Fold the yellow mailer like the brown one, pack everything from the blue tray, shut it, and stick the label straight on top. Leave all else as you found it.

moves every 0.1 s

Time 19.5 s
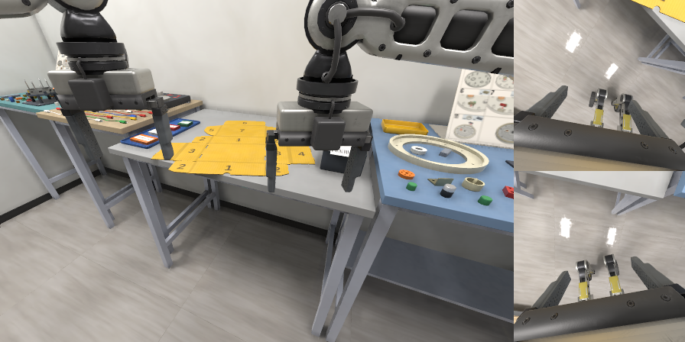C532 R526548313500600500600500500110e592504287 L453539323500600500600500500110e404495271 E500531

hold
R500498500 L500498500
R500494500e500494500 L500494500e500494500
R500488500e500487500 L500488500e500487500
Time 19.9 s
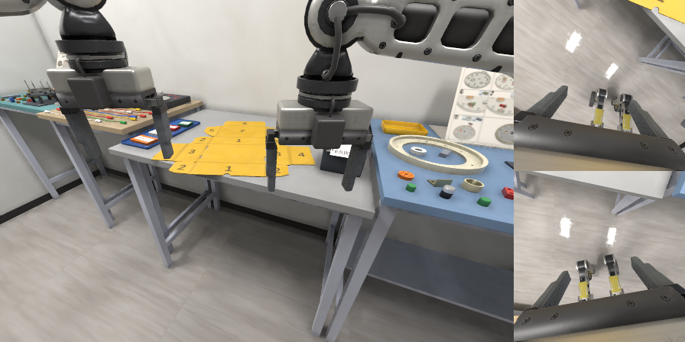C532 R526548313500600500600500500110e592505287 L453538323500600500600500500110e404496271 E500531

R500482500e500482500 L500482500e500482500
R500477500e500479500 L500477500e501480500
R500476500e499478500 L500476500e501479500
R500477500e500479500 L500477500e501479500
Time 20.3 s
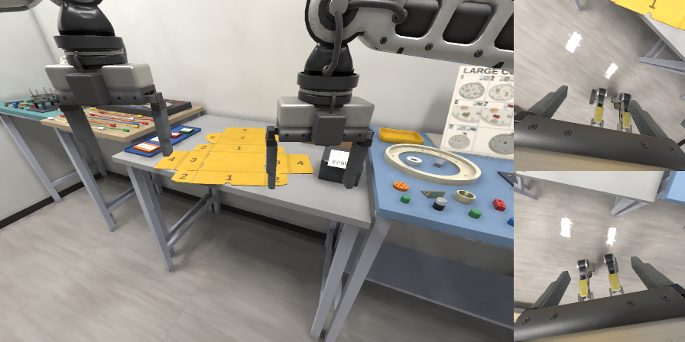C532 R526546313500600500600500500110e592504287 L453537323500600500600500500110e404496271 E500531

R500479500e500480500 L500479500e500480500
R500480500e500480500 L500480500e500480500
R500481500e500480500 L500481500e500480500
R500482500e500481500 L500482500e500480500
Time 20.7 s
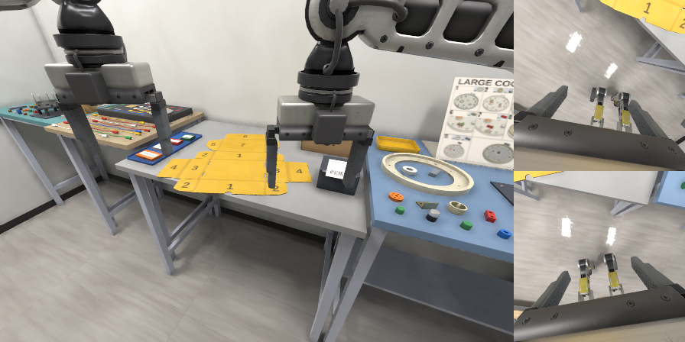C532 R526546313500600500600500500110e592503287 L453537323500600500600500500110e404495271 E500531

R500481500e500481500 L500481500e500481500
R500480500e500481500 L500480500e500481500
R500480500e500480500 L500481500e500481500
R500482500e500481500 L500482500e500481500
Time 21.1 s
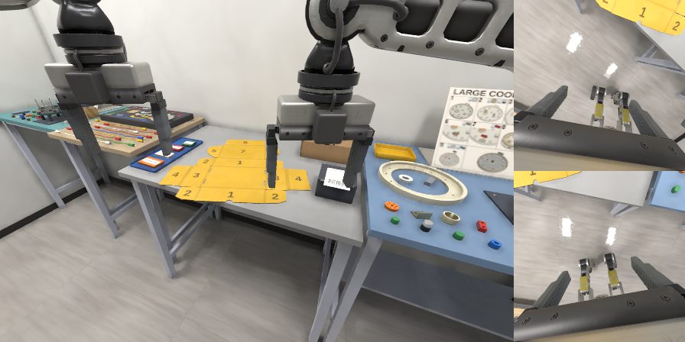C532 R526546313500600500600500500110e592504287 L453537323500600500600500500110e405496271 E500531

R500483500e500482500 L500483500e500481500
R500482500e500481500 L500481500e500481500
R500481500e500481500 L500481500e500481500
R500482500e500482500 L500482500e499482500
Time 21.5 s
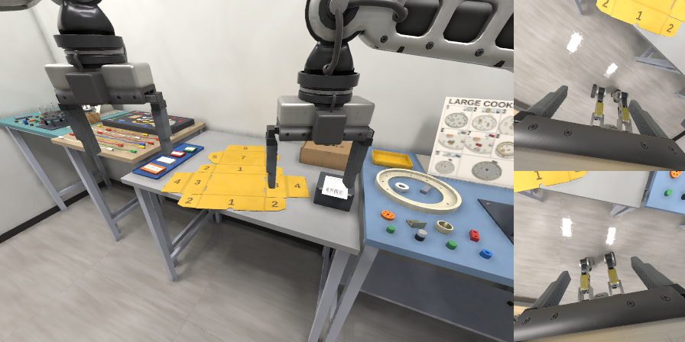C532 R526546313500600500600500500110e592504287 L453537323500600500600500500110e405496271 E500531

R500486500e501483501 L500486500e499483500
R500491500e501487501 L500491500e498487500
hold
hold
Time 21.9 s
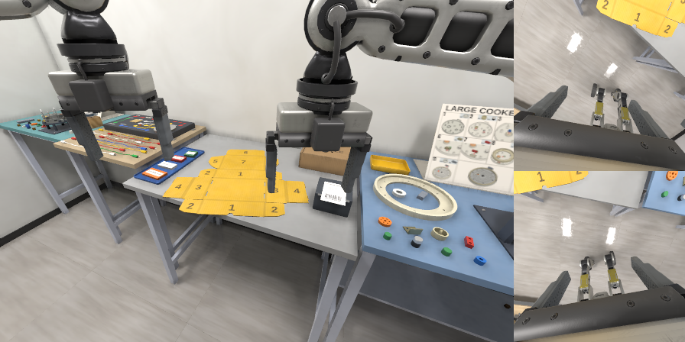C532 R526548313500600500600500500110e592504287 L453539323500600500600500500110e404495271 E500531

hold
hold
hold
B501500501
B508500509
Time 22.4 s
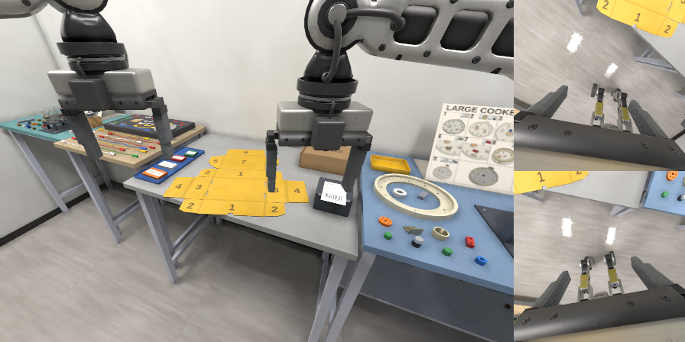C532 R526548313500600500600500500110e592504287 L453539323500600500600500500110e404495271 E500531

B519500521
R499501502 L499501502 B531501534
B542502546
L498501501 B551503555
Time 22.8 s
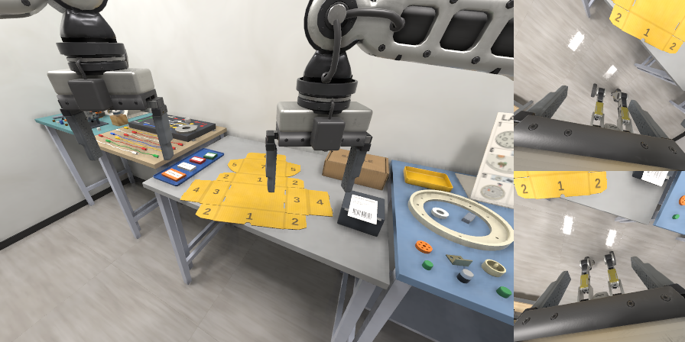C532 R526548313500600500600500500110e594504283 L453539323500600500600500500110e405495271 E500531

R499500501 B557503562
R499500501 B561503567
B563504570
R499500500 B562505570
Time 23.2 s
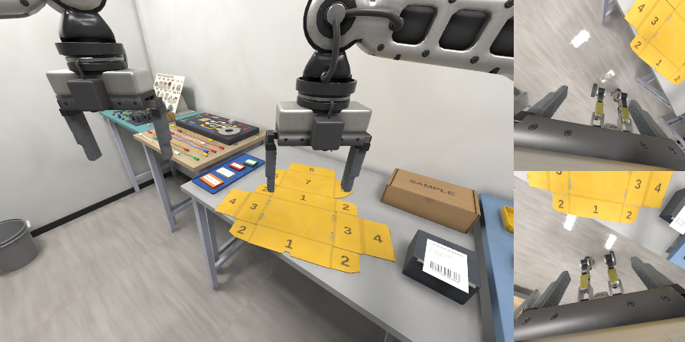C532 R526548313500600500600500500110e594504281 L453539323500600500600500500110e405495270 E500531

B560504567
B556503562
B549503554
B540502545
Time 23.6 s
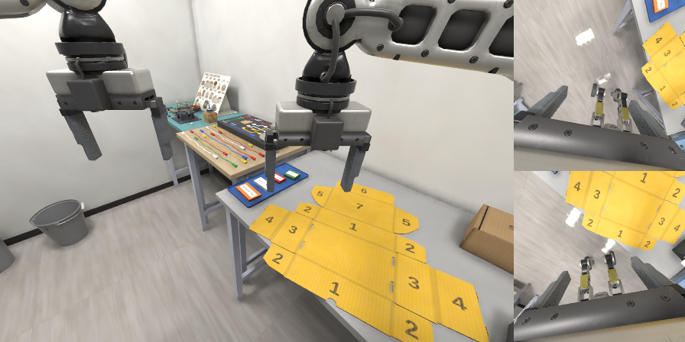C532 R525548313500600500600500500110e593504283 L453539323500600500600500500110e405495270 E500531

B529501533
R501499498 L501499498 B518500521
B507500508
L502499499 B502500494
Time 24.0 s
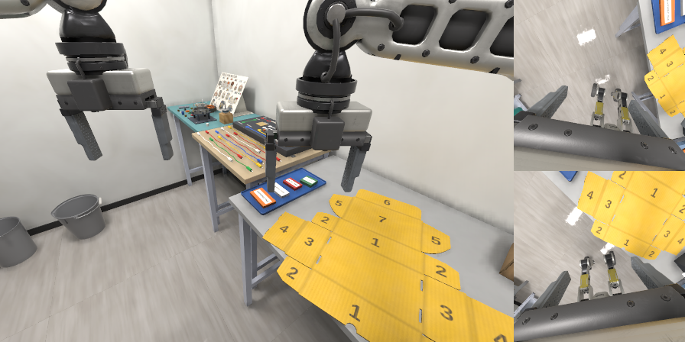C532 R526548313500600500600500500110e592504287 L453539323500600500600500500110e404495271 E500531

R501499499 L501499499 B503500481
B507500468
L501501502 B510500457
R501500500 L501500501 B513499447
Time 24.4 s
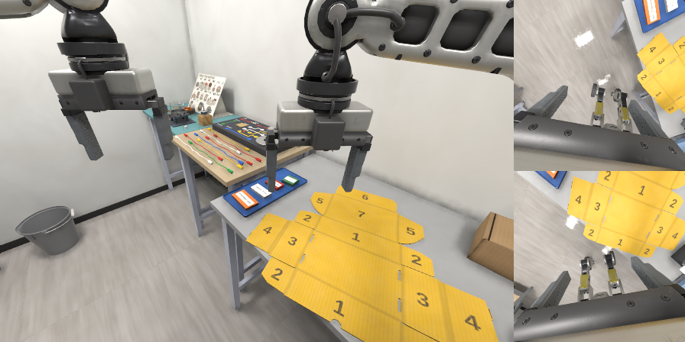C532 R526548313500600500600500500110e591504288 L453539323500600500600500500110e403495269 E500531

B515499439
B516499432
L501500501 B516499428
R501500500 B516499426
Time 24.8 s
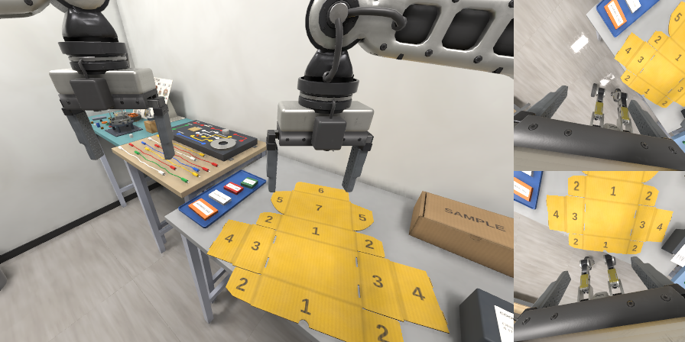C532 R526548313500600500600500500110e593504287 L454539323500600500600500500110e404495271 E500531

B516499427
B516499430
B515499434
B513499441
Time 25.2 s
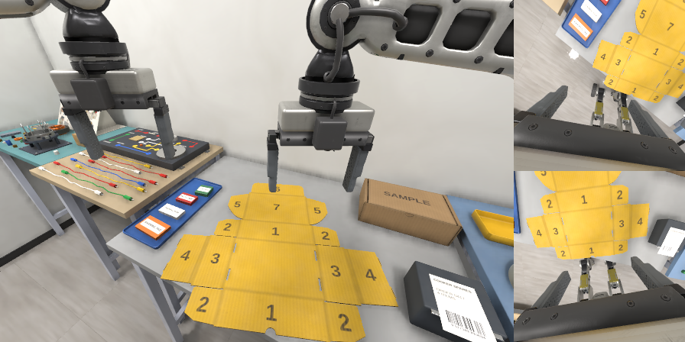C532 R526548313500600500600500500110e591504288 L454539323500600500600500500110e403495268 E500531

B511499451
R499500499 L499500499 B509500462
B506500473
R498500500 B503500486
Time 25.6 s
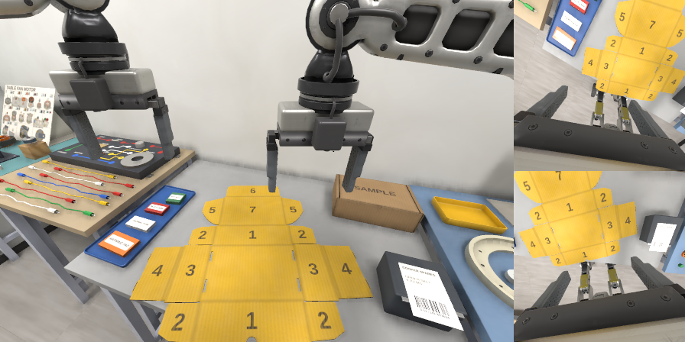C532 R526548313500600500600500500110e592504287 L454539323500600500600500500110e404495271 E500531

L499499499
hold
hold
hold
hold
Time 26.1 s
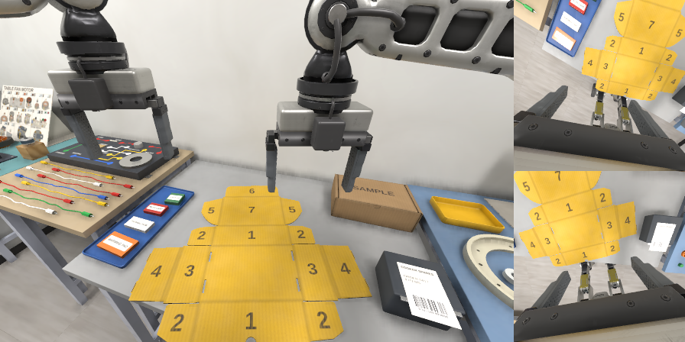C532 R526548313500600500600500500110e592504287 L453538323500600500600500500110e404495271 E500531

E501508
E504531
E507557
E508572
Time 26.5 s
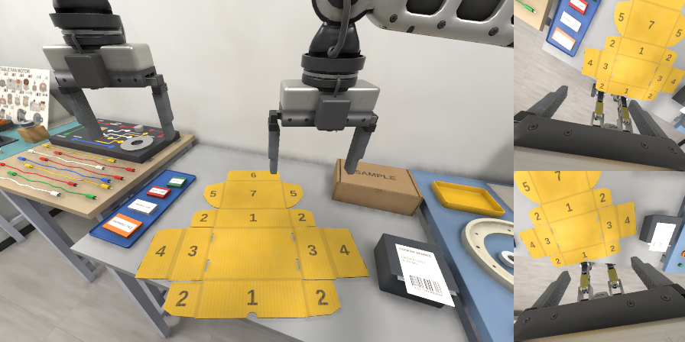C538 R527545314500600500600500499110e593501287 L455536325500600500600500499110e405493274 E500538

E507564
hold
hold
hold
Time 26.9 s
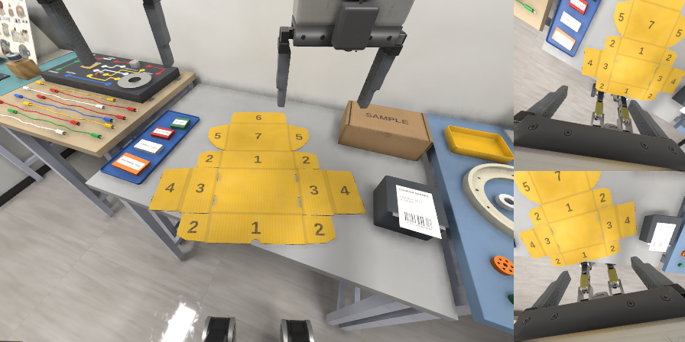C550 R529540316500600500600500497110e595496287 L457531328500600500600500497110e406488279 E502550

hold
hold
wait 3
R498501499499501501500
R494501497498502503500
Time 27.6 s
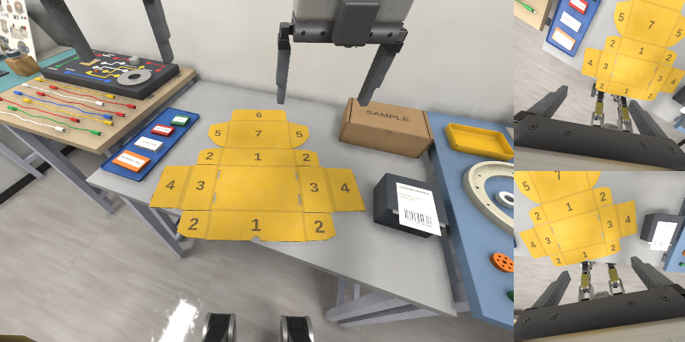C551 R529540316499600499600501495110e595496287 L457531329500600500600500496110e406487279 E502550

R490502495497504506500
R485503493495507509500e503503500
R480502491493509512500e503502499
R476500489491511514500e504504500
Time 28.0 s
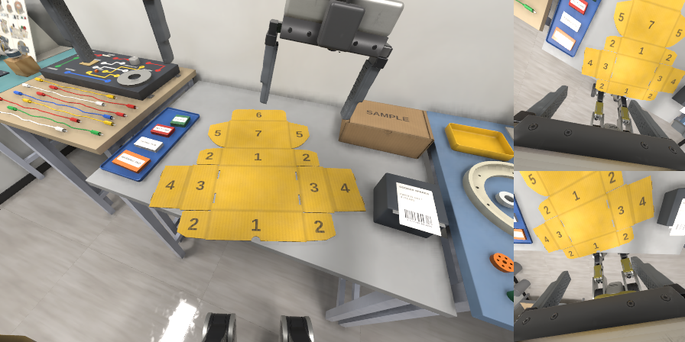C551 R521541312483598491597516483110e595497288 L457531329500600500600500496110e406487279 E502550

R473498487489514516500e505506500
R469495486486517518500e506507500
R466491485483519519500e506509500
R465485486479522520500e506509500
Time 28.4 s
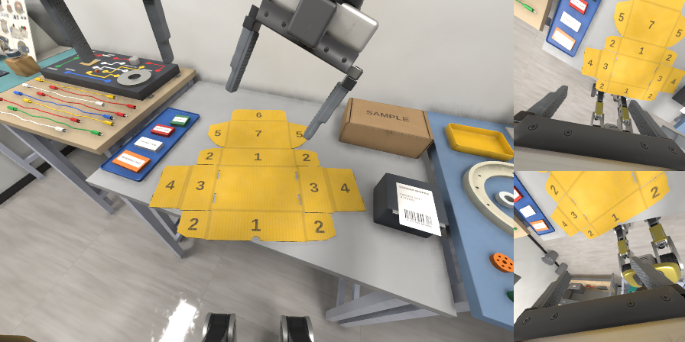C551 R507538306453586479581533452110e597500288 L457531329500600500600500497110e406487279 E502550

R464479489475524521500e507510500
R465473493471526522500e507511500
R468467499467528522500e508512499
R472463507462529521500e507513500
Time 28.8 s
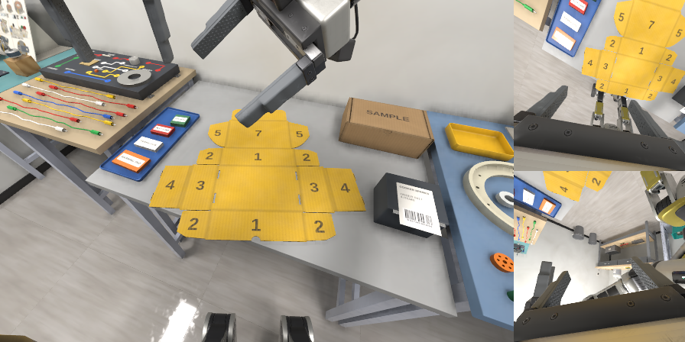C551 R492525304419552473542520412110e600505288 L457531329500600500600500496110e406487279 E502550

R477460515458530521500e508513499
R483461525454530520500e509513498
R491464535451530520500e509514498
R500470544447530520500e508514498
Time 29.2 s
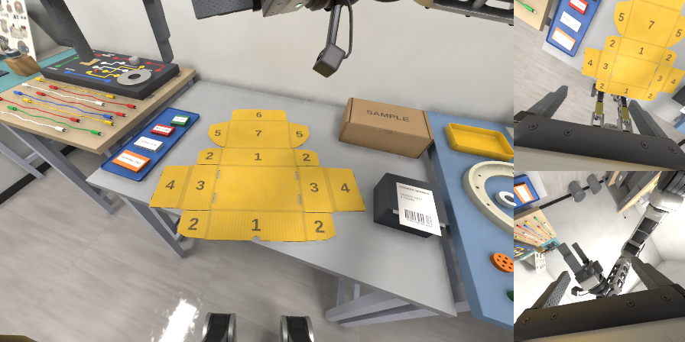C551 R486510315402514490505467406110e604510287 L457530329500600500600500496110e406487279 E502550

R509479551445529521500e509514497
R517491557443529521500e508514497
R524505559442529521500
R531519557442528521500
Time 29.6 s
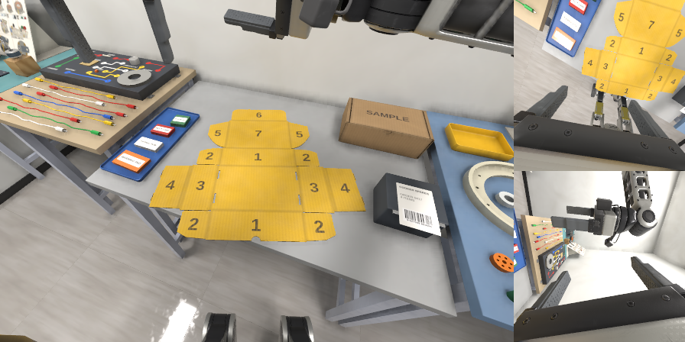C551 R493506339406492534496406468110e607516286 L457531329500600500600500496110e406487279 E502550

R536533552442528521500
R539545544443529520500e508512495
R542556533445529519500e508509494
R543563521447529518500
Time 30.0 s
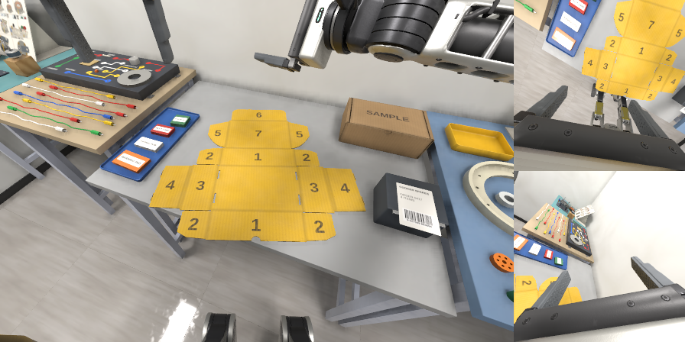C551 R510525358430514570531417547110e611522283 L457531329500600500600500496110e406487279 E502550

R542567508449530516500
R540568495451530513500
R538567483454530510500
R536562473457528507500
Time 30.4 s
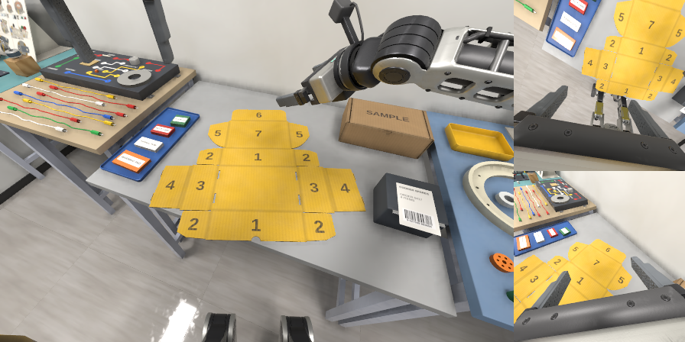C551 R530559355459562567575481563110e614527281 L457531329500600500600500496110e406487279 E502550

R533555466461527505500
R529548461464526502500
R526540458467523500500
R524532458471521499500
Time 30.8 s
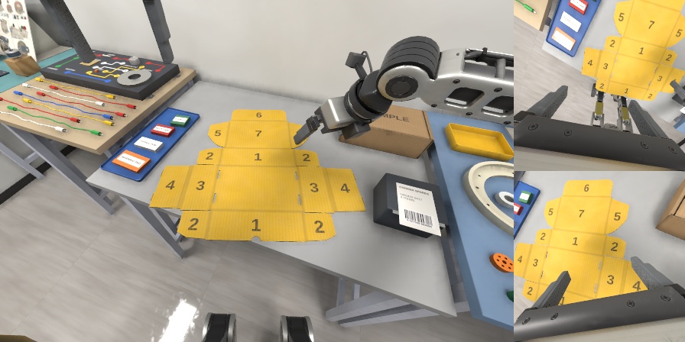C551 R543579337477590538594511532110e616529278 L457531329500600500600500496110e406487279 E502550

R521525460474518497500
R517520463477515496500
R514514468481513496500
R512510473485511496500
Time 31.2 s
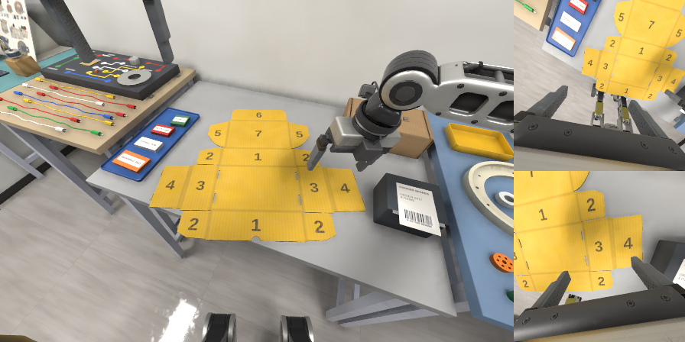C551 R550587321488599511599512505110e617531277 L457531329500600500600500496110e406487279 E502550

R509506478488508497500e500505499
R506504484491505498500
R504502491495503498500
R502501497498501499500
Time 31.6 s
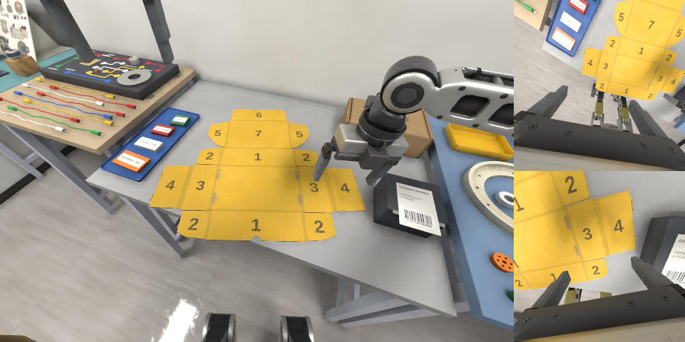C551 R552588315491600501600509497110e618532276 L457531329500600500600500496110e406487279 E502550

hold
hold
L499513498500500499460
L499528495500500498460
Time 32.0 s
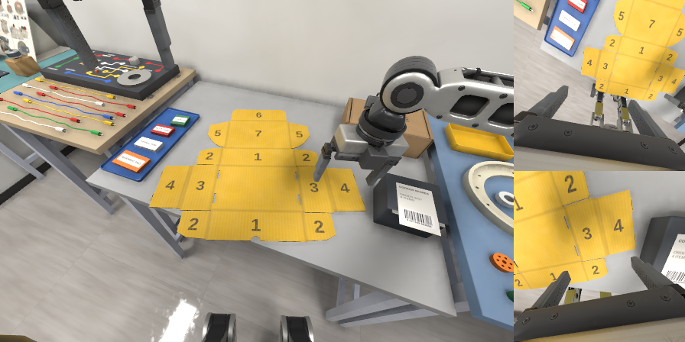C551 R552588315491600500600509497110e618532276 L457535328501600500600499496093e405488279 E502550

L497540493500500498460
L497547492500500498460e486517498
L498551491500500498460e487517498
L498551491500500498461
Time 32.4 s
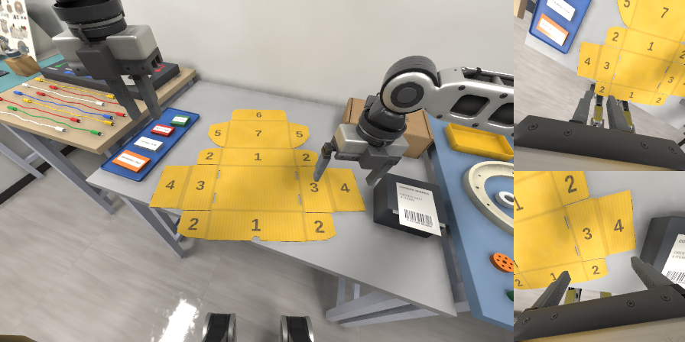C551 R552588315491600500600509497110e618532276 L456556324504600500600496496014e399496278 E502550

L497551491
L497551491500500498500
L498550491e494517502
L498548491500500498500
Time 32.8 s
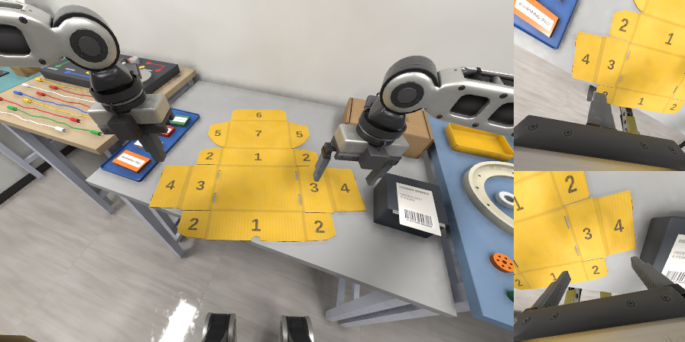C551 R553588315491600500600509497110e618532276 L455579320506600500600494496000e395505279 E502550

L498538493500500498500
L498526495
L500513498500500499500
hold
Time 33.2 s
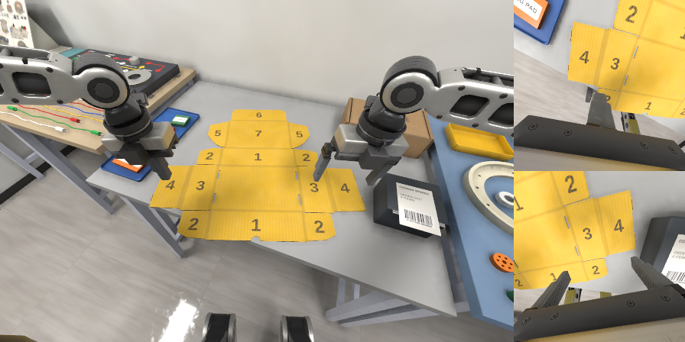C551 R552588315491600500600509497110e618532276 L454589318508600500600492496000e394510280 E502550

hold
hold
R502509494500500498460 L511505504500500501540
R504519488500500497460 L525511508501499502540
R506527485500500496460 L537516512501499502540e535497532
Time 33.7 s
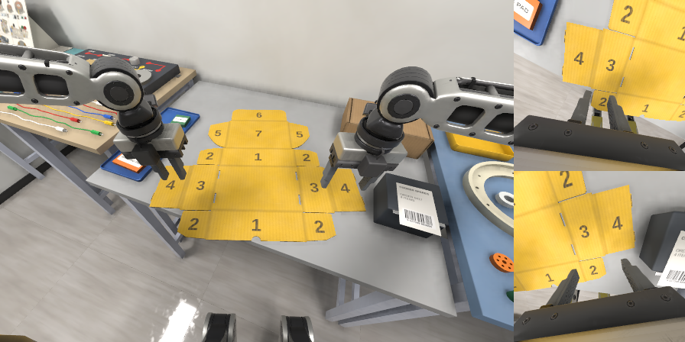C551 R553593313494600500600506497070e618533275 L460591320507600500600493497040e399510285 E502550

R506532482500500496460 L543519515501500502540e543500535
R506534480500500496460 L545520515501500502540
R506533480500500496470 L546520515501500502520
R505526484500500496500 L547520516502500502500
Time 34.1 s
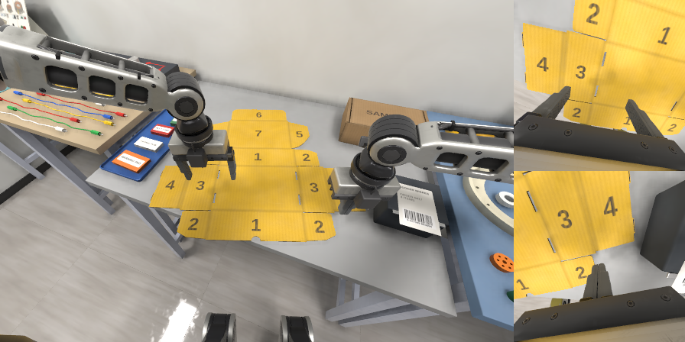C551 R556607304500600500600500497000e619539273 L480600327503600501600497497100e419513299 E502550

R504517490500500497500 L544522515502500502500
R502508495500499498500 L533531511501499502500e539520514
L520539507501499502500e530523509
L509533503e518521505
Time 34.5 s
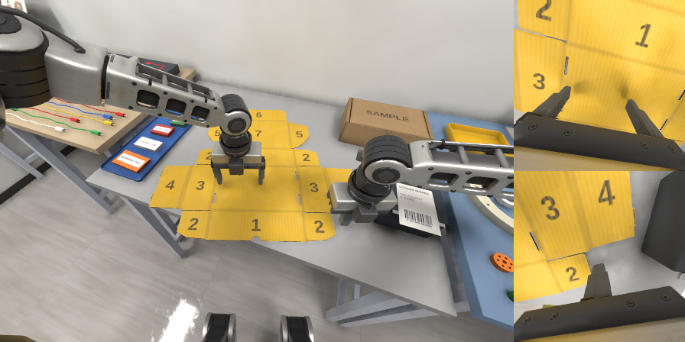C551 R557612301504600500600496498000e619541272 L495613332500600503600500498100e437522306 E502550

R500500500 L502521501e508512502
L499515501
hold
R500501502
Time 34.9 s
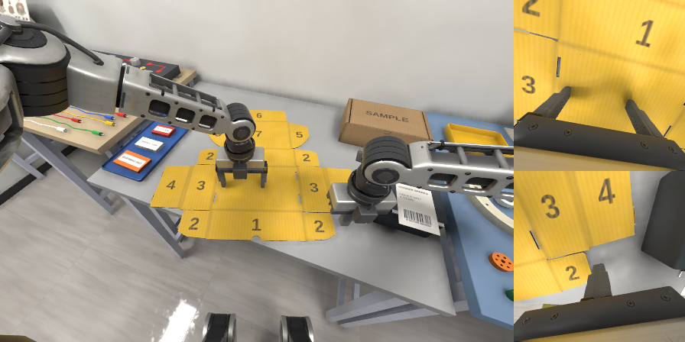C551 R557612302504600501600496498000e619541273 L496616332500600503600500498099e438524307 E502550

hold
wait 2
R500501503
hold
hold
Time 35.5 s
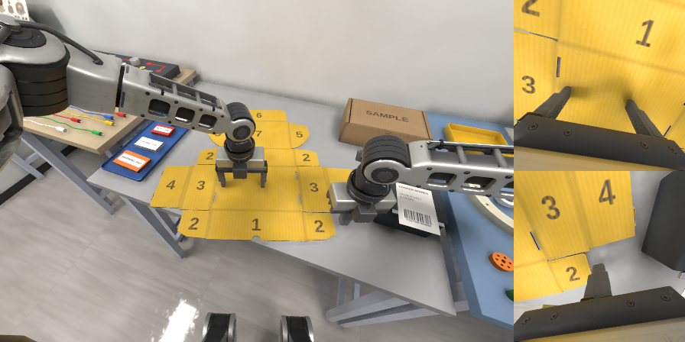C551 R557612302504600501600496498000e619541273 L496615332500600503600500498099e438524307 E502550

R501500502499500500500
hold
R500501502
R499506501
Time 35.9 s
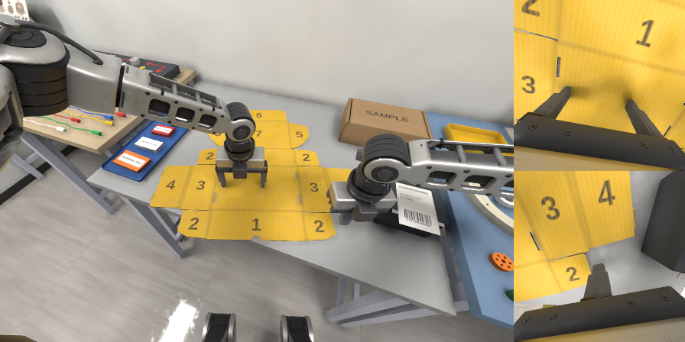C551 R557612302504600500600496498000e619541274 L496615332500600503600500498099e438524307 E502550

R498515501
R495516502
R491508502
R491499502500500502500
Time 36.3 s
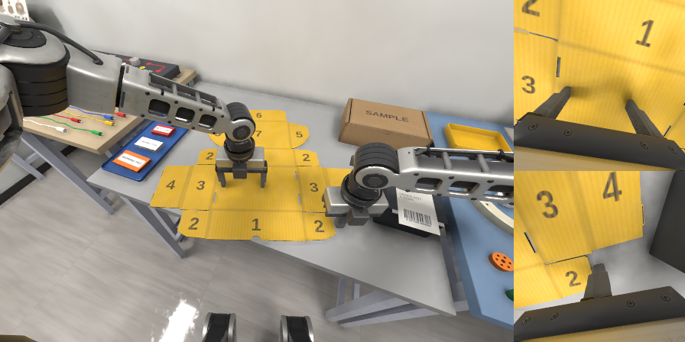C551 R555616302504600500600496498000e617544275 L495615332500600503600500498099e438524308 E502550

R494494502500500505500
R494488502500500510500
R492484502500500514500
R487483502501500516500
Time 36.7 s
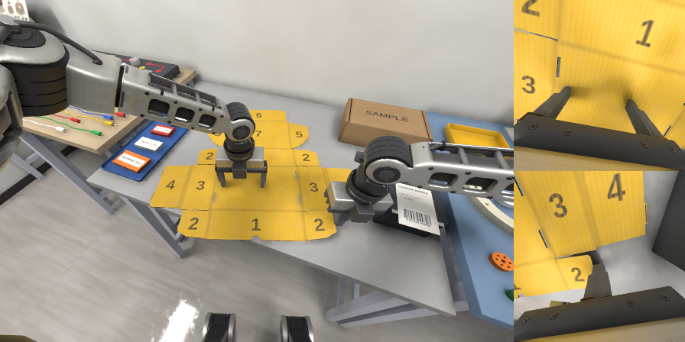C551 R554612302492600500600508497000e621542271 L495615332500600503600500498099e438524307 E502550

R482483502501500516500
R474485503500499513500e500496501
R462488503
R504503502499500499500 L499502502500500500500
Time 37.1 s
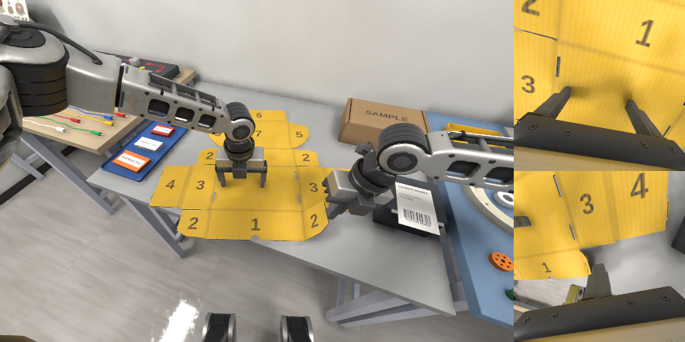C551 R543605303477597501597523498000e620540272 L495615332500600503600500498099e438524307 E502550

R525506501500501497500
hold
hold
hold
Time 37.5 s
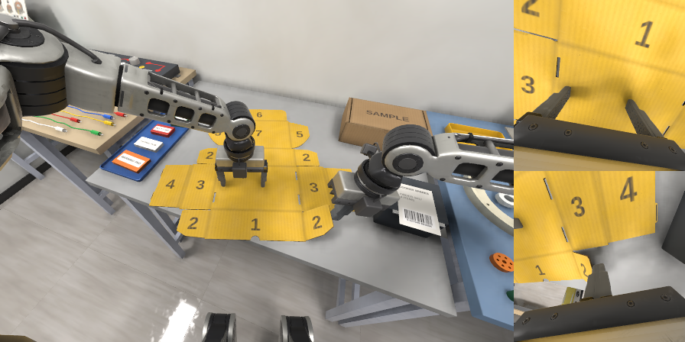C551 R550606302479598501598521497000e623540267 L496615332500600503600500498100e438524307 E502550

hold
hold
R491497500500500502500 L498505500
R482493500500500503500 L499507501
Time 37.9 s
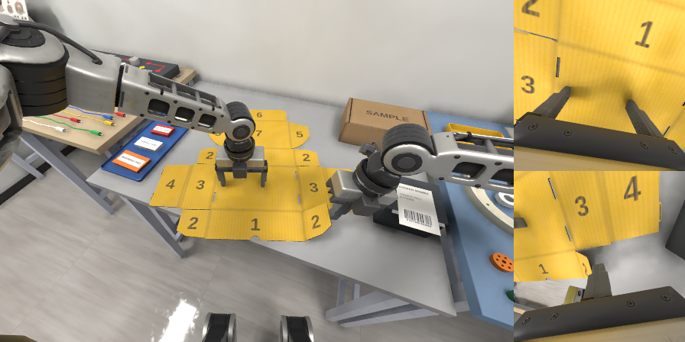C551 R547605302477597501597523497000e623540268 L495615333500600503600500498100e438524307 E502550

R480494504500500503500 L499508505
R483496511 L501508510
R483498516 L502508517
R482499518 L502508519
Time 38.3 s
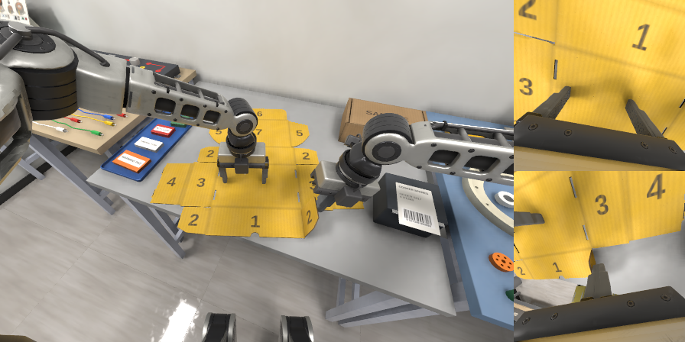C551 R539603307476597501597524497000e618541275 L497615337500600502600500498100e440525307 E502550

R479501518 L502508520
R477504518 L502508520
R476512516 L501508518
R476520512 L501508515
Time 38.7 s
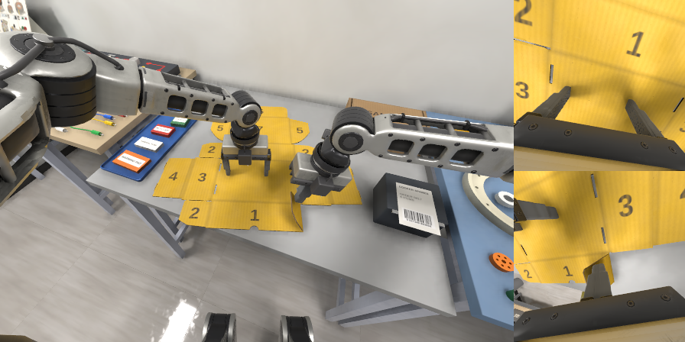C551 R529606314476597501597524497000e609544283 L498615343500600501600500497100e443528308 E502550

R481526506 L500508511
R487527502
R494518501
R500504501
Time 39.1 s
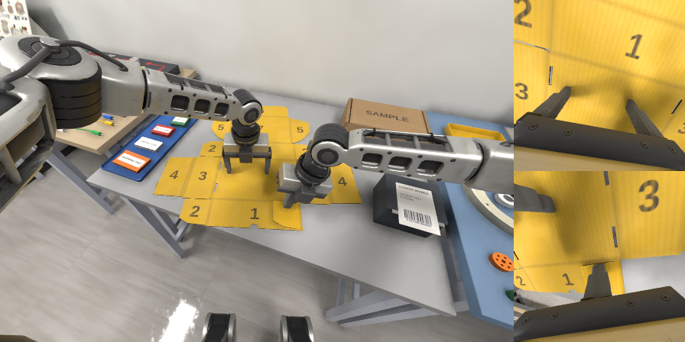C551 R524614315476597501597524497000e603549287 L499615345500600502600500498100e445529308 E502550

R506486505e504488501 L498508503501500500500
R514470512
R526469522
R535480531499500499500
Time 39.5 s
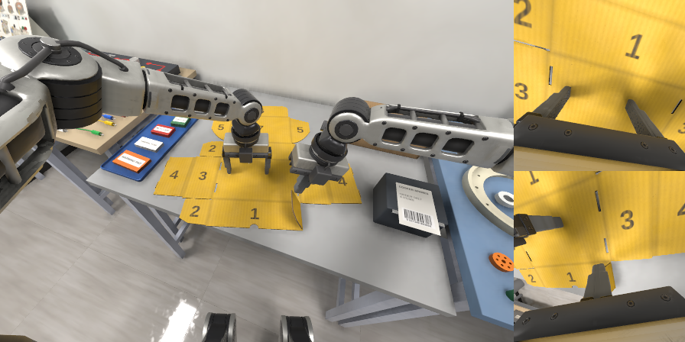C551 R533603322476597501597524497000e607543285 L499615344500600501600500498100e445529308 E502550

R534495537499500497500
R530506540500500494500
R527510542500500492500
R524510544500500492500
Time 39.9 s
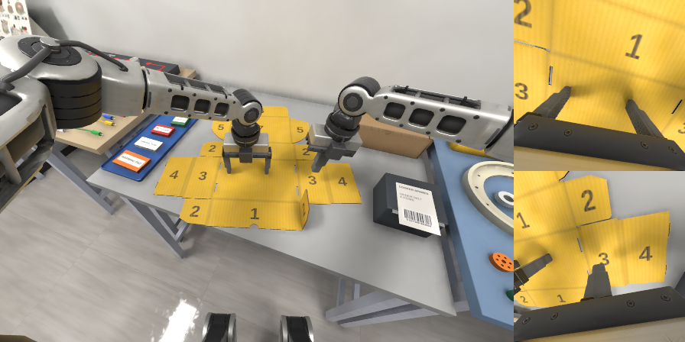C551 R546605339485599500599515497000e605541287 L499615344500600501600500498100e445529308 E502550

R523510545500500493500
R523510544500500493500e474498517
R523510545500500492500e468498518
R522510544500500492500e462500518
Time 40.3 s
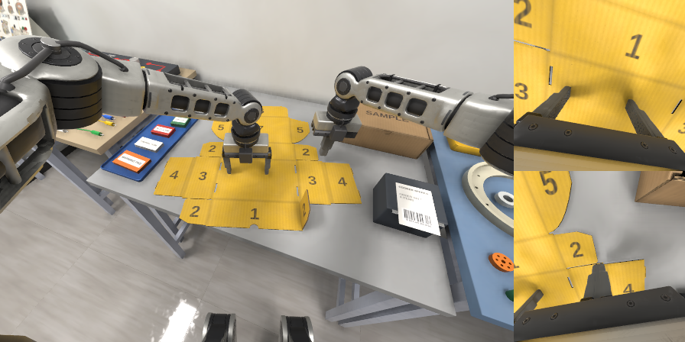C551 R556609358495600499600505497000e593541295 L499615344500600501600500498100e445529308 E502550

R518508535500500492500
R513505524501500493500
R506503513501500495500
R502502505
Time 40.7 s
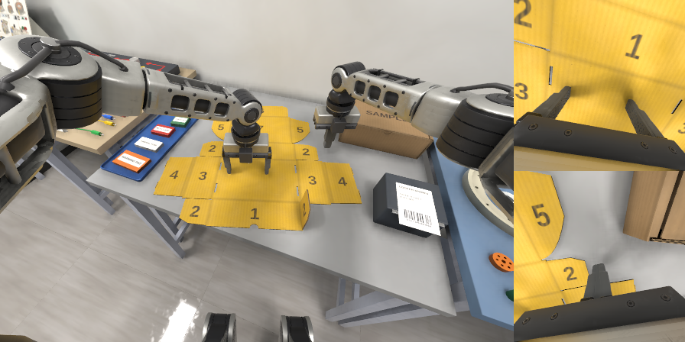C551 R561611367504600499600496497000e581541300 L499615344500600501600500498100e445529308 E502550

hold
hold
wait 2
R500502501
R500503500
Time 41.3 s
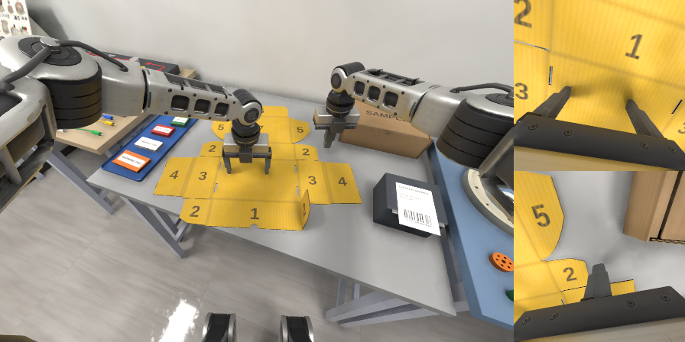C551 R561611367504600500600496497000e581541300 L499615344500600501600500498100e445529308 E502550

hold
hold
hold
R500501500 L498508502 B501500500
R499501498 L498508500 B503500500
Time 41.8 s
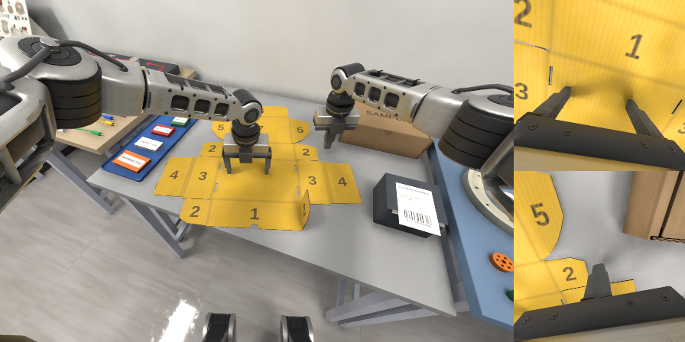C551 R561611366504600500600496497000e581542299 L499615344500600501600500498100e445529308 E502550

R500501495 L497508497 B506500500
R500501492 L497508493e497496500 B509500500
R500502490 L497508491 B511500500
R500502488 L497508489 B513500500
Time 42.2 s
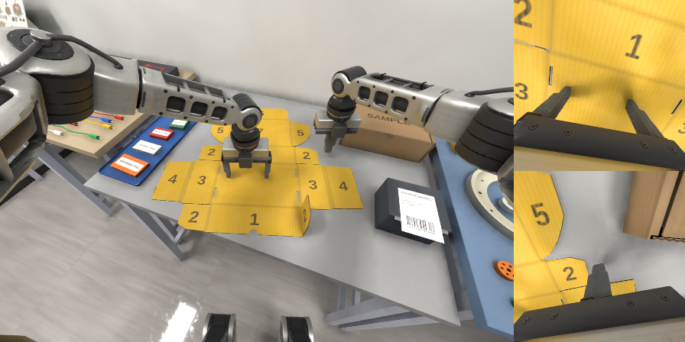C551 R561611362504600500600496497000e586542298 L498616341500600502600500498100e443527308 E502550

R500501487 L497508488 B514500500
R500501488 L497508489 B513500500
R499502489 L497508491 B512500500
R500501491 L497508492 B510500500
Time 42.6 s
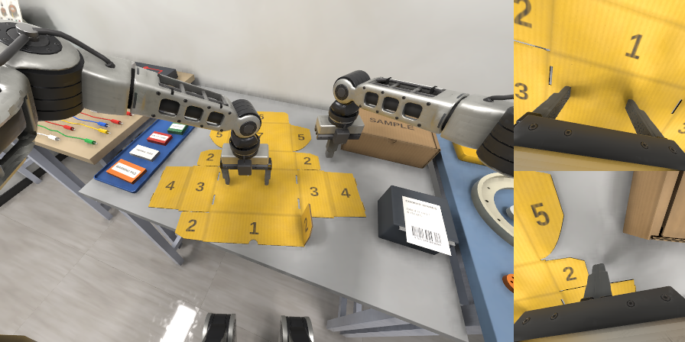C551 R561611357504600500600496497000e593541295 L498616335500600502600500498100e441526308 E502550

R500501494 L497508495 B508500500
R500501496 L498508498 B504500500
hold
hold
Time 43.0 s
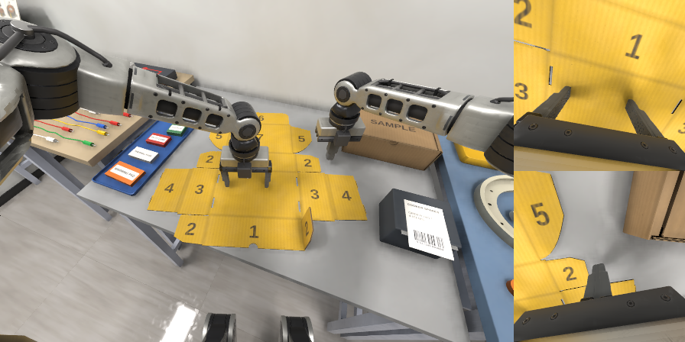C551 R561611354504600500600496497000e595541294 L498616333500600502600500498100e440525308 E502550

hold
hold
R495503494500501500500 L499501500500500500500
R491507489500502500500 L498502499
R494513491500502500500
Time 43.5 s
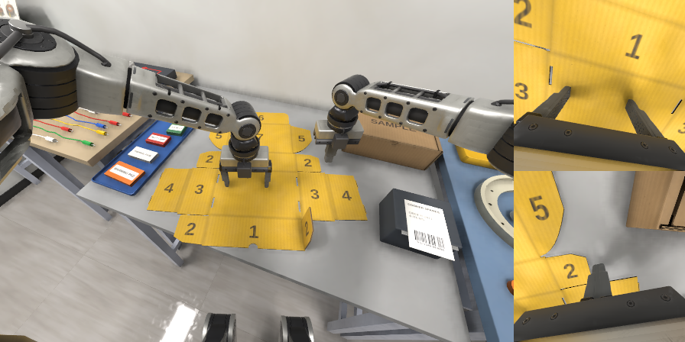C551 R559612351504600500600496495000e596542293 L498616332500600501600500498100e440525307 E502550

R496517497
R494512501
R491503501500500501500
R490497501500500504500
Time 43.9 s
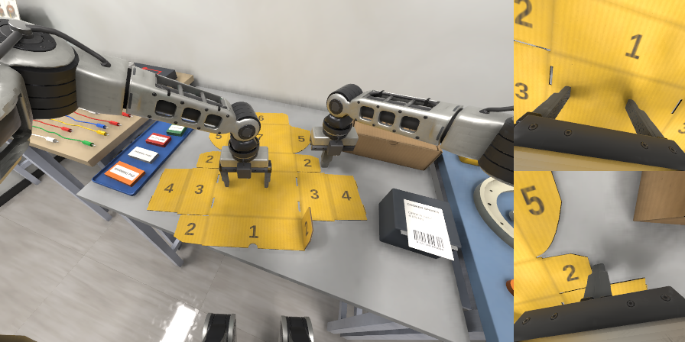C551 R556616351504600500600496494000e594544293 L498616332500600502600500498100e440525307 E502550

R493491500500500506500
R494486500501500511500
R492484500501500515500
R488482501501499516500
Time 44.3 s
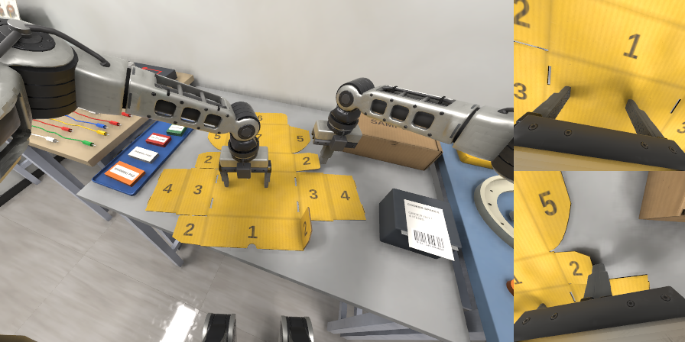C551 R554611351489599501599511494000e598544291 L498616332500600502600500498100e440525307 E502550

R484481501500499514500
R480485501500500508500
R475490501500500503500
R470494501e486495510
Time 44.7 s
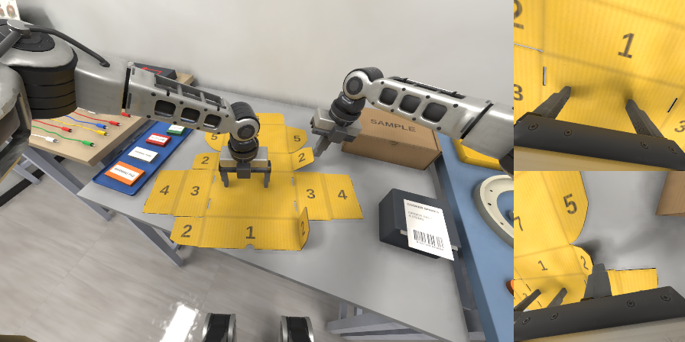C551 R546604352476597501597524494000e598543291 L498616332500600502600500498100e440525307 E502550

R470497501
R471498502
R469502502
R470511502
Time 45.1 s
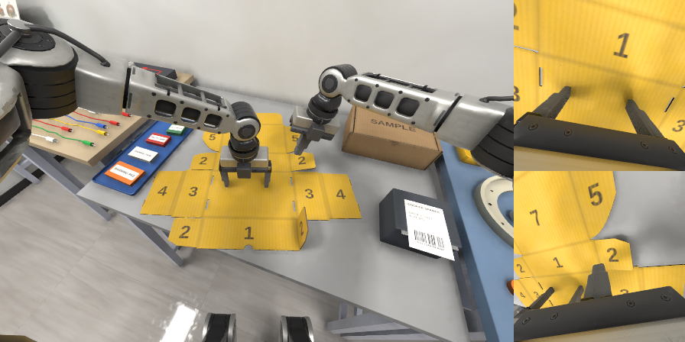C551 R535604352476597501597524494000e590543295 L498616332500600502600500498100e440525307 E502550

R473520503
R481525503
R488525502
R495516501
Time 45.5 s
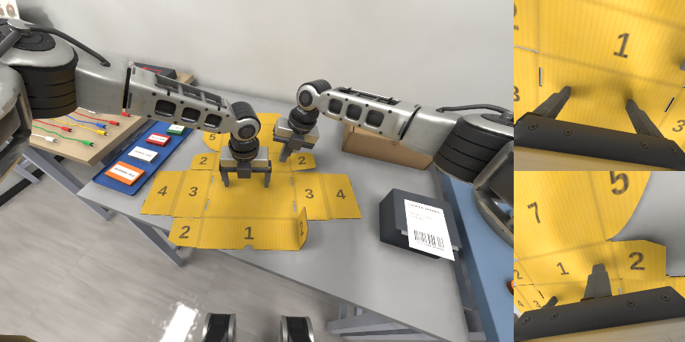C551 R524614353476597501597524494000e582548297 L498616332500600502600500498100e440525307 E502550

R500503500
R506483495
R513468489e525483496
R524469479e539483488
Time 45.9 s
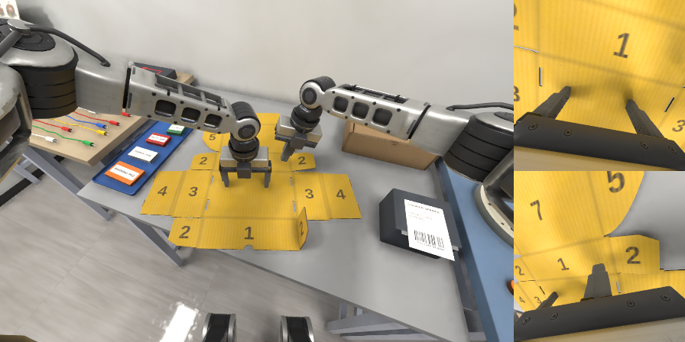C551 R526608351476597502597524495000e587545296 L498616332500600502600500498100e440525307 E502550

R530480470e544489481
R521491479
R507497494
R500500500
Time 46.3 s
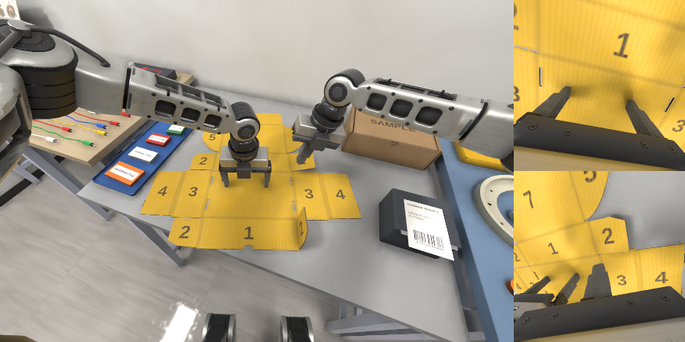C551 R535602342476597502597524494000e599542291 L498616332500600502600500498100e440525307 E502550

hold
R502501501 L498503500
R510505506500500496500 L498506500
R519509512500499493500 L499510501
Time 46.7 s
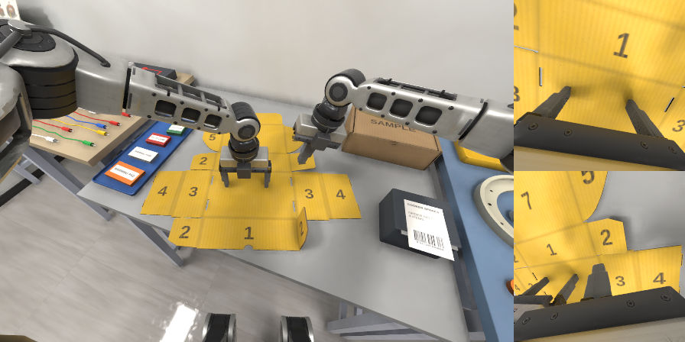C551 R536602343477597501597523494000e599542291 L498616332500600502600500498100e440525307 E502550

R527512518499499491500 L500510502
R534515522499499491500 L502510504
R537516524500499491500 L505510508
R535515523500499491500 L509510512
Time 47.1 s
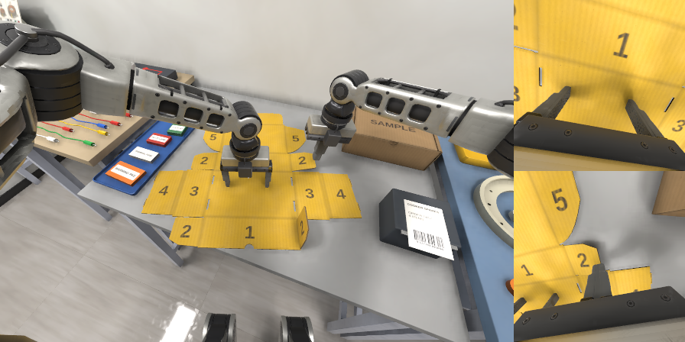C551 R551609352492600501600508496000e596542294 L499616333500600501600500497100e441526308 E502550

R528512518499499491500 L510511514
R520509513499499492500 L510511514
R511505508500500495500 L508511512
L506511511
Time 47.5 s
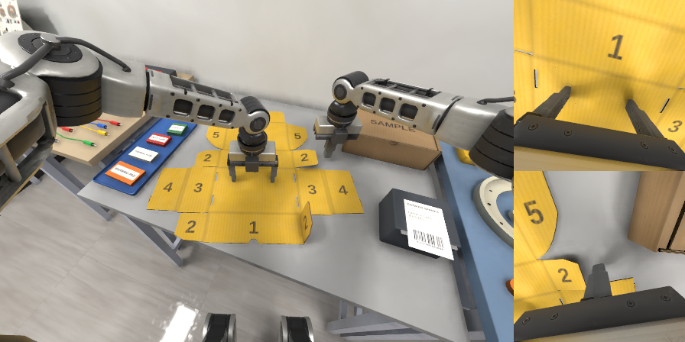C551 R560612357503600499600497497000e591543296 L503616337500600500600500497100e446528308 E502550

L503511507
L500511504
hold
hold
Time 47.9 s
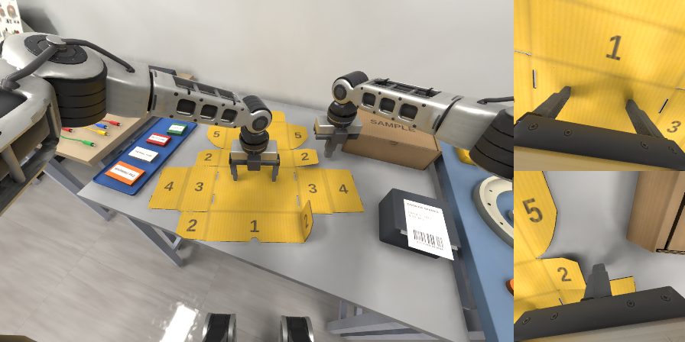C551 R560612358503600500600497497000e591543296 L504616338500600501600500498100e447529308 E502550

R492504499500499507500
R485506497500499513500e509503495
R485505498500500513500e507504496
R488501500500500511500
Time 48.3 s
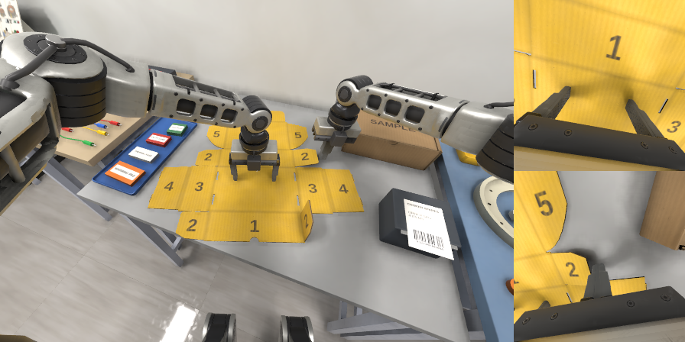C551 R555613356489599500599511498000e594544294 L504616338500600501600500498100e447529308 E502550

R490494501500500510500
R490488502500500511500
R486486502500500510500
R482486502500499508500
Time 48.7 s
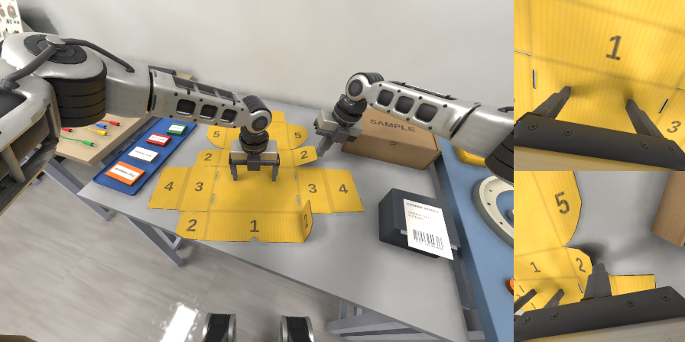C551 R552608357474597501597526497000e597545292 L503616338500600501600500498100e446529308 E502550

R477488502500499507500
R474492501500500505500
R473496501500500505500
R472499502499500504500
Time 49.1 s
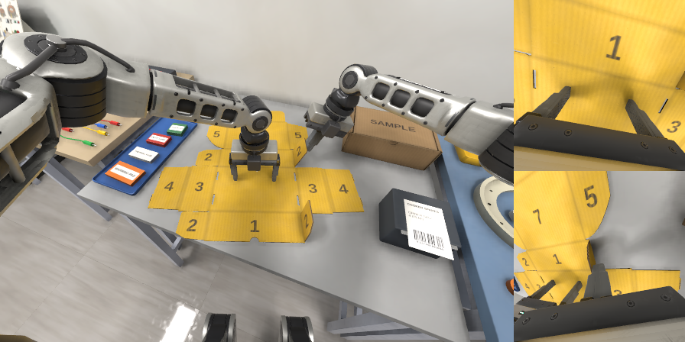C551 R541603357466594501594534498000e594545294 L504616338500600501600500497100e447529308 E502550

R471503502499500502500
R470506502500500501500
R472514502e482504506
R475521503e480507505
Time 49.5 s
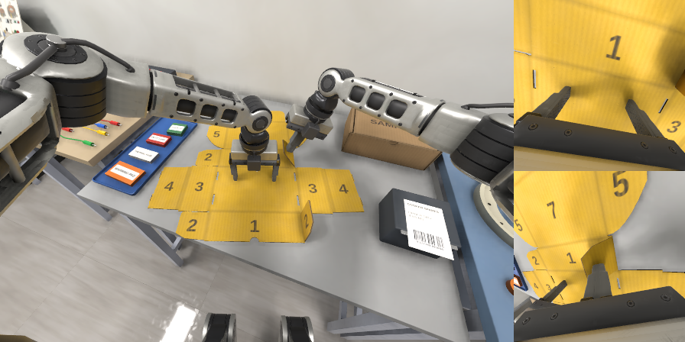C551 R528606357464593501593536498000e587546297 L504616338500600501600500498100e447529308 E502550

R483524503e482509504
R490523503
R496515502
R500504501
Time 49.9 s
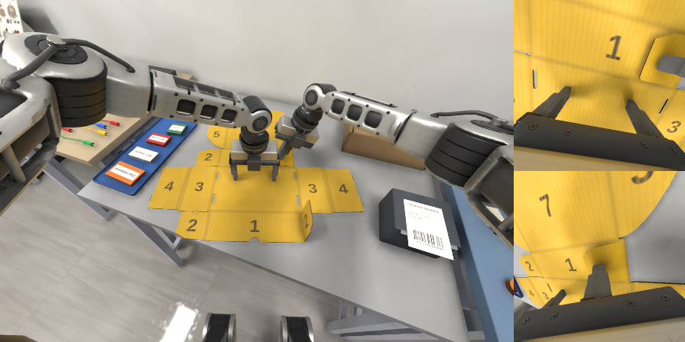C551 R523614357464593501593536498000e581550298 L504616338500600501600500498100e447529308 E502550

R504488497500500497500
R511472490499500494500
R524471480500500493500
R532480473500500492500
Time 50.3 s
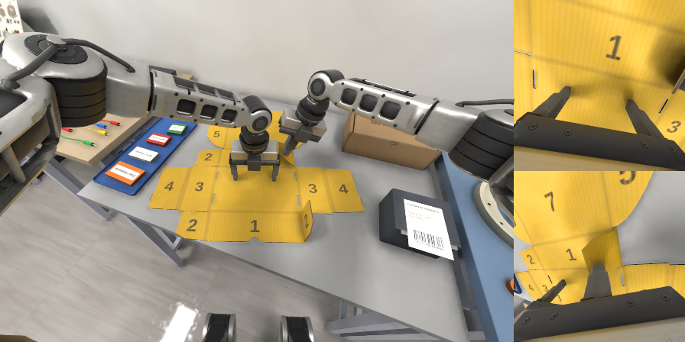C551 R528605352471596501596529498000e589544296 L504616338500600501600500497100e447529308 E502550

R523491481499500495500
hold
hold
hold
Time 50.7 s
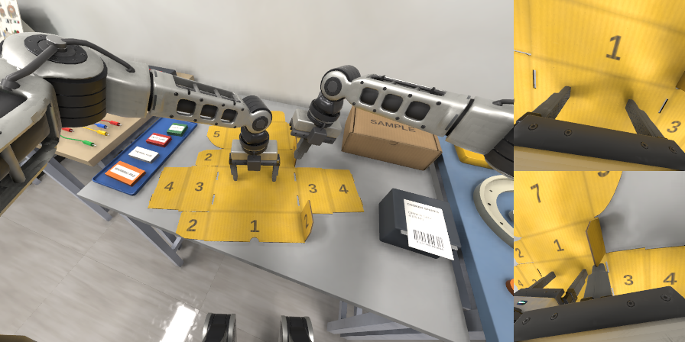C551 R534602347475597501597525498000e595543294 L504616338500600501600500497100e447529308 E502550

hold
hold
hold
R500501502
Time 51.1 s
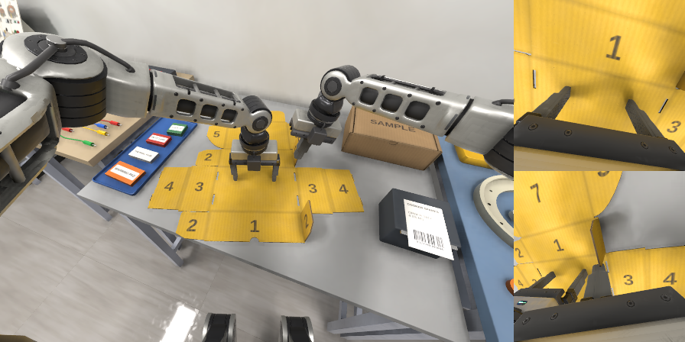C551 R534602347475597501597525498000e595543294 L504616338500600501600500498100e447529308 E502550

hold
hold
L491499500501500500460
R501500499500500499540 L483488496500500501460
R502490483500500496540e511489496 L472479489500500501460e471476496
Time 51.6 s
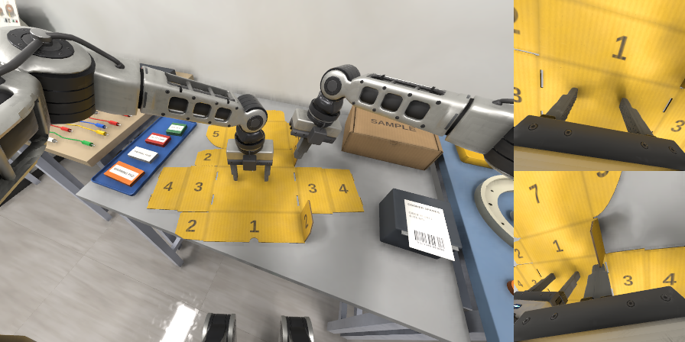C551 R533602347475597500597525498000e595542293 L501615337499600501600501497077e443526307 E502550

R501482467501500494540 L464476481500500500460e461472492
R487492468501501492540 L459483477500500500460e458478489
R471508477500501492540 L456492476500500501477
R461518486500500492525 L455495476
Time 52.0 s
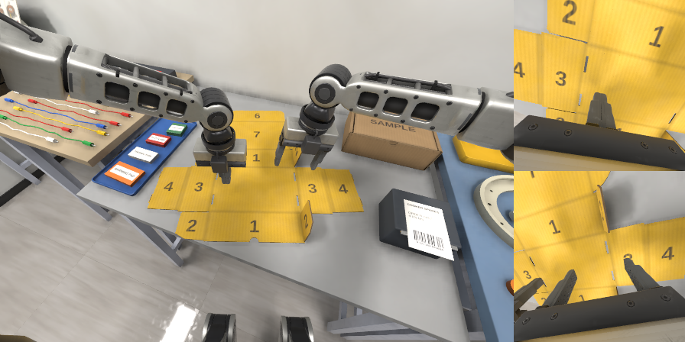C551 R528599334487599502599514497086e595539294 L482606328499600501600501497000e425517303 E502550

R462524490501500492500 L456495475
R472533494501500492500 L457497473499500501500e456501476
R484540497501500493500 L458501471e457508473
R493533499501500496500 L462508469499500501500e461517472
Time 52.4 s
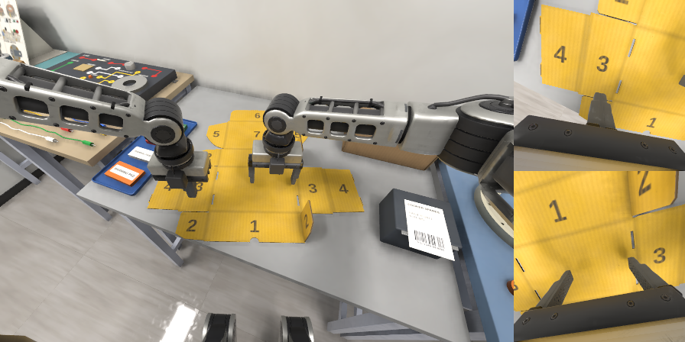C551 R515613331499600503600501498100e580544299 L463605316498600501600502497000e405516292 E502550

R498521499 L468515468e465522472
R500512500 L477516473499499501500e475519478
L485513483e485513485
L492508492499500501500
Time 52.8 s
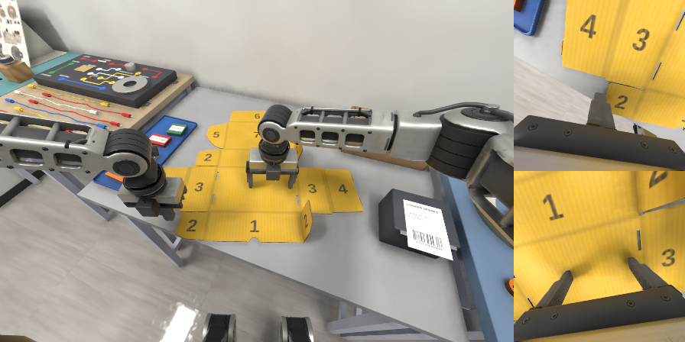C551 R515616332500600504600500498100e578546299 L452611304497600500600503498000e393524282 E502550

hold
hold
hold
L500500502500500500500
L500502501
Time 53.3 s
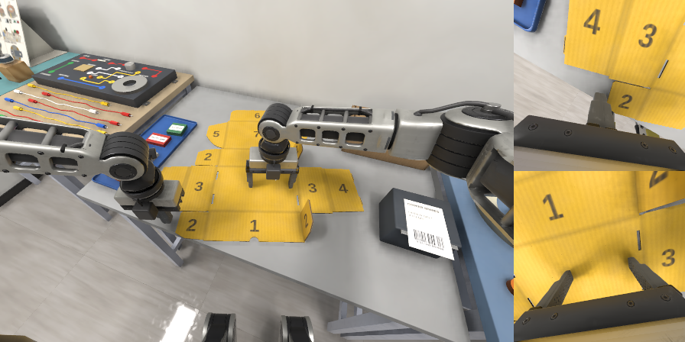C551 R515616332500600503600500497100e578546299 L451611304497600500600503498000e392524282 E502550

L500511501
L501518501
L505513501
L510504501
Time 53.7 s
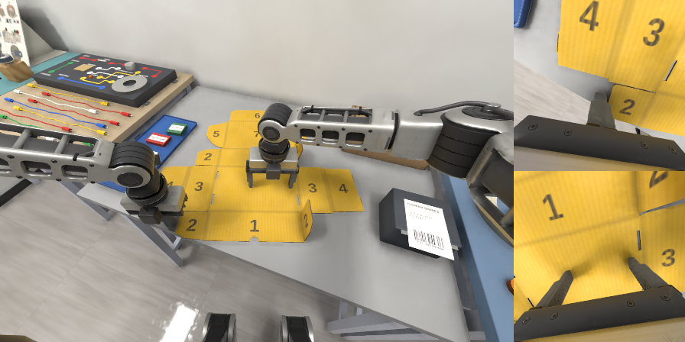C551 R515616332500600503600500497100e578546299 L452616304496600500600504498000e394527284 E502550

L509496501500500497500
L504489501500500493500
L505485501500500488500
R500512500 L508484501499500486500
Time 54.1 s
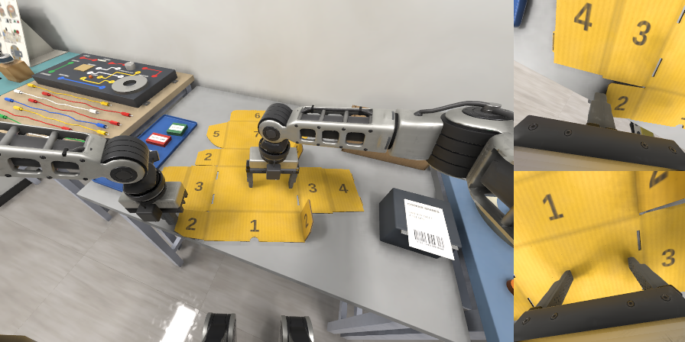C551 R515616332500600503600500497100e578546299 L454613303503600500600497498000e391526280 E502550

L512482501500501485500
L517482501500501485500
L523485501500500490500e500495500
L528490501
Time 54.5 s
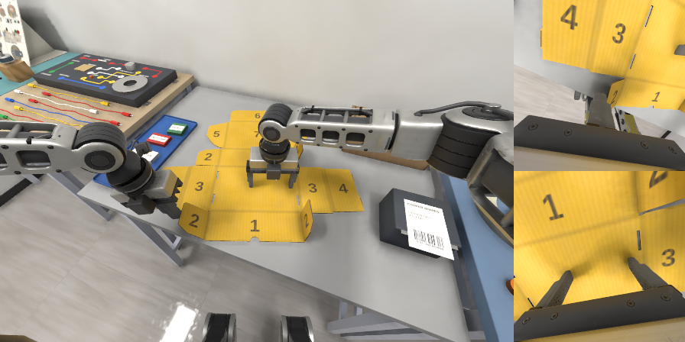C551 R515616332500600503600500497100e579546300 L461605304524597500597476498000e387525275 E502550

L529494501
L528497501
L530500501
L531503501
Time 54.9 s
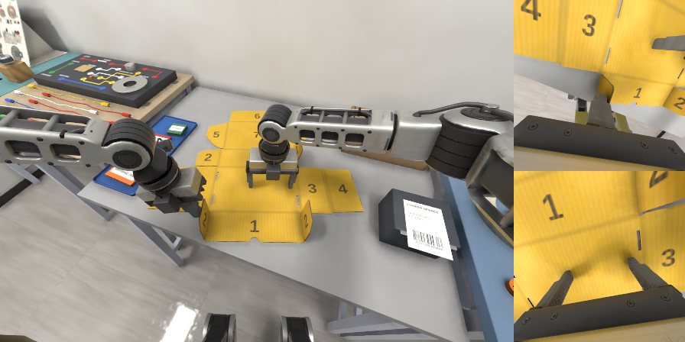C551 R515616332500600503600500498100e578546299 L473603303524597500597476498000e395525285 E502550

L530512500e527503525
L527520500e526509523
L519525499e520515515
L512525499e515515510
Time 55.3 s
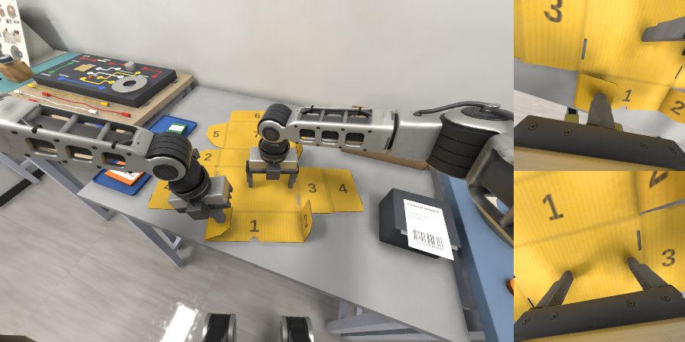C551 R515616332500600503600500498100e578546299 L485610303524597500597476498000e406528294 E502550

L505516500
L500503500
L494486498
L486470494
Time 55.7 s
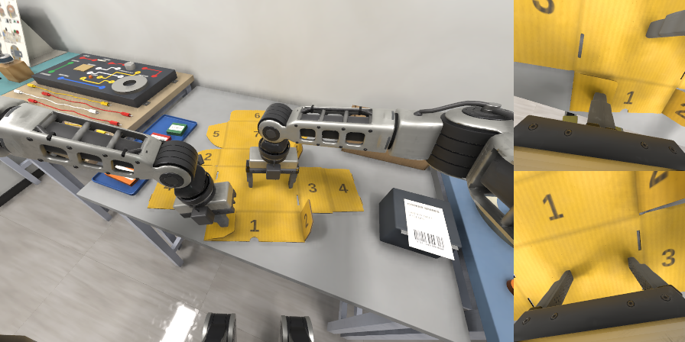C551 R515615332500600503600500498100e578546299 L485611302524597500597476498000e406529294 E502550

L474470484
L468481474499500501500
L477498470495500507500
L489513474492501513500e517497515
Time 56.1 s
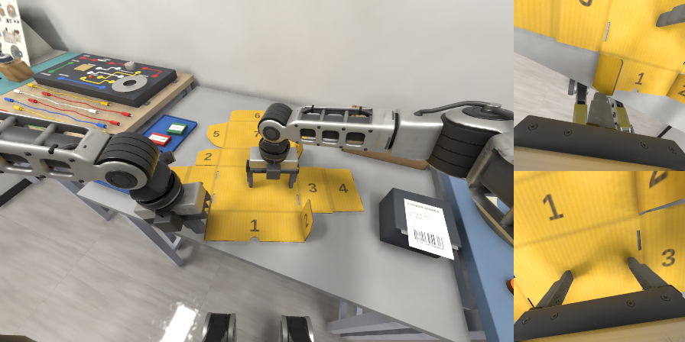C551 R515615332500600504600500498100e579546300 L474603292520598498598480499000e396524286 E502550

L495518488493501516500e529500526
L495515502495501515500e528502523
L496502509497501509500
L498487513
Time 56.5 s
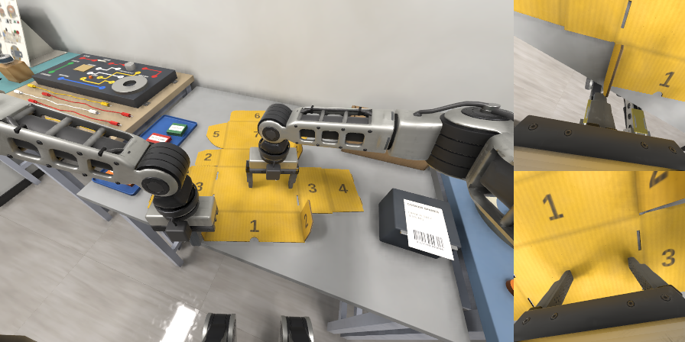C551 R515616332500600503600500498100e578546299 L472608290500599490600500498000e406524294 E502550

L500479517
L501477521
L502479528500500500500
L501483534
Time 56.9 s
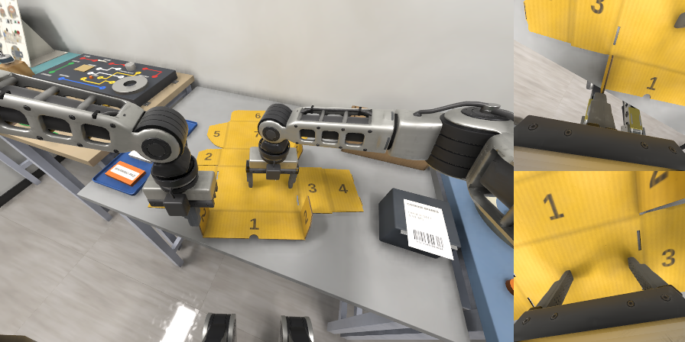C551 R515616332500600504600500497100e578546300 L472599296500599489600500498000e406519294 E502550

L501490537
L501497539
L501505537e510500507
L501510532
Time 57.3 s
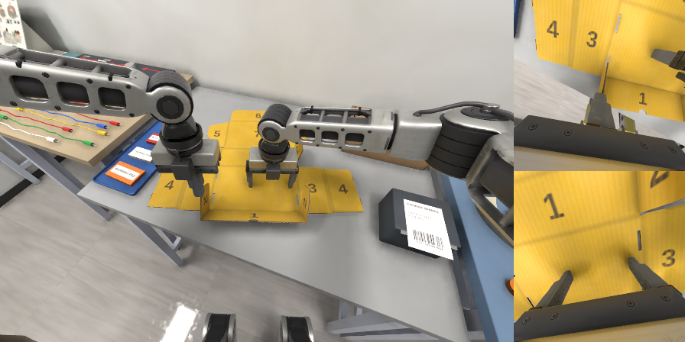C551 R515616332500600504600500497100e578546300 L473593312500599489600500497000e409517295 E502550

L500513525
L499514522
L500511533
L499508547
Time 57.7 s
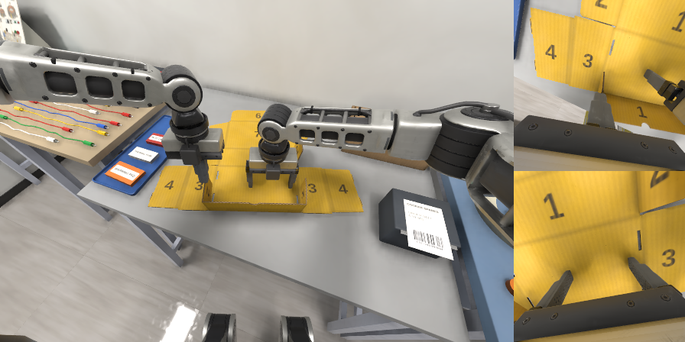C551 R515616332500600504600500497100e578546300 L474596324500599489600500498000e413520299 E502550

L493509551502500501500
L485513547503500501500e513508507
L477517541504500501500e507508504
L470521536504500501500
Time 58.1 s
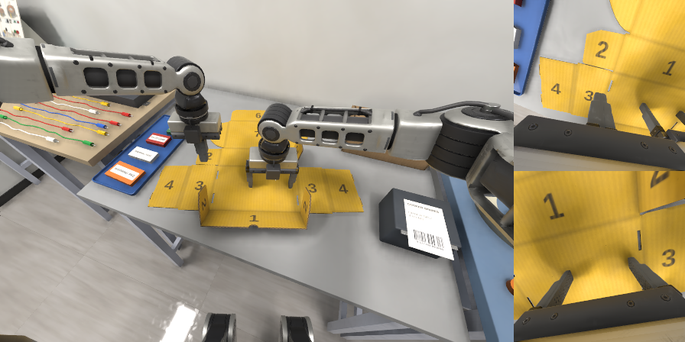C551 R515616332500600503600500497100e578546299 L468601344499600492600501498000e419524302 E502550

L466523532504500501500
L467523530504500501500
L474519524504500502500
L482513517504500502500
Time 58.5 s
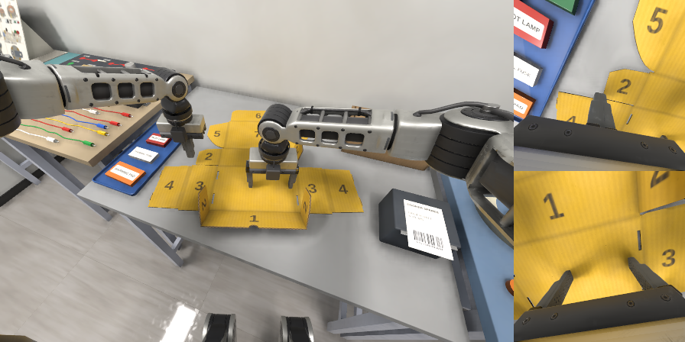C551 R515616332500600503600500497100e578546299 L454610357497600498600503498000e419530302 E502550

L491507509
hold
L500501501
hold
hold
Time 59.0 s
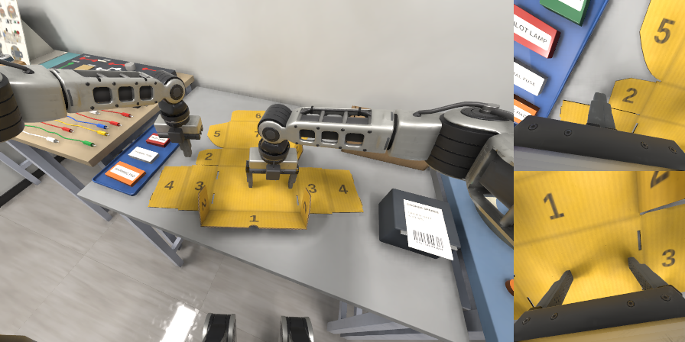C551 R515616332500600504600500497100e578546299 L452612359496600500600504498000e419531302 E502550

hold
L500502502
hold
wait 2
L502511503500501500500
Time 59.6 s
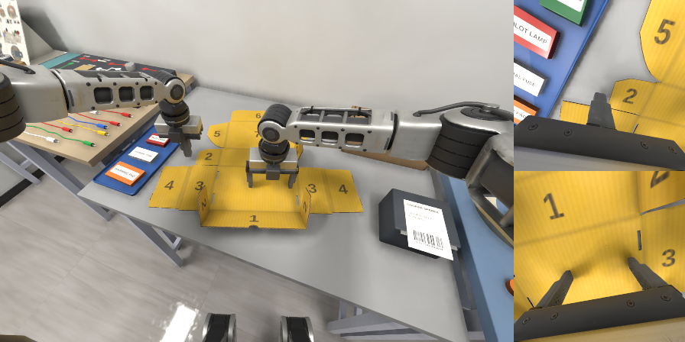C551 R515616332500600504600500497100e578546299 L452612359496600500600504498000e419531302 E502550

L504519505
L508515503
L510505501500501499500
L509497501500501496500e501497502
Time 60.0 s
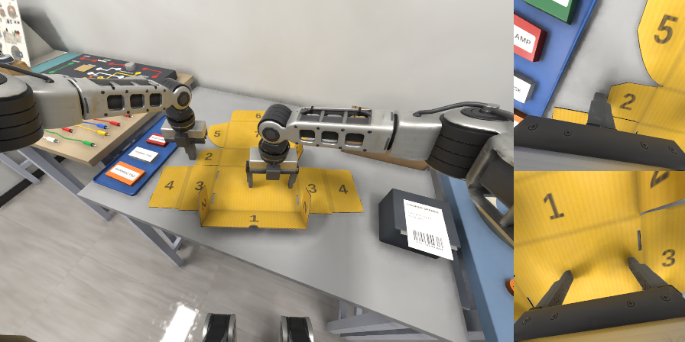C551 R515616332500600504600500497100e578546299 L455617360496600500600504497000e422535303 E502550

L505491501499500494500
L505486501499500489500
L508484501500500485500
L512483501500500484500
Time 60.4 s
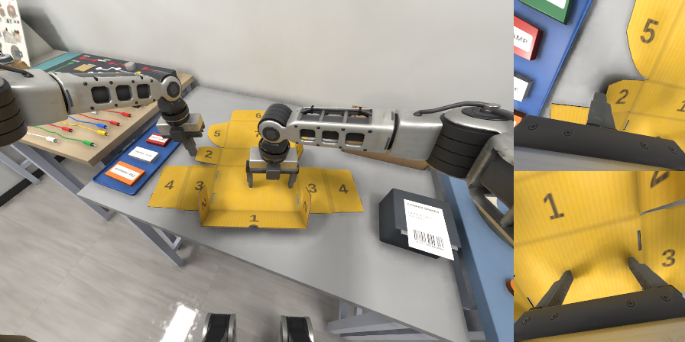C551 R515616332500600504600500497100e578546299 L457611360511599500599489497000e417533301 E502550

L518482501500500486500
L524486501500500491500
L529490501
L530496500
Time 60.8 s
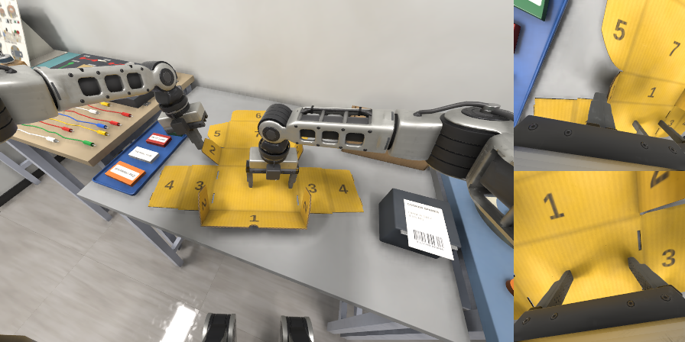C551 R515616332500600504600500497100e578546299 L465604360524597500597476497000e416532300 E502550

L529497499e515496508
L530500499e517497508
L531504500e519502508
L530512501e521507507
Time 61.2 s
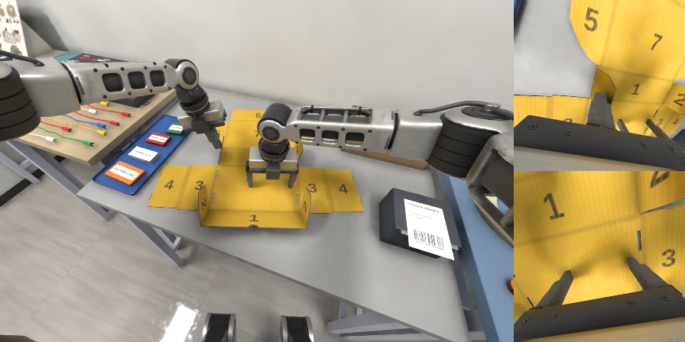C551 R515615332500600504600500497100e578545300 L478603359524597500597476497000e424531304 E502550

L527520502e524510507
L520525502
L512526502
L504518502
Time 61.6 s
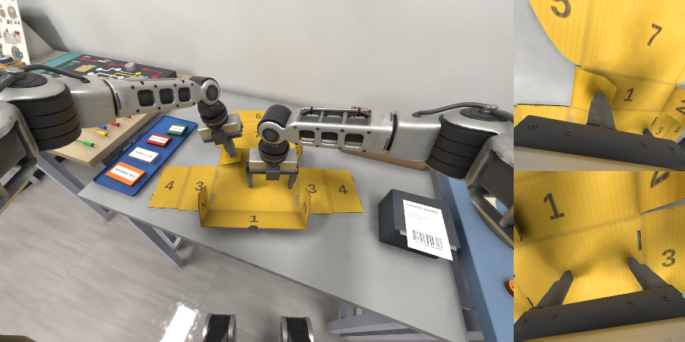C551 R515616332500600504600500497100e578546299 L487613359524597499597476497000e433538306 E502550

L500504502
L494487505
L486471510
L475470520
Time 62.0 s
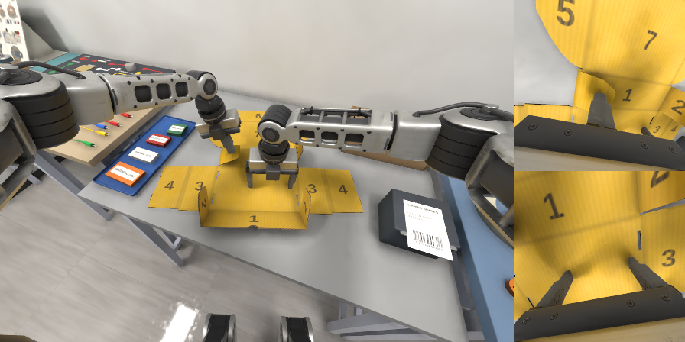C551 R515616332500600504600500497100e578546299 L485608361524597500597476497000e431535305 E502550

L469482529500500501500
L478499532503500507500
L492513529507500513500
L496519515508499516500
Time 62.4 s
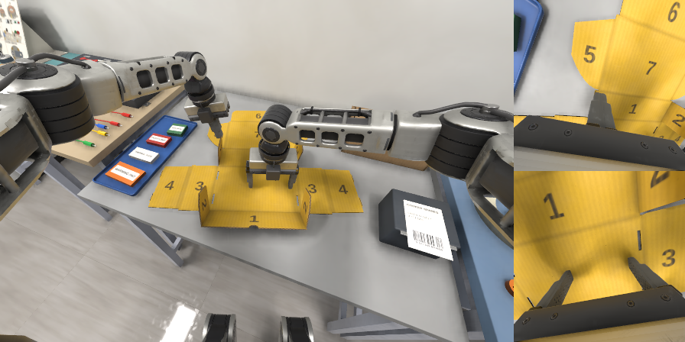C551 R515616332500600504600500497100e578546299 L476606373515599505599486496000e439535307 E502550

L495517501508499515500e502494501
L496502493505499509500
L498487489502500503500
L499479485502500500500
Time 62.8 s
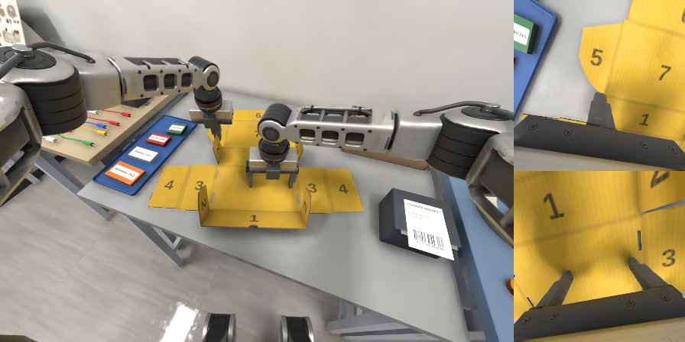C551 R515616332500600503600500497100e578546299 L474606371500599513600500497000e436530307 E502550

L500477481503500500500
L500479475503500500500
L501483470503500500500e474478490
L500489467502500500500e478480490
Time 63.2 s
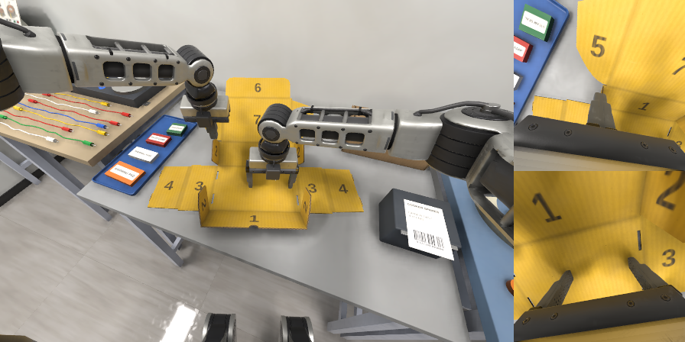C551 R515616332500600503600500498100e578546299 L474596361500598520600500497000e424520303 E502550

L500495467502500499500
L500502468502500499500
L500507471502501500500
L500512475501501500500
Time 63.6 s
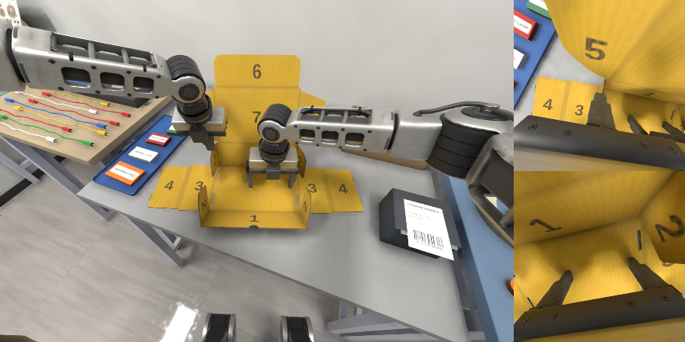C551 R515616332500600503600500498100e578546299 L474595349501597524600500497000e416516299 E502550

L500516481501500500500
L501518490
L501518498
L500515503e505503503
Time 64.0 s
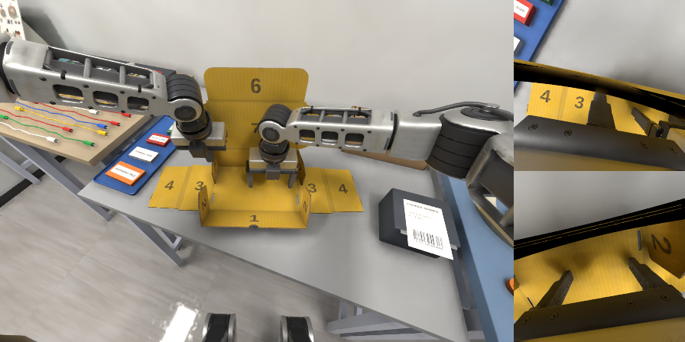C551 R515616332500600504600500497100e578546300 L474598342501596527600500497000e414517299 E502550

hold
hold
L500514501
R501510499499498500500
R500501498499492500500
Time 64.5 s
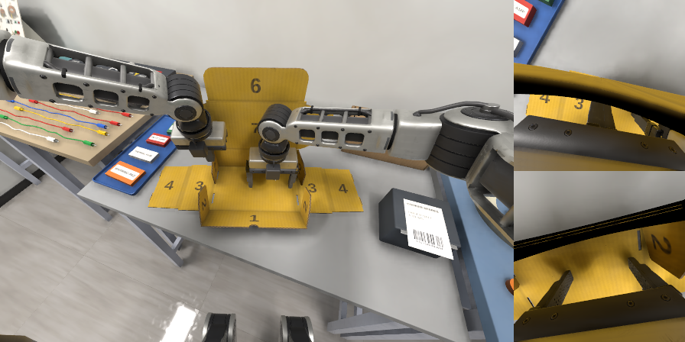C551 R515616332500600504600500498100e578546300 L474598342501596527600500497000e415516299 E502550

R500489496498484500500
R499471496499481500500
R498459496499481500460
R500458493498482500460e507475502
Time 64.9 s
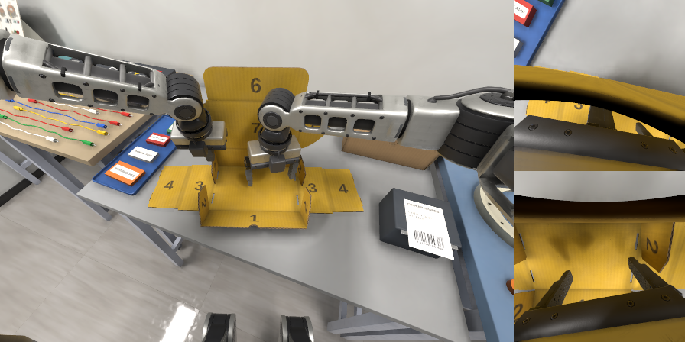C551 R514604330499600502597500523092e580540300 L474598342501596527600500497000e415516299 E502550

R504461490498482500464
R512470482499482500500
R521481475499482500500
R527490471498482500500
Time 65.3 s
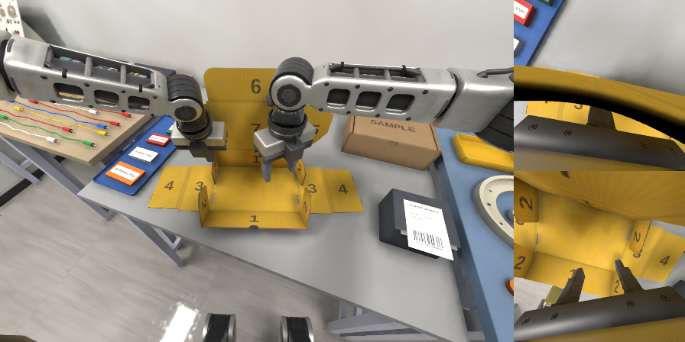C551 R519591321499600501587501549056e588533298 L474599342501596527600500497000e415516299 E502550

R528495469498482500500
R529498469498482500500
R530503472498482499500
R526516482498482499500
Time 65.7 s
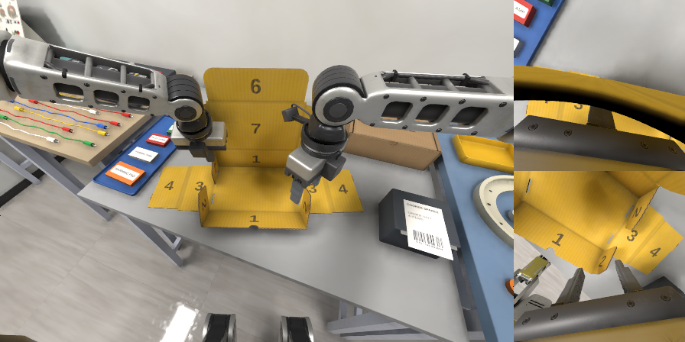C551 R532590307499600499570502572056e603532291 L474599342501596527600500497000e415516299 E502550

R520526494499482500500e517507487
R510520508499482500500
R501508520499482500500
R496501525499482500500
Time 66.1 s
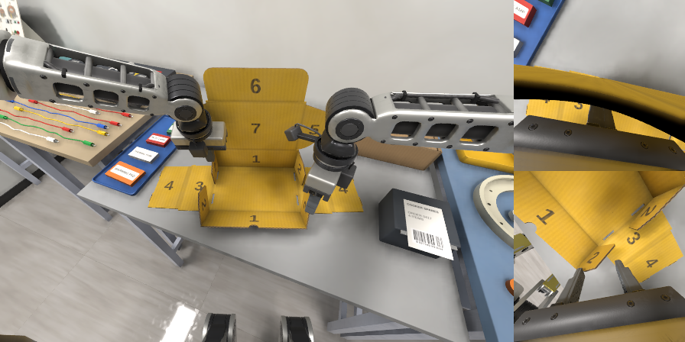C551 R537597309499600497547503588057e606534288 L474598342501596527600500497000e415516299 E502550

R496501527500482500500
R496504527501482501500
R496508527501483501500
R497512525501483500500
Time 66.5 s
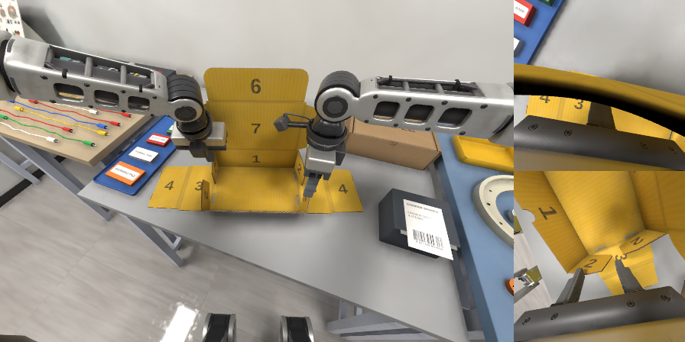C551 R536596319499600497524504597056e601534292 L474598342501596527600500497000e415516299 E502550

R497514523501483499500
R498515519501488499500
R499514515501495500500
R498515508500499500500
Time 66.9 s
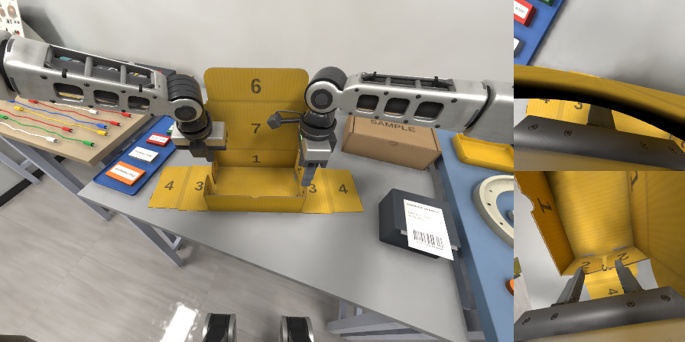C551 R534598328499600496503504600055e597535294 L474598342501596527600499497000e415516299 E502550

R497516503499500500500 L500512501
R497516502 L500501501498501501500
L496489499496501501500
L481487492495500501500
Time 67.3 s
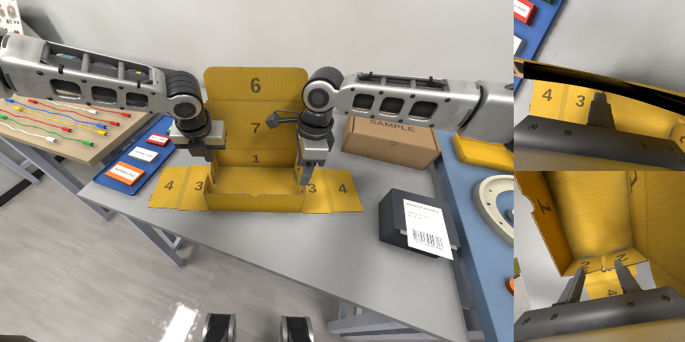C551 R534598328500600496503504600054e595535295 L473596341500597524600500497000e414515298 E502550

L465495483494500501500
L456508482494500501500
L454516484494500501500e470506477
L454522489493500501500e475508479
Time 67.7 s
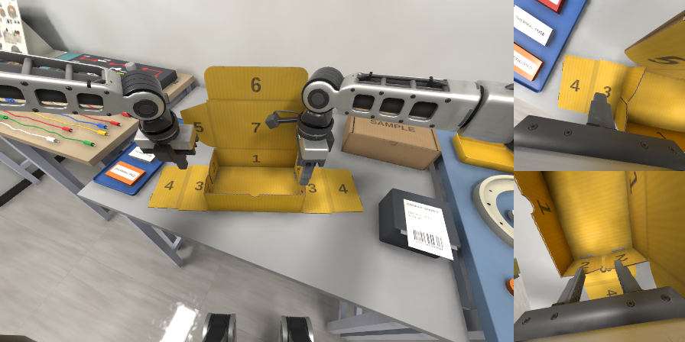C551 R534598329500600497503503600054e596535295 L456597333499599516600502497000e400516289 E502550

L454525494493500501500
L454527496493499501500e480519481
Re498503501 L455526496493499501500e483519484
L465521497493500501500
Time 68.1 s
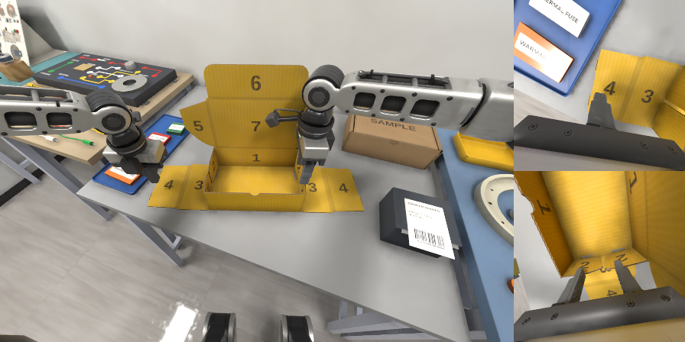C551 R534598329500600497503503600054e596534295 L435608330498600505600502497000e391522280 E502550

L477514499494500502500
L488508500
hold
hold
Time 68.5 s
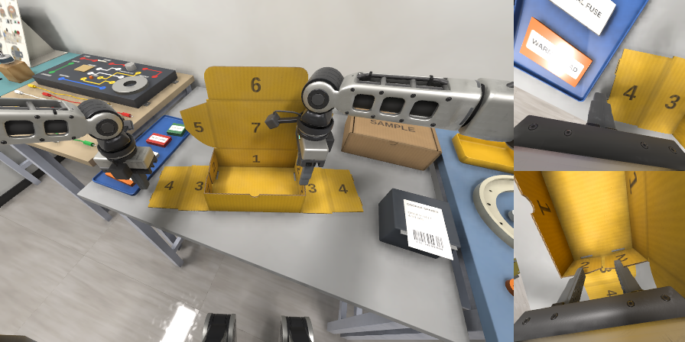C551 R534599329500600497503503600054e596534295 L429612329496600500600504497000e390524279 E502550

hold
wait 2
L501502503
hold
hold
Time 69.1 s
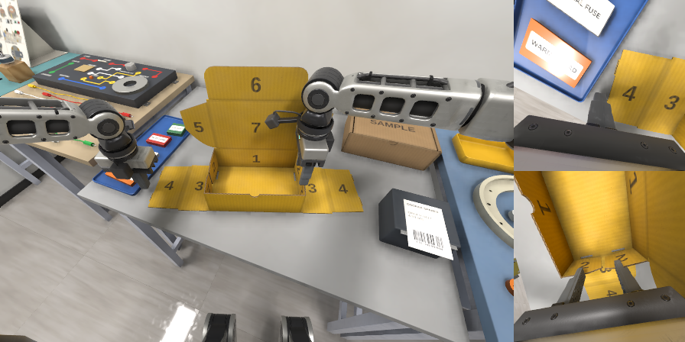C551 R534599329500600497503503600054e596534295 L429612329496600501600504497000e391524280 E502550

hold
L502511502
L505519502
L508514501
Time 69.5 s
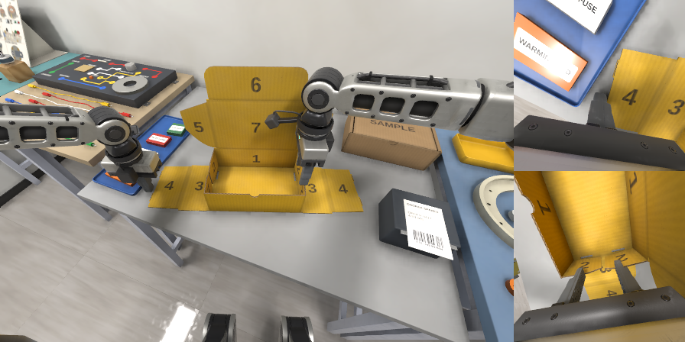C551 R534598329500600497503503600054e596534295 L430617329496600500600504497000e392526281 E502550

L510504501499500499500
L509496501499500495500
L506488502500500491500
L507482502500500487500
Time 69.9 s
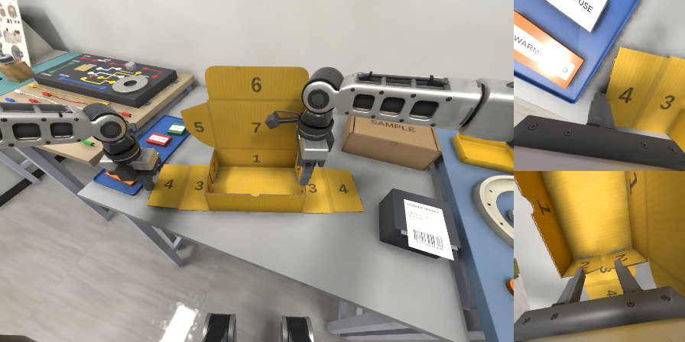C551 R534598329500600497503503600054e596534295 L432613329504600500600496497000e391526280 E502550

L509479502500500484500
L514476502500500482500
L518477502500501481500
L522493502499501482500
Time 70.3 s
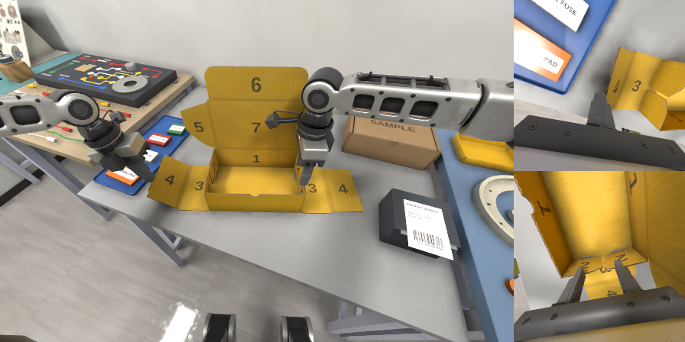C551 R534599329500600497503503600054e596534295 L436604329526597499596474497000e386526273 E502550

L524512502499500483500
L524518501499500483500e502511503
L519513501500500483500
L514501501500500484500
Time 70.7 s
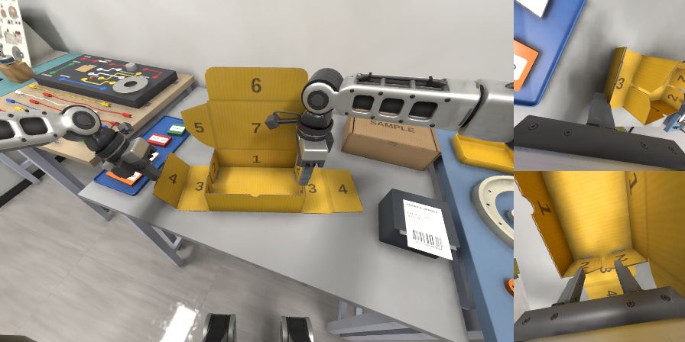C551 R534599329500600497503503600054e596535295 L445608329552585499585448497000e386531273 E502550

L511493501499500485514
L514486501499500487500
L518483502499501491540
L517487505499501496528
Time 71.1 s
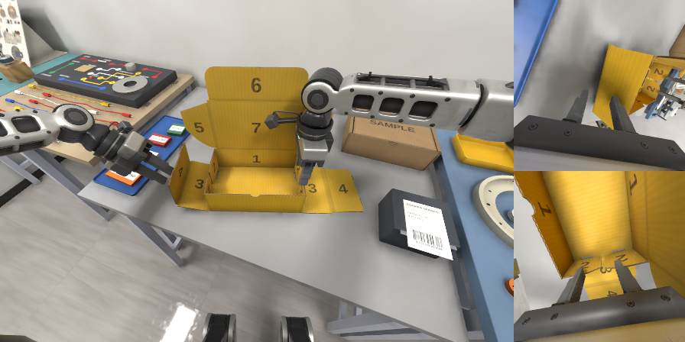C551 R533599329499600497503503600055e595535295 L450602329565576498576435498042e385533271 E502550

L519489508500500498526
L525490510
L530492510500499500504
L532496508e511495517
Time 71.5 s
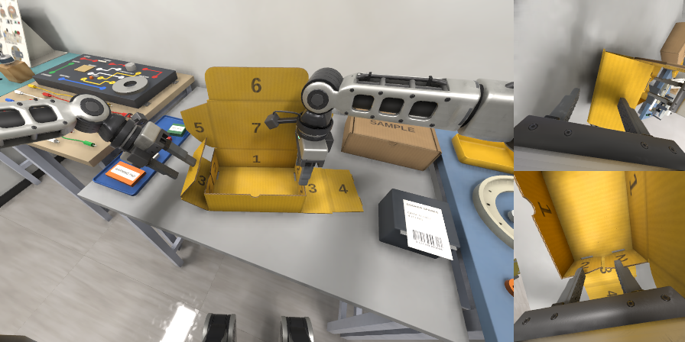C551 R533599329500600497503503600054e596534295 L461597332566575498575434498070e388532276 E502550

L531500504
L519501502
L506502502
hold
hold
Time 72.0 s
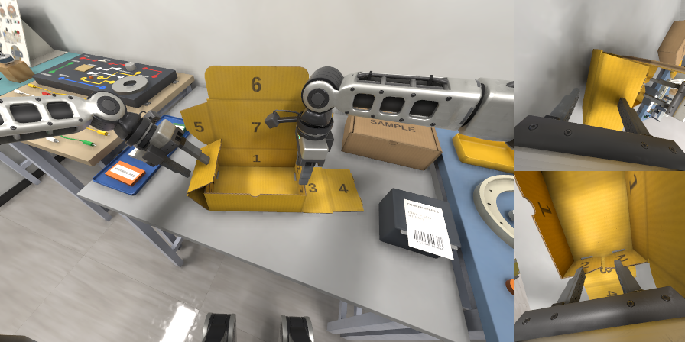C551 R533598329500600497503503600054e596534295 L468597332566575499575434498070e391531280 E502550

L510503503499501499500
L520504504499501499494
L522505504500501501500
L519505502501500504485
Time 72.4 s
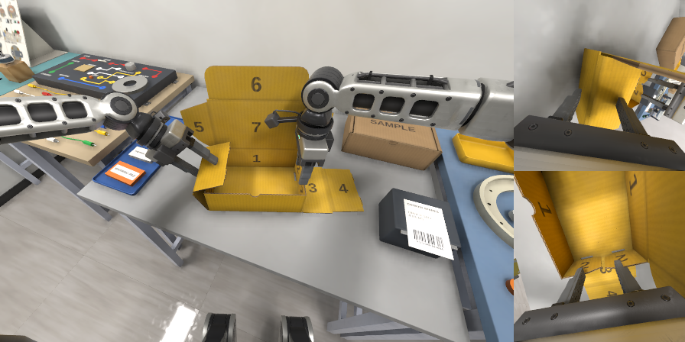C551 R533598329499600497503503600054e596534295 L474597333566575497575434497064e394532284 E502550

L513505502501500507500
L507505502502500508500
L504505503503500509500
L503505503504500509500e509485508
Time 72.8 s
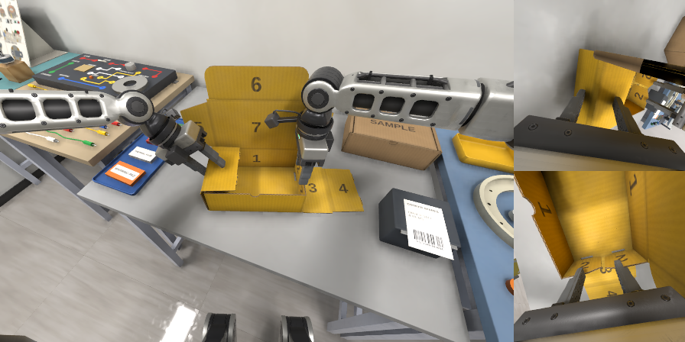C551 R533598329499600497503503600054e596534295 L479599333557582500582443495051e398528288 E502550

L502505503504499509500
L501506504503499510500
L500507504503499510500
L500507504504499510500
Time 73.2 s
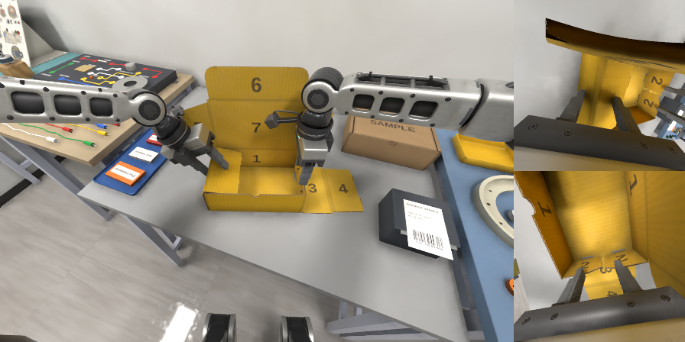C551 R533599329499600497503503600054e596534295 L479600334547588505588454493051e402522291 E502550

L501508504505499512500
L501510505506498515497
L500512505507497517500e522493514
L499513506507497517500e520503513
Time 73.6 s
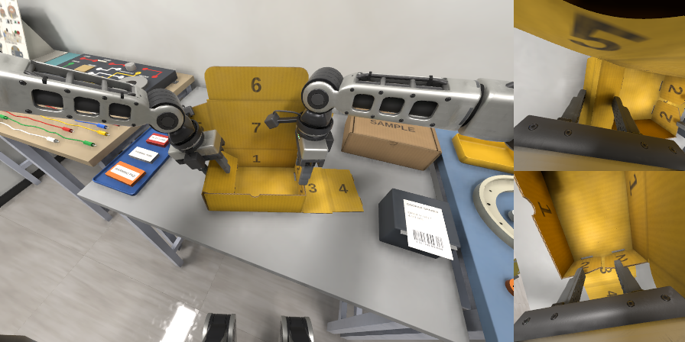C551 R533599329499600497503503600054e595534295 L479603335528595515596472492048e410517296 E502550

L498515507508497515497
L497517508509497513491
L496517508511497511500e516509509
L496515509512497507491e504517504
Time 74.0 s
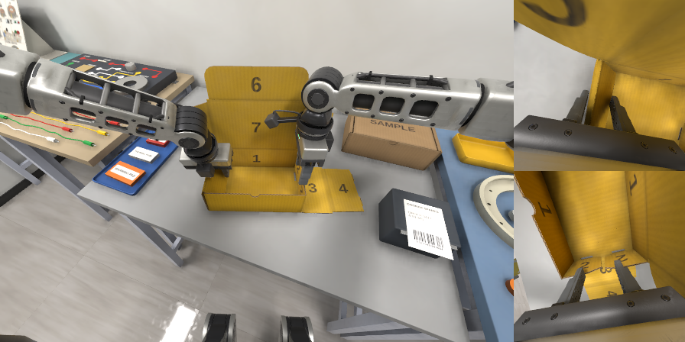C551 R533598329499600497503503600054e595534295 L478610337504595531600497495040e418519301 E502550

L494509508510500499500
L493502507507502495487
L493500505504501497500
L492500504501499501490
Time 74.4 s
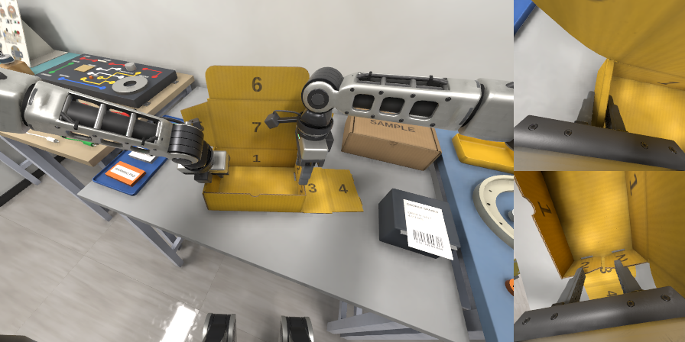C551 R533599329499600497503503600054e596534295 L477612339508591541600495494019e414524299 E502550

L492500504500500501491
L494499503500501499494
L494500503500500501494
L496499502500499503494
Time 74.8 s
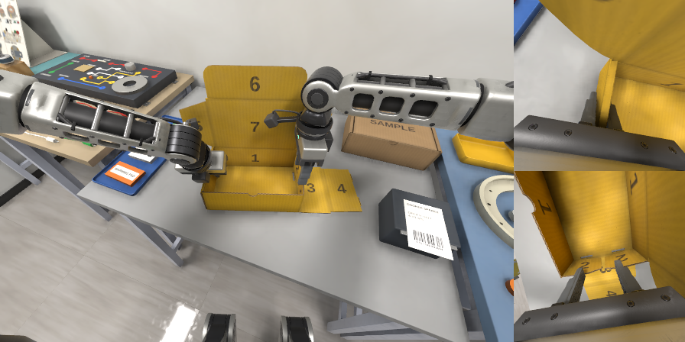C551 R533598329499600497503503600055e595534295 L475612339505591542600497495011e414524299 E502550

L497498502500499502495
L497499502500500500495
L497500502500501499495
L498500502500501498500
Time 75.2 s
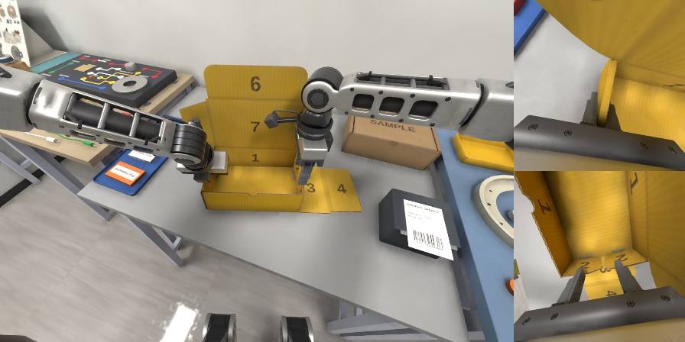C551 R533598329499600497503503600054e595534295 L474612340501591542600501496009e415523300 E502550

hold
hold
hold
L500505502499500499500
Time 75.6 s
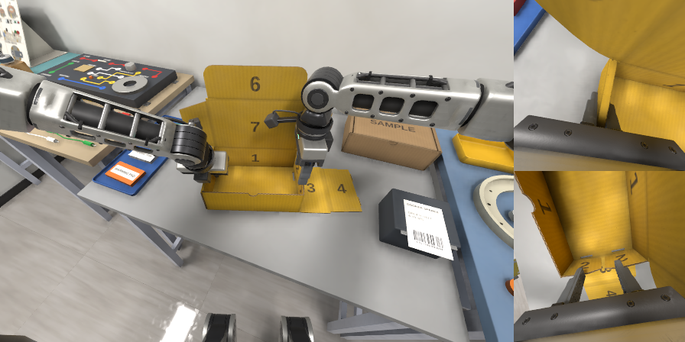C551 R533599329499600497503503600054e595534295 L474612340501590543600501496009e415523300 E502550

L502510501
L503514501499500500500
L503519501
L502522501
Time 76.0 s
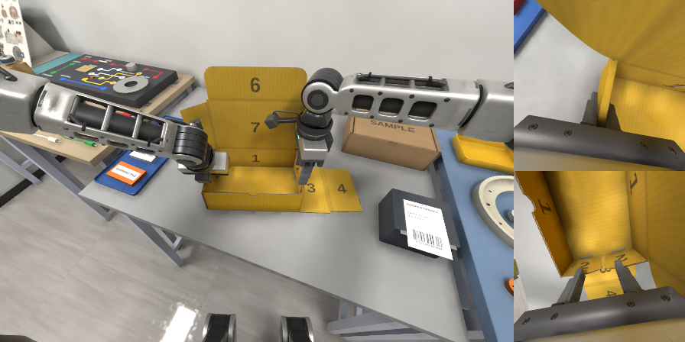C550 R533599330499600498503502600054e596535296 L475613340501590543600500496009e416525301 E502550

L502524501
hold
hold
hold
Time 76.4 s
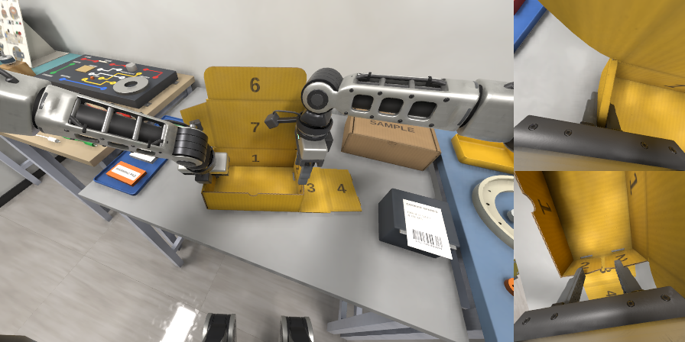C550 R533599330499600498503502600054e595535296 L475613341501590544600500497009e415525301 E502550

hold
L503524501
hold
L503525501
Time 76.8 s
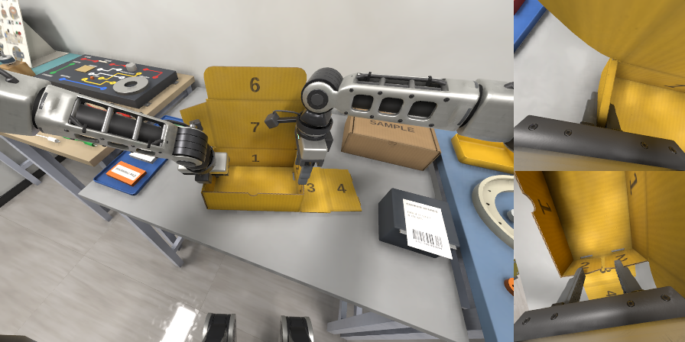C550 R533599330499600498503502600054e595535296 L475613341501590544600500497009e415525301 E502550

hold
hold
hold
hold
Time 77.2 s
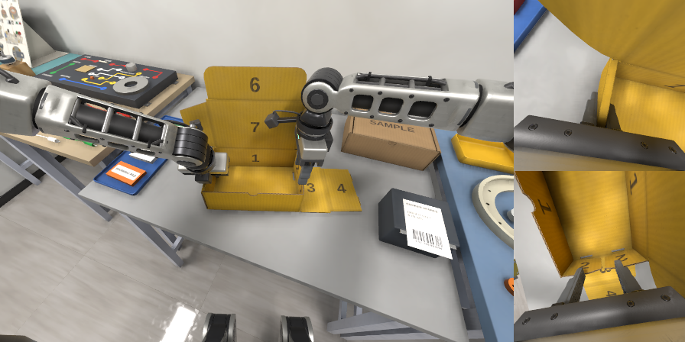C550 R533599330499600498503502600054e595535296 L475613341501590544600500497009e415525301 E502550

hold
hold
hold
L503525501
hold
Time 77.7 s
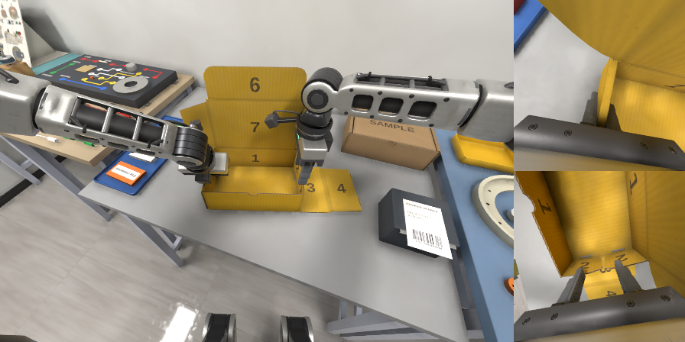C550 R533599330499600498503502600054e595535296 L475613341501590544600500497009e415525301 E502550

hold
hold
hold
hold
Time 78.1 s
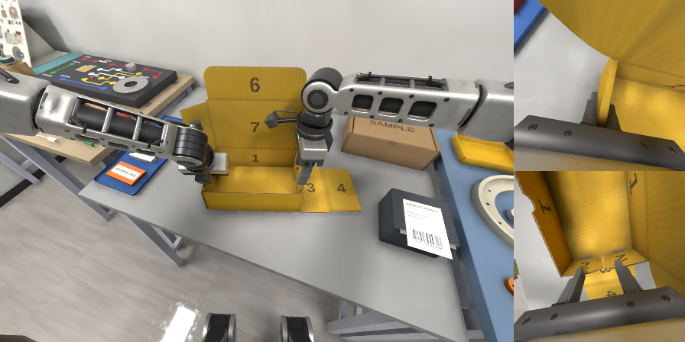C550 R533599330499600498503502600054e595535296 L475613341501590544600500497009e415525301 E502550

hold
hold
hold
hold
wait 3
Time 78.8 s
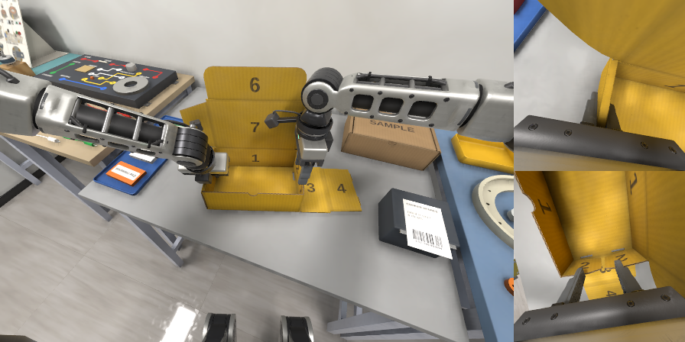C550 R533599330499600498503502600054e595535296 L475613341501590544600500497009e416525301 E502550

L503526501
hold
hold
L503527501
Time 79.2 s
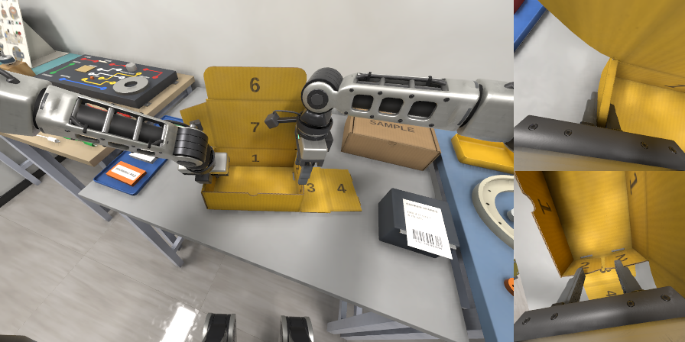C550 R533599330499600498503502600054e595535296 L475613341501590543600500497009e416525301 E502550

hold
R500503504499500500500 L500503503499500500500
hold
hold
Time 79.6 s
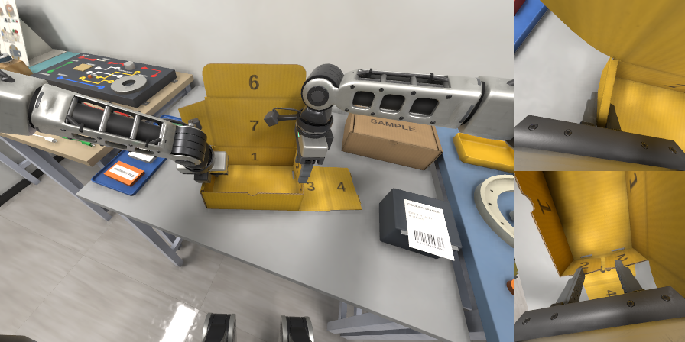C551 R533598329499600498502502600056e595534294 L474612340501590543600500497009e415525299 E502550

hold
hold
L501504499499500500506
L500506499499501500500
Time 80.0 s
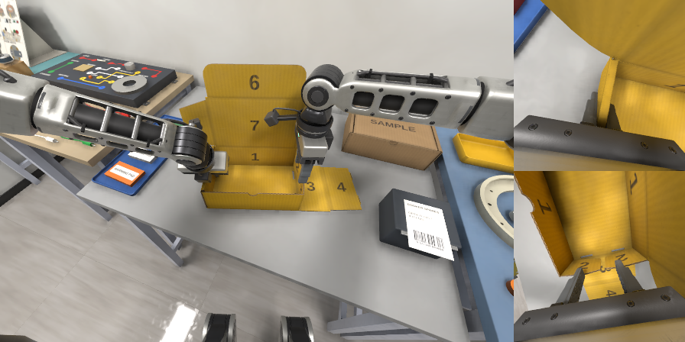C551 R533598330499600498502502600056e595534295 L474613340501590543600500497009e415525299 E502550

L499509499
L499513498498501500500
R500505499 L499518498
L499521498
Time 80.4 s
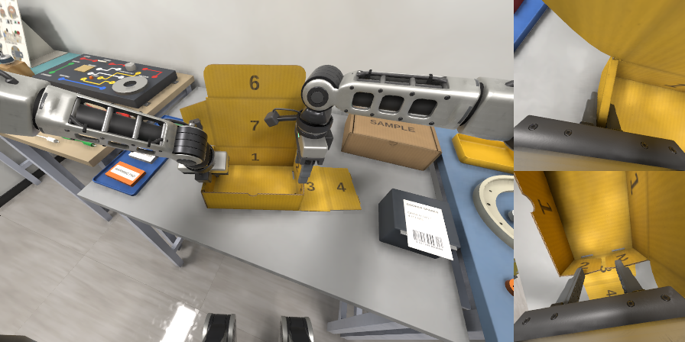C551 R533598330499600498502502600056e595534295 L474613341501590543600500497010e415526300 E502550

L498522497499501500506
L498521498
hold
hold
hold
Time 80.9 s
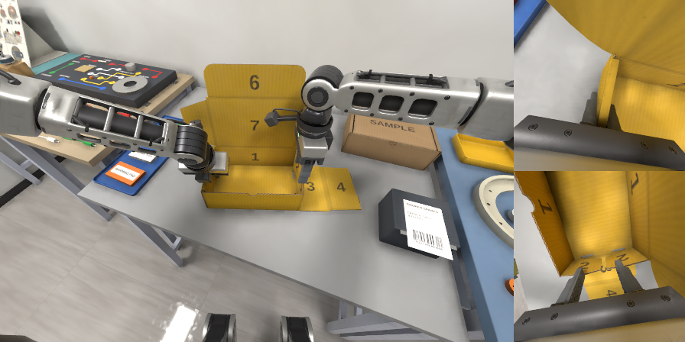C551 R533598330499600498502502600056e595534295 L474614341501591541600500497010e415526300 E502550

hold
R500499500 L498516499
R500492499 L498513499
R501483499500506500500
R504479497500511500500
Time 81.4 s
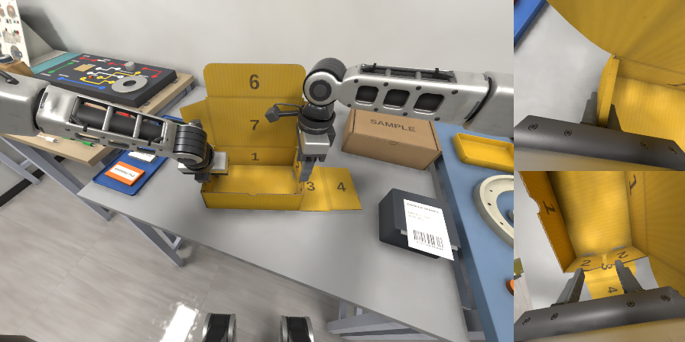C551 R533594329499600497506503600056e596532295 L474614340501591541600500497010e415526300 E502550

R510483494500515499500
R516491490500517499460
R519497488500517499460
R521500489500517499462
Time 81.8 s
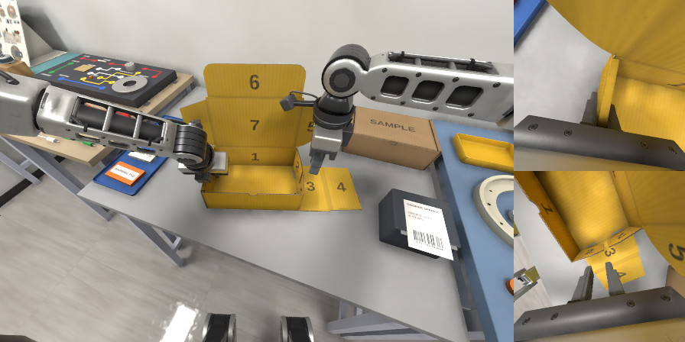C551 R540589324499600498530502595016e603530291 L474614340501591541600500497010e415526300 E502550

R522503492500518499500
R522505494500518500500e519497485
R523506497500517500500e516498486 Le501505502
R524506500500517499500
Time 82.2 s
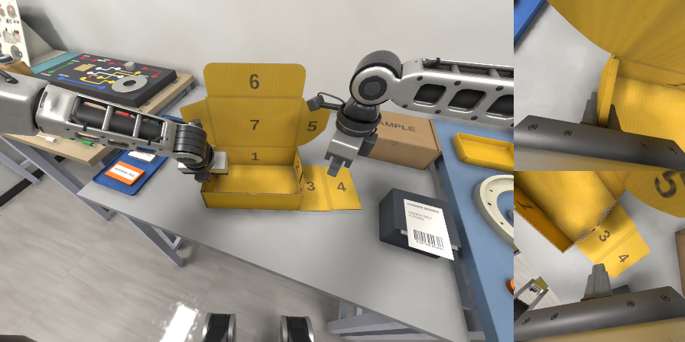C551 R550590321499600499555501584000e611529284 L474614340502591541600500497010e415525300 E502550

R524508502500517499500
R523509503500517499500
R522511504500518499500
R522513505500518499500
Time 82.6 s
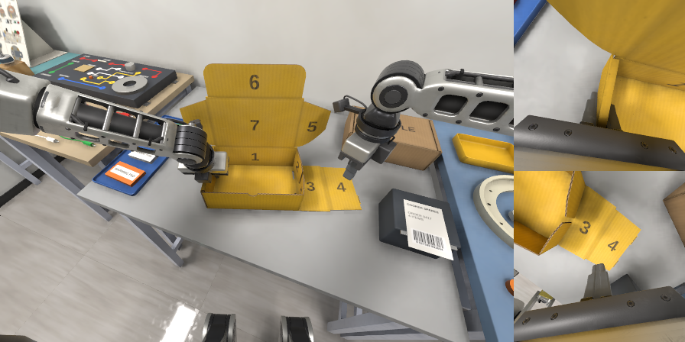C551 R560593322501600500575500566000e616531278 L474614340502591541600500497010e415525300 E502550

R520515507500517499500
R518516508500517499500
R516518508500517499500
R516518508501517499500
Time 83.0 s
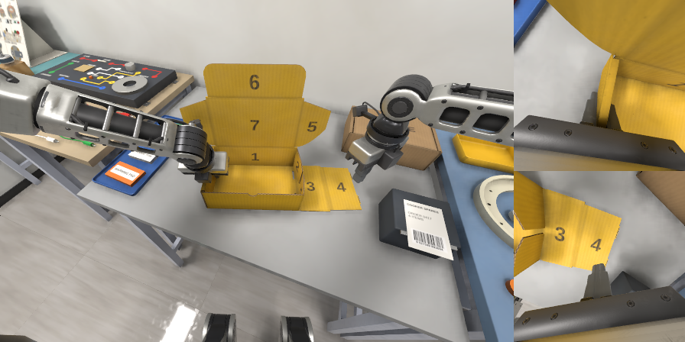C551 R569600325502600500590499543000e618534275 L474614340502591541600500497010e415525300 E502550

R516519508500517499500
R515519509500517499500
R514519509501517499500
R514517508501518499500e501503498
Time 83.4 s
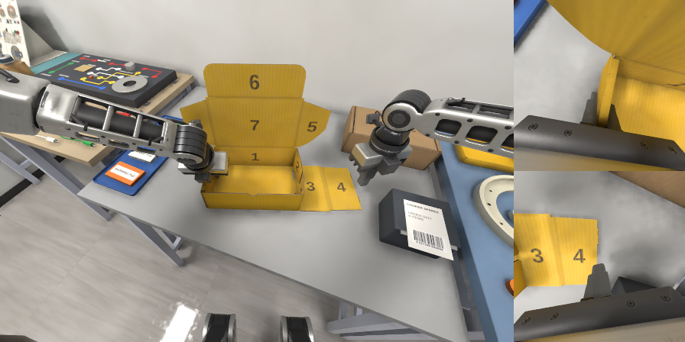C551 R576608328503600500598497518000e619537274 L474614340502591541600500497010e415525300 E502550

R512514506500518500500e500500500
R508510505500516500500e499502501
R504505503500509499500
R501502502
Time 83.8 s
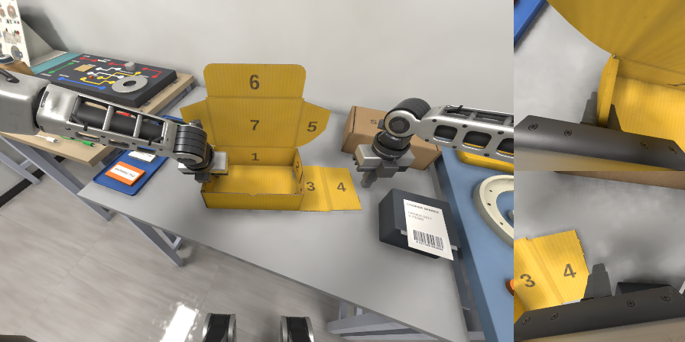C551 R580613329504600499600496496000e619538274 L474614340501591541600500496010e415525300 E502550

R500500502500500500500
hold
R499502501
R497511502
R495518502
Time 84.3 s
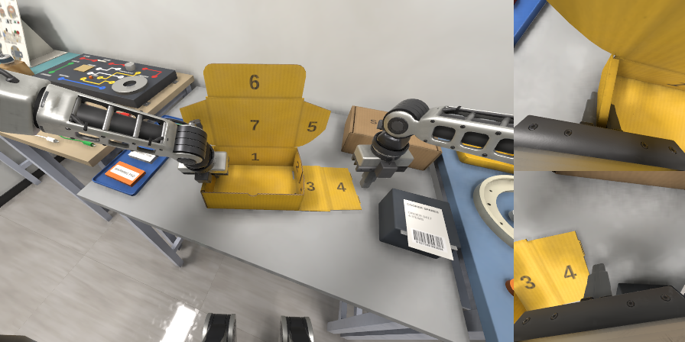C551 R579614330504600499600496496000e618538275 L474614340502591541600500496010e415525300 E502550

R492514502
R491504502
R490497502500499505500 L499512499
R493490501500499509500
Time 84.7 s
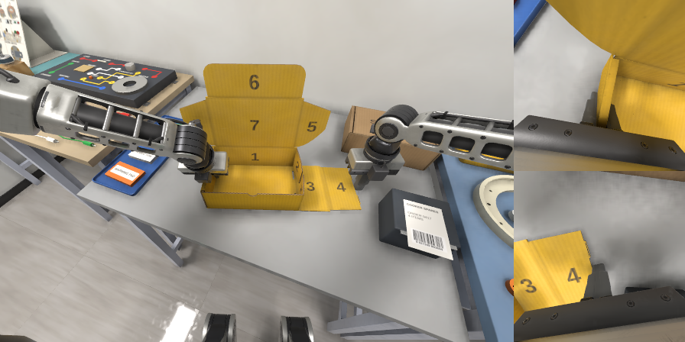C551 R576616330501600499600499496000e617540276 L474614340501591541600500496010e415525300 E502550

R497483501501500512500
R494480501501500515500
R489476501500500517500
R484477501500500518500
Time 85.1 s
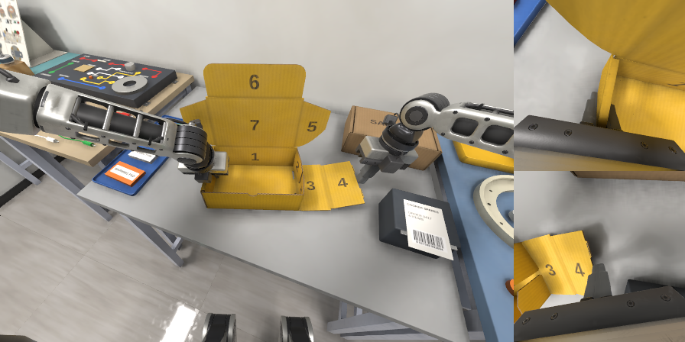C551 R575609330483599501599517496000e622538270 L474614340501591540600500496010e415525300 E502550

R479494501500500517500
R476513502500500516500
R475519501500500517500
R478516501500500517500
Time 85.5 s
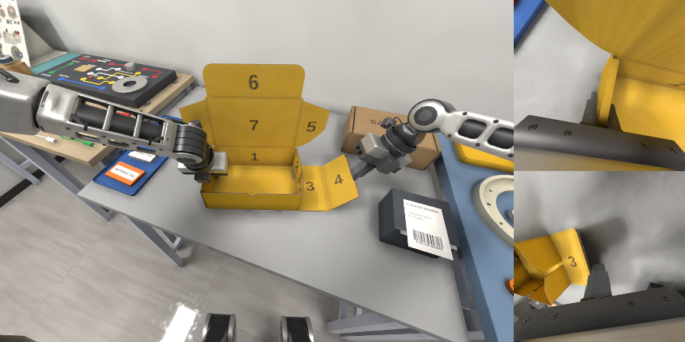C551 R566608330456590501590544496000e622542268 L474614340501591540600500497010e415525300 E502550

R486500501501500516500
R488492501500500515514
R489487501500500512500e502499497
R483483501500499509534
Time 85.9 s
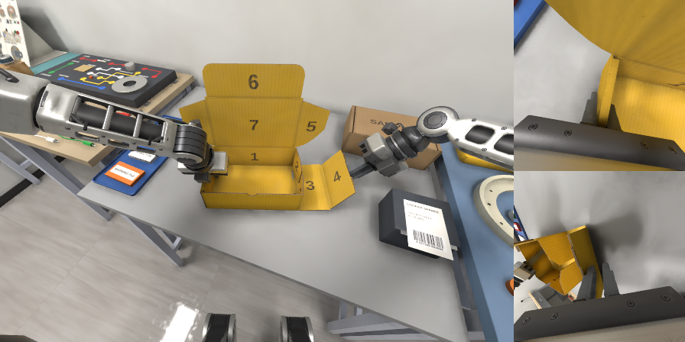C551 R561604331438578503578562496014e623544266 L474614340501591540600501497010e415525300 E502550

R481487501500499504500
R481489501500500502525
R476491501
R470493502499500500504
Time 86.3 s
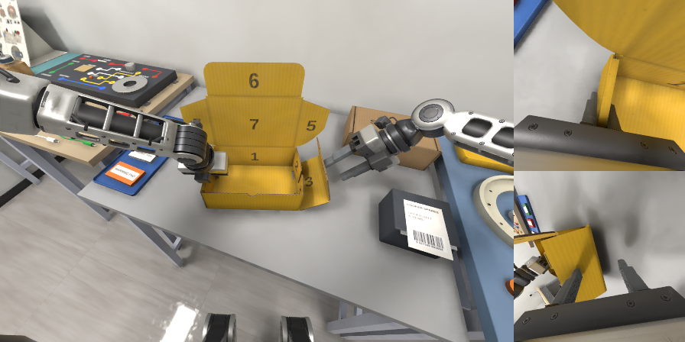C551 R553599331434575503575566497066e622543268 L474614340501591540600500497010e415525300 E502550

R468497502
R469501502
R481502502
hold
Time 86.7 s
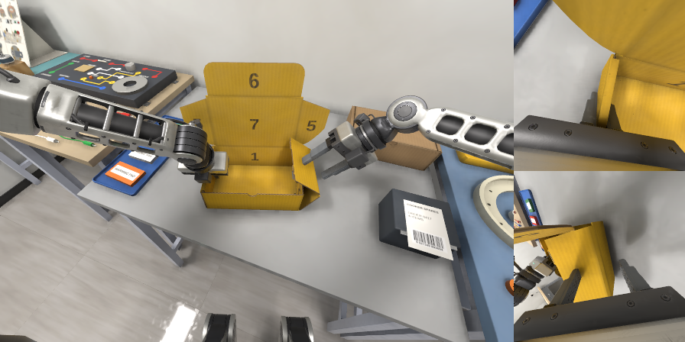C551 R541598331434575502575566496070e618545273 L474614340501591540600500497010e415525300 E502550

R500502501
hold
R499502501
R490503502500500500500
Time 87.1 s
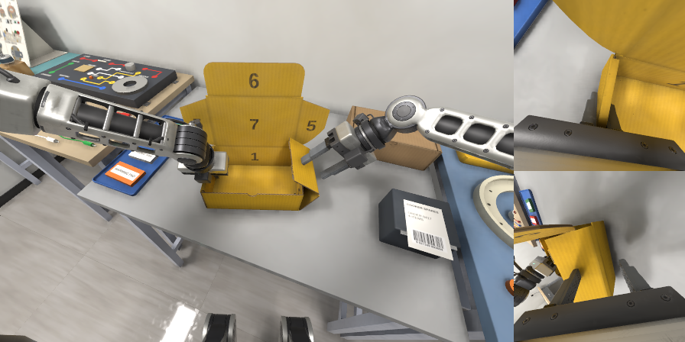C551 R540598332434575502575566496070e618545273 L474614340501591540600500497010e415525300 E502550

R480504502500500501494
R478505502500500499500
R481505502500500496483e490497513
R487504502501500493500e491493513
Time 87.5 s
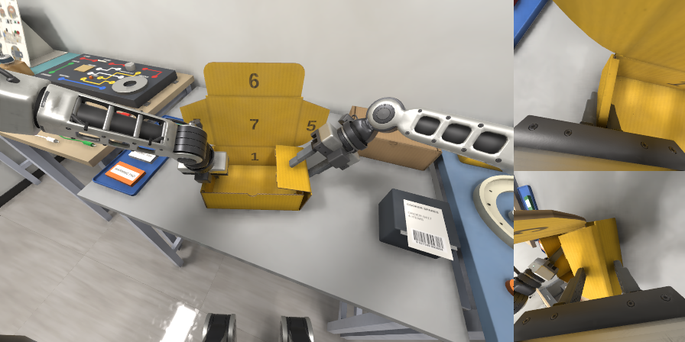C551 R531599332436577503577564497052e615545277 L474614340501591540600500497010e415525300 E502550

R493504503502500491500e493492510
R496504503503500491500
R497504503503500491500
R498505503503500490500
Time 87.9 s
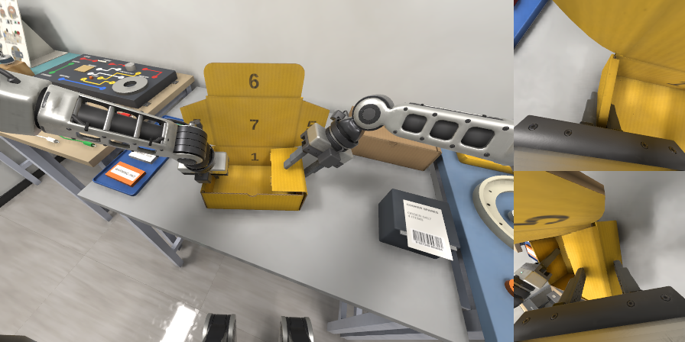C551 R530600332446584506584554499052e612542281 L474614340501591540600500497010e415525300 E502550

R499506503503501490500
R500506503503501491500
R500506503503501490500
R499507504504502487500
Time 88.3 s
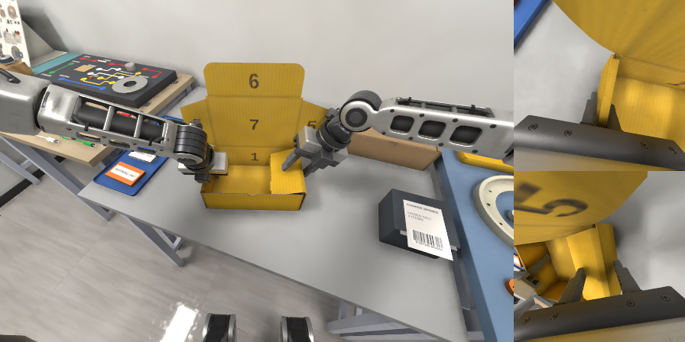C551 R529602333461591512592539501052e609540285 L474614340501591540600500497010e415525300 E502550

R499510504505502484497
R500512505506502483500
R501513506506503483497
R503515506507503484500
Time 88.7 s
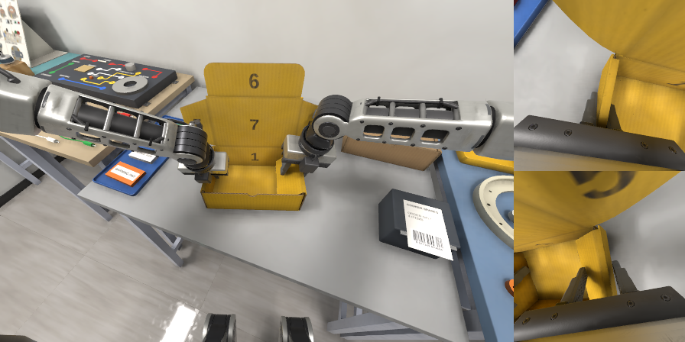C551 R529607335486597522599515499046e601538291 L474614340501591540600500497010e415525300 E502550

R504517507508503486493e482500511
R505516507510503489500e486501508
R506514508512502493491e493505503
R507508507510500499500e506504496
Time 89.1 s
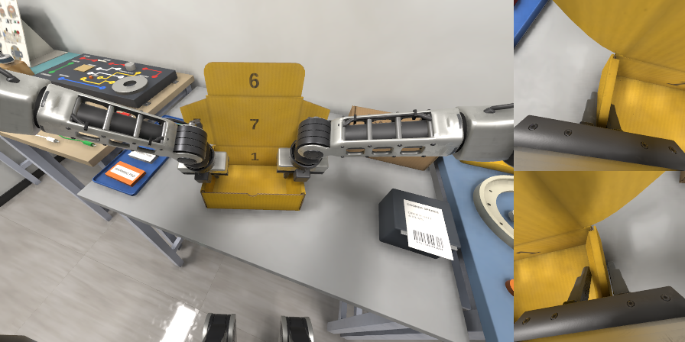C551 R531612338499593537600502498031e596538294 L474614340501592540600500497010e415525300 E502550

R510504505507499504486
R512503505504500501500
R512503504501501497490
R511503504500501497490
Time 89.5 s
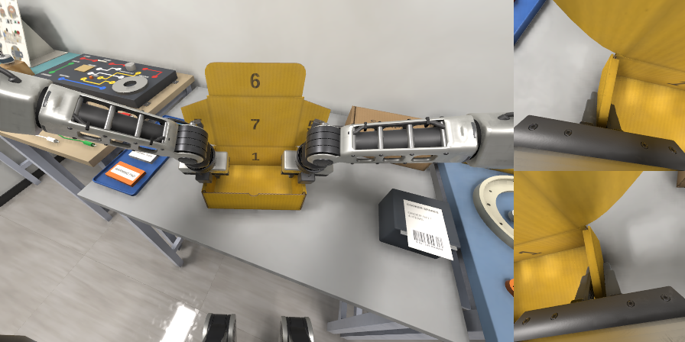C551 R533611338495591542600506499014e600539292 L475614340501592540600500497010e416525300 E502550

R509503504500500500492
R508503504500501497493
R508503503500502495494
R507503503500502496494
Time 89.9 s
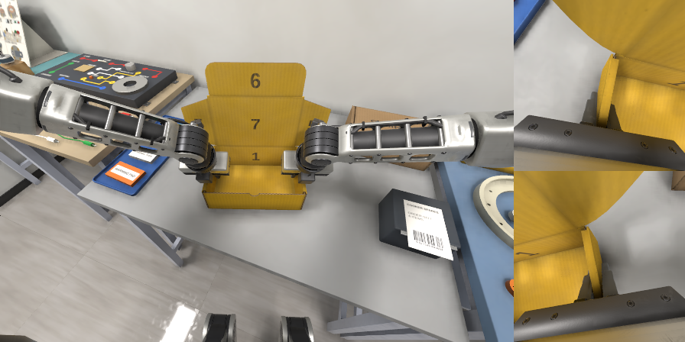C551 R533611338499591542600502498010e599539292 L475614340501592540600500497010e416525300 E502550

R507503503500501498495
R507503503500501500495
R506503503500501500495
hold
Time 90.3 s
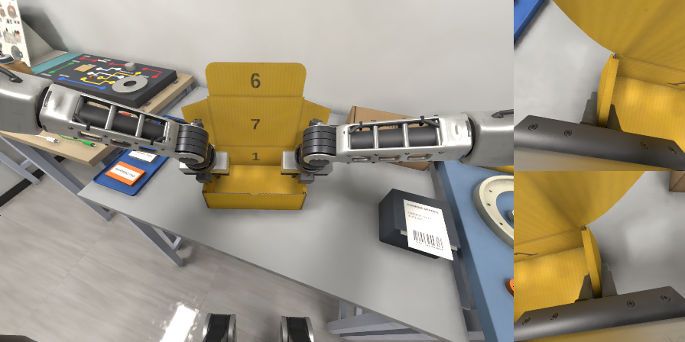C551 R534611338500591542600501497009e598539293 L475614340501592540600500497010e416525300 E502550

hold
R507509502500501500506
R507514501
R507519500499501499500
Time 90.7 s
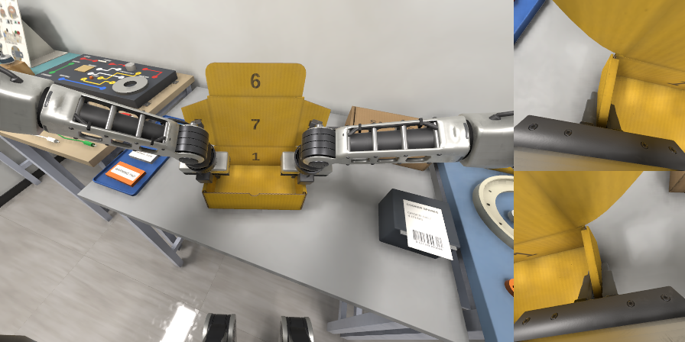C551 R534612339501590543600500498010e598539293 L475614340501592540600500497010e416526301 E502550

R507522499498501499506
R507520499
R507520499
R507520499
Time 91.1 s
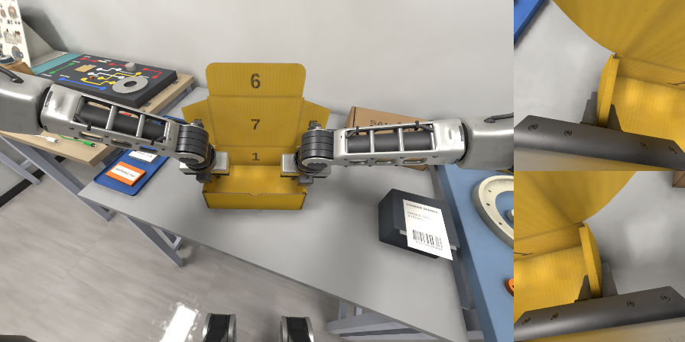C551 R534614338501591542600500497010e597540293 L475614341501592540600500497010e416526301 E502550

hold
hold
hold
hold
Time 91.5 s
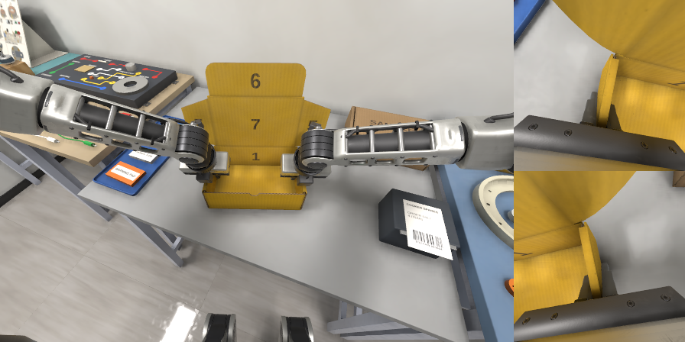C551 R534614338501591542600500497010e597540293 L475614341501592540600500497010e416526301 E502550

R505508502 L498505500
R502499503500501499521e500496501 L500498501502501500521
R502493503e501493501 L500493500
R500490501501501500500e500493501 L500489500
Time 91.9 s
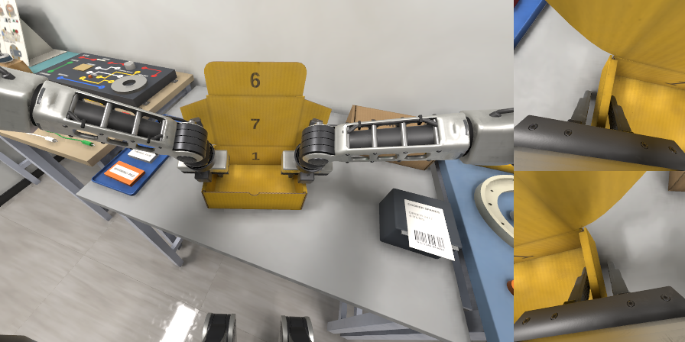C551 R534611338502591541600500496030e597538293 L475612339501591541600500497031e415524299 E502550

R499485497 L501488500502500500500
R500481495 L501486500
R500476493499497499500 L500483500
R499471492498493498500 L500480500
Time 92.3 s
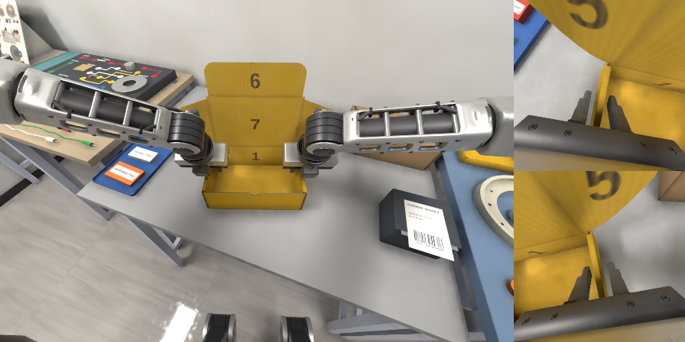C551 R534604336502591541600499498030e599534292 L475606340501591542600500497031e414521298 E502550

R501470490496489497500 L500480500
R505472488494485496500 L500479500e496485496
R511475486494483495500 L499479500e497486496
R516479484494483495506 L497480500e496487495
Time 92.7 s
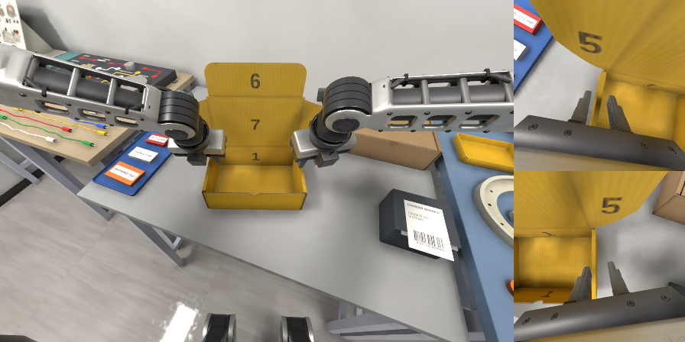C551 R537590330499594534597493522031e604526289 L474596339501591542600500497031e412515296 E502550

R521484483494483495500 L493482499500502500500
R524487482494483495500 L489484498499505501500
R525489482494483495500 L485488497498510502500
R526490482494484495500e520491479 L482493496498515503500
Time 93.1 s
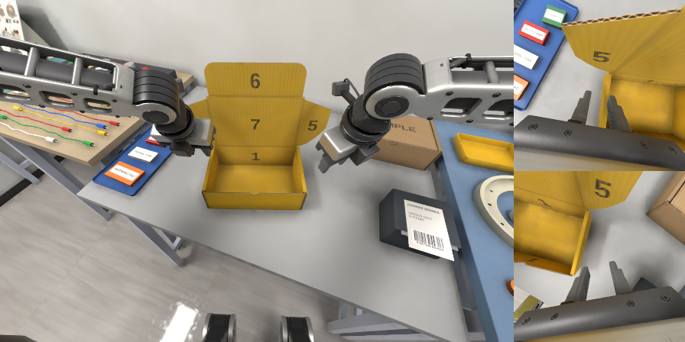C551 R548584322498597525587490548036e613522281 L469589338504592540599502485031e406511292 E502550

R526490482494484495500e519490478 L481497496498517504500
R525491483494483495500 L480499496498517504540
R520493486494483495500 L479501495497517504540
R514495490494484495500 L479501495497518504524
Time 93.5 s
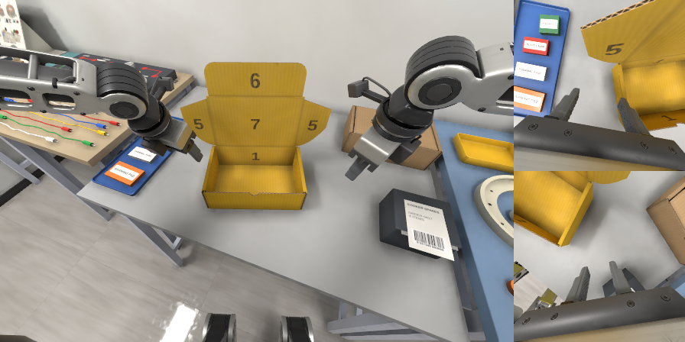C551 R558580315500599516571489569036e620518272 L460588336509593535591507459071e398511284 E502550

R507498495496490497500 L479501496498518504500e483509484
L479501496498517504500e485510485
L479501496497517505500
L479501497497518505500
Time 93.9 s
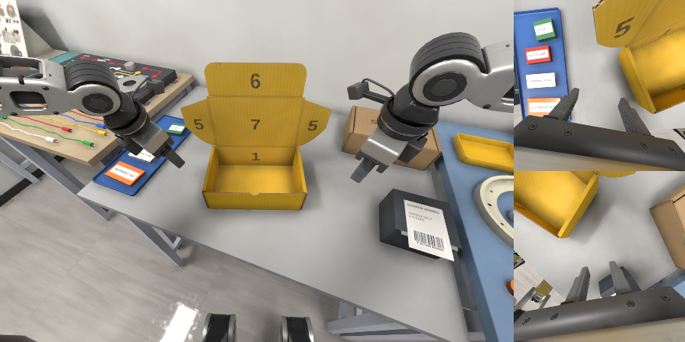C551 R559580314501599513567490573036e621518271 L452589335511595529579510439072e391514277 E502550

L479502498498518504500
L479502499498517504500
L479502500497517504500
L479502501497518504500
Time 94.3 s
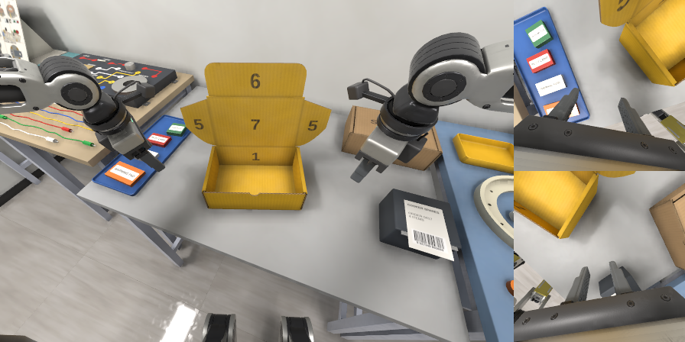C551 R559580314501599513567490573036e621518271 L442589334512597522559511420072e387516272 E502550

L479503502498518504500
L479504503498518504500
L479504505498518504500
L480504505498517504500e501498501
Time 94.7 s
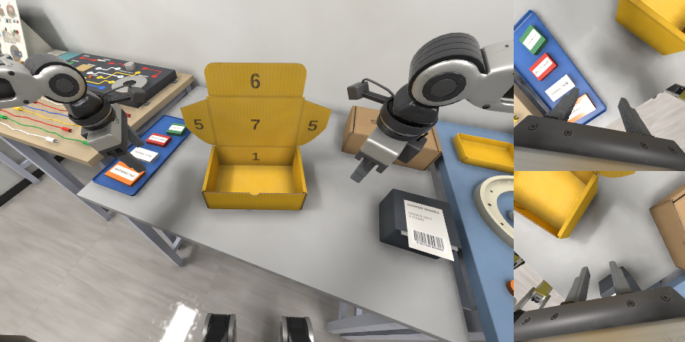C551 R559580314501599513567490573036e621518271 L433591336512598516534511407072e386517271 E502550

L480504505497517504500
L479503506498518505500
L479504505498518505500
L479504505497517504500
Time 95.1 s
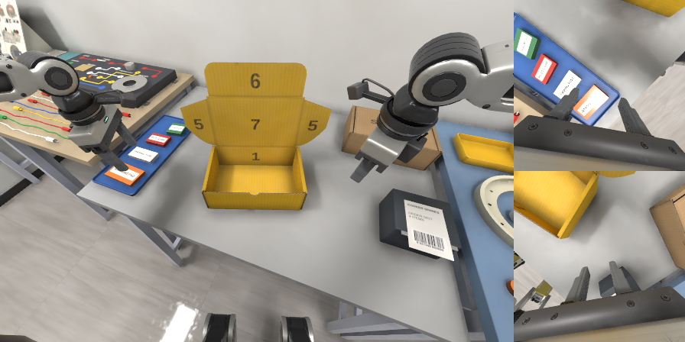C551 R559580314501599513567490573036e621518271 L422593338508599508504508400072e386517272 E502550

L480504506497517504500
L479504506498518504500
L479504505498518504500
L480503505498517504500
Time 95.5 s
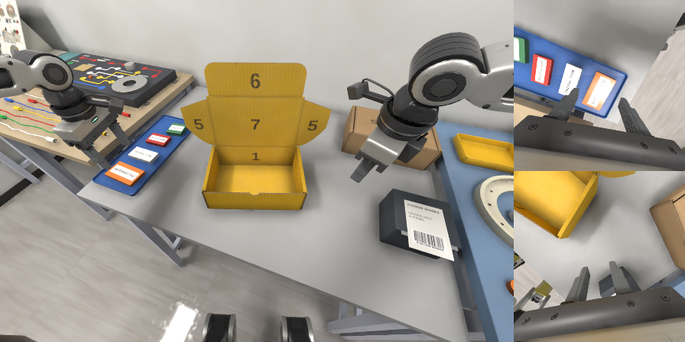C551 R559580314501599513567490573036e621518271 L413594341504600503477503403072e388518274 E502550

L484502504498517504500
L489502503498516504500
L494501501499510503500
Le502495502
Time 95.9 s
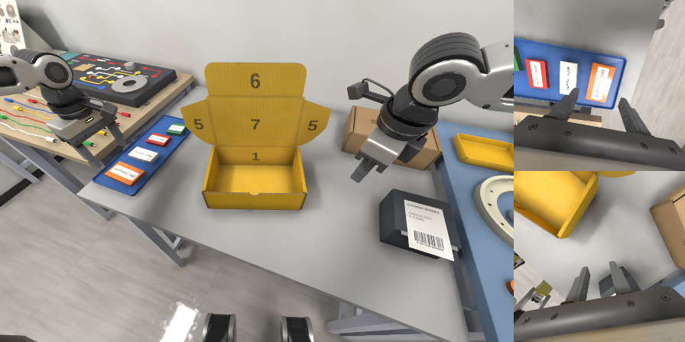C551 R559580314501599513567490573036e621518271 L409595342500600500459500409072e389519276 E502550

L500500500500500500500
hold
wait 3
R500499499 L499500499
R500499498 L499499498
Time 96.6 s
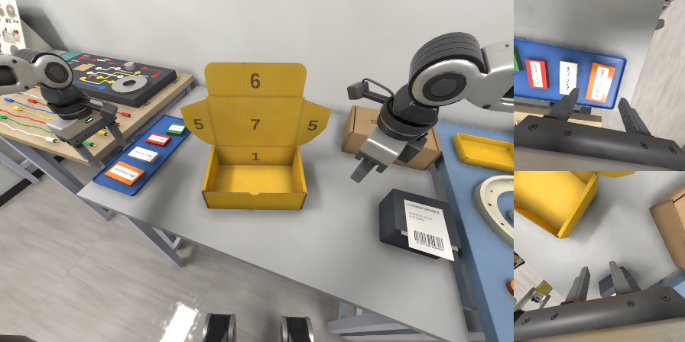C551 R559579314501599513567490573036e621518271 L409595342500600500459500409072e389518276 E502550

hold
hold
L500500500
hold
L499500499
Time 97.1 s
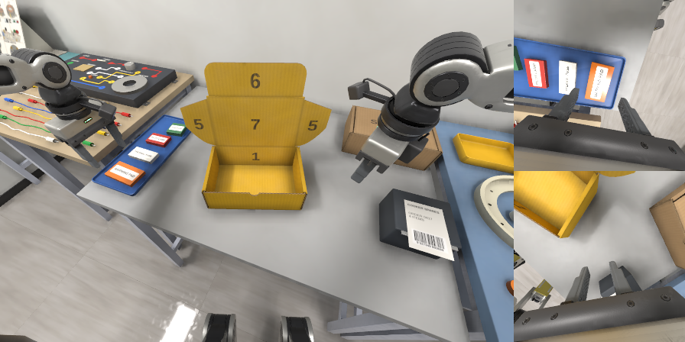C551 R559579314501599513567490573036e621518271 L409594341500600500459500409072e389518276 E502550

R499500500 L498500498 B501500498
R497500500500499500500 L497500496 B502500494
R497500499 L496500494500499500500 B503500490
R496500498500499500500 L495500492500498500500 B503500487
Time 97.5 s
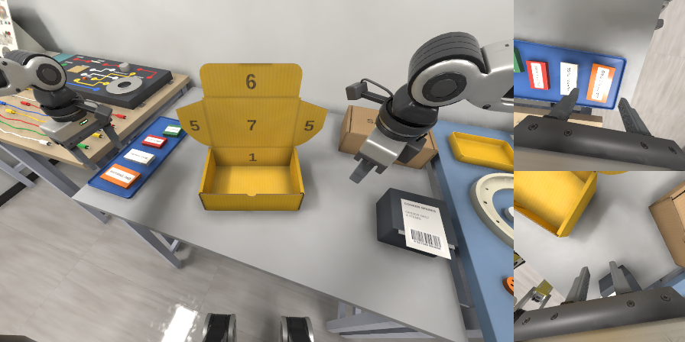C551 R558579313501599513567490574036e620518272 L407594339500600500460500408072e387518273 E502550

R494500498500498500500 L493500490500498500500 B504500484
R492500499500497500500 L490500487500498500500 B505500482
R490500499500497500500 L488500485500497500500 B506500480
R489500499500497500500 L487500482500497500500 B506500479
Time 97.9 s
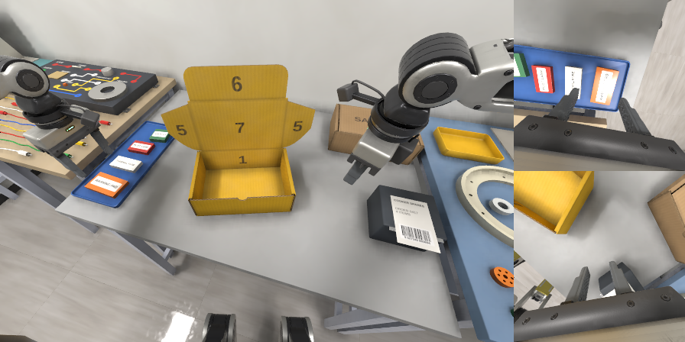C551 R554579313500599513563490577036e619518275 L403594333500600500464500407072e383519266 E502550

R488500500500497500500 L486500481499497500500 B506500479
R488500500500496500500 L486501480499496500500 B506500480
R487500501500496500500 L486501481500496500500 B506500481
R487500501500497500500 L486500481500496500500 B505500483
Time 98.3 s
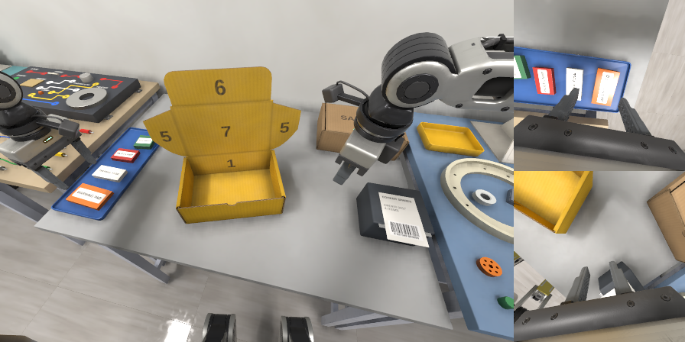C551 R548579313499599513559489580036e615518278 L396594324500600500469500405072e379521257 E502550

R488500501500497500500 L487500482500497500500 B504500485
R490500501500497500500 L489500484500497500500 B503500488
R492500501500497500500 L490500487500497500500 B502500491
R493500501500497500500 L492500490500498500500 B501500495
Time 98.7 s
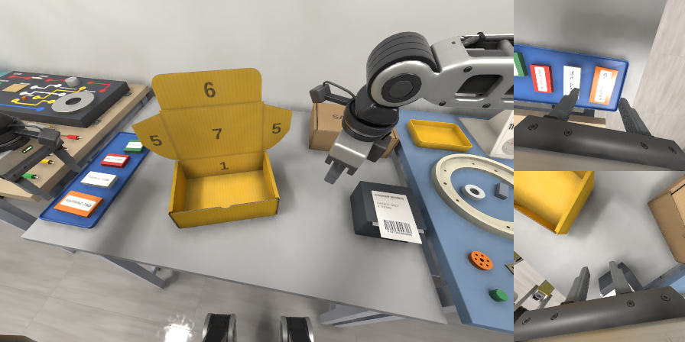C551 R544579313499599513555489583036e612517282 L391595318500600500474500404072e376524249 E502550

R493500502 L494500492500498500500
R495500502500499501500 L495500494
R496500501 L496500496
R498500501500499500500 L498500498500499500500
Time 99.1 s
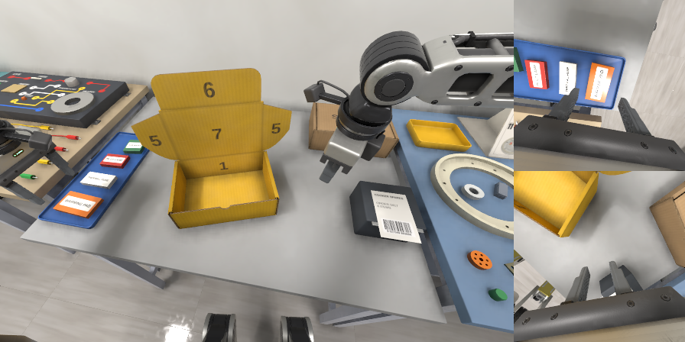C551 R542579314498599513554490584036e611517283 L389594315500600500475500403072e376526246 E502550

hold
hold
R500500500 L500519501
L499538501
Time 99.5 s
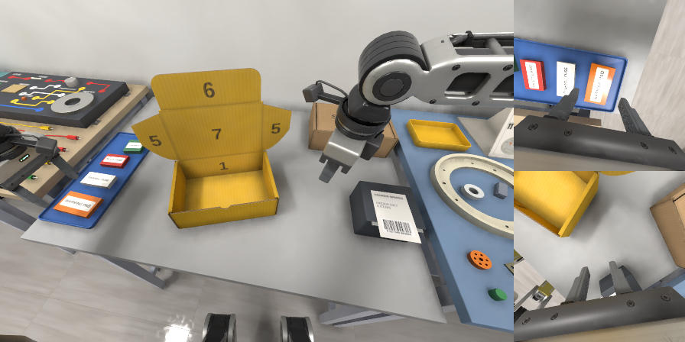C551 R542579314498599513553490584036e610517283 L389600316500600500476500403072e376526247 E502550

L498545501
Re501500500 L499541501e503507513
L500526500
L500511500
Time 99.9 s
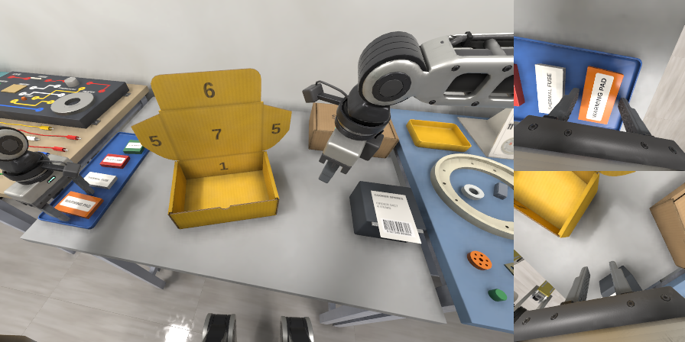C551 R542579314498599513553490584036e611518283 L389615316500600500476500403072e377528252 E502550

hold
L500500500
L500500500500500500497
hold
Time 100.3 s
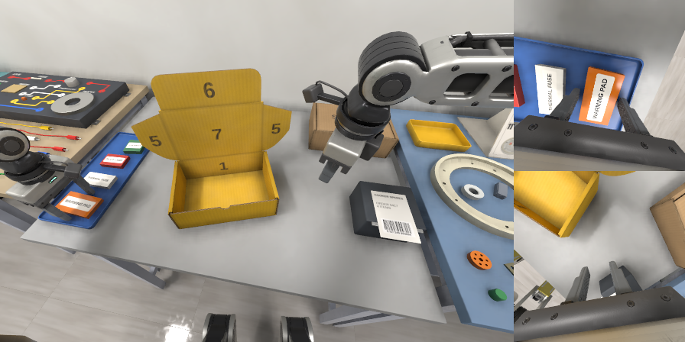C551 R542579314498599513553490584036e611518283 L389615316500600500476500403069e377528252 E502550

L500500500500500500497
hold
L500500500500500500497
hold
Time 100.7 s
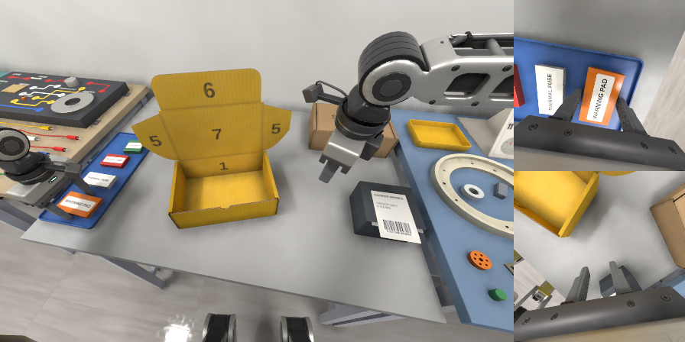C551 R542579314498599513553490584036e611518283 L389615316500600500476500403064e377528252 E502550

L500500500500500500497
hold
L500500500500500500497
hold
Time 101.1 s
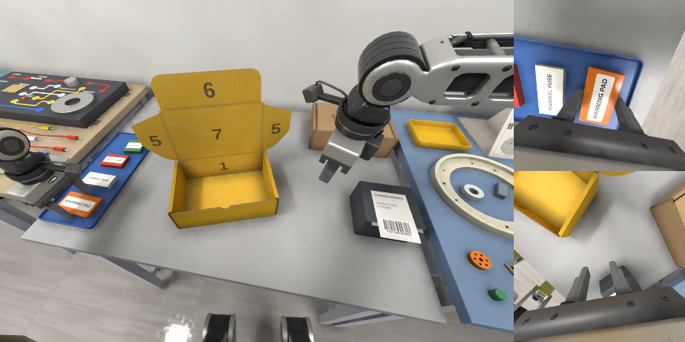C551 R542579314498599513553490584036e611518283 L389615316500600500476500403058e377528252 E502550

L500500500500500500497
hold
L500500500500500500497
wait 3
L500491500500500500497
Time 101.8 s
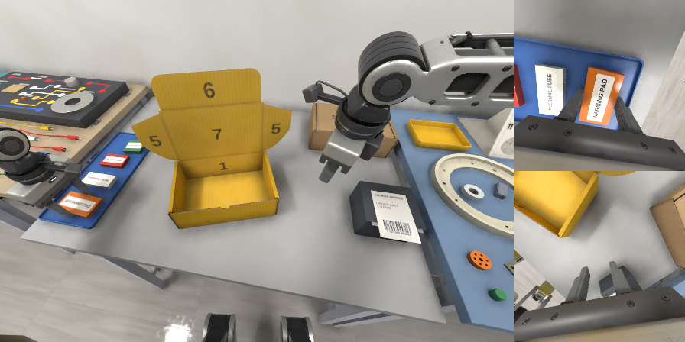C551 R542579314498599513553490584036e611518283 L389615316500600500476500403055e377528252 E502550

L500481500
L500473500
L500468500500499500500
L501466500500492500500
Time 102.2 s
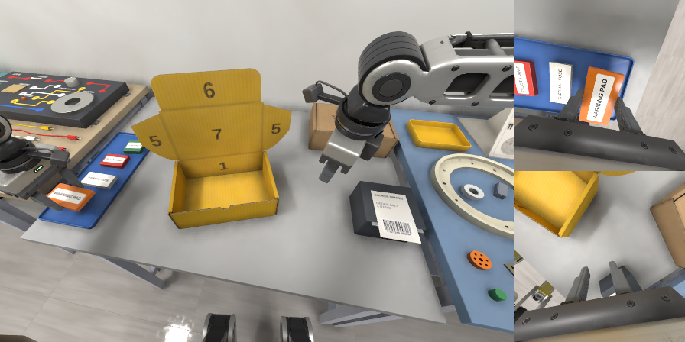C551 R542579314498599513553490584036e611518283 L389606316500600500476500403055e376527248 E502550

L504467499500485500500
L512471498500483500500
L521477497500482500500
L528486496499481500500
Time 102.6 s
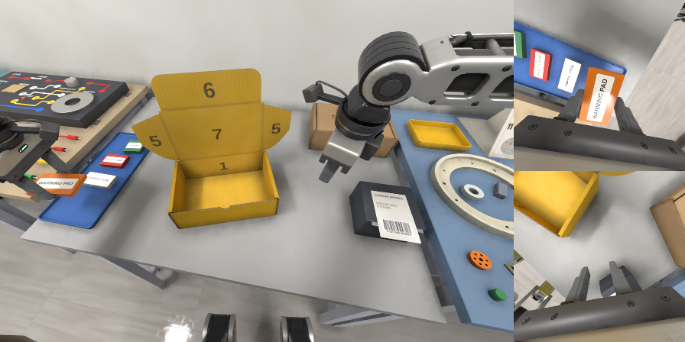C551 R542579314498599513553490584036e611518283 L394591315500600501501501400055e376527246 E502550

L532493496499482500500
L534497496500482500500
L534498496500482500500
L534499496500482499500
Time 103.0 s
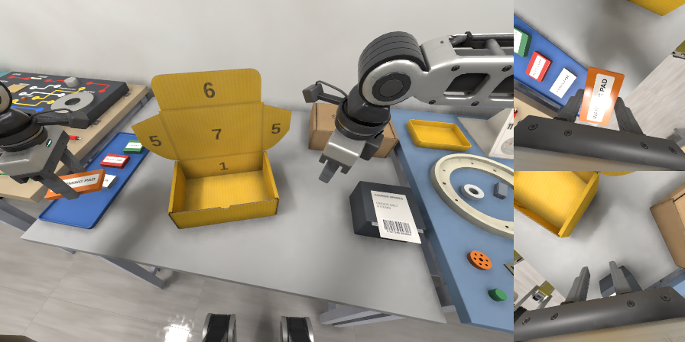C551 R542579314498599513553490584036e611518283 L409589313499600500529500404055e376526249 E502550

L534499496500481499500e504494513
L534498497500481500500e505493517
L535498498500482500500e507494521
L535499500500482499500e508494522
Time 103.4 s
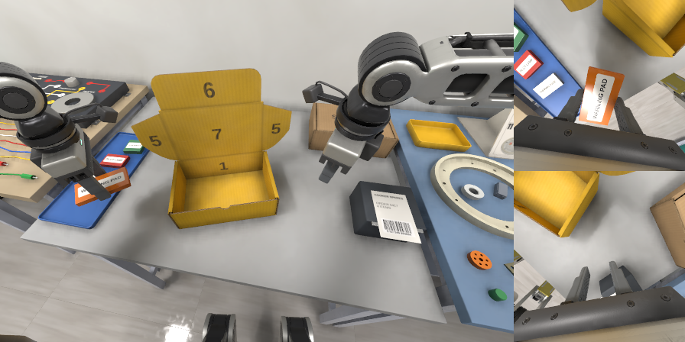C551 R542580314498599513553490584036e611518283 L422588312499600500551501414055e379523257 E502550

L534499503500481499500e511492526
L533500505500481500500
L534501506500482500500
L534500507500482499500
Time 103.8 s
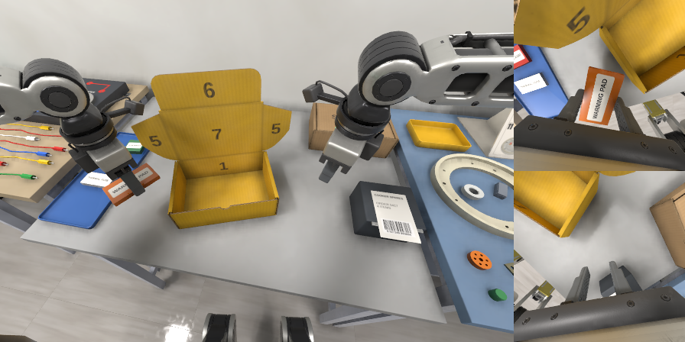C551 R542579314498599513553490584036e611518283 L439588314499600500576501435055e384520269 E502550

L534499507500482499500
L533500507500482500500
L533500507500481500500e522494527
L534500506500481499500e523493525
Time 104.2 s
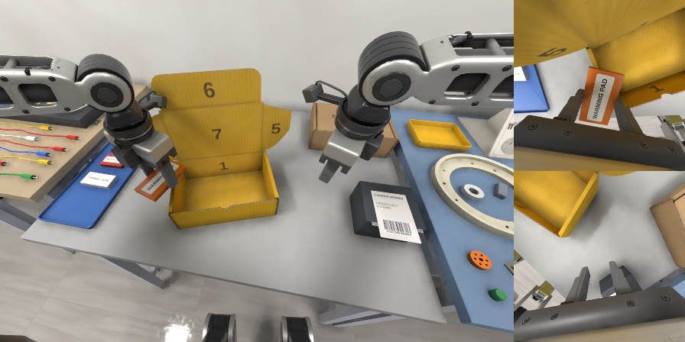C551 R542579314498599513553490584036e611518283 L454588317499600500591500458055e394518282 E502550

L534500506500482499500e525494524
L533500507500482500500
L533499507500482500500
L534499507500482500500
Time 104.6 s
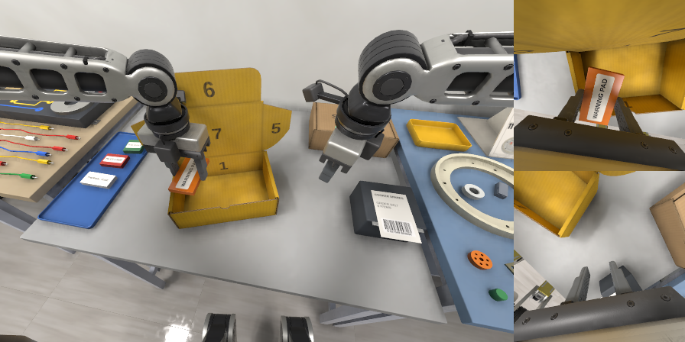C551 R542579314498599513553490584036e610517283 L470588319500600500599500485055e405516292 E502550

L534500506500482500500
L533502506500481499500
L532505506501483499500
L526515505501490500500
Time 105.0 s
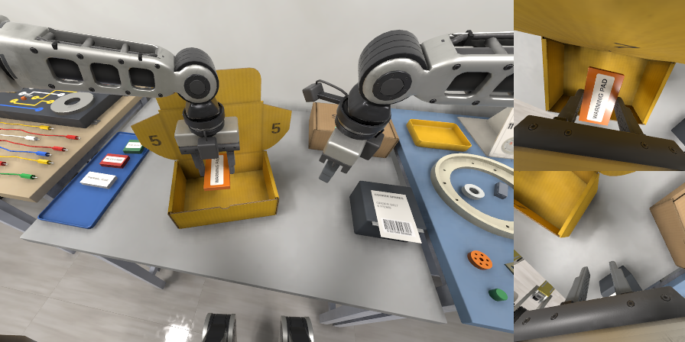C551 R542579314498599513553490584036e611517283 L484589322500600500599500513055e418517300 E502550

L519524504e520510510
L510530502e514513507
L504532501e507515504
L500534500e505519503
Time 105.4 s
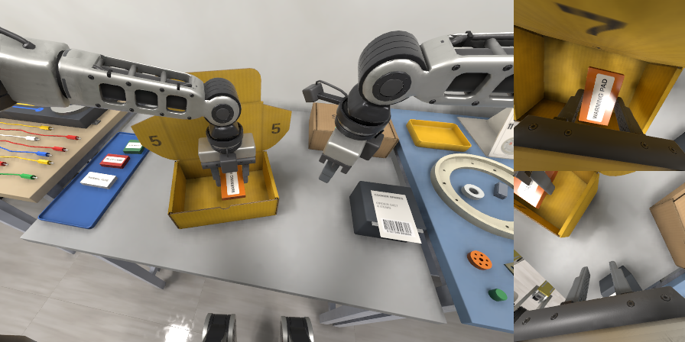C551 R542579314498599513553490584036e611518283 L490602323500600500599500516055e425522303 E502550

L500533500e503518502
L500526500e503512501
L500518500
L500511500
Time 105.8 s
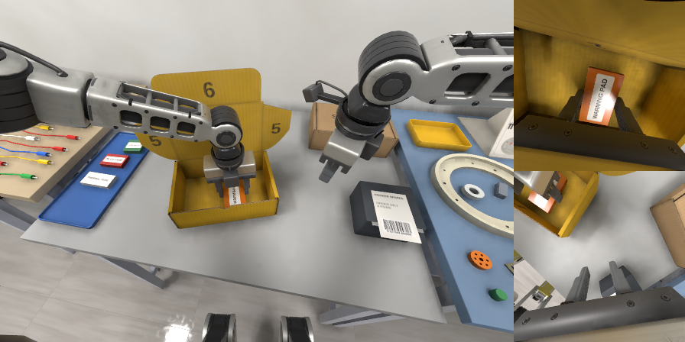C551 R542579314498599513553490584036e611518283 L490614323500600500599500516055e427529304 E502550

L500506500
L500502500
L500501500500500500509
hold
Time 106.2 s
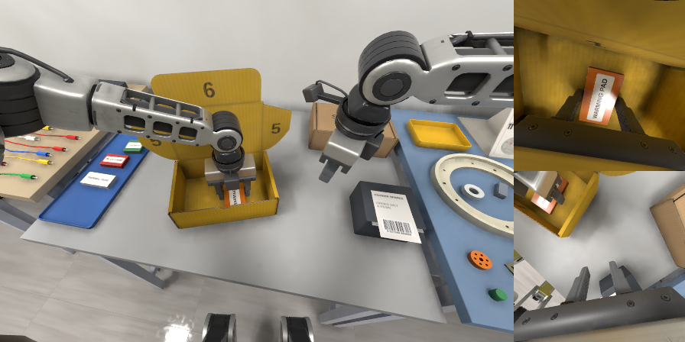C551 R542579314498599513553490584036e611518283 L490615323500600500599500516064e427530304 E502550

hold
hold
L500486500
L499471500
L499458500
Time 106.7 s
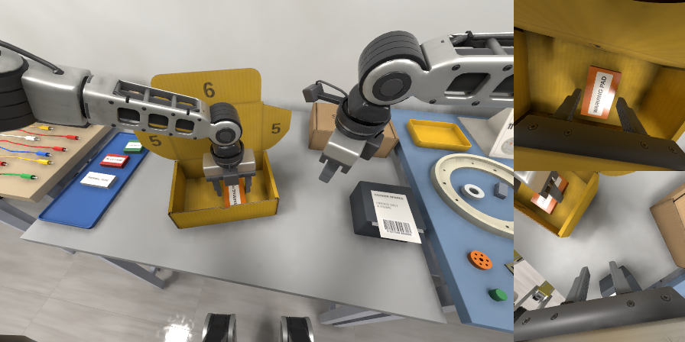C551 R542579314498599513553490584036e611518283 L490609323500600500599500516064e426527304 E502550

L498452500e490472495
L487455498
L473464494
L460480492499502500500
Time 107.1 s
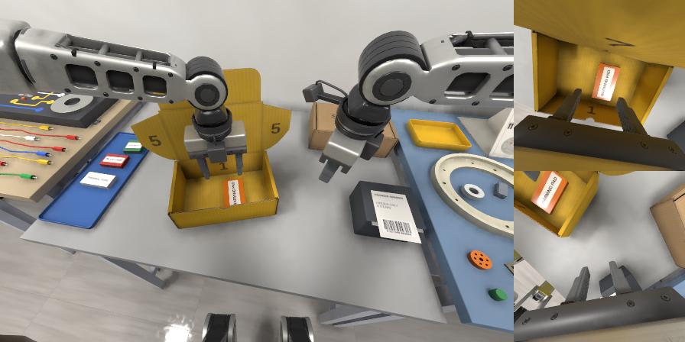C551 R542579314498599513553490584036e610518283 L486592323500600500599500516064e417516300 E502550

L452493491499504500534
L448499490500505500500e458499470
L448500490500505500500
L449500490500505500500
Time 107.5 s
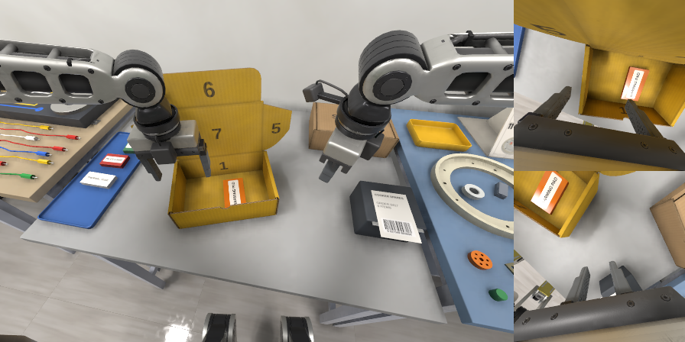C551 R542579314498599513553490584036e611517283 L461588318501600500600499509098e398516286 E502550

L449501490500505501500
L448501490499505501500
L449500490499505501500
L449501494500505501500
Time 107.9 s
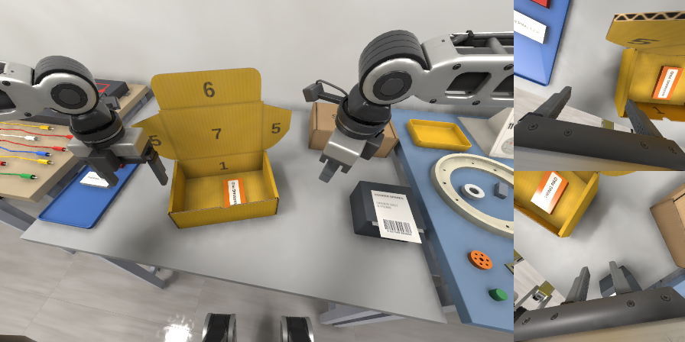C551 R542579314498599513553490584036e611517283 L438588313500600500600500501098e384520268 E502550

L449502500500505500500e484506465
L451504510500504500500
L454505521500505501500
L456507528500505501500
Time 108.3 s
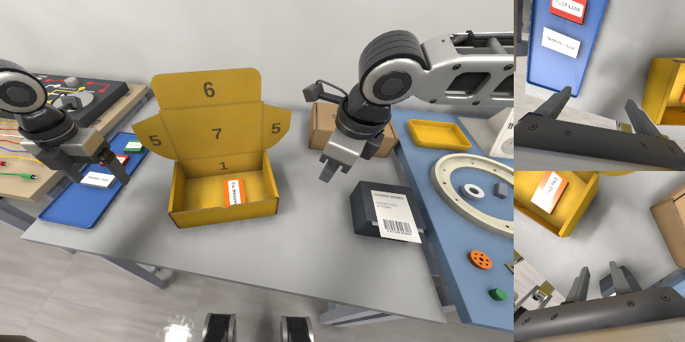C551 R542579314498599513553490584036e611517283 L419589316501600500600499495098e379523257 E502550

L458507531500505500500
L459507532500505500500
L461507531500505501500
L469506525501505501500
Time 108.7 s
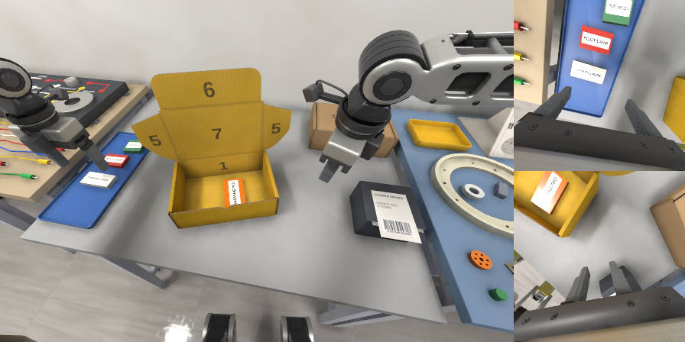C551 R542579314498599513553490584036e611517283 L398593331501600499599499486098e381523263 E502550

L480504518501505501500e506497512
L490501509
hold
L500500500500500500500
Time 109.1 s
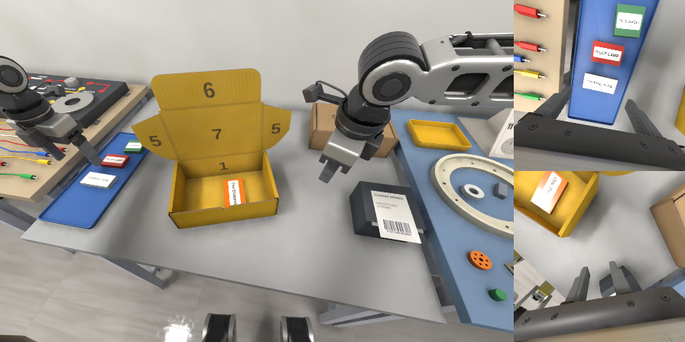C551 R542579314498599513553490584036e611518283 L392594336500600500598500481098e383523266 E502550

hold
hold
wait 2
L501520500500500500503
L501539499
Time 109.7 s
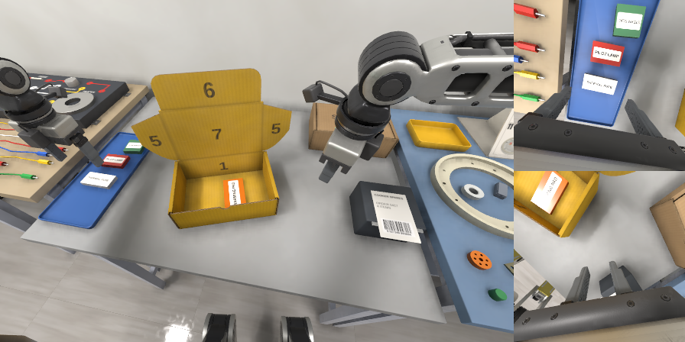C551 R542579314498599513553490584036e610518283 L393597336500600500598500481099e383524267 E502550

L501546498
L501542498
L500527499
L500511500
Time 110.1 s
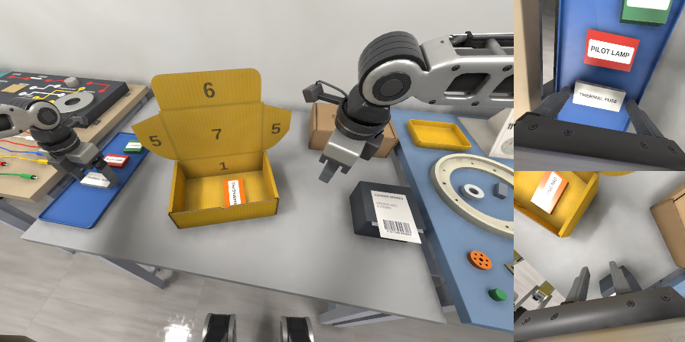C551 R542579314498599513553490584036e611518283 L393615335500600499598500481101e385529270 E502550

hold
L500500500
L500500500500501500497
hold
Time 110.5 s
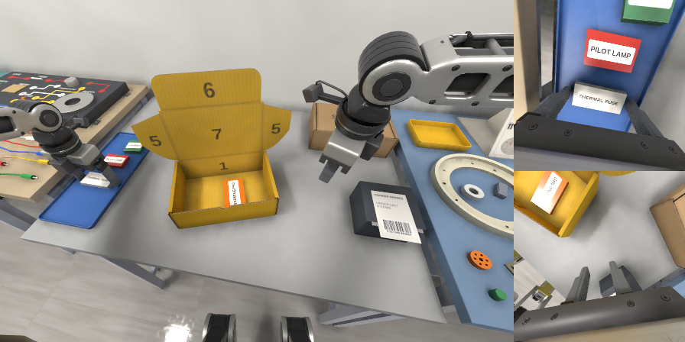C551 R542579314498599513553490584036e611518283 L393615335500600500598500481098e385529271 E502550

L500500500500500500497
hold
L500500500500500500497
hold
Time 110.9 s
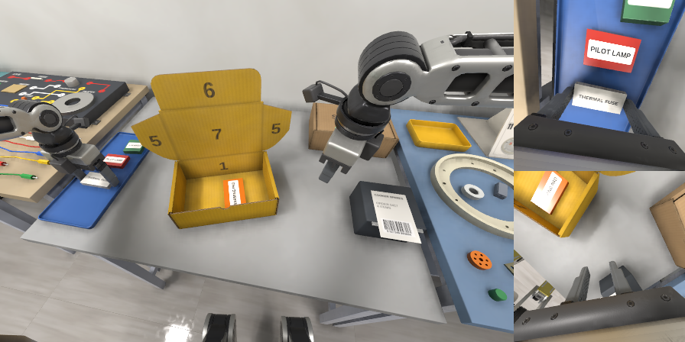C551 R542579314498599513553490584036e611518283 L393615335500600500598500481092e385529271 E502550

L500500500500500500497
hold
L500500500500500500497
hold
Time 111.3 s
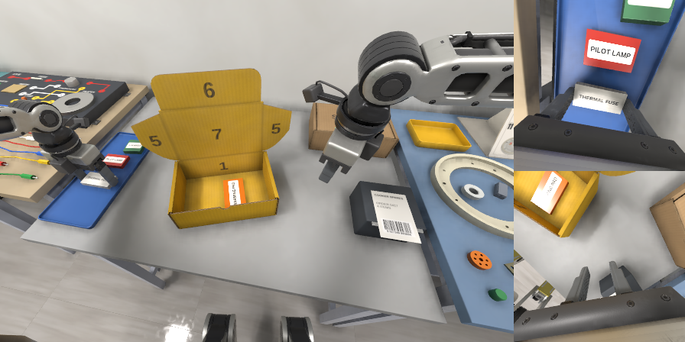C551 R542579314498599513553490584036e611518283 L393615335500600500598500481086e385529271 E502550

L500500500500500500497
hold
L500500500500500500497
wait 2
L500487500500500500497
Re500501500 L500472500e496488493
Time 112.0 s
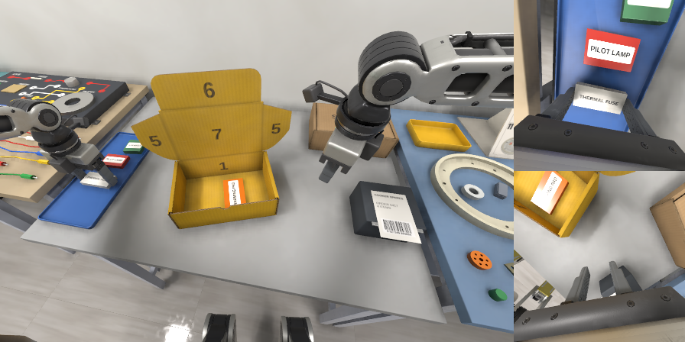C551 R542579314498599513553490584036e611518283 L393613335500600500598500481084e384529270 E502550

L500458500500503500500e495485490
L503452498500507500500e494486487
L514458490500511500500
L526469480500514500500
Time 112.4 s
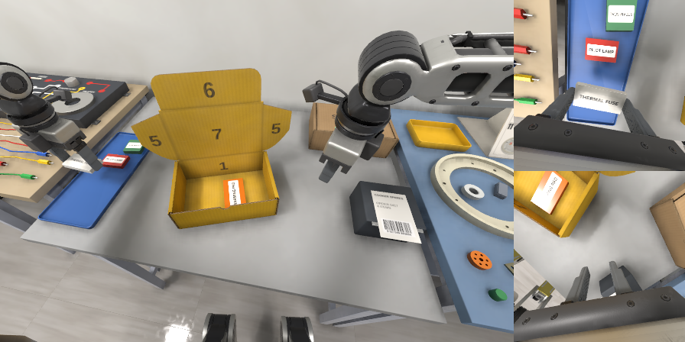C551 R542579314498599513553490584036e611518283 L396594333500600500596500471084e382523264 E502550

L534482474499515500500
L539493470499514500500
L542497469500514500500
L543498469500515500500
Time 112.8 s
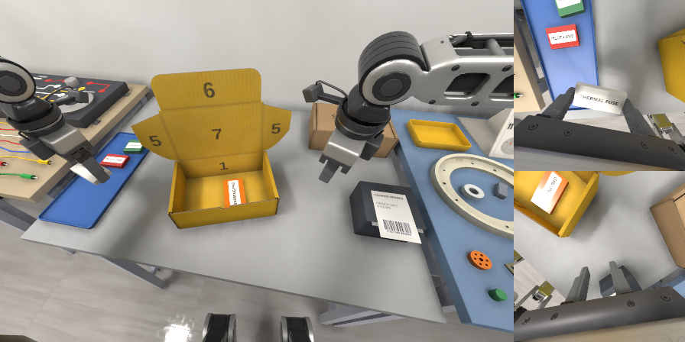C551 R542579314498599513553490584036e611518283 L412589321500600500587501450084e379523257 E502550

L545498475499515499500
L548499483499515499500e507492517
L551500494500515500500
L552500503500515500500
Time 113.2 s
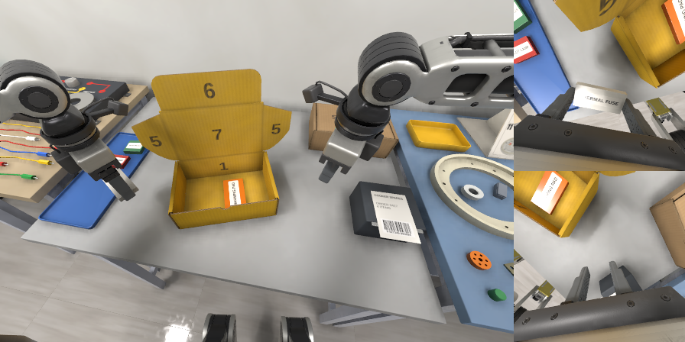C551 R542580314498599513553490584036e611518283 L433589313499600501573501432084e382521264 E502550

L552500508499515499500
L552500510499515499500e529489542
L551500510500515499500
L551499510500515500500
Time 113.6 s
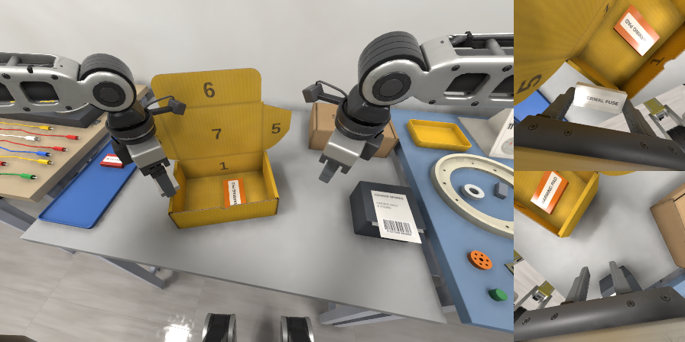C551 R542579314498599513553490584036e611518283 L454588316500600500557500418084e395516283 E502550

L551500510500515500500
L552500509500515499500
L552500509500515499500e543499528
L551500510501515500500e546499525
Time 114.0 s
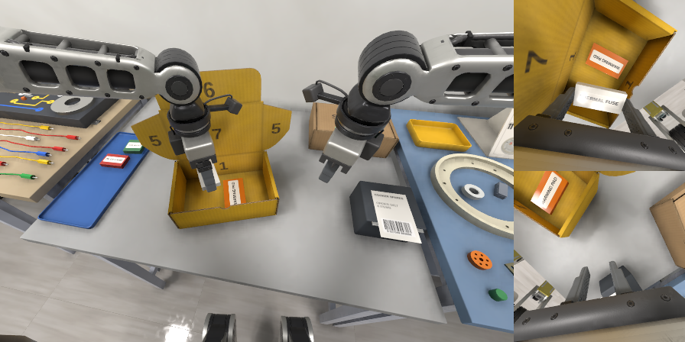C551 R542579314498599513553490584036e611518283 L480588321500600499534499406084e414516298 E502550

L551501510501514500500e546501521
L549504509500513499500e546504517
L541517508500509499500
L530532506
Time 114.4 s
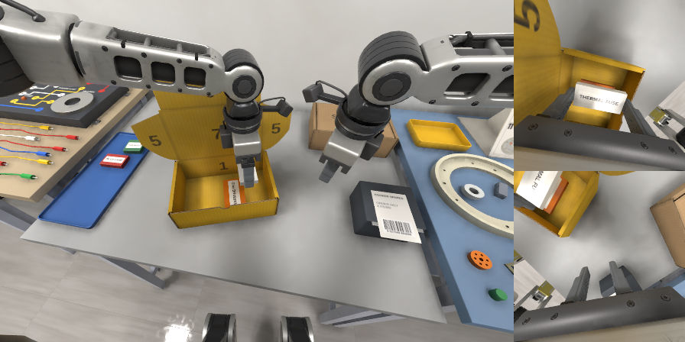C551 R542579314498599513553490584036e610518283 L499590324500600500517500401084e434518305 E502550

L515544503
L504549501
L499541500
L499527500e504512500
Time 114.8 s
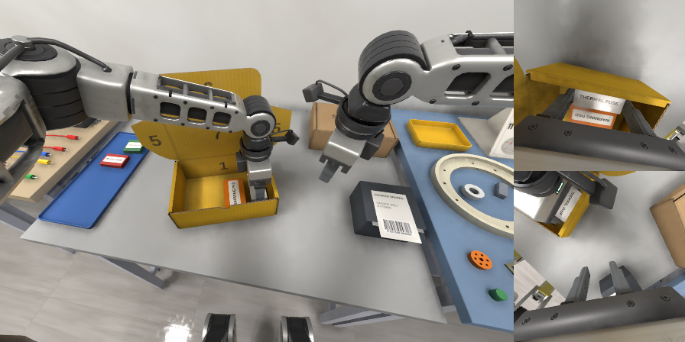C551 R542579314498599513553490584036e611518283 L505611325500600499516500401084e440530307 E502550

L499515500
L499508500
L499504500
L500501500500500500509
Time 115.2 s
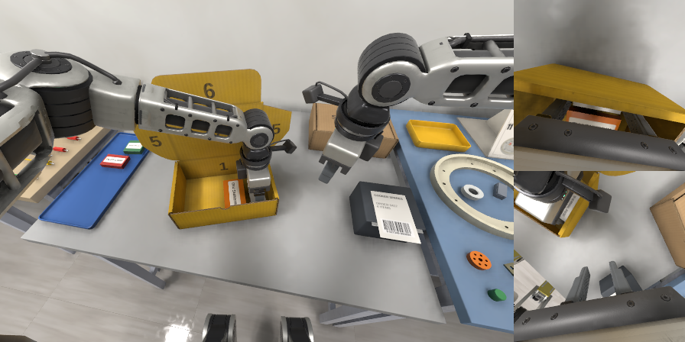C551 R542580314498599513553490584036e611518283 L505616325500600500516500401084e441532307 E502550

L500500500
hold
hold
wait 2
L500486500
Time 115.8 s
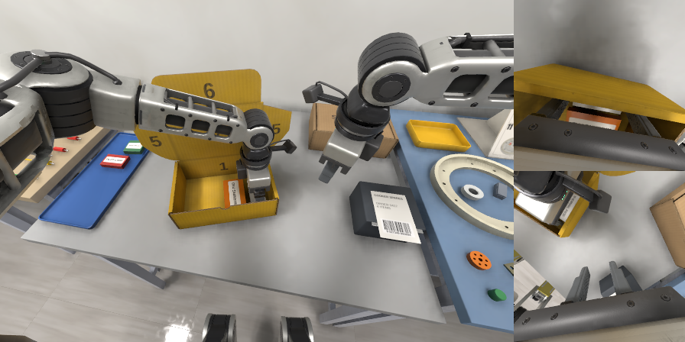C551 R542580314498599513553490584036e611518283 L505616325500600500515500401093e441532307 E502550

L500471500
L500458501
L497452500e491473498
L485455497e481473495
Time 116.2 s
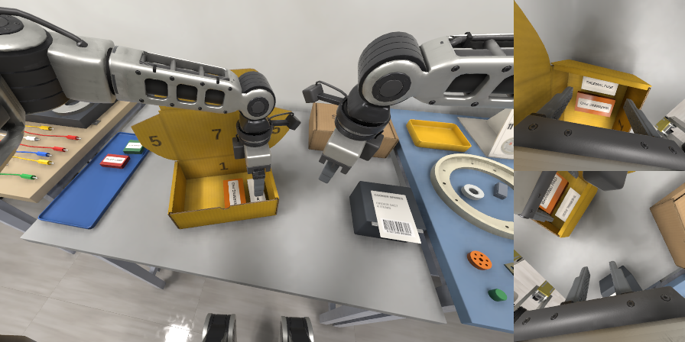C551 R542579314498599513553490584036e610518283 L503596325500600500515500401093e437523307 E502550

L472464494e470477491
L460479493
L452493491500501500500
L448500490500503500500
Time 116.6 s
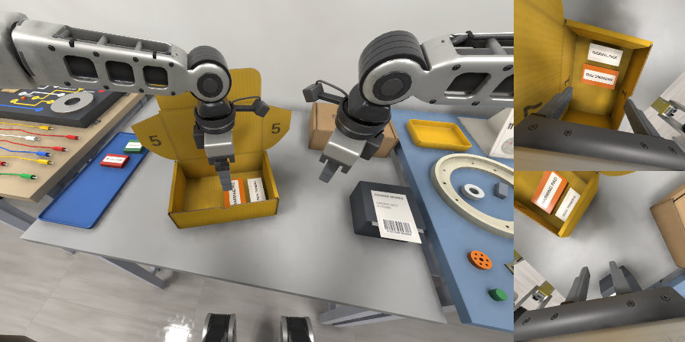C551 R542579314498599513553490584036e611518283 L485588322500600500514500401093e420516301 E502550

L448501490500504500497e454499475
L448500491499504501500e459498473
L448500491499503501497e461501470
L449500490500503500500e461504465
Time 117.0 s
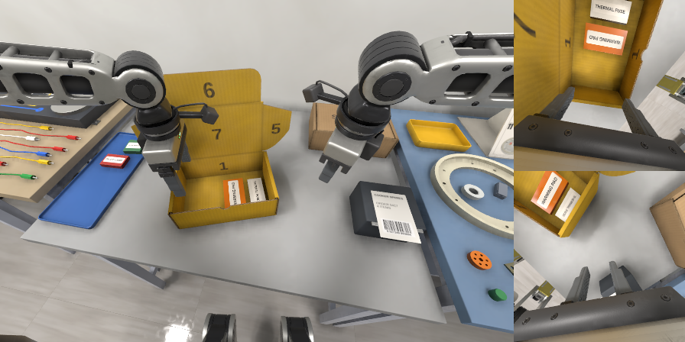C551 R542579314498599513553490584036e611518283 L461588318500600500509500400087e400516288 E502550

L448501490500504500497e464505462
L448500491500504501500
L448500491500503501497
L448501493500503500500
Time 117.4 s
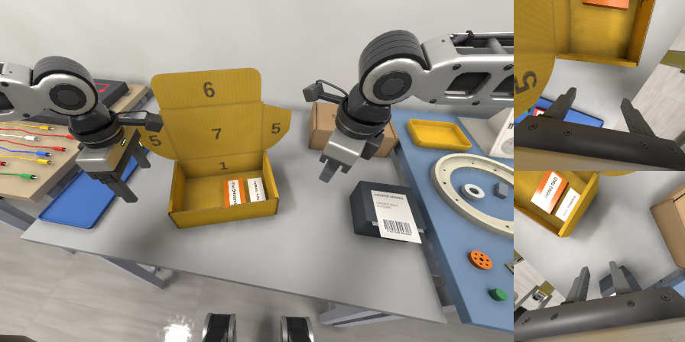C551 R542579314498599513553490584036e611518283 L438588313501600500503500400081e385519270 E502550

L449501498500504500497
L453502512500504501500
L459504527499504501497
L465506537499504501500
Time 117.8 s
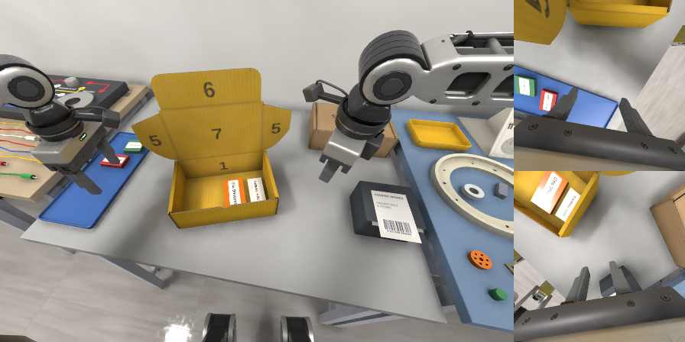C551 R542579314498599513553490584036e611518283 L418589321500600499497499400075e380523260 E502550

L469506542500504501497e510495522
L471505544501503500500e513495527
L471505545501503500497
L471506544501504501500
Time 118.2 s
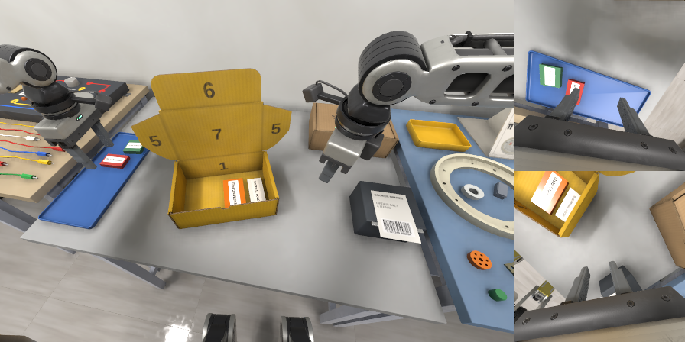C551 R542579314498599513553490584036e611518283 L406592338501600499493499400069e385522271 E502550

L473506543501504501497
L479505534500504500500
L486503524500504500497
L494502512
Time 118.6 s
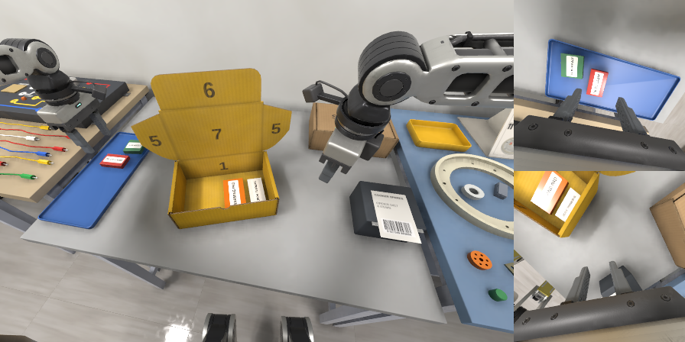C551 R542579314498599513553490584036e611518283 L396594353500600499486499401063e393524282 E502550

L499501504501500500497
hold
L500500500501500501497
hold
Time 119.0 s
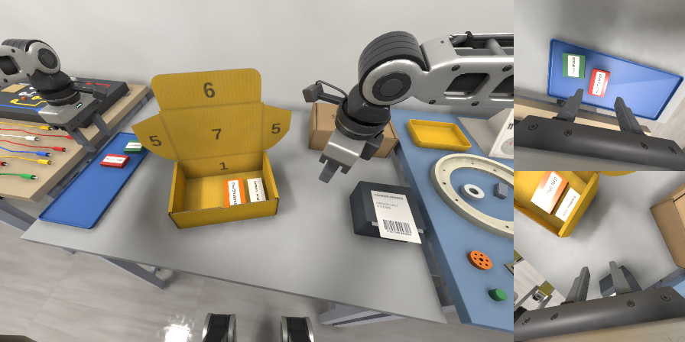C551 R542579314498599513553490584036e611518283 L396594354500600500486500401057e394525283 E502550

L500499500500500500500
hold
L501500501
hold
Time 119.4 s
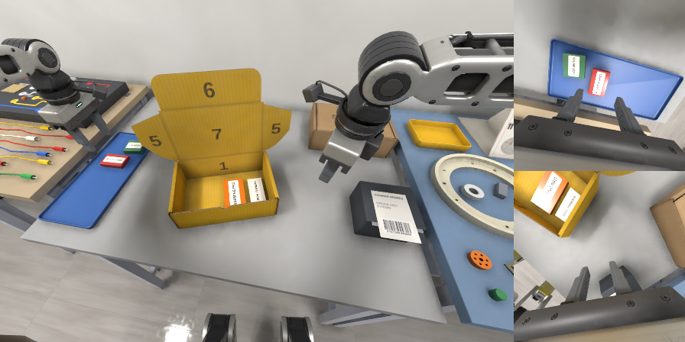C551 R542579314498599513553490584036e611518283 L396594354500600500486500401057e394525283 E502550

L500504500
L500520500
L500537501e506512507
L500545501
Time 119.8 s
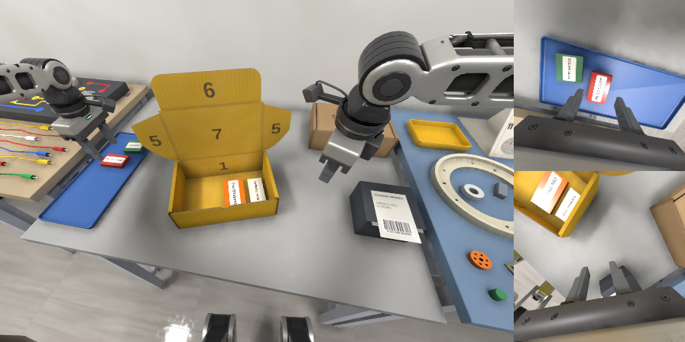C551 R542579314498599513553490584036e611518283 L396605354500600500486500401057e395528285 E502550

L500542501
L499528500
L500511500
L500502500
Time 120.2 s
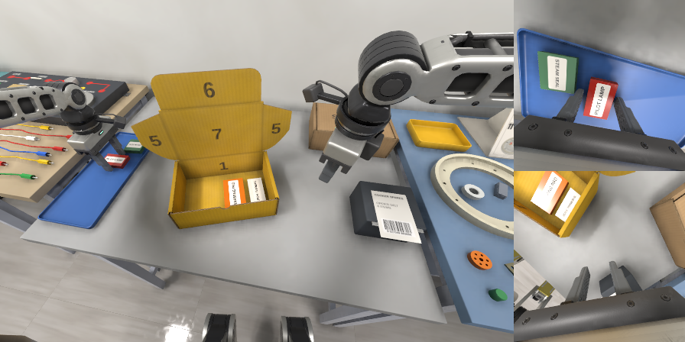C551 R542579314498599513553490584036e611518283 L396615354500600500486500401057e398534287 E502550

hold
L500500500500500500497
L500500500
hold
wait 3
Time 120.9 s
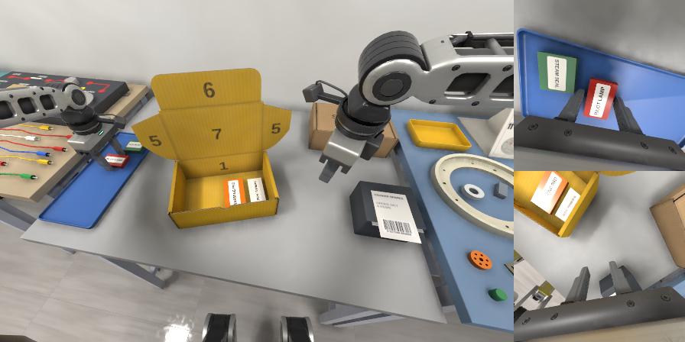C551 R542579314498599513553490584036e611518283 L396615354500600500486500401054e398534287 E502550

L500500500500500500497
hold
L500500500500500500497
hold
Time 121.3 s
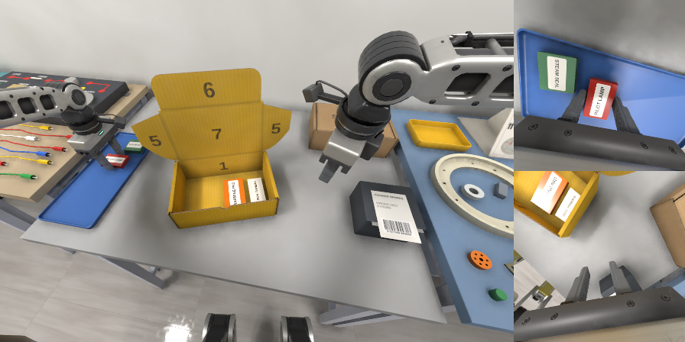C551 R542579314498599513553490584036e611518283 L396615354500600500486500401048e398534287 E502550

L500500500500500500497
hold
L500500500500500500497
hold
L500500500500500500497
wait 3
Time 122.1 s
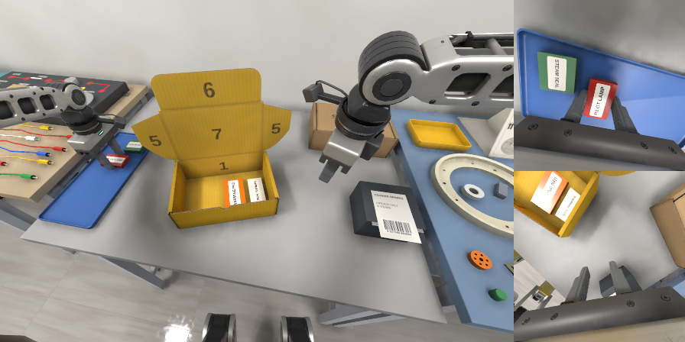C551 R542579314498599513553490584036e611518283 L396615354500600500486500401043e398534287 E502550

L500491500
L500481500
L500473500500499500500
L500468500500497500500
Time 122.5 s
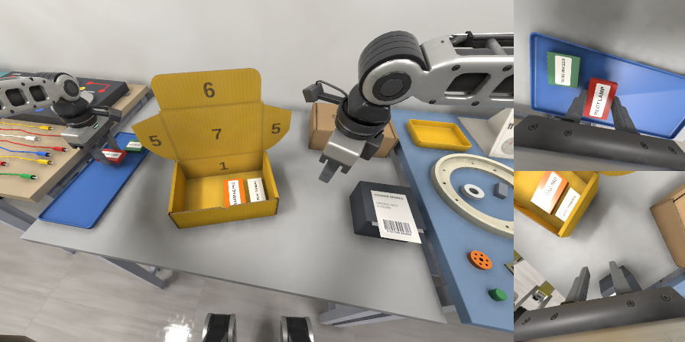C551 R542579314498599513553490584036e611518283 L396608354500600500487500401043e396530285 E502550

L501466499500491500500
L502466497500485500500e494482493
L507471490500482500500e491482490
L511477482499482500500
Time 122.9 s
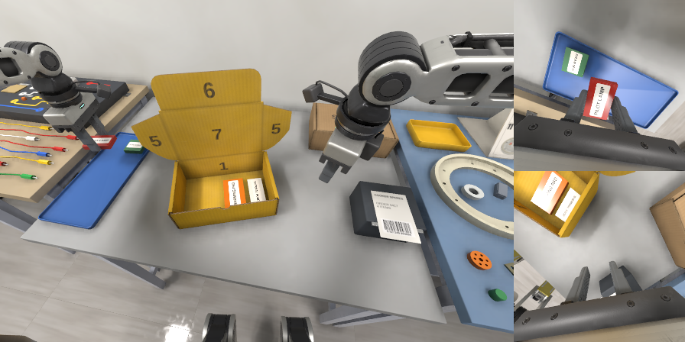C551 R542579314498599513553490584036e611518283 L398594352500600500507500400043e393523281 E502550

L515486476499482500500
L518494473500482500500
L519498472500482500500
L519499472500482499500
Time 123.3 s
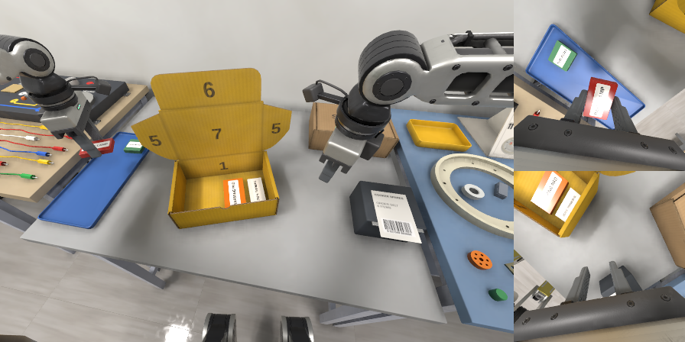C551 R542579314498599513553490584036e611518283 L405589340499600500533501406043e386521272 E502550

L520499471500481499500
L519498471500481500500
L519499472499482500500
L520499472499482499500
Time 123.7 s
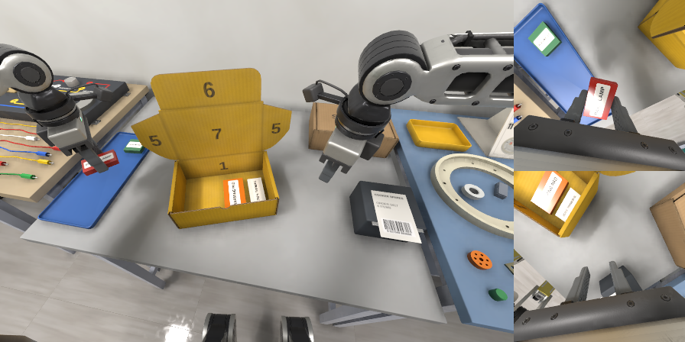C551 R542579314498599513553490584036e611518283 L414589328500600500558500419043e382521264 E502550

L520499472500482499500e495499487
L520499472500482500500
L523499476499482500500
L527499483499481500500
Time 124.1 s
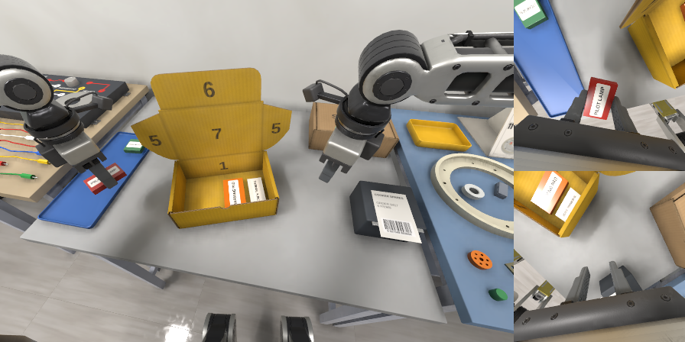C551 R542579314498599513553490584036e611518283 L423588316500600500578500438043e380521259 E502550

L531499494499481500500
L533500504500482499500
L533500510500482499500
L532500512500482500500
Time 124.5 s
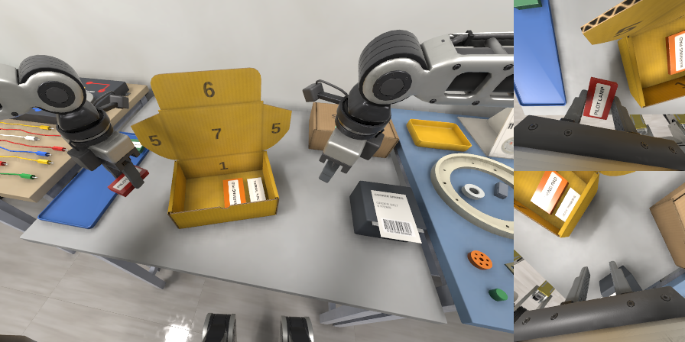C551 R542579314498599513553490584036e611518283 L435588315500600500591500459043e384519269 E502550

L532500513500482500500e520491530
L532500513500482499500e521491528
L532499513500481499500
L532500513500481500500
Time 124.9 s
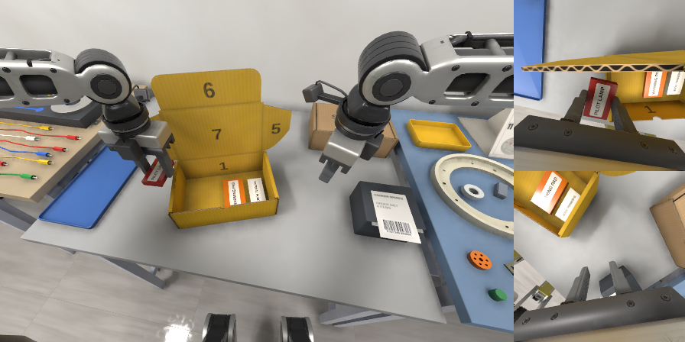C551 R542579314498599513553490584036e611518283 L452588322500600500599500490043e394516282 E502550

L531502513500482500500
L530505512500483500500
L525514510500488500500
L519524508501494500500
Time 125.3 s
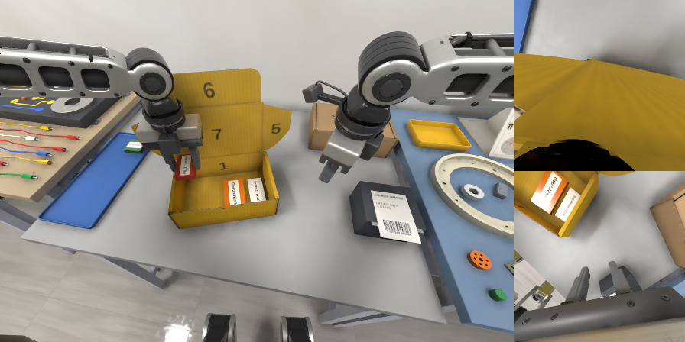C551 R542579314498599513553490584036e611518283 L464590326500600499599500513043e405517292 E502550

L509530504e512510510
L503533501500500499500
L500534500
L499533500
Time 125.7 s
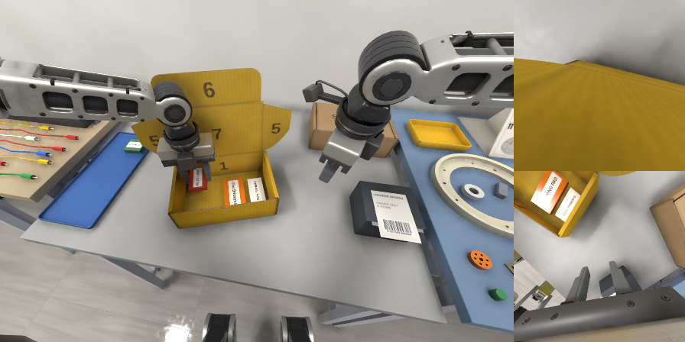C551 R542579314498599513553490584036e611518283 L467606328500600499599500516043e409523296 E502550

L500526500
L500518500
L500511500
L500506500
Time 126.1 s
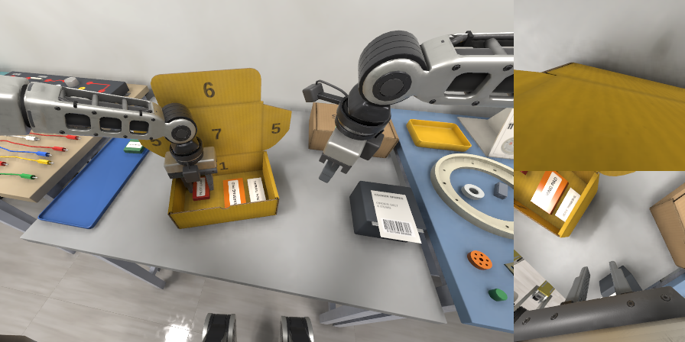C551 R542579314498599513553490584036e611518283 L467615328500600500599500516043e410528297 E502550

L500502500
L500501500500500500509
hold
hold
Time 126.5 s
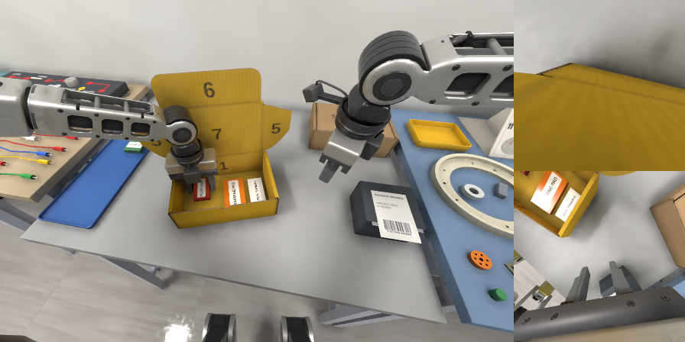C551 R542579314498599513553490584036e611518283 L467615328500600500599500516052e410528297 E502550

hold
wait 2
L499486500
L499472500e496482497
L500460500
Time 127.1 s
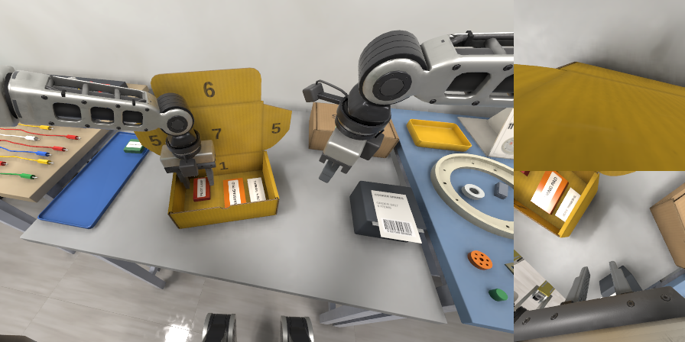C551 R542579314498599513553490584036e611518283 L467607328500600500599500516052e409524296 E502550

L499453499
L489455496
L476463491
L464478485501501500500
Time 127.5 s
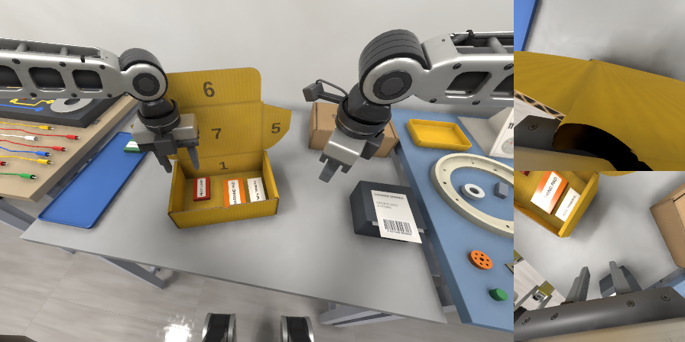C551 R542579314498599513553490584036e611518283 L460589325500600500599499515052e402516290 E502550

L457492482501502500511
L453499481501503501500e466501461
L452501482501503501500
L452501483501503500500
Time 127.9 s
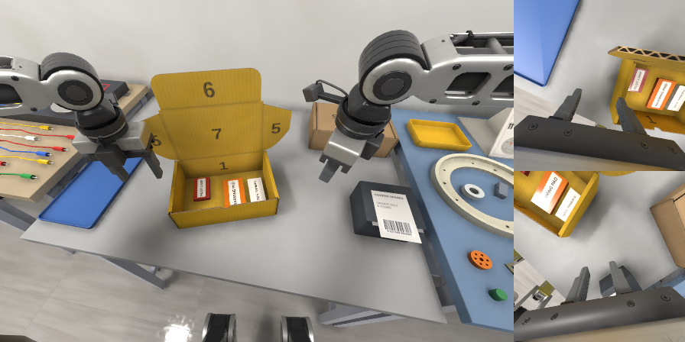C551 R542579314498599513553490584036e611518283 L439588317500600503599499511063e387517272 E502550

L453501488501503500500
L458502506501503501500
L465503526501503501500
L474505540501502501500
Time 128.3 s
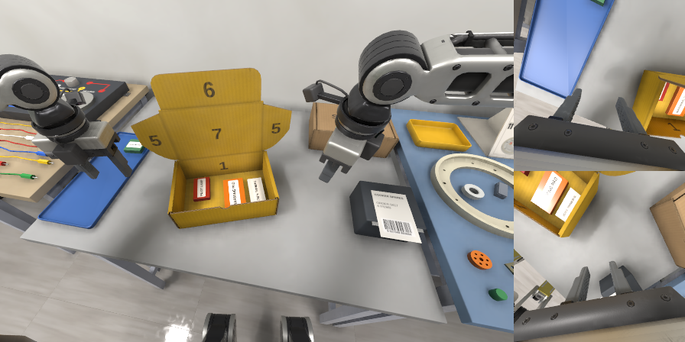C551 R542579314498599513553490584036e611518283 L421589323500600504600500507063e380521261 E502550

L481505546502502500500e512494525
L484504549502503500500
L485504550502503501500
L486505550502503501500
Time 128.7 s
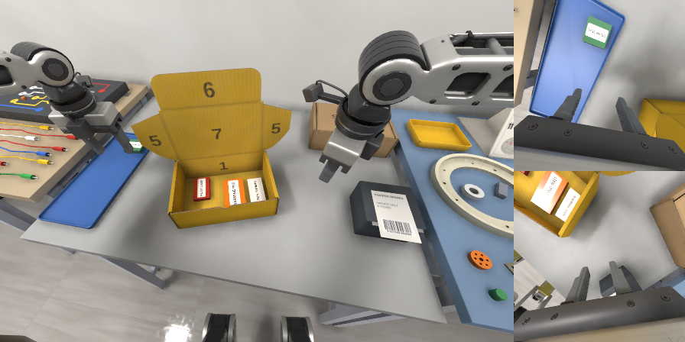C551 R542579314498599513553490584036e611518283 L415591341500600506600500503063e387520273 E502550

L485505550502503500500
L485504549502503500500
L486504547502503500500
L490504538502503500500e530508528
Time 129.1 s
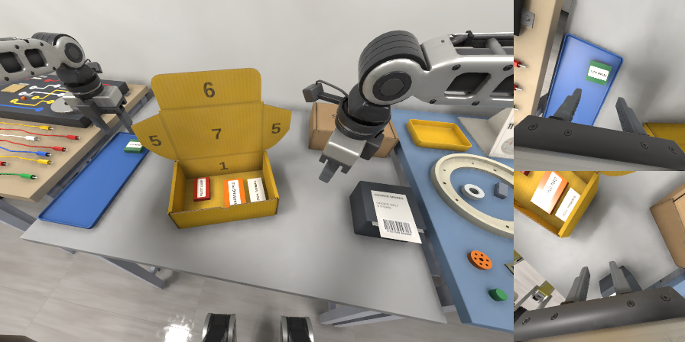C551 R542579314498599513553490584036e611518283 L407593364501600508600499498063e399524288 E502550

L493503527502502501500
L496501515502501501500
L500500505
L501500501
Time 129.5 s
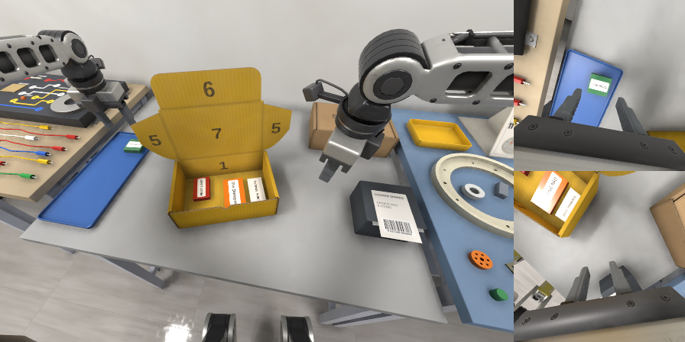C551 R542579314498599513553490584036e611517283 L406593370501600510600500496063e406525293 E502550

hold
hold
hold
L500520500500502500500
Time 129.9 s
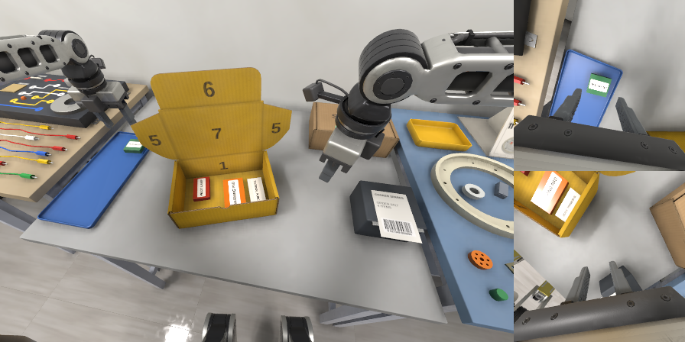C551 R542579314498599513553490584036e611518283 L406594370501599510600500496063e406525294 E502550

L500539501500504500500
L500547501500503500500
L501542501500502500500
L501527500
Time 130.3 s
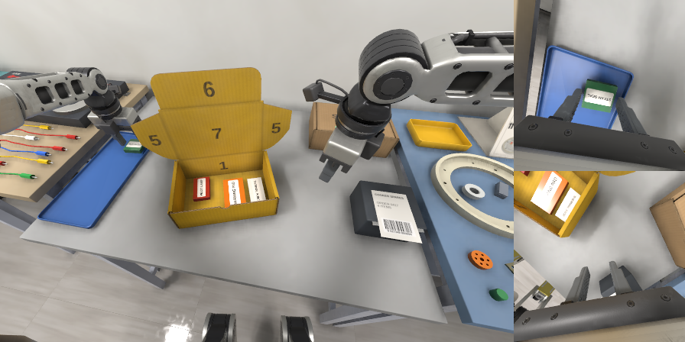C551 R542579314498599513553490584036e611517283 L406613370501600509600500491063e410536296 E502550

L500511500
L499502500
hold
hold
L500500500500500500497
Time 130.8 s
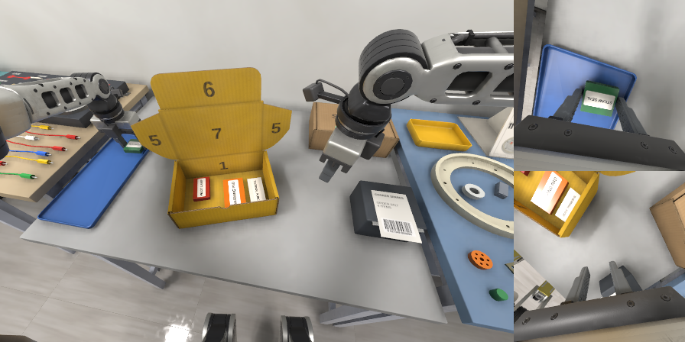C551 R542579314498599513553490584036e611518283 L406615370501600510600500491063e411538296 E502550

L500500500
L500500500500500500497
hold
L500501500500500500497
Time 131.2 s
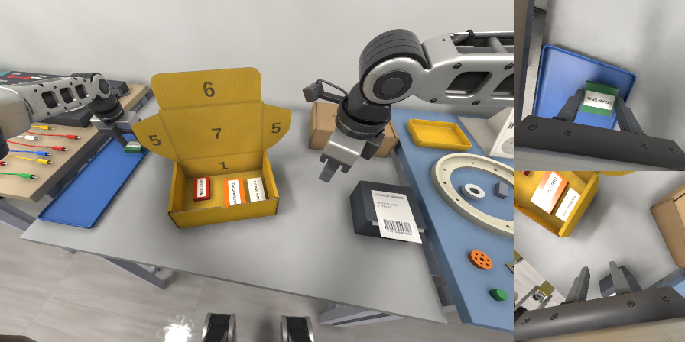C551 R542579314498599513553490584036e611518283 L406615370501600510600500491057e411538296 E502550

hold
L500500500500500500497
hold
hold
L500500500500500500497
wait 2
L500487500
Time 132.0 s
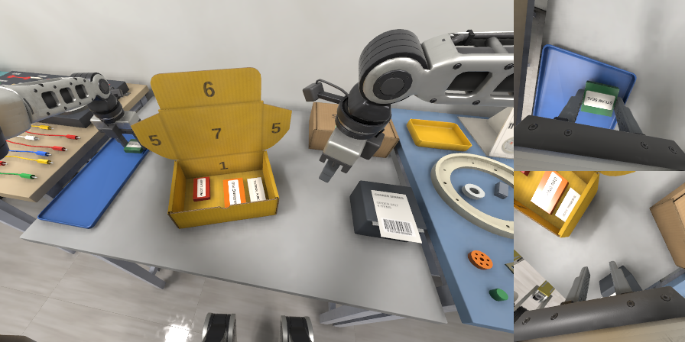C551 R542579314498599513553490584036e611517283 L406614370501600510600500491054e411538296 E502550

L500472500e491480496
L500459500500499500500e489473494
L501454497500498500500e486472492
L504458484500497500500
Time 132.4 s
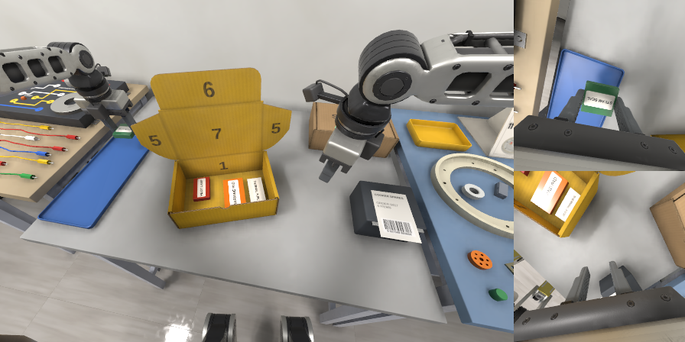C551 R542579314498599513553490584036e610518283 L407596369501599510600500493054e406528294 E502550

L509468470500497500500
L513483459500497500500
L515493454500497500500
L516498451499497499500e474493466
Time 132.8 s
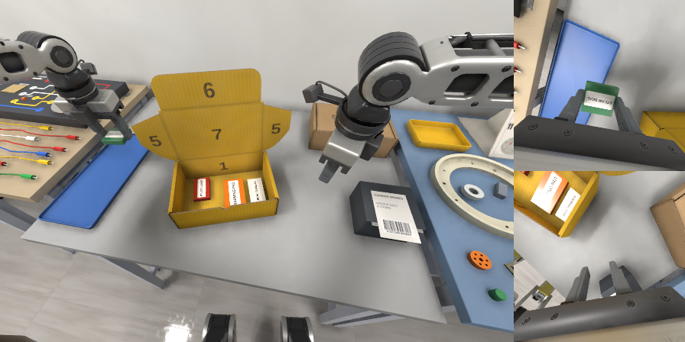C551 R542579314498599513553490584036e611518283 L412589350500599511600501498054e391520279 E502550

L516499450499496499500
L516499450499496500500
L516500451499497500500
L516500451499497499500
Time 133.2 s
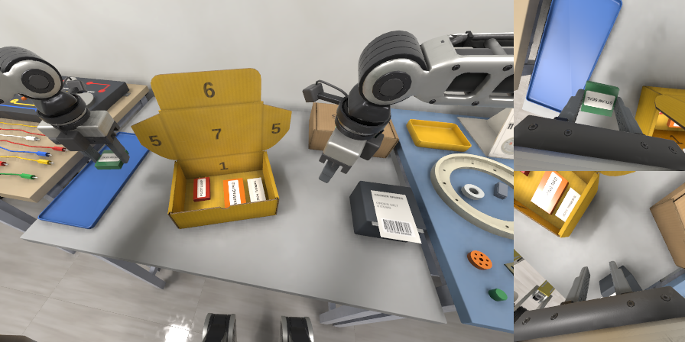C551 R542579314498599513553490584036e611518283 L419589329499599511600500503054e382520265 E502550

L518499452500497499500
L525499458500497500500
L535499467499497500500
L544500481499497500500e509491522
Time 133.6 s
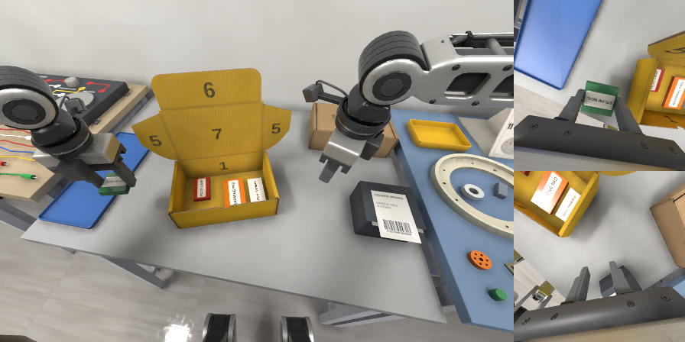C551 R542579314498599513553490584036e611518283 L432588312499599511600500508054e379522257 E502550

L549500494499496500500e518484539
L551500499499496500500e524485545
L552501500500497499500e528488544
L552501500500497499500
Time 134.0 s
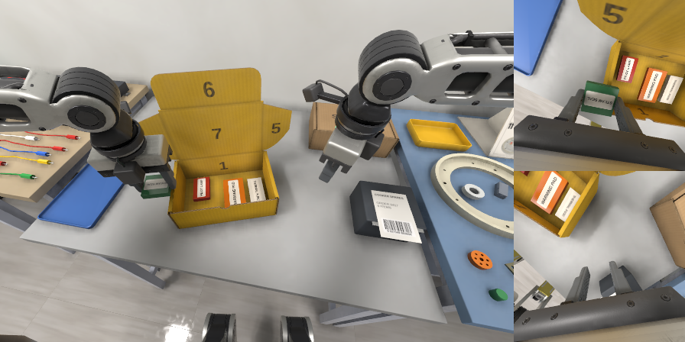C551 R542579314498599513553490584036e611518283 L455588311498599511599500513054e389516276 E502550

L549504500499497500500
L540517500500498499500
L529533500500499499500
L515544500e518520518
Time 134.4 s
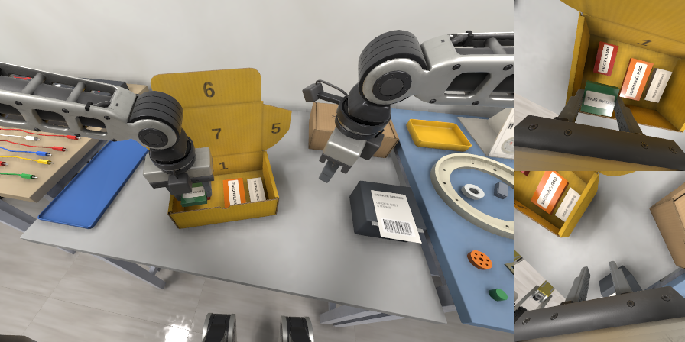C551 R542579314498599513553490584036e610518283 L470596311498600510599500516054e404518292 E502550

L504547501e512522511
L500539500e506520506
L499527499e503515503
L499515500e501509501
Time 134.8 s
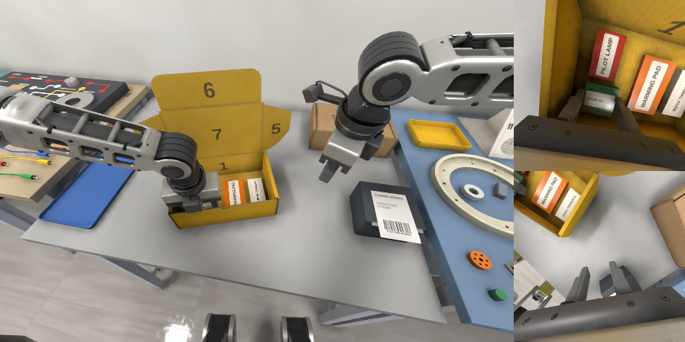C551 R542579314498599513553490584036e611518283 L471614311498600510599500516054e408526295 E502550

L500507501e501504501
L500503500
L500501500500500500509
hold
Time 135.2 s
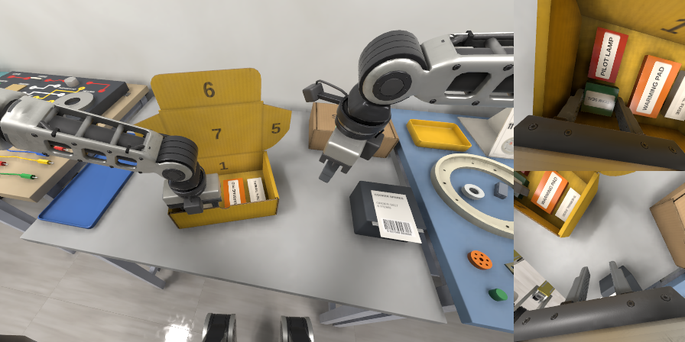C551 R542579314498599513553490584036e611518283 L471615311498599510599500516063e409527296 E502550

hold
hold
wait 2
R498497507500494505500 L500493500
R495494515501488510500 L500485500
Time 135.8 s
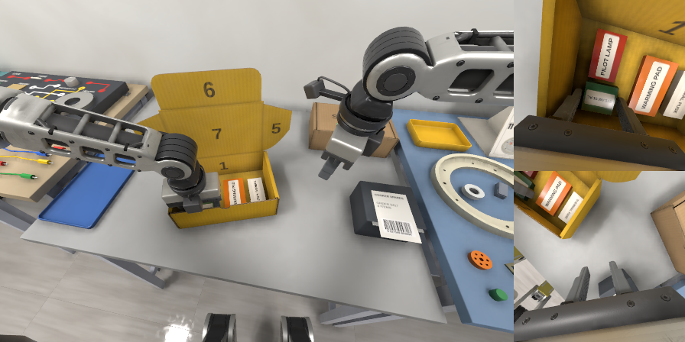C551 R541579316495599513551491586036e612518282 L471614311498600510599500516063e408527295 E502550

R494492521501486512500 L500478500
R494490525501485512500 L500473500
R493489526501485511500 L500472500500501500500
R493490526502486511500 L500472500500504500500e496482495
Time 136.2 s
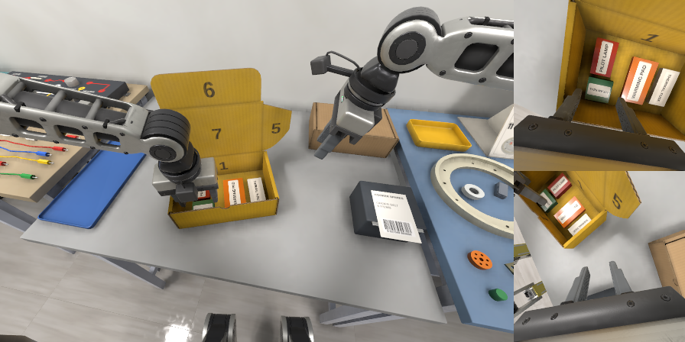C551 R539574326474596511531498595036e613521281 L471603311499599510599500516063e406521293 E502550

R493490526502486512500 L499473500500510500500
R493490526501486512500e494504506 L497473500500516501473
R492491526501485512500 L494473500500519501500
R491492526502485511500 L491474499500519501500
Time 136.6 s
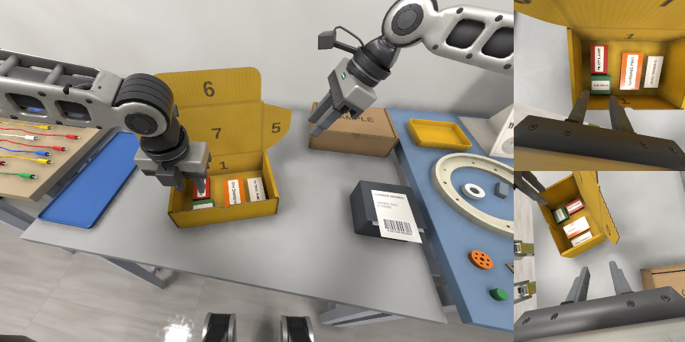C551 R535569339453588504507500600036e611524284 L469588311500599510600501490036e402514290 E502550

R489494525502486511500 L488476498500519501500
R489495524501486511500 L485478498499519501500
R491496519501487511500 L482479499499518501500
R494497513501489509500 L481480500500518501500
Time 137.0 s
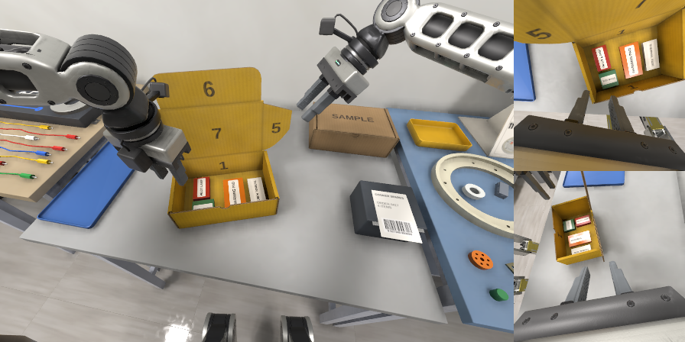C551 R531567348441580495489498599036e603529290 L463579310502600510594502466036e395511282 E502550

R497499506501494505500 L481481502500519501500
L481481505500519501500e486497482
L480483508500519501500e489497484
L480485510500519501500
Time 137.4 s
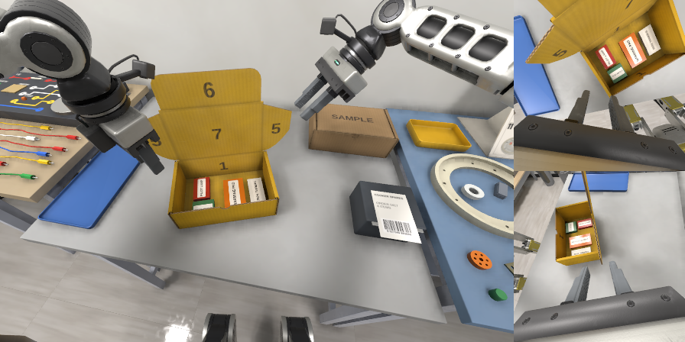C551 R530567349437578492484497599036e601530292 L453571313504600509578503437036e389511274 E502550

R500500500500500500500 L480486512499519501500
L480485513500519501500
L481485514500519501500
R500500500 L482487515500519501500
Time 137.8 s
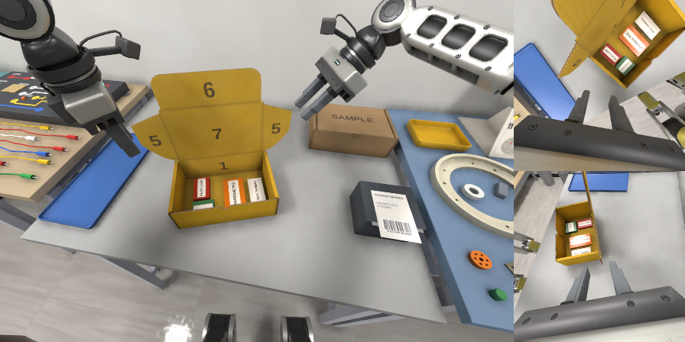C551 R530567349437578492483497599036e601530292 L445564319505600507556503417036e386512270 E502550

L486489519500519501500
L489491522500519501500
L494494525500519501500
L498496526500518501500e510495514
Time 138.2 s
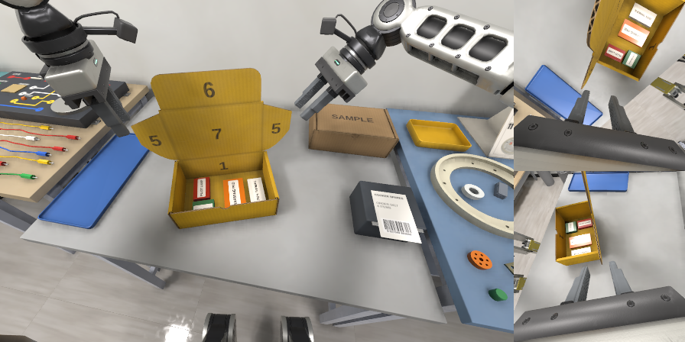C551 R530567349437578492484497599036e601530291 L441561329506600505530503405036e388511272 E502550

L499498521500515501500e510493512
L500498515501512500500e507498509
R500500500 L500499507e503500504
L500500502500502500500
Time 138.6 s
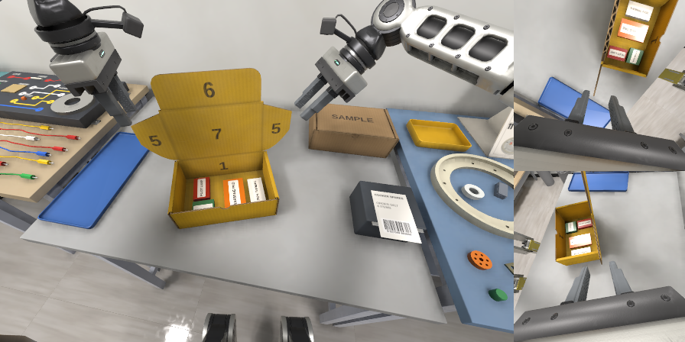C551 R530567349437578492484497599036e601530291 L441560334507600504516503401036e391510276 E502550

L500500500
hold
R501500500 L500500500
R502500500 L501500501 B500500502
R503500501500501500500 L503500503 B499500505
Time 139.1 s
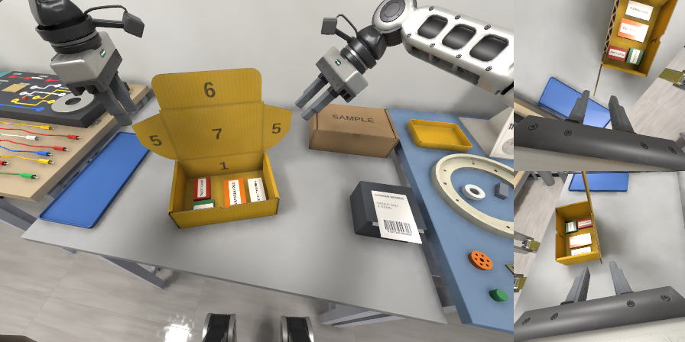C551 R531567349437578492483497599036e601530291 L441560335507600504516503401036e391510277 E502550

R504500502 L504500504500501500500 B498500508
R505500501500501500500 L505500505 B497500512
R507500501500502500500 L506500506500501500500 B497500515
R509500501500502500500 L508500508500502500500 B497500517
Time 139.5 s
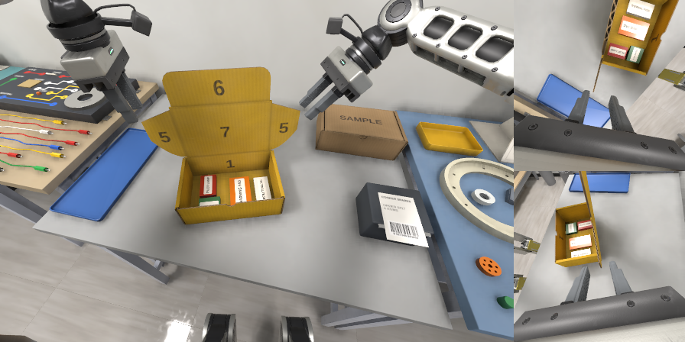C551 R534567350437578494486497599036e603530290 L444560337507600504514503401036e394509280 E502550

R512500502500502500500 L511500510500503500500 B496500519
R515500501500503500500 L513500511500503500500 B496500520
R517500500500504500500 L515500511501504500500 B496500521
R517500500500504500500 L517500511501504500500 B496500521
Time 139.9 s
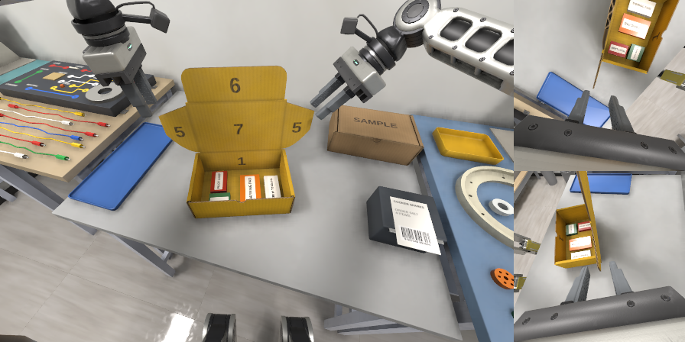C551 R540567350437578497491497600036e606531287 L450560342507600504509504400036e399508285 E502550

R517500500500504500500 L517500511500504500500 B495500521
R518500499500504500500e511498491 L517500511500504500500 B496500520
R518500498500504500500e511497491 L517500511500504500500 B496500519
R518500498500503500500e511497490 L517500510500503500500 B497500517
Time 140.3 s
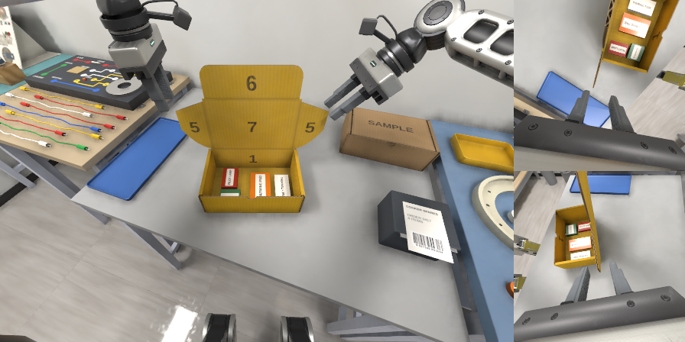C551 R548567350437578501497497600036e611530283 L457560347507600503503503400036e406508291 E502550

R516500497500503500500 L516500508500503500500 B497500514
R514499497500503500500 L514500507500503500500 B498500511
R513500497500503500500 L512500506500503500500e511496507 B498500508
R510501498500502500500 L510500505 B499500504
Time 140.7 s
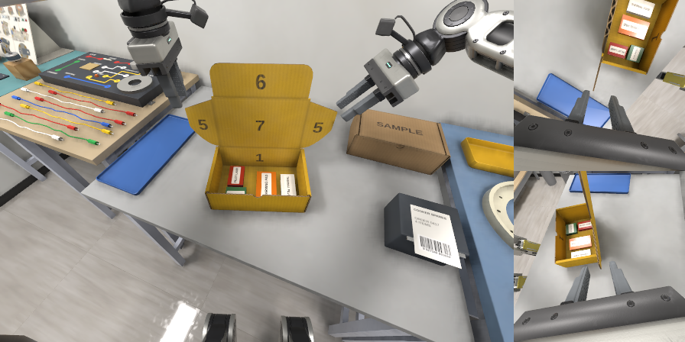C551 R554568348437577504502497600036e615530280 L463560350507600503498503400036e411508294 E502550

R508501498500502500500 L508500503501502500500
R506500498 L506500502
R504499498 L504500501500501500500
hold
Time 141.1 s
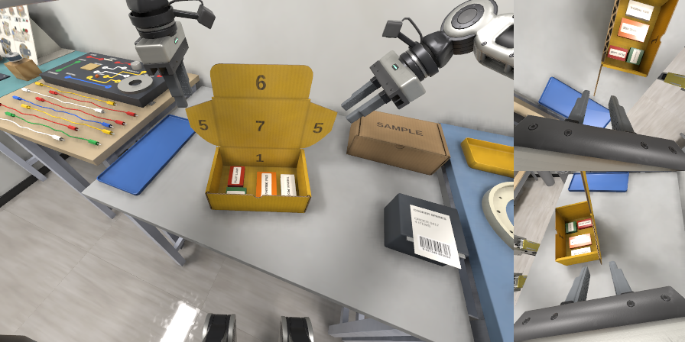C551 R557568348437577505503496600036e617530278 L466560350507600503496503400036e413507295 E502550

hold
R490512502498500500500 L501518504498501500500
R481523504496501500500 L503534508496503500500
R482524504 L503533506
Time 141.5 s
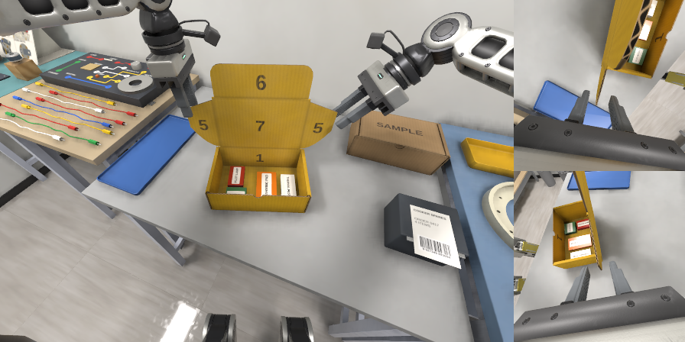C551 R551574349437578502504500600036e614532280 L467570352507600499494499400036e416511297 E502550

R488516501499500500500 L502522502
R494507499 L501510499500500500500
hold
hold
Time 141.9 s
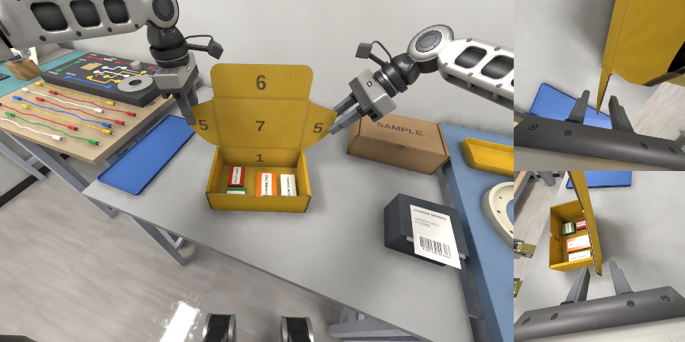C551 R549577349437578502504501600036e613534282 L467574353507600499494499400036e416514299 E502550

R500500500500500500464 L500500500500500500464
hold
hold
hold
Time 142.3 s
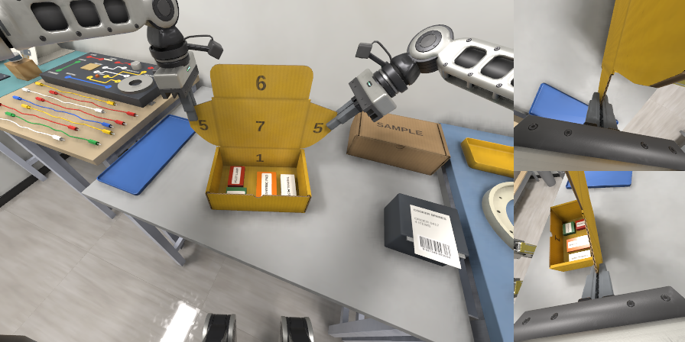C551 R549577349437578502503501600002e613534282 L467574353507600499494499400002e416514299 E502550

hold
hold
R499500497500508500500 L500500496500492500500
R499500493500515500500 L500500493500485500500e494493495
R499500490500517500500 L501500491500483500500e494493495
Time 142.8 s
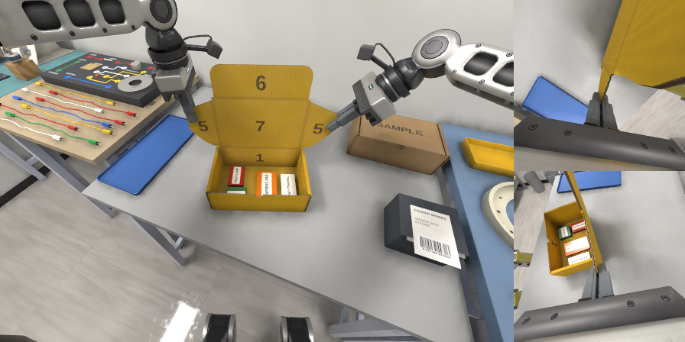C551 R549577347438578511518500598002e616534278 L467574351507600500508500400002e415513298 E502550

R498500491500517500500 L501500492500482500500
R497500492500517500500 L501500492500482500500
R497500493499518500500e510493487 L502500492500482500500
R497500493499518500500e507491491 L503500492499483500500
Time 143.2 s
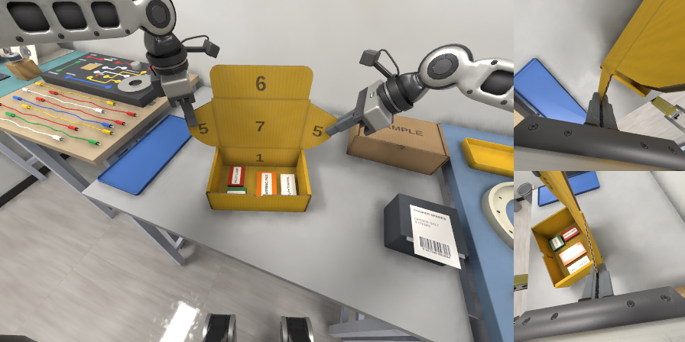C551 R548577343443578527544500590002e622532271 L468574347507600502535500406002e412512296 E502550

R496500492499517500500 L504500493499483500500
R495500492499517500500 L504500493500482500500
R495500493499517500500 L504500493500482500500
R494500494499517500500 L505500493500482500500e500494499
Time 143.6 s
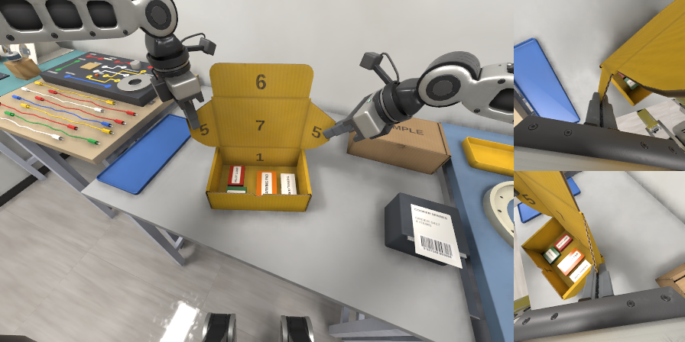C551 R546576340452578541566500575002e624528268 L469573344506600504559500419002e412510295 E502550

R494501494499518500500 L505500494500482500500e502493500
R494501494499518500500 L506500494500483500500e502495500
R493501495499517499500 L506500494500483500500e503496501
R493501495499517499500 L507500495499483500500
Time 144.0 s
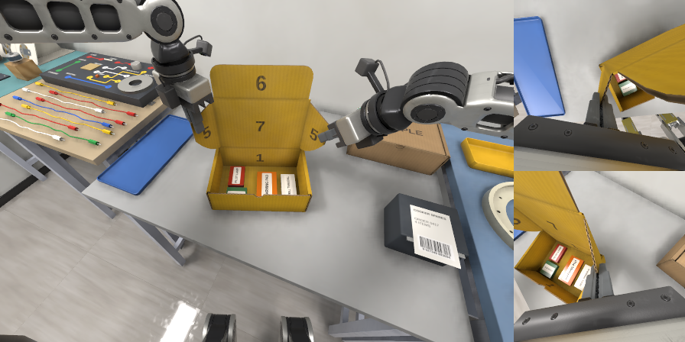C551 R543577338465578552584500555002e623528270 L472574341504600505578500438002e412509295 E502550

R493501495499517500500 L507500496500483500500
R492501496499517500500 L507500495500482500500
R492501497499517500500 L507500496500482500500
R492501498499517500500 L508500497500483500500
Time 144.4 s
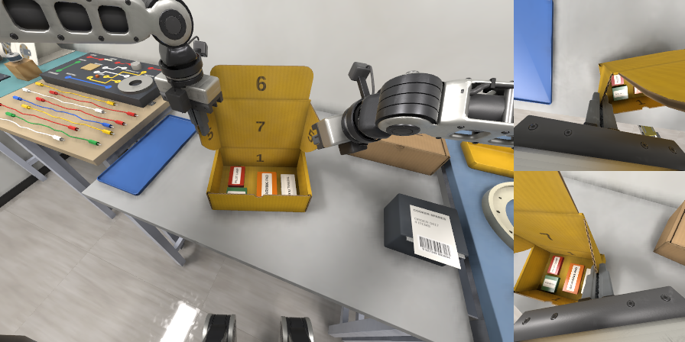C551 R540577336480578560595500531002e618529276 L475574339503600506592500461002e414507296 E502550

R492501498499517500500 L508500497500483500500
R491500498500517500500 L508500498500483500500e508494502
R491500499500517500500 L508500498500483500500
R491500500499517500500 L508500499500482500500
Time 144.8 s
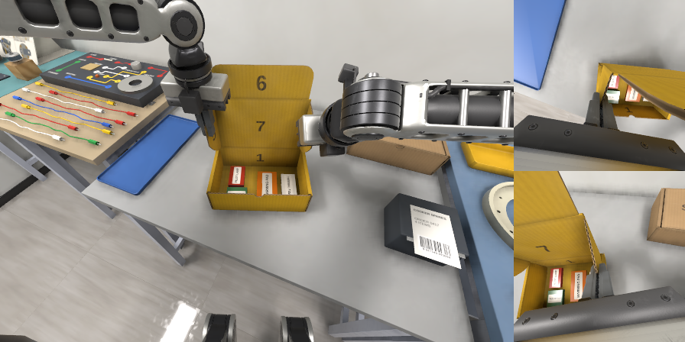C551 R536577335497578563600500504002e609530285 L478574338501600507599500487002e417505297 E502550

R492501499501516500500 L508500498501484500500
R495505495507509500500e485504510 L504504494507490500500
R499509491514502499500 L501507489514497499500
R500511489516499499500 L499510487516501499500
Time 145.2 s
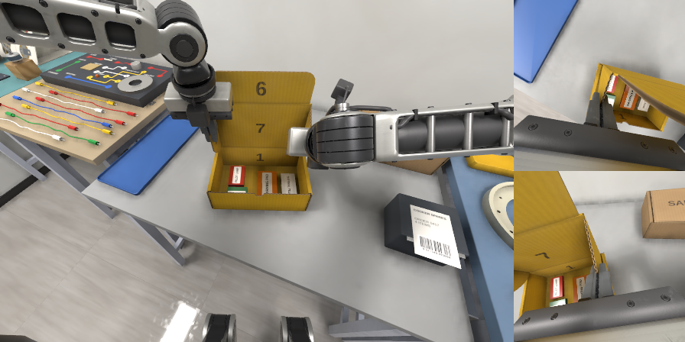C551 R534579333505567574600501493002e603533290 L480576335500598521600500499002e417504296 E502550

R501511489516500499500 L499510488517501500500e491494493
R500512491516500499500 L499511489517500499500e495495495
R500513491516499499500 L499512489516500499500
R500513492516499498500 L499513490516500499500
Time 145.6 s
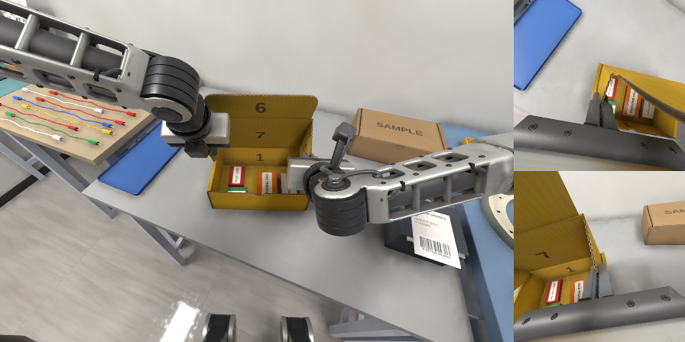C551 R534584329504546589600501495002e602541290 L480581330501589546600500497002e414502294 E502550

R500513493517500498500e489520502 L499514491517500499500
R500514494517500499500 L499515492517501500500
R500513495515500499500 L500514493515501499500
R500507497509500499500e495516497 L501508496509500499500
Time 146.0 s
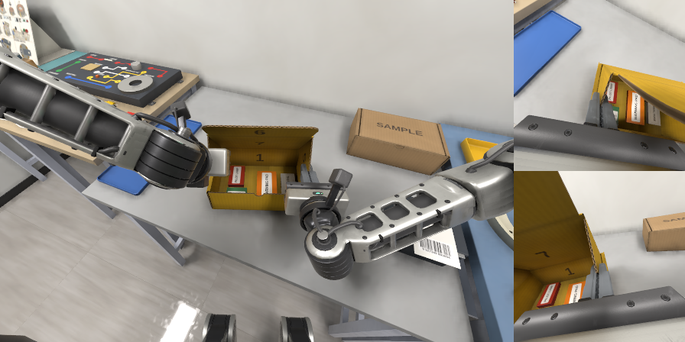C551 R534590326504523597600501496002e597550290 L479587327502575567600500496002e416509297 E502550

hold
hold
hold
hold
hold
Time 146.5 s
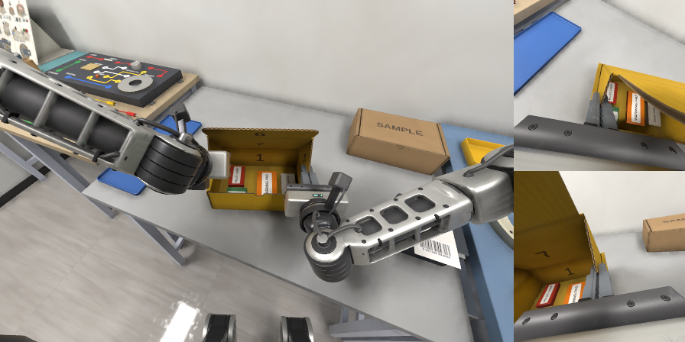C551 R534590326504523597600501495002e597552289 L479587327502574567600500497002e416509298 E502550

L500501500500500499514
hold
L500500500
hold
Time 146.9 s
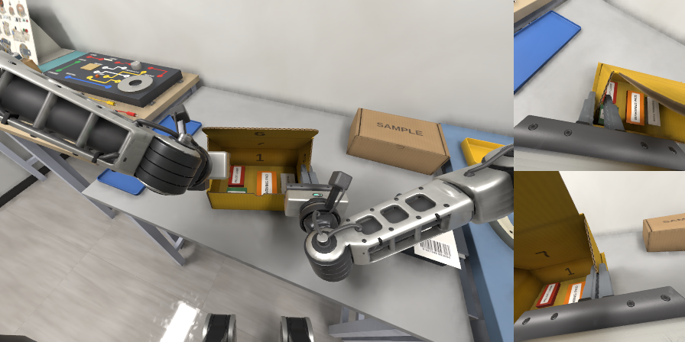C551 R534590326504523597600501496002e597552289 L479587326503575567600499497016e416510297 E502550

L500502495496500501500
L499506485490500501500e499494498
L499507478485500500500e497492496
L499507476484500500500e496494496
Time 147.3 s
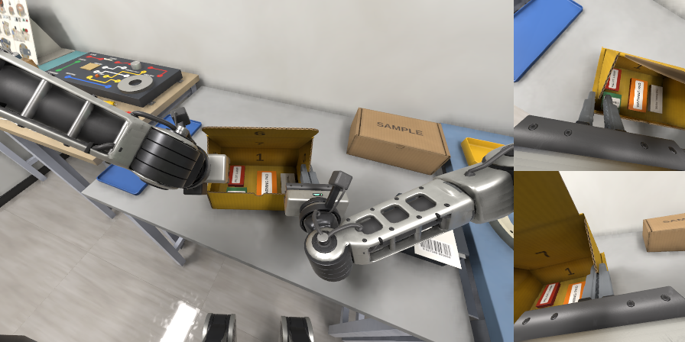C551 R534590326504523597600501496002e597552289 L479589319502585553600499497016e415508297 E502550

L495499481488504501500
L488486489492511503500
L483477494495516505500
L482476496496517505500
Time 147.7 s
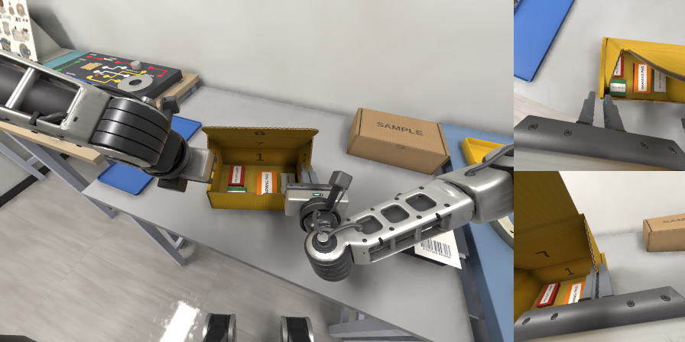C551 R534589326504523597600501496002e597552289 L475584315506590543598503482016e407502289 E502550

L484475497496517505500
L486474498496517505500e474498474
L489472501496517505500
L494472505496518505500
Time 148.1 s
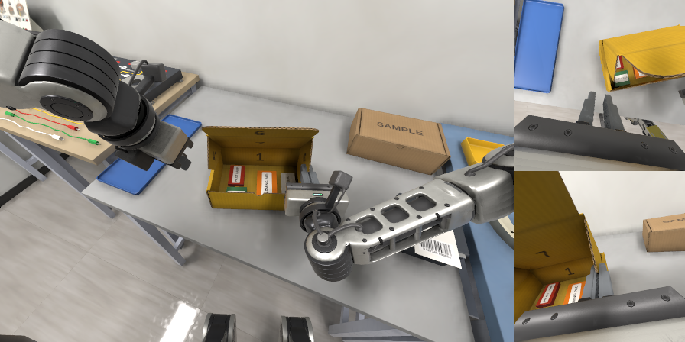C551 R534589326504523597600501496002e597552289 L468571314510593535589508454016e396499278 E502550

L499471508496518505500
L502471510496517505500
L503472510496517505540
L504472510496517505540
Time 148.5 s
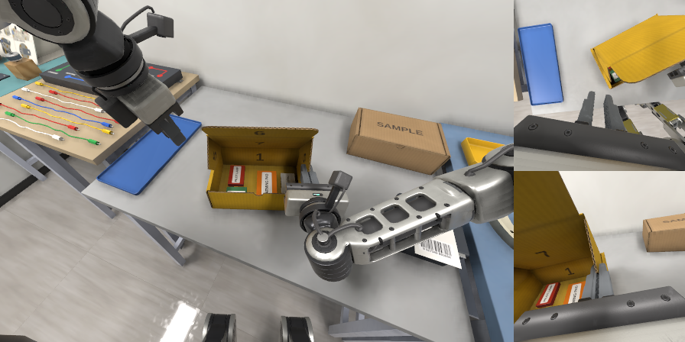C551 R534589326504523597600500496002e597552289 L469558319511596526573510432034e397496276 E502550

L507474511496517504540
L513477513496517504500e518488512
L519484513496517505500e525488517
L525492511496518505500e529492521
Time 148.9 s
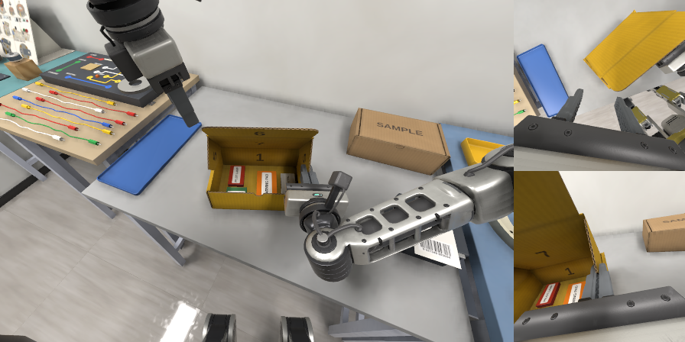C551 R534590326504523597600500496002e597552289 L476549324510598517551509415058e404491281 E502550

L528498510496518505500e530496522
L529500510496517504500e532498522
L529501509496516504500e533500520
L529501509497517504500e534501519
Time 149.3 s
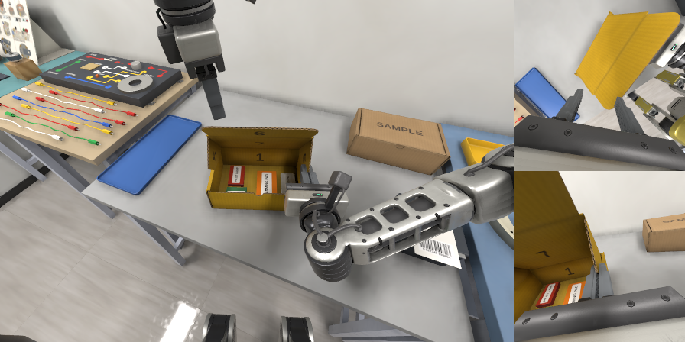C551 R534590326504523597600500496002e597552289 L489549328507599508527506404058e419490290 E502550

L529503509497517504500e534504518
L528507508496517504500e534506516
L525513505496515504500
L522519502497513503500
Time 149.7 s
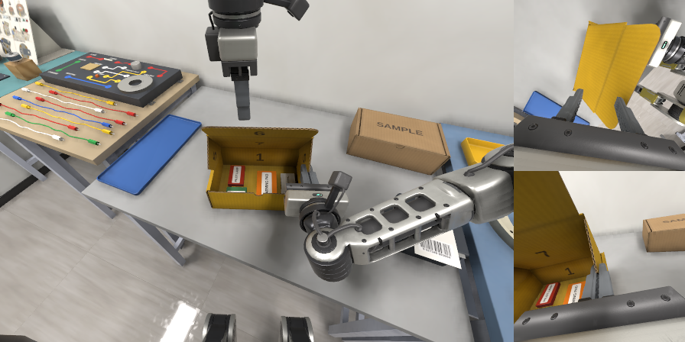C551 R534590326504523597600500496002e597552289 L501553331501600501502501400058e434493297 E502550

L515522495499509502500
L506522486
L501523484
R500500500 L500526488
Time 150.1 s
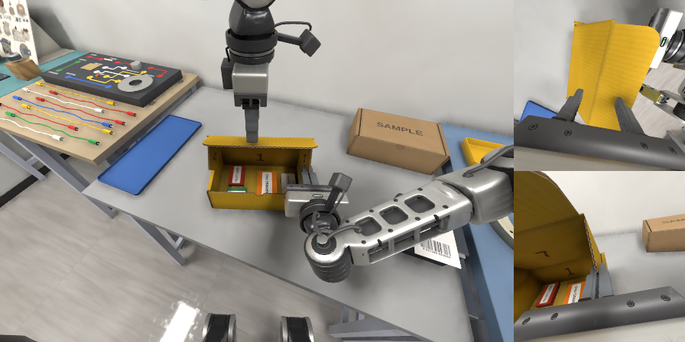C551 R534590326504522597600500495002e597552289 L503563326500600500496500400058e437497300 E502550

L500527494501500500500e499507503
L500525500504500500500e500503501
L499518503505499500500
hold
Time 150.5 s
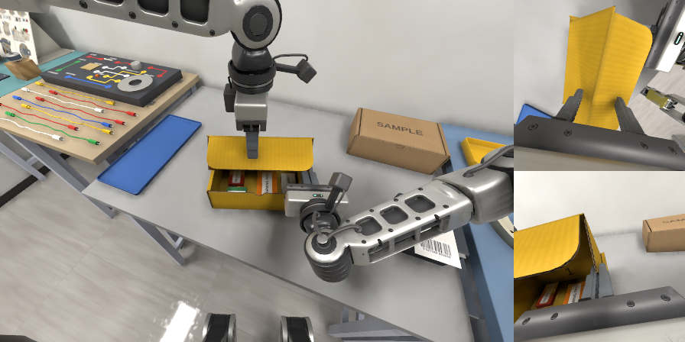C551 R534590326504522597600501495002e597552289 L503571325500600504496504400058e437498301 E502550

L499504501
hold
L500502501501500500500
hold
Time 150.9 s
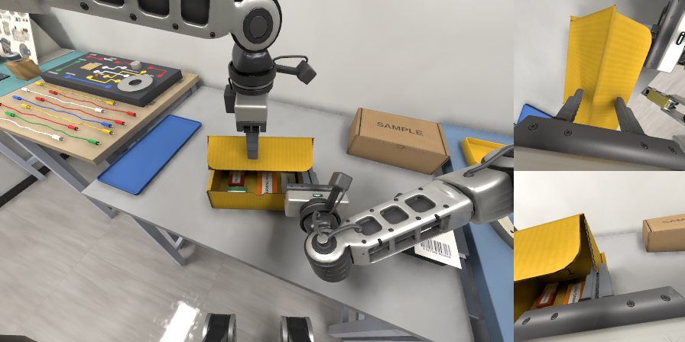C551 R534590326504522597600501495002e597552289 L503571325500600505496505400058e437499301 E502550

R500500500500500500511 L499502500
R500500499e500504497
R499502489e502513492
R499504473e502525486
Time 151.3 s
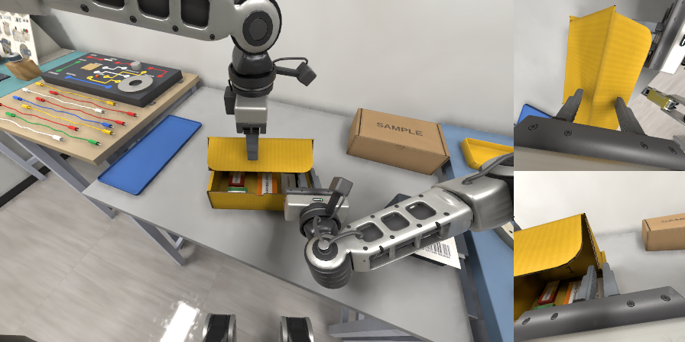C551 R534590322504522597600501495013e598555287 L503571325500600505496505400058e437499301 E502550

R507506471499497500500e516521478
R520506484497492499500e538500470
R521505503496488499500
R510503520495485500500
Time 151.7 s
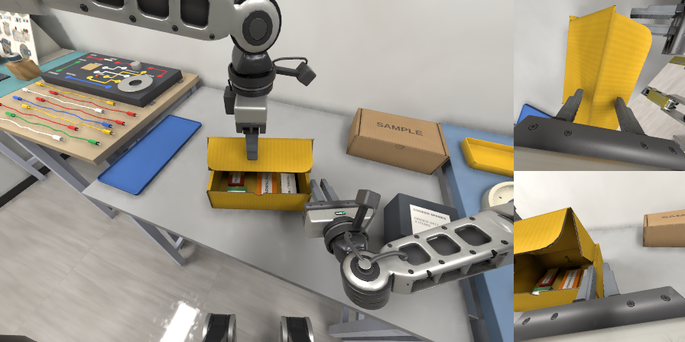C551 R540592318491527596600500509013e610555277 L503571325500600505496505400058e437499301 E502550

R501503526496485500500
R498506521497486499500
R498510513498489499500
R499513506
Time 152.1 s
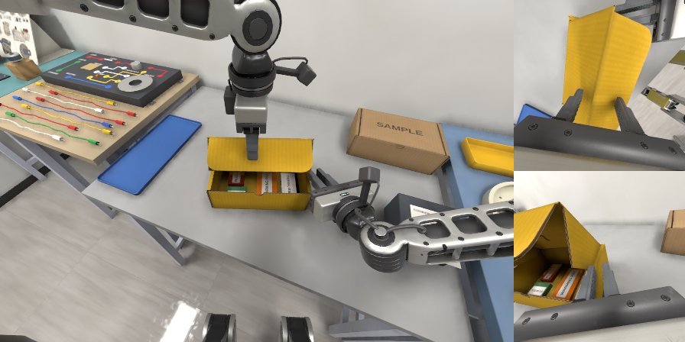C551 R540594326475530592596500526013e618546272 L503571325500600505496505400058e437499301 E502550

R500513501499498500500
R500513499
hold
hold
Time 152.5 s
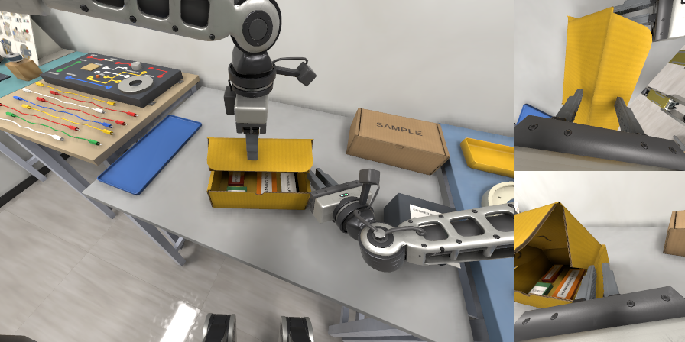C551 R540595327473527592596500528013e618547272 L503571325500600505496505400058e437499301 E502550

hold
L500511501505499500500
L500520500508498499500
L500522502507499499500
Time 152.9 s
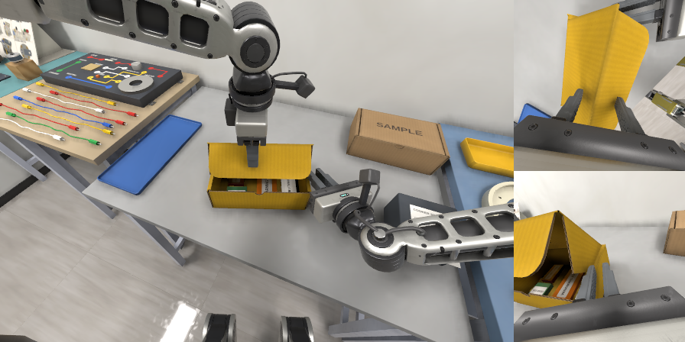C551 R540595327473527592596501528013e618547272 L503576324500599512497512401059e437499302 E502550

L500520505
L500519507499499500500
L500519508497499500500
L500517506500500500500
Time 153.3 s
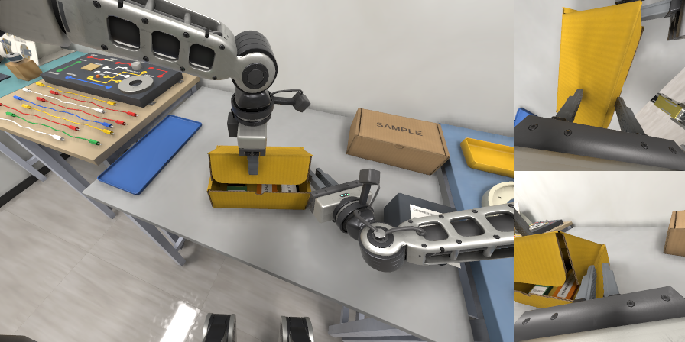C551 R540595327473527592596501528013e618547272 L504584326500599510497510401059e438503303 E502550

L500516505504500500500e504501501
L500515502510499500500
L500514498513499500500
L500512495508500499500
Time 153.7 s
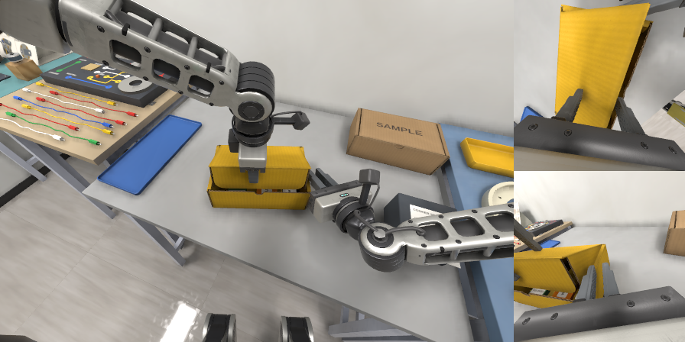C551 R540595327473527592596501528013e618547272 L504589325500597524497524403059e440502303 E502550

L499510493501500499503
L499510491496500500500
L499510490492500501504
L500509489488500500500
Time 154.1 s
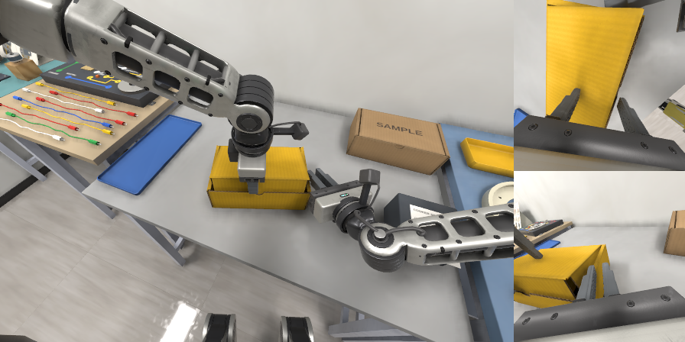C551 R540595327473527592596501528013e618547272 L503592321500598520497520402068e440504304 E502550

L500508491486499500503
L499509493487500500500
R501511499496500497500 L499510495489500500500
R503505500495498491500e500490504 L499511497
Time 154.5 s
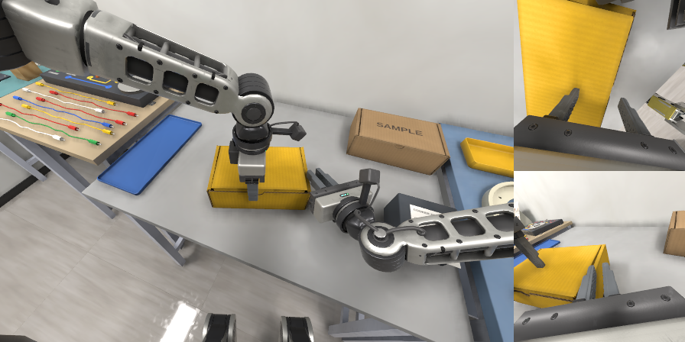C551 R540595327473527592596500528013e618547272 L503595318500600502497502400071e439510305 E502550

R505499501495496485500e503481504 L500510499
R506495501497495483500e505482500 L500506500
R507493501498494482500e506488494 L499501500
R504490501498493482500 L499489500
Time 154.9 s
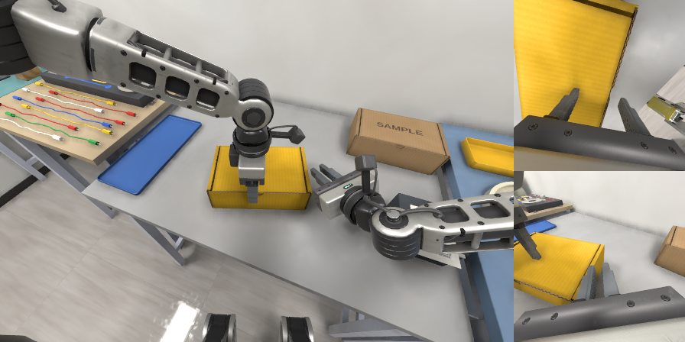C551 R542592327473539588590477537013e620540271 L503597317500600501497501400071e439511305 E502550

R503489502499493482521 L497475501499500500500e494484495
R503490502499493482500 L484470507
R505491502499494483500e503488498 L469475513500499500500
R506492502499494483500e503489497 L459487517500497498500
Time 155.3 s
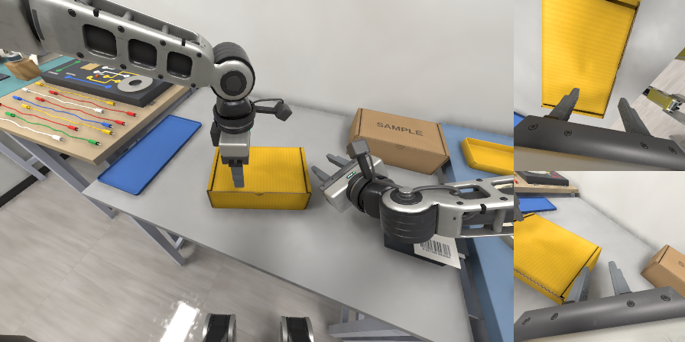C551 R543588328476546585578457546034e622533271 L496586321500600501498501400071e431505302 E502550

R507493501499493483500 L454497519500495495500
R508494501499493483500 L452501520501494493500
R509495501499494483500e503492496 L452501520501493493460e455508478
R510496500499494483500e503494496 L452501520501492493460e460509477
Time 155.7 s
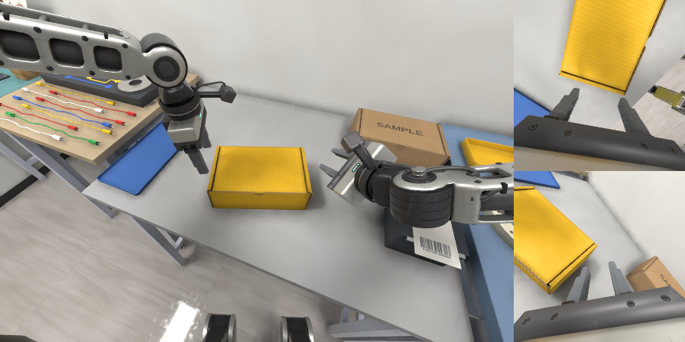C551 R547585328480554582559440554034e623527269 L475585329510599502507501400071e411508294 E502550

R511498499499494483500e501492498 L453501521502492492460e464510476
R510499499499493482500e502495497 L452502520502493492500
R510500499499493482500e501497498 L452501520502493493462
R511500500499494483500e500494500 L452501521501492493500
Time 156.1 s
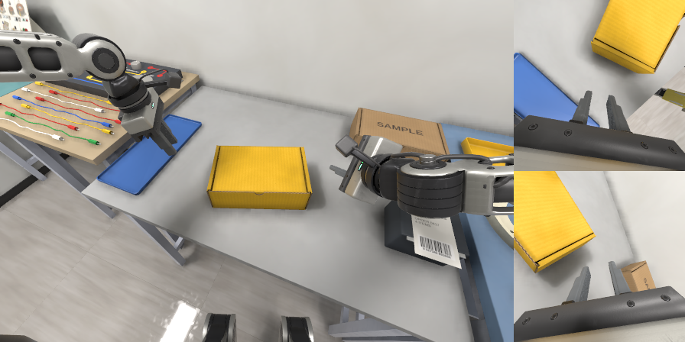C551 R552584328488560579532427560034e624525268 L451586340523597507520502402028e396513283 E502550

R510502500499494483500e500497501 L453501521501492492500
R507505501499493483500e498503503 L452501520502492492500
R504506501499493484500e494500508 L454500520502493493500
R502506502499495486500 L464500516501493493500
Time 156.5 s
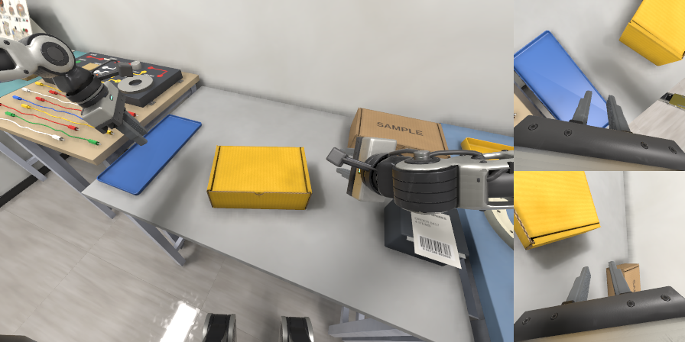C551 R555586328496564577507423564034e623524270 L431586349534593512531501405028e389518276 E502550

R501505502499496489500 L476501511501493493500
R500503501500498494500 L488500506501495496500
L497500502501498499500
R500501500500500500500
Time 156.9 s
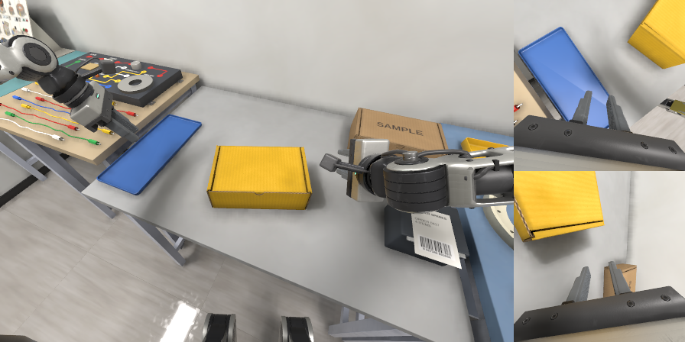C551 R555587328499564577499423564034e620523273 L426586351538591515537500407028e387520274 E502550

hold
R500500500 L500500500
hold
B498500496
B491500484
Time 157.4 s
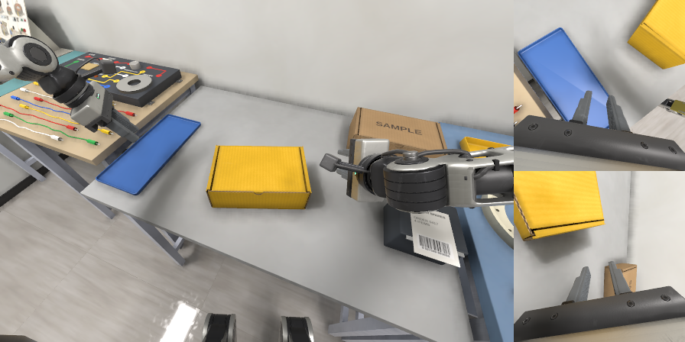C551 R555587328499564577499423564034e620523274 L426586351538591515537500407028e387520274 E502550

B481501468
R502499498 L502498499 B471501454
B464501443
B460502436
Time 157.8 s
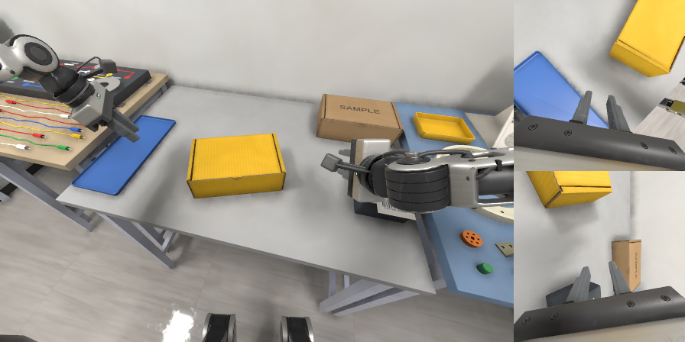C551 R555587328499564577499423564034e619523277 L427586351538591515537500407028e386520274 E502550

L501500500 B459503434
B461503436
B466502443
L499501501 B473501455
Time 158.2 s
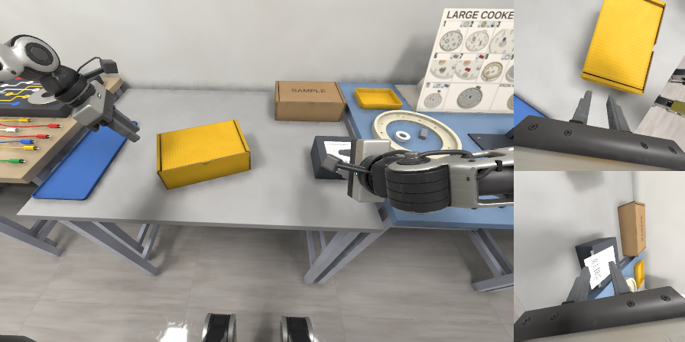C551 R555587328498564577499423564034e621523272 L427586351538591515537500407028e388520275 E502550

B482501469
L498501500 B491500485
R498501502 L498501500
hold
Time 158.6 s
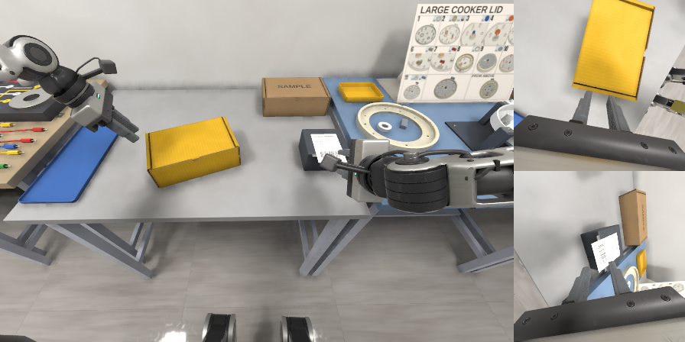C551 R555587328498564577499423564034e621523272 L426586351537591515537500407028e388520274 E502550

L500500500
hold
hold
hold
R502511509508500500500
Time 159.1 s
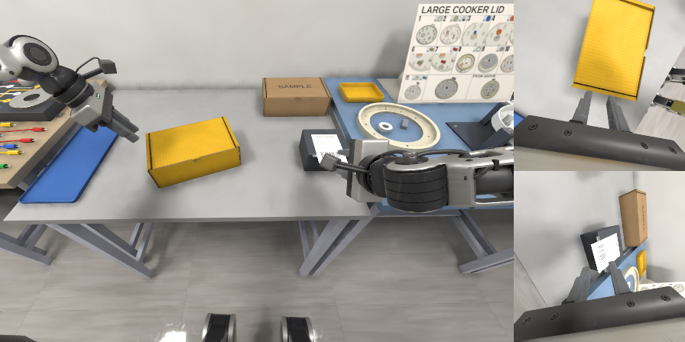C551 R555587328499564577499423564034e620523273 L426586351538591515537500407028e387520274 E502550

R504521517515501500500e498533502 Le500500499
R503520520518501500500
R501513520518500500500
R499508517514499500500
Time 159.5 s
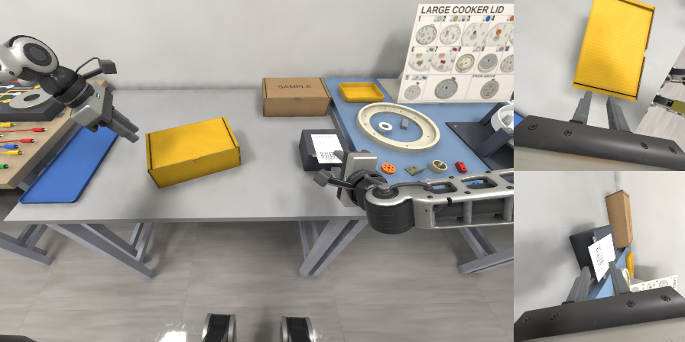C551 R556595337500543590499410543034e618536275 L426586351538591515537500407028e387520274 E502550

R499505514510499501500
R499502508506500501500
R500500503502500500500
hold
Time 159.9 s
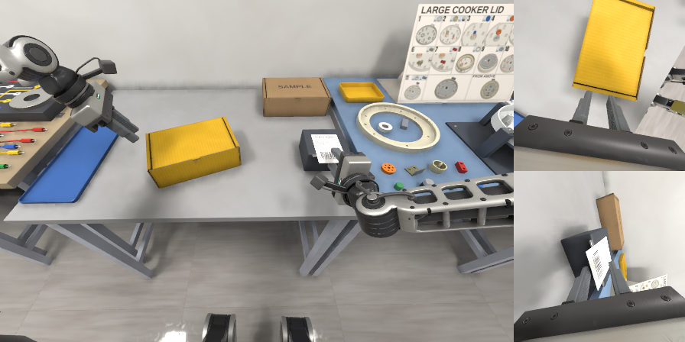C551 R556596341499534594500406534034e617540276 L426586351538591515537500407028e387520274 E502550

R500500500500500500466
hold
R500500500
hold
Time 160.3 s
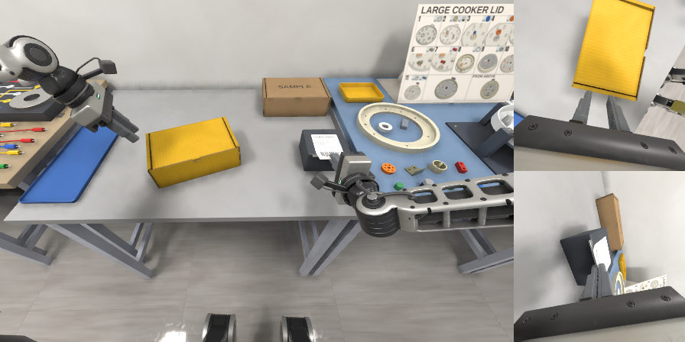C551 R556596341499534594500406534000e617540276 L426586351538591515537500407028e387520274 E502550

hold
hold
R500500500499500500500
R501496498497500500500
R501490496495500500500
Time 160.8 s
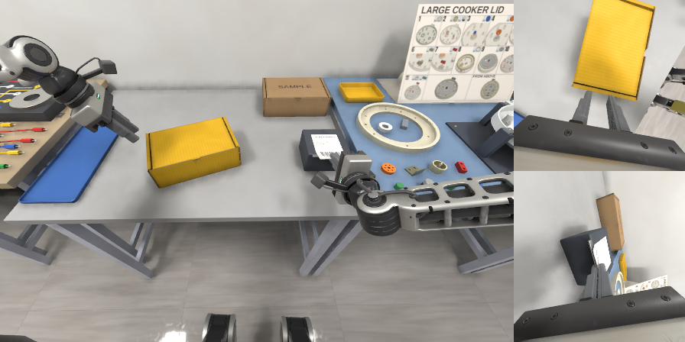C551 R556595341499535594500406535000e617539276 L426586351538591515537500407028e387520274 E502550

R501482491492500500500
R500473488488500500500
R500467486486501499500e509468491 Le500501500
R500466486486500499500e507467491 Le500501500
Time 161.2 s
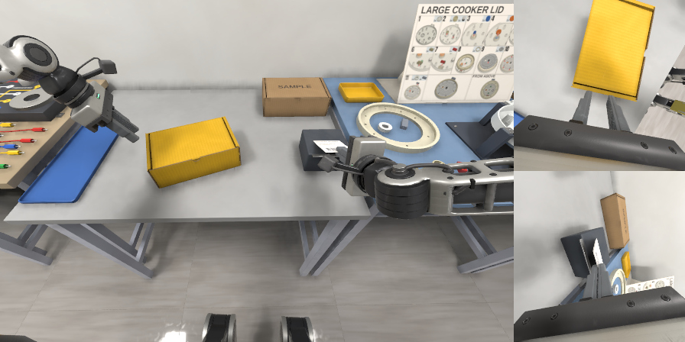C551 R556586337499548588500412548000e621529272 L426586351538591515537500407028e387520274 E502550

R500479490491500500500
R500493497
R500500500499500500500
hold
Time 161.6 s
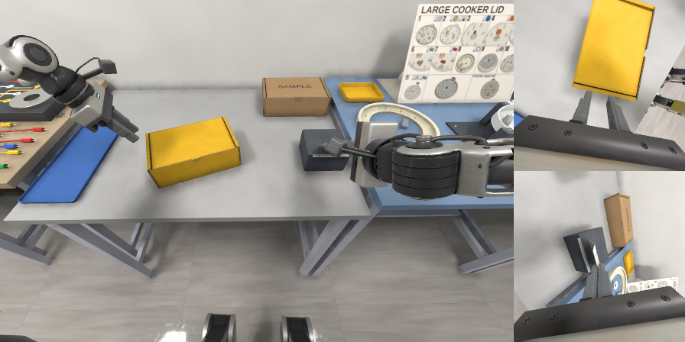C551 R556579333499557582499418557000e622523270 L426586351538591515537500407028e387520274 E502550

hold
R487500504500498500500
R473499509499496500500
R462499512499496500500
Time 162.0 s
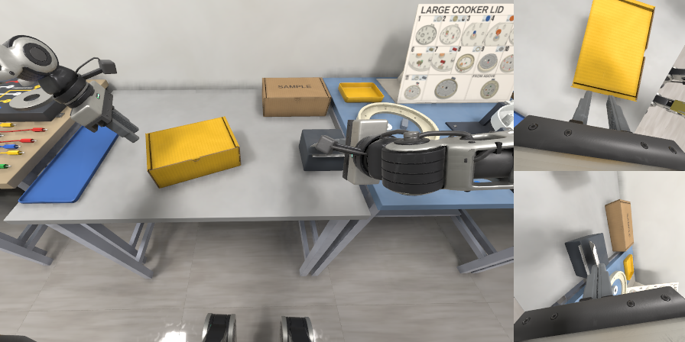C551 R552579335497558582498418558000e619523275 L426586351538591515537500407028e387520274 E502550

R456498514499496500500
R453498514499495499500e463496534
R452497515499495499500e460494531
R452497515499495500500e461497526
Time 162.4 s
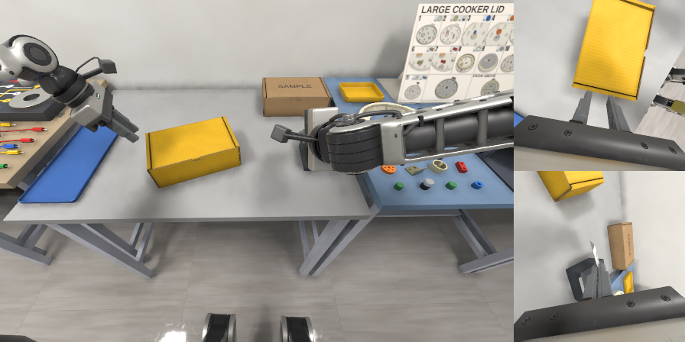C551 R530577342492559580493419559000e602521290 L426586351538591515537500407028e387520274 E502550

R452497514499495500500e462498522
R452497514499495500500e462499519
R452497515499495500500e462500516
R453498515499496500500e461499513
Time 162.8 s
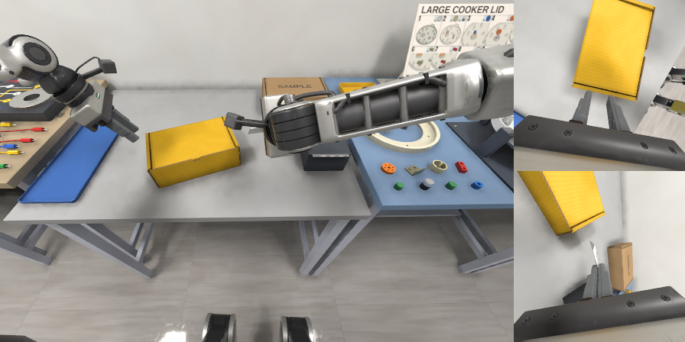C551 R508576348486561578488421560000e585521299 L426586351538591515537500407028e387520274 E502550

R453497514499496500500
R452497514499495500500
R452497514499495500500
R453498514499495500500
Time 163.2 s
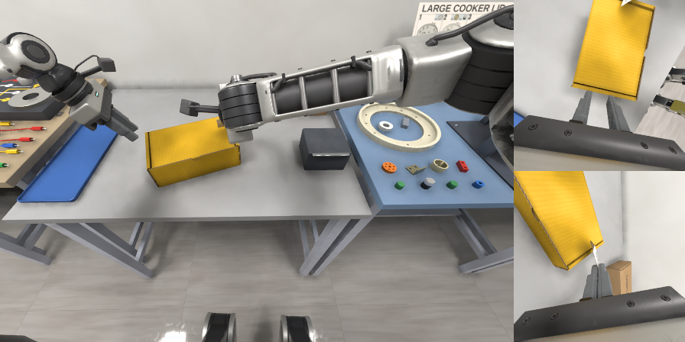C551 R487574355481562576484422560000e566521303 L426585351538591515537500407028e387520274 E502550

R453498513499495500500e459504501
R452500507499495500500e458502498
R453503499500495500500
R464505494500495500500
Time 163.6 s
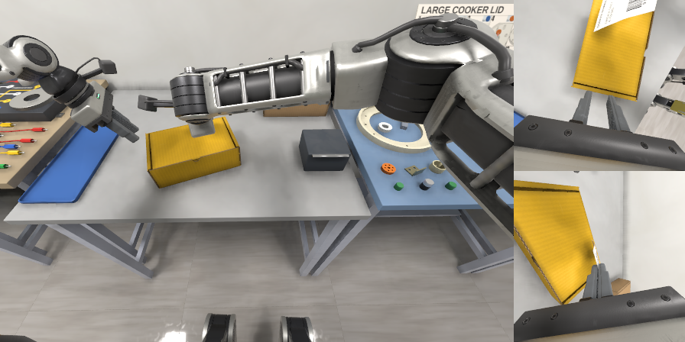C551 R466575358476564573479423560000e548524302 L426586351538591515537500407028e387520274 E502550

R476505493499496500500
R489507495
R497510497500499500500 L502500501
R502513495 L512503506499500501500
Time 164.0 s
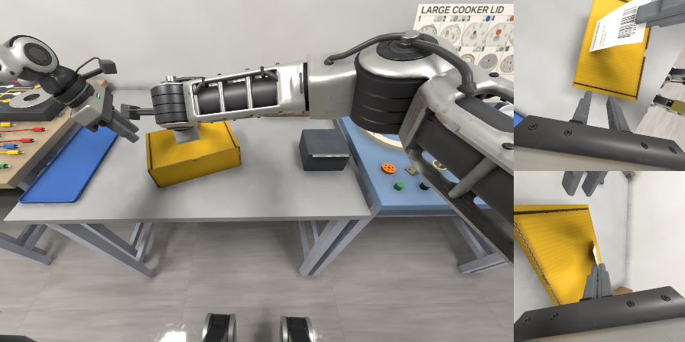C551 R459579356473564572477423560000e543527301 L427586351538591515537500407028e388520274 E502550

R505515490 L523506511499501503500
R506519488 L528506513499501503500
R505523488 L528506513499500503500e519496522
R503524491 L526507512498500504500e521496522
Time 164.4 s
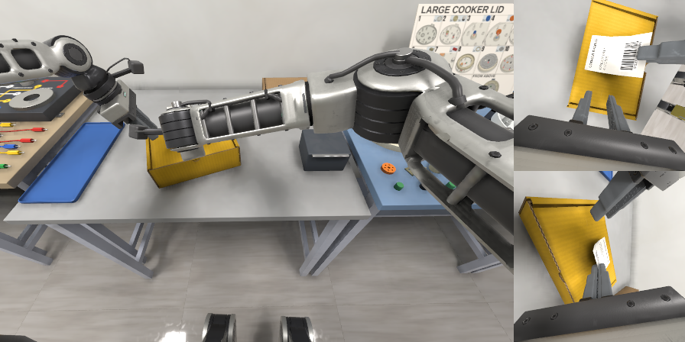C551 R461587351473564572477423560000e544531302 L438589356534593513536500407028e395520283 E502550

R503523495 L524506510498500505500e521498521
R501514497 L524506509498500505500e521497518
L524507509498500505500
L522512509499500505500
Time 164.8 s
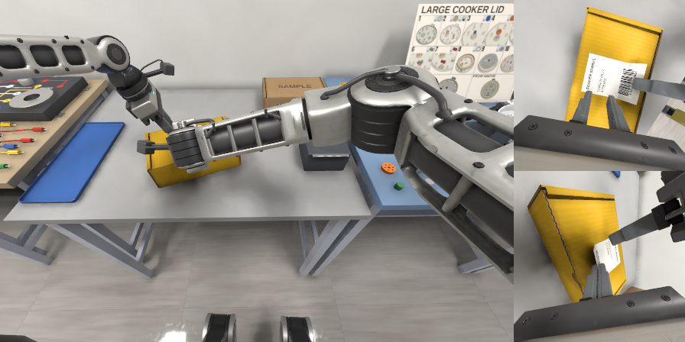C551 R462593349473564572477423560000e544535302 L449591360526596510536500407028e405519292 E502550

L519518508499500504500
L511517504499500502500
R500500500500500500512 L504513501
L501512500
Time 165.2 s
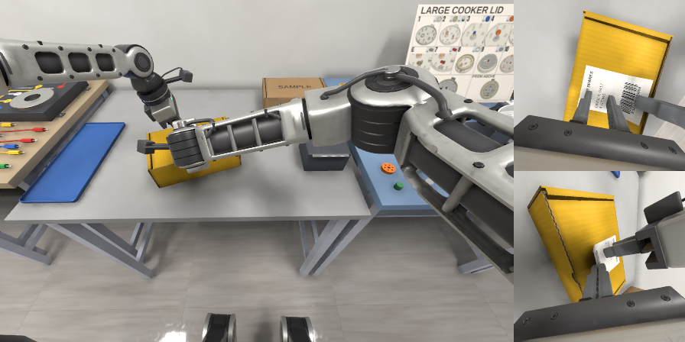C551 R462593350473564572477423560001e544535302 L454596363522597509536500407028e410521297 E502550

hold
R499500500
R500499499
R504497491
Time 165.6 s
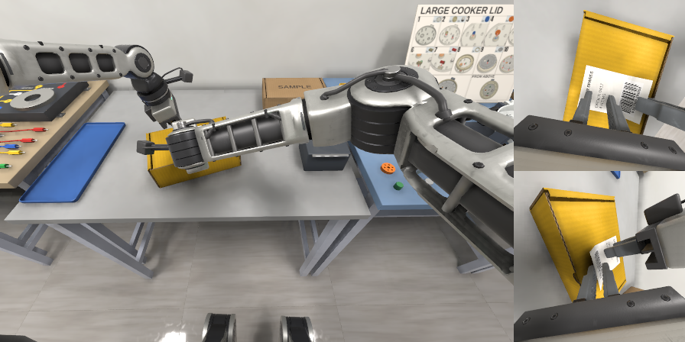C551 R462593349473564572477423560012e544535302 L454596363522597510536501407028e411521297 E502550

R511495484498500500500e512491503
R525488493493502498500e522482505
R538483507486503496540e531478506 L502510499
R542485518483504496540 L503502497
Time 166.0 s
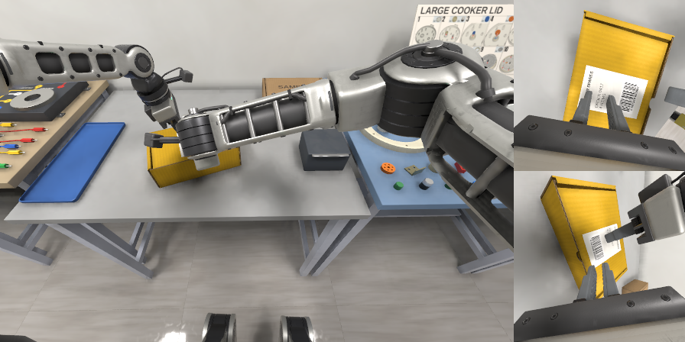C551 R472587346476572565477431568020e554528304 L454596363522597510536501407028e411521297 E502550

R541490527482504496540 L504495493
R540493530482504496520 L508493481e491489493
R539493530483504497500 L510494473
R539493530484504496500 L507503480
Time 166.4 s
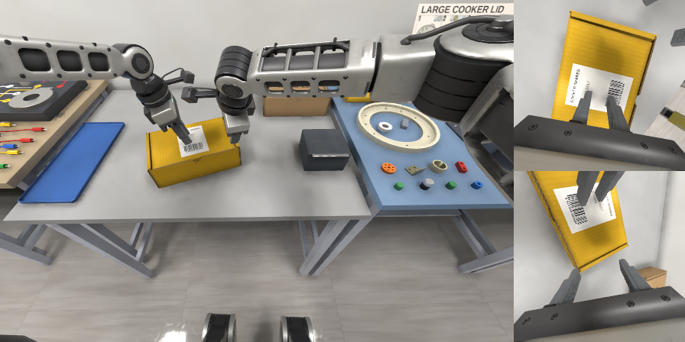C551 R490583358484588545478452585071e564524304 L457594355523597509536500407028e407517294 E502550

R537495530484504495500 L502510492
R530497523483504496500 L500512498
R520498513484503496500 L500510500
R510500506491502498500 L500511500
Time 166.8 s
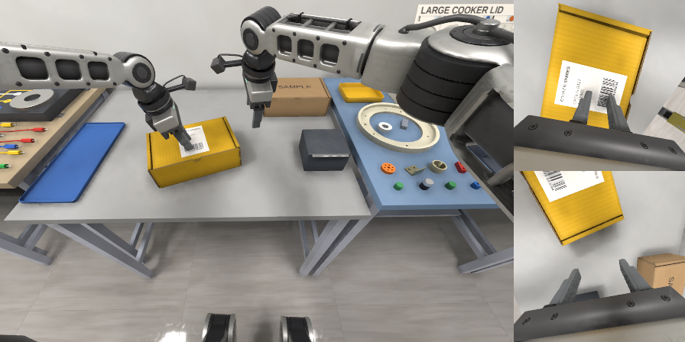C551 R503582368492597522481477595071e557525304 L457596354523597510536501407028e406518294 E502550

R503501503497501499500 L499508499
L496497498
L491484496
L477473490e482487483
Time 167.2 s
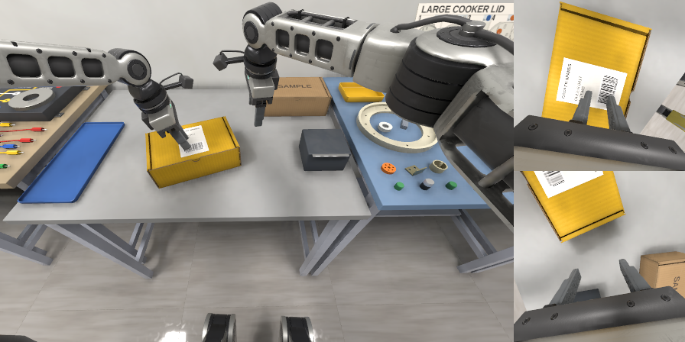C551 R504582368492598519482480596071e556525303 L456593352523597509536500407028e404517291 E502550

L464473482500500500540e472486472
L456480478500500500540
L452485478500500500531
L452487478
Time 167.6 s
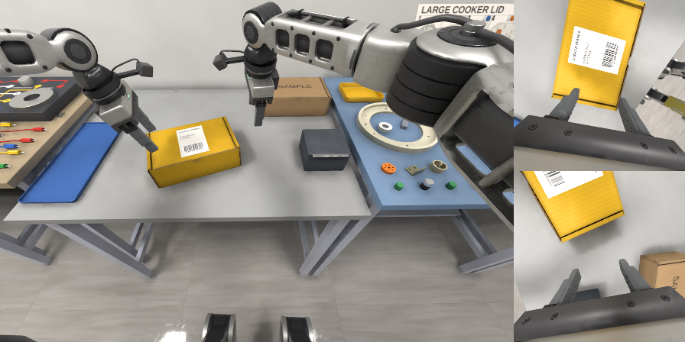C551 R504581368493598519482480596071e556525303 L440585345523597509536500407071e391514277 E502550

L454488478
L464491482
L476494488e491501483
L488497495
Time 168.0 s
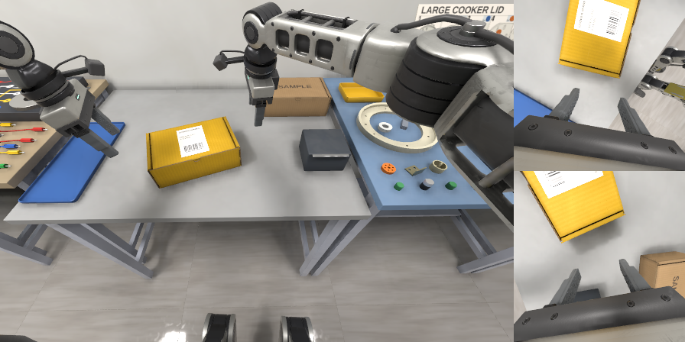C551 R504582368493598519482480596071e556525303 L421580336523597509536500407071e383516265 E502550

L496499499
hold
hold
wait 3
L500500501
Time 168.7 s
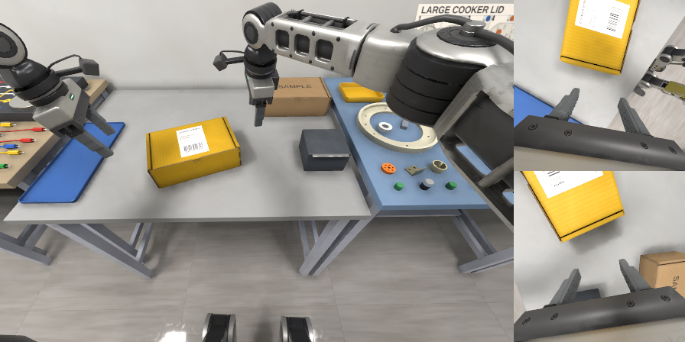C551 R504582368493598519482480596071e556525303 L420579336523597509536500407071e382516264 E502550

hold
hold
hold
hold
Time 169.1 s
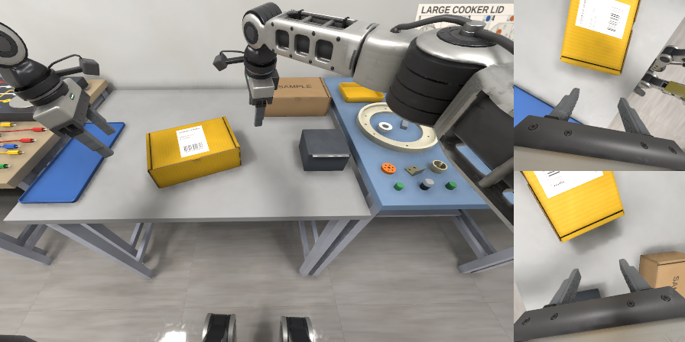C551 R504582368493598519482480596071e556525303 L420579336523597509536500407071e382516264 E502550

hold
hold
hold
hold
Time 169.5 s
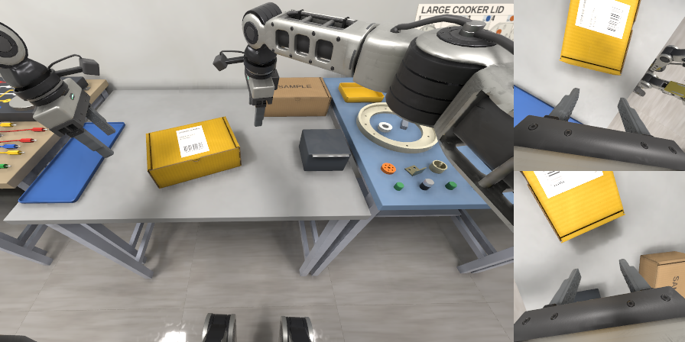C551 R504582368493598519482480596071e556525303 L420579336523597509536500407071e382516264 E502550

done
